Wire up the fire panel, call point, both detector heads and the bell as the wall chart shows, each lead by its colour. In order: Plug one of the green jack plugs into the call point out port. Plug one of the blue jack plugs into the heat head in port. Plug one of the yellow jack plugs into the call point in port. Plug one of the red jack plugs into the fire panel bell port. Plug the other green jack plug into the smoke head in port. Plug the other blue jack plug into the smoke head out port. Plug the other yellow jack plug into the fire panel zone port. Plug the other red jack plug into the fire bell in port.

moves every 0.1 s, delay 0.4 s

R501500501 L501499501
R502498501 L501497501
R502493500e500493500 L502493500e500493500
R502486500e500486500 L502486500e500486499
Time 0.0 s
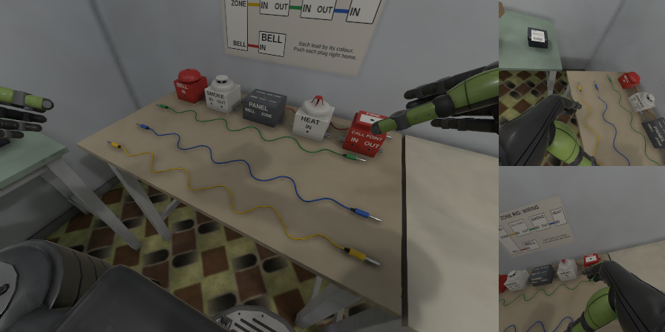C545 R549531310445563555573503569096t515488623i521606624m504606625r487607622l472604602e623530244 L419536316562559551578460451096t515512623i521394624m504394625r487393622l472396602e376553240 E526545

R501480501e500480500 L501480501e500480499
R501476501e499478500 L501475501e500477502
R501476500e499478500 L502475500e499477503
R502479500e500480500 L502478500e500480502
R502479501e500479500 L502478501e500479500
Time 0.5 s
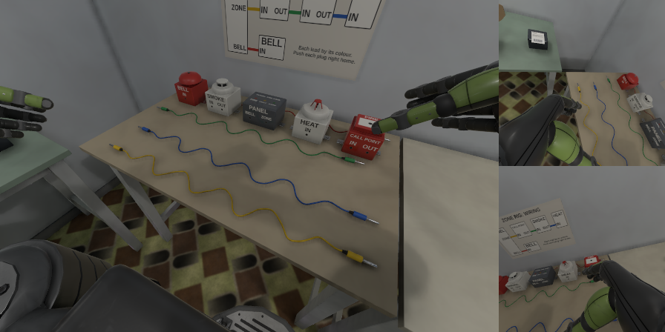C545 R549531310445563555573503569096t515488623i521606624m504606625r487607622l472604602e623531244 L419536316562559551578460451096t515512623i521394624m504394625r487393622l472396602e376554240 E526545

R502479501e500479500 L501478501e500479500
R501480500e500480500 L501479500e500480499
R501482500e500481500 L501481500e500482499
R501480500e500480500 L502480500e500480500
R501480500e500481500 L502480500e500480500
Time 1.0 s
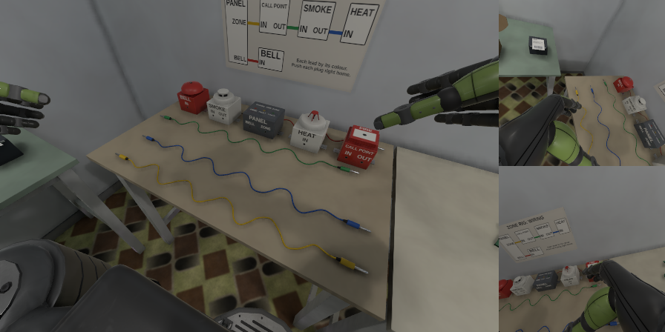C545 R549529310445563555573503569096t515488623i521606624m504606625r487607622l472604602e623530244 L419534316562559551578460451096t515512623i521394624m504394625r487393622l472396602e376553241 E526545

R502482500e500482500 L502481501e500482500
R502481501e500481500 L501480501e500481500
R501480501e500480500 L501480500e500481500
R501484500e500483500 L501483500e500484498
R501489500e502487499 L501489500e501488497
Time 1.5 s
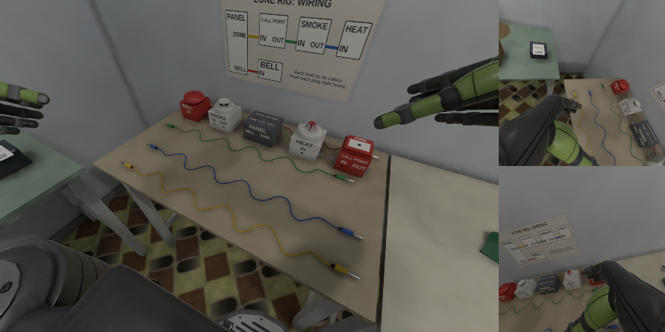C545 R549529310445563555573503569096t515488623i521606624m504606625r487607622l472604602e623530244 L419534316562560551578460451096t515512623i521394624m504394625r487393622l472396602e376552241 E526545

hold
hold
hold
hold
hold
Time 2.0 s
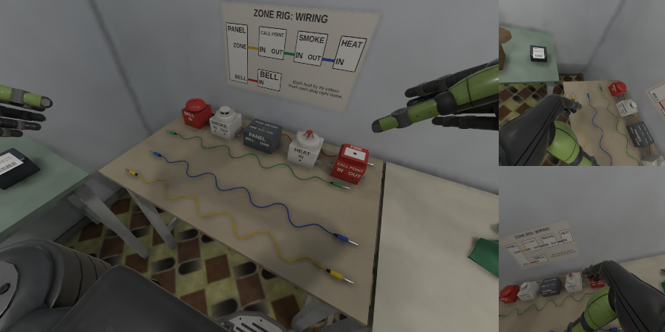C545 R549531310445563555572503569096t515488623i521606624m504606625r487607622l472604602e623530244 L419536316563559551578460451096t515512623i521394624m504394625r487393622l472396602e376553240 E526545

B500501498
B501505488
B503511473
B505517457
B507522444
B508525436
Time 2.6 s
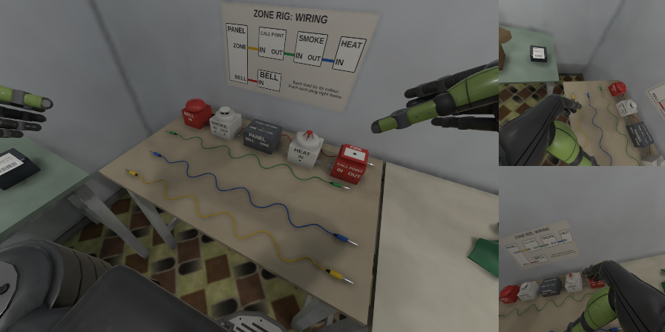C545 R549531310445563555573503569096t515488623i521606624m504606625r487607622l472604602e623530244 L419536316562559551578460451096t515512623i521394624m504394625r487393622l472396602e376553240 E526545

R500500502 B509526433
B508525435
B507522442
B506519452
B504513467
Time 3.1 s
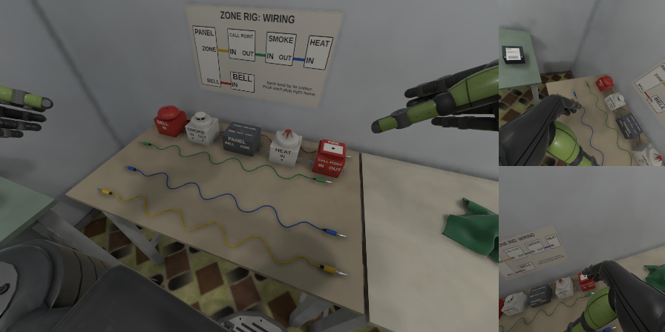C545 R549530310445563555573503569096t515488623i521606624m504606625r487607622l472604602e623530244 L419535316562559551578460451096t515512623i521394624m504394625r487393622l472396602e376553240 E526545

B502506484
hold
hold
hold
hold
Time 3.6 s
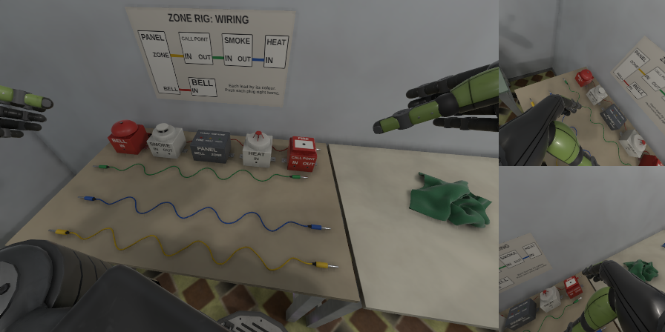C545 R550531310445563555573503569096t515488623i521606624m504606625r487607622l472604602e624530243 L419536316563559551578460451096t515512623i521394624m504394625r487393622l472396602e377552239 E526545

hold
hold
hold
hold
hold
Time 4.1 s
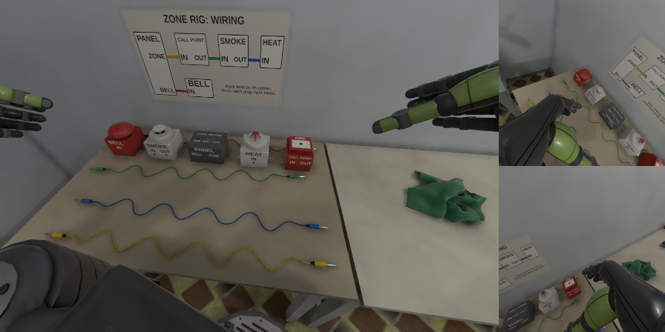C545 R549531310445563555573503569096t515488623i521606624m504606625r487607622l472604602e623530244 L419535316562559551578460451096t515512623i521394624m504394625r487393622l472396602e376553240 E526545

Li499500500m500510500r500504501
Li497500500m500534493r500524499l501512505
Li495500500m501555471r501557481l505543504
Li495500500m502548457r502559455l507562480
Lm502525462r502536451l505549456
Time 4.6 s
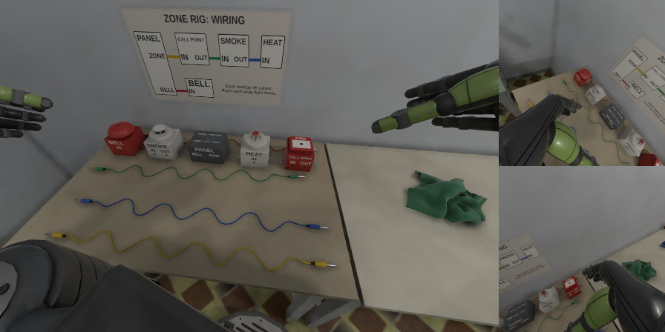C545 R549530310445563555573503569096t515488623i521606624m504606625r487607622l472604602e623530244 L419535316562559551578460451096t515512623i521394624m504394625r487393622l472396602e376553240 E526545

Lm501507481r501510469l502520460
Lm500502493l500501478
Lm500501495r501500498l501500494
Lm500500496r501500498l501500498
Lr500500498l500499497
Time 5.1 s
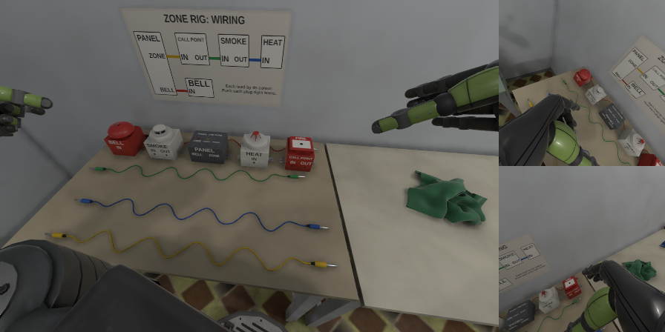C545 R549530310445563555573503569096t515488623i521606624m504606625r487607622l472604602e623530244 L419536316562559551578460451072t515512623i515395624m506455584r489459581l478460584e376553240 E526545

Lr500500498l500499497
Lr500500498
Lr500500498
L502500503r500500498
L504501507500501502500
L507502513499503503500e497496514
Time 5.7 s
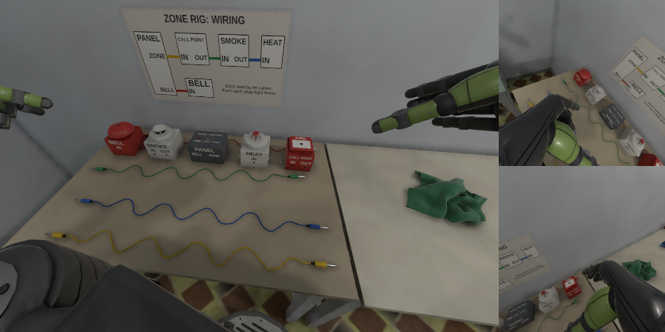C545 R549530310445563555573503569096t515488623i521606624m504606625r487607622l472604602e623530244 L419536316562559551578460451072t515512623i515395624m506456575r490460568l479461560e376553240 E526545

L509503518499504503500e497496522
L512505523499504504500e497494526
L516507527498505505500e497492530
L519509530498506506500e499491536
L523512532499507507500e501494540
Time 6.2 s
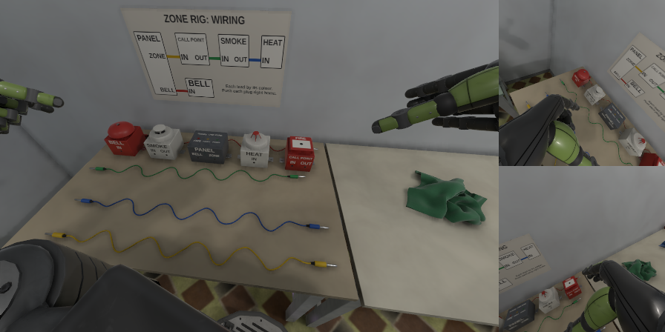C545 R549530310445563555573503569096t515488623i521606624m504606625r487607622l472604602e623530244 L420536320562562548577462449072t515512623i515395624m506456575r490460566l479461560e375551243 E526545

L529515534499508508500e504493545
L534519535499509508500e508495549
L539522535499510509500
L544526533499511509500
L549529529500512508500
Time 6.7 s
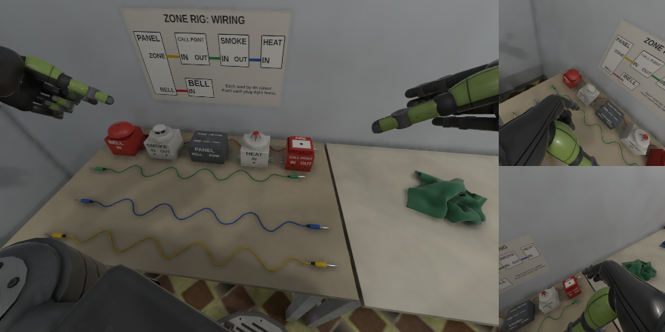C545 R549530310445563555573503569096t515488623i521606624m504606625r487607622l472604602e623530243 L429542336560570539575469441072t515512623i515395624m506456575r490460566l479461560e374548261 E526545

L553532525500513508500
L556534520501514508500
L558535515502514507500e531512546
L559535509502514507500e534512542
L559534503503514506500
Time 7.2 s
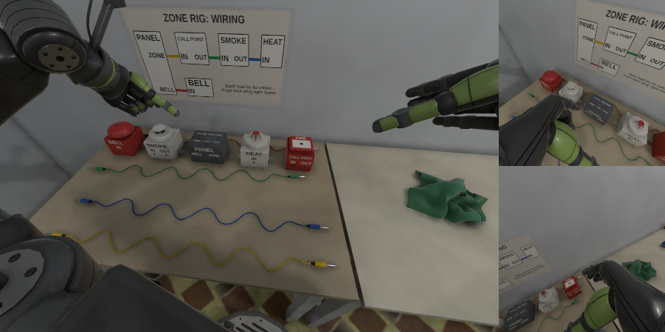C545 R549530310445563555573503569096t515488623i521606624m504606625r487607622l472604602e623529243 L452557354555580524564478427072t515512623i515395624m506456575r490460566l479461560e381547289 E526545

L559534498503515505500
L558532492503515504500
L555530488503514504500
L551527484504513503500
L546524482504512501500
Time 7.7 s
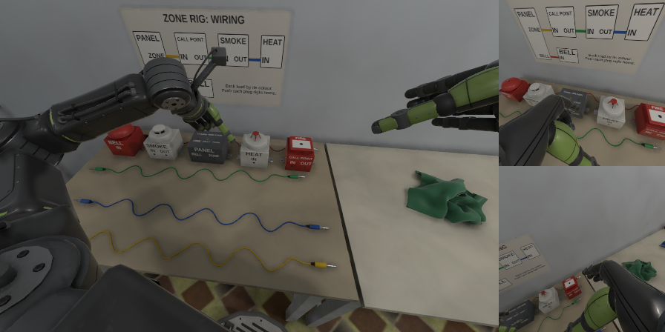C545 R549531310445563555573503569096t515488623i521606624m504606625r487607622l472604602e623530243 L483577360548587512544488411072t515512623i515395624m506456575r490460566l479461560e398554314 E526545

L540520482503511501500
L535515484503510501500
L529511486503508500500e523515505
L522509488503507500500e518515502
L515506490502505500500e513510501
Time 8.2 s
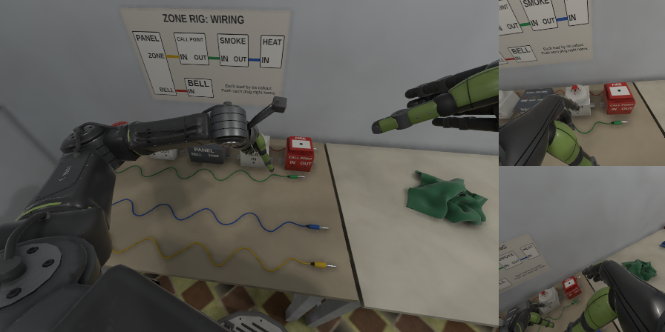C545 R549531310445563555573503569096t515488623i521606624m504606625r487607622l472604602e623529243 L511593354545589505520495402072t515512623i515395624m506456575r490460566l479461560e418565327 E526545

L509503493e508503502
L504501496e504502501
hold
hold
L499499500500501500500
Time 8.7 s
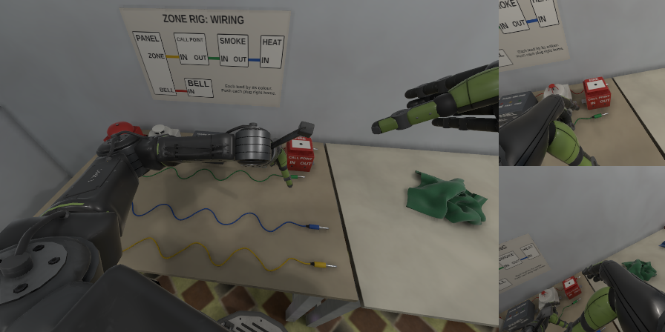C545 R549531310445563555573503569096t515488623i521606624m504606625r487607622l472604602e623530243 L524599348545589503508500400072t515512623i515395624m506456575r490460566l479461560e429572330 E526545

hold
Lt500498501i500504501
L502503504t500488502i500517499
L506510512t500488501i500517497
L511520520t500487500i500514491
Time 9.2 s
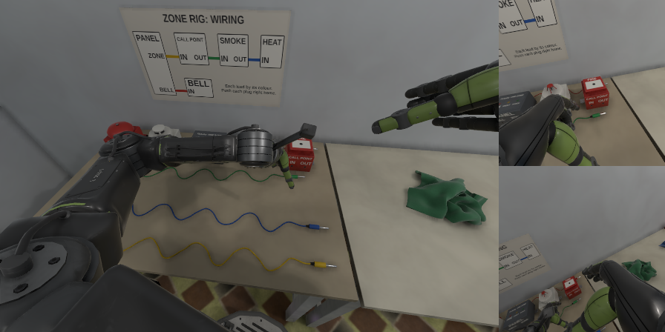C545 R549531310445563555573503569096t515488623i521606624m504606625r487607622l472604602e623530243 L524599348545589503507500400072t515512623i515395624m506456575r490460566l479461560e430573330 E526545

L514529527t500493500i501513484
L514535529501500499500i501511487
L513539529t500499497i501510493e511513498
L512541525501500500500t500494493i501509499e512512498
L509540521t501488484i501505500
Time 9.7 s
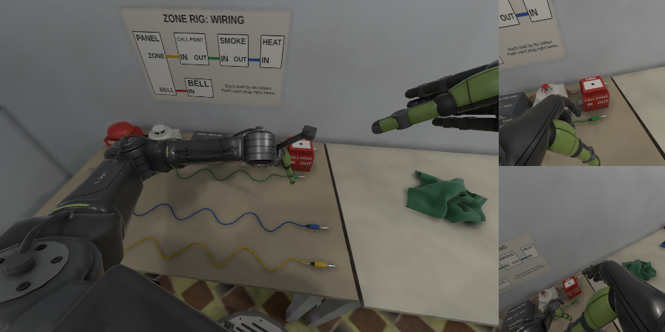C545 R549531310445563555573503569096t515488623i521606624m504606625r487607622l472604602e623530243 L528605355545589502507499400046t515497627i515416618m506456575r490460566l479461560e432575330 E526545

L506533514t500489484i500504500
L504523509t500491489i500502500
L502512504t501492496
L500504501t501495499i500502499
Lt500496499i501507497m500500498r500499498l500500499
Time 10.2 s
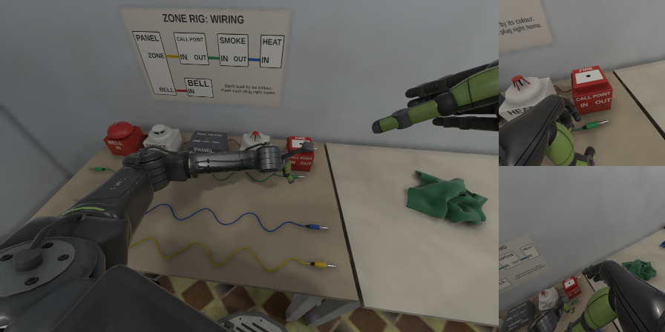C546 R549530310445563555573503569096t515488623i521606624m504606625r487607622l472604602e623529243 L534627369545589503506500400028t516486614i517431608m506456575r490460566l479461560e438582328 E526545

Lt500498500i500500499m501500500r500499500l501500500
Lt500498499i500501500m500500501
Lt501500500i499497501m500500501r500500501l500500501
L500498499t501498500
L500497498i500498501
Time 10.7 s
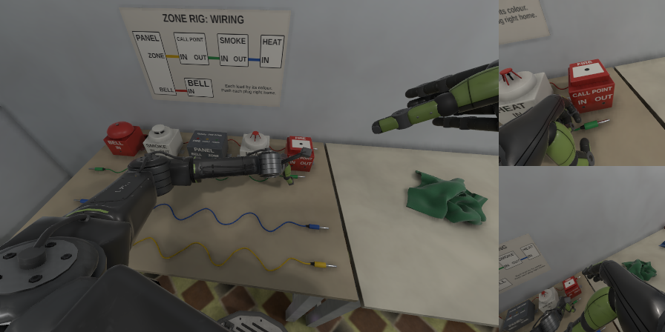C545 R549531309445563555573503569096t515488623i521606624m504606625r487607622l472604602e623529243 L535632371545589503506500400016t516477606i518436606m506457573r490460565l479461559e440585327 E526545

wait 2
L501505504
L503511508
L504516509
L506517509
L508516507i500498500
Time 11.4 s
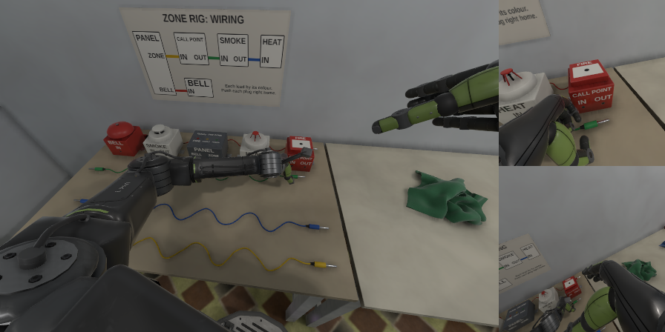C545 R549531310445563555573503569096t515488623i521606624m504606625r487607622l472604602e623529243 L535631371545589503506500400014t518474606i517432608m506457574r490459566l479461560e440585327 E526545

L510514505
L511514504i499495501e509500501
L511512503
Li499493502
Lt499500501
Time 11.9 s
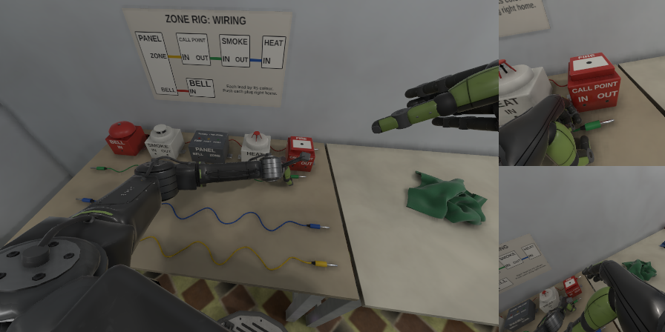C545 R549530310445563555573502569096t515488623i521606624m504606625r487607622l472604602e624530244 L536638376546589506509502400013t518474606i518436607m506457574r490459566l479461560e444589327 E526545

L512508503i499492503
Li499492503
Li499491503
L512506503t499501502i499491503
L512502503t498502502i498490503r500501500
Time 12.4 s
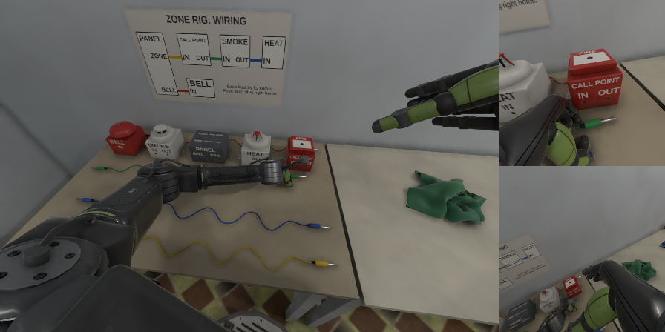C545 R549530310445563556573502569096t515488623i521606624m504606625r487607622l472604602e624530245 L537641377546588508511503401012t518473605i518436606m506457574r490459566l479461560e445590327 E526545

L512500503
Li498490503
Li499489503
Lt499503502
Li499489502r500499500
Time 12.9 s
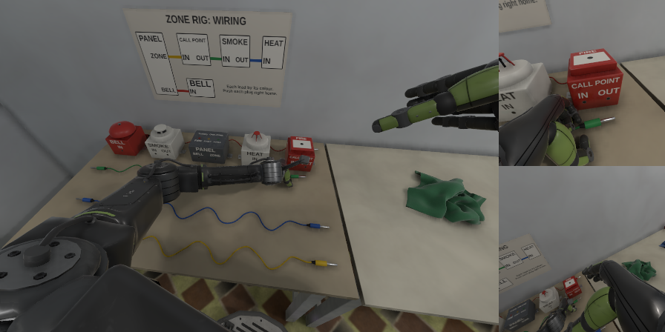C545 R550530311445563555573502569096t515488623i521606624m504606625r487607622l472604602e624530245 L536641376546588507511502401012t518473606i517435607m506457574r490460566l479461560e446590327 E526545

L513498504i499488502
L516493504t499504502
L518492504
L521493504i499488502
L522496504t499503501
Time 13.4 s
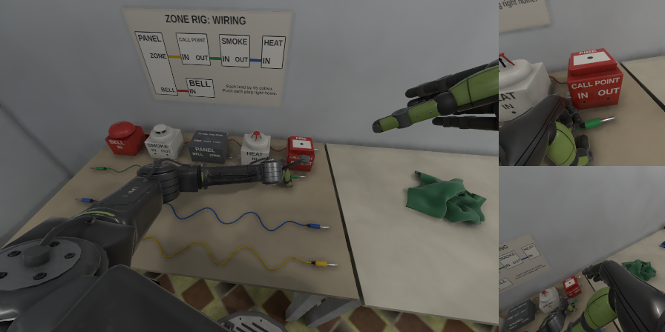C545 R549530310445563555573502569096t515488623i521606624m504606625r487607622l472604602e624530244 L536641376546588507512502401012t517472606i517434608m506457574r490460566l479461560e445590327 E526545

L523499504
L523501505i499488501
hold
L504502503500500501500i499487502 B500500500
Li499487502
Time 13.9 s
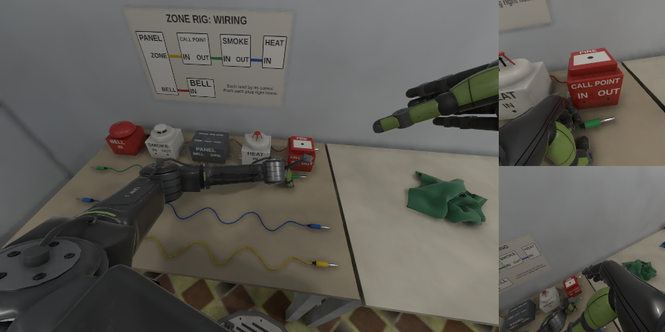C545 R550530310446563555573502569096t515488623i521606624m504606625r487607622l472604602e625530244 L538641376546589507514500401014t517474607i517433608m506457574r490460566l479461560e448590327 E526545

hold
Lt500503502
L504502504499505501500i500491502
Lt500502502i500495502
R502500502 L504503502t499499500i500501500r500500499l500500499
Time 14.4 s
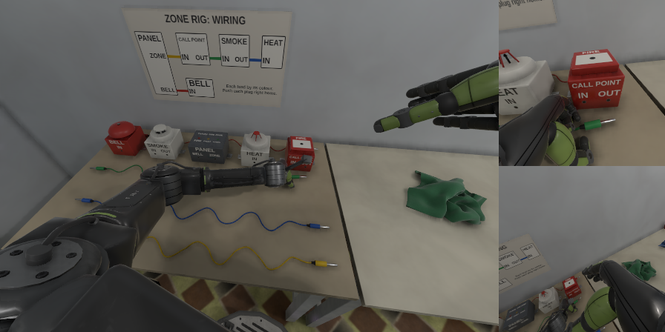C545 R550531311445563555573503569096t515488623i521606624m504606625r487607622l472604602e624530244 L537641375547588510519501402016t517474606i517430608m506457574r490459566l479461560e446591326 E526545

L504503497t500494498i501505498m500500497r500500497l500500497
L504504490t500492497i502508497l501500497
L503503485t499501500i500501500m500500501r500500501l500500501
L501502483t499506502i499497502l500500502
L500501483t499508503r500500503
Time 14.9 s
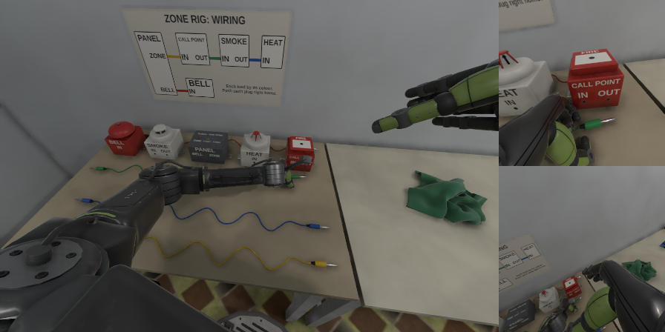C545 R549530310445563555573503569096t515488623i521606624m504606625r487607622l472604602e623530244 L536641375547588509517502401016t518475607i517430608m506457574r490459566l479461560e445591326 E526545

L499502486t499506502i499498501
L499503492t499505502
Li500499501
Lr499501500
hold
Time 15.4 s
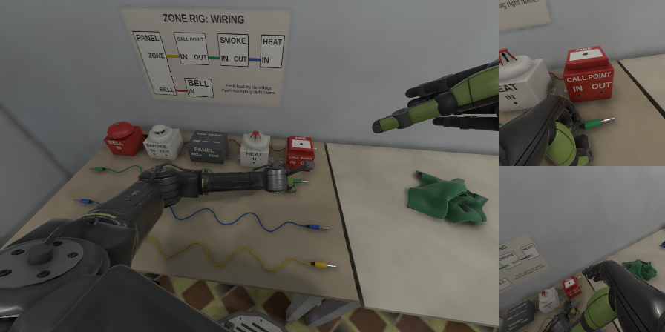C545 R549530310445563555573503569096t515488623i521606624m504606625r487607622l472604602e623529243 L537641368546588508514501401014t517473606i517432607m506457574r490460566l478461559e444592324 E526545

hold
L499503498t498502502r500500499
L500501502
L502499507e505495503
L506500509499502501500t499500501
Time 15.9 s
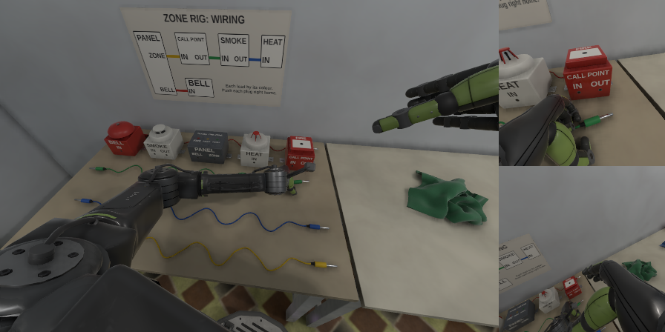C545 R549530310445563555573503569096t515488623i521606624m504606625r487607622l472604602e623529243 L537641367546588508514501401016t518475606i517432608m506457574r490460567l478461560e444592324 E526545

L509501508499504502500t499499500i500501499
L508503503499503502500
L505505500t500498500
L502505499500501500500t500498500
hold
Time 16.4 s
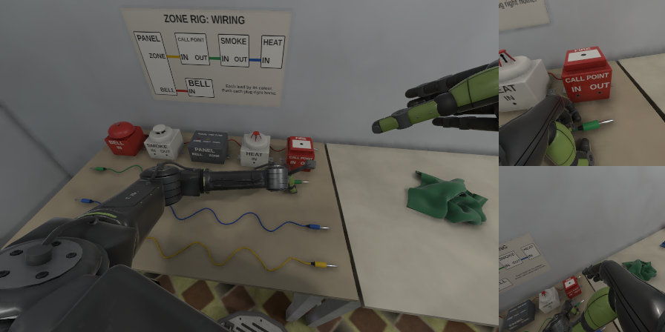C545 R549531310445563555573503569096t515488623i521606624m504606625r487607622l472604602e623530243 L539641369546589506513500401018t516477608i517431609m506457574r490460566l478461560e446591325 E526545

hold
hold
Lt501498501
hold
Li500499501
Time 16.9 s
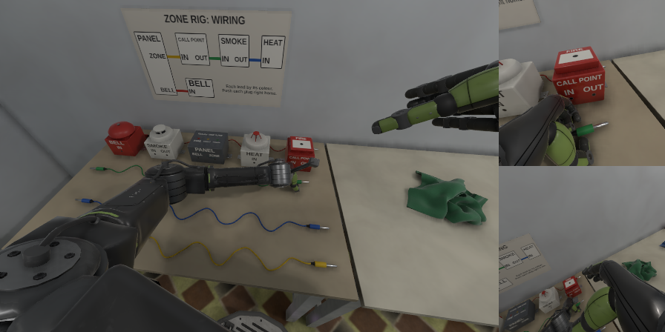C545 R549531310445563555573503569096t515488623i521606624m504606625r487607622l472604602e623530243 L541641371545589503509499400016t516475606i517432607m506457574r490460566l478461560e448590326 E526545

Lt500499500
hold
Li499499502
hold
Lt499500500
hold
Li499498502
hold
Lt499500501
Li499497503
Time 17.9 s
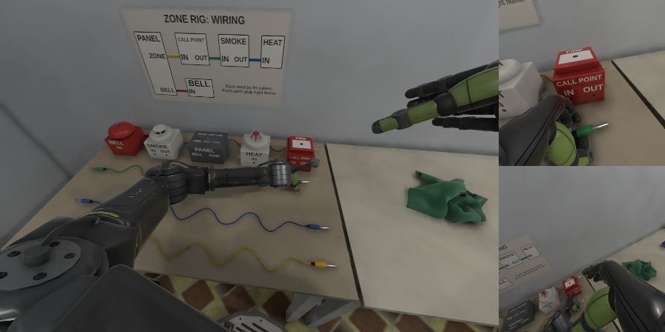C545 R549531310445563555573503569096t515488623i521606624m504606625r487607622l472604602e623530243 L541641371545589504510500400014t518474606i517433607m506457574r490460566l478461560e448591326 E526545

hold
Lt498501501
Li499496502
hold
L499505498t499502501
hold
hold
Lt499503501i499496502
hold
hold
hold
hold
Li499495502
hold
hold
hold
Lt499503501
hold
hold
Lt499502500
hold
hold
hold
Lt500501500
Li499496503
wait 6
Lt500501500
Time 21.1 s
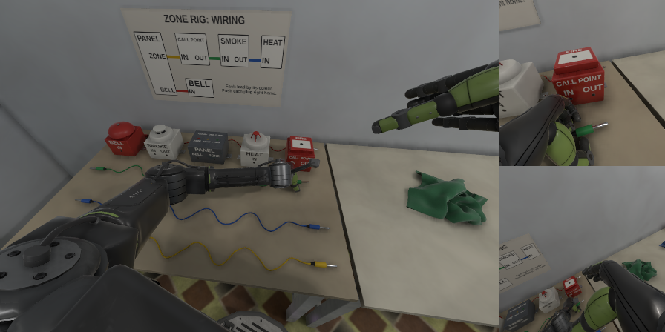C545 R549531310445563555573503569096t515488623i521606624m504606625r487607622l472604602e623530243 L542641371545589504509500400017t517476605i517432607m506457574r490460566l478461560e448591326 E526545

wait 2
Lt500499501
Lt500498501
L499503499
L499498499t500498500
L499490498i499497503
L499479496499498500500
L499471493498496499500i500502499
L500476491497491498500i501503497e504494504
L501486491496486497500e510499501
L503494492495484497500i500502499e514504498
L504499493495483496500e516506497
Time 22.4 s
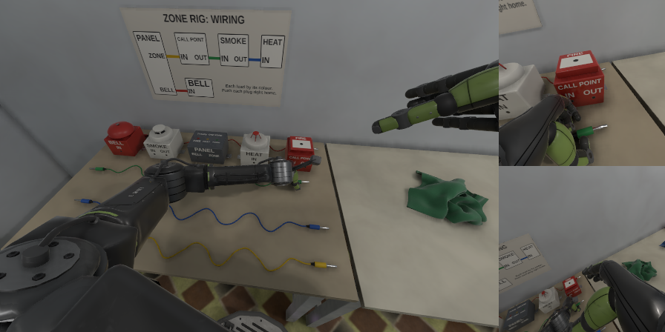C546 R549531310445563555573503569096t515488623i521606624m504606625r487607622l472604602e623530243 L541637369544590504511499401017t517474606i516428611m506457574r490460566l478461560e448589326 E526545

L503501493495483496500
L503500492495484497500
L503499492495484497500t500501500
L502500493495483497500
L502501493495483497500
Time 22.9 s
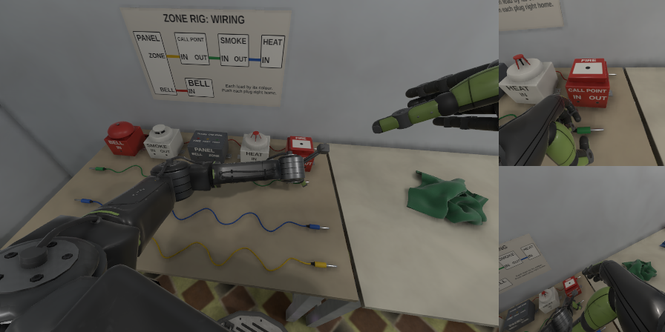C545 R549530310445563555573503569096t515488623i521606624m504606625r487607622l472604602e623529243 L543630366548587509535490407015t517474606i517432608m506457574r490460566l478461560e453589326 E526545

L503500493495484497500
L503500493495484497500
L503500493496483497500
L503500493496483496500e517502494
L503500492495483496500e516501495
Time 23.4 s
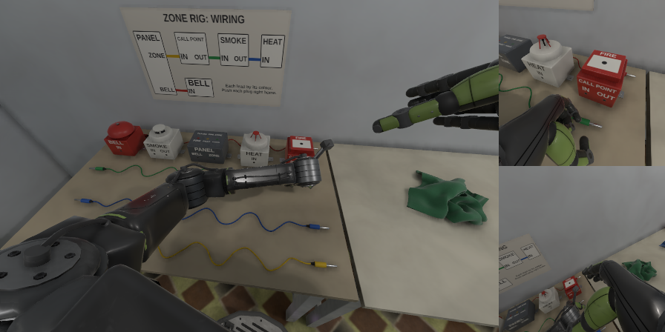C545 R549530309445563555573503569096t515488623i521606624m504606625r487607622l472604602e622529243 L544630363550585516561479424015t517474606i517432608m506457574r490460566l478461560e462593324 E526545

L502499493495484497500
L502499493495484497500
L503500493495484497500
L503500493495484497500
L503500493495483497500
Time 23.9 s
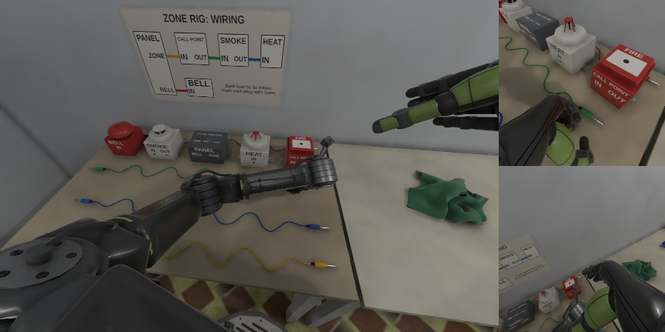C545 R549530309445563555573503569096t515488623i521606624m504606625r487607622l472604602e622529243 L547631359549583525580468449015t517474606i517432608m506457574r490460566l478461560e471595320 E526545

L503500493496484497500
L502500494496487497500
L501499496497490497500
hold
L499499499500498500500
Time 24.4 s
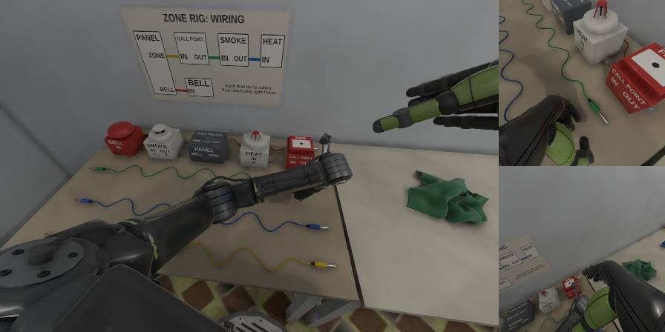C545 R549530309445563555573503569096t515488623i521606624m504606625r487607622l472604602e622529243 L549631356545583532589459479015t517474606i517432608m506457574r490460566l478461560e479596316 E526545

hold
hold
hold
hold
hold
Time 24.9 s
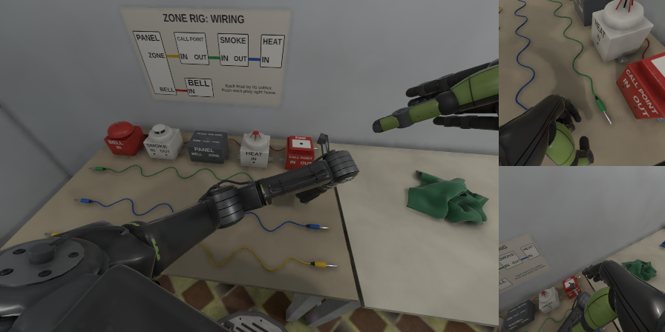C545 R549530309445563555573503569096t515488623i521606624m504606625r487607622l472604602e622529243 L549631355543583536590456495015t517474606i517432608m506457574r490460566l478461560e483597314 E526545

L498499500
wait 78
L497499501501505500500t500499500
L495499503503511501500
L493499504504514503500e485498508
L492499505505515503500e483497509
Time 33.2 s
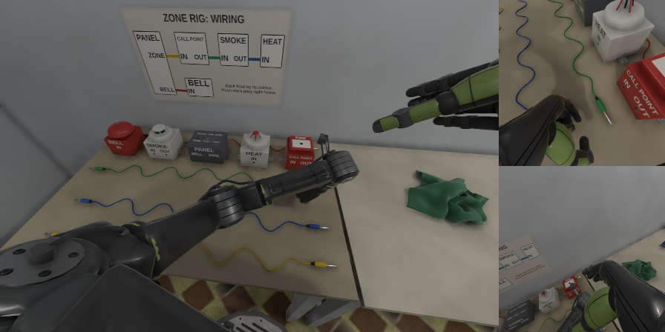C545 R549530309445563555573503569096t515488623i521606624m504606625r487607622l472604602e622529243 L549631355543583536590456495015t517474606i517432608m506457574r490460566l478461560e483597314 E526545

L492499505505516503500
L492500505505517503500
L493499505505517503500
L493499505505517503500
L493498505505517502500
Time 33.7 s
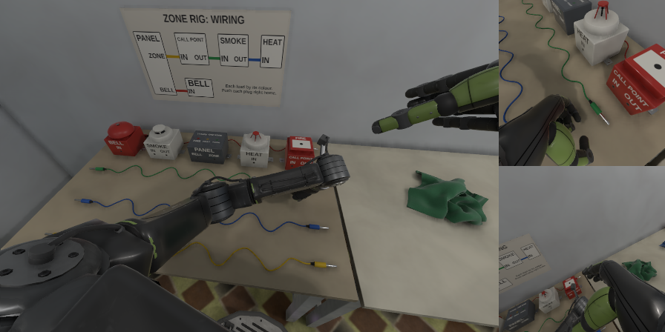C545 R549531309445563555573503569096t515488623i521606624m504606625r487607622l472604602e622529243 L547631357547583531588461472014t517474606i517432608m506457574r490460566l478461560e477597317 E526545

L492499505505516502500
L492499505505516503500
L493499505505517503500e481493508
L493499505505517503500
L493499505505516503500
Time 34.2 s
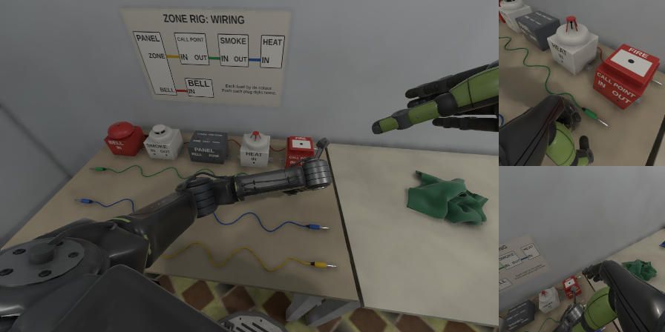C545 R549531309445563555573503569096t515488623i521606624m504606625r487607622l472604602e622529243 L543632359551583523576470442014t517474606i517432608m506457574r490460566l478461560e467597320 E526545

L493498505505516503500
L493498506505516503500
L493499505505517502500
L494499505505517502500
L494499505505517503500e482491505
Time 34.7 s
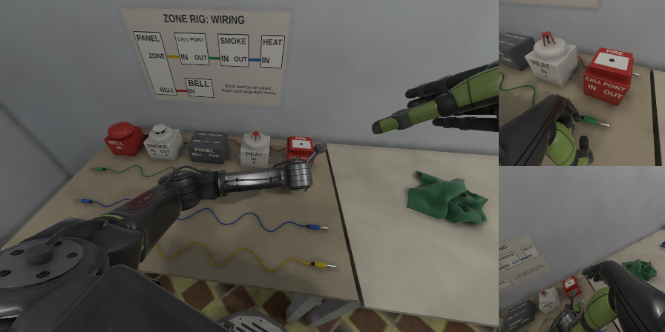C545 R549531309445563555573503569096t515488623i521606624m504606625r487607622l472604602e623529243 L540632362551585515555481419014t517474606i517432608m506457574r490460566l478461560e456594323 E526545

L494499505506517503500e483490505
L493499505505516503500
L494498504505515502500
L495498503504513502500
L495499502503510502500
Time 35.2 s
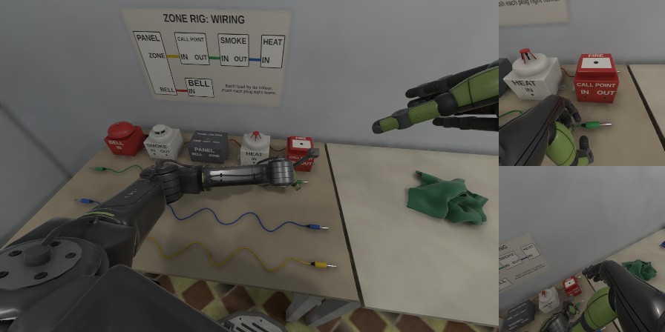C545 R549530309445563555573503569096t515488623i521606624m504606625r487607622l472604602e623529243 L537632364549587506527492404014t517474606i517432608m506457574r490460566l478461560e446590325 E526545

L497499501502506501500
hold
hold
hold
hold
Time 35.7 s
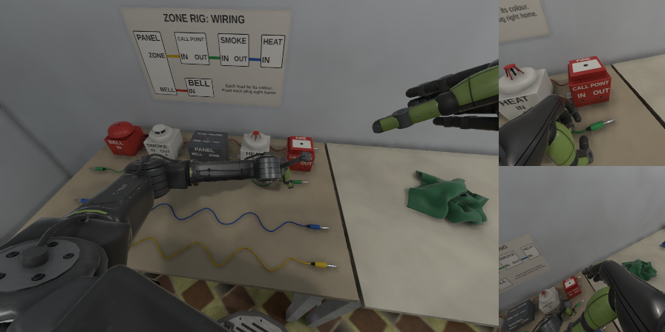C545 R549530309445563555573503569096t515488623i521606624m504606625r487607622l472604602e623529243 L534632366546589501504500400014t517474606i517432608m506457574r490460566l478461560e438586326 E526545

L500499499
L501499499
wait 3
L504504502
L509508504
L511512504
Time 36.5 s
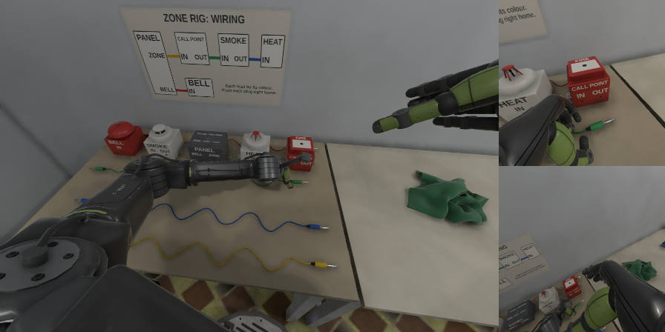C545 R549530309445563555573503569096t515488623i521606624m504606625r487607622l472604602e623529243 L534632366546589501503500400014t517474606i517432608m506457574r490460566l478461560e438586326 E526545

L511513504500501500500
L508512503
L505510501
L502508499e504501500
L501506499
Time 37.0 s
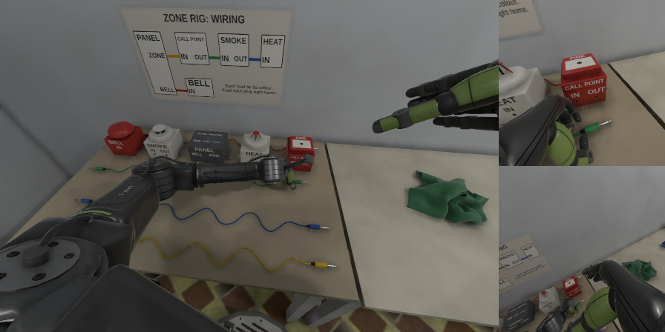C545 R549530310445563555573503569096t515488623i521606624m504606625r487607622l472604602e623529243 L538636368546589501502500400014t517474606i517432608m506457574r490460566l478461560e441588326 E526545

L500503499
hold
hold
Lt501496501i501505501
hold
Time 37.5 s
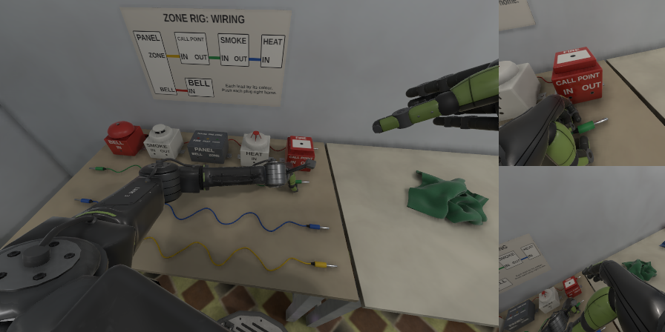C545 R549530309445563555573503569096t515488623i521606624m504606625r487607622l472604602e623529243 L541641369546589501502500400014t517474606i517433607m506457574r490460566l478461560e445589326 E526545

hold
Lt499497500i500505500
Lt499498500i500505500
Lt499498500i500505500
Lt500497500i501505500
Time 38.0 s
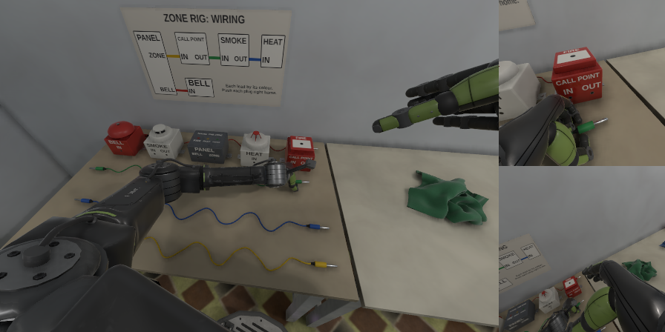C545 R549530310445563555573503569096t515488623i521606624m504606625r487607622l472604602e623529243 L541641369546589501502500400009t518470606i518436608m506457574r490460566l478461560e445590326 E526545

Lt500496500i501505500
Lt500497498i501503498m500500499
Lt501490494i502510493m500500497r500500497l501500498
Lt501481489i503518488
Lt502480489i503519488m500500497r500500497l501500497
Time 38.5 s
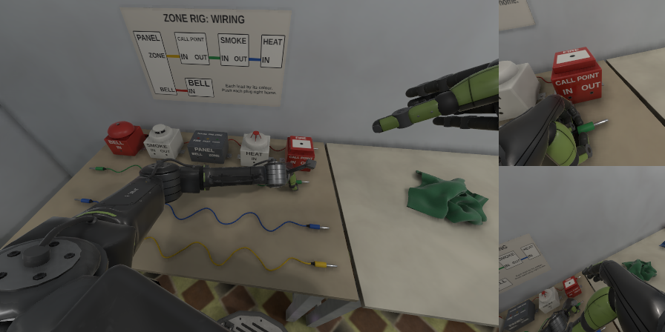C545 R549530310445563555573503569096t515488623i521606624m504606625r487607622l472604602e623529243 L541641369546589501502500400004t518468607i519442608m506457574r490460566l478461560e445590326 E526545

L499500500m500500497r500500497
L499495499m500500497l501500498
L498487498t502480489m500500497r500500497l501500498
L499475496499498499500t502482490i503518489m500500497l500500498
L499470493499496499500t501486493i502514492m500500497r500499497l500500498
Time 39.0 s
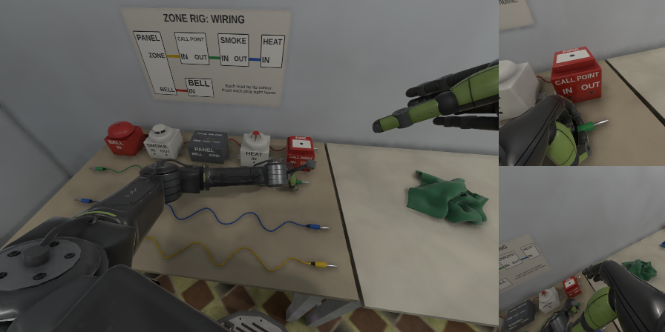C545 R549530310445563555573503569096t515488623i521606624m504606625r487607622l472604602e623529243 L541641369546589501502500400001t518466606i519443607m506457571r490460563l479461557e445590326 E526545

L501477491497491498500t501490495i501510495m500500497r500499497l500499498
L503487491496486497500i501510494m500500497l500499498
L504495491495484496500t502487493i502512493r500499498l500499498e514504498
L503498493495483496500t502488493m500499498r500499498e514505498
L503500493495483496500t502490495i502510495l500499499e516508496
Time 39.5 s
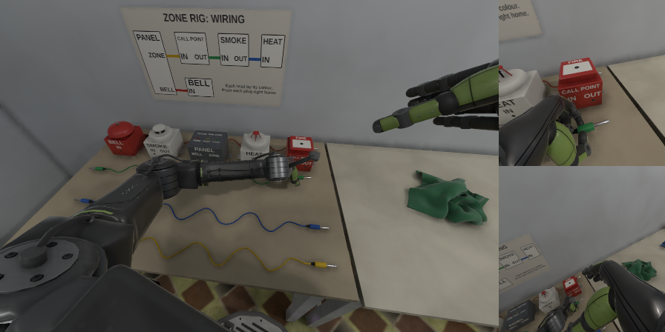C545 R549530309445563555573503569096t515488623i521606624m504606625r487607622l472604602e623529243 L540631367547588502507499400001t517466606i520444608m506456566r490460559l479460554e444587327 E526545

L503501492495483497500m500499499r500499499e517508495
L503500493495483497500r500498499e517507495
L503500492495483496500t501490495e517507495
L503500492495483496500
L503499493495483497500
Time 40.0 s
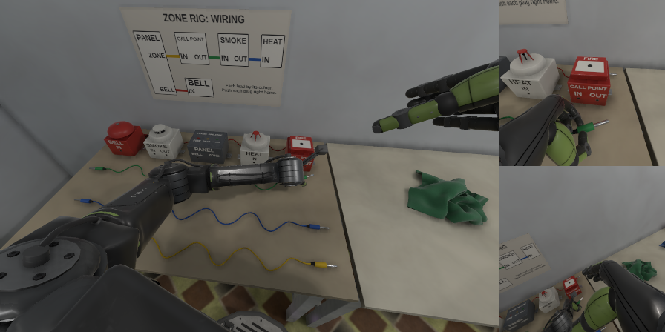C546 R549530309445563555573503569096t515488623i521606624m504606625r487607622l472604602e622529243 L543629363552585509536488408002t517466606i519443608m506455563r490459556l478459551e451590326 E526545

L503500493495483497500
L503499492495484496500
L503500492495483496500
L503500493495483497500
L504500492495483497500e518502494
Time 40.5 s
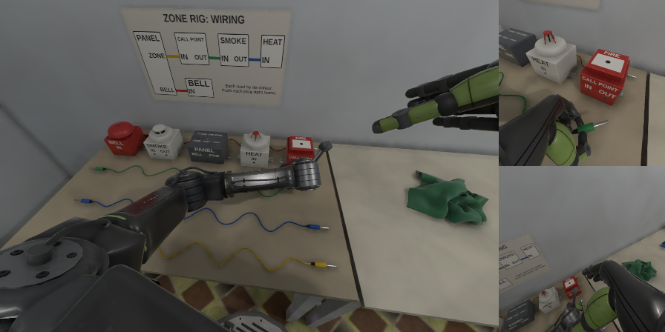C545 R549530309445563555573503569096t515488623i521606624m504606625r487607622l472604602e622529243 L545630360553583519563476426002t517466607i519443608m506455562r490457556l478458551e460594323 E526545

L504499492495484496500
L503499493495483496500
L503500493495483497500
L503499493495484497500
L503499493496484496500
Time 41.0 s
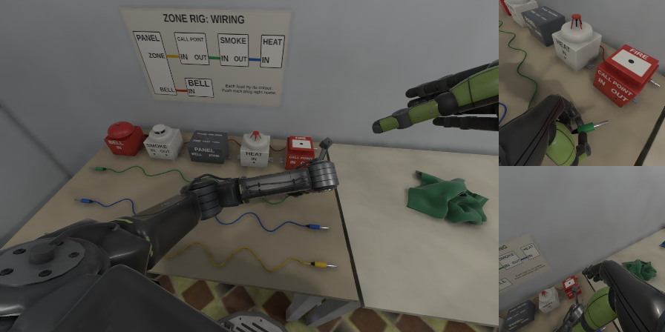C545 R549530309445563555573503569096t515488623i521606624m504606625r487607622l472604602e622529243 L547630357552581528580465452002t517466607i519443608m506455562r490457556l478458551e469597319 E526545

L502500494497486497500
L502500495497490498500
L500499497498495499500
hold
hold
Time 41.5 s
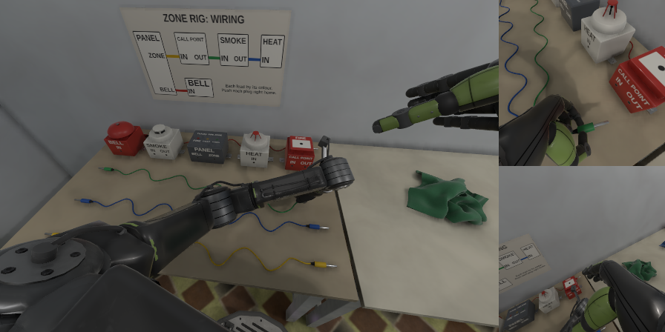C545 R549530309445563555573503569096t515488623i521606624m504606625r487607622l472604602e622529243 L549630354548580537588456482002t517466607i519443608m506455562r490457556l478458551e478599315 E526545

hold
hold
hold
L499498501
hold
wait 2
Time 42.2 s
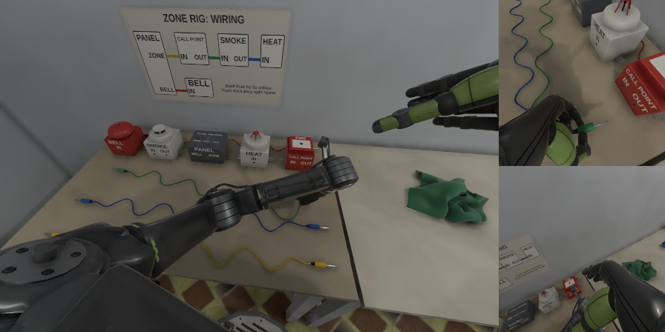C545 R549530309445563555573503569096t515488623i521606624m504606625r487607622l472604602e622529243 L550630353546580538588455489002t517466607i519443608m506455562r490457556l478458551e481599313 E526545

L499498509499497499500
L500497519499495500500e506488506
L500499525498495500500
L501502525498495500500
L500508518t502488494i502511493
L499511509500499500500t502486493i503513492
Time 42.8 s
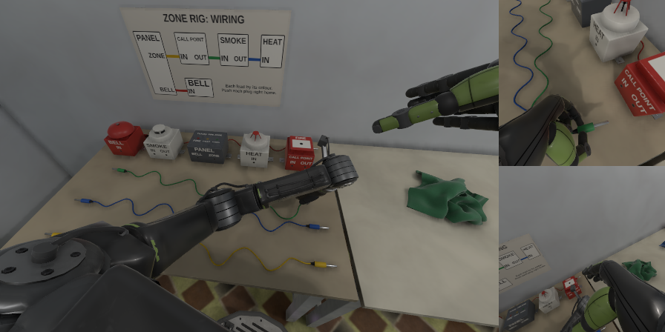C545 R549530309445563555573503569096t515488623i521606624m504606625r487607622l472604602e622529243 L550630355546580538588454490002t517466607i519443608m506455562r490457556l478458551e482598314 E526545

L499508503t502487494i503513493
Lt501490495i502510495
hold
hold
L499499504t502489495
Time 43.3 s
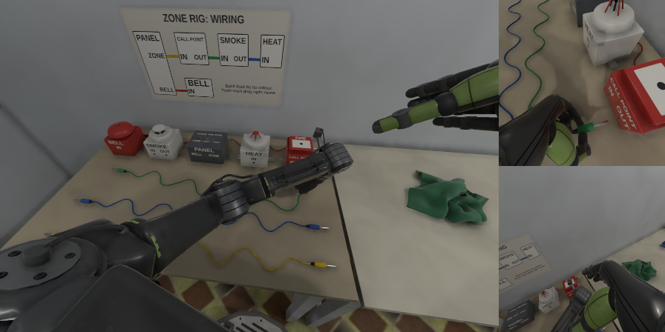C546 R549530309445563555573503569096t515488623i521606624m504606625r487607622l472604602e622529243 L550633366543581539589454498002t517466606i518444608m506455562r490457556l478458551e485593315 E526545

L499499508e501491505
L499499510e502489507
L499499510e502490506
L499499508
L499498506
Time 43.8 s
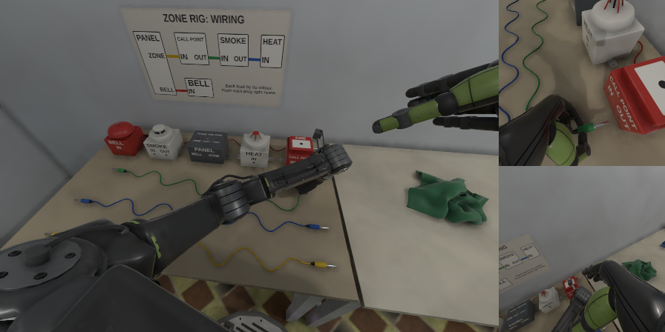C545 R549530309445563555573503569096t515488623i521606624m504606625r487607622l472604602e622529243 L550634367543581540589454498002t517466607i518444608m506455562r490457556l478458551e486593315 E526545

L500498504
L500498503
Le501495502
L499499500
hold
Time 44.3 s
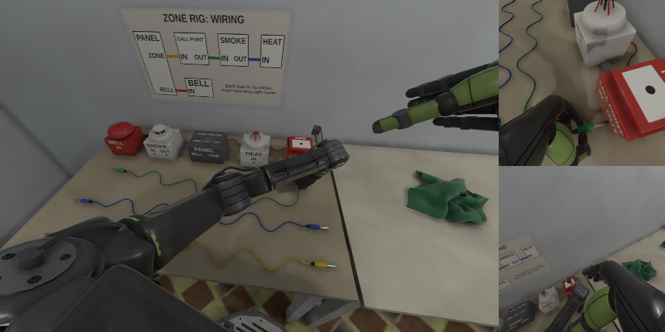C545 R549530309445563555573503569096t515488623i521606624m504606625r487607622l472604602e622529243 L550634372543581539589454498002t517466607i518444608m506455562r490457556l478458551e487589318 E526545

hold
L499499500502499500500
L500500500503499499500
L500500503
L499499506e503493504
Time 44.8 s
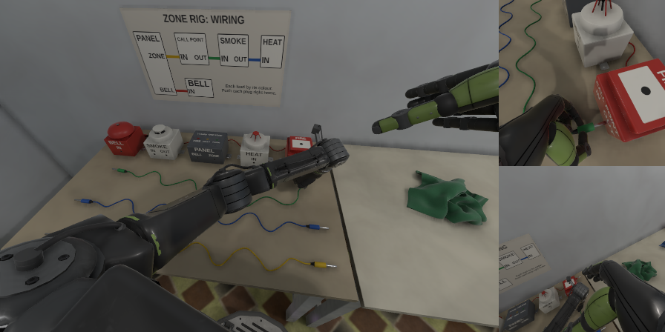C545 R549531309445563555573503569096t515488623i521606624m504606625r487607622l472604602e622529243 L551634373543581540589454498002t517466607i518444608m506455562r490457556l478458551e487587318 E526545

L500498508e505489505
L500498510t501488494i502511494e506489503
L500498511t502486493i503513492e507491502
L500498511t502484491i503515490e506490502
L500498512501500500500t504483490i504517489e508489502
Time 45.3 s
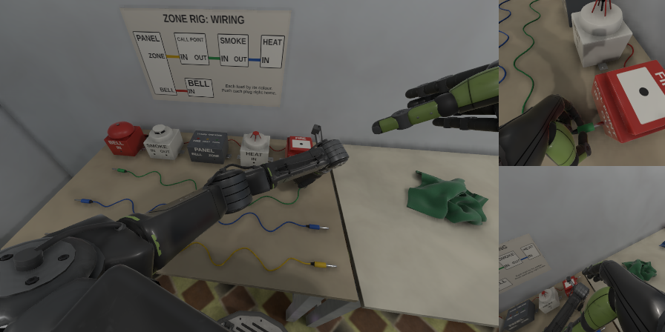C545 R549530309445563555573503569096t515488623i521606624m504606625r487607622l472604602e622529243 L551635374543580542589454497002t517466607i518444608m506455562r490457556l478458551e487587319 E526545

L500497514t504481489i504519488e509488501
L500498514t505480488i504520486e508488501
L500498512
L500497509
hold
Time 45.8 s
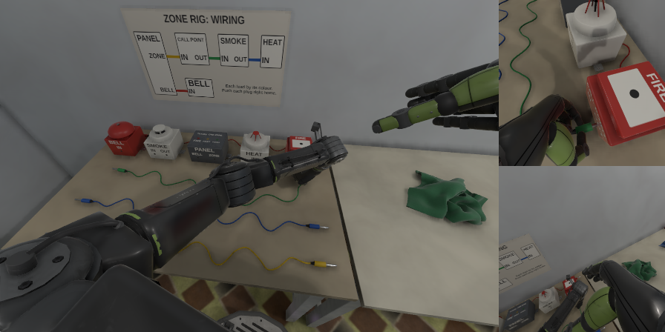C545 R549530310445563555573503569096t515488623i521606624m504606625r487607622l472604602e622529244 L552635379542580542589454498001t515465606i519443608m506455562r490457556l478458551e490582320 E526545

L499497506e500494503
L499497503e497494505
L498497500e496496505
L498496498
hold
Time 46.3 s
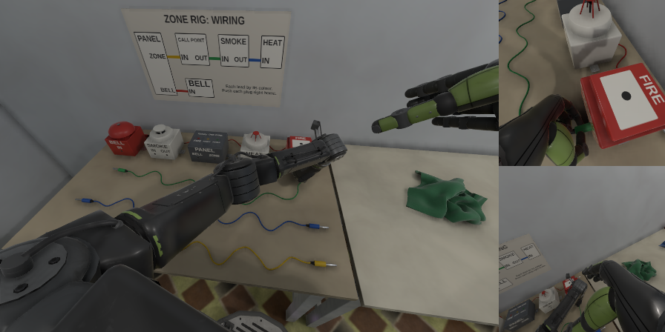C545 R549530310445563555573503569096t515488623i521606624m504606625r487607622l472604602e623530244 L552635381542580542589454498001t514465605i519443608m506455562r490457556l478458551e492579321 E526545

hold
hold
hold
L499498500503500499500
L499500500504500499500
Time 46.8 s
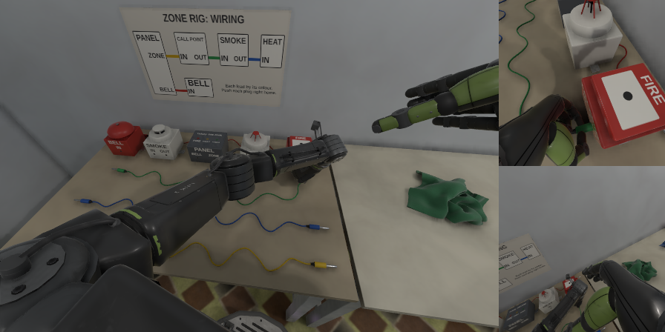C546 R549530310445563555573503569096t515488623i521606624m504606625r487607622l472604602e622529243 L551635379542580542589454498001t515465606i519443608m506455562r490457556l478458551e489578321 E526545

L500500503503500500500
L500499506
L500499508e506491500
L500499510
hold
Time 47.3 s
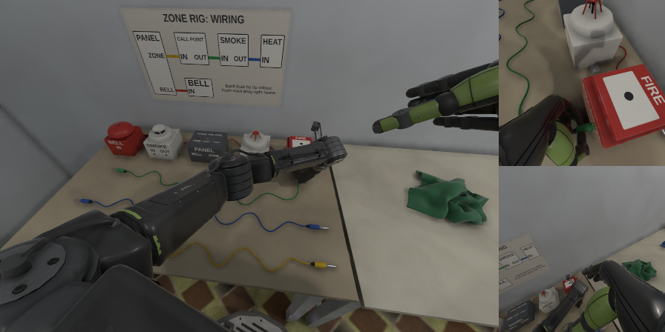C545 R549530309445563555573503569096t515488623i521606624m504606625r487607622l472604602e622529243 L551635380543579545589454496001t515465606i519443608m506455562r490457556l478458551e488579322 E526545

hold
L499499506
L499499503
L499499500
L498499498e497506499
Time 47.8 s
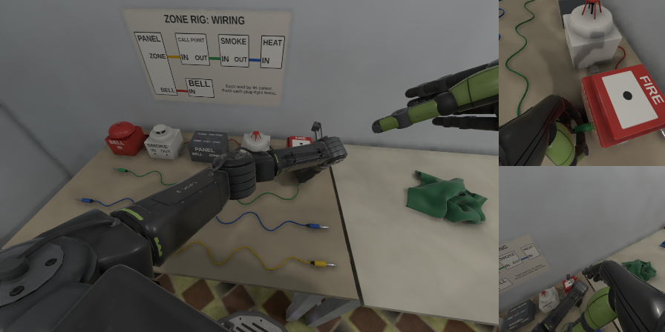C545 R549530310445563555573503569096t515488623i521606624m504606625r487607622l472604602e623530244 L552635382542579545589454496001t514464605i519443608m506455562r490457556l478458551e491577323 E526545

Le498506498
hold
hold
hold
hold
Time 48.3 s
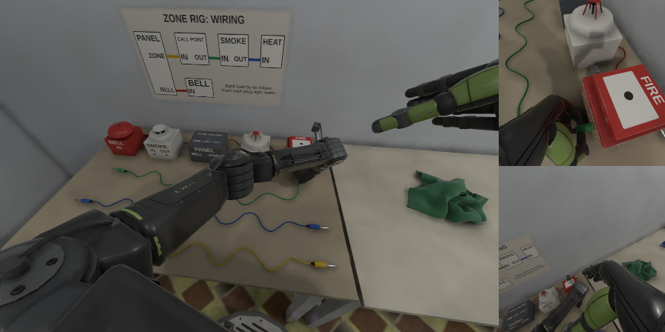C545 R549530310445563555573503569096t515488623i521606624m504606625r487607622l472604602e622529243 L552635380542578546589454496001t515465605i519443608m506455562r490457556l478458551e489578322 E526545

Lt504486493i503514491m500500503r500501502l500501501
Lt503499498i500500497m500502507r500502506l500501503
Lt502507502i499491500m500501507r500503507l501503506
L499499500t502509501i499489500r500501507l501502507
Lt501509501i499490500m500500502
Lt500504500i499496500m500500505r500500502
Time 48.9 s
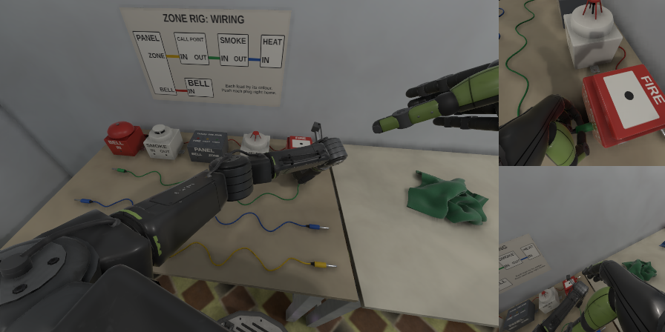C545 R549530309445563555573503569096t515488623i521606624m504606625r487607622l472604602e622529243 L551635380542578546589454496001t515465606i518443608m506455563r490458556l478459551e489579322 E526545

Li499500500r500500502
Lt500499500i500501500
Li500501500
L499498499
L498490496
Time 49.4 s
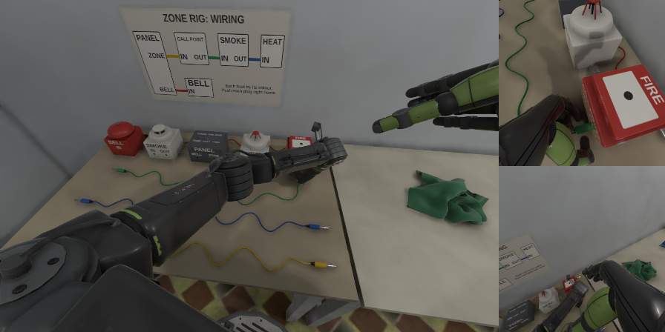C546 R549530309445563555573503569096t515488623i521606624m504606625r487607622l472604602e622529243 L552635380542578546589454496016t518475607i517431607m506457571r490460565l479461559e489579322 E526545

L498481492500501500500e493502503
L496475487502505501500
L495476482503510502500
L495481482504514503500
L495488483504516503500
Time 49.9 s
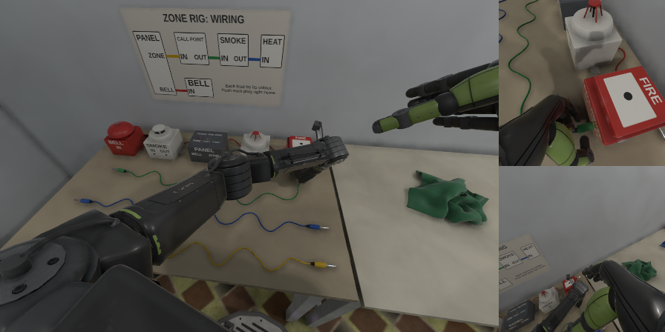C546 R549530309445563555573503569096t515488623i521606624m504606625r487607622l472604602e622529243 L551632379543578545589454496015t518474607i517432608m506456574r490460566l479461559e488579322 E526545

L495492483504517504500
L496494483504518504500
L496494484504517503500
L496494483504517503500
L496494483504517504500e486496505
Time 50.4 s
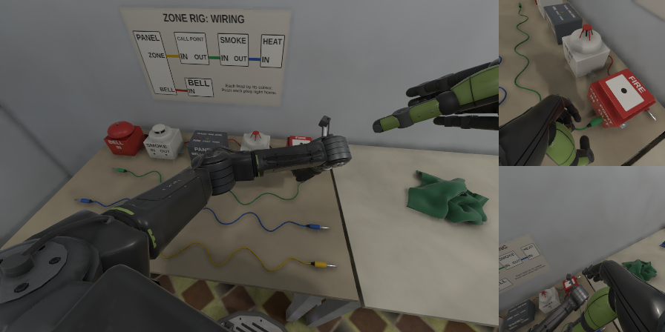C545 R549530309445563555573503569096t515488623i521606624m504606625r487607622l472604602e622529243 L550622370549578540587460473015t518474607i517432608m506456574r490460566l479461559e478580326 E526545

L496495483504517504500e487495505
L496496483504517503500e485496505
L495497482504517503500
L496497481505517504500
L496499481505517504500
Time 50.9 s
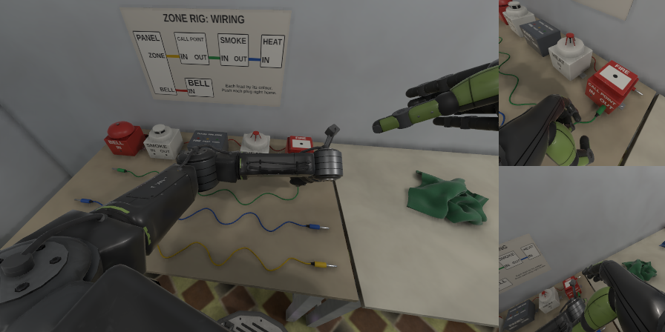C545 R549530309445563555573503569096t515488623i521606624m504606625r487607622l472604602e622529243 L549620360554579529576469443015t518474607i517432608m506456574r490460566l479461559e469581329 E526545

L496502480504517504500
L496503480504517503500
L495505479504517503500e488497502
L496506478504517504500
L496508478504517504500
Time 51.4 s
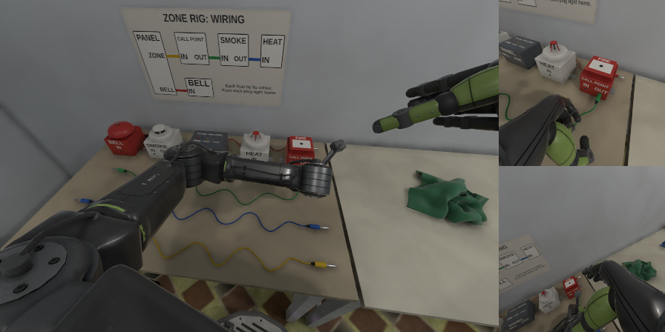C545 R549530309445563555573503569096t515488623i521606624m504606625r487607622l472604602e622529243 L547620349555581518555480419015t518474607i517432608m506456574r490460566l479461559e461579331 E526545

L496510477504517503500
L495511477504517503500
L495511476504517504500e493498501
L496510476505517504500
L496510477505516504500
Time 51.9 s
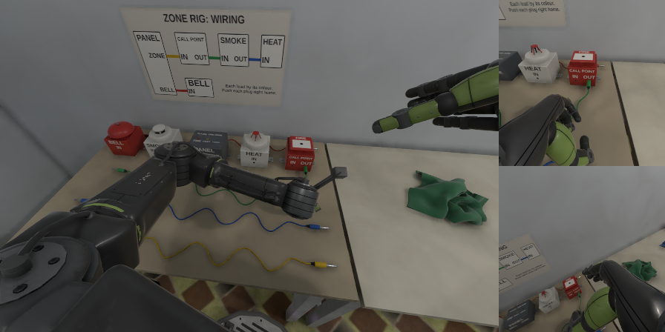C545 R549530310445563555573503569096t515488623i521606624m504606625r487607622l472604602e622529243 L545624337553585506527490404015t518474607i517432608m506456574r490460566l479461559e455579331 E526545

L497509481503514503500
L498506486502511502500
L498503491
hold
L499499499500500500500
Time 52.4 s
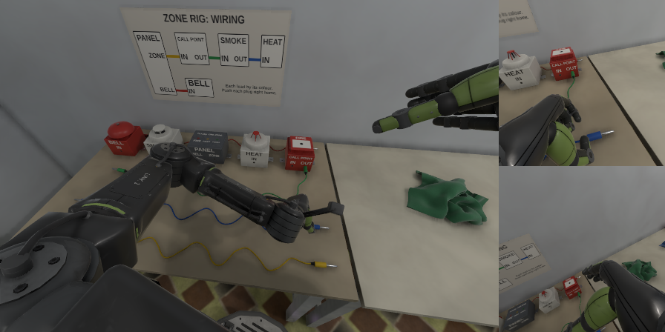C545 R549530310445563555573503569096t515488623i521606624m504606625r487607622l472604602e623529243 L543630324547588497497499400015t518474607i517432608m506456574r490460566l479461559e451579331 E526545

hold
L500500501
L503506505
L506513509
L507516508500499500500e506505498
L506516505e507505498
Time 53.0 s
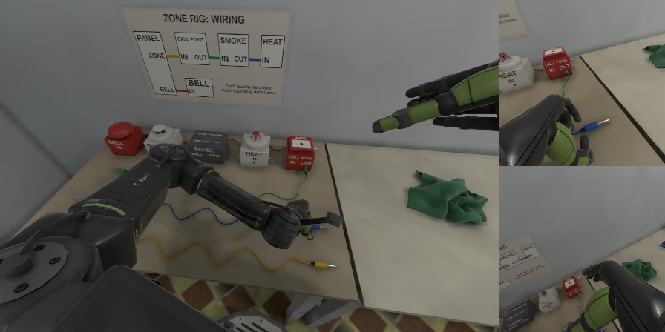C545 R549530310445563555573503569096t515488623i521606624m504606625r487607622l472604602e623529243 L543632321545589495489500401015t518474607i517432608m506456574r490460566l479461559e450580331 E526545

L504513502
L502510500
L501505499
hold
Lt499500500
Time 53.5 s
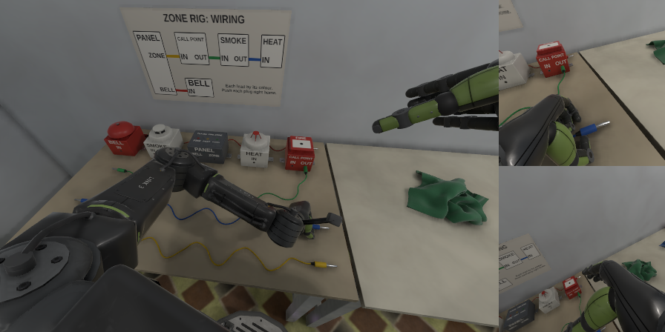C545 R549530310445563555573503569096t515488623i521606624m504606625r487607622l472604602e622529243 L546639325545589495490500400015t518474607i517432608m506456574r490460566l479461559e453582330 E526545

hold
Lt500496501i501504501
hold
Lt500496500i500505500
Li500505500
Lt499498500i500505500
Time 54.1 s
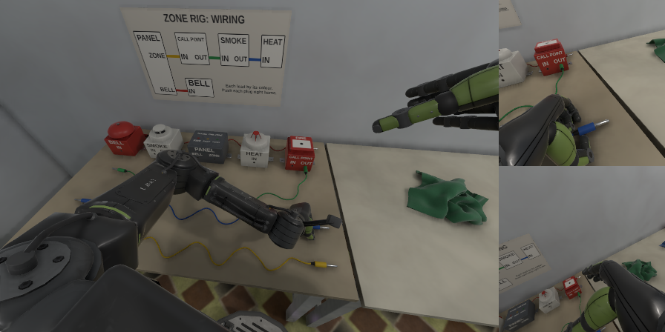C545 R549530310445563555573503569096t515488623i521606624m504606625r487607622l472604602e623529243 L547641325546589495490500400014t518474606i517433607m506456574r490460566l479461559e453583329 E526545

Lt499498500i500505500
Lt499497500i500504500
Lt500496500i501504500
Lt500498499i501502499
Lt501491495i502509495m500500497r500500497l500499498
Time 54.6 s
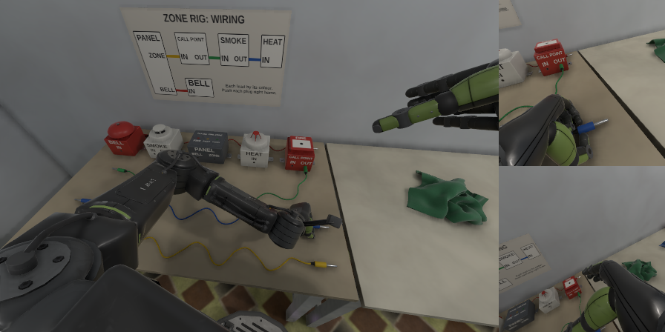C545 R549530310445563555573503569096t515488623i521606624m504606625r487607622l472604602e623529243 L547641325546589495490500400006t518469606i518440607m506456574r490460566l479461559e453583329 E526545

Lt501484491i503515490l501500497
Lt502480489i504518488m500500497r500500497l501500497
L498499499m500500497r500500497l501499498
L498493499i504518489m500500497r500500497l500500498
L498485500m500500497r500500497l500500498
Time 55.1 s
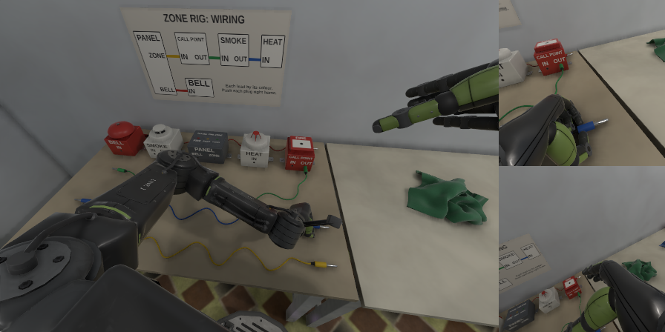C545 R549530310445563555573503569096t515488623i521606624m504606625r487607622l472604602e623529243 L547641325545589495490500400002t518466605i519443607m506456573r490460565l479461558e453583329 E526545

L498475501500499499500t501485492i503515491m500500497r500500497l500500498
L496469502499497499500t501489495i502511494m500500497l500499498e498484506
L490473507498491499500t501492496i502509496m500500497r500499497l500499498e496487505
L484480511497486498500m500500497l500499498e492494502
L481487513496484497500t501491495i502510494r499499498e490499500
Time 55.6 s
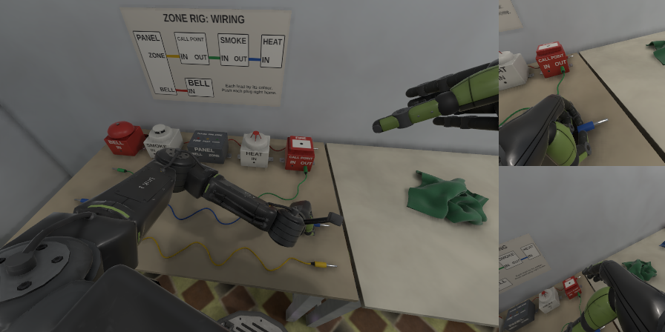C545 R549530310445563555573503569096t515488623i521606624m504606625r487607622l472604602e623529243 L546637325546589495491500400001t518466606i519443607m507456568r491460560l479461554e453582330 E526545

L480490514496483497500i501509495m500499498r499499499l500499499e490501499
L480491513496482498500t501492496e491500500
L481491513496482498500m500499499r500498499e492499500
L481492513496483498500e492500499
L481494512496483498500e492501499
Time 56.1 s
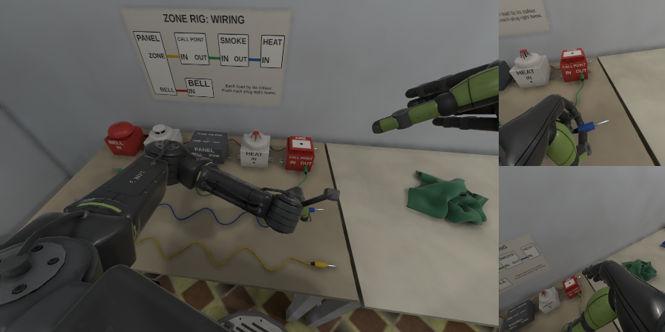C545 R549530310445563555573503569096t515488623i521606624m504606625r487607622l472604602e623529243 L539626331549587501512495401001t518466606i519443608m507456564r490459557l479459551e449578332 E526545

L481495512496483497500e492501499
L482496513496483497500
L481497513496483498500
L481499513496483498500
L482501513496483497500
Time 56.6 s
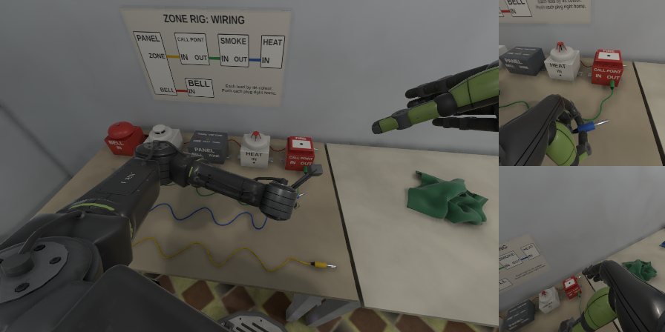C545 R549531310445563555573503569096t515488623i521606624m504606625r487607622l472604602e623529243 L529622338551585512544486411002t518466606i519443608m507455562r490457556l478458551e444578331 E526545

L482502513496482497500
L481503513496482498500e492501499
L481505512496483498500
L482506513496483498500
L482508512496483498500
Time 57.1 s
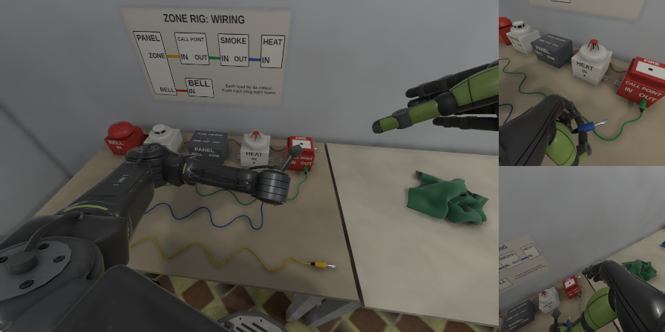C545 R549530310445563555573503569096t515488623i521606624m504606625r487607622l472604602e623529243 L519622346551583522569477431002t518466606i519443608m507455562r490457556l478458551e440580330 E526545

L482508513496483497500
L482509513496483497500e494510494
L482509512496483498500e496518490
L482508512496483498500e498523487
L485507510497486498500e499521488
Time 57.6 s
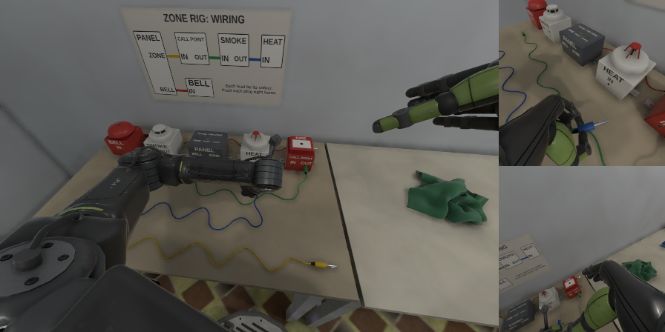C545 R549530310445563555573503569096t515488623i521606624m504606625r487607622l472604602e623529243 L509626353545583531586469459002t518466606i519443608m507455562r490457556l478458551e436582328 E526545

L489506507498490499500e500515491
L494503503499494499500e500508495
hold
hold
hold
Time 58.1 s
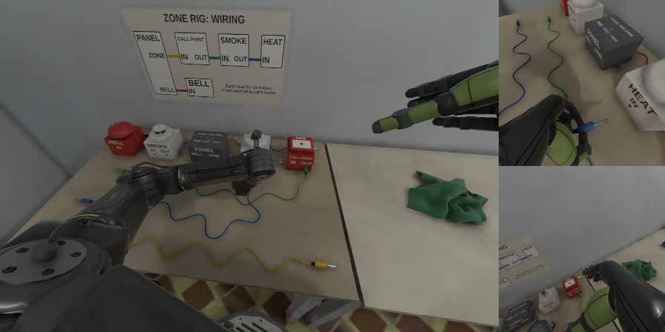C545 R549530310445563555573503569096t515488623i521606624m504606625r487607622l472604602e623529243 L500630360539584538592463488002t518466606i519443608m507455562r490457556l478458551e434591323 E526545

hold
hold
L500498499
L501498499
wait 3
L501498507500499500500
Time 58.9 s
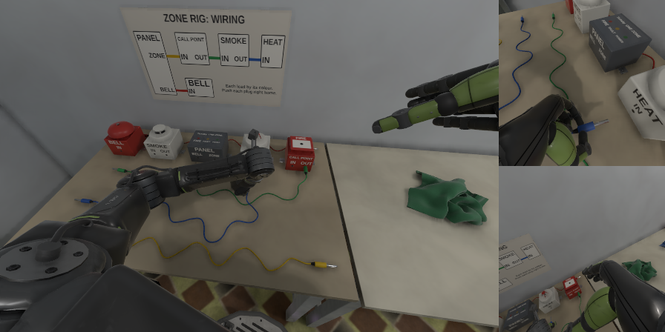C545 R549530310445563555573503569096t515488623i521606624m504606625r487607622l472604602e623529243 L499631361538584539592462491002t518466606i519443608m507455562r490457556l478458551e434593321 E526545

L503498515499498500500
L504501519499497500500
L504505519
L502508514500498500500
L501510506500499500500t501491496i501510494
L499506501t501492496i501509494
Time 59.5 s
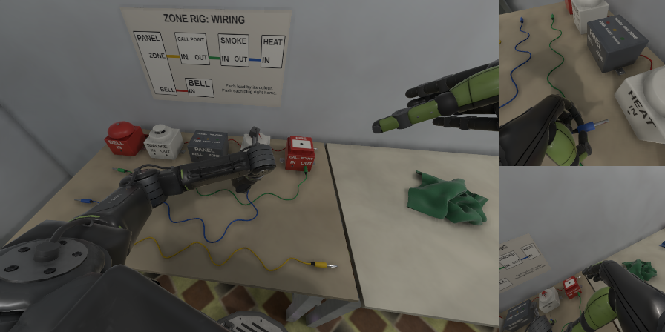C545 R549530310445563555573503569096t515488623i521606624m504606625r487607622l472604602e623529243 L500631364538584539592462493002t518466606i519443608m507455562r490457556l478458551e436592322 E526545

L499501500
Li502509495
hold
hold
L501498503
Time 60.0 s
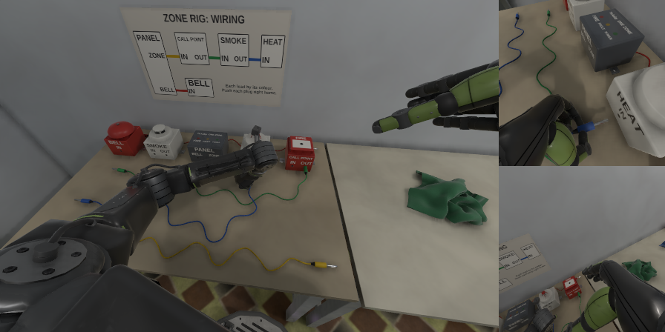C546 R549530309445563555573503569096t515488623i521606624m504606625r487607622l472604602e623529243 L501635370536584539592462496002t518466606i518443608m507455562r490457556l478458551e439593323 E526545

L501498508
L501498510
L501498509
L502498507
L501498506
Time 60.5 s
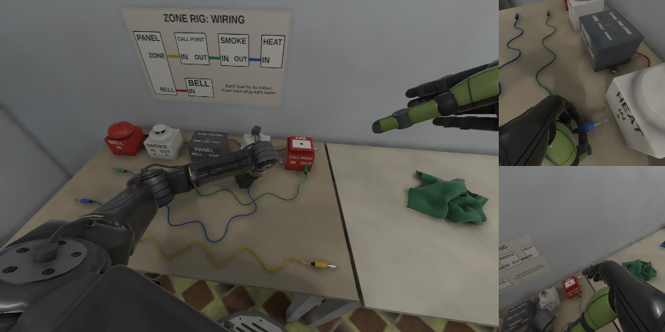C545 R549530310445563555573503569096t515488623i521606624m504606625r487607622l472604602e623529243 L501635371536584539592462496002t518466606i519443608m507455562r490457556l478458551e439593323 E526545

L500499504
L500499503
L500498502
hold
hold
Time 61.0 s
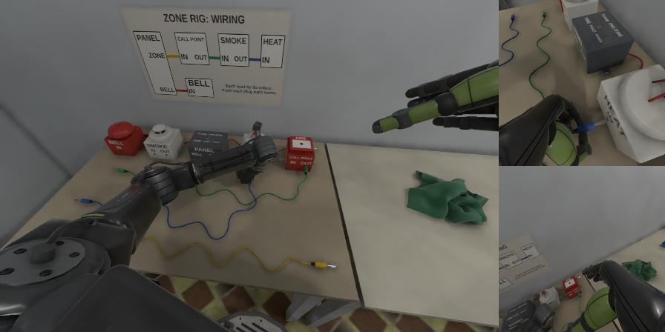C545 R549530309445563555573503569096t515488623i521606624m504606625r487607622l472604602e623529243 L502635376536584539592462496002t518466606i519443608m507455562r490457556l478458551e441592324 E526545

L500499499
L500499499501501500500
L499500500504502500500
L498501501506503499500
L499501503504503499500
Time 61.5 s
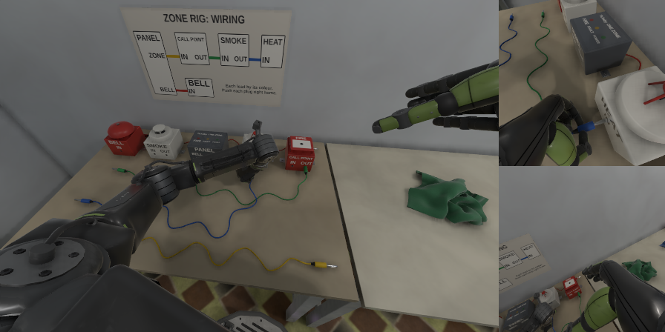C546 R549530309445563555573503569096t515488623i521606624m504606625r487607622l472604602e623529243 L502634377536584539592462496002t519466606i519443608m507455562r490457556l478458551e442591324 E526545

L500500506
L501499508
L501498510t502490495i502511493
L501499510t502488494i502513492e504495504
L502498511t502486493i502515491
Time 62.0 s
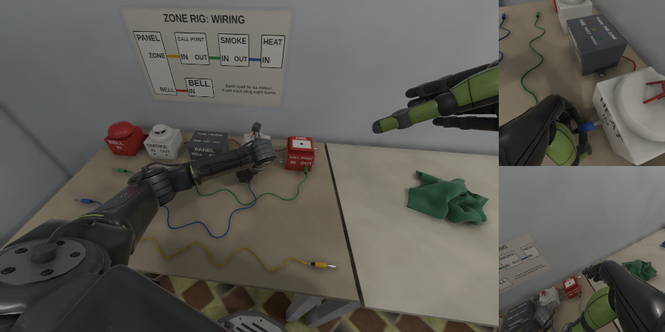C545 R549530309445563555573503569096t515488623i521606624m504606625r487607622l472604602e623529243 L501635379539582543592462490002t518466606i519443608m507455562r490457556l478458551e440592323 E526545

L501497513t503484492i501517488
L501498514t505483491i503518487
L501499514t504482490
L501498511
L501498509i504518488
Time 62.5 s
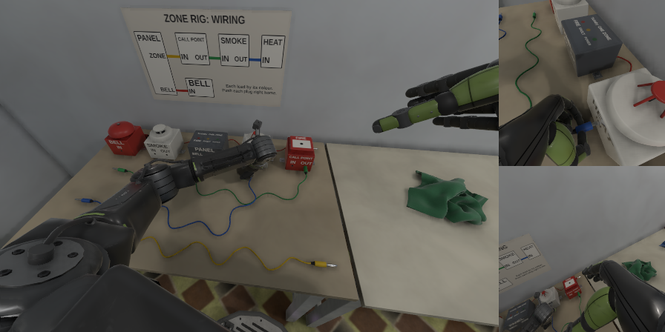C545 R549530310445563555573503569096t515488623i521606624m504606625r487607622l472604602e623530244 L502635383538582542592462490001t516465605i519443608m507455562r490457556l478458551e441590325 E526545

L500498508
L500498506
L499498503
L499498500
L499498498
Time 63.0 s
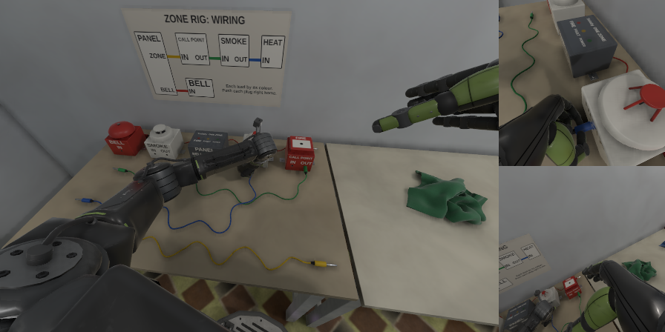C545 R549530310445563555573503569096t515488623i521606624m504606625r487607622l472604602e623530244 L502635386538582542592462490001t515465605i518443607m507455562r490457556l478458551e443590326 E526545

hold
hold
hold
L500499500501499500500
L501499501501498500500
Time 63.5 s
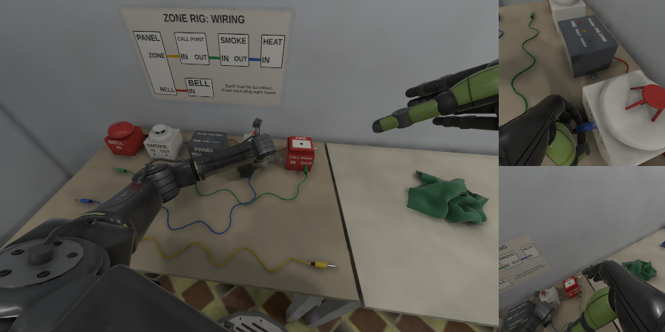C545 R549530310445563555573503569096t515488623i521606624m504606625r487607622l472604602e623529243 L502635384539582543592462490001t516465605i518443607m507455562r490457556l478458551e442590325 E526545

L501499504
L501499506
L501499509
L501499510
L501499510
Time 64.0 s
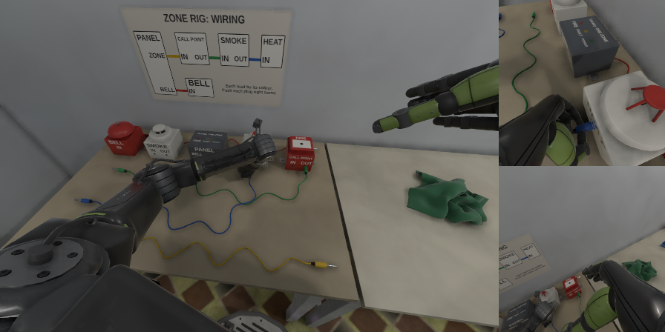C545 R549530310445563555573503569096t515488623i521606624m504606625r487607622l472604602e623529243 L502635385538581544592462491001t516465605i518443607m507455562r490457556l478458551e443590325 E526545

L501499509
L501499507
L500499504
L500499501
L500499499
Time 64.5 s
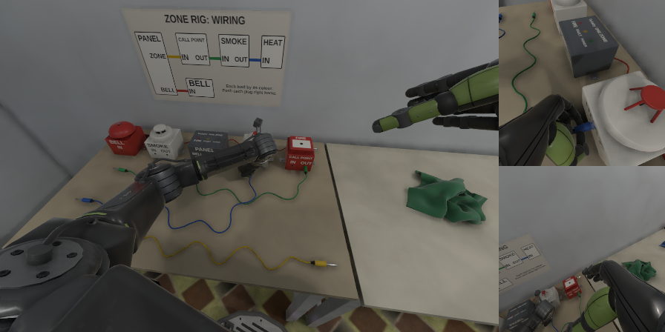C545 R549530310445563555573503569096t515488623i521606624m504606625r487607622l472604602e623530244 L502635386537582544592462492001t515464604i518442607m507455562r490457556l478458551e444590326 E526545

L500499499
hold
hold
Lt502490496i502510495
Lt499500500i500501500
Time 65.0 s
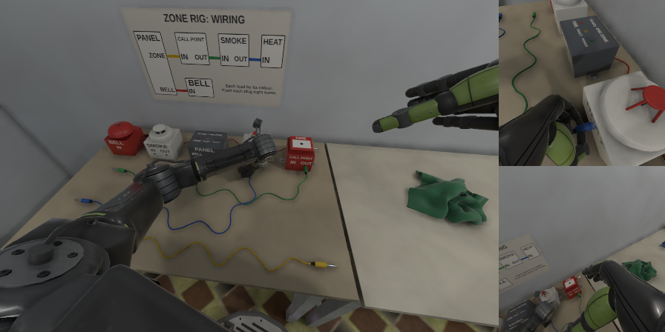C545 R549530310445563555573503569096t515488623i521606624m504606625r487607622l472604602e623529243 L502635385538581544592462491001t516465605i518443607m507455562r490457556l478458551e443591325 E526545

Lt500502500i500498500
Lt500504501i499496500
Lt500508499i499491499m500501503r500501502l500501501
Lt501509501i499491500m500501507r500503503l501503503
Lt501505501i499495500m500502507r500502506l500502505
Lm500501507r500501504l500501503
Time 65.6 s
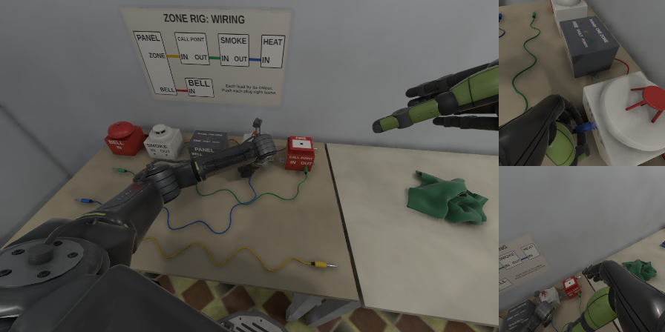C545 R549530310445563555573503569096t515488623i521606624m504606625r487607622l472604602e623529243 L502635385538581544592462491004t515466605i518440608m507455562r490457556l478458551e443591325 E526545

Lt501499500m500500505l500500502
Lt501499500r500500502l500499503
L499494498
L499485495m499499502r500500502
L501477489501502500500r500500502l501500501e495492504
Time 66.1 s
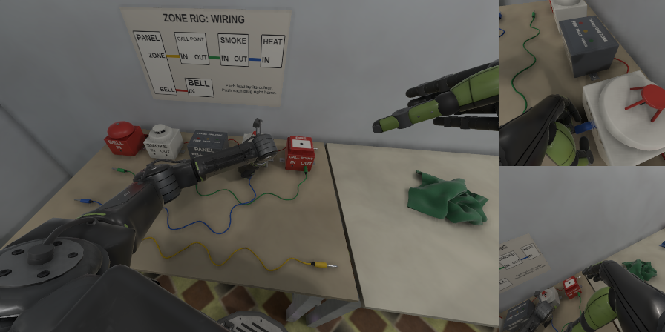C545 R549530309445563555573503569096t515488623i521606624m504606625r487607622l472604602e623529243 L502635385538581544592462491015t516475606i517432608m507457571r490460561l478461555e443591325 E526545

L504474481502507501500m500500501r500500502e493491504
L508477477502512502500r500500502
L512485476503515503500l500501501
L513491476504517503500
L514493476504517503500
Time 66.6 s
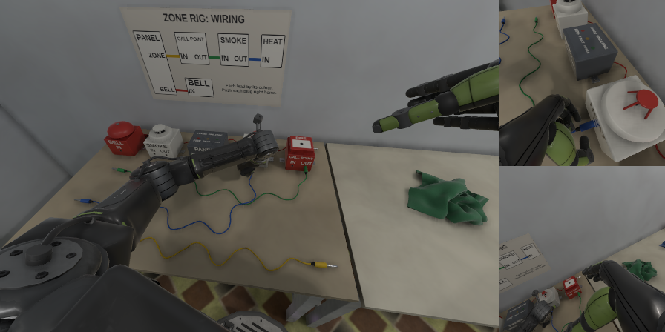C546 R549530309445563555573503569096t515488623i521606624m504606625r487607622l472604602e623529243 L503628381539581544592462488015t517474606i517432608m506456574r490460564l478460558e441589325 E526545

L514493475503517503500
L514493476503517503500
L514493476504518503500e498496502
L514494474504518503500e499495502
L513495473504517503500
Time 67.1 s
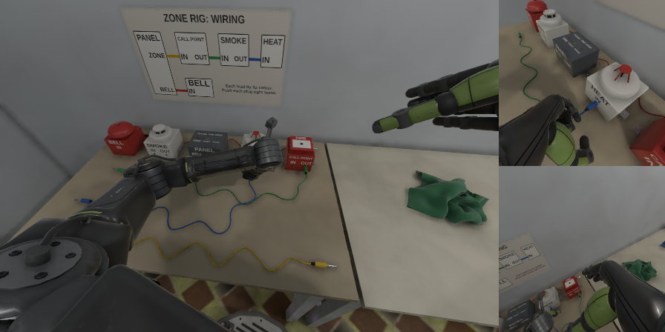C545 R549530310445563555573503569096t515488623i521606624m504606625r487607622l472604602e623529243 L510622368546581536586469460015t517474606i517432608m506456575r490460566l478461559e438588326 E526545

L513496472503517503500
L514498471503517503500
L514499469504517503500
L514501467504517503500
L514503464503517503500e509501501
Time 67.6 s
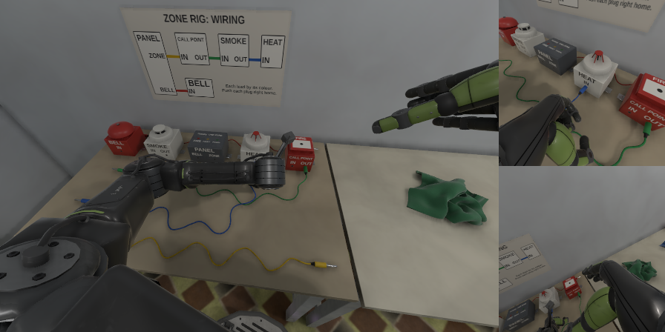C545 R549531310445563555573503569096t515488623i521606624m504606625r487607622l472604602e623529243 L518620354551582526570478432015t517474606i517432608m506456575r490460566l478461559e438586326 E526545

L515505461503516503500
L514507459503516503500
L514510458503516503500
L514511457504516503500e519509496
L514510456504516503500e521508496
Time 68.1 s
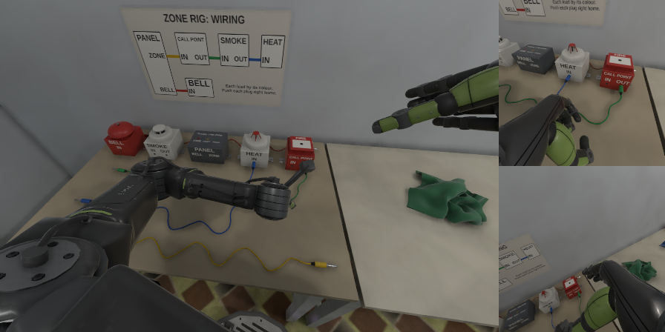C545 R549530310445563555573503569096t515488623i521606624m504606625r487607622l472604602e623529243 L526621336552584514545487412015t517474606i517432608m506456575r490460566l478461559e441588326 E526545

L514510456503516503500e522508495
L513510457503515503500e523509494
L513510458503515502500e524509493
L511508465502513502500
L507506475501509502500
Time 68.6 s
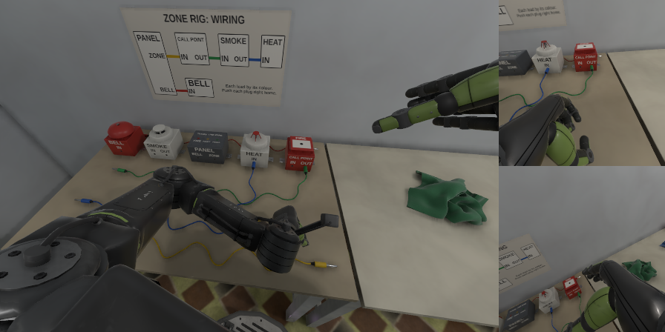C545 R549530310445563555573503569096t515488623i521606624m504606625r487607622l472604602e623529243 L535627312549587504517495402015t517474606i517432608m506456575r490460566l478461559e451592325 E526545

L503503486501505501500
L501500495
hold
hold
hold
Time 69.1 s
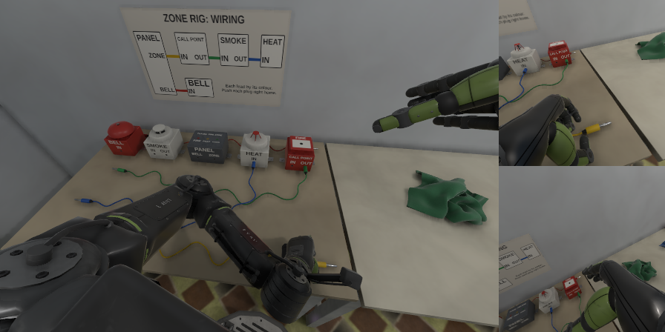C545 R549530310445563555573503569096t515488623i521606624m504606625r487607622l472604602e622529243 L541631294546589497494499400015t517474606i517432608m506456575r490460566l478461559e462597321 E526545

hold
L498500499
L498500500
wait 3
L502506505500501500500
L506514510500502500500
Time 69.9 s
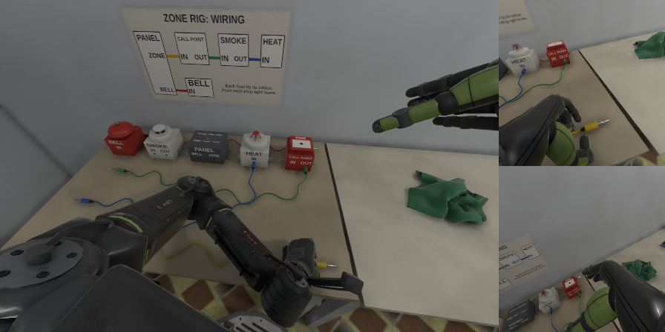C545 R549530310445563555573503569096t515488623i521606624m504606625r487607622l472604602e622529243 L541632294546589497494500400015t517474606i517432608m506456575r490460566l478461559e463597321 E526545

L507517510e495498502
L505516506500501500500
L503513503
L502511500
hold
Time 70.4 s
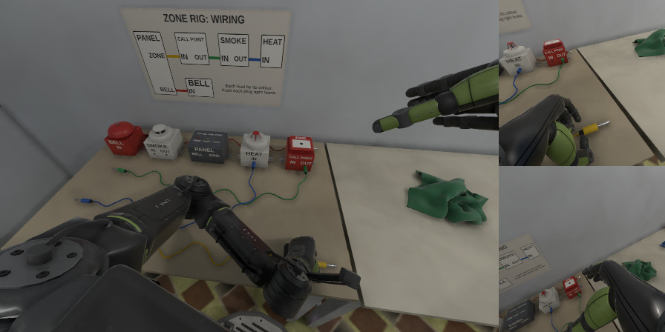C545 R549530310445563555573503569096t515488623i521606624m504606625r487607622l472604602e623529243 L543636297545589496492500400015t517474606i517432608m506456575r490460566l478461559e461597321 E526545

L499502499
hold
hold
L499502499500500500500t500496501i500504501
hold
Li501504500
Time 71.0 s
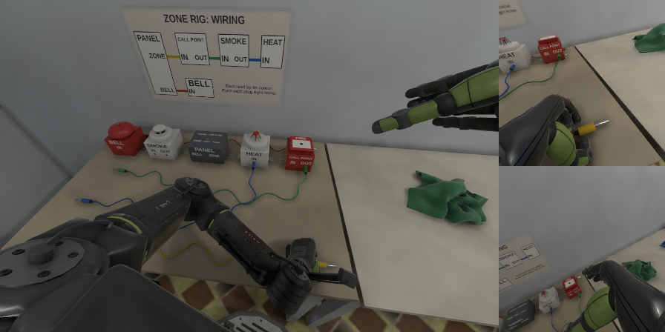C545 R549531310445563555573503569096t515488623i521606624m504606625r487607622l472604602e623530243 L545641298546589496491500400014t517473606i517432607m506456575r490460566l478461559e461598320 E526545

Lt500497500i501505500
hold
Lt499502500i500505500
Lt499504500i500504500
Li500504500
Li500504501
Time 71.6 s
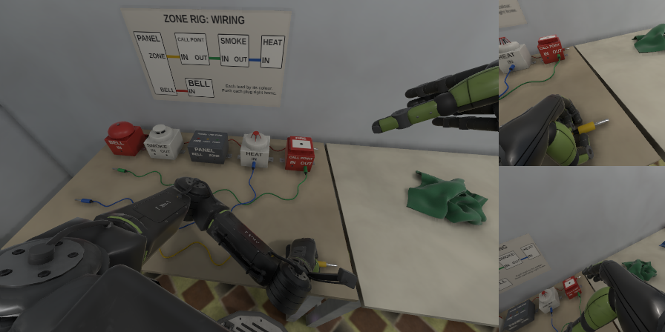C545 R549531310445563555573503569096t515488623i521606624m504606625r487607622l472604602e623530243 L545641298546589496491500400007t518469606i518438607m506456575r490460566l478461559e461598321 E526545

Li500504501
Li500504501
Li500504501
Lt500497499i501503498m500500499
Lt501488496i502509494m500500497r500500498l501499498
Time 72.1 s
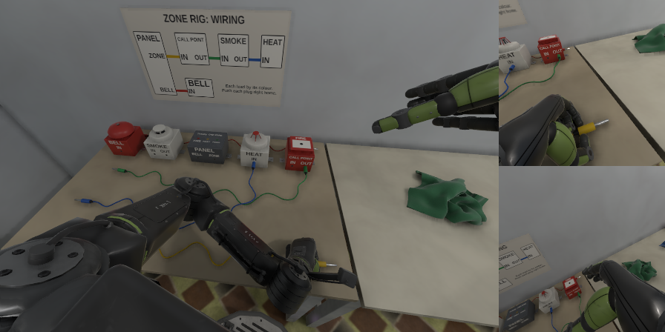C545 R549531310445563555573503569096t515488623i521606624m504606625r487607622l472604602e623530243 L545641298546589496491500400007t518472606i519444607m506456575r490460566l478461559e461598320 E526545

Lt501481492i503514489r500500497
Lt501482491i503516488m500500497l501500497
L499497500t501481490i504519487m500500497r500500497l500500498
L499491500m500500497r500500497l500500498
L499481501t501484491i504519487m500500497r500500497l500500498e503492505
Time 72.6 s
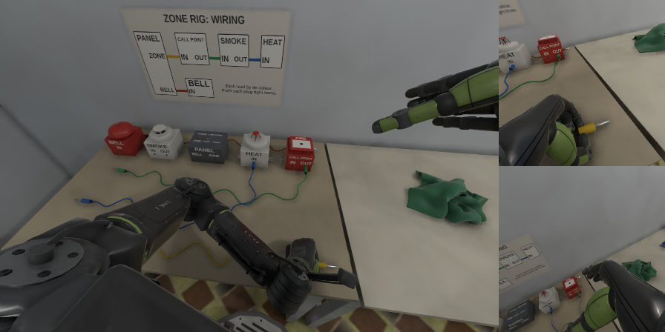C545 R549530310445563555573503569096t515488623i521606624m504606625r487607622l472604602e623530243 L545642298546589496491500400003t519469606i519446607m506456573r490460565l479461558e461598320 E526545

L499470502499499499500t501489493i504516490m500500497r500500497l501499498e505488508
L498469510498494498500t500494496i502512493m500500497l501499498
L497477522496489498500m500500497r500499497l500499498
L497485530495485497500i502512493m500500497l500500498
L497490533495483497500l500500498e493497503
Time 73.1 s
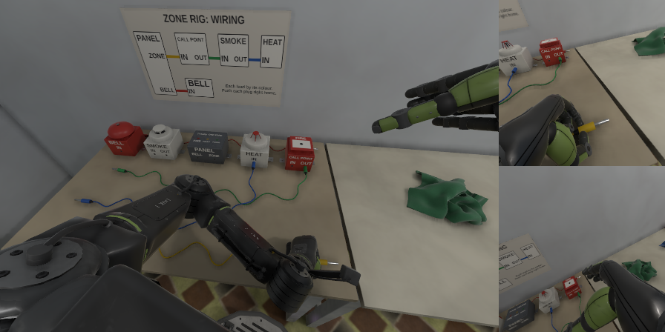C545 R549531310445563555573503569096t515488623i521606624m504606625r487607622l472604602e622530243 L544636298546589496492500400001t518467607i519445608m507456568r490460560l479460555e461597321 E526545

L497492532495483497500m500499498r499499499l500499498e494497503
L497491532495483496500e494497502
L497492532495483496500e496499501
L497493531495483496500r500498499e498499501
L496494528495483497500
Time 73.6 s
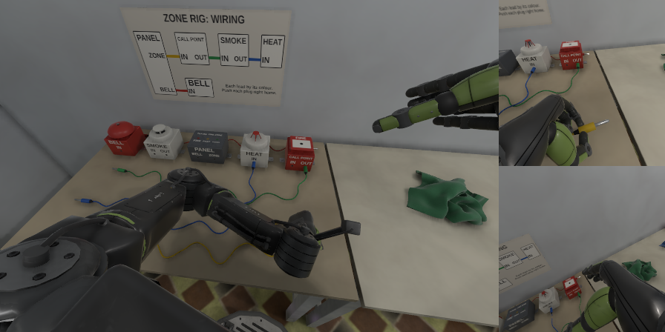C545 R549530310445563555573503569096t515488623i521606624m504606625r487607622l472604602e623529243 L544626312551586501516492402002t518467607i518444609m507456564r491459557l479459552e459593324 E526545

L496495526496483497500
L496499523495483496500
L496500521495483496500
L496501520495483497500
L496502518495483497500e505502498
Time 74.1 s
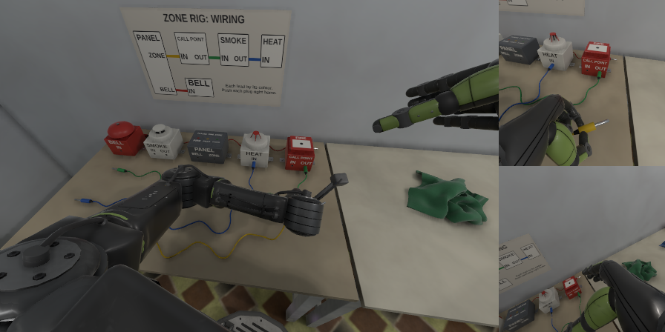C545 R549530310445563555573503569096t515488623i521606624m504606625r487607622l472604602e622529243 L542622329555583510545480413002t518467607i518444609m507455563r490457556l478458551e457592324 E526545

L496504516495483496500e505502498
L496504516495483496500
L495505515495483497500
L495505513495484497500
L495506512495484497500
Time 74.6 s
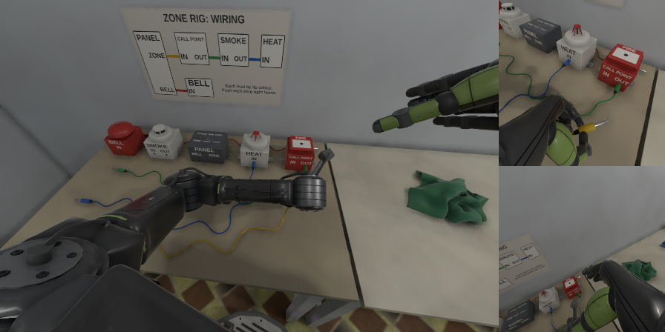C545 R549530310445563555573503569096t515488623i521606624m504606625r487607622l472604602e622529243 L540623341556581520569469434002t518467607i519444609m507455563r490457556l478458550e459594323 E526545

L495506513495483497500
L496507512495483496500
L496508511495483496500e506502497
L496507510496485497500
L496504508497488498500
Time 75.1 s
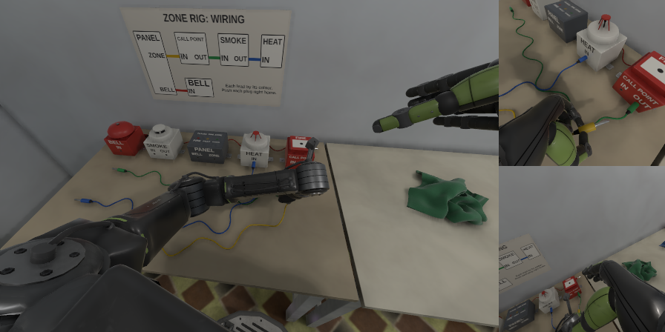C545 R549530310445563555573503569096t515488623i521606624m504606625r487607622l472604602e622529243 L538626350553579530583459462002t518467607i519444609m507455563r490457556l478458550e462597321 E526545

L497503504498492498500e505505495
Le503504496
L499499500
hold
hold
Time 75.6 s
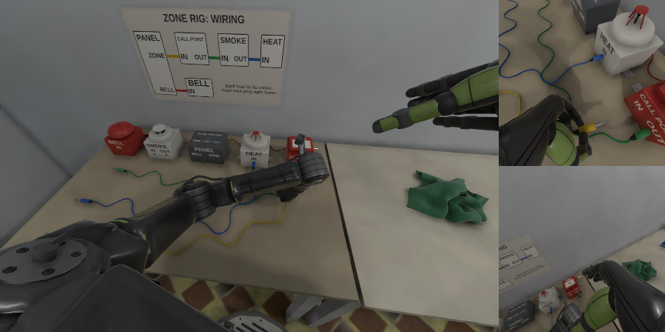C545 R549530309445563555573503569096t515488623i521606624m504606625r487607622l472604602e622529243 L536630356549579538587452489002t518467607i519444609m507455563r490457556l478458550e465599319 E526545

L500498508500499500500
L502498516
L504500521501499500500
L504504522501498500500
L502508515t500493495i503513492
L500510507t500491494i503515490
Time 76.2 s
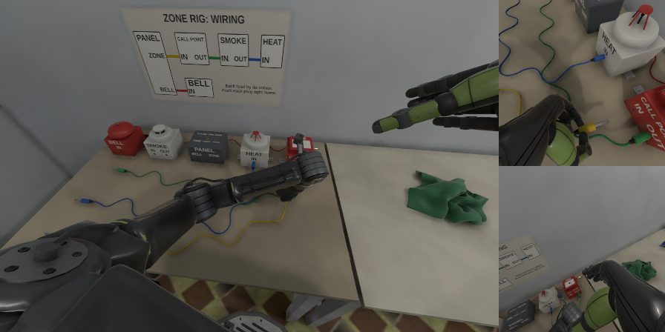C545 R549530309445563555573503569096t515488623i521606624m504606625r487607622l472604602e622529243 L536631358548579538587451491002t518467607i519444609m507455563r490457556l478458550e466599318 E526545

L499507502t500492495i503514491
Lt500494496i503512493
hold
hold
L499499504
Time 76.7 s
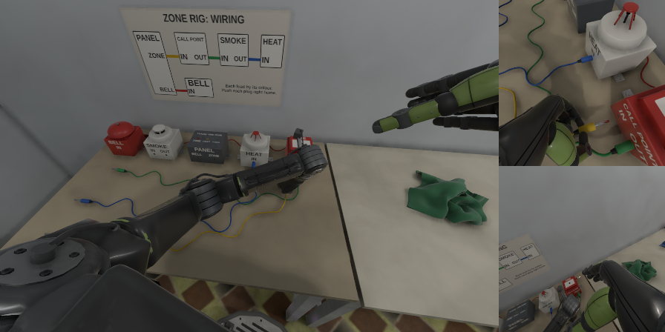C546 R549530309445563555573503569096t515488623i521606624m504606625r487607622l472604602e622529243 L537634367547579540587451493002t518467607i519445609m507455563r490457556l478458550e469597319 E526545

L499499509
L500499510
L500499509
L500499507
L500499506
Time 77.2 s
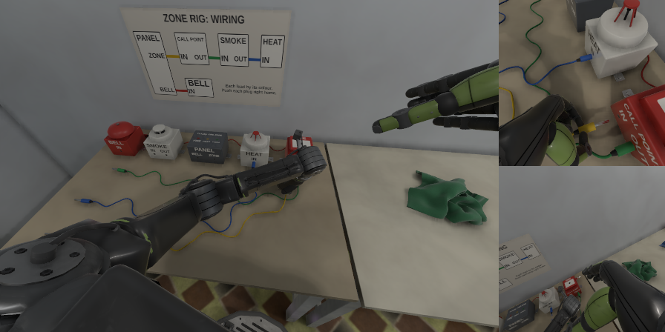C545 R549530309445563555573503569096t515488623i521606624m504606625r487607622l472604602e622529243 L538635368547579540587451493002t518467607i518444609m507455563r490457556l478458550e469597319 E526545

L500499504
L500498503
L499498502
L499499501
hold
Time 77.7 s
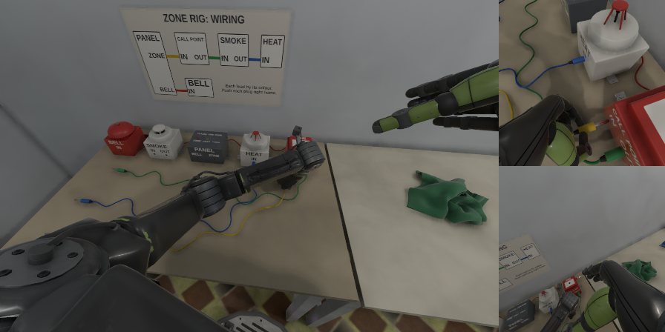C545 R549530309445563555573503569096t515488623i521606624m504606625r487607622l472604602e622529243 L538635373547579540587451493002t518467607i518444609m507455563r490457556l478458550e471595320 E526545

hold
hold
hold
L500500500501499500500
L500500501502498500500
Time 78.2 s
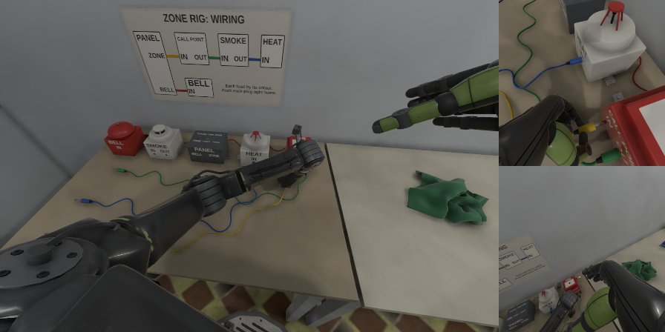C545 R549530309445563555573503569096t515488623i521606624m504606625r487607622l472604602e622529243 L538635374547578540587451493002t518467607i518444609m507455563r490457556l478458550e471595320 E526545

L500500503
L500499506
L500499508
L500499510t500493496i503513492
L500499512t501491495i503515490
L500499513t501489493i504517488
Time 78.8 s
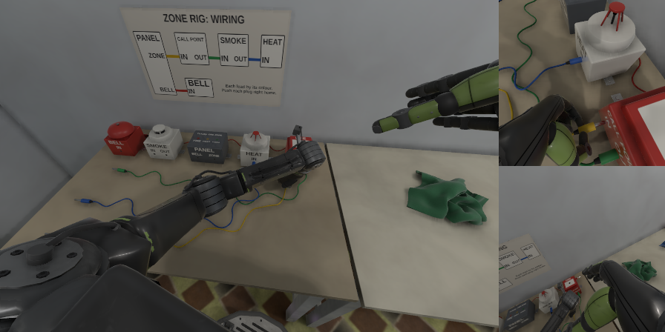C545 R549530309445563555573503569096t515488623i521606624m504606625r487607622l472604602e622529243 L538635375547578542587451493002t518467607i518444609m507455563r490457556l478458550e472595320 E526545

L500499514t502487492i504518487
L501499516t503486492i504520486
L501499516t505483490i505521486
L501500514
Lt504483490
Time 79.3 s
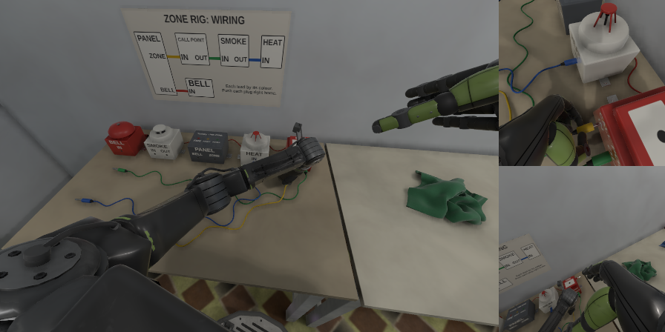C545 R549530310445563555573503569096t515488623i521606624m504606625r487607622l472604602e623530244 L539635379546578542587451494002t516466606i519444608m507455563r490457556l478458550e474593321 E526545

hold
L499500507
L499500504e497497502
L498500501
L498500499
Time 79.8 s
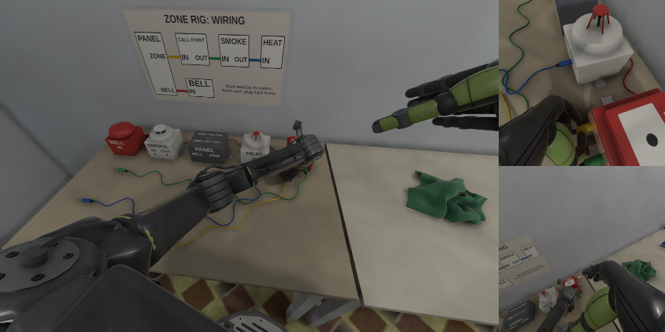C545 R549530310445563555573503569096t515488623i521606624m504606625r487607622l472604602e623530244 L540635382547578542587451494001t515466606i518444608m507455563r490457556l478458550e476592322 E526545

hold
hold
hold
Lt501491495i502511494
Lt499500500i500501500
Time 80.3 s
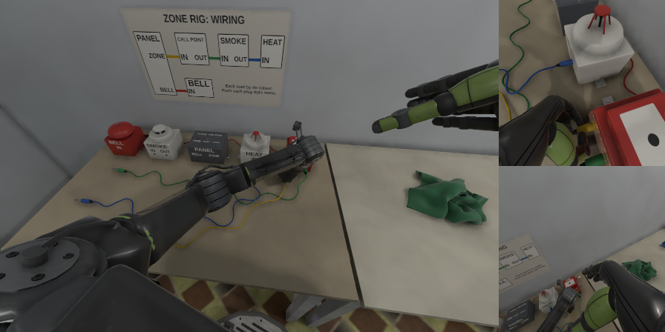C545 R549531310445563555573503569096t515488623i521606624m504606625r487607622l472604602e622530243 L539635381547578542587451494001t516466606i519444608m507455563r490457556l478458550e475592321 E526545

Lt500502500i500498500
Lt500505501i499497499
Lt500509501i499488499m500501503r500501502l500501501
Lt501510501i499487499m500501506r500504504l500502505
Lt501505500i499493500m500500507r500501505l500501504
Lt501499499m500500506r500501503l501502504
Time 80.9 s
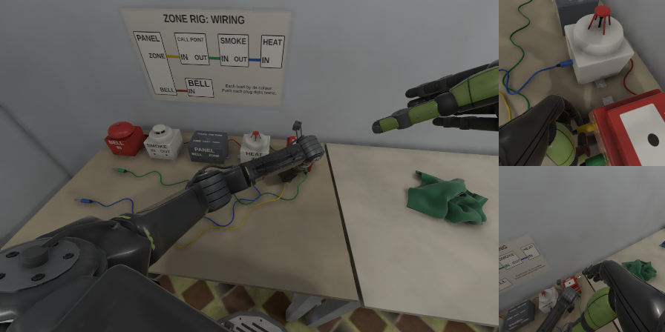C545 R549530310445563555573503569096t515488623i521606624m504606625r487607622l472604602e622529243 L539635381547578542587451493004t516468606i518442609m507455563r490457556l478458550e475592321 E526545

Lt501497499i500502500m500500505r500500502l501501504
L499499500m500500504r500500502l501501504
L499494498r500500502
L499485495t500499500r500500502
L497476490501502500500r500500502l500500501
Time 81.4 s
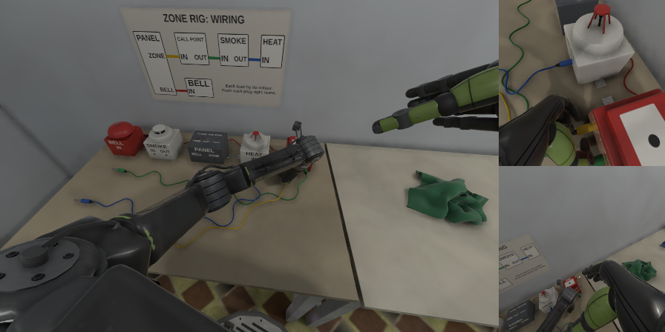C545 R549530309445563555573503569096t515488623i521606624m504606625r487607622l472604602e622529243 L539635381547578542587451494017t517476607i517431608m507456571r490459561l479461556e474592321 E526545

L496469485501505500500r500500502
L496467482502510501500r500500502
L496471480503514502500
L496474479503516502500e483495507
L496477480503517502500
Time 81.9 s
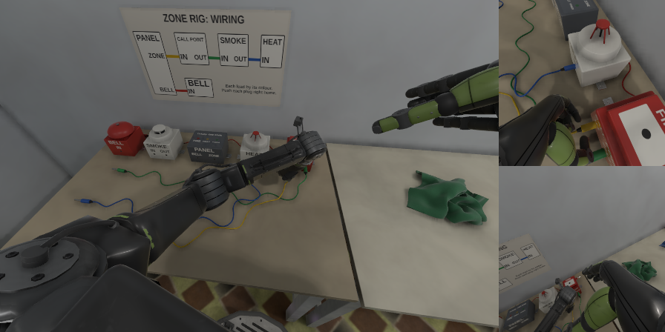C546 R549530309445563555573503569096t515488623i521606624m504606625r487607622l472604602e622529243 L538628377547578542587452491014t517474606i517432608m507456574r490459564l479461559e473591322 E526545

L496476481503517502500
L496476480503517503500
L496476480503517503500
L496477479503517502500
L496476480503517502500
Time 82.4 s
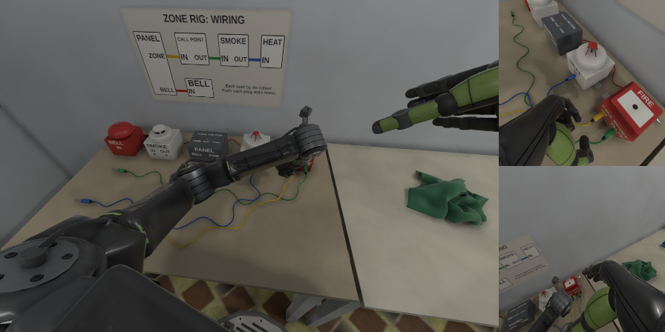C545 R549531309445563555573503569096t515488623i521606624m504606625r487607622l472604602e622529243 L537614366555578531583456465014t517473606i517432608m507456574r490459566l479461559e464590325 E526545

L497476480503518502500e490488507
L497479482503516502500
L498483485502512502500
L498488491501507501500e496490505
L499495496e496492504
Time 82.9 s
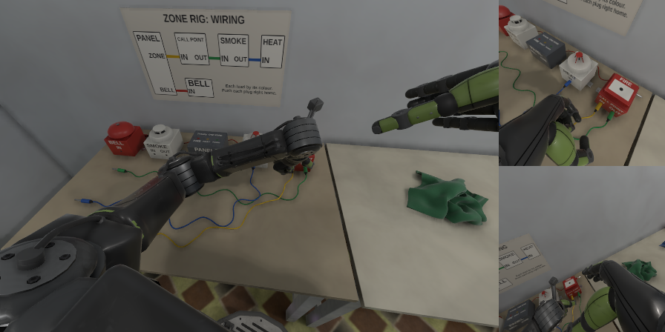C545 R549531309445563555573503569096t515488623i521606624m504606625r487607622l472604602e623529243 L536601354559579517569463437014t517473606i517432608m507456574r490459566l479461559e458586328 E526545

L499498498500501500500
hold
hold
B502501495
B507505482
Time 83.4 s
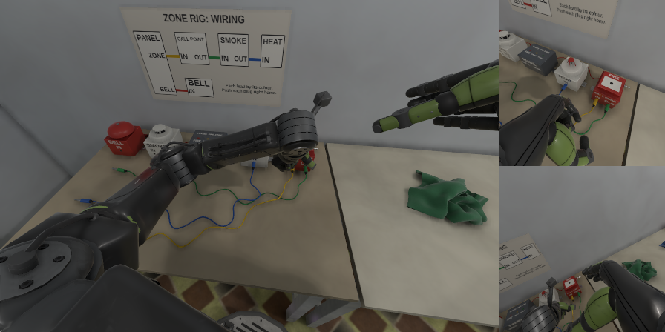C545 R549530310445563555573503569096t515488623i521606624m504606625r487607622l472604602e623529243 L535595349559580510559466426014t517473606i517432608m507456574r490459566l479461559e454581330 E526545

B514510464
B520515449
L499501503 B523517442
B523516441
B520514449
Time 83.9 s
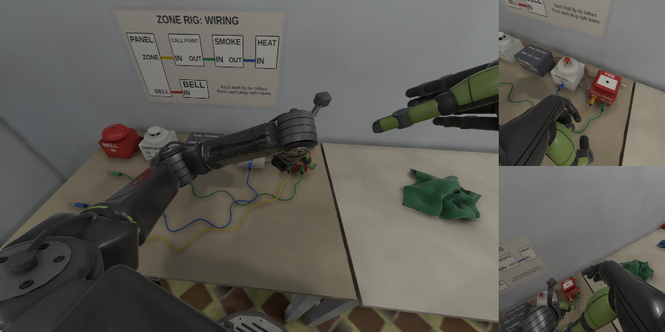C545 R549530310445563555573503569096t515488623i521606624m504606625r487607622l472604602e622529245 L535595349559580510559467426014t517473606i517432608m507456574r490459566l479461559e453581330 E526545

B514510463
B507505481
hold
hold
hold
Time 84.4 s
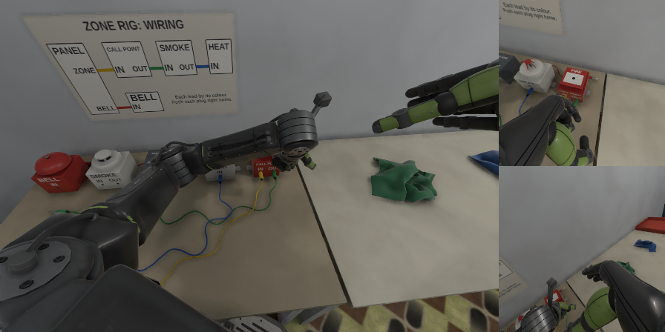C546 R549531309445563555573503569096t515488623i521606624m504606625r487607622l472604602e623529243 L535595348559580510559466426014t517473606i517432608m507456574r490459566l479461559e453581328 E526545

hold
hold
hold
hold
hold
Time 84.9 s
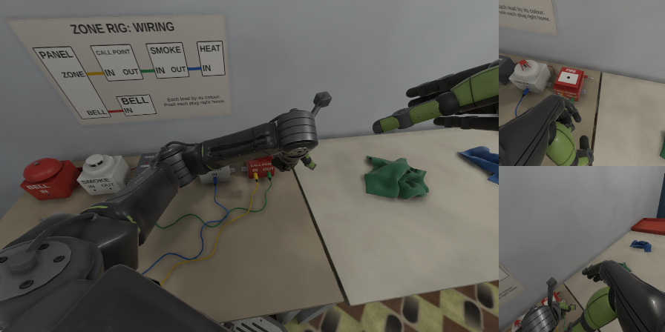C545 R549530309445563555573503569096t515488623i521606624m504606625r487607622l472604602e623529243 L535595349559580510559466426014t517473606i517432608m507456574r490459566l479461559e454581331 E526545

Li500500501
Lt501504506i499495508
Lt501515515i498482516
Lt500528517i498469515
Lt500530510i499470506
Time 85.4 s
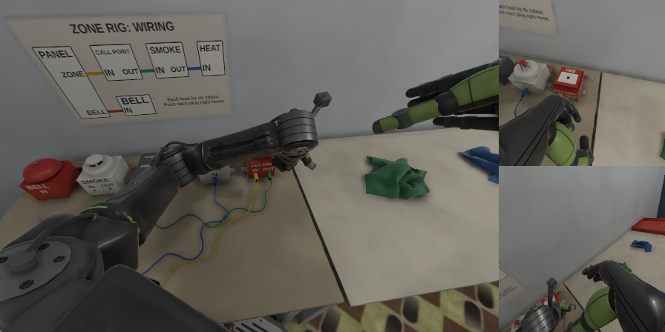C545 R549530309445563555573503569096t515488623i521606624m504606625r487607622l472604602e623529243 L535595349559580510559466426014t517473606i517432608m507456574r490459566l479461559e454581330 E526545

Lt498522502
Lt498511499
Lt498505499
hold
L498499502500501500500t499489501i500508502
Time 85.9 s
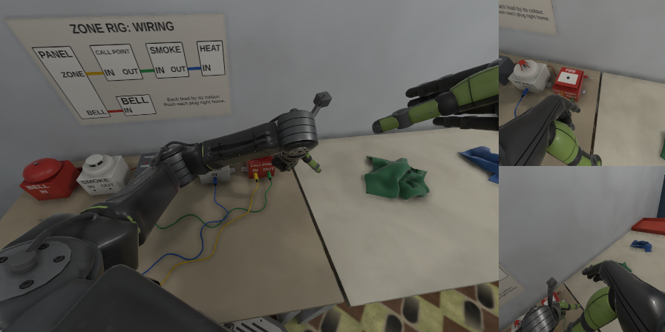C545 R549530310445563555573503569096t515488623i521606624m504606625r487607622l472604602e623529243 L535595349559580510559466426063t518504625i515397625m507456574r490459566l479461559e454581330 E526545

L493499511501504501500i500512501
L487499522502507502500t499487500i500514501
L481499534503511502500t500489500i500511500
L477499543504514503500t500488500i500512500
L474499547504515504500t500486500i500511500
L474499548504515504500t500488500i500511500e471487500
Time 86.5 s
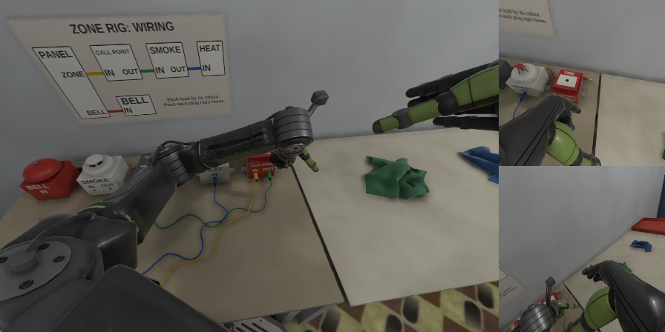C545 R549530310445563555573503569096t515488623i521606624m504606625r487607622l472604602e622529243 L533595352558581508556468423055t515501625i515406626m507456574r490459566l479461559e452580331 E526545

L474498548505516503500t500490500i500512500
R500499499 L474498549505516503500t500491500i500513500
L474499548505515504500t500491500i500506500
L475501548505515504500t500501500i500503500
L477508545504514503500t501490498i502513497m500500499r500500499l500499499
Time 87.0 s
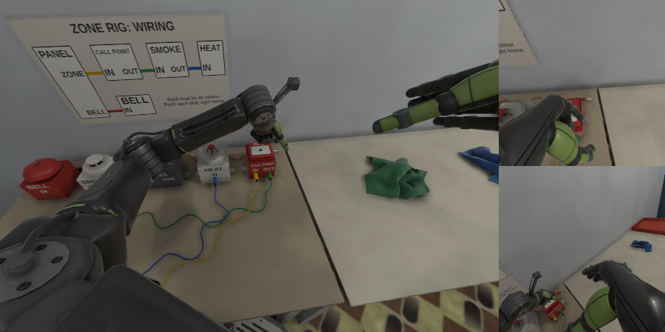C546 R549530309445563555573503569096t515488623i521606624m504606625r487607622l472604602e623529243 L520595376553585498535476409028t515482625i515423626m507456574r490459566l479461559e437575331 E526545

L481517541503511503500t500498499i500503499m499500500r500501500l500499500
L488527531503507502500t501487497i501511497m500500499r500500499l500500499
L494532521t500502501i499497501m500500501r500500501l500500501
L497529513501501500500t501495499i501505499m500500499r500500499l500500499
L499519506t499505502i499493502m500500501r500500501l501500501
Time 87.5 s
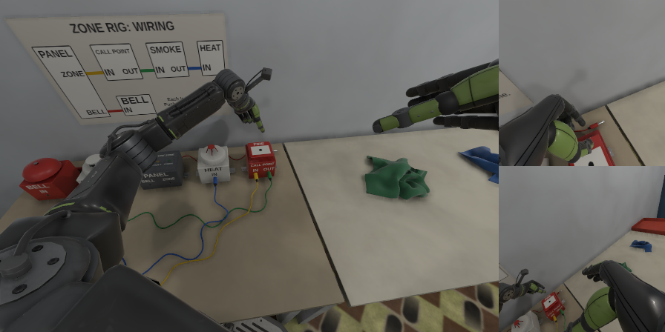C546 R549530310445563555573503569096t515488623i521606624m504606625r487607622l472604602e623529243 L506598401545589490510484402010t515472624i516439624m507456573r490459565l479461559e432571331 E526545

L500507501
L501501499
Lt500501500
hold
hold
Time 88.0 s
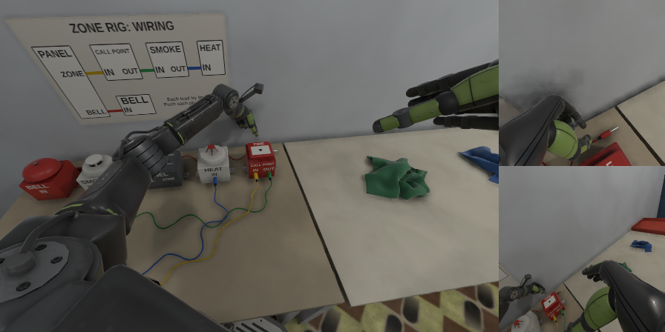C546 R549530309445563555573503569096t515488623i521606624m504606625r487607622l472604602e623529243 L503612411544589489505486401007t515469624i516439625m506456574r490460566l479461559e436575330 E526545

hold
L501498498
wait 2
L507505499498500500500
L515513501495500499500
L519518502493500499500
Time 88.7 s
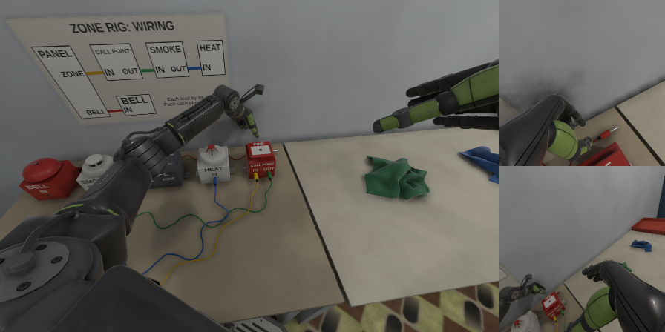C546 R549530309445563555573503569096t515488623i521606624m504606625r487607622l472604602e623529243 L503612411544589490505486401011t515471624i515435626m507456574r490460566l479461560e437575330 E526545

L519519502493500499500
L515520501495499499500
L509520500498499500500
L503520499499500500500
L500519499
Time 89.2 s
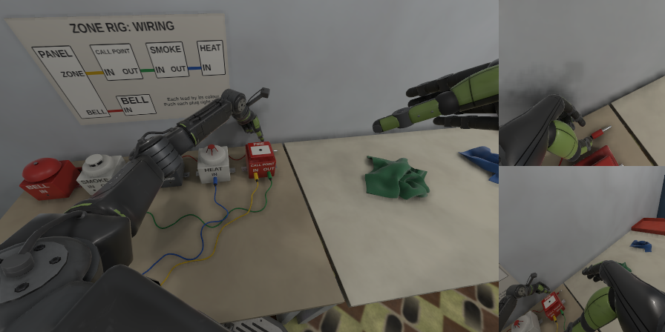C546 R549530310445563555573503569096t515488623i521606624m504606625r487607622l472604602e623529243 L510618412545588482504478403011t515471624i515435626m507456574r490460566l479461560e445575332 E526545

L499519499
L500517499
L500514499504499501500
L500510500508499501500e492507498
L498506501510500502500
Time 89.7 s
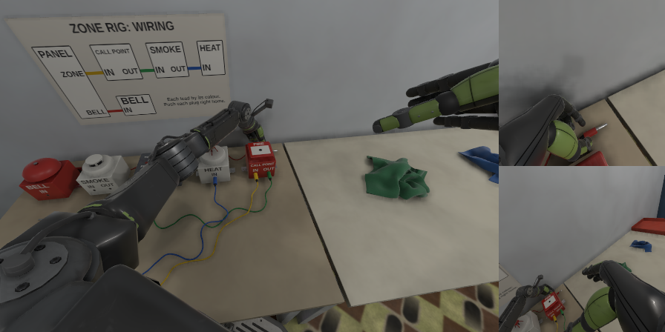C546 R549530309445563555573503569096t515488623i521606624m504606625r487607622l472604602e623529243 L513629412546586479504474403011t515471624i515435626m507456574r490460566l479461560e454577331 E526545

L498505501510500502500
L498506501509500502500i499496501
L498506501508500501500i499494501
Li499491502
Li498489502
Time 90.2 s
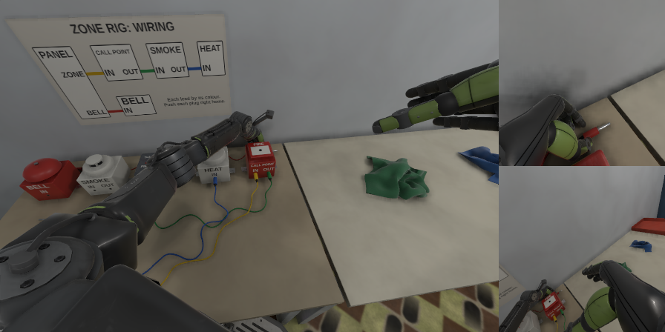C545 R549530309445563555573503569096t515488623i521606624m504606625r487607622l472604602e623529243 L513635414544589489505486401010t515472624i516439625m507456574r490460566l479461560e452581330 E526545

Li498489502
Li497488502
Lt500494500i499496502
Li500499502
L498505499t500494500i500500502
Lt499494500i500502501
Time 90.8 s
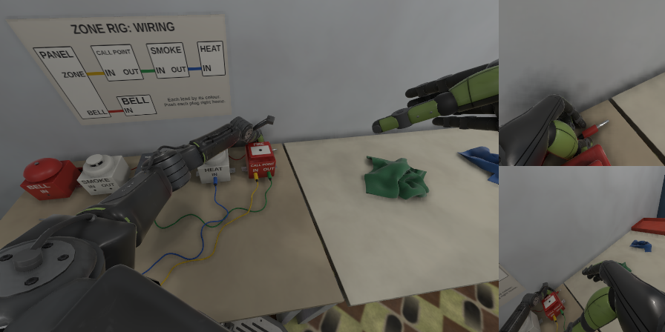C545 R549530310445563555573503569096t515488623i521606624m504606625r487607622l472604602e623530243 L513636415543590498505495400009t515472624i516440624m507456574r490460566l479461560e449583330 E526545

Lt500494498i500501499m500500499r500500499l500500499
Lt500488496i501506497m500500497r500500497l500500498
L499504498t501483494i502512495l500500497
L499499498496500501500t501485495m500500497r500500497
L499492497493500501500t500486495m500500497r500500497l501500497
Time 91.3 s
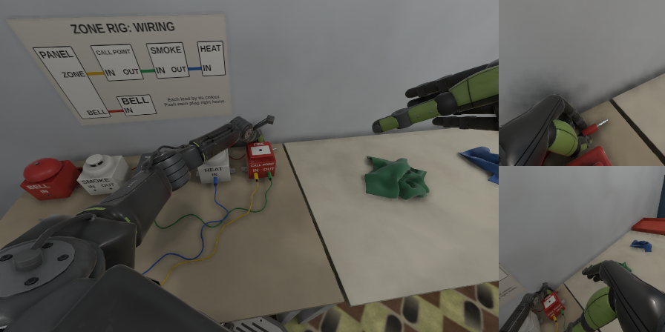C545 R549530310445563555573503569096t515488623i521606624m504606625r487607622l472604602e623530243 L513636415544590498505495400004t516468625i516442625m507456574r490460566l479461560e449583329 E526545

L500481498493500500500i502513495m500500497r500500497
L500469498494500499500t501492497i501509497m500500497r500500497l501499498
L500460498t501496499i500505498m500500497r500500497l500500498
L500456498t502496499m500500497l500500498
L499455498m500500497r499499498l500499498
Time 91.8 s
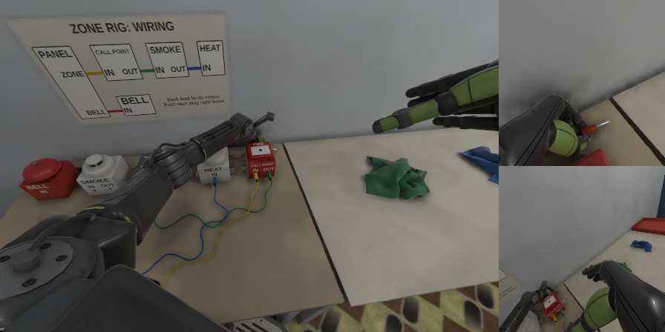C546 R549530310445563555573503569096t515488623i521606624m504606625r487607622l472604602e623529243 L513634414543590492506489401001t515465624i517442625m507456570r490460562l479461556e450582329 E526545

L499454498t502494499
L496455498
L492455496i501505499r500498499l500499500e491479505
L480459494
L468465493i501506498
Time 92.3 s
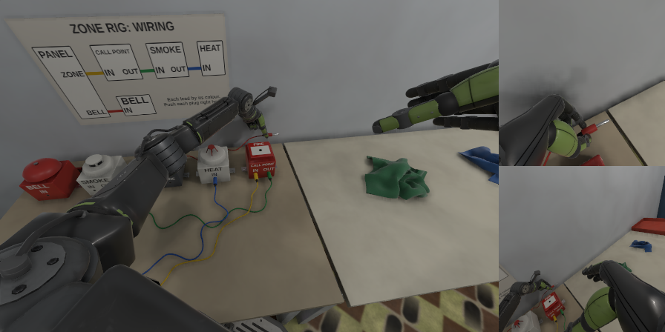C546 R549530309445563555573503569096t515488623i521606624m504606625r487607622l472604602e623529243 L513613413543589489506485401003t515466624i516442624m507456565r490459558l479460552e448574332 E526545

L457477492t501492497i501508497m500499499l500500499
L451487491t501491497i501510497
L448494490t501489496i502511496r500499499
L447495490t501488496i502512496m500500499
L447496490t501486495i502513495
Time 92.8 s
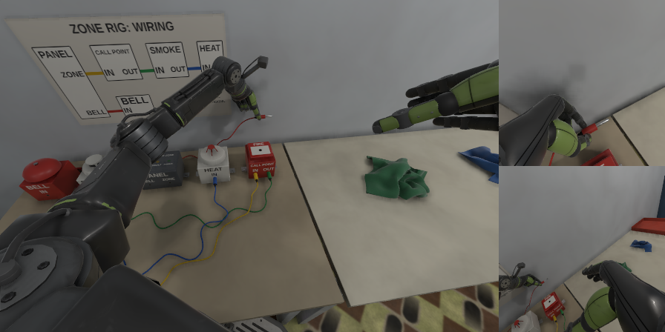C546 R549530309445563555573503569096t515488623i521606624m504606625r487607622l472604602e623529243 L502592411543589489506485401002t516466624i516441625m507456564r490458557l478458552e438565333 E526545

L447496490t501489497i501511496
L448496490t501491497i501509497e465492481
L447495490t501495499i501505499
L447495489
L448495489t501495499m500500501r500501500
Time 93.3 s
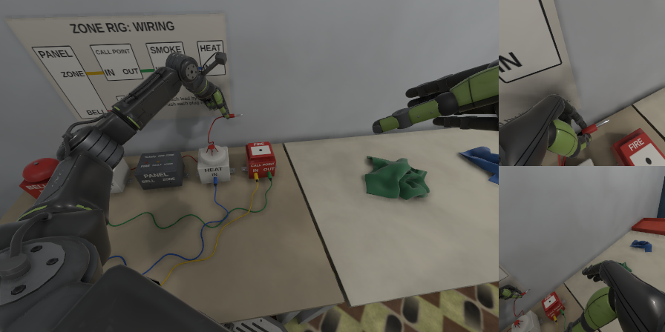C546 R549530310445563555573503569096t515488623i521606624m504606625r487607622l472604602e623529243 L474589405543589489506485401002t516465624i516442625m507455563r490457556l478459551e416566325 E526545

L448496490t501494499i501507498r500501501
L451496491
L470497493
L491498497
hold
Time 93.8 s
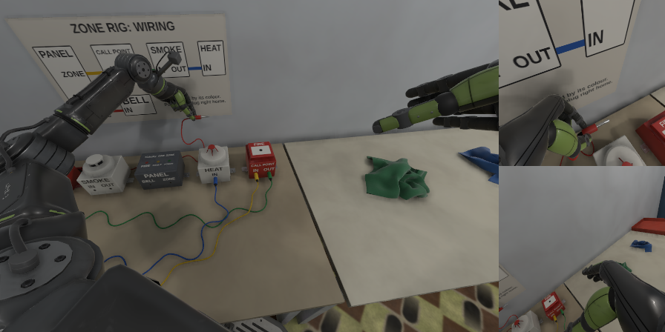C546 R549530310445563555573503569096t515488623i521606624m504606625r487607622l472604602e623530243 L445587399543589488505485401003t516466624i516442625m507455563r490457556l478459551e399561313 E526545

hold
hold
hold
L477497494
L455497489
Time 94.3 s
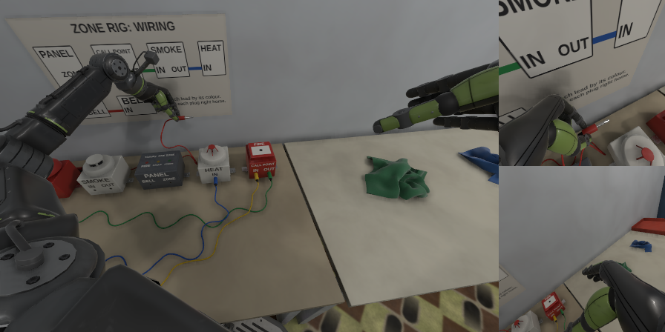C546 R549530310445563555573503569096t515488623i521606624m504606625r487607622l472604602e623530243 L434587397543589488505484401003t516466625i516442625m507455564r490458557l478459551e393559308 E526545

L448496483t501492498i501508498l500500501
L453497476t501493498i501507498
L466499465501500500500
L482501455l501500500e477460452
L496503448t501492498i501508497e483460452
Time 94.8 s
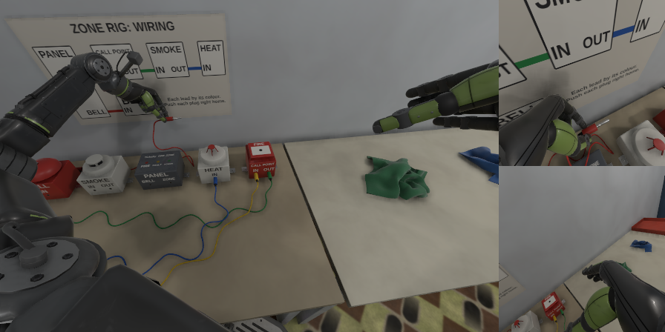C546 R549530310445563555573503569096t515488623i521606624m504606625r487607622l472604602e623530243 L422587394543589488505484401003t516466625i516442625m507455564r490458557l478459551e390557304 E526545

L505504446t501491497i501509496r499499499
L507506446500501500500t501489496i501510496m500500499l500500499
L508509447t501487496i502512496
L510513450500500500500t501486495i502513495r500500499
L512520452501500500500t502485495i502515494
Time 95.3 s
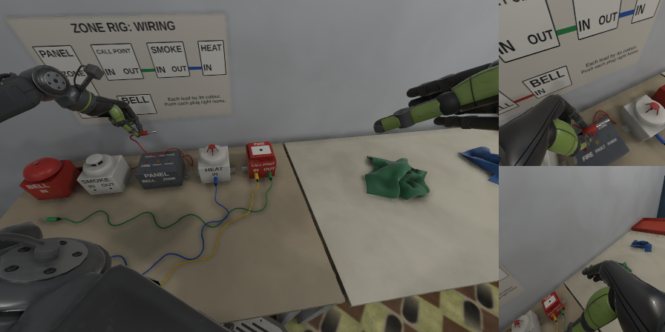C545 R550530310445563555573503569096t515488623i521606624m504606625r487607622l472604602e624530243 L411588372543589489505485401002t516466625i516442625m507455564r490458557l479459552e379539282 E526545

L513528457503500501500t502487496i502512495
L515534463503500501500t502492498i501508498
L516537470503501500500t502494498i501506498
L516537475503501500500m500500501r500500501
L516528482502501500500l501500501e503493515
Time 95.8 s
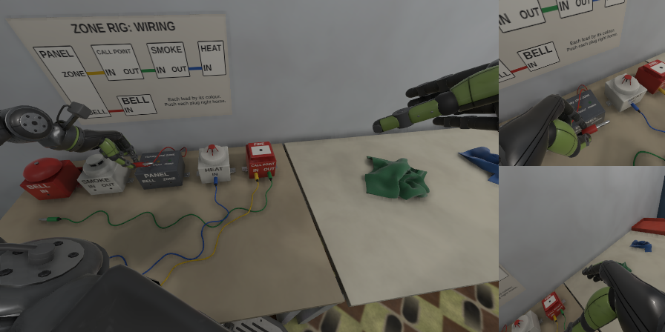C545 R549530310445563555573503569096t515488623i521606624m504606625r487607622l472604602e623530243 L416597345543590490506487401001t515465624i516443625m507455563r490457556l478459551e378526259 E526545

L515517491501500500500e495513503
L513510498501500500500e490526494
L512508501502500501500e491527496
L512509500e493523499
L512509500e495523501
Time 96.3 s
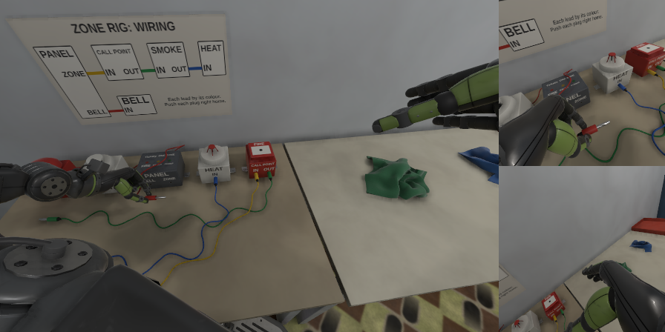C545 R549530310445563555573503569096t515488623i521606624m504606625r487607622l472604602e623529243 L425615331543590495505492400002t515466624i516442625m507455564r490457557l478459551e380520259 E526545

L514509502501500500500e495520503
L526509513e496526520
L538509524
L539512527t502492499i501507498
L533516523
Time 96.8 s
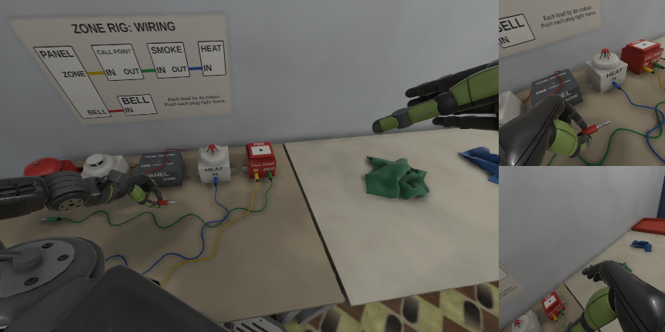C545 R549530310445563555573503569096t515488623i521606624m504606625r487607622l472604602e623530243 L431620332543590497505494400002t516466624i516442625m507455564r490457557l479459552e376533257 E526545

L519521513t501491498i501509497r500500499
L507524504t501489496i502511496m500500499l500500499
L501518499t501488496i502512496
L500511498t501493498i501508498
L500504498t501494499i501507498
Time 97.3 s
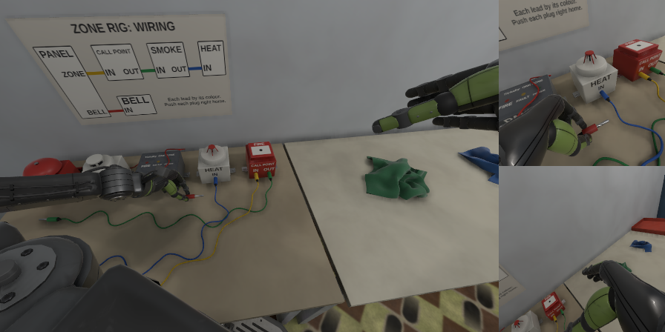C545 R549530310445563555573503569096t515488623i521606624m504606625r487607622l472604602e623530243 L448628344543590497505494400002t516466625i516442625m507455564r490457557l479459552e376548275 E526545

Lt501494498m500500501l500500501
Lr500500501
hold
hold
Lt500496499i500503499
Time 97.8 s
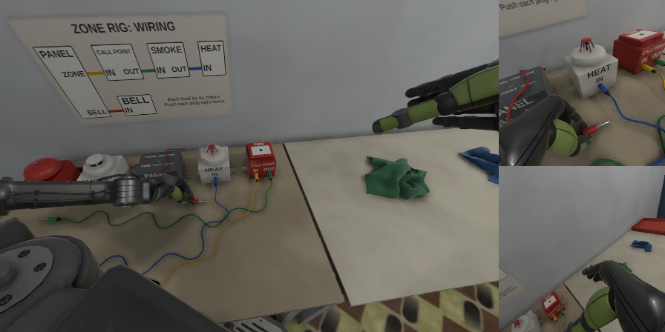C545 R549530310445563555573503569096t515488623i521606624m504606625r487607622l472604602e623530243 L449636344543590497505494400002t516466625i516443625m507455563r490457556l478459551e378551282 E526545

Lt500499500i500501500r500500499
Lt500502500i500498500
Lt500504500i499496500
Lt500508500i499491500m500500502r500501502l500501501
hold
Lt500503500m500502505r500502506l501502503
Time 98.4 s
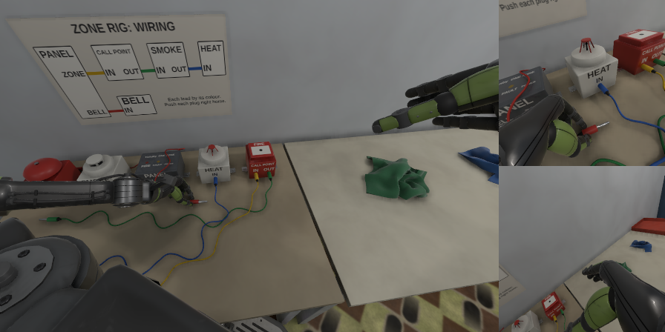C545 R549530310445563555573503569096t515488623i521606624m504606625r487607622l472604602e623530243 L448636344543590497505495400003t516467625i516442625m507455564r490457557l478459552e378551282 E526545

Lm499501504r500500504l501501506
Lr500501503l501501505
Lm500500502r500500502
Lt499500500m500500502r500500502l500500502
Lm500500502r500500502
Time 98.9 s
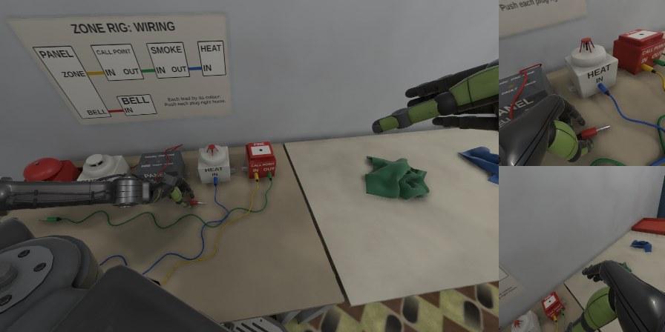C545 R549530310445563555573503569096t515488623i521606624m504606625r487607622l472604602e623530243 L448636344543590497505494400015t516474625i515433625m507456567r490459560l478460553e378551282 E526545

L501495500m500500502r500500502
L501487500m500500502
L503478500m500500502
L507469502m500500502
L513462503m500500502
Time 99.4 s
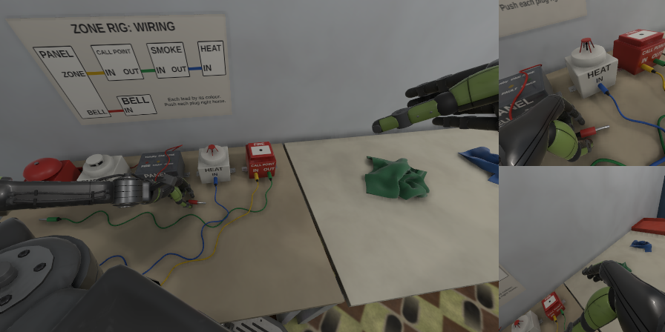C545 R549530310445563555573503569096t515488623i521606624m504606625r487607622l472604602e623530243 L448636344543590497505494400015t515474625i515432626m506457571r490459564l478461559e378551282 E526545

L518457505
L521454507
L522453507
L521454506
L519459505
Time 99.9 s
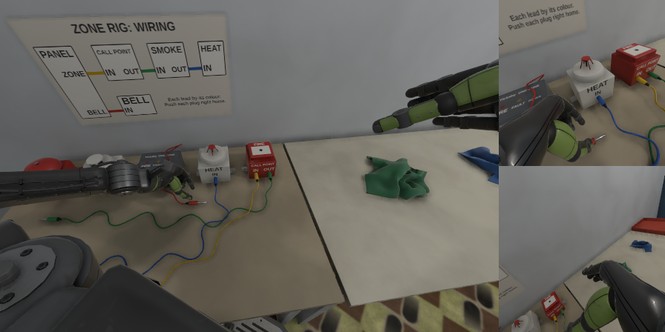C545 R549530310445563555573503569096t515488623i521606624m504606625r487607622l472604602e623530243 L451623345543590497505495400015t515474625i515432626m507457573r490459565l478461559e377549279 E526545

L516465504
L512475503
L507485502
L503493500
hold
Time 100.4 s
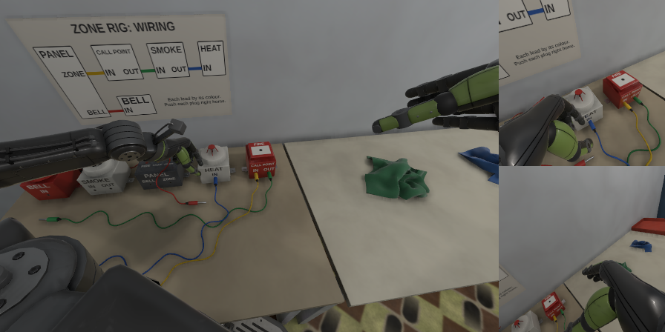C545 R549530310445563555573503569096t515488623i521606624m504606625r487607622l472604602e623530243 L462599349542591497505495400015t515474625i515432626m507457574r490459565l478461560e379549284 E526545

hold
hold
L501499499500499500500t500503500i500496501
Lt500514502i499484502
Lt500527501i500474501
Lt501531498i501472498
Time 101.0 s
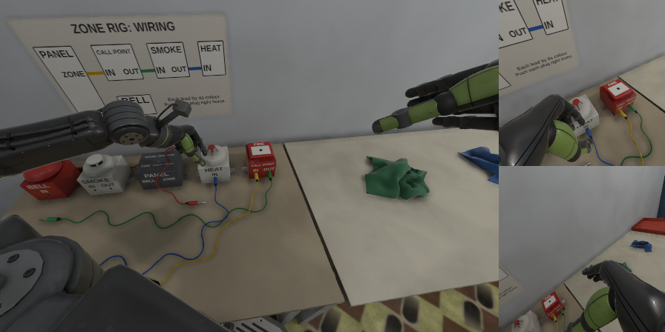C545 R549530310445563555573503569096t515488623i521606624m504606625r487607622l472604602e623530243 L465592351542591497505495400015t515474625i515432626m507457574r490459565l478461560e380549288 E526545

Lt501525496i501478496
hold
hold
hold
hold
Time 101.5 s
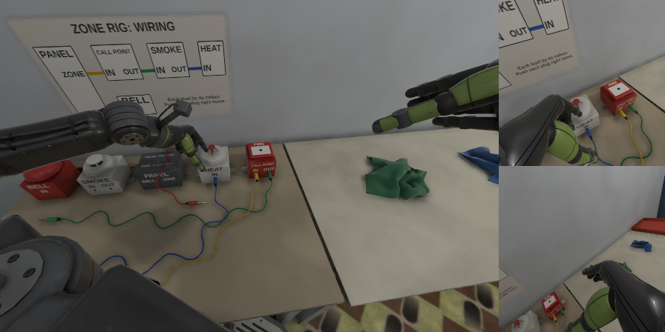C545 R549530310445563555573503569096t515488623i521606624m504606625r487607622l472604602e623530243 L465592351542591497506494400052t515499626i515406627m507457574r490459565l478461560e380549288 E526545

L495505496501500500500t500485502i500509502
L488513493502500499500t500483500i500512502
Re500500500 L482523490t500485497i500513501e490501474
L477530488502500499500t500490491i500511494
L475534487502500499500t500488484i500511489
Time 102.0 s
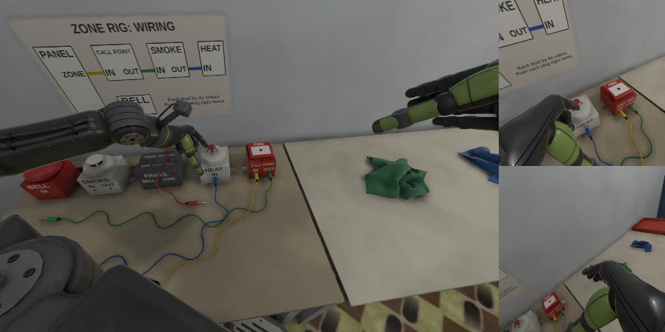C545 R549530310445563555573503569096t515488623i521606624m504606625r487607622l472604602e623530243 L465592351542591498506495400071t516512623i515395624m507457574r490459565l478461560e380549288 E526545

L476537487502500499500t500489486i500511483
L479539488t500489491i501510488
L482540489501500500500t501490497i502510494
L485538492501500500500t501495499i502510498e498508495
L488535493501500500500i500506500
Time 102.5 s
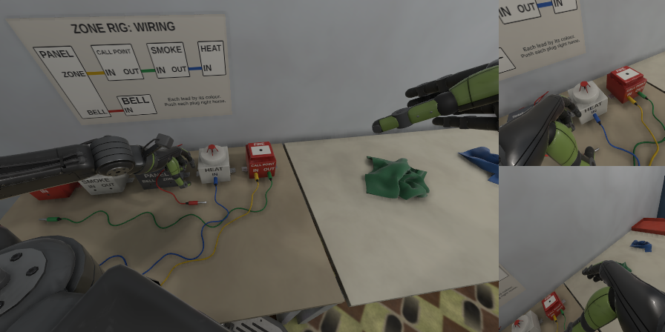C545 R549530310445563555573503569096t515488623i521606624m504606625r487607622l472604602e623530243 L454608345544590500506498400034t516486612i515417617m507457574r490459565l478461560e376548275 E526545

L492526495501500500500i500503500
L496517496i500501500
L499508498t500497500
L500501499t500499500i501503499
Lt500497499i501506498m500500498r500500499l501500498
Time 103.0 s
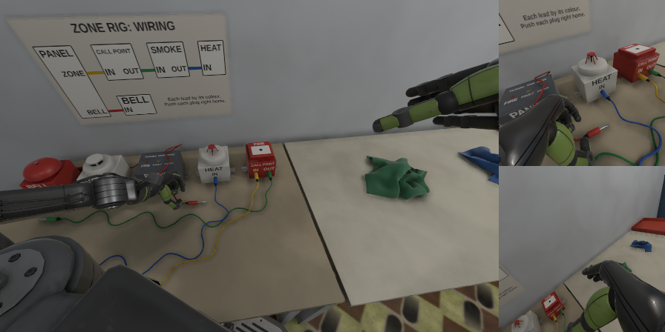C545 R549530310445563555573503569096t515488623i521606624m504606625r487607622l472604602e623529243 L445628340545589502506500400018t517477606i517432608m507457574r490459565l478461560e375550270 E526545

Lt500499500i500501500m499500500r500501500l501500500
Li499497501m500500501
Li499496501r500500501l500500501
L501499500
hold
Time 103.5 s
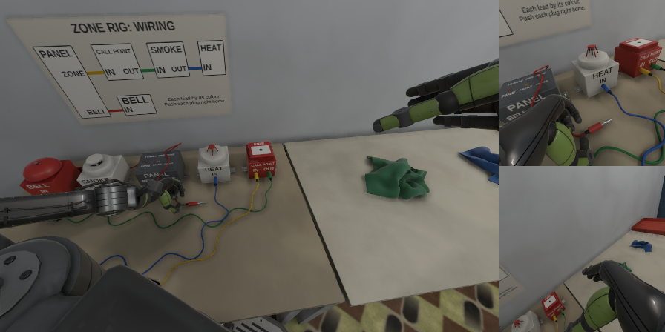C545 R549530310445563555573503569096t515488623i521606624m504606625r487607622l472604602e623529243 L445631340545589503506500400013t517474606i518436607m507457573r490459565l479461559e375551270 E526545

L501499500
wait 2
L506507502500496500500
L511514504500493500500e505509520
L511515505500493500500e508505527
L509515503500495500500e508501526
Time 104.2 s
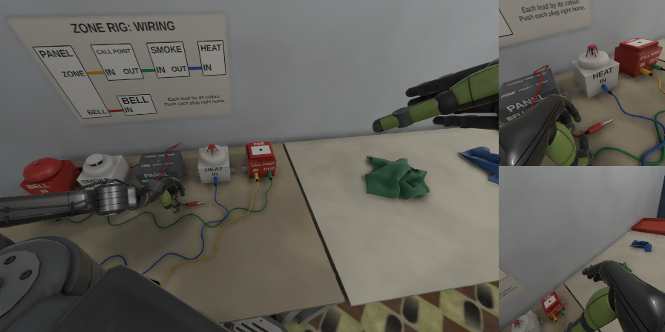C545 R549530310445563555573503569096t515488623i521606624m504606625r487607622l472604602e623529243 L445631340545589503506500400015t517474606i517432608m507457575r490460566l479461560e375551270 E526545

L506513501e507500521
L503510500
L502505499
hold
hold
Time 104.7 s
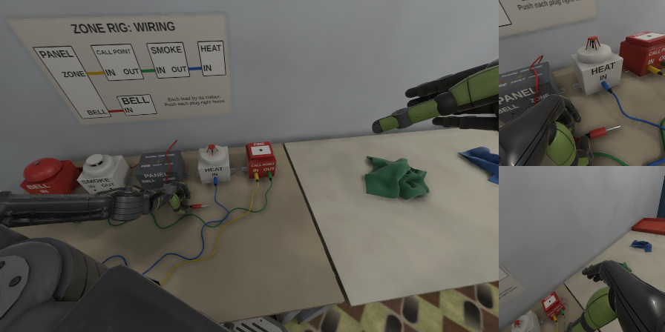C545 R549530310445563555573503569096t515488623i521606624m504606625r487607622l472604602e623530243 L449639342545589506515500401015t517474606i517432608m507457575r490460566l479461560e377554280 E526545

Lt500500501
L501501499
L504499499
L507498499
L509498500
L509499501
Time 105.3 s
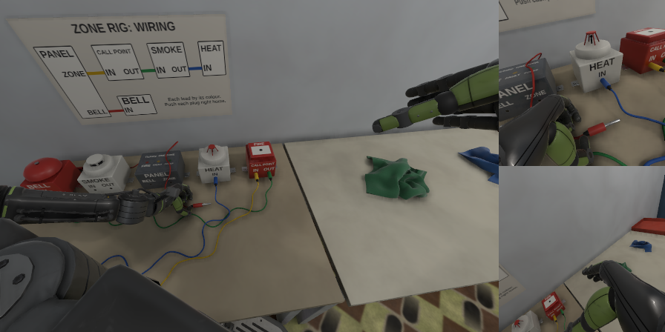C545 R549530310445563555573503569096t515488623i521606624m504606625r487607622l472604602e623530243 L449641343545589507515500401014t517474606i517432607m507457575r490460566l479461560e379554284 E526545

L508501500
L506502500
hold
L502502499t500501501
hold
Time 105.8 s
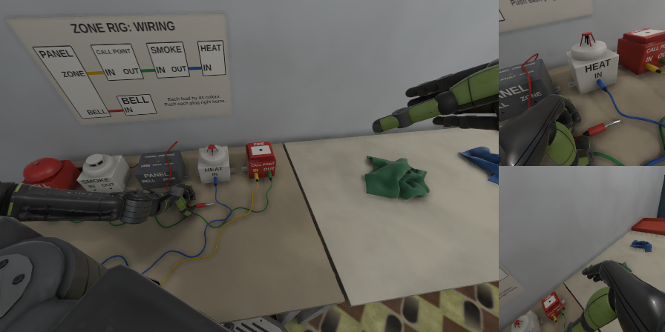C545 R549530310445563555573503569096t515488623i521606624m504606625r487607622l472604602e623529243 L452641343545589507515500401014t517474607i517432608m507457575r490460566l479461560e380554287 E526545

Lr499501500
L502501499i500501500
L502495499t500501502e499498500
L502488499e497496496
L503484498501499500500e496497494
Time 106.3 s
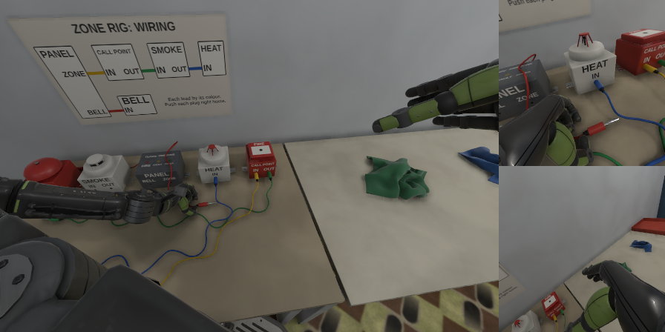C545 R549530310445563555573503569096t515488623i521606624m504606625r487607622l472604602e623530243 L454641343545589507515500401014t517473606i517432607m507457575r490460566l479461560e381554289 E526545

L506484496t500500499r501499500e498499496
L509488495500498500500
L510493496500498500500i500499500
L507497498
hold
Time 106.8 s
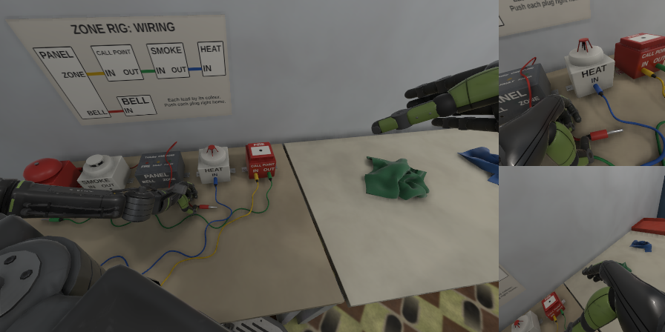C545 R549531310445563555573503569096t515488623i521606624m504606625r487607622l472604602e623530243 L454637343545589507516500401015t517474608i517433607m507457575r489460566l479461560e380553287 E526545

L501499499
hold
hold
hold
L504502497500504500500
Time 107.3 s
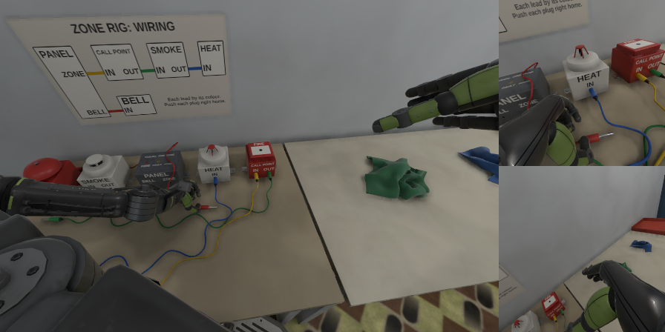C545 R549530310445563555573503569096t515488623i521606624m504606625r487607622l472604602e623530243 L458634341545589508518500402015t517474607i517432607m507457575r490460566l479461560e380553288 E526545

L508505496500508500500
L508507496500509500500
L506508496500507500500
L504509497
L502509498500501500500
L501508499
L500507499
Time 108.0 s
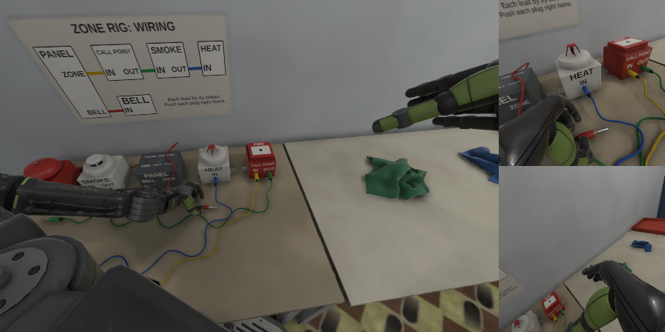C545 R549530310445563555573503569096t515488623i521606624m504606625r487607622l472604602e623530243 L460636340545589504509500400015t517474607i517432607m507457575r490460566l479461560e381553290 E526545

L500504499
hold
Lt499500501
Li500501501
Lt499495501i500504501
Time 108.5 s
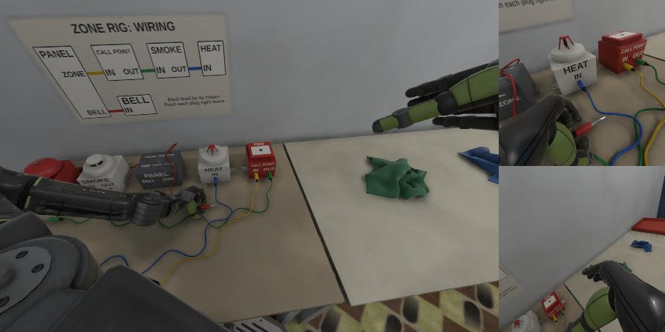C545 R549530310445563555573503569096t515488623i521606624m504606625r487607622l472604602e623530243 L461641340546589502505500400015t518474606i517432607m507457575r490460566l479461560e383554293 E526545

hold
Li501505500
Li501505500
Lt499498500i500505500
Lt499498500i500505500
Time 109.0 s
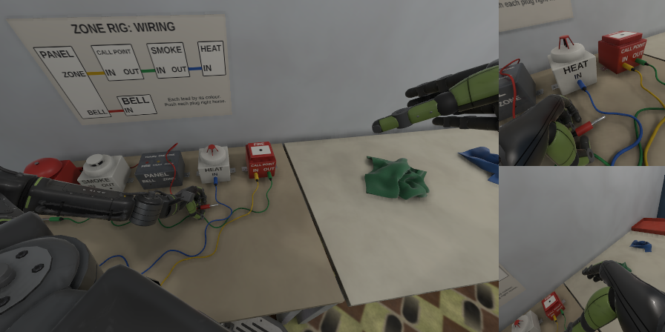C545 R549530310445563555573503569096t515488623i521606624m504606625r487607622l472604602e623530244 L461641340546589502505500400012t518473606i517434608m507457575r490460566l479461560e383554294 E526545

Lt499497500i500505500
Lt499496500i500505500
Lt499499500i500500501
Lt500492497i501507497m500500498r500500499l500500499
Lt501484492i503514491m500500497r500500497l500500497
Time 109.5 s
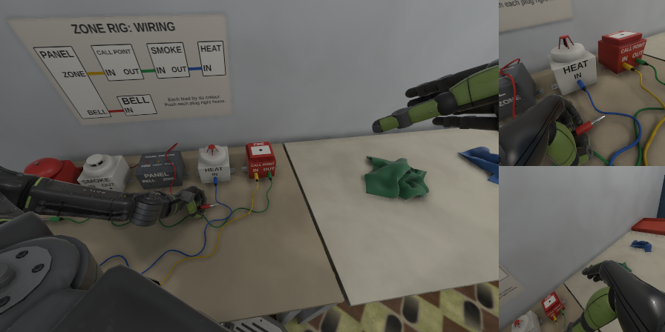C545 R549530310445563555573503569096t515488623i521606624m504606625r487607622l472604602e623530244 L461641340546589502505500400006t518470606i518441608m507457575r490460566l479461560e383554294 E526545

Lt502479488i504519487m500500497l501500497
Lt502480489i504518488m500500497r500500497
L496498498m500500497r500500497l501499498
L491493497m500500497l500500498
L483488497i504519488m500500497r500500497l500500498
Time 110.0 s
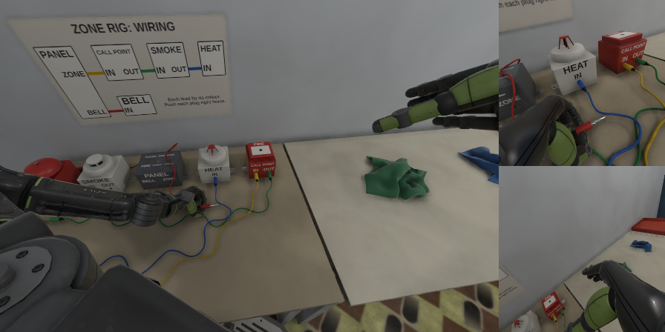C545 R549530310445563555573503569096t515488623i521606624m504606625r487607622l472604602e623530243 L461641340546589503505500400001t518466605i519444607m507457572r490460564l479461558e383554294 E526545

L478484496t501484492i503516491m500500497r500500497l500500498
L475478496500498499500t501489495i502512494m500500497l500499498
L476473496499494499500t501491496i502510495m500500497r499499497l500499498
L480475496498489498500m500500497l500499498
L485481496497485497500t502490495i499511493m500499498
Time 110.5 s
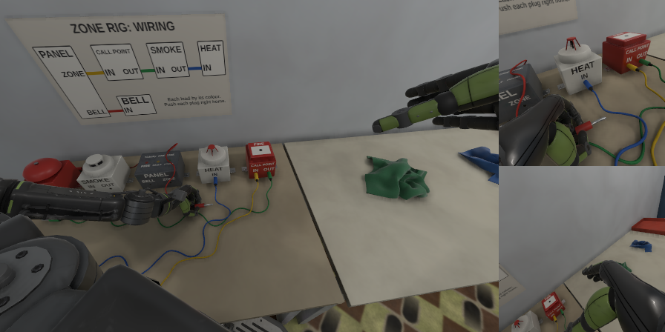C545 R549530310445563555573503569096t515488623i521606624m504606625r487607622l472604602e623530243 L456638339545589502506500400000t518465605i519443608m507457568r491460560l479460554e380553287 E526545

L490486497497482496500t502491496i500511494r500499499l500499499
L492489498497482496500m500499499
L492490498497482496500r500498499
L492490497497482496500
L491492497497482496500
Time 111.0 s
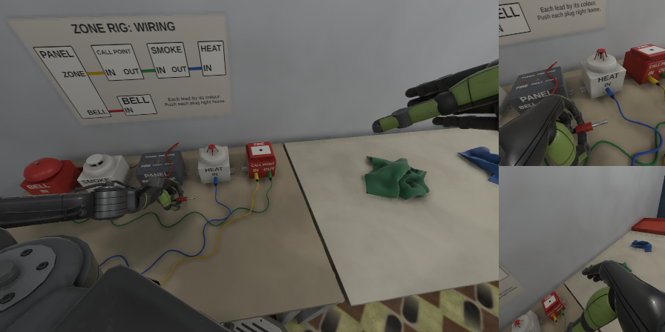C545 R549530310445563555573503569096t515488623i521606624m504606625r487607622l472604602e623530243 L445627337548587508524496403001t517465606i520443608m507456563r490459557l478459551e375547270 E526545

L491493497497482497500
L491495497497482497500
L489496497497482496500
L488499498496483496500
L486501498496482496500
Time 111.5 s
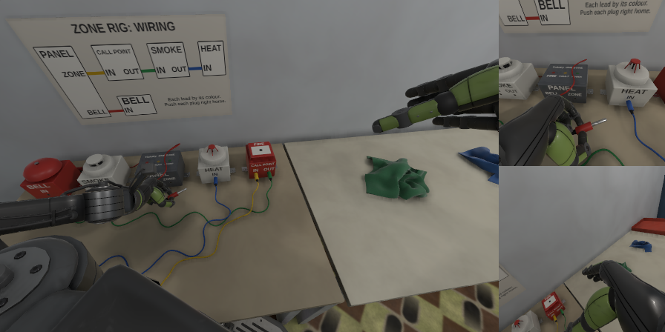C545 R549530310445563555573503569096t515488623i521606624m504606625r487607622l472604602e623530243 L440622336550584521555487418002t517466606i518443609m507455563r490457556l478458551e374548265 E526545

L485502497497482496500
L485504495497482496500t500491495
L484506494497482497500
L482507495497482497500
L482508496497483496500
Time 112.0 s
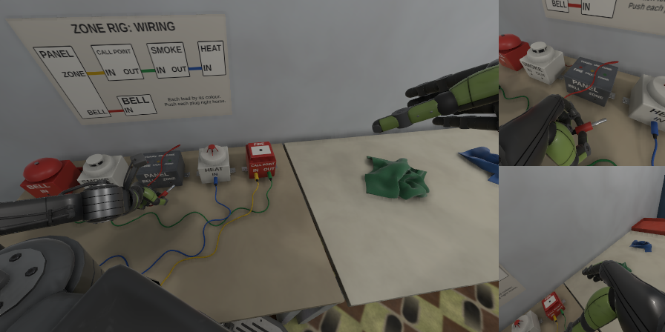C545 R549530310445563555573503569096t515488623i521606624m504606625r487607622l472604602e623530243 L433621335547582532578478442002t517466606i518443609m507455563r490457556l478458551e374549263 E526545

L482509496497482496500
L482509496497482497500
L483508496496483497500
L485507497497485497500t503491496
L489505498498488498500
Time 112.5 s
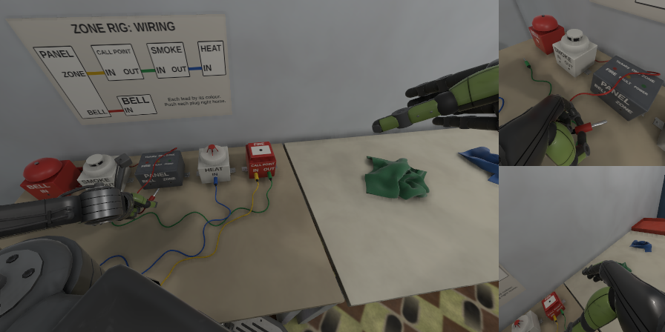C545 R549530310445563555573503569096t515488623i521606624m504606625r487607622l472604602e623530243 L423626333541581542591469473002t516466606i518443609m507455563r490457556l478458551e374550261 E526545

L494502499499494499500
hold
hold
hold
L502498505496496500500
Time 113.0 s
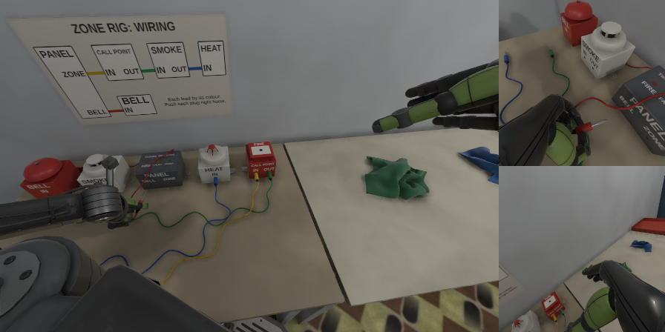C545 R549530310445563555573503569096t515488623i521606624m504606625r487607622l472604602e623530243 L414630332533581548593463500002t517466606i518443609m507455563r490457556l478458551e374551261 E526545

L502498512492492499500
L502501519491491498500t502489495i503512493
L502505520491491499500t501490496i502511494
L502509514494494500500
L501511508497497500500t502490496
L500507502
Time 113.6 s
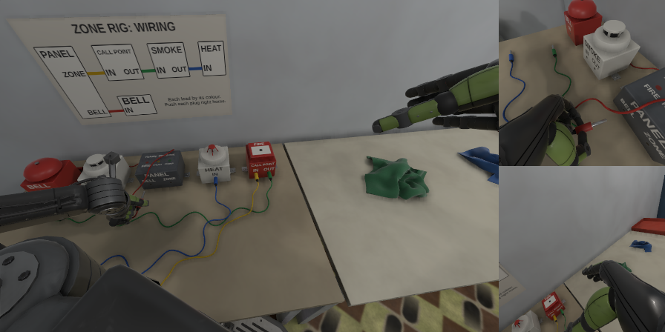C545 R549530310445563555573503569096t515488623i521606624m504606625r487607622l472604602e623530244 L414630334531584545592462508002t517466606i518443609m507455563r490457556l478458551e375551266 E526545

hold
hold
L500499499
L500499500
L499499504
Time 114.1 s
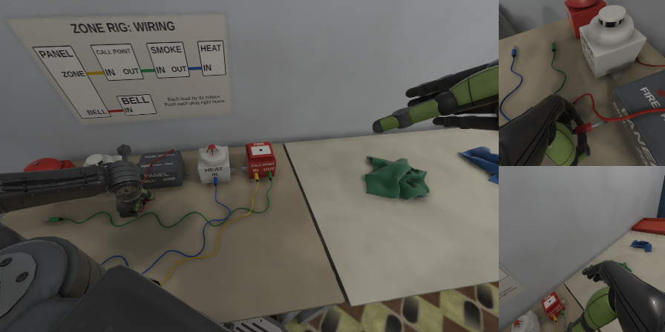C545 R549530310445563555573503569096t515488623i521606624m504606625r487607622l472604602e623530243 L414635340528588540590462520002t516466606i518443609m507455563r490457556l478458551e377552278 E526545

L499499509
L499499511
L499499511
L499498508
L499498506501500500500
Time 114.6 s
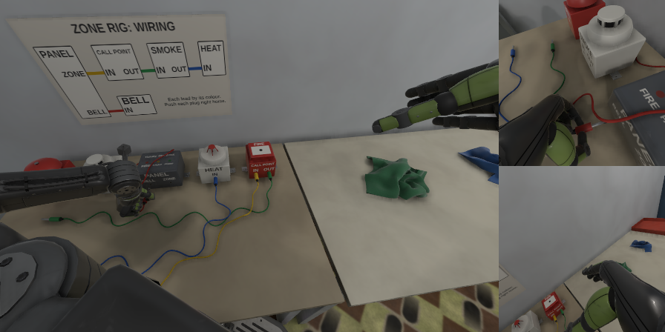C545 R549530310445563555573503569096t515488623i521606624m504606625r487607622l472604602e623530243 L413635342528588540590462520002t516466606i518443609m507455563r490457556l478458551e377552279 E526545

L500499504
L500499505t503489494i503512493
Lt503487493i503514491
Lt504485492i504516490
Lt504483491i504517489
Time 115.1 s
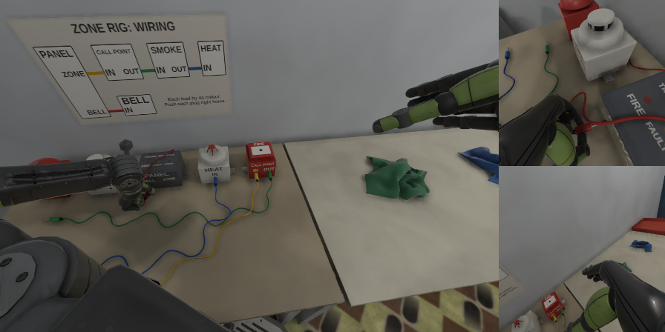C545 R549530310445563555573503569096t515488623i521606624m504606625r487607622l472604602e623530243 L413635346528587540590462520002t516466606i518443609m507455563r490457556l478458551e378552282 E526545

Lt504482490i504519487
L501498503t505480489i505521486
L502498499
L503498494
L503499490t505480488
L502499488t504483491i504517489
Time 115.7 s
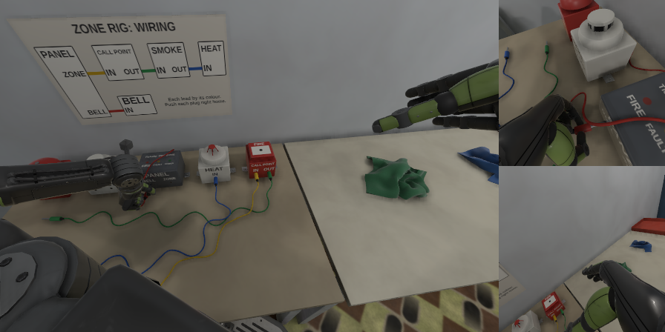C545 R549530310445563555573503569096t515488623i521606624m504606625r487607622l472604602e623530244 L412635347527587540590462520001t515465605i518443608m507455563r490457556l478458551e378552283 E526545

L501499492t503488494i503513492m500499499r500499499l500499499
Lt502490496i502511494
hold
Ll500501500
hold
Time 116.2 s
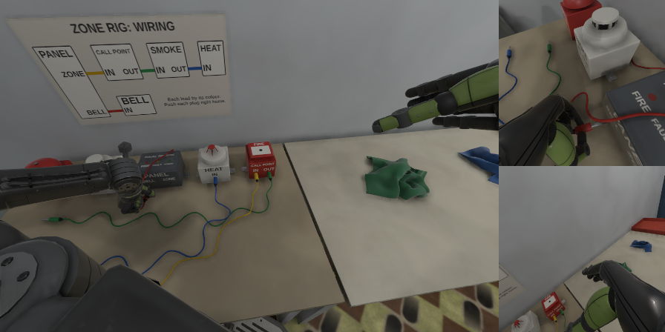C545 R549530310445563555573503569096t515488623i521606624m504606625r487607622l472604602e623530243 L413635343528587540590462520001t516465606i518444608m507455563r490457556l478458551e377552280 E526545

L501498501
L500496505
L500495508
L500497508
L500498506
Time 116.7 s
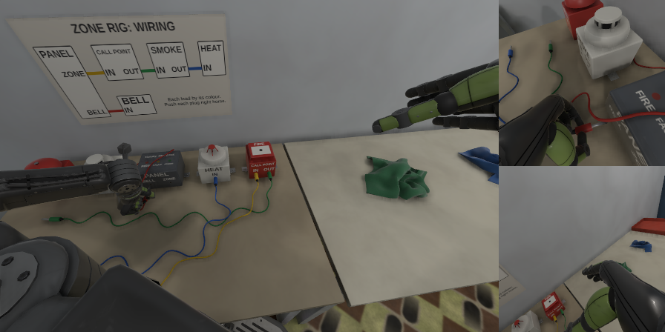C545 R549530310445563555573503569096t515488623i521606624m504606625r487607622l472604602e623530243 L413635343528587540590462520002t516466606i518443609m507454562r490456555l478458550e377552280 E526545

L500499504
L500498504t503488494i502512492m500501501r500500501
Lt504486493i503514491
Lt504485492i501516490
Lt505486493i498513492
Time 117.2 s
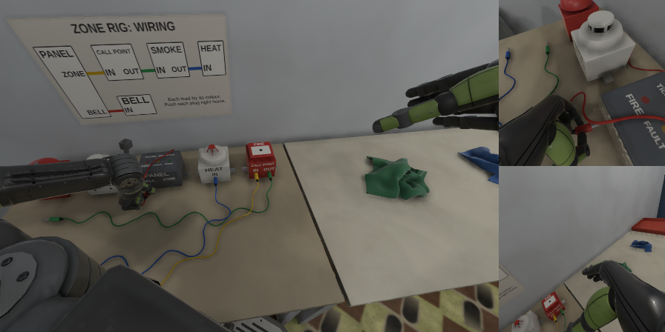C545 R549530310445563555573503569096t515488623i521606624m504606625r487607622l472604602e623530243 L413634346528587540590462520002t515466606i518443609m507454562r490456555l478458550e378552282 E526545

Lt506485493i501515491
Lt507483491i504517489
Lt507481489i504519487
L501499496t507480488i504520486
L502499489
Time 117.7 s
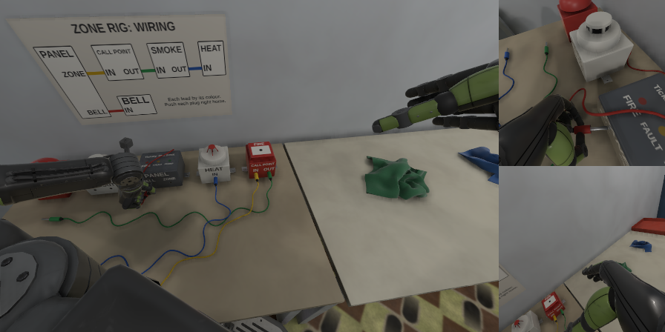C545 R549530310445563555573503569096t515488623i521606624m504606625r487607622l472604602e623530243 L413634347528587540590462520001t512465606i518444608m507455563r490456556l478458550e378552282 E526545

L503500482t507482490i504518488
L503499479t507486493i503514491m500499499r500500499e496502485
L503498480t506490495i502510494l500499500
L502499483
L502500489t504490495i502511494l501500500
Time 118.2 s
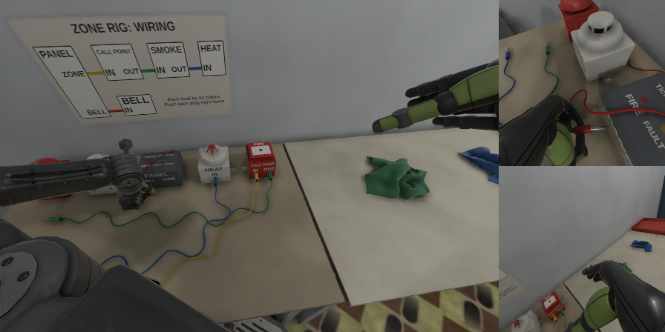C545 R549530310445563555573503569096t515488623i521606624m504606625r487607622l472604602e623530243 L413634345528587540590462520000t512465606i519444608m507455563r490456556l478458550e378552281 E526545

L501499495m500500501
hold
hold
L501499501
L501500504
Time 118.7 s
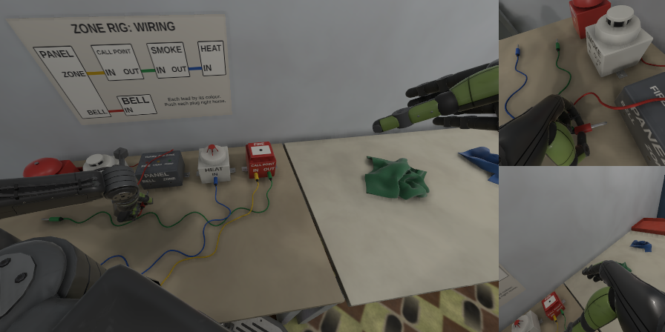C545 R549530310445563555573503569096t515488623i521606624m504606625r487607622l472604602e623530243 L414634337528587541590462520002t515466606i518443609m507454562r490456555l478458550e376552275 E526545

L500500508
L499501510
L499501511
L499501511
L499501511500500500500
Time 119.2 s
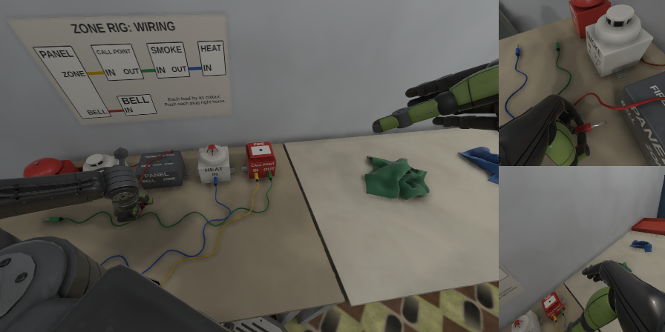C545 R549530310445563555573503569096t515488623i521606624m504606625r487607622l472604602e623530243 L414634337528587540590462520002t516466606i518443609m507454563r490456555l478458550e376552276 E526545

L499501509
L499500509
L499499507
L500499505
L500499504
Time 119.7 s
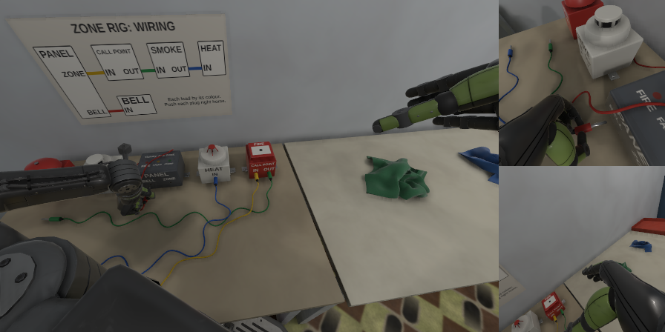C545 R549530310445563555573503569096t515488623i521606624m504606625r487607622l472604602e623530243 L413635343528587540590462520002t516466606i518443609m507454563r490456555l478458550e377552280 E526545

L500499504
hold
hold
hold
L501499500501499500500
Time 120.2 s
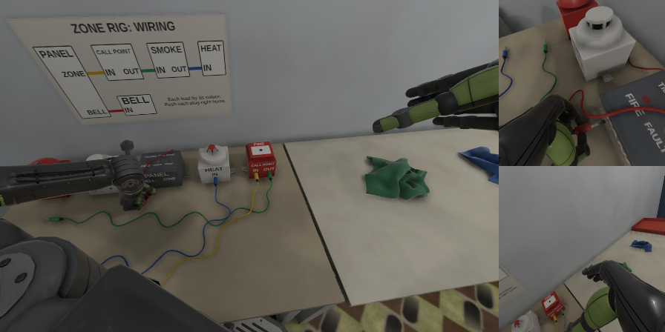C545 R549530310445563555573503569096t515488623i521606624m504606625r487607622l472604602e623530243 L412636347528587540590462520002t516466606i518443609m507454563r490456555l478458550e378552283 E526545

L501499501501498500500
L501499504
L500499507500499500500
L500499509t503489495i503513493r499500501l500500501
L500498511t504487493i503514491
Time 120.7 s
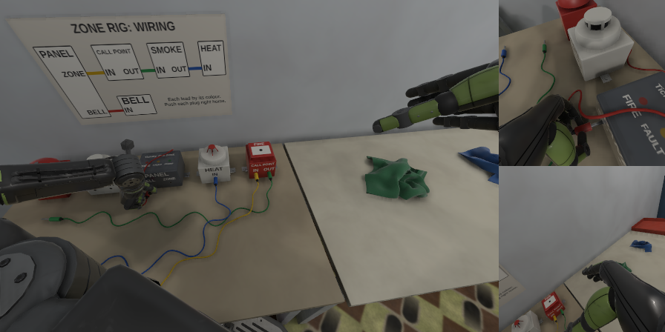C545 R549530310445563555573503569096t515488623i521606624m504606625r487607622l472604602e623530243 L413636348527587541590462520002t516466606i518443609m507454563r490456555l478458550e378552283 E526545

L500498512t504485492i504516490
L500499512t504483491i504518488
L499499515t505481490i505519487
L499498517t506480489i505521486
L499499517
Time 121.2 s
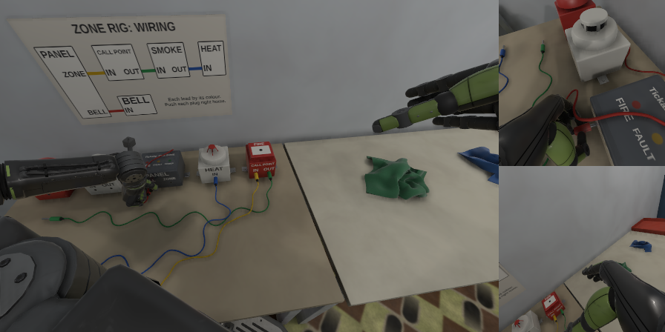C545 R549530310445563555573503569096t515488623i521606624m504606625r487607622l472604602e623530244 L412636352527587541590462522002t515465606i518443609m507454563r489456556l478458551e379553286 E526545

L499499514
L500498511
hold
L500499508
L501499505
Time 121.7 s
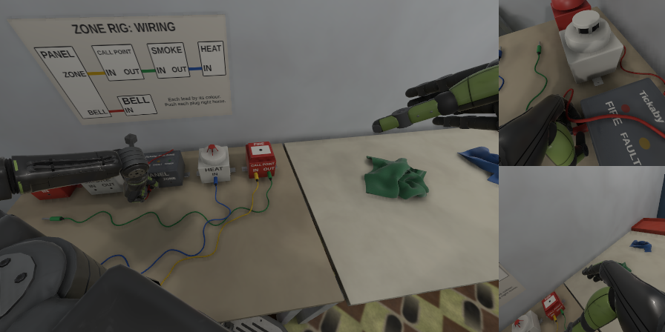C545 R549530310445563555573503569096t515488623i521606624m504606625r487607622l472604602e623530244 L411636355527587541590462522001t513465605i518444608m507454563r489456556l478458551e380553289 E526545

L501499503
L501499501
L501499501
hold
hold
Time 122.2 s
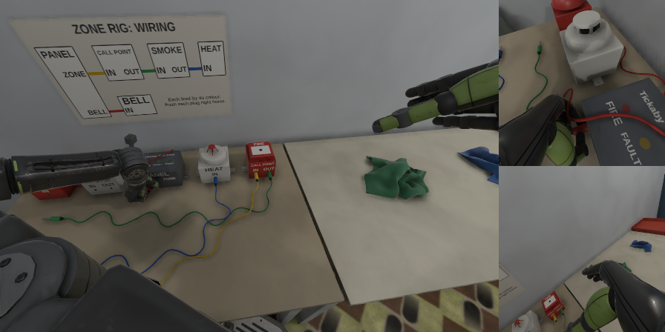C545 R549530310445563555573503569096t515488623i521606624m504606625r487607622l472604602e623530244 L411636355526587541590462522001t514465605i518443608m507454563r489456556l478458551e380553289 E526545

Lt505482490i504518487m500501501r500501500
Lt504492496i502507494m500501505r501502503l500500502
Lt503504501i499494499m500501507r501503507l501503505
Lt502507500i498489499m500502508r500502508l501503507
Lt502510502i498489500m499501507r500501507
Li499493500r500500503l501500504
Lt501502501i500499500r500500503
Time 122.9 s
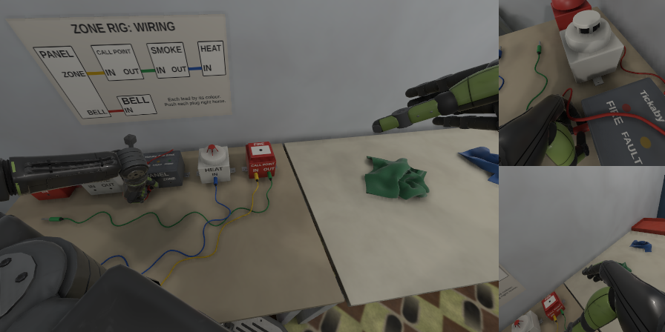C545 R549530310445563555573503569096t515488623i521606624m504606625r487607622l472604602e623530243 L412636355527587541590462522001t515465605i519442608m507455566r490458558l478458552e380553288 E526545

Lm500499503
Lm500499503r500500502
Lm500499504
L501497496
L502493488
L503486480m500500501r499500500
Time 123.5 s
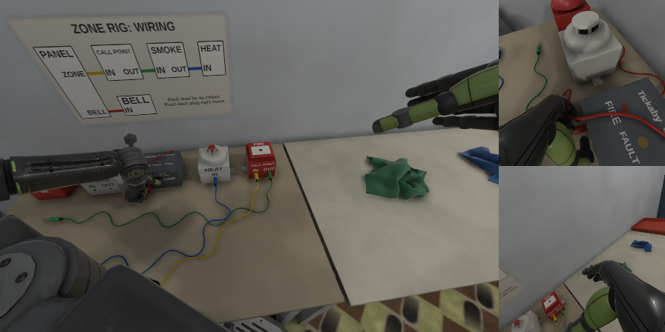C545 R549530310445563555573503569096t515488623i521606624m504606625r487607622l472604602e623530243 L412636355527587541590462522015t518474607i517432607m506457573r490460567l479461560e380553288 E526545

L503480475m500500499r499500499
L504475472501502500500m500500498r500500499e491502470
L504472473501505501500e490504466
L503473478501510501500e492501467
L501478485502514501500r500500499e494500468
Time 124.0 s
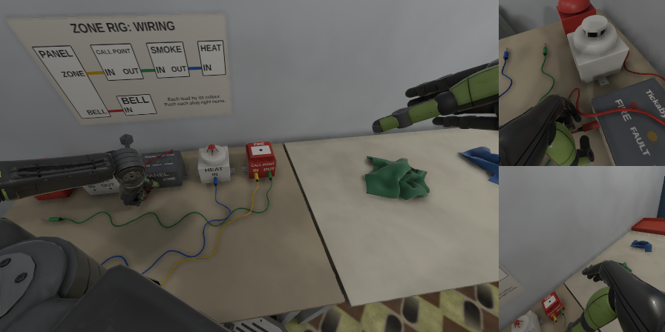C545 R549530310445563555573503569096t515488623i521606624m504606625r487607622l472604602e623530243 L413632349527587541590462522014t518474607i517432607m506456576r490460568l479461560e379552283 E526545

L500483490502517502500
L501485494503518502500
L501486495503518501500
L501486495503518501500
L502486496503517501500
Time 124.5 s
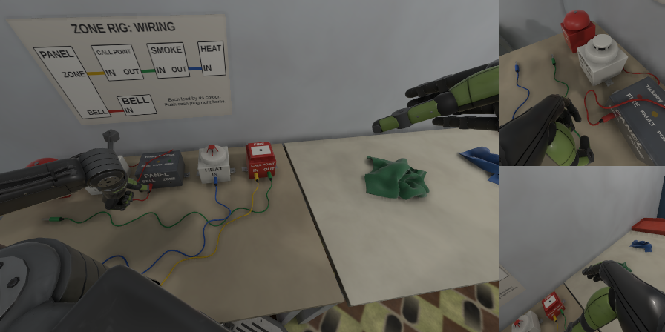C545 R549530310445563555573503569096t515488623i521606624m504606625r487607622l472604602e623530243 L414619338532586539593463505014t518474607i517432607m506456574r490460567l479461560e375553267 E526545

L503485496503517501500
L506483497503518500500
L510481499503517499500
L519479502502513497500e500503498
L530477506502506494500e499506513
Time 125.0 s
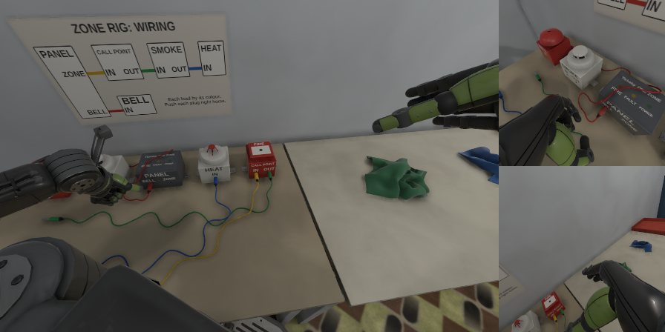C545 R549530310445563555573503569096t515488623i521606624m504606625r487607622l472604602e623530243 L415612335542585531590466472014t518474607i517432607m506456574r490460566l479461560e374552253 E526545

L539475511501500491500e498505528
L545476513500496490500e499503541
L546477513500494489500
L546477513499493489500
L546476513499493489500
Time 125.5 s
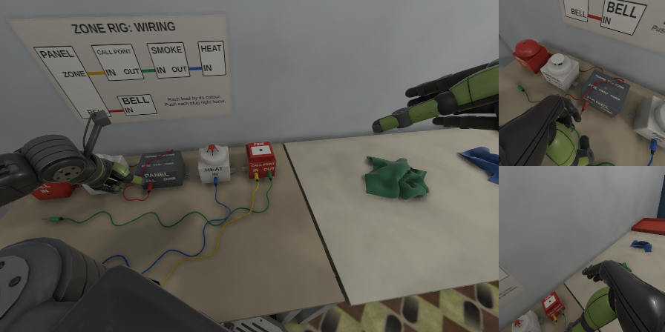C545 R549530310445563555573503569096t515488623i521606624m504606625r487607622l472604602e623530244 L426601337553581525579463451014t518474607i517432607m506456574r490460566l479461560e374552250 E526545

L546476513500493489500
L545477512500493489500
L542479511500494490500
L534482509500495492500
L524487506500496494500
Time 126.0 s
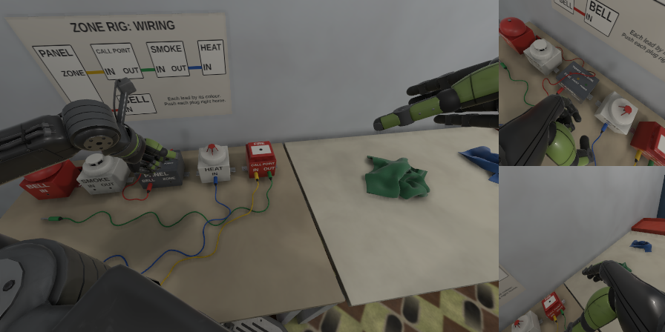C545 R549530310445563555573503569096t515488623i521606624m504606625r487607622l472604602e623529243 L450587345565569531575447461014t518474607i517432607m506456574r490460566l479461560e376551275 E526545

L514492502500498496500
hold
hold
hold
hold
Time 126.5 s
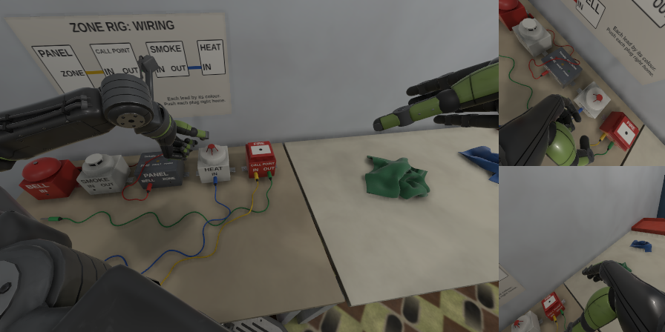C545 R549530310445563555573503569096t515488623i521606624m504606625r487607622l472604602e623529243 L468578350571559538570436468014t518474607i517432607m506456574r490460566l479461560e384549296 E526545

L501499499
hold
B499504504
B497510511
B495517519
B492524526
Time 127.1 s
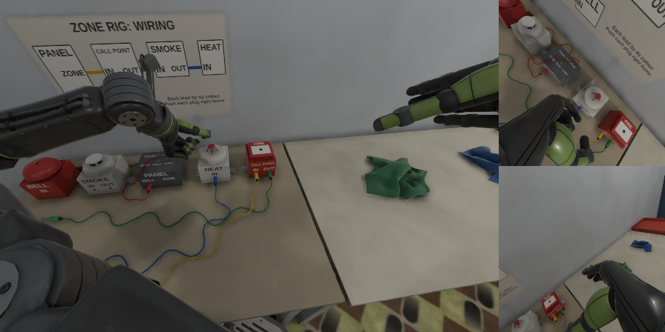C545 R549530310445563555573503569096t515488623i521606624m504606625r487607622l472604602e623529243 L469578351571559538570436468014t518474607i517432607m506456574r490460566l479461560e385549297 E526545

B490531533
B488537539
B486543546
B484547551
B482551555
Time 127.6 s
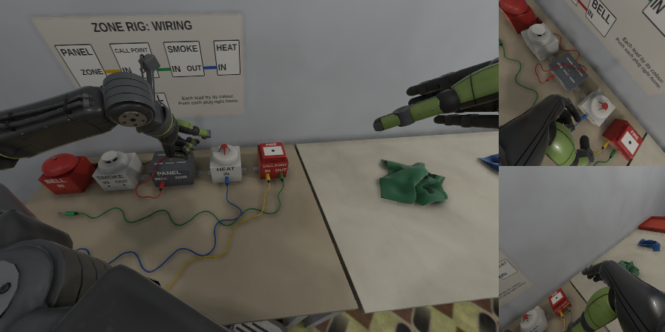C545 R549530310445563555573503569096t515488623i521606624m504606625r487607622l472604602e622529243 L468577351571559538570436468014t518474607i517432607m506456574r490460566l479461560e383549297 E526545

B481555560
B480557563
B479559565
B478560566
B478561567
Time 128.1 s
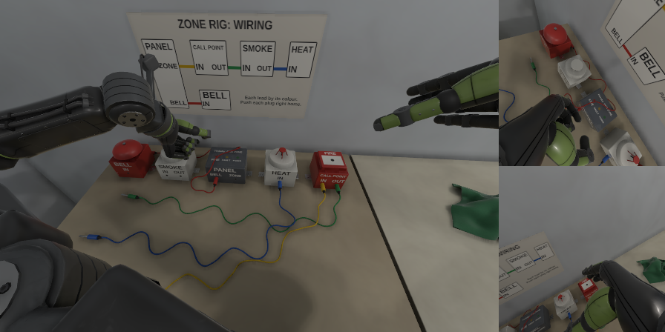C546 R549530310445563555573503569096t515488623i521606624m504606625r487607622l472604602e622529243 L468578350571559538570436468014t518474607i517432607m506456574r490460566l479461560e384549297 E526545

B478561566
B479559564
B480556562
B481554559
B482551555
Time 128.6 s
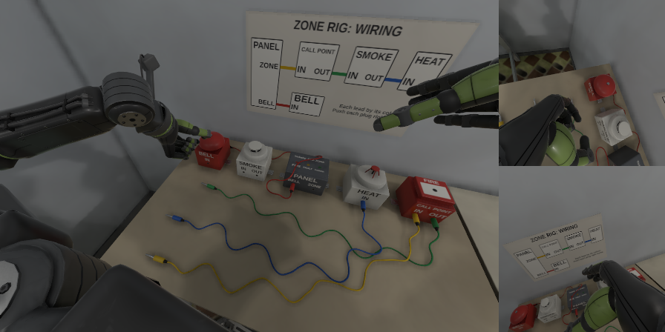C546 R549530310445563555573503569096t515488623i521606624m504606625r487607622l472604602e623529243 L468578350571559538570436468014t518474607i517432607m506456574r490460566l479461560e385549297 E526545

B484546550
B486542545
B489536539
B490530533
B492523525
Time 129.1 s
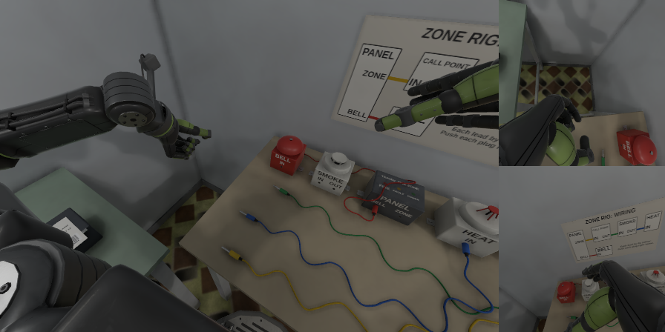C546 R550530310445563555573503569096t515488623i521606624m504606625r487607622l472604602e624529242 L469578350572559538570436468014t518474607i517432607m506456574r490460566l479461560e385549297 E526545

B495516518
B498509510
hold
hold
hold
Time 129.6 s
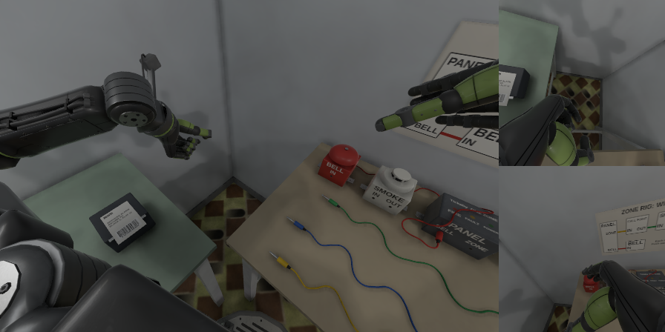C546 R550530310445563555573503569096t515488623i521606624m504606625r487607622l472604602e624530242 L469578350572559538570436468014t518474607i517432607m506456574r490460566l479461560e386549297 E526545

hold
hold
hold
hold
hold
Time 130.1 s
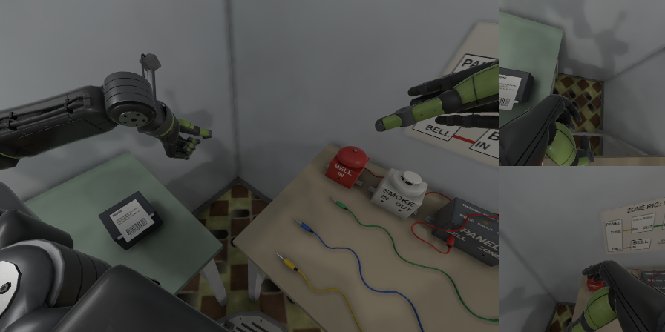C545 R550530310445563555573503569096t515488623i521606624m504606625r487607622l472604602e623529243 L469577351571559538570436468014t518474607i517432607m506456574r490460566l479461560e385549298 E526545

hold
E487500
E460501
E426502
E396504
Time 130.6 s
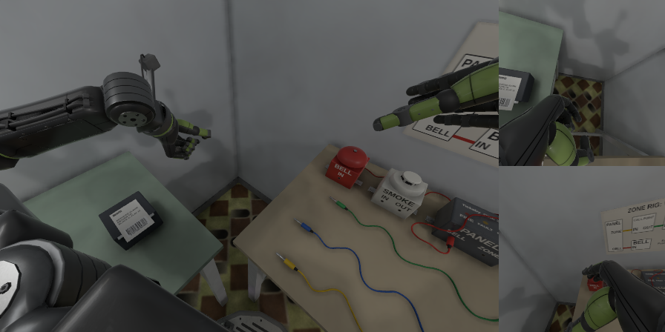C545 R549530310445563555573503569096t515488623i521606624m504606625r487607622l472604602e623529243 L469578351571559538570436468014t518474607i517432607m506456574r490460566l479461560e385549297 E526545

E377504
E374504
E387504
E415503
hold
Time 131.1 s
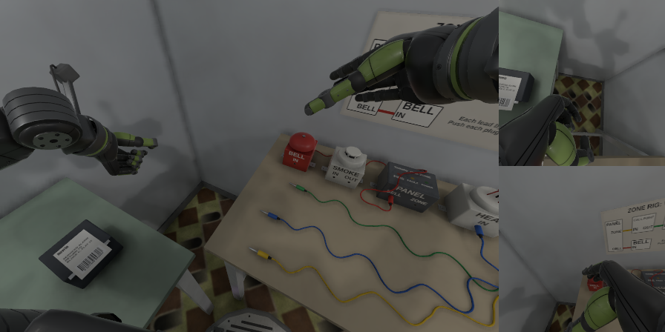C546 R521530321430563535547503588096t515488623i521606624m504606625r487607622l472604602e612529282 L432577334555559559576436492014t518474607i517432607m506456574r490460566l479461560e369548257 E507546

hold
hold
hold
hold
hold
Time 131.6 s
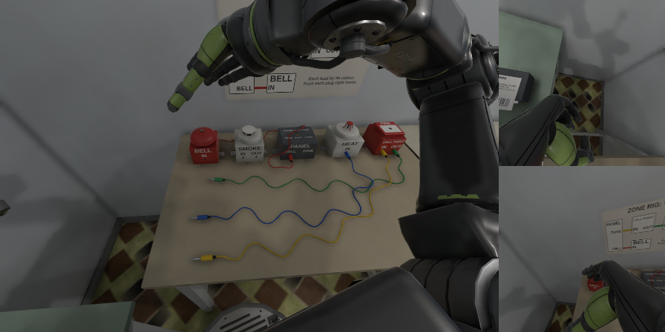C547 R476529320422563498499503600096t515488623i521606624m504606625r487607622l472604602e575529329 L391577289521559578571436529014t518474607i517432607m506456574r490460566l479461560e373548191 E478547

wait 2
Ri499500500m500490500r500497501
Ri497500500m500466493r500476499l501488505
Ri495500500m501445471r501442481l505457504
Ri495500500m502452457r502441455l507438480
Rm501475462r503464451l505451456
Rl503479459
Rm501498493
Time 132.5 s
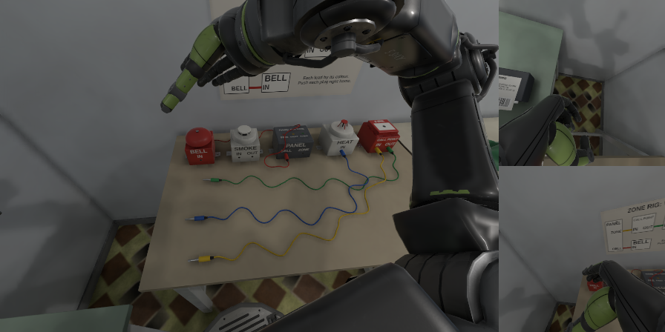C547 R474529320422563496498503600096t515488623i520606624m504592624r487599623l472601604e573529330 L390577287520559579570436530014t518474607i517432607m506456574r490460566l479461560e373548190 E478547

Rm501499495l500502493
Rr500500498
R501499499r500500498l500501497
R499501497498499501500r500500496
R496502493495498502500
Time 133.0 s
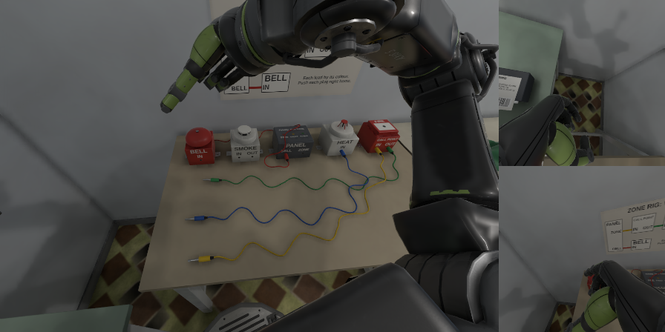C547 R474529320422563496498503600072t515488623i515605624m506544578r490540571l479538564e573529330 L390577287520559579570436530014t518474607i517432607m506456574r490460566l479461560e373548190 E478547

R494504489491496504500e499504501
R491505485487495505500e501503501
R490505482484494506500e500506502
R488504477480493508500e498509503
R487504473475492509500e497511503
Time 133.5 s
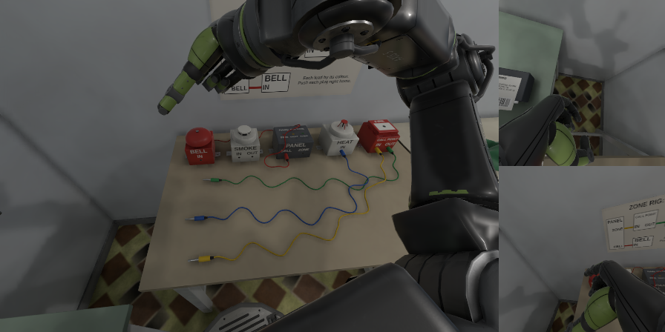C547 R473530318422562493496506600072t515488623i515605624m507543574r490540567l479539560e572529330 L390577287520559579570436530014t518474607i517432607m506456574r490460566l479461560e373548190 E478547

R487501470471492509500e498510503
R488497468467492510500e498512503
R489493467463493510500e497513503
R491487467458493510500e497515503
R493480469454493509500e497515503
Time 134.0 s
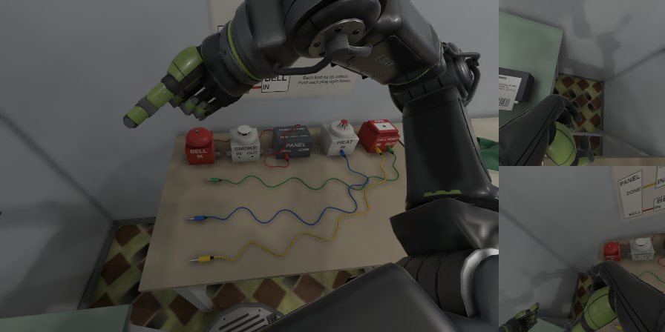C547 R466532306418544465482539590072t515488623i515605624m507543574r490540566l479539560e572533331 L390577287520559579570436530014t518474607i517432607m506456574r490460566l479461560e373548190 E478547

R495474474450494508500e498516503
R497469482447495507500e497519503
R498465492443495506500e496522503
R499463503440495505500e497522502
R500463516437496504500e496522501
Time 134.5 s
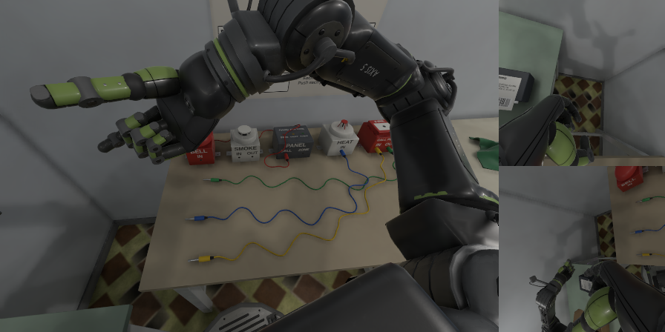C547 R460525287420492440463585538072t515488623i515605624m507543574r490540566l479539560e570540333 L390577287520559579570436530014t518474607i517432607m506456574r490460566l479461560e373548190 E478547

R501467529435496503500e498525501
R501473541433495502500e498525500
R499484551434496502500
R498495559433497502500
R498509565432497502500
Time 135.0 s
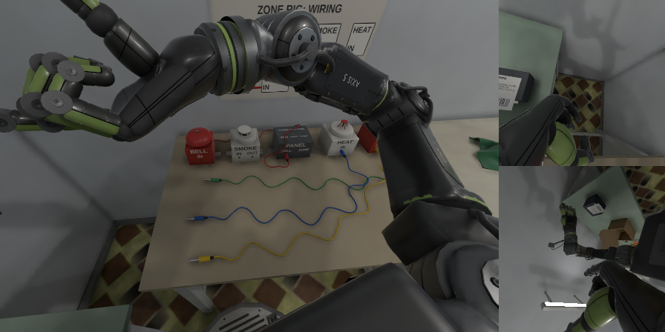C547 R459505287426436478457569442072t515488623i515605624m507543574r490540566l479539560e568550334 L390577287520559579570436530014t518474607i517432607m506456574r490460566l479461560e373548190 E478547

R499522566433499502500e499522497
R500535564435500502500e500519496
R501547559437502503500e500520496
R503557552440505503500e499520495
R505565543442507502500e500519495
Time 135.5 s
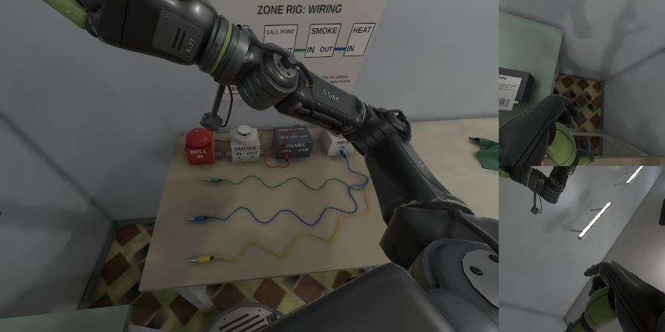C547 R457500319426457551463463415072t515488623i515605624m507543574r490540566l479539560e567563334 L390577287520559579570436530014t518474607i517432607m506456574r490460566l479461560e373548189 E478547

R507569534445508501500e500517495
R509571524449510500500e498519494
R511570515452511499500e498516494
R513568506456512498500e499514495
R515562500462512496500e500512495
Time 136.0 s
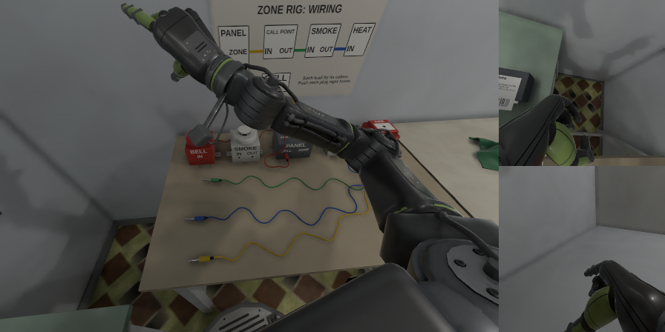C547 R457530350429531564463407503072t515488623i515605624m507543574r490540566l479539560e567573331 L390577287520559579570436530014t518474607i517432607m506456574r490460566l479461560e373548189 E478547

R516556494466512495500e500511495
R516549491470511495500e500509496
R515542489475510495500e499509496
R514534489478509495500e499507497
R512526489483507495500
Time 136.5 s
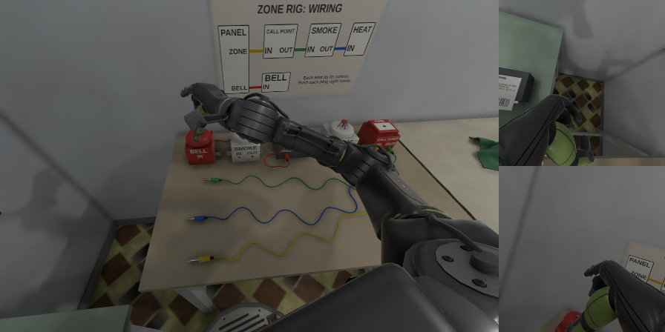C547 R463570356441576529470446579072t515488623i515605624m507543574r490540566l479539560e567582328 L390577287520559579570436530014t518474607i517432607m506456574r490460566l479461560e373548189 E478547

R511521490487506496500
R508514492491504497500
R505507495495502498500
R503503498
hold
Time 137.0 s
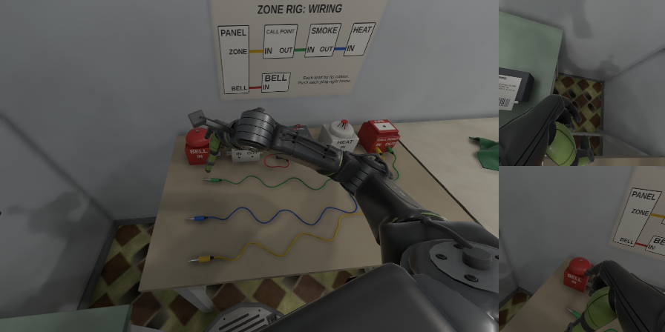C547 R471593349452588501484490598072t515488623i515605624m507543574r490540566l479539560e567587325 L390577287520559579570436530014t518474607i517432607m506456574r490460566l479461560e373548189 E478547

R501499500500500500500
hold
hold
hold
R502498499
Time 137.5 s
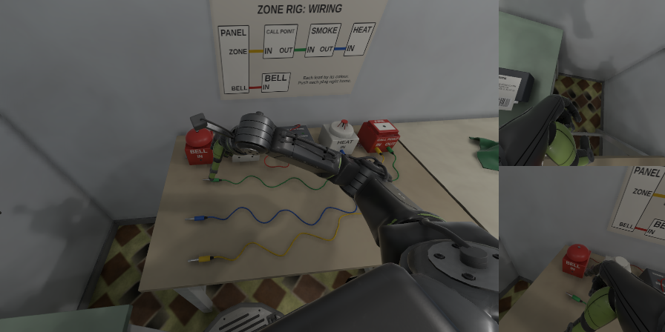C547 R473597347455589495488500599072t515488623i515605624m507543574r490540566l479539560e567588325 L390577287520559579570436530014t518474607i517432607m506456574r490460566l479461560e373548189 E478547

R503498498
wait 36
R503506504500502500500t500504502i500492502
R505515509500505500500t500512501i500482498
R506526513500507500500t500513501i500484497
R507534516500508500500t500512501i500488490
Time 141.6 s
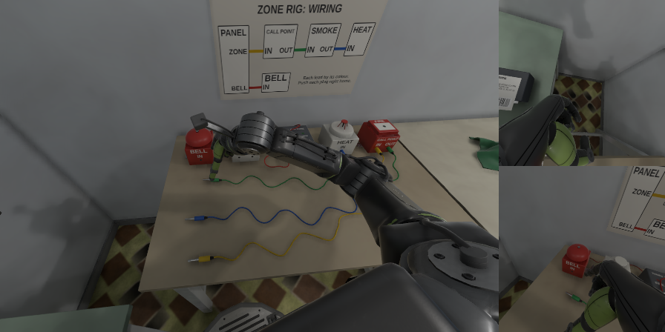C547 R474597347455589495488500599072t515488623i515605624m507543574r490540566l479539560e568588325 L390577287520559579570436530014t518474607i517432607m506456574r490460566l479461560e373548189 E478547

R508539516500507500500t500506499i501488485e508512489
R507541515500506500500t500502497i501489487e507512489
R506540512500505501500t500505493i501490493e505513489
R504537508500504501500t500511485i501491499e503512489
R503528506t501511484i501495500
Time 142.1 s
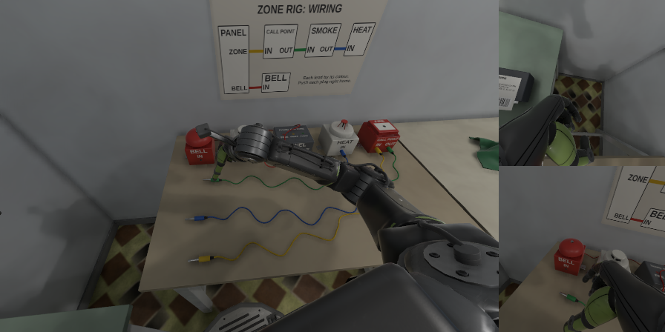C547 R475608353455589499498500600048t515502626i515586620m507543574r490540566l479539560e569592321 L390577287520559579570436530014t518474607i517432607m506456574r490460566l479461560e373548189 E478547

R502517503501501500500t501510489i501496500
R502508501t501509495
R501501499500501500500
R501498499t500503499i501494498m500500499r500501499l500500499
Rt500499500i499500500m499500500r500501500
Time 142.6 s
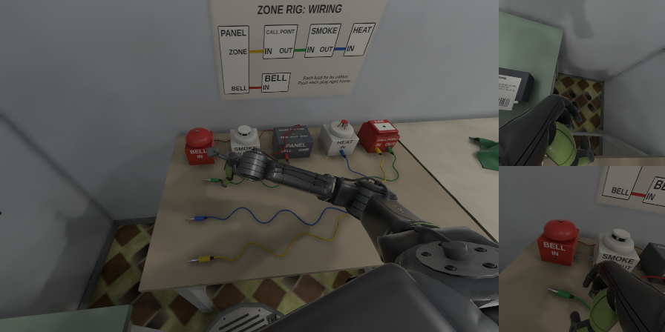C547 R477629359454589502505501600027t516515611i517569608m507543574r490540566l479539560e572598316 L390577287520559579571436530014t518474607i517432607m506456574r490460566l479461560e373548189 E478547

R500500500t500503500
R495504502500499500500t500504499i500498499m500501500r499500500
R490509503500497500500t501510497i502491496m500500497r500500497l500500498
R486513504500497500500t501501500i500501500m500500501r500499500l500500501
R486515504500497500500m500500501r500500501
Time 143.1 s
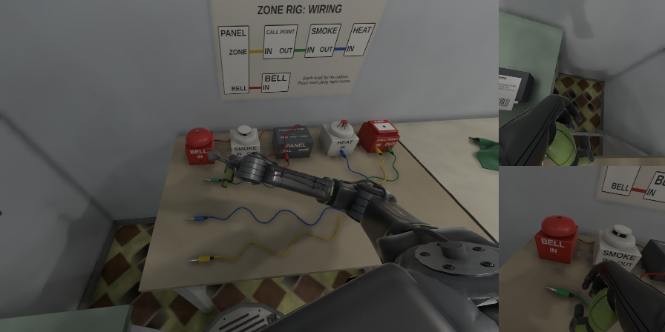C547 R478631359455589503506500600016t517523606i518564607m506543574r490540566l478539559e572599315 L390577287520559579570436530014t518474607i517432607m506456574r490460566l479461560e373548189 E478547

R489514503
R494512501
R497510499
R499507500
R500504500
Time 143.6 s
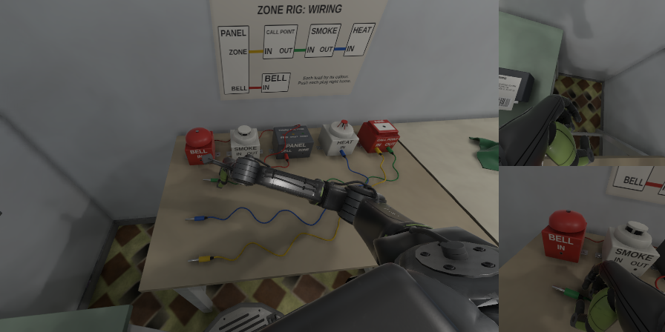C547 R472637361455589500502501600012t518528606i518565607m506543574r490540565l478539559e567601315 L390577287520559579570436530014t518474607i517432607m506456574r490460566l479461560e373548189 E478547

hold
Rt499500501
hold
Rt499504501i500496501
hold
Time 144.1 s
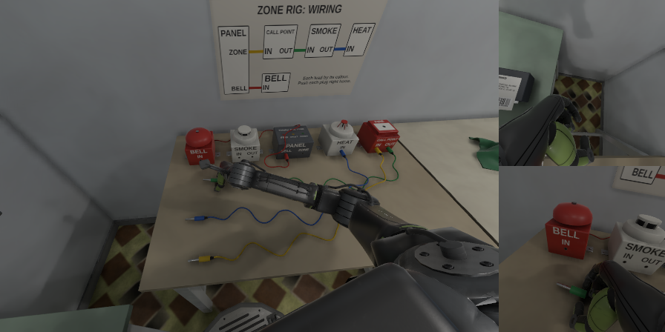C547 R469641361455589500501500600014t518526606i517567607m506544574r490540566l478539560e564603314 L390577287520559579571436530014t518474607i517432607m506456574r490460566l479461560e373548190 E478547

Rt500504500i501495500
Rt500503500i501495500
Ri501495500
R501502500500499500500t499502500i500495500
Rt499503500i500495500
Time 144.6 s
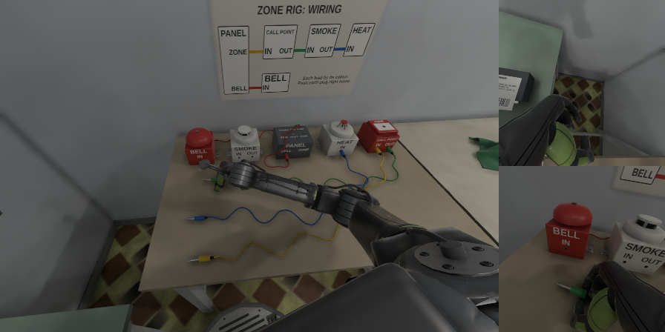C547 R469641361455589500501500600011t518529606i518565608m506544574r490540566l478539560e564603314 L390577287520559579570436530014t518474607i517432607m506456574r490460566l479461560e373548190 E478547

Rt499503500i500495500
R502502499t500503499i501497498l501500499
Rt501510495i502490494m500500497r500500497l501500497
R502502499t502517490i504484489
Rt502518490i504483489m500500497r500500497l501500497
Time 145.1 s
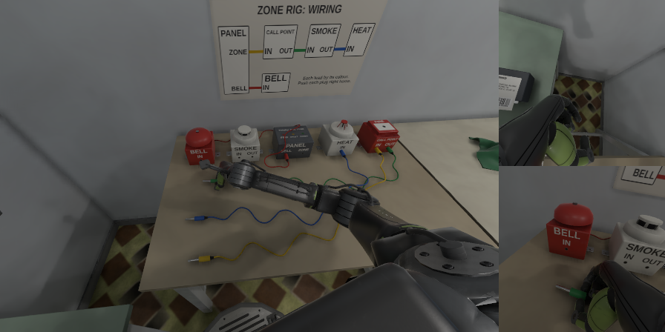C547 R469641361455589500501500600004t518532606i518558608m506544574r490540566l478539560e564603314 L390577287520559579570436530014t518474607i517432607m506456574r490460566l479461560e373548190 E478547

R502500500t502519490i504482489m500500497r500500497l501500497
R502494499m500500497
R502486499500501500500t502519489m500500497r500500497l500500498
R502475500500502501500t502518490i504483489m500500497r500501497l500500498e501492508
R504470499499504501500t501513493i503487492m500500497l500500498e501491509
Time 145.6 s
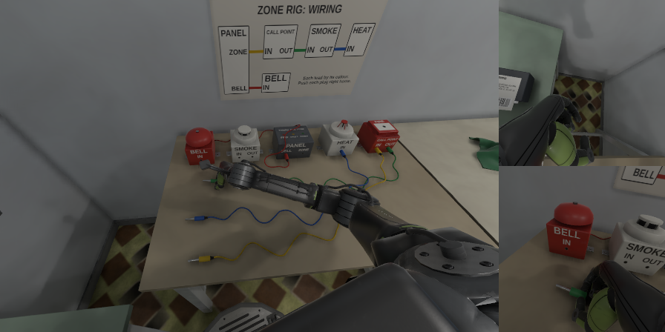C547 R469642361455589500500500600001t518534605i519557607m506544571r490540563l479539557e565603314 L390577287520559579570436530014t518474607i517432607m506456574r490460566l479461560e373548190 E478547

R507478497497510502500t500509496i502491495m500500497r500501497l500501498e498497503
R509488497496515503500m500500497l500501498e496502498
R510496497496517503500t501511494i502489494m500501498r500501498
R510499497496517503500t501510494i501490494m500501498l500501499
R510500497496517503500t501509495i502491495m500501499r499501499
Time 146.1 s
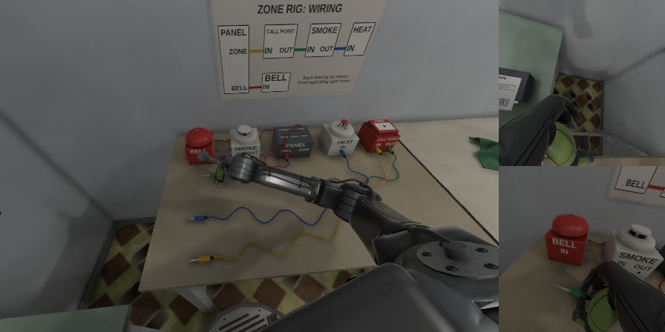C547 R470632361454589501504501600001t518534606i519556608m506544566r490541559l479540553e565600317 L390577287520559579570436530014t518474607i517432607m506456574r490460566l479461560e373548189 E478547

R511500497496517503500r499501499l500501499
R510500496495517503500r500501499
R510500497496517503500
R510500497496517503500r500501500
R510500497496517503500e492504498
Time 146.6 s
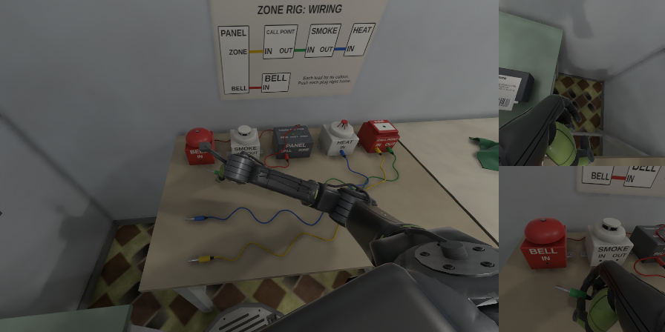C547 R475630360451587510534509594002t517534606i518557608m506545563r490542556l478541551e562604314 L390577287520559579570436530014t518474607i517432607m506456574r490460566l479461560e373548189 E478547

R509500496496517503500
R510500497496517503500
R510500497495517503500
R510500497495517503500
R510500497496517503500
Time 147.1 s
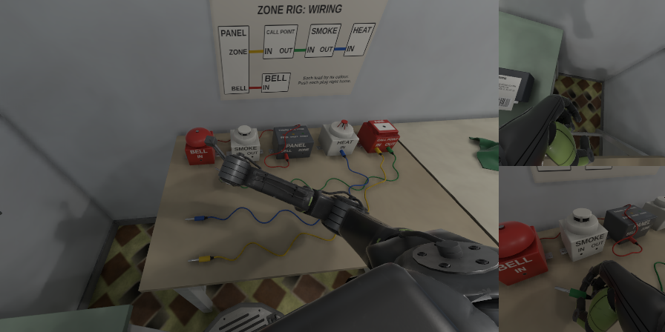C547 R480630359450585519561519577002t517534606i520557608m506545562r490543556l478542550e558607311 L390577287520559579570436530014t518474607i517432607m506456574r490460566l479461560e373548189 E478547

R510500497496517503500
R509500497496517503500e493499501
R508499497496517503500e506481520
R509499498496517503500e515466533
R511500498496517503500t502510495i501490495e514466530
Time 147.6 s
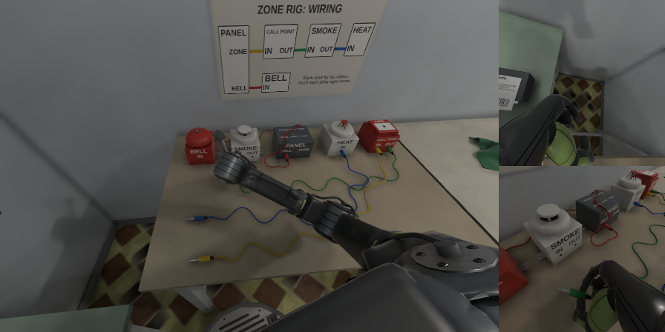C547 R485630358453584528581528551002t517534606i520557608m506545562r490543556l478542550e553610309 L390577287520559579570436530014t518474607i517432607m506456574r490460566l479461560e373548189 E478547

R510500498496514503500t502512493i501488493e508476520
R507499498496510502500t503514492i502486492e504485512
R504498498498506501500t502513493i500487492e501492506
Rt503511494i498489493
Rt502509495i500492495
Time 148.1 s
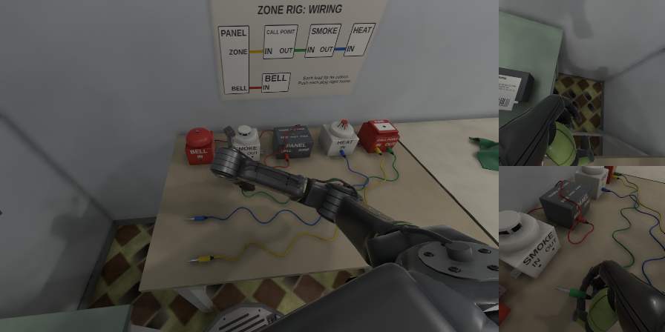C547 R490631357459583537591535520002t518534606i519557608m506545562r490543556l478542550e555600318 L390577287520559579570436530014t518474607i517432607m506456574r490460566l479461560e373548189 E478547

hold
hold
R501498509
R501498518
R500500522
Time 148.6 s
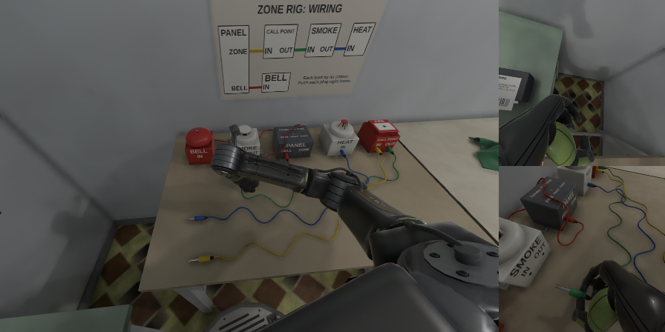C547 R491630357462584539592537510002t519534606i519557608m506545562r490543556l478542550e556596321 L390577287520559579570436530014t518474607i517432607m506456574r490460566l479461560e374548189 E478547

R500503522500501501500
R501508516
R501511508t501510495i502490495
R501508502t501509496i502491496
hold
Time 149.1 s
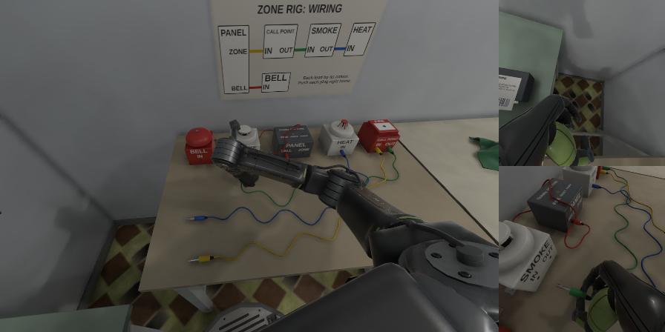C547 R491631363462584539592537510002t519534606i518557608m506545562r490543556l478542550e555594323 L390577287520559579570436530014t518474607i517432607m506456574r490460566l479461560e373548189 E478547

hold
hold
R501499504
R501500509
R500500511
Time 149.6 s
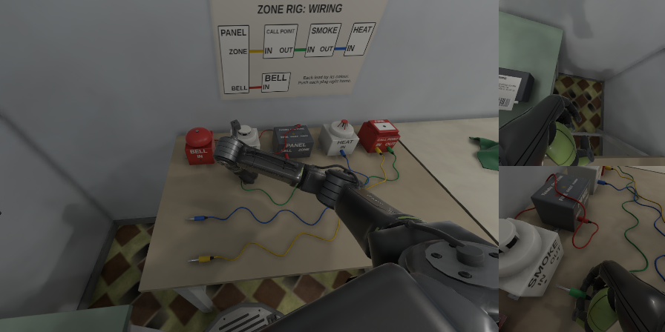C547 R491635368462584539592538509002t519534606i519557608m506545562r490543556l478542550e554595322 L390577287520559579570436530014t518474607i517432607m506456574r490460566l479461560e373548189 E478547

R500499510
R500499508
R501499506
R501499504e498495503
R501499504
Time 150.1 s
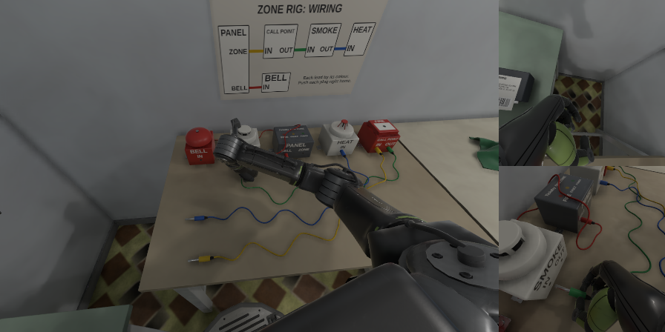C547 R491635371462584539592538509002t519534606i519557608m506545562r490543556l478542550e553594323 L390577287520559579570436530014t518474607i517432607m506456574r490460566l479461560e373548189 E478547

hold
hold
hold
R500498500500502500500
R500499501499504500500
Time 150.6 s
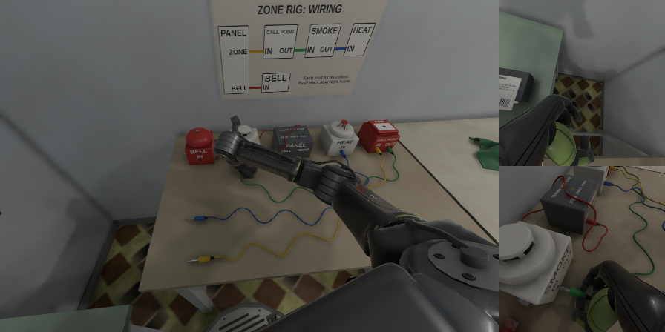C547 R490635375462584539592538509002t519534606i519557608m506545562r490543556l478542550e552593324 L390577287520559579570436530014t518474607i517432607m506456574r490460566l479461560e374548189 E478547

R500499504
R500499507
R500498508
R500498510t502511494i501489493
R500499511t503513493i502487492
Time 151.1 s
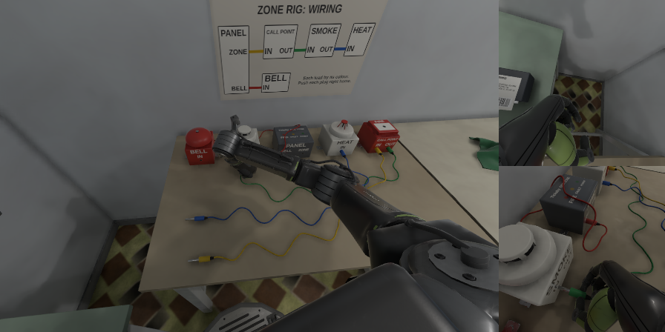C547 R490635375463584539592538506002t519534606i519557608m506545562r490543556l478542550e551592324 L390577287520559579570436530014t518474607i517432607m506456574r490460566l479461560e373548189 E478547

R500499511t503515492i503486491
R501498513t504517491i504484490
R501498515t504518489i504482488
R500498514t504519489
R500498512
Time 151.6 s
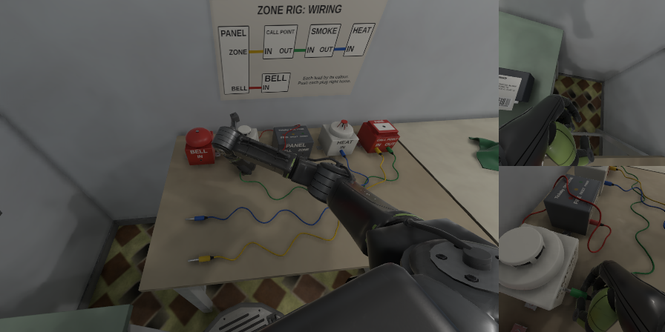C547 R489636379463585539593538505002t517534606i518557608m506545562r490543556l478542550e549591325 L390577287520559579570436530014t518474607i517432607m506456574r490460566l479461560e373548190 E478547

Rt504519489i504481487
hold
R501498507
R502498504
R502498501
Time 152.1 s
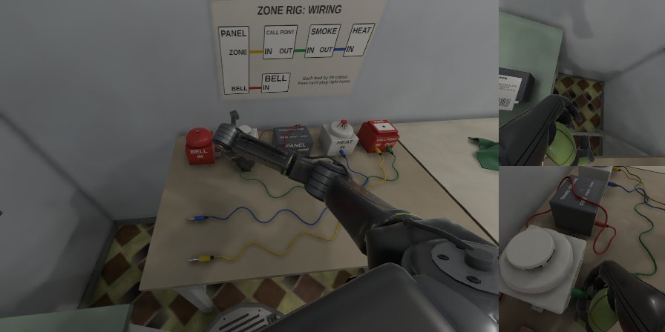C547 R489636383464585539593537505001t516535605i518557608m506545562r490543556l478542550e547590326 L390577288520559579571436530014t518474607i517432607m506456574r490460566l479461560e373548190 E478547

R502498499
R502498499
hold
hold
Rt502510495i502490494
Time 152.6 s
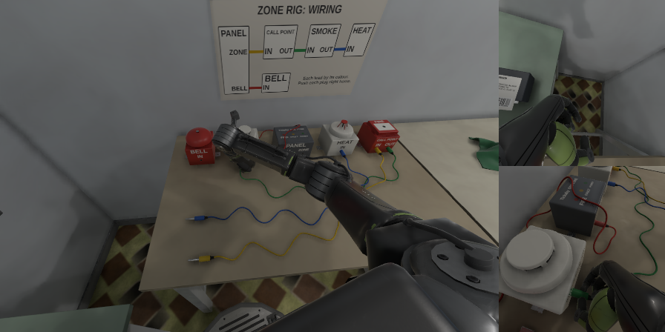C547 R489636382463584539592538505001t516535606i519557608m506545562r490543556l478542550e548591325 L390577288520559579571436530014t518474607i517432607m506456574r490460566l479461560e373548190 E478547

Rt499500500i500499500
Rt500498500i500502500
R501498501t500495501i499504500
Rt500491500i498510499m500499503r500499502l500499501
Rt501491501m500498507r500496504l501498505
Rt501497500m500498507r500499505l500499504
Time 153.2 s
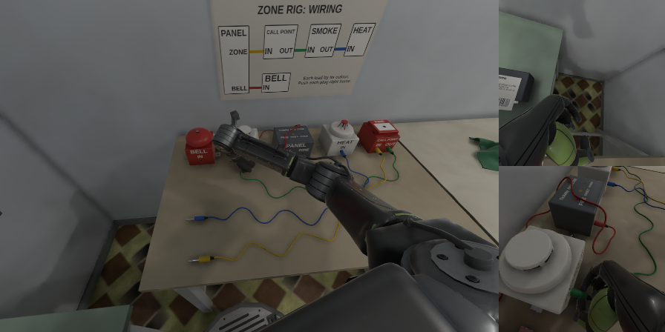C547 R489635382463584539592538505003t516534606i519558609m506545562r490543556l478542550e548591325 L390577287520559579570436530014t518474607i517432607m506456574r490460566l479461560e374548189 E478547

Ri500501500m500500506r500499503l501498504
Rm500501505r500501504l501499504
Rl501499504
R501495498r500501503
R502486494m500500501r500500502
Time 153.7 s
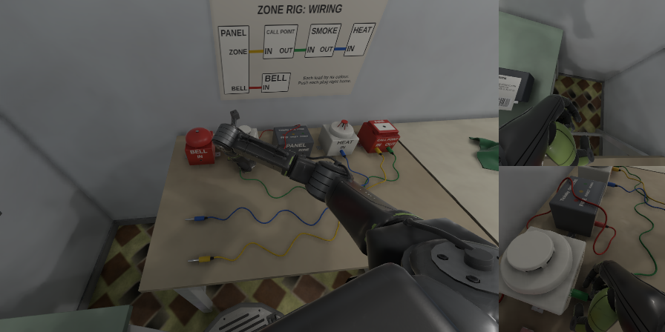C547 R489635382463584540592538505016t517525607i517568608m506543569r490541560l478540555e548591325 L390577287520559579570436530014t518474607i517432607m506456574r490460566l479461560e374548189 E478547

R501478489501497499500l500500501
R499474484502492499500r500499501e510493504
R498477481503488498500r500499501e512493504
R496485481503485497500
R495490482503484497500
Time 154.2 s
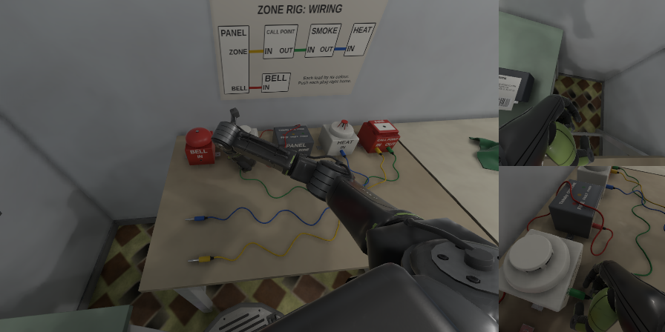C547 R489631380463584539592538506015t517526607i517568608m506544574r490541565l479539559e548590325 L390577287520559579570436530014t518474607i517432607m506456574r490460566l479461560e374548189 E478547

R495492482504483498500
R495493482504483498500
R495494483504483497500
R494494483504483497500
R494494482504483498500e509495501
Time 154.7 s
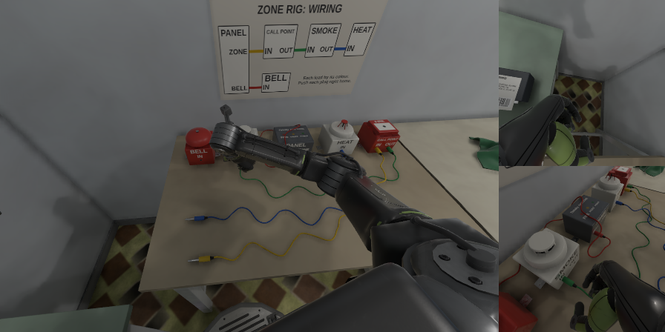C547 R487622370457584534589532532015t517526607i517568608m506544574r490540566l479539559e554588327 L390577287520559579570436530014t518474607i517432607m506456574r490460566l479461560e374548189 E478547

R494495482503483498500
R494496482503483498500
R494497481504483497500
R494498480504483497500
R494500480504483498500
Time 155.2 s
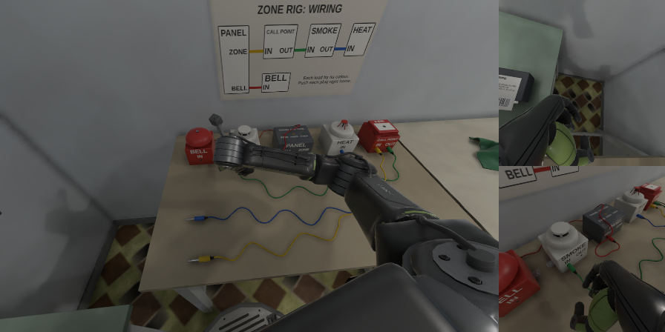C547 R483619360452584525575525561015t517526607i517568608m506544574r490540566l479539559e560587327 L390577287520559579570436530014t518474607i517432607m506456574r490460566l479461560e374548189 E478547

R494502480504483498500
R493503479504484498500e506497500
R493506478504484497500
R493507478504483497500
R493509476503483498500
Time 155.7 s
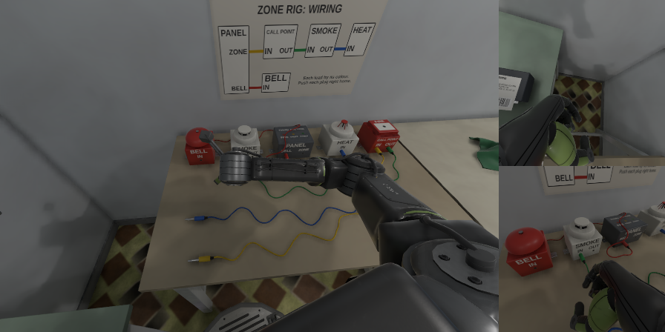C547 R479619349449585515552517584015t517526607i517568608m506544574r490540566l479539559e564586326 L390577287520559579570436530014t518474607i517432607m506456574r490460566l479461560e373548189 E478547

R493511476503483498500
R493512476504483498500
R492511475504483498500
R492511475504483497500e499501500
R493510478503485498500e499500501
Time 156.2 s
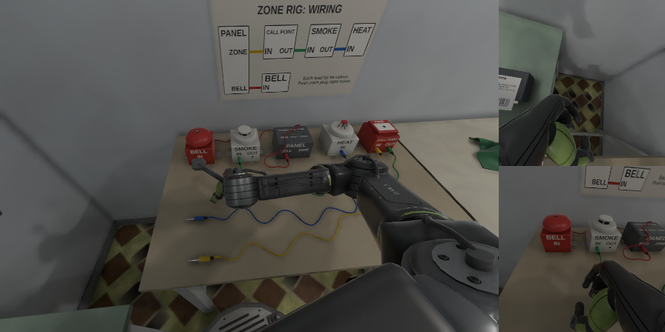C547 R475623337450587505524509597015t517526607i517568608m506544574r490540566l479539559e567587325 L390577287520559579570436530014t518474607i517432607m506456574r490460566l479461560e373548189 E478547

R495507483503488499500
R497504489502492499500
R499501495
R501500499500499500500
hold
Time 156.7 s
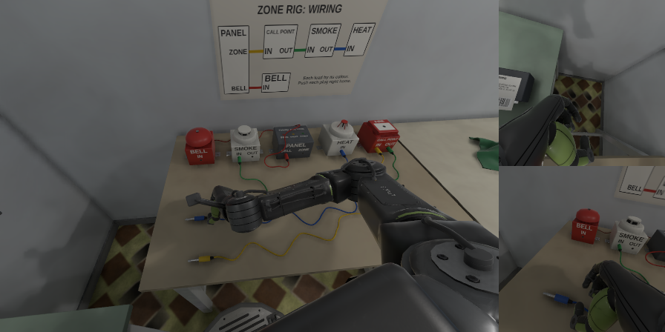C547 R470630324454589496494501600015t517526607i517568608m506544574r490540566l479539559e567588325 L390577287520559579570436530014t518474607i517432607m506456574r490460566l479461560e373548190 E478547

hold
hold
R496504501
R491510502500501500500
R488515502
R488516503500501500500
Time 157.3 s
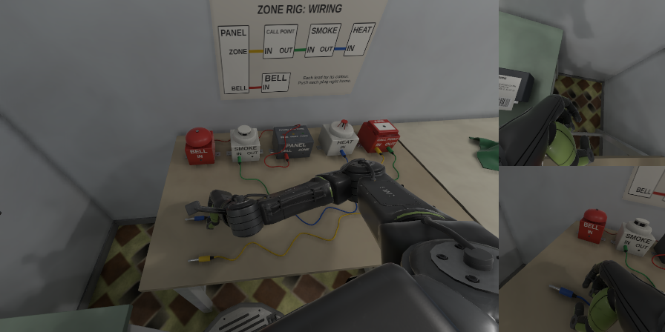C547 R470631322455589495489500599015t517526607i517568608m506544574r490540566l479539559e567588325 L390577287520559579570436530014t518474607i517432607m506456574r490460566l479461560e373548190 E478547

R491514502
R495512500
R499510500e497502499
R500507500
R500504500
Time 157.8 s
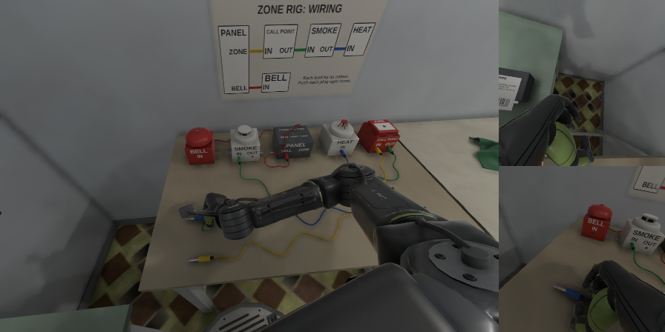C547 R465637323455589495490500599015t517526607i517568608m506544574r490540566l479539559e562592323 L390577287520559579570436530014t518474607i517432607m506456574r490460566l479461560e373548190 E478547

hold
hold
Rt500505500i500495500
hold
hold
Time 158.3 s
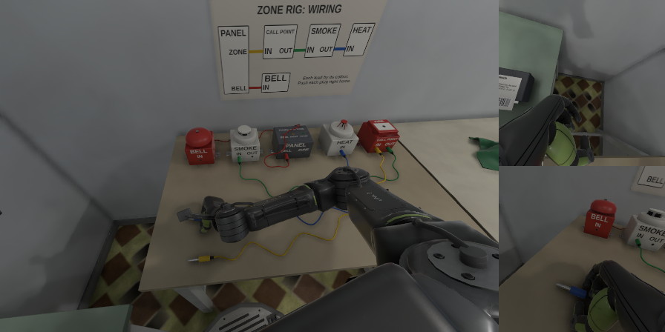C547 R463641324455589495490500599014t517526606i517568608m506544574r490540566l479539559e560593323 L390577288520559579571436530014t518474607i517432607m506456574r490460566l479461560e373548190 E478547

Ri501496501
Ri500496501
Rt499502501i500496501
Rt499503501i500495501
Rt500504500i501495500
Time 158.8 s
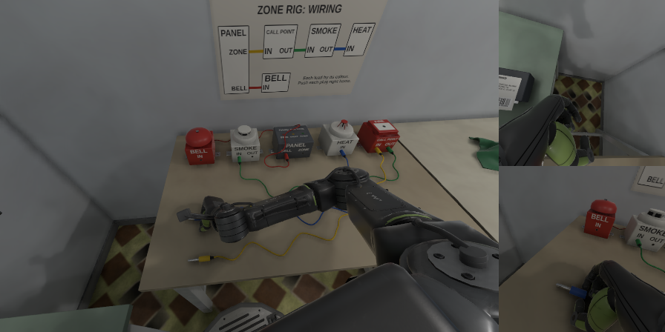C547 R462641324455589496490500599008t518531606i518563607m506544574r490540566l479539559e560593323 L390577287520559579570436530014t518474607i517432607m506456574r490460566l479461560e373548190 E478547

Rt500502500i500499500
Rt500506497i501494496m500500499r500500499l500501499
Rt501513493i503487492m500500497r500500497l501500498
Rt502519489i504482488l501500497
R502501499t502519490i504482489m500500497r500500497l501500497
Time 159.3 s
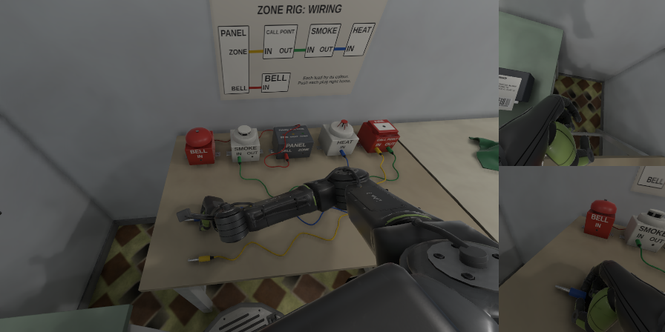C547 R462641324455589496490500599003t518533606i519558608m506544574r490540566l479539559e560593323 L390577287520559579570436530014t518474607i517432607m506456574r490460566l479461560e373548190 E478547

R502495499m500500497r500500497
R502487499m500500497r500500497l500500498
R502475501500501501500t502517490i504484490m500500497r500500497l500500498
R505468502499504501500t501513493i503487493m500500497l500501498e500488507
R510471507497509502500t501508496i502491496m500500497r500501497l500501498e502489506
R515480511496514503500t501509496i502491495m500500497l500501498e506495502
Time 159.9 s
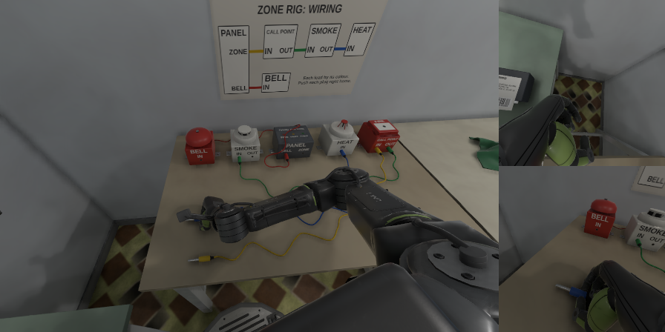C547 R463641323455589495490500599001t518535605i519557607m507544570r490540562l479539556e560593323 L390577287520559579570436530014t518474607i517432607m506456574r490460566l479461560e373548190 E478547

R517486514495516504500t501508496i502491495m500500497l500501498e508499500
R517489514495517504500m500501498r499501499e507500499
R517490514495517504500l500501499
R517490514495517504500r500501499
R518492513494516503500
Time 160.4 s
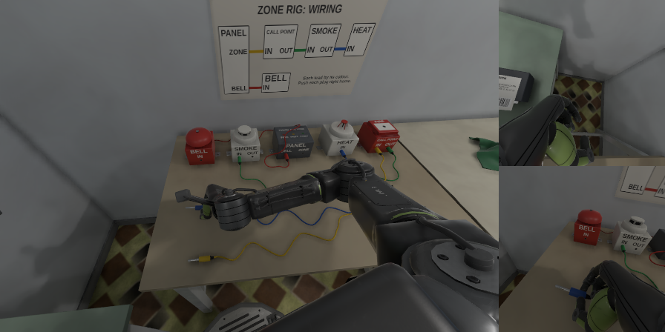C547 R466628327452588498503504600001t518534606i519557608m507544565r490541558l479540552e562589325 L390577287520559579570436530014t518474607i517432607m506456574r490460566l479461560e374548190 E478547

R518493513495516503500
R518494513495517504500r499501499
R518496513495517504500e505499499
R517497513495517504500
R517498513495517504500
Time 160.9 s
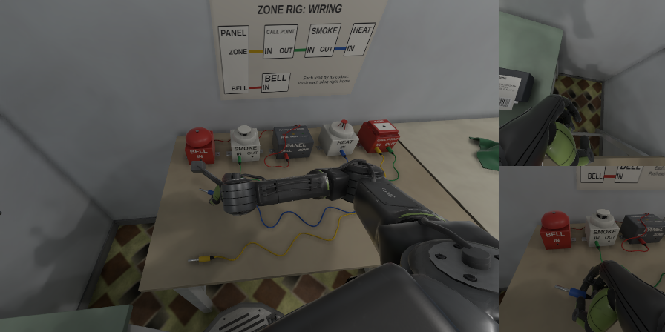C547 R475622335447584506534515593002t518534606i519557608m507545563r490542556l478542551e565589324 L390577287520559579570436530014t518474607i517432607m506456574r490460566l479461560e373548190 E478547

R517501512495517503500
R517502512495517503500
R517503511495517504500
R517504511495517504500
R517506511495516503500e505502497
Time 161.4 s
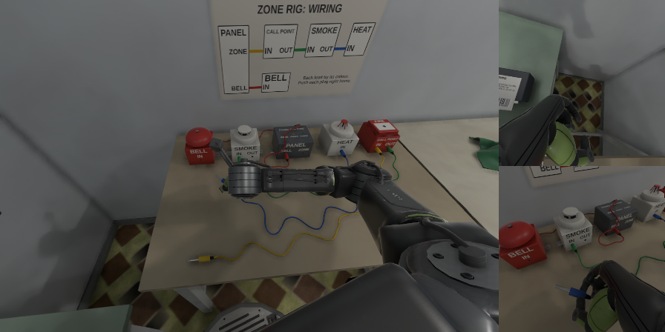C547 R484620343444581516560527576002t518534606i519557608m507545563r489543556l478542551e569590323 L390577287520559579570436530014t518474607i517432607m506456574r490460566l479461560e373548189 E478547

R517508511495517503500e505501497
R517508511495517504500
R517508511495517504500
R517509511495517504500
R516508510495516504500
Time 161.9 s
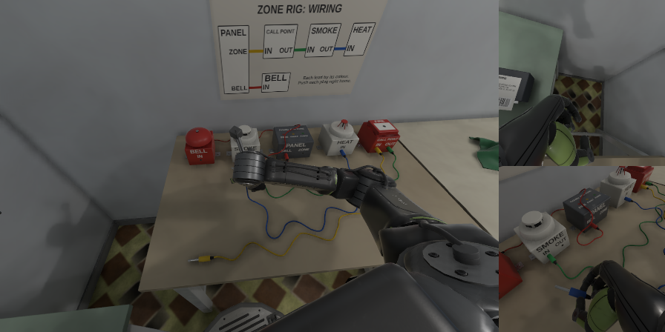C547 R492623350446580526578537550002t518534606i519557608m507545563r489543556l478542551e571592321 L390577287520559579570436530014t518474607i517432607m506456574r490460566l479461560e373548189 E478547

R514507509496513503500
R511505507497510502500
R506502503498506501500
hold
hold
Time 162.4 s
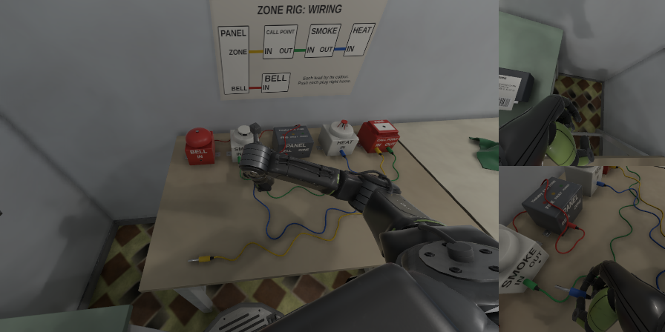C547 R501628357450579535587546519002t518534606i519557608m507545563r489543556l478542551e573595318 L390577287520559579570436530014t518474607i517432607m506456574r490460566l479461560e373548189 E478547

hold
R501499508499501500500
R500499517498503500500
R499502522498504500500
R499507522498504500500
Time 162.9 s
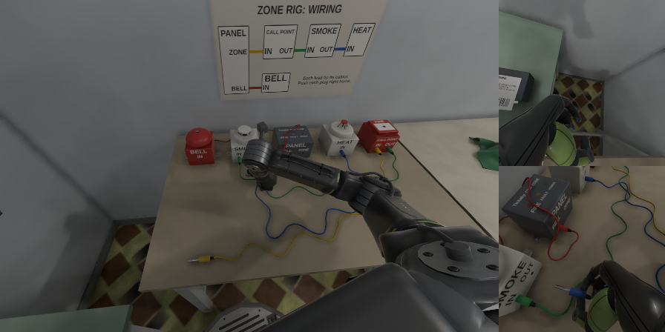C547 R504630359452580537587548509002t518534606i519557608m507545563r489543556l478542551e573595318 L390577287520559579570436530014t518474607i517432607m506456574r490460566l479461560e373548189 E478547

R500510516e495498504
R501511507t501509495i501490494
R502507502t501508496i501491495
hold
hold
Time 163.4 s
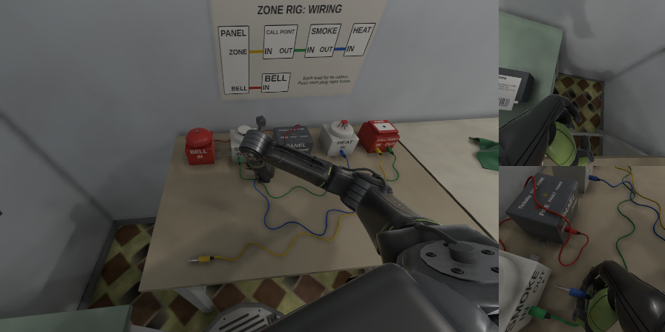C547 R503632368455581537588548502002t518534606i519557608m507545563r489543556l478542551e569595320 L390577287520559579570436530014t518474607i517432607m506456574r490460566l479461560e373548189 E478547

hold
R499499504
R498499509
R499499510
R499499509
R499499508
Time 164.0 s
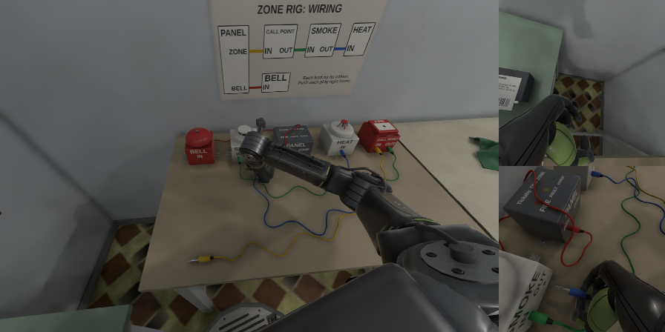C547 R503635370455581537588548502002t518534606i518557608m507545563r489543556l478542551e569594320 L390577287520559579570436530014t518474607i517432607m506456574r490460566l479461560e373548189 E478547

R500499506
R501499505
R501498504
hold
hold
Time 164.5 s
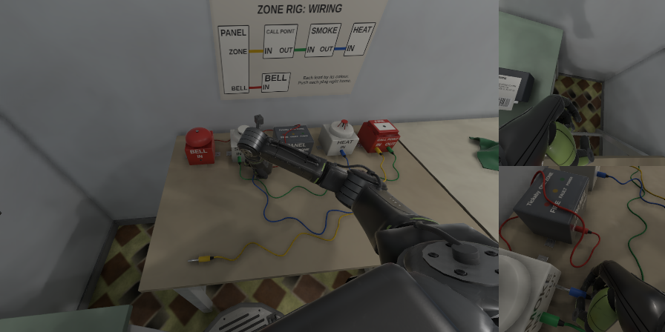C547 R502635375455581537588548502002t518534606i518557608m507545563r489543556l478542551e566594321 L390577287520559579570436530014t518474607i517432607m506456574r490460566l479461560e373548189 E478547

hold
R501501500504498501500
R502502501507497501500
R501501503505498501500
R500500506
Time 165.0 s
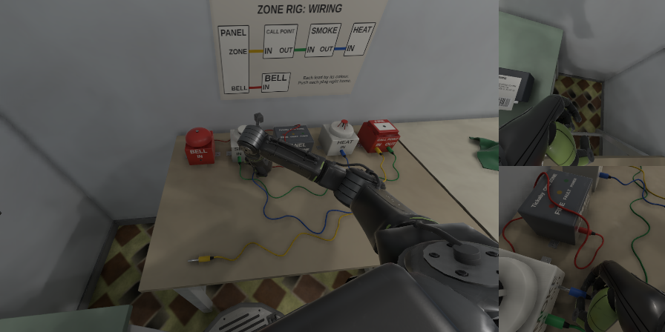C547 R502635376455581537588548502002t518534606i518557608m507545563r489543556l478542551e565593322 L390577287520559579570436530014t518474607i517432607m506456574r490460566l479461560e373548189 E478547

R500499509
R500498511t501509496i502490494
R500499511t501511495i502488493
R499498511t502513494i503487492
R500498514t502516492i503485491
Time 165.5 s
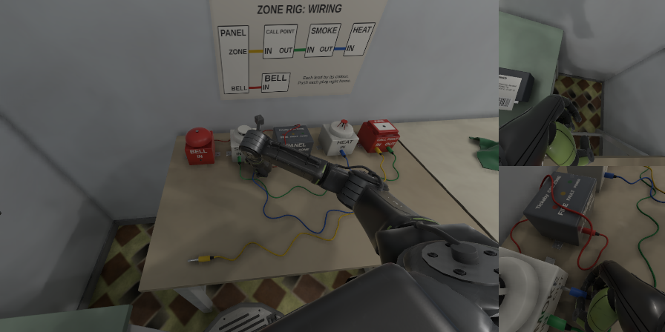C547 R502636379452578541587549508002t518534606i518557607m507545563r489543556l478542551e567594321 L390577287520559579571436530014t518474607i517432607m506456574r490460566l479461560e373548190 E478547

R500498515501500500500t503517491i503483490
R499499514t504519489i504481488
R499498512
R500498510
hold
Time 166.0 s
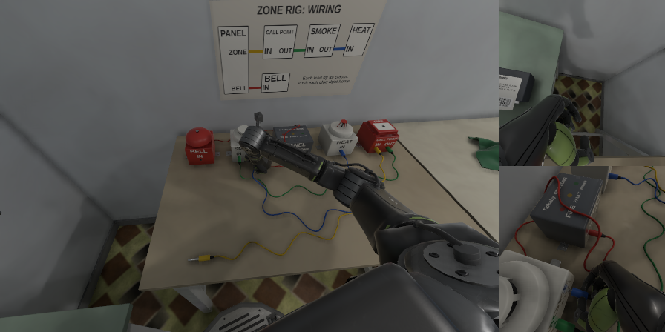C547 R501636383453578541587549508001t516535605i519557607m507545563r489543556l478542551e565593323 L390577288520559579571436530014t518474607i517432607m506456574r490460566l479461560e373548190 E478547

R501498507
R501498504e502496502
R501499502
R501499500
R501498500
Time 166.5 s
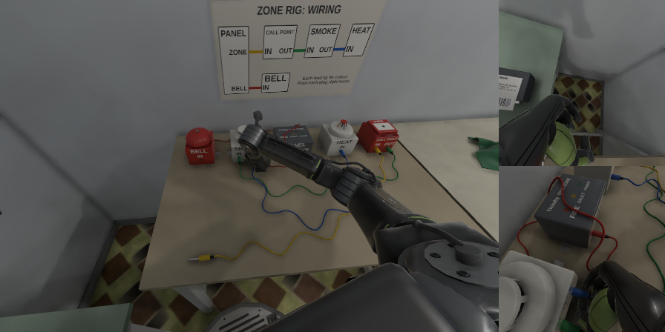C547 R501636385453578541587548508001t515536604i518558607m507545563r489543556l478542551e563593323 L390577288520558579571436530014t518474607i517432607m506456574r490460566l479461560e373548191 E478547

hold
hold
R501499500
R500499501501501501500
R500499504
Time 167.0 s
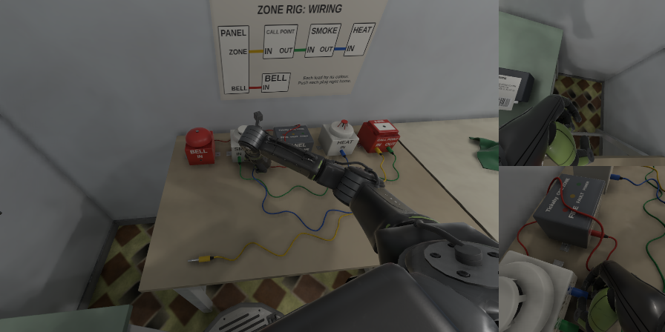C547 R501636383453578541587548508001t516535605i519557607m507545563r489543556l478542551e565592322 L390577287520559579570436530014t518474607i517432607m506456574r490460566l479461560e373548190 E478547

R500499507
R500499510501500500500
R500499511
R500499511
hold
R500499508
R501499504
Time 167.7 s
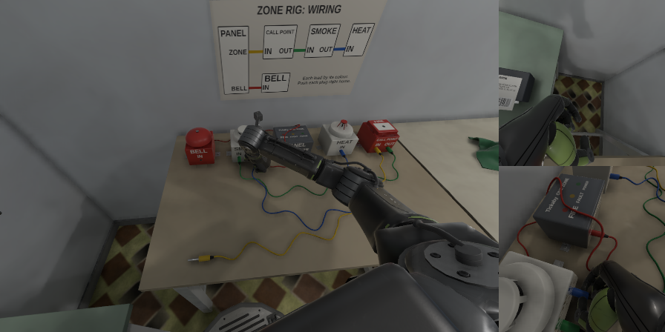C547 R501636385453578542587549508001t515536604i519558607m507545563r489543556l478542551e564593323 L390577288520558579570436530014t518474607i517432607m506456574r490460566l479461560e373548190 E478547

R501499502
R501499500
hold
hold
R500499501
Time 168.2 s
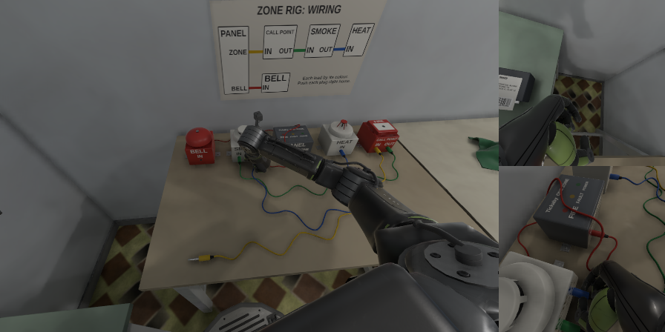C547 R501636385453577543587549508001t515536605i519558607m507545563r489543556l478542551e564593323 L390577288520559579571436530014t518474607i517432607m506456574r490460566l479461560e373548190 E478547

hold
Rr500501500
Rt503513494i502487492m500500502r500499502l500499501
Rt502501500i500500498m500499506r500499504l501499503
Rt501493502i498509500m500497509r500498508l501497506
Rt500491502i496510500m500499509r500499505l501498507
Rt500491502i497509500
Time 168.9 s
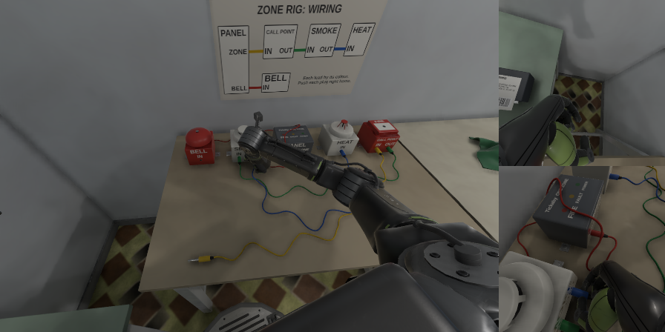C547 R501636384453577543587548508001t516535605i519557607m507545563r490543556l478542551e564593322 L390577287520559579570436530014t518474607i517432607m506456574r490460566l479461560e373548190 E478547

Rt500496500i499503500m500501502r500500502
Rm499501502
Rm499501503r500500502
R501500500i500499500r500500502
R501498500
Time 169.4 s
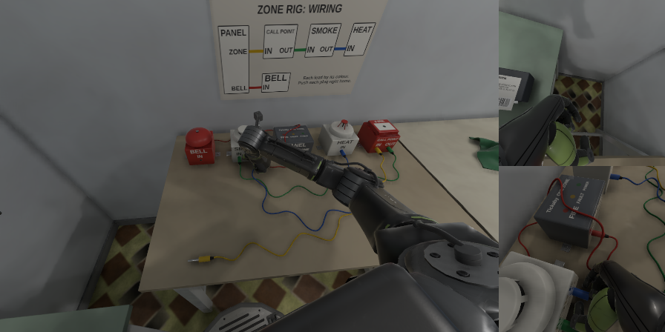C547 R501636384453577543587549508015t517526607i517569607m507543573r490541563l479539559e564593322 L390577287520559579570436530014t518474607i517432607m506456574r490460566l479461560e373548189 E478547

R501490496
R501481491500499500500
R499475485501495499500m501500500
R497474479503490497500m500500499
R494480477504486496500m500500499e511493501
R493488478505484496500e511494500
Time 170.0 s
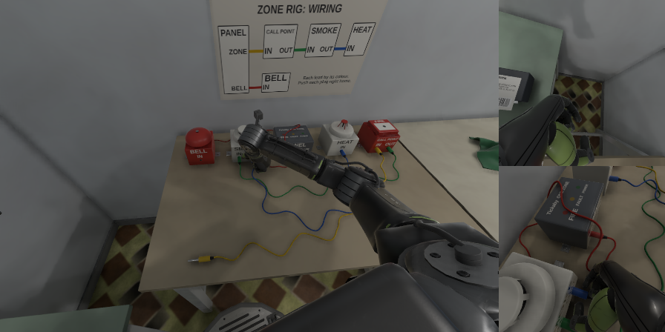C547 R501633383453577542587549508015t517526606i517568608m506544575r490541566l479539559e565592322 L390577287520559579570436530014t518474607i517432607m506456574r490460566l479461560e373548189 E478547

R492492478505483496500e510496499
R492493478504483496500
R492492478504482496500
R492492478505482496500
R492493477505483496500
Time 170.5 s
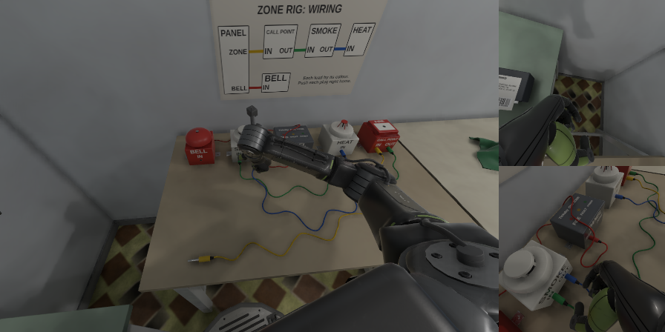C547 R498623372448577536585542531015t517526606i517567608m506544574r490541566l479539559e570590323 L390577287520559579570436530014t518474607i517432607m506456574r490460566l479461560e373548189 E478547

R492494476505483496500
R492495475505483496500
R491496473504483496500
R491497472504483496500e503497501
R492499470505483496500e503497501
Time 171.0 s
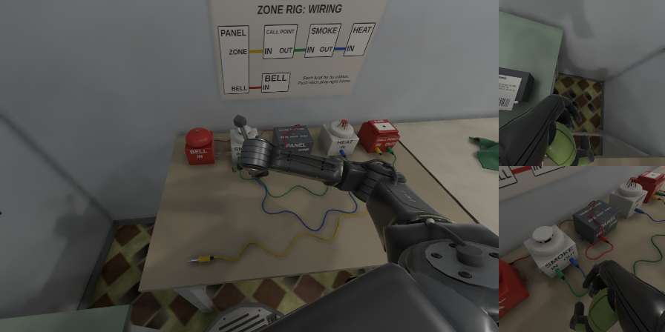C547 R493619359444579525573532561015t517526606i517567608m506544574r490541566l479539559e574588322 L390577287520559579570436530014t518474607i517432607m506456574r490460566l479461560e373548189 E478547

R492501467505483496500
R492503464504483496500
R492507461504484496500
R491510458505484496500
R491511455505483496500e491509497
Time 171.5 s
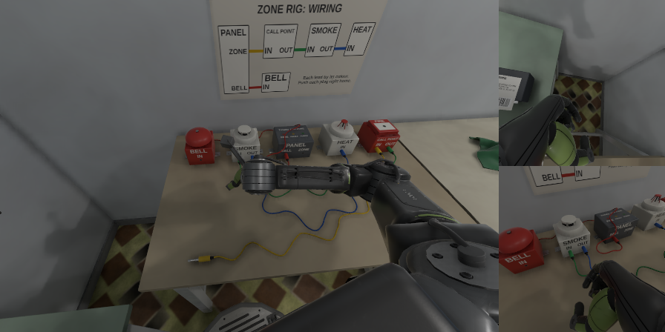C547 R488618343444582514551520584015t517526606i517567608m506544574r490541566l479539559e576587322 L390577287520559579570436530014t518474607i517432607m506456574r490460566l479461560e373548189 E478547

R491511454504483496500e489510497
R492511455504484496500e486513496
R492512455504484496500e483514496
R491512455504484497500e481514496
R492510459504485497500
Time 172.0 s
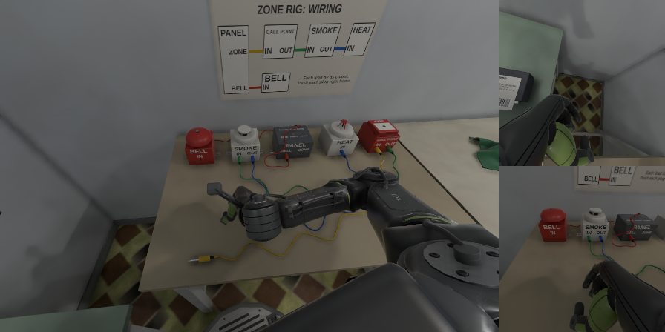C547 R484623320448585504522509597015t517526606i517567608m506544574r490541566l479539559e573592321 L390577287520559579571436530014t518474607i517432607m506456574r490460566l479461560e373548190 E478547

R494507468503488497500
R497505479502492498500
R499503489
hold
R501499500
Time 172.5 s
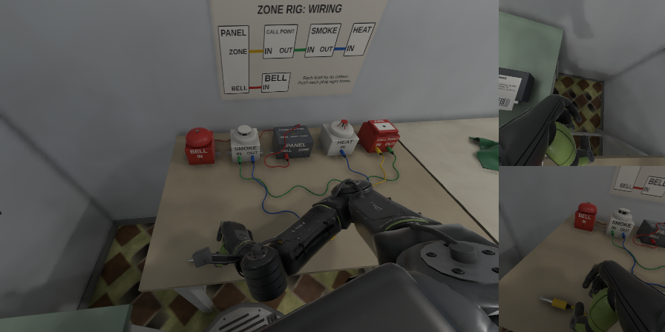C547 R479629296454589496494501600015t517526606i517567608m506544574r490541566l479539559e564599318 L390577287520559579570436530014t518474607i517432607m506456574r490460566l479461560e373548190 E478547

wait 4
R500500501
hold
hold
hold
R496504501
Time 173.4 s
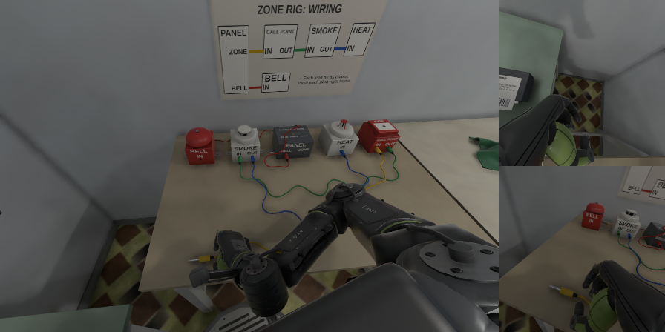C547 R479630292455589495489500599015t517526606i517567608m506544574r490541566l479539559e561601317 L390577287520559579570436530014t518474607i517432607m506456574r490460566l479461560e373548190 E478547

R491510503
R489514504500499500500
R489515503e495501500
R492514502e495501500
R495511501
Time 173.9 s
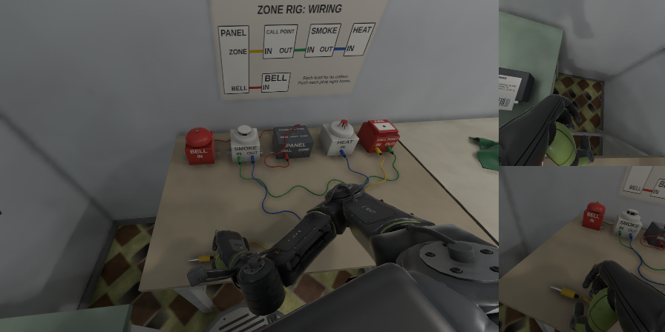C547 R477632293455589495489500599015t517526606i517567608m506544574r490541566l479539559e561602317 L390577287520559579571436530014t518474607i517432607m506456574r490460566l479461560e373548190 E478547

R498509500
R499507500
R500504500
R501503500
Rt500500501
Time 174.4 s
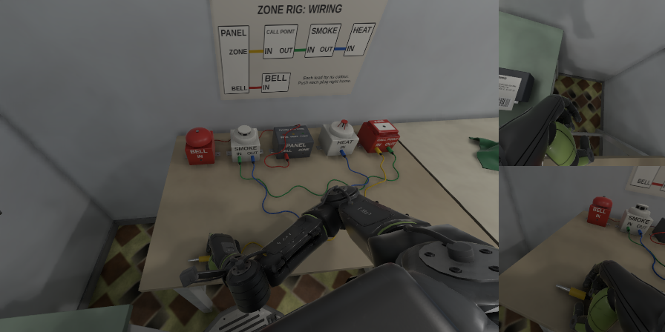C547 R472640294455589495488500599015t517526606i517567608m506544574r490541566l479539559e558603316 L390577287520559579570436530014t518474607i517432607m506456574r490460566l479461560e373548190 E478547

Rt499500501
Rt500504501i501496501
hold
Rt500504500i501495500
Rt499503500i500495500
Ri500495500
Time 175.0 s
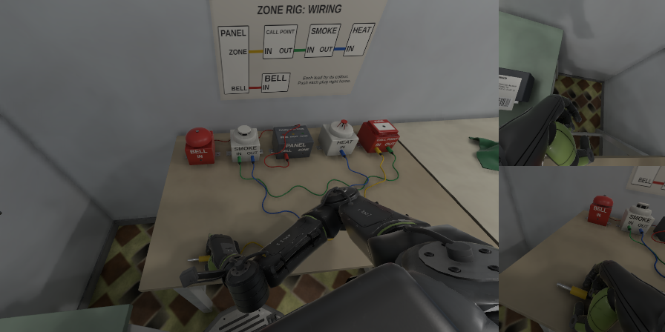C547 R472640294455589495488500599014t518526606i517567607m506544574r490541566l479539559e558603315 L390577287520559579571436530014t518474607i517432607m506456574r490460566l479461560e373548190 E478547

Rt499502500i500495500
Rt499503500i500495500
Rt499504500i500495500
Rt499500500i500499500
Rt500507497i501494496m500500499r500500499l500501499
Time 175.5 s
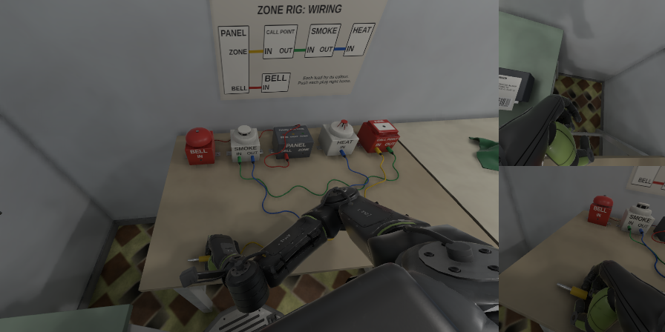C547 R472641294455589495488500599007t518530606i518561608m506544574r490541566l479539559e558603315 L390577287520559579570436530014t518474607i517432607m506456574r490460566l479461560e373548190 E478547

Rt501514493i503487492m500500497r500500497l501500498
Rt502520489i504482488m500500497l501500497
R502501500t502519490m500500497r500500497l501501497
R502495500i504482489m500500497r500500497l501500497
R502486500m500500497l500500498
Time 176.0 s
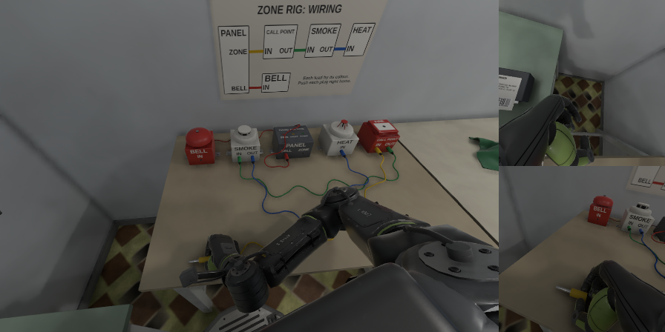C547 R472641294455589495488500599003t518532605i518557607m506543574r490541566l479539559e558603315 L390577288520559579570436530014t518474607i517432607m506456574r490460566l479461560e373548190 E478547

R502474502t502517491i504483490m500500497r500500497l500500498e495493507
R505468506t501513493i503487493m500500497l500500498e497488511
R516474519499502500500t501508495i502491495m500500497r500501497l500501498e517482512
R527483533499504501500t501508496m500500497r500501497l500501498e540476510
R533488540499504501500m500500497e552471506
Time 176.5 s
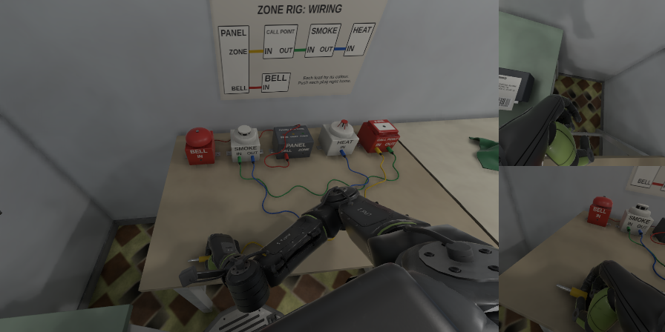C547 R472638294455589495488500599001t518534606i519557607m506544569r490540561l479539555e558603316 L390577287520559579570436530014t518474607i517432607m506456574r490460566l479461560e373548190 E478547

R535490541499504501500m500501498r500501498l500501499e554467501
R534491542499504501500e552466496
R534491542499504501500e549466490
R533491541500504501500e545467487
R534491542500504501500e540467484
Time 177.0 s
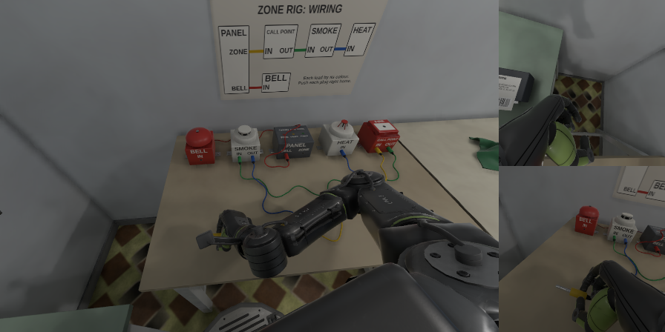C547 R482627307454589495493501600001t518534606i519557608m506544564r490541557l478541552e572592321 L390577288520559579570436530014t518474607i517432607m506456574r490460566l479461560e373548190 E478547

R534491542499505501500
R535491542499506501500
R535493539498508502500
R535495535498512502500
R533498529497515502500
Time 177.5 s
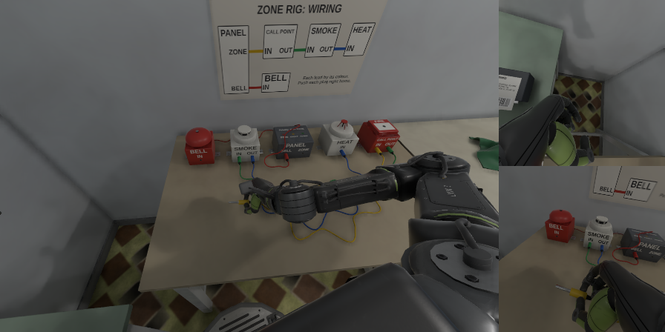C547 R499622330453588498500503600002t518534606i519557608m506545563r490542556l478541551e597574316 L390577287520559579570436530014t518474607i517432607m506456574r490460566l479461560e373548190 E478547

R530500523497516503500
R527501517497516503500
R525502514496517503500
R523503512496518502500
R522504510496518502500
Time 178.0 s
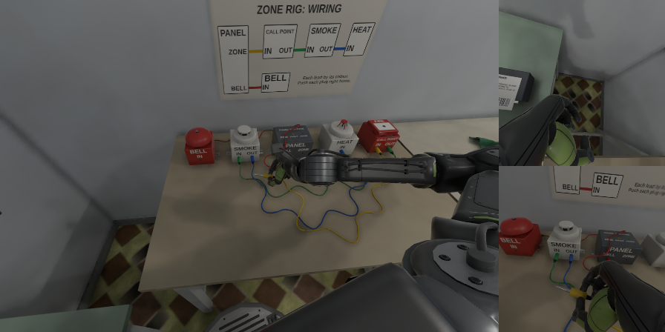C547 R517620351450587503519507598002t518534606i519557608m506545563r490542556l478541551e609563307 L390577287520559579571436530014t518474607i517432607m506456574r490460566l479461560e373548189 E478547

R520504507496518503500
R520504506496518503500
R519504505496517503500
R518505504496517503500
R517505504496518502500e500498502
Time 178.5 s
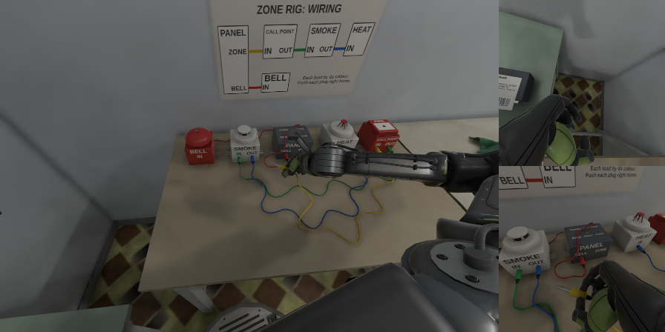C547 R530621359449585514549516586002t518534606i519557608m506545563r490542556l478541551e612561304 L390577287519559579571436530014t518474607i517432607m506456574r490460566l479461560e373548189 E478547

R516505503495518502500
R515505502495517503500
R516505502496517503500
R516505501496518503500
R515505501496518503500
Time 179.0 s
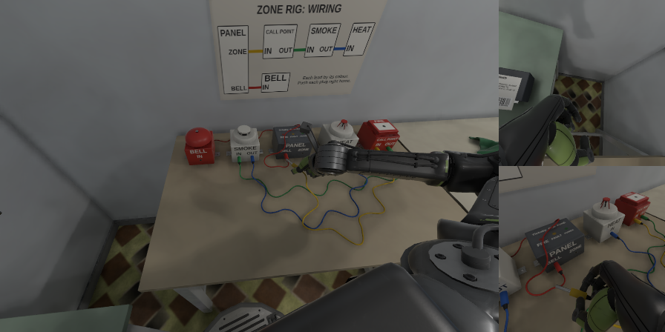C547 R540624363451583525573525564002t518534606i519557608m506545563r490542556l478541551e612561304 L390577287519559579571436530014t518474607i517432607m506456574r490460566l479461560e373548190 E478547

R514505501496517502500
R513505500496517502500
R511504500496514502500
R508503500497510502500
R505501500499506501500
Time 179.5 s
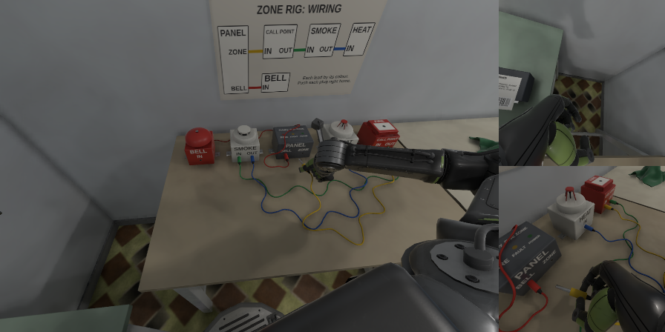C547 R549627365456583534588533534002t518534606i519557608m506545563r490542556l478541551e612561305 L390577287520559579571436530014t518474607i517432607m506456574r490460566l479461560e373548190 E478547

R502500499
hold
hold
hold
hold
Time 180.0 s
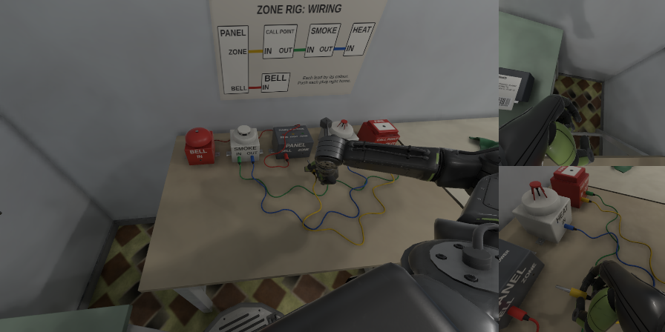C547 R555630365462584539592537511002t518534606i519557608m506545563r490542556l478541551e611562305 L390577287519559579571436530014t518474607i517432607m506456574r490460566l479461560e373548189 E478547

hold
R499499499
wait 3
R500499508498502500500
R499500517497503500500
R498504521497503500500
R499508521497503500500
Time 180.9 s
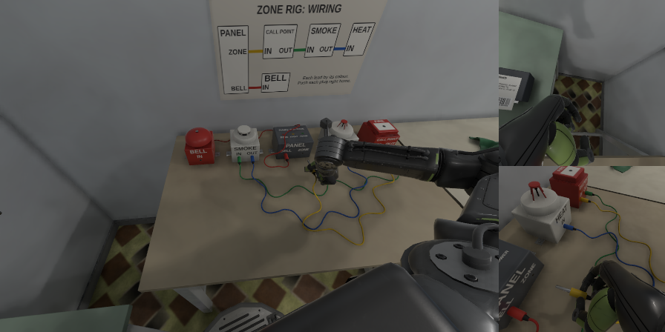C547 R555630365462584539592537511002t518534606i519557608m506545563r490542556l478541551e611563305 L390577287519559579571436530014t518474607i517432607m506456574r490460566l479461560e373548189 E478547

R499511516
R499511508500501500500
R500507502
hold
hold
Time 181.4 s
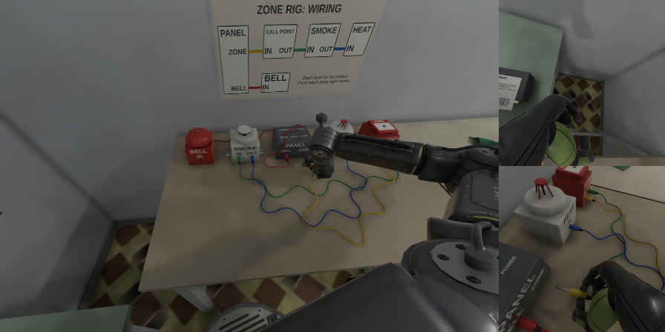C547 R554632373464586536593537505002t518534606i519557608m506545563r490542556l478541551e606566310 L390577287519559579571436530014t518474607i517432607m506456574r490460566l479461560e373548189 E478547

hold
R500499503
R500499508e496498505
R499499511
R499499510
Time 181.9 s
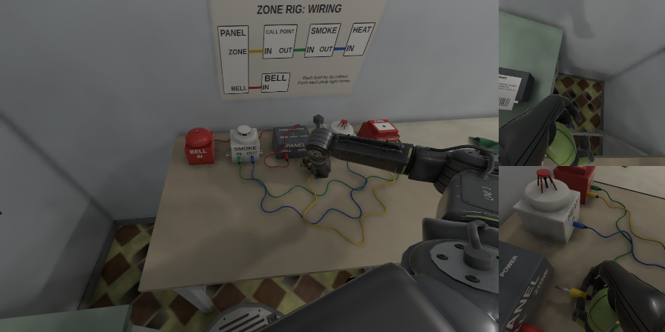C547 R554635376464586537593537504002t518534606i519557608m506545563r490542556l478541551e604568311 L390577287519559579571436530014t518474607i517432607m506456574r490460566l479461560e373548189 E478547

R500499507
R500499506
R500499505
R500499503
R500499501
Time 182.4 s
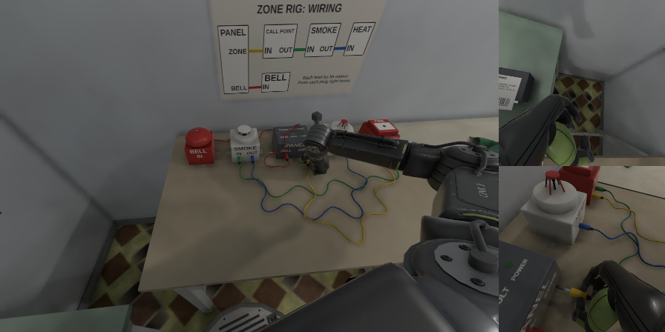C547 R553635380464586537593537504002t518534606i519557608m506545563r490542556l478541551e602568313 L390577287519559579571436530014t518474607i517432607m506456574r490460566l479461560e373548189 E478547

hold
hold
R500500500503500500500
R500501500504500501500
R500500502503500501500
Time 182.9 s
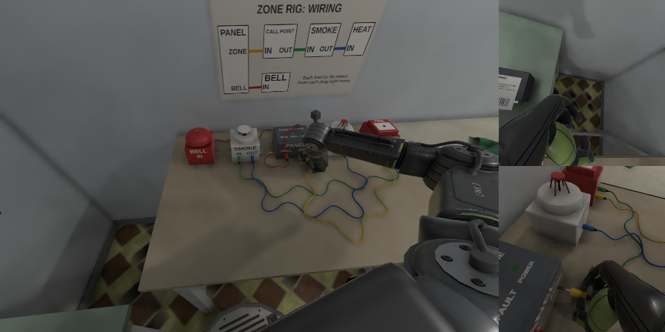C547 R553635382464586537593537504002t518534606i519557608m506545563r490542556l478541551e601568314 L390577287520559579571436530014t518474607i517432607m506456574r490460566l479461560e373548189 E478547

R500499506t502509495i501492495r500501500l500501500
R499499508
R499498510t502510495i501491495
R499498512t503512494i502489494
R499500513t503514493i502487493
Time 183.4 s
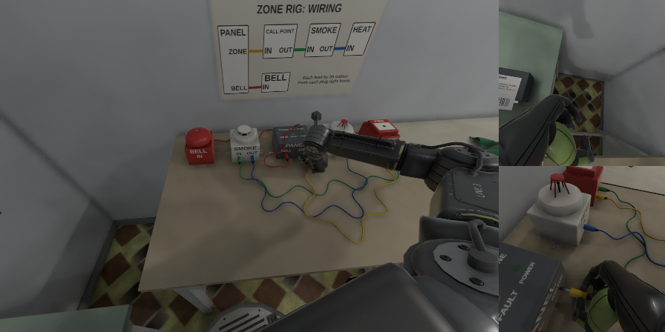C547 R553636384463584540592538506002t518534606i519557608m506545563r490542556l478541551e601568314 L390577287520559579571436530014t518474607i517432607m506456574r490460566l479461560e373548190 E478547

R500499513t504515491i503485491
R500498515t505517491i501483489
R500499517t504518490i501481487
R500499516
hold
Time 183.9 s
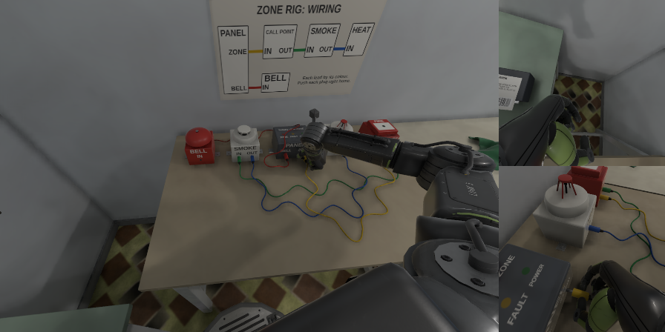C547 R552636388463584540592538506001t516535605i522557608m506545563r490543556l478542551e599570317 L390577288519559579571436530014t518474607i517432607m506456574r490460566l479461560e373548190 E478547

R500499508
R501499505
R501499502
R501499499
R501499497500500500500
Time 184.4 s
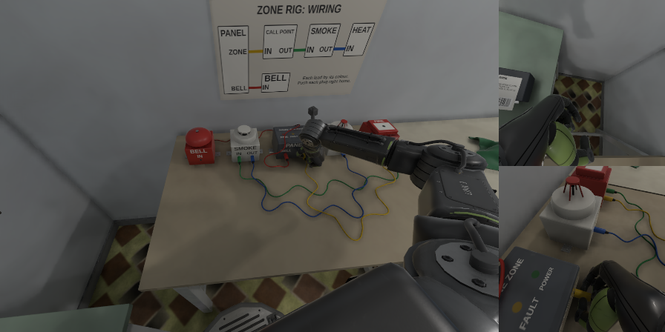C547 R552636391463584540592538505001t514535605i519557607m506545563r490543556l478542551e597570318 L390577288520559579571436530014t518474607i517432607m506456574r490460566l479461560e373548190 E478547

hold
hold
Rt504516490i503483489
Rt503513493i502487492m500501499r499501499l500500499
Rt502508496i501491495
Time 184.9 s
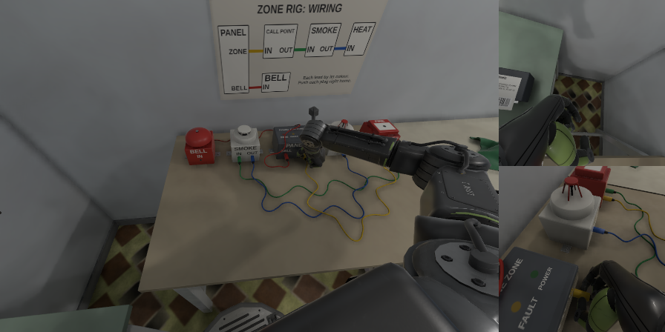C547 R552636389464584541593538505001t516535605i519557607m506545563r490543556l478542551e598570316 L390577287520559579571436530014t518474607i517432607m506456574r490460566l479461560e373548189 E478547

R501499499499500500500i502490495
R500499501498501500500t502511494i502488493l501500500
R500499504t503513493i503487492
R500498508t502515492i500485490m500500501
R500498510t503517491i500483488
R500499510t505518489i504482487
R500499509
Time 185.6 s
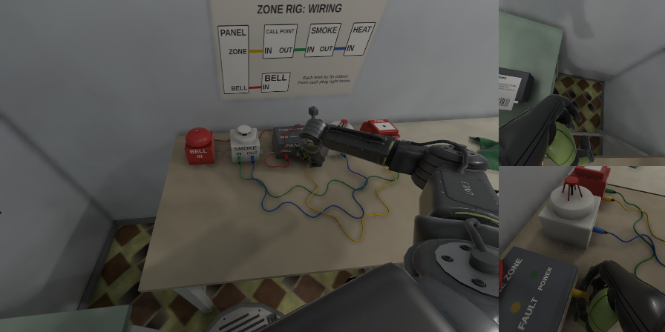C547 R552636389464585539593537504002t516535606i522557608m506546562r489544555l478542550e597570317 L390577287520559579571436530014t518474607i517432607m506456574r490460566l479461560e373548190 E478547

Ri504482488
R500499506
R501499503
R501499500
R501499498
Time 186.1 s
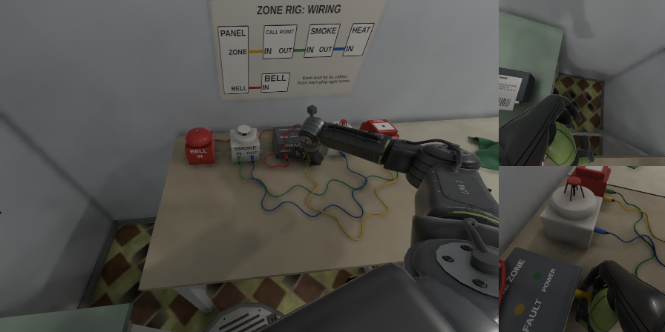C547 R552636392464585539593537503001t513535605i519557607m506546563r489544555l478542550e596571319 L390577288520558579571436530014t518474607i517432607m506456574r490460566l479461560e373548190 E478547

hold
R500499499
Rt505516491i504483489
Rt504512493i503487492m500500499
Rt503508496i502491495
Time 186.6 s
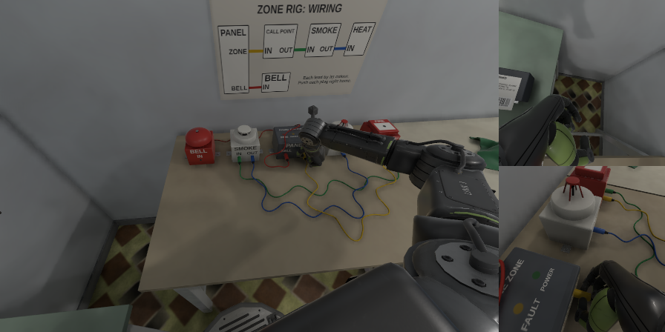C547 R552636390464585539593537504001t515535605i519557607m506546563r489544555l478542550e597570317 L390577287520559579571436530014t518474607i517432607m506456574r490460566l479461560e373548189 E478547

Rt501503499i501497499
R501499500t500499500i500501500m500500501
Rt500497500i500502500m500500501
Rt500495500i499504499
Rt501491500i499510499m500499505r500498504l500498503
Rt502491502i499508500m500498507r500499503l501497504
Rt502497500m500498507r500499505l500498504
Rm500500506r500499503
Rt501502500m500500504r501497504l501500505
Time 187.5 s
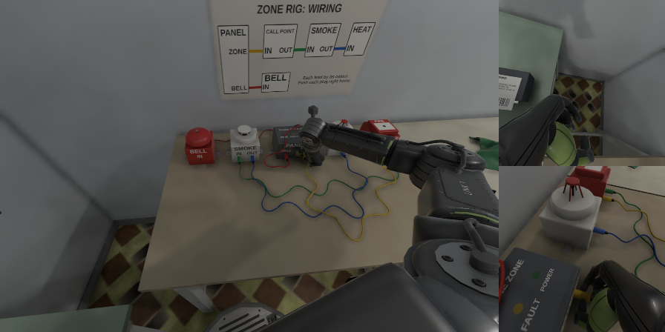C547 R552636390464585539593538504006t515532606i519560608m506546563r489544555l478542550e597570317 L390577287520559579571436530014t518474607i517432607m506456574r490460566l479461560e373548189 E478547

R500497499m500500503r501498504
R500490496l501500504
R501480491r500500502
R502470485501499500500e513485493
R502464479501497500500r499501501e517480490
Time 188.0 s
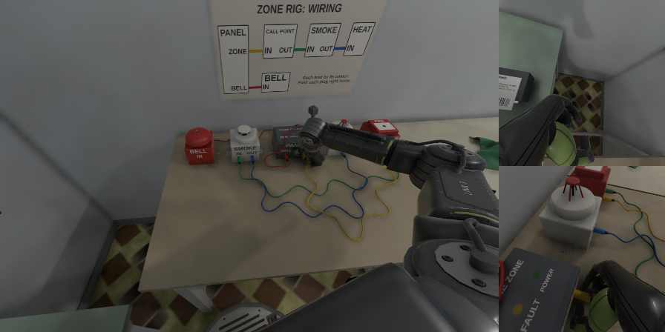C547 R552636390464585539593538504015t517526606i518568608m506544573r490541562l478539556e597570317 L390577287520559579571436530014t518474607i517432607m506456574r490460566l479461560e373548189 E478547

R503462472500494499500e520482485
R504462465500492499500e524482479
R505462463501491499500r500500501
R504462463501491500500
R503463465501491500500
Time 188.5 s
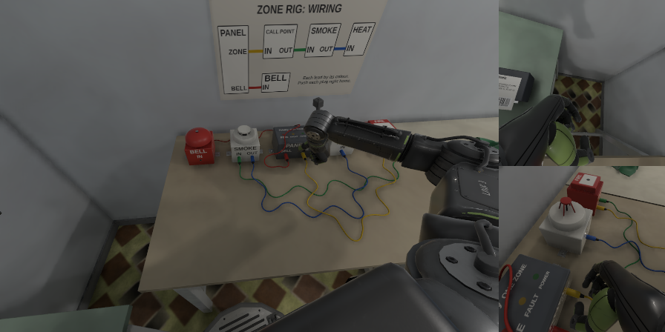C547 R553624384463584540593537506015t517526607i518568608m506543574r490540565l479539560e602564314 L390577287519559579571436530014t518474607i517432607m506456574r490460566l479461560e373548189 E478547

R503467468501492499500
R502475476500494500500
R502484485500495500500
R501491493
hold
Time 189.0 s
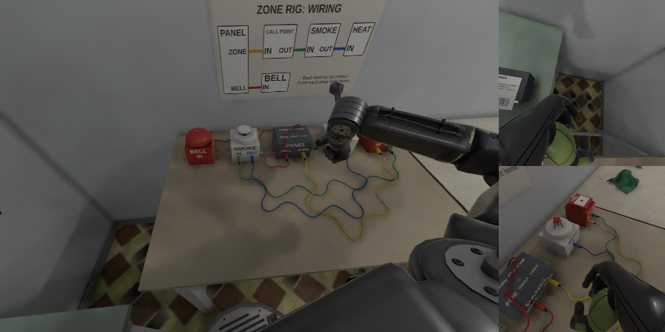C547 R555603365459584535591536521015t517526607i518568608m506543574r490540566l479540560e614555302 L390577287520559579571436530014t518474607i517432607m506456574r490460566l479461560e373548190 E478547

hold
hold
hold
hold
B500500501
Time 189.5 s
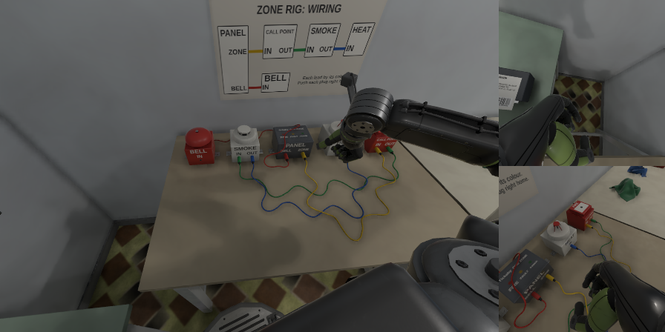C547 R556596358457584533589535528015t517526607i518568608m506543574r490540566l479540560e618551297 L390577287519559579571436530014t518474607i517432607m506456574r490460566l479461560e373548190 E478547

B501499503
B502499506
B503499508
B504498509
B504497511
B505497513
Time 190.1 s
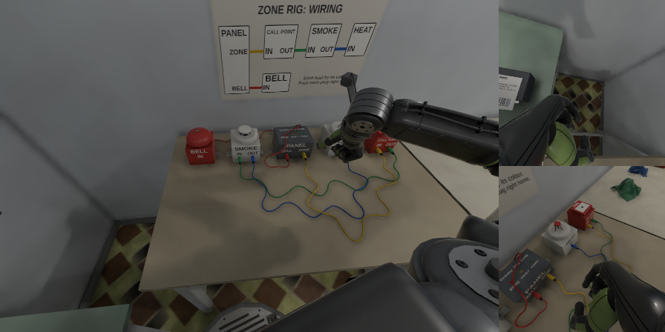C547 R556595358457584533589536528015t517526607i518568608m506543574r490540566l479540560e618551296 L390577287519559579571436530014t518474607i517432607m506456574r490460566l479461560e373548190 E478547

B505497514
B506497515
B506497516
B506497517
B506497517
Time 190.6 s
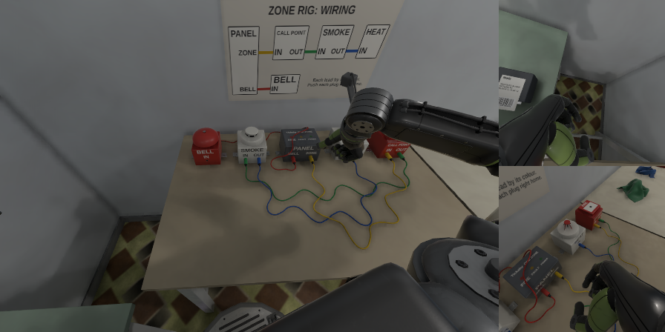C547 R556596358457584533589536528015t517526607i518568608m506543574r490540566l479540560e618551296 L390577287519559579571436530014t518474607i517432607m506456574r490460566l479461560e373548190 E478547

B507497517
B506497516
B506497516
B506497515
B505497514
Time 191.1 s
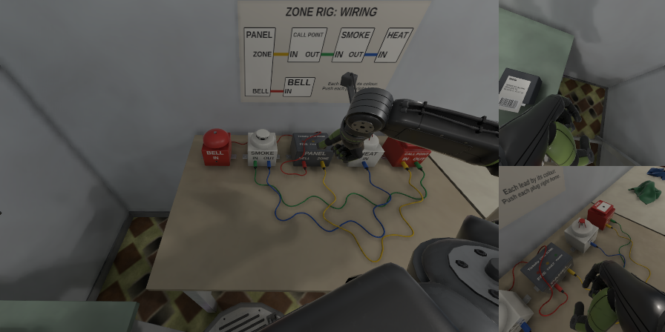C547 R556596358457584532589536527015t517526607i518568608m506543574r490540566l479540560e619551296 L390577287519559579571436530014t518474607i517432607m506456574r490460566l479461560e373548190 E478547

B504497512
B504498511
B504499509
B503499507
B502499505
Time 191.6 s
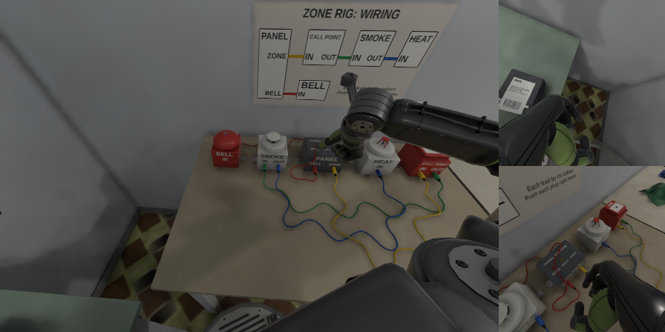C547 R556596358457584532589536527015t517526607i518568608m506543574r490540566l479540560e618551296 L390577287520559579571436530014t518474607i517432607m506456574r490460566l479461560e373548190 E478547

hold
hold
B500499501
B500499502
B501499504
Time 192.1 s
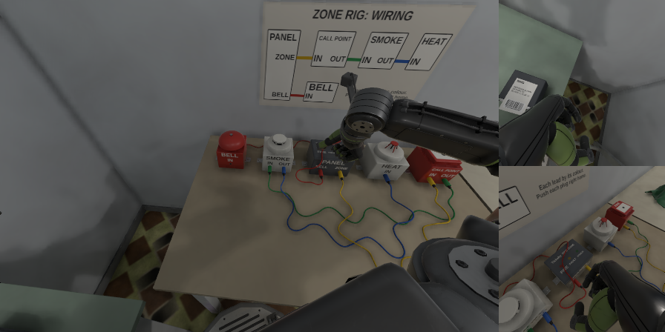C547 R556596358457584532589536527015t517526607i518568608m506543574r490540566l479540560e618551296 L390577287520559579571436530014t518474607i517432607m506456574r490460566l479461560e373548189 E478547

B502499505
B502499506
B503499506
B503499507
B503499508
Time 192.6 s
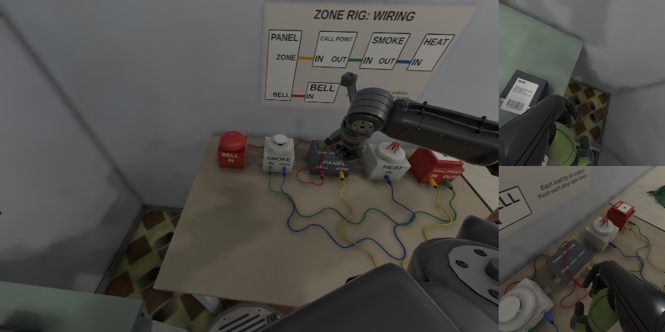C547 R556596358457584533589536528015t517526607i518568608m506543574r490540566l479540560e618551296 L390577287519559579571436530014t518474607i517432607m506456574r490460566l479461560e373548190 E478547

B503498508
B503498508
B503498508
B503499508
B503499508
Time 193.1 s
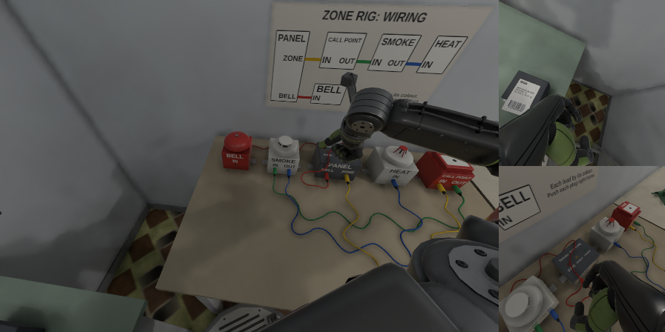C547 R556596358457584532589536527015t517526607i518568608m506543574r490540566l479540560e618551296 L390577287519559579571436530014t518474607i517432607m506456574r490460566l479461560e373548190 E478547

B503498507
B502498506
B502499506
B502499505
B501499503
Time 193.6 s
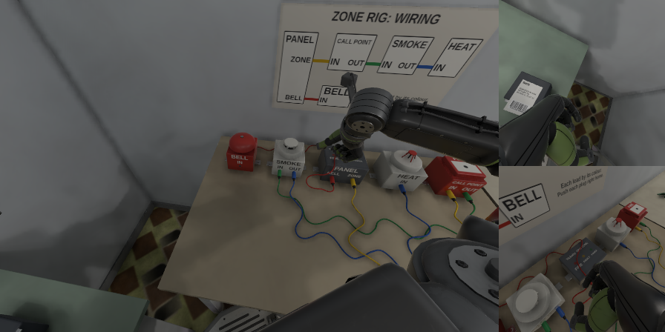C547 R556596358457584532589536527015t517526607i518568608m506543574r490540566l479540560e618551296 L390577287519559579571436530014t518474607i517432607m506456574r490460566l479461560e373548190 E478547

B501500502
hold
hold
hold
hold
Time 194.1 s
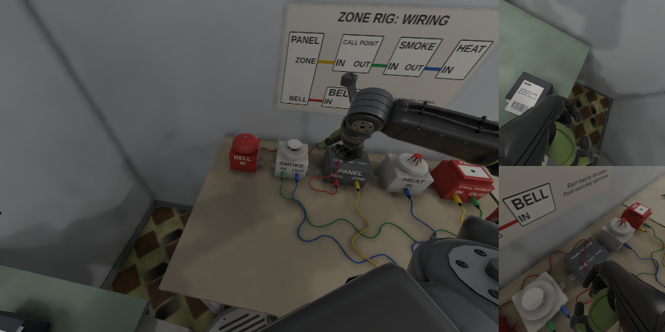C547 R556596358457584532589536527015t517526607i518568608m506543574r490540566l479540560e618551296 L390577287519559579571436530014t518474607i517432607m506456574r490460566l479461560e373548189 E478547

Ri499500501
Rt500496507i498506509
Rt501483515i497519516
Rt499474517i498531514
Rt499469509i500526507
Rt498479501
Rt498489498i501506498
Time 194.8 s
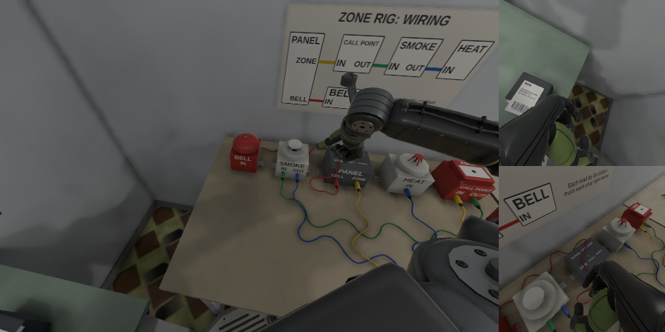C547 R556596358457584532589536528019t517524611i516572614m506543574r490540566l479540560e618551297 L390577287519559579571436530014t518474607i517432607m506456574r490460566l479461560e373548190 E478547

Rt499495499
hold
hold
R495498500501494499500t500507501i500494500
R489497501502488498500t500514501i500489500
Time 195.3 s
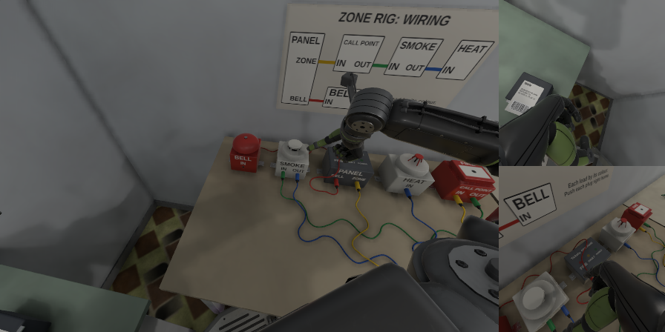C547 R556596358457584532589536527068t515489623i515602625m506543574r490540566l479540560e618551297 L390577287519559579571436530014t518474607i517432607m506456574r490460566l479461560e373548190 E478547

R485496502503485498500t500515501i500489500
R483496503503483498500i500489500
R482496504503481498500i500487500
R482496505503481497500t500503498i500488500
R482496507503482497500t500510500i500489500
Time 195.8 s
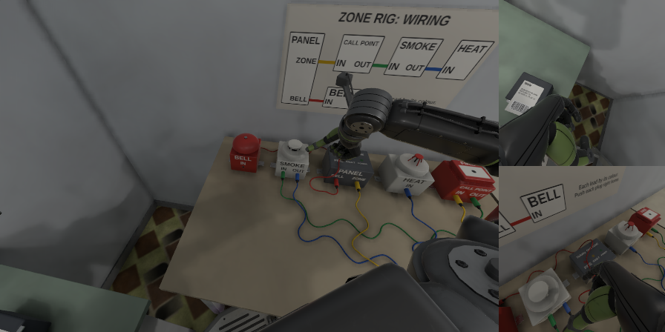C547 R553595358455584529586533538057t515496624i515592625m506543574r490540566l479540560e618551297 L390577287519559579571436530014t518474607i517432607m506456574r490460566l479461560e373548190 E478547

R482496510503482498500t500512500i500488500
R481497512503482498500t500511500i500489500
R481497515503482498500t500510500i500494500
R481497520503482498500t500510500i500496500
R480498525504482498500t500510500
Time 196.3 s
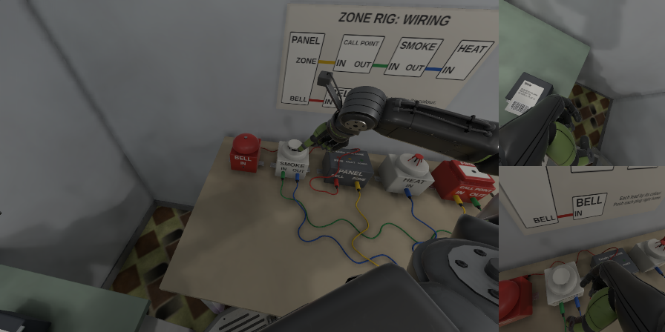C547 R542593361450585516569527567034t515510625i515575626m506543574r490540566l479540560e616552300 L390577287519559579571436530014t518474607i517432607m506456574r490460566l479461560e373548190 E478547

R479499534504482498500t500507498i501490497m500500499r500500499l500500499
R479500541503483498500t500503500i500499500m500500501r501500500l500499500
R478501546503483498500t500507498i500493498m500500499r500500499l500500499e472506528
R477502549504483498500t501515496i502487496m500500497r500500497l500500497
R479507549504484498500t499499501i499504501m500500501r499500500l501500500
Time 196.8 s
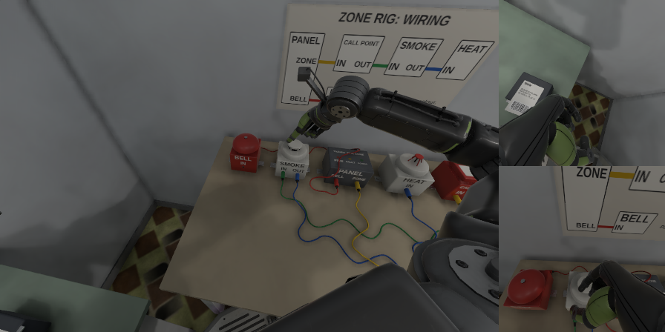C547 R531593372450587503542521588013t515526625i515565626m506543574r490540566l479539560e611556307 L390577287519559579571436530014t518474607i517432607m506456574r490460566l479461560e373548190 E478547

R483516546503487498500t499494502m500500502r500500501l500500501
R490526536503492499500
R497534526502496499500l500500501
R502530515i500501500
R502521508501500500500
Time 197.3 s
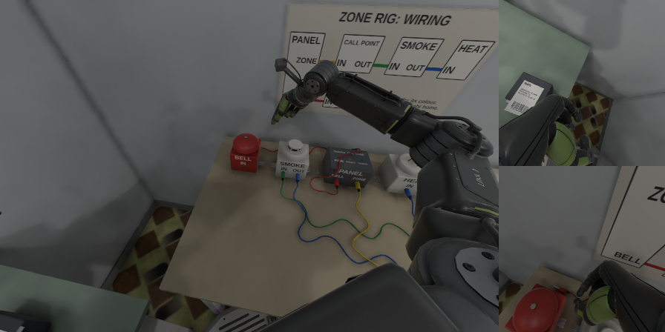C547 R519596397455589491512516598002t515534623i516558624m506543573r490540565l479539558e594560322 L390577287519559579571436530014t518474607i517432607m506456574r490460566l479461560e373548189 E478547

R502510503
hold
hold
hold
R493506500498500501500
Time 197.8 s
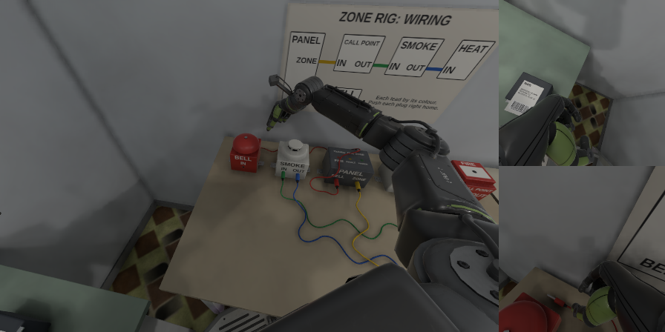C547 R517611407456589489505514599011t515528624i515565625m506543575r490540566l479539560e584566327 L390577287519559579571436530014t518474607i517432607m506456574r490460566l479461560e373548189 E478547

R486513500495500501500
R481519500493500501500
R481521500493501501500
R487521500495500501500
R493520499497500501500e488505503
R498519499
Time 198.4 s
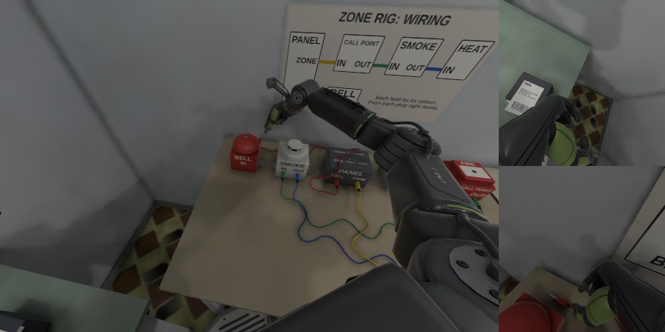C547 R514614407456589486505518598011t515528624i515565625m506543575r490540566l479539560e580568328 L390577287519559579571436530014t518474607i517432607m506456574r490460566l479461560e373548189 E478547

R500518500
R501519500
R501517500502500500500
R500512501505500499500
R501508501508500498500
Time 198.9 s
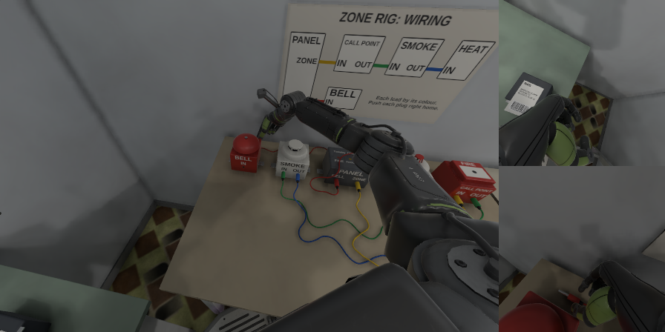C547 R508626407454586479506526596011t515528624i515565625m506543575r490540566l479539560e572572330 L390577287520559579571436530014t518474607i517432607m506456574r490460566l479461560e373548189 E478547

R502505502510501498500
R502503502510501498500
R501503502508500498500
R501502502507500499500
hold
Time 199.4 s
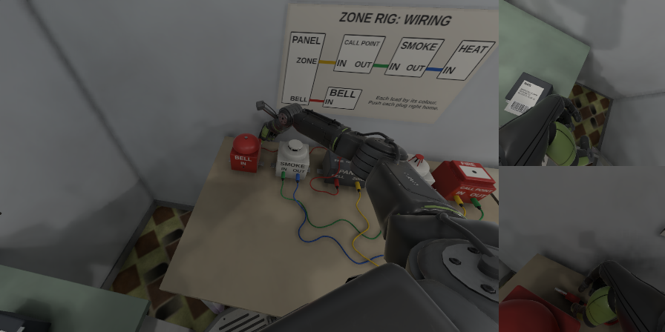C547 R508634408456588485505519598011t515528624i515565625m506543575r490540566l479539560e572576328 L390577287520559579570436530014t518474607i517432607m506456574r490460566l479461560e373548189 E478547

hold
hold
R500499499
hold
R500501499
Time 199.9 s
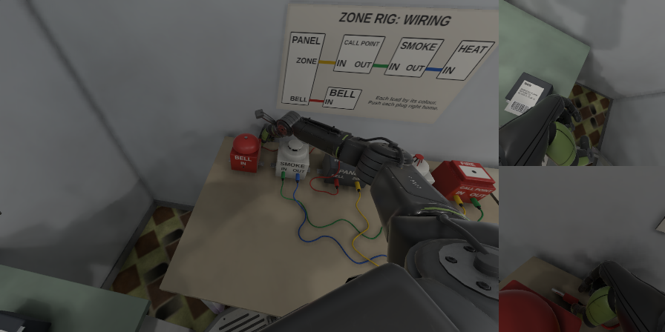C547 R509636410457590498506506600011t515528624i515565625m506543575r490540566l479539560e574578327 L390577287520559579571436530014t518474607i517432607m506456574r490460566l479461560e373548189 E478547

R500502499
R501502499
hold
hold
hold
hold
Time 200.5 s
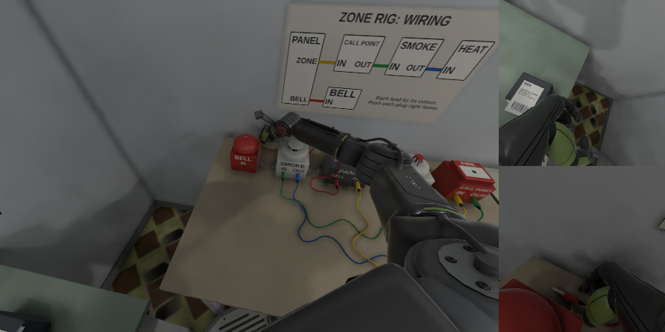C547 R508637410457590497506506600011t515528624i515565625m506543575r490540566l479539560e574578327 L390577287520559579571436530014t518474607i517432607m506456574r490460566l479461560e373548189 E478547

R501501500
R501502500
R500502499i499502500
hold
hold
Ri499503501
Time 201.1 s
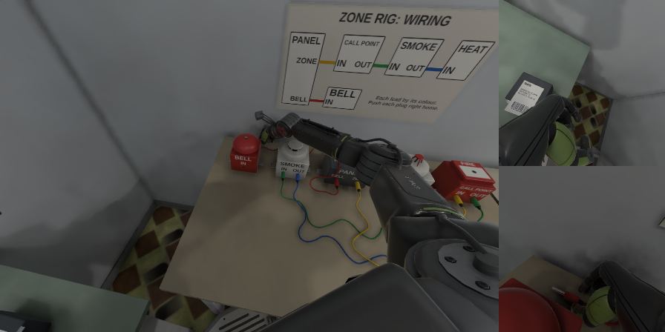C547 R509637410457590498506505600011t515528624i515564625m506543575r490540566l479539560e574578327 L390577287520559579571436530014t518474607i517432607m506456574r490460566l479461560e373548189 E478547

hold
Rt500505500i500497501
Ri500496500
Rt500505500i501495500
Rt500505500i501493500
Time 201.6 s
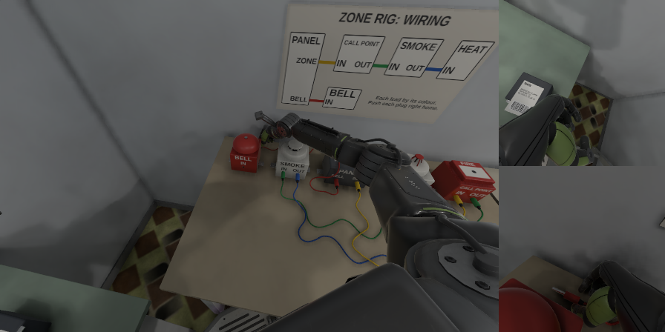C547 R508637410457590498506505600011t515528624i515564625m506543575r490540566l479539560e574578327 L390577287520559579571436530014t518474607i517432607m506456574r490460566l479461560e373548189 E478547

Rt500505500
Rt500501500i500497500
Rt501506498i501492497m500500499l500500499
Rt501512496i502486495m500500497r500500497l501500497
Rt502516494i503483493
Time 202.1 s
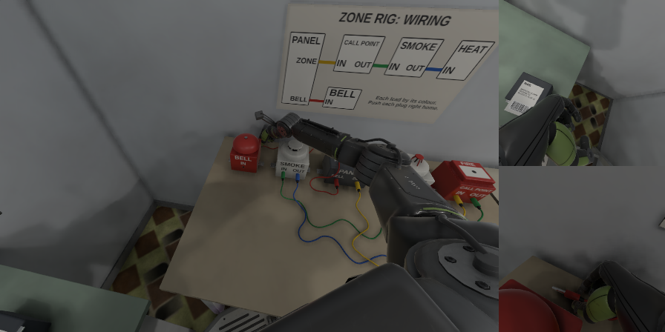C547 R509637410457590498506505600003t515534625i516560626m506543575r490540566l479539560e574578327 L390577287520559579571436530014t518474607i517432607m506456574r490460566l479461560e373548189 E478547

Rm500500497r500500497l501501497
R501499498498500500500t501516495i503483494m500500497r500500497l501500497
R500492498495499500500m500500497l500500498
R500483498493499501500t501514496i502486495m500500497r500500497l500500498
R500474499494500501500t501509497i500491497m500500497r500500497l500500498
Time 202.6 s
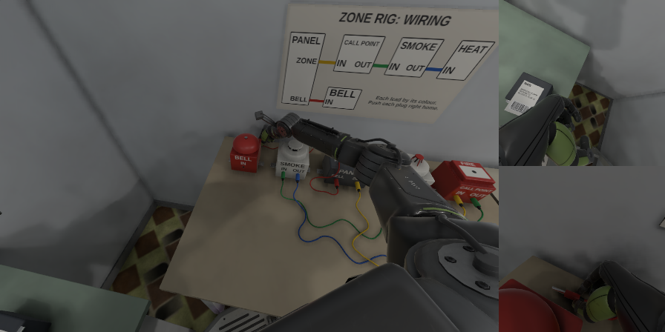C547 R509637410457590498506505600001t515535624i516558626m506544572r490540563l479539557e574578327 L390577287520559579571436530014t518474607i517432607m506456574r490460566l479461560e373548189 E478547

R501466499496500500500t501508498i500492498m500500497l500501498
R500459498498500500500m500500497r500501498e505479505
R500454497t502508498l500501499e507479504
R501454497i502492497m500501498r499502500e505483503
R503455497e505483502
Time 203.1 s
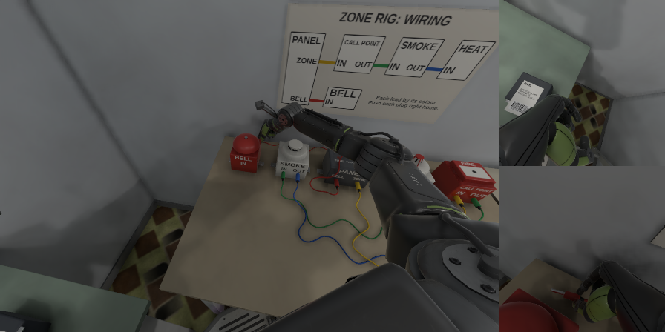C547 R508629409457590490506514599001t515535624i516558626m506544567r490540559l479540553e573575328 L390577287520559579571436530014t518474607i517432607m506456574r490460566l479461560e373548189 E478547

R506454497e506482501
R515457495e512483498
R527462492
R539471490t501509497i500491497r500501499
R547481489
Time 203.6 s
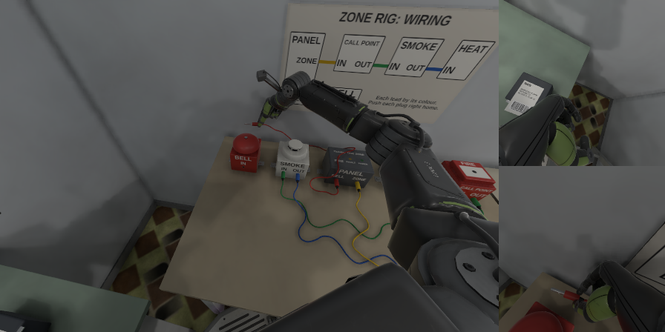C547 R509605409457590489506515599002t515534625i517558626m507545564r490542558l478541552e577565330 L390577287520559579571436530014t518474607i517432607m506456574r490460566l479461560e373548189 E478547

R551490489t501511497i501490497l500501499
R553493488t501508498i501492498
R553494488i501492497
R553494488l501500501
R553494487
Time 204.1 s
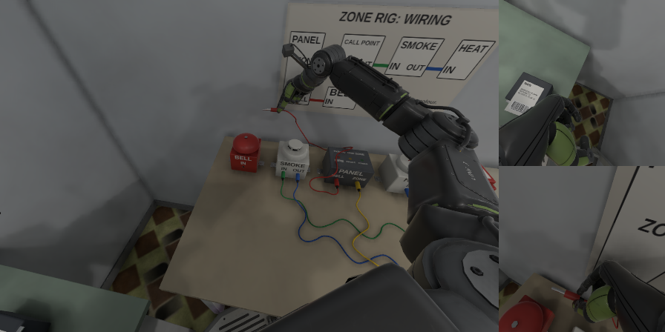C547 R528589405457590489507515599002t515535624i516558626m507545564r490543557l478541552e589558325 L390577287520559579571436530014t518474607i517432607m506456574r490460566l479461560e373548189 E478547

R553494487
R552495486
R551495482
R542497472
R528499460
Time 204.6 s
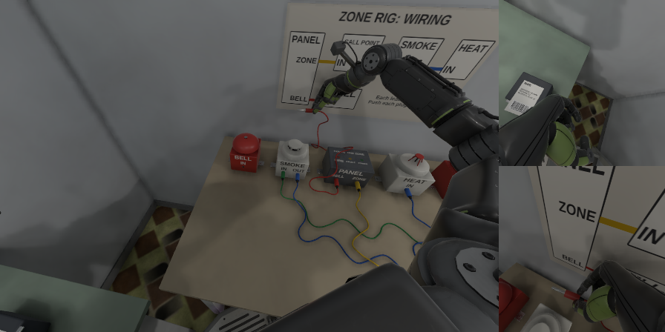C547 R557587399457589489506516599002t515535625i516558626m507545564r490543557l479542552e605556313 L390577287520559579571436530014t518474607i517432607m506456574r490460566l479461560e373548189 E478547

R514500463
R505500481t501509497i501491497
Rt501508498i501492498
R498500501
hold
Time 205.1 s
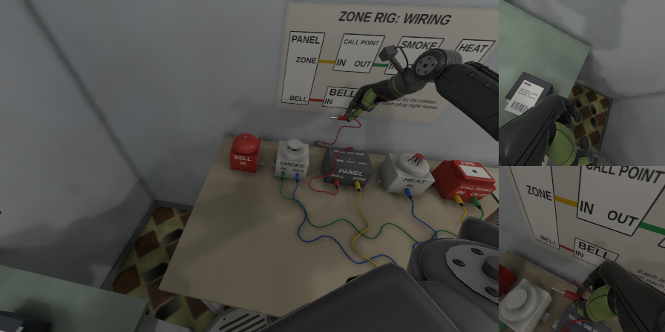C547 R579586384457589488506516599002t515535625i516558626m507545564r490543557l479542552e618550296 L390577287519559579571436530014t518474607i517432607m506456574r490460566l479461560e373548189 E478547

R499499496e502492496 Le500495499
R496502477e509484478
R492505456
R490507446i501490497
R489507445501500500500t501510497i502489496l500500499
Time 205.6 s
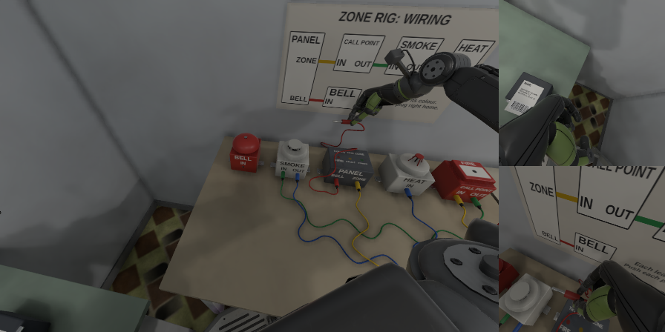C547 R579586382457589488506516598002t515535625i516558626m507545564r490543557l479542552e621549291 L390577287519559579571436530014t518474607i517432607m506456574r490460566l479461560e373548189 E478547

R487512449t501512496i502487495m500500499r500500499
R485519453501500500500t502514495i502486495
R482527460502500500500t502512496i502488496
R479534465502500500500t502510497i502490497e499492485
R478538470503499499500t501507498i501492497e501501494
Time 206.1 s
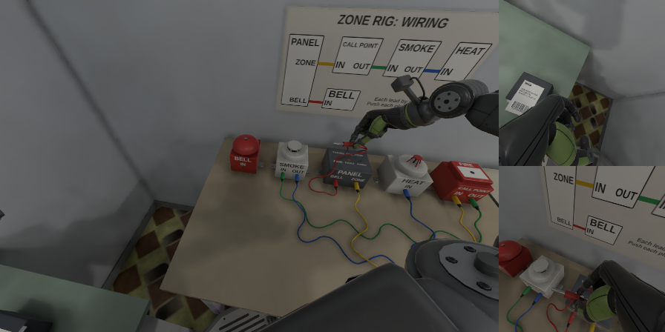C547 R575591358457590489506515599002t515535625i516558626m507545564r490543557l478542552e626539273 L390578287519559579571436530014t518474607i517432607m506456574r490460566l479461560e373548190 E478547

R477538474503499499500m500500501e503514500
R470537479503500500500l500500501e505527508
R463534484503500500500t502509497e504533519
R455525493e500531537
R450515502501500499500t502508498e494528553
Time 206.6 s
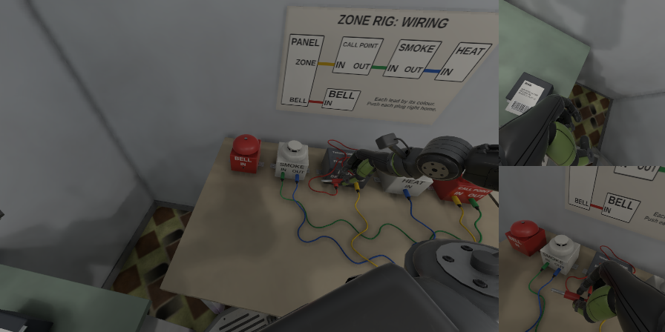C547 R565609338458590494506510599002t515535624i516558626m507545563r490543557l478542551e627533261 L390578287519559579571436530014t518474607i517432607m506456574r490460566l479461560e373548190 E478547

R447509507e485521563
R446506509r500500501
R447505509
R447504509e461515564
R447504509e454512560
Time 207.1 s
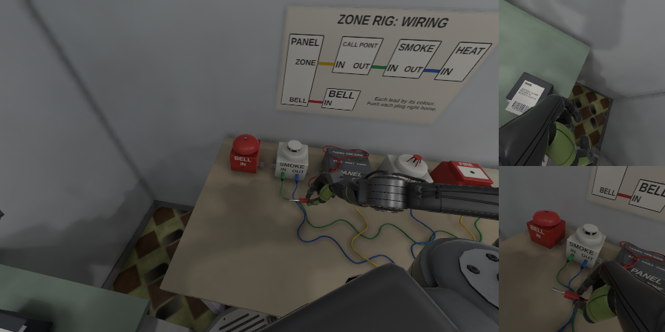C547 R542622333458591497506506600002t515535624i516558626m507545564r490543557l478542552e626548276 L390578287519559579571436530014t518474607i517432607m506456574r490460566l479461560e373548190 E478547

R447505509
R452509507
R458514506
R475520503t501509497i501491497
R491525501
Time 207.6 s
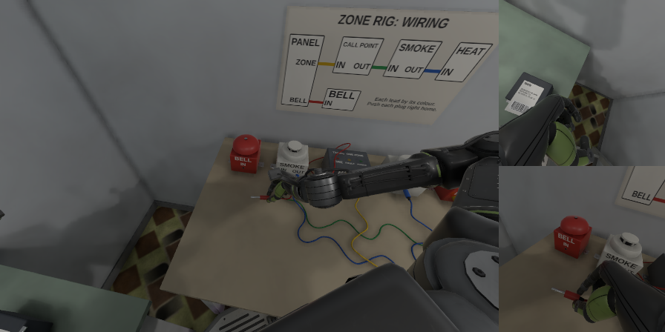C547 R513625337458591498506505600002t515535625i516558626m507545564r490543557l478542552e607557311 L390578287519559579571436530014t518474607i517432607m506456574r490460566l479461560e373548189 E478547

R500520499t501508498i501492498r500500499
R502512499
hold
Rt501509497i501492497
R501503499t502511497i502490497
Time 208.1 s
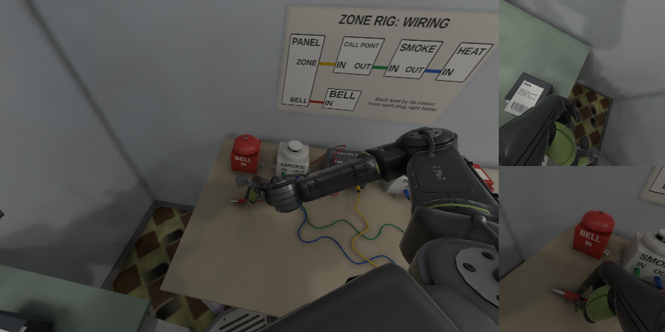C547 R498636339458591498506505600002t515535624i516558626m507545564r490543557l478542552e589565324 L390578287520559579570436530014t518474607i517432607m506456574r490460566l479461560e373548189 E478547

Rt502513496i502488496m500500499l501500499
Rt501511497i501490497l500500499
Rt500504499i500496499
Rt500499500i500501500m500500501l500500501
Rt500497500i500503500m500500501
Rt500495500i499506500
Rt500492500i499511500m500498503r500499504l500500501
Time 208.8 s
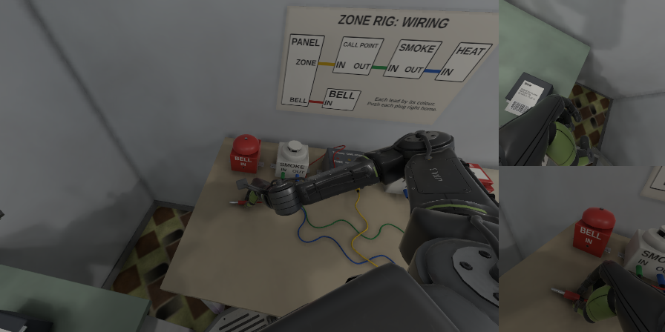C547 R498637339457590498506505600002t515535624i516558626m507545563r490542557l478542551e588567324 L390578287520559579571436530014t518474607i517432607m506456574r490460566l479461560e373548189 E478547

Rt500491500i498513500m500499504l501497503
Rt500492499i499513500m500498505l501499503
Rt500495500i499511501m499500507r500498504
Rt500499500i499510501l500500502
Rt500503501i498508502r500499503
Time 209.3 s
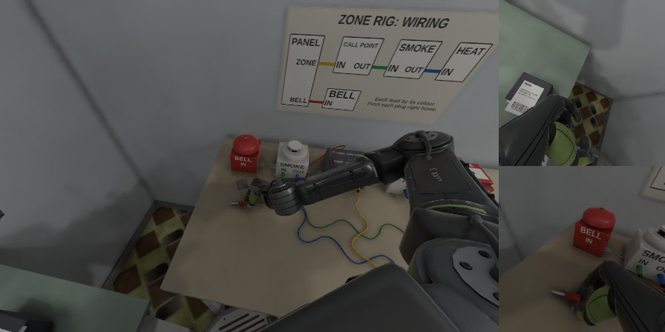C547 R498638339457590498506505600007t515530624i516560625m507544565r490542558l478542552e588567324 L390578287520559579571436530014t518474607i517432607m506456574r490460566l479461560e373548189 E478547

Rt500504500r500500502l500500502
Rr500500502l500500502
Rm500500501
hold
Ri498506502l501500501
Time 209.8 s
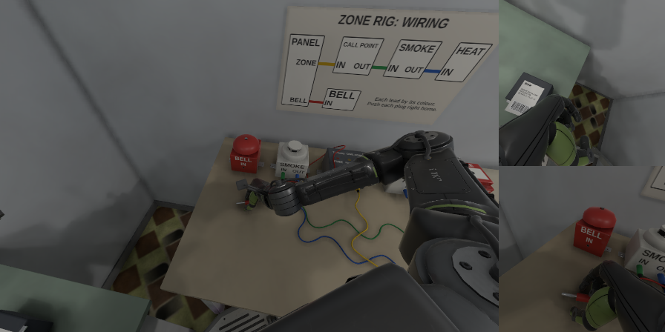C547 R498638339457590498506505600018t515523624i516568624m506543573r490540564l478540556e588567325 L390578287520559579571436530014t518474607i517432607m506456574r490460566l479461560e373548190 E478547

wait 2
Rl500499501
hold
R502502501
R502496501e500495501
R502487501e501489502
R497474502i500499499
R491465503i501495499
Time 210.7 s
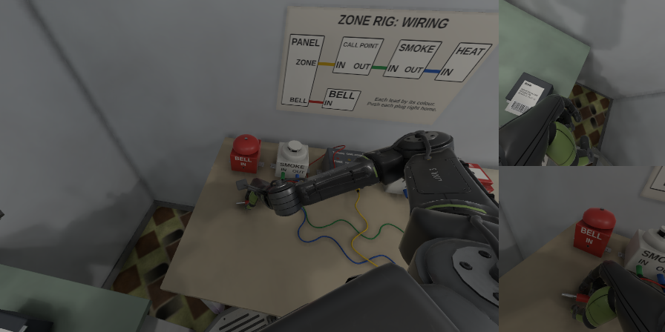C547 R498637339457590499506504600014t515526624i515567626m506543574r490540566l479539560e588567325 L390578287520559579571436530014t518474607i517432607m506456574r490460566l479461560e373548190 E478547

R485458505i501495499
R482455506e487478510
R481453508e485477510
R481454508i500499500e484478509
R482458506e485478508 Le500498499
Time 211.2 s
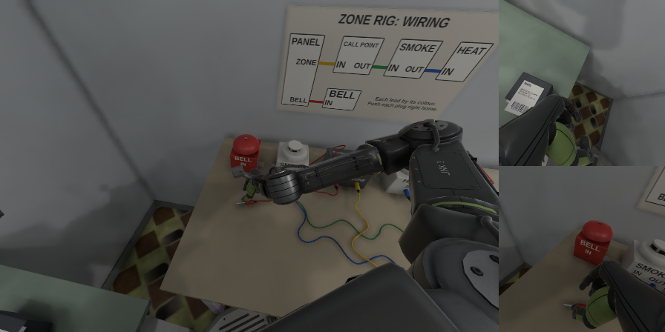C547 R495625340458591498506505600016t515526624i515570626m506543574r490540566l479539560e588562326 L390578287519559579571436530014t518474607i517432607m506456574r490460566l479461560e373548189 E478547

R484461505e486479506 Le500500500
R488470504
R493480502
R497489502
hold
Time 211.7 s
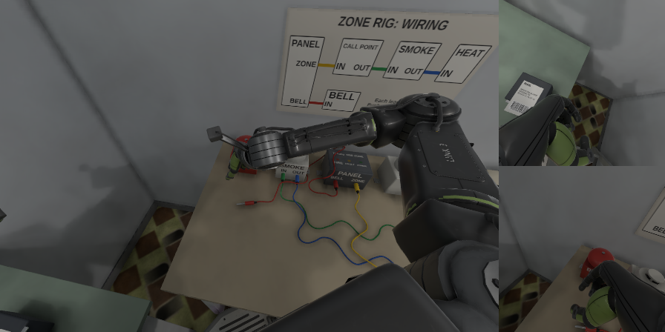C547 R485603344458591498506505600015t515526624i515568626m506543574r490540566l479539560e580551330 L390579287520559579571436530014t518474607i517432607m506456574r490460566l479461560e373548189 E478547

hold
hold
hold
hold
R502499499
hold
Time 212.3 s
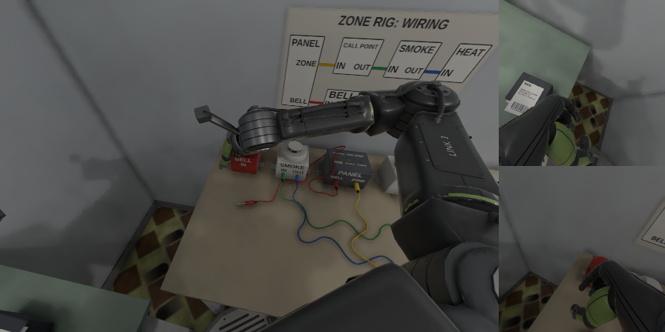C547 R482595346458591498506505600015t515526624i515568626m506543574r490540566l479539560e576546332 L390579287520559579570436530014t518474607i517432607m506456574r490460566l479461560e373548189 E478547

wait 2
B499501496
B494505484
B487510467
B482515451
B479518442
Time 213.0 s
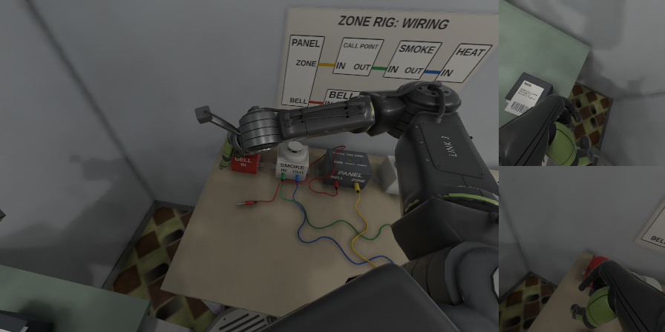C547 R482595346458591498506505600015t515526624i515568626m506543574r490540566l479539560e576546332 L390579287520559579570436530014t518474607i517432607m506456574r490460566l479461560e373548189 E478547

B478519440
B480517446
B484513457
B490508473
hold
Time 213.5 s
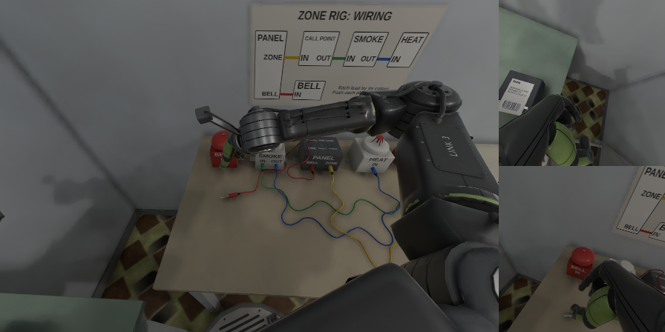C547 R482595345458591498506505600015t515526624i515568626m506543574r490540566l479539560e574546335 L390579287519559579571436530014t518474607i517432607m506456574r490460566l479461560e375548187 E478547

R502501502
hold
hold
hold
hold
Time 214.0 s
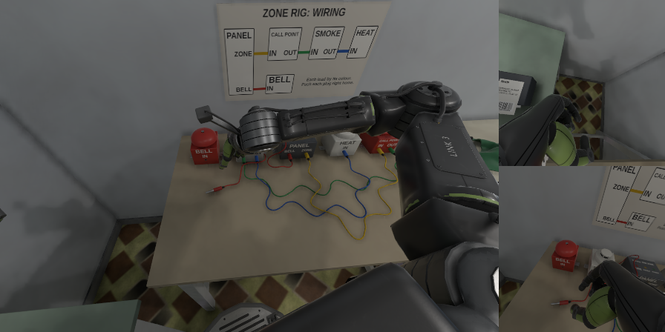C547 R482595346458591498506505600015t515526624i515568626m506543574r490540566l479539560e577546332 L390579288519559579570436530014t518474607i517432607m506456574r490460566l479461560e373548190 E478547

hold
hold
hold
hold
Ri500501500
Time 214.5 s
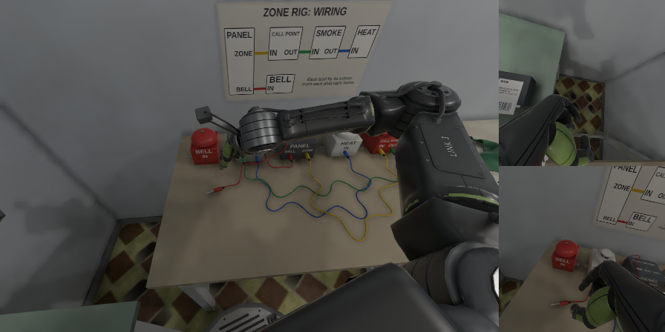C547 R482595346458591498506505600015t515526624i515568626m506543574r490540566l479539560e577546332 L390579287520559579570436530014t518474607i517432607m506456574r490460566l479461560e374548189 E478547

Rt499493501i499508501
Rt499480502i499521501
Rt500470500i500530499
Rt501471498i501528497
Rt501480497
hold
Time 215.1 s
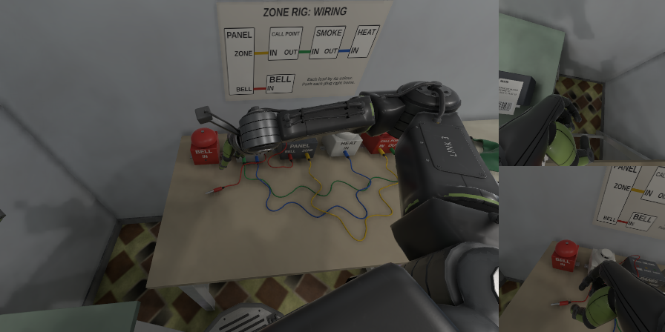C547 R482595346458591498506505600017t515525624i515570626m506543574r490540566l479539560e576546332 L390579287520559579570436530014t518474607i517432607m506456574r490460566l479461560e373548189 E478547

hold
hold
R501508503501495501500t500509501i500491501
R501519506501489501500t500511501i500489501
R501528509502486502500t500513500i500487500
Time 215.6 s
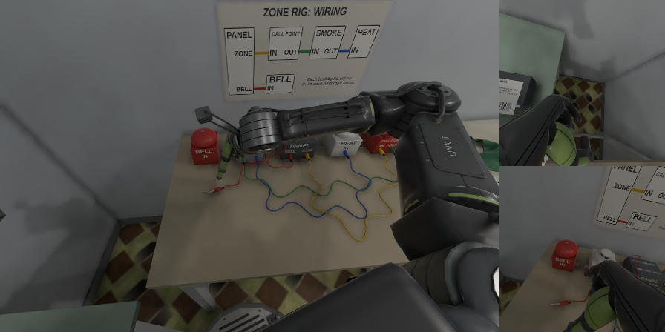C547 R482595346458591498506505600071t515489623i515605624m506543574r490540566l479539560e576546332 L390579287520559579570436530014t518474607i517432607m506456574r490460566l479461560e373548189 E478547

R500534510502484502500t500510496i500487490
R500540510502484502500t500511490i500486484e510516495
R500544510502485502500t500512484i500489485
R500545509502488502500t500511486i501490492
R501542507502491502500t501512492i502490498
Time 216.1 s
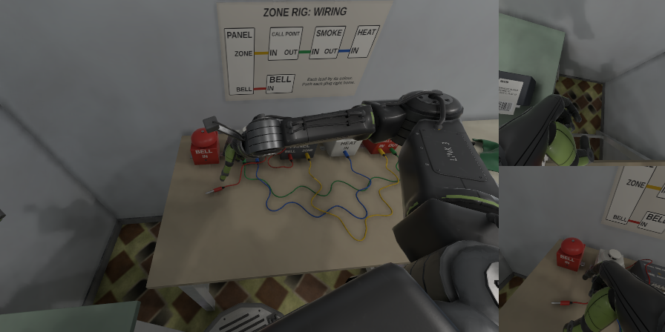C547 R481603348457590493492504600054t515499624i515593625m506543574r490540566l479539560e580551330 L390579287520559579570436530014t518474607i517432607m506456574r490460566l479461560e373548189 E478547

R501532504501494501500t501510497i501494499
R501521502501497501500t501504499i501495499
R500510500i500497500
Rt500499500
Rt500502500
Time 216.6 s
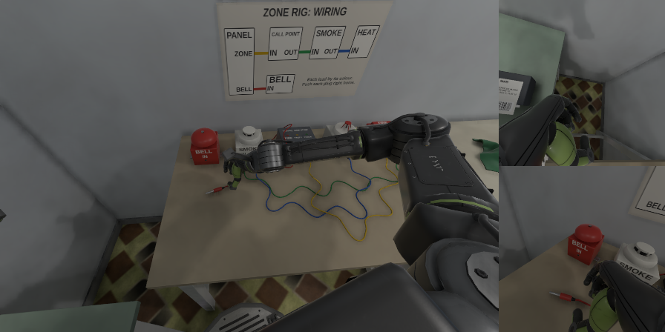C547 R481627352458589485467501594025t516518607i517573608m506543574r490540566l479539560e582561328 L390579287520559579570436530014t518474607i517432607m506456574r490460566l479461560e373548189 E478547

R501499500t499500500i500499500r500501500
R500500500t500503500i500500499
R495504500500499500500t500502499i500497499l500500499e492499504
R490509499500498500500t501503500i500501500l501500500
R487513500500497500500t500502499i500498499m500500499l500500499
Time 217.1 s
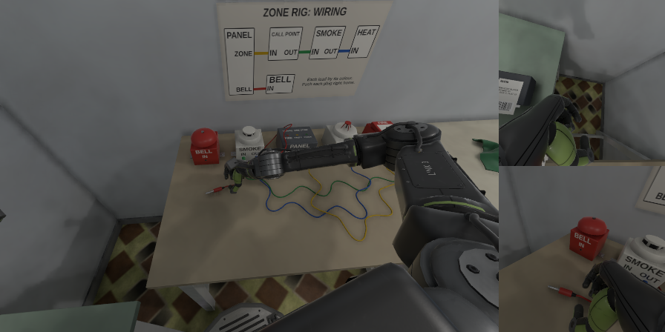C547 R481633353457589484465500593018t517523606i517568608m506543574r490540566l479539560e582565328 L390579287520559579571436530014t518474607i517432607m506456574r490460566l479461560e373548189 E478547

R487515499500497500500t500501500i500501500m500501500l500501500
R490514499500498500500
R494512499m500500501l500500501
R498510499
R500507499
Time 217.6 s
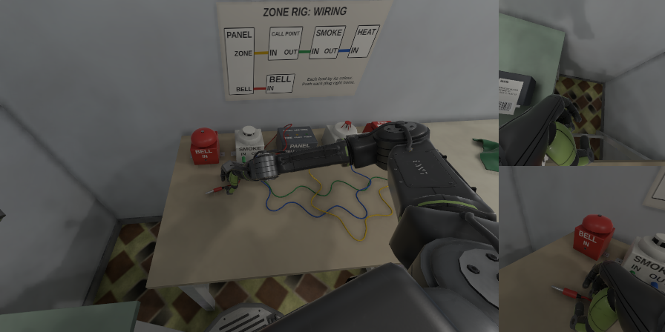C547 R477636353458589483462500592014t517526606i517567607m506543574r490540566l479539559e577566330 L390579287520559579570436530014t518474607i517432607m506456574r490460566l479461560e373548189 E478547

R500503499
Rt500499501
hold
hold
Rt500504501i500496501
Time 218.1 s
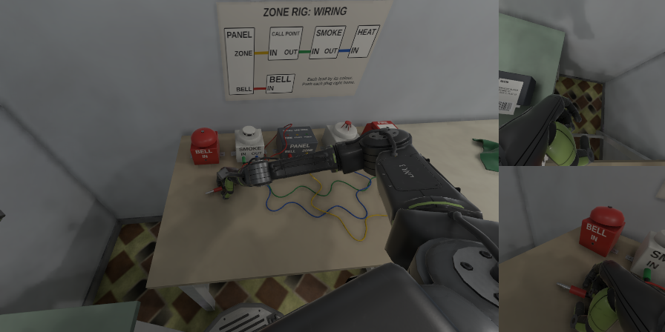C547 R473643352458589482460500592014t517527606i517567607m506543574r490541566l478539560e573570330 L390579287520559579571436530014t518474607i517432607m506456574r490460566l479461560e374548189 E478547

hold
Ri500495500
Rt500503500i501494499
hold
Rt500498500i501495500
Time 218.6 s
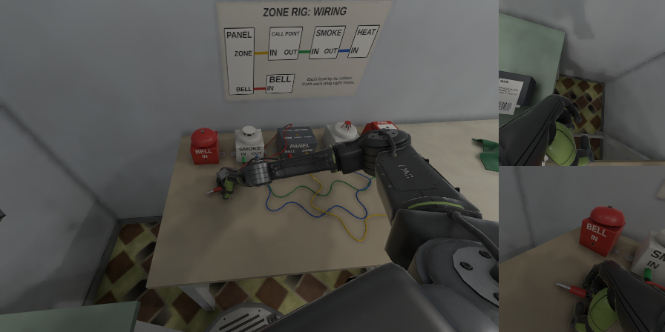C547 R473643353458589482460500592013t517527606i517567608m506543574r490541566l478539560e573571330 L390579287520559579571436530014t518474607i517432607m506456574r490460566l479461560e373548189 E478547

Rt499496500i500495500
Ri500495500
Rt500499501i500499500
Rt500508498i501494496m500500499r500500499l501500499
Rt502516494i503487491m500500497r500500497l501500497
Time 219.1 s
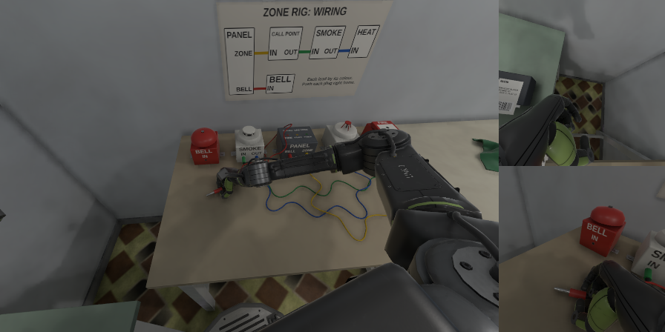C547 R473643353458589482460500592005t518531606i518559608m506543574r490541566l478539560e573571330 L390579287520559579570436530014t518474607i517432607m506456574r490460566l479461560e373548189 E478547

Rt502521490i504482488
R501496500t502520489m500500497r500500497l501500497
R501489500t501518491i503483490m500500497r500500497l501500497
R500480500500501500500t501517491m500500497
R500472499499503501500t500512493i502487492m500500497r500500497l500500498
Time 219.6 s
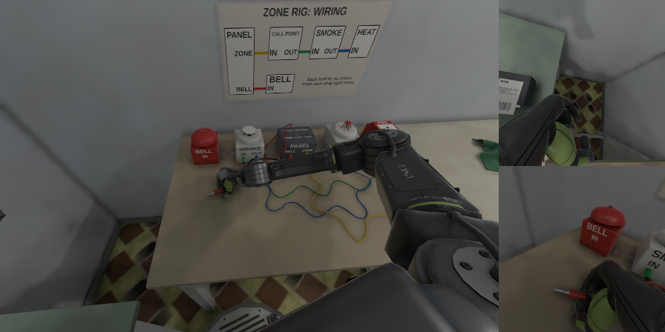C547 R473643352458589482460500592002t518532606i519555607m506543573r490541564l479539559e573571330 L390579287520559579571436530014t518474607i517432607m506456574r490460566l479461560e373548189 E478547

R500473499498507501500t500508495i501491495m500500497l500500498e503487502
R498483499497512502500m500500497r500501497l500500498e497496502
R496492499496515502500m500500497l500501498
R496498499495517502500
R496499500495517503500m500501498r499501499
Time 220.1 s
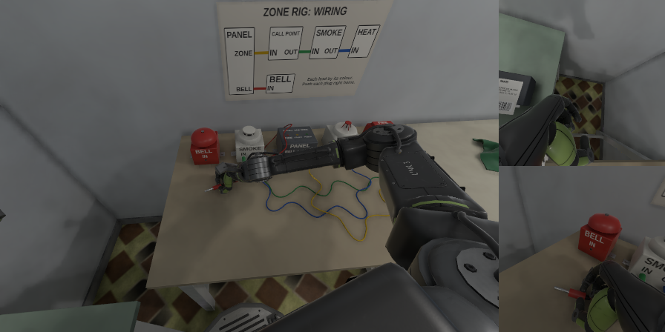C547 R473636353457589482462500593001t518533607i520556608m506543568r490540560l479539555e575567330 L390579287520559579570436530014t518474607i517432607m506456574r490460566l479461560e374548189 E478547

R496500499495517503500
R497500499495517502500m500501499r499501499l500501499
R496500499495517502500
R496500500495517503500e485508501
R496500499495517503500e483505502
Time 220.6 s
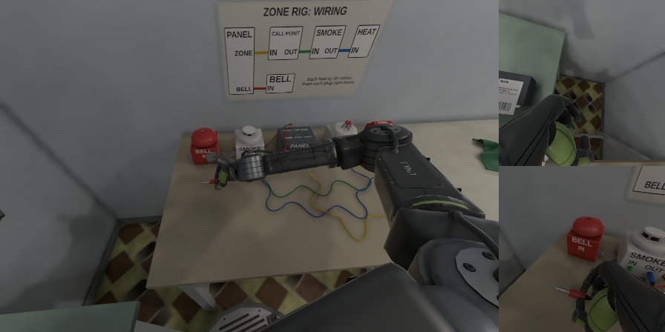C547 R471631353450586489490507599002t518533607i519556608m506544564r490541557l479540552e572569331 L390579287520559579570436530014t518474607i517432607m506456574r490460566l479461560e374548189 E478547

R496500500496517502500
R496500500496517502500
R496500499495517502500
R496500499495517502500
R496499499495518503500t500509495i502489494r500501499l500501500
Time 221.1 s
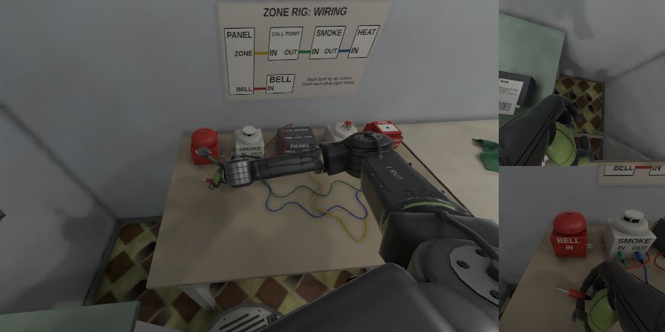C547 R468632353444583498522517596002t518533607i519556608m506544563r490542556l478541551e564574331 L390579287520559579571436530014t518474607i517432607m506456574r490460566l479461560e374548189 E478547

R496500499495518503500
R496500499496517502500e481503500
R495499499496516502500e481506498
R496499500495517502500e482514494
R496501500495517502500e482516493
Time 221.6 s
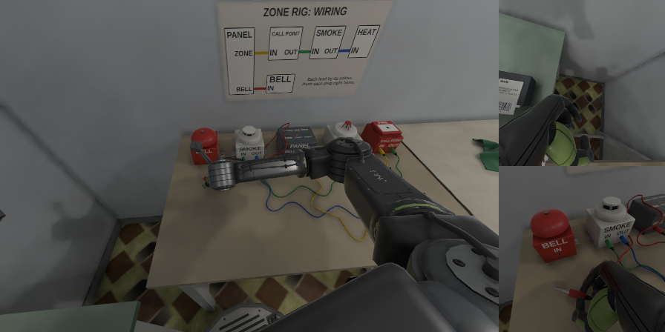C547 R465632354442581510551526582002t518533607i519556608m506544563r490542556l478541551e555578331 L390579287520559579570436530014t518474607i517432607m506456574r490460566l479461560e374548189 E478547

R496500499495517503500
R496500499495517503500
R496499500496518502500
R495499500496517502500
R494499500496517503500e479515488
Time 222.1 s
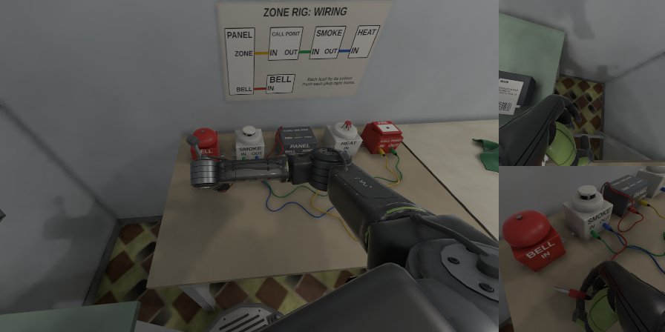C547 R462632354444580522573535559002t518533607i519556608m506544563r490543556l478542551e545584329 L390579287520559579570436530014t518474607i517432607m506456574r490460566l479461560e374548189 E478547

R495499500495517503500e478524481
R497500499496515502500t501511494i502488494e478523480
R498500499497512502500t501513493i503486492e481516483
R499500500498509501500t501511494i501488493m500501499
Rt501510494i500488493
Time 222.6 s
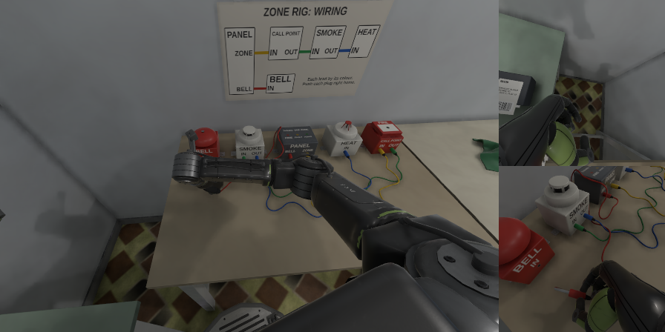C547 R459632355449580533586542529002t518533607i519556608m506544563r490543556l478542551e535589325 L390579287520559579570436530014t518474607i517432607m506456574r490460566l479461560e374548189 E478547

R501499500
Ri502488494
hold
hold
hold
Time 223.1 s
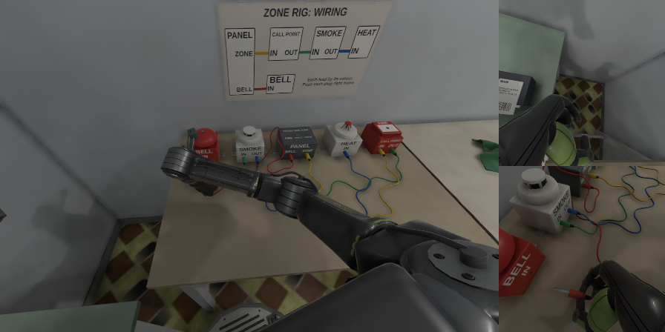C547 R458633355455581538589545509002t518533607i519556608m506545562r490543556l478542551e528596318 L390579287520559579570436530014t518474607i517432607m506456574r490460566l479461560e374548189 E478547

hold
hold
hold
hold
hold
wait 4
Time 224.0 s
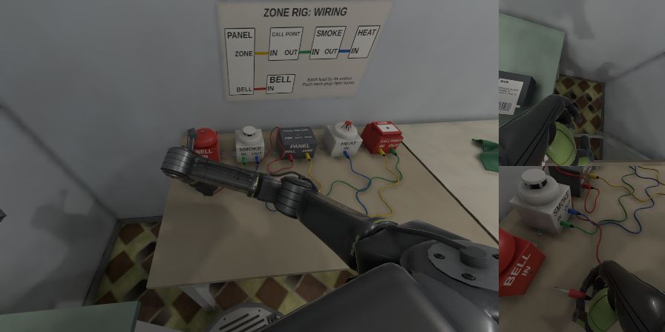C547 R458633355455581538589545510003t518533607i519556609m506545562r490543556l478542551e528596318 L390579287520559579570436530014t518474607i517432607m506456574r490460566l479461560e374548189 E478547

R501498508500503500500e495500499
R501498517499506500500e491497499
R501500521499507501500
R501503522500507501500
R501508516500505500500
R501511508t501513493i503486492
R501507502t501512493i503487492
Rt501511494i503488493
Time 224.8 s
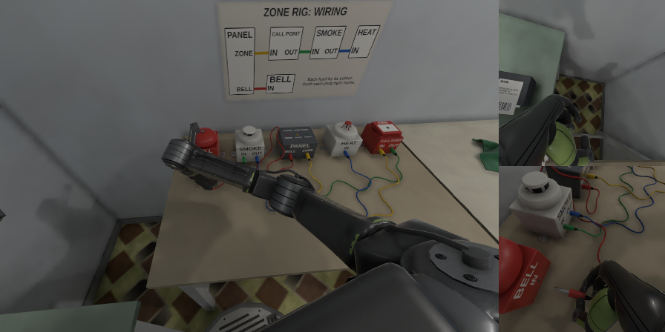C547 R458633363458581541589546502003t518533607i519556609m506545562r490543556l478542551e525595318 L390579287520559579570436530014t518474607i517432607m506456574r490460566l479461560e374548189 E478547

hold
hold
R501500505
R501500509
R500499510
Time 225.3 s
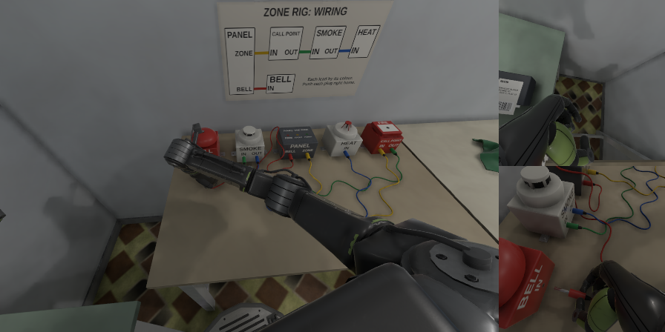C547 R458637366459581542589545499002t518533607i518556609m506545562r490543556l478542551e522594317 L390579287520559579570436530014t518474607i517432607m506456574r490460566l479461560e374548189 E478547

R500498510
R500498508
R500499506
R501499504
R501498504
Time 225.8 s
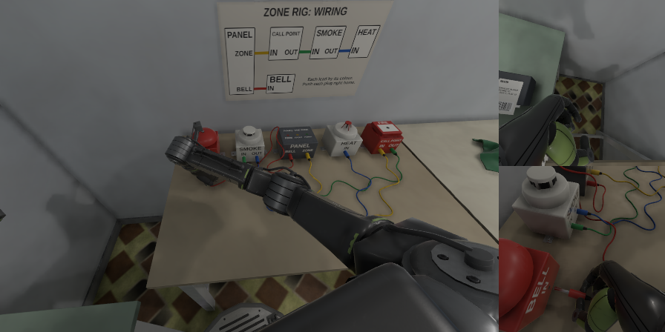C547 R458637370459581542589545499003t518533607i518556609m506545562r490543556l478542551e521593317 L390579287520559579570436530014t518474607i517432607m506456574r490460566l479461560e374548189 E478547

hold
hold
hold
R502500500502499500500
R502501501503499501500
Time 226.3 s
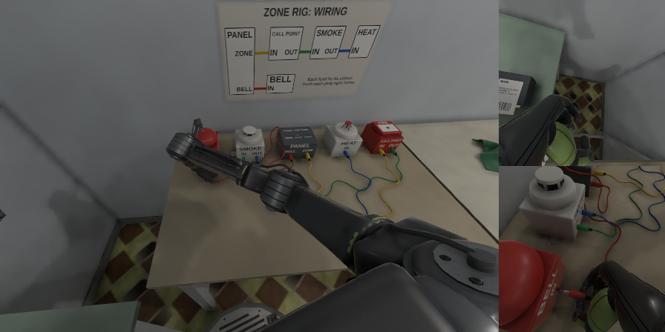C547 R457637373459581542589545499003t518533607i518556609m506545562r490543556l478542551e520591318 L390579287520559579570436530014t518474607i517432607m506456574r490460566l479461560e374548189 E478547

R502500504
R502499507
R501499509t501512494
R500498510t502514492i503485491m500500501
R501498512t503516491i504484490
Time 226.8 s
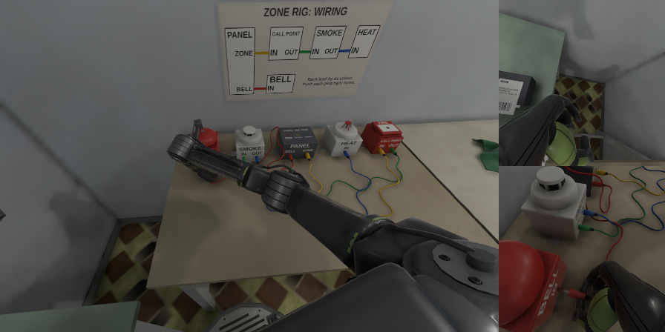C547 R457637373458580544589546501003t518533607i518556609m506545562r490543556l478542551e520591318 L390579287520559579570436530014t518474607i517432607m506456574r490460566l479461560e374548189 E478547

R500499512t503518489i504482488
R501499514501500500500t504520488i505480487
R501499515t505521487i505479485
R501499515e494488504
R501499512e495488504
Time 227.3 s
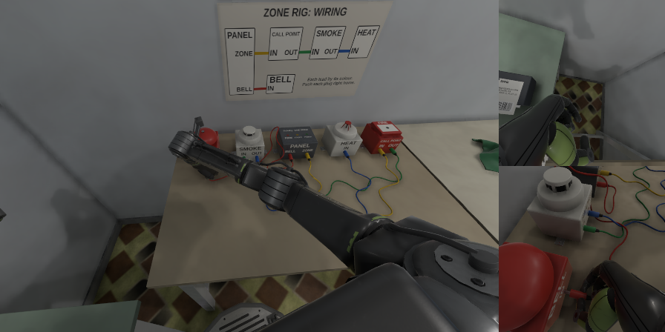C547 R457637378458580543589546501002t516534607i518556609m506545563r490543556l478542551e519589319 L390579288520559579571436530014t518474607i517432607m506456574r490460566l479461560e374548190 E478547

R502499510t505521487
hold
R502499507
R502499504
R503499501
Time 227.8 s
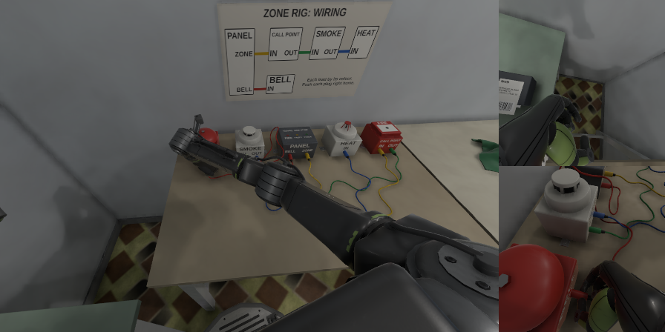C547 R456637381458580544589546501002t515534606i518556609m506545563r490543556l478542551e516586321 L390579288520558579571436530014t518474607i517432607m506456574r490460566l479461560e374549191 E478547

R503499499
hold
hold
hold
Rt502511494i502488493
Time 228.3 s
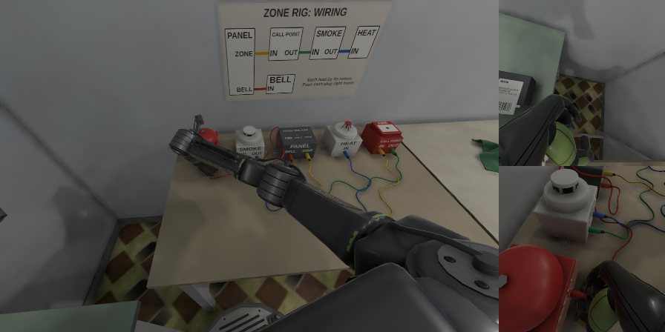C547 R457637380458579544589546501002t516534607i518556609m506545563r490543556l478542551e518587320 L390579288520559579571436530014t518474607i517432607m506456574r490460566l479461560e374548190 E478547

Rt499500500i500499500
R502499501t500498500i499502500
Rt499496500i496504499
Rt500491499i498511498m500499503r500499502l500499501
Rt501490500i498511499m500499506r501497503l501498505
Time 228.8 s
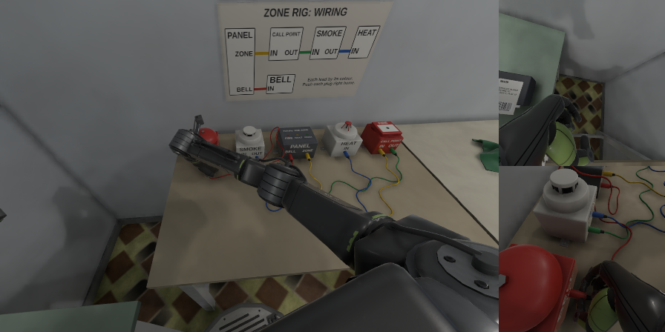C547 R457637380458580544589546501002t517534607i522556609m506545563r490543556l478542551e518587320 L390579287520559579570436530014t518474607i517432607m506456574r490460566l479461560e374548189 E478547

Rt501494500i499507499m500500506r500498506l500499503
R501499499t501501500m500500506r500499504l501499505
Ri500499500m500499505l501499504
Rm500499504r500500502
R501494498r500500502l500499502
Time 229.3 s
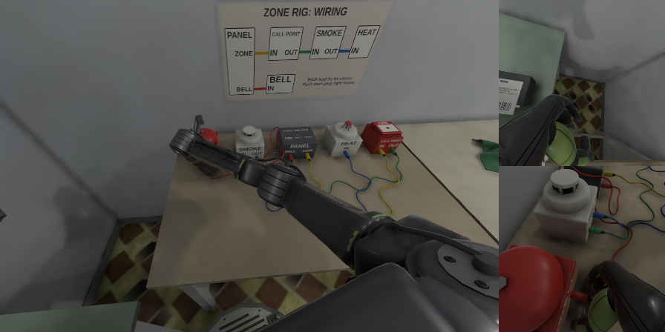C547 R457638380458580544589546501018t516523607i517568608m506544567r490541558l478540554e518587319 L390579287520559579570436530014t518474607i517432607m506456574r490460566l479461560e374548189 E478547

R502485494t500501500r500500502
R503477489500497500500r500500502l500500501
R503472484501493499500r500500502
R503473482502488498500r500500502
R503480481503485498500e520501507
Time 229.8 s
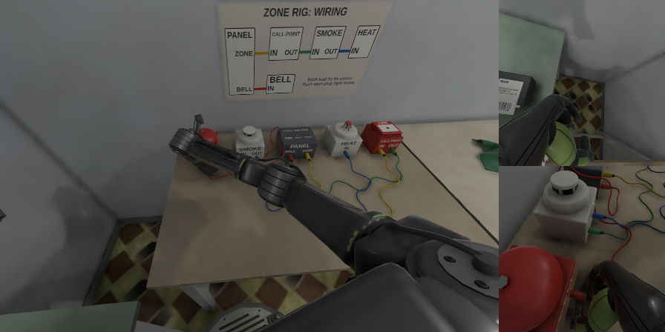C547 R457636379459580544589546501015t517526607i517567608m506544574r490540563l478539559e518587319 L390579287520559579570436530014t518474607i517432607m506456574r490460566l479461560e374548189 E478547

R504486482503483498500
R504487482503483498500
R503487482502483497500
R503487483502483497500
R503487483503482498500
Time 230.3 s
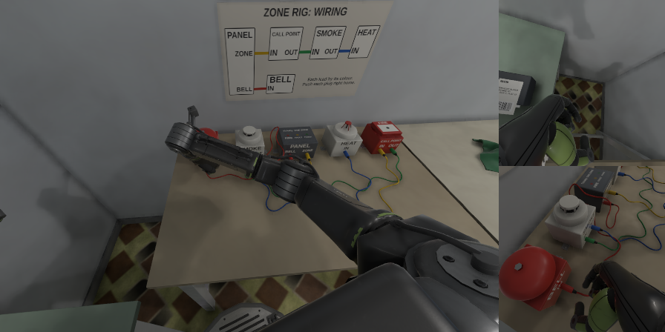C547 R458624370452579538588543520014t517526607i517567608m506544574r490540566l478539559e526588323 L390579287520559579570436530014t518474607i517432607m506456574r490460566l479461560e374548189 E478547

R504488482503482498500
R503487482503483498500
R503487482503483498500
R502488484502485498500e512493505
R502490488502488498500
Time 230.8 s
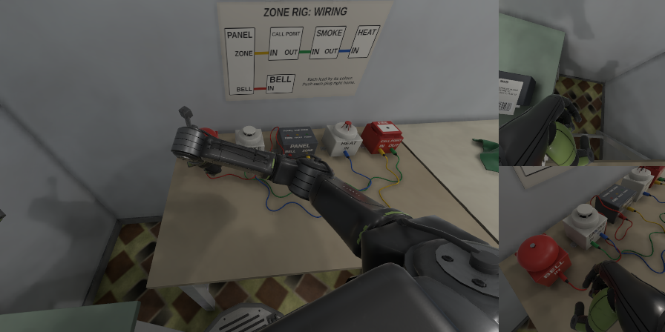C547 R459617360445580525578537550014t517526607i517567608m506544574r490540566l478539559e536588325 L390579287520559579570436530014t518474607i517432607m506456574r490460566l479461560e374548189 E478547

R502493492501492499500
R502497496500496500500
hold
R501499500
hold
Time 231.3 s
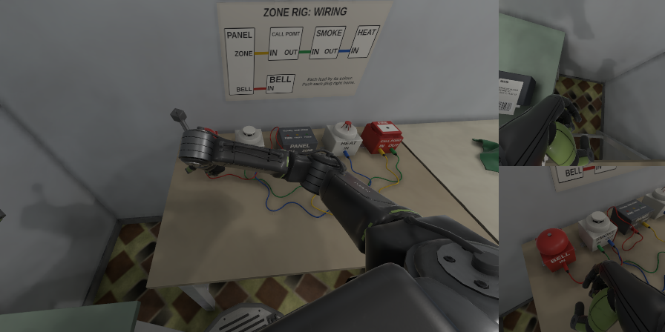C547 R460611352443581513563532571014t517526607i517567608m506544574r490540566l478539559e543586327 L390579287520559579570436530014t518474607i517432607m506456574r490460566l479461560e374548189 E478547

hold
hold
hold
hold
hold
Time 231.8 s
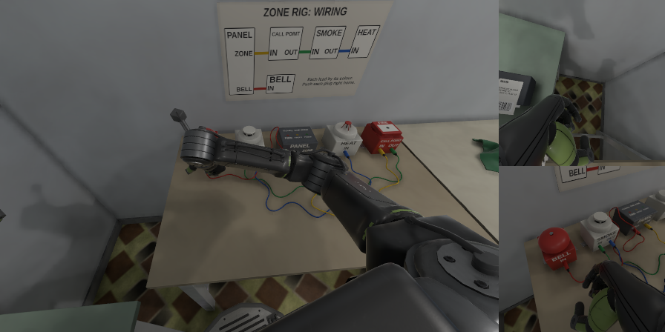C547 R460611351443581512561532572014t517526607i517567608m506544574r490540566l478539559e544586328 L390579287520559579570436530014t518474607i517432607m506456574r490460566l479461560e374548189 E478547

hold
hold
hold
hold
hold
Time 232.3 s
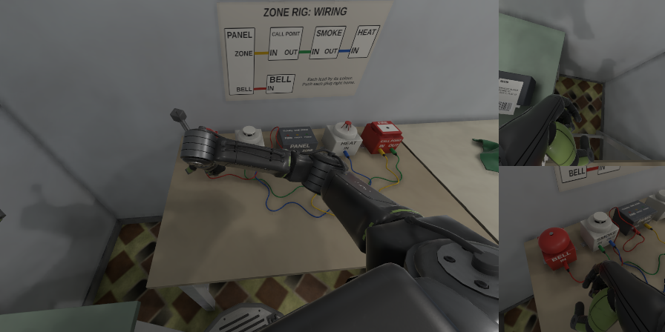C547 R460611351443581512561532572014t517526607i517567608m506544574r490540566l478539559e544586328 L390579287520559579570436530014t518474607i517432607m506456574r490460566l479461560e374548189 E478547

done
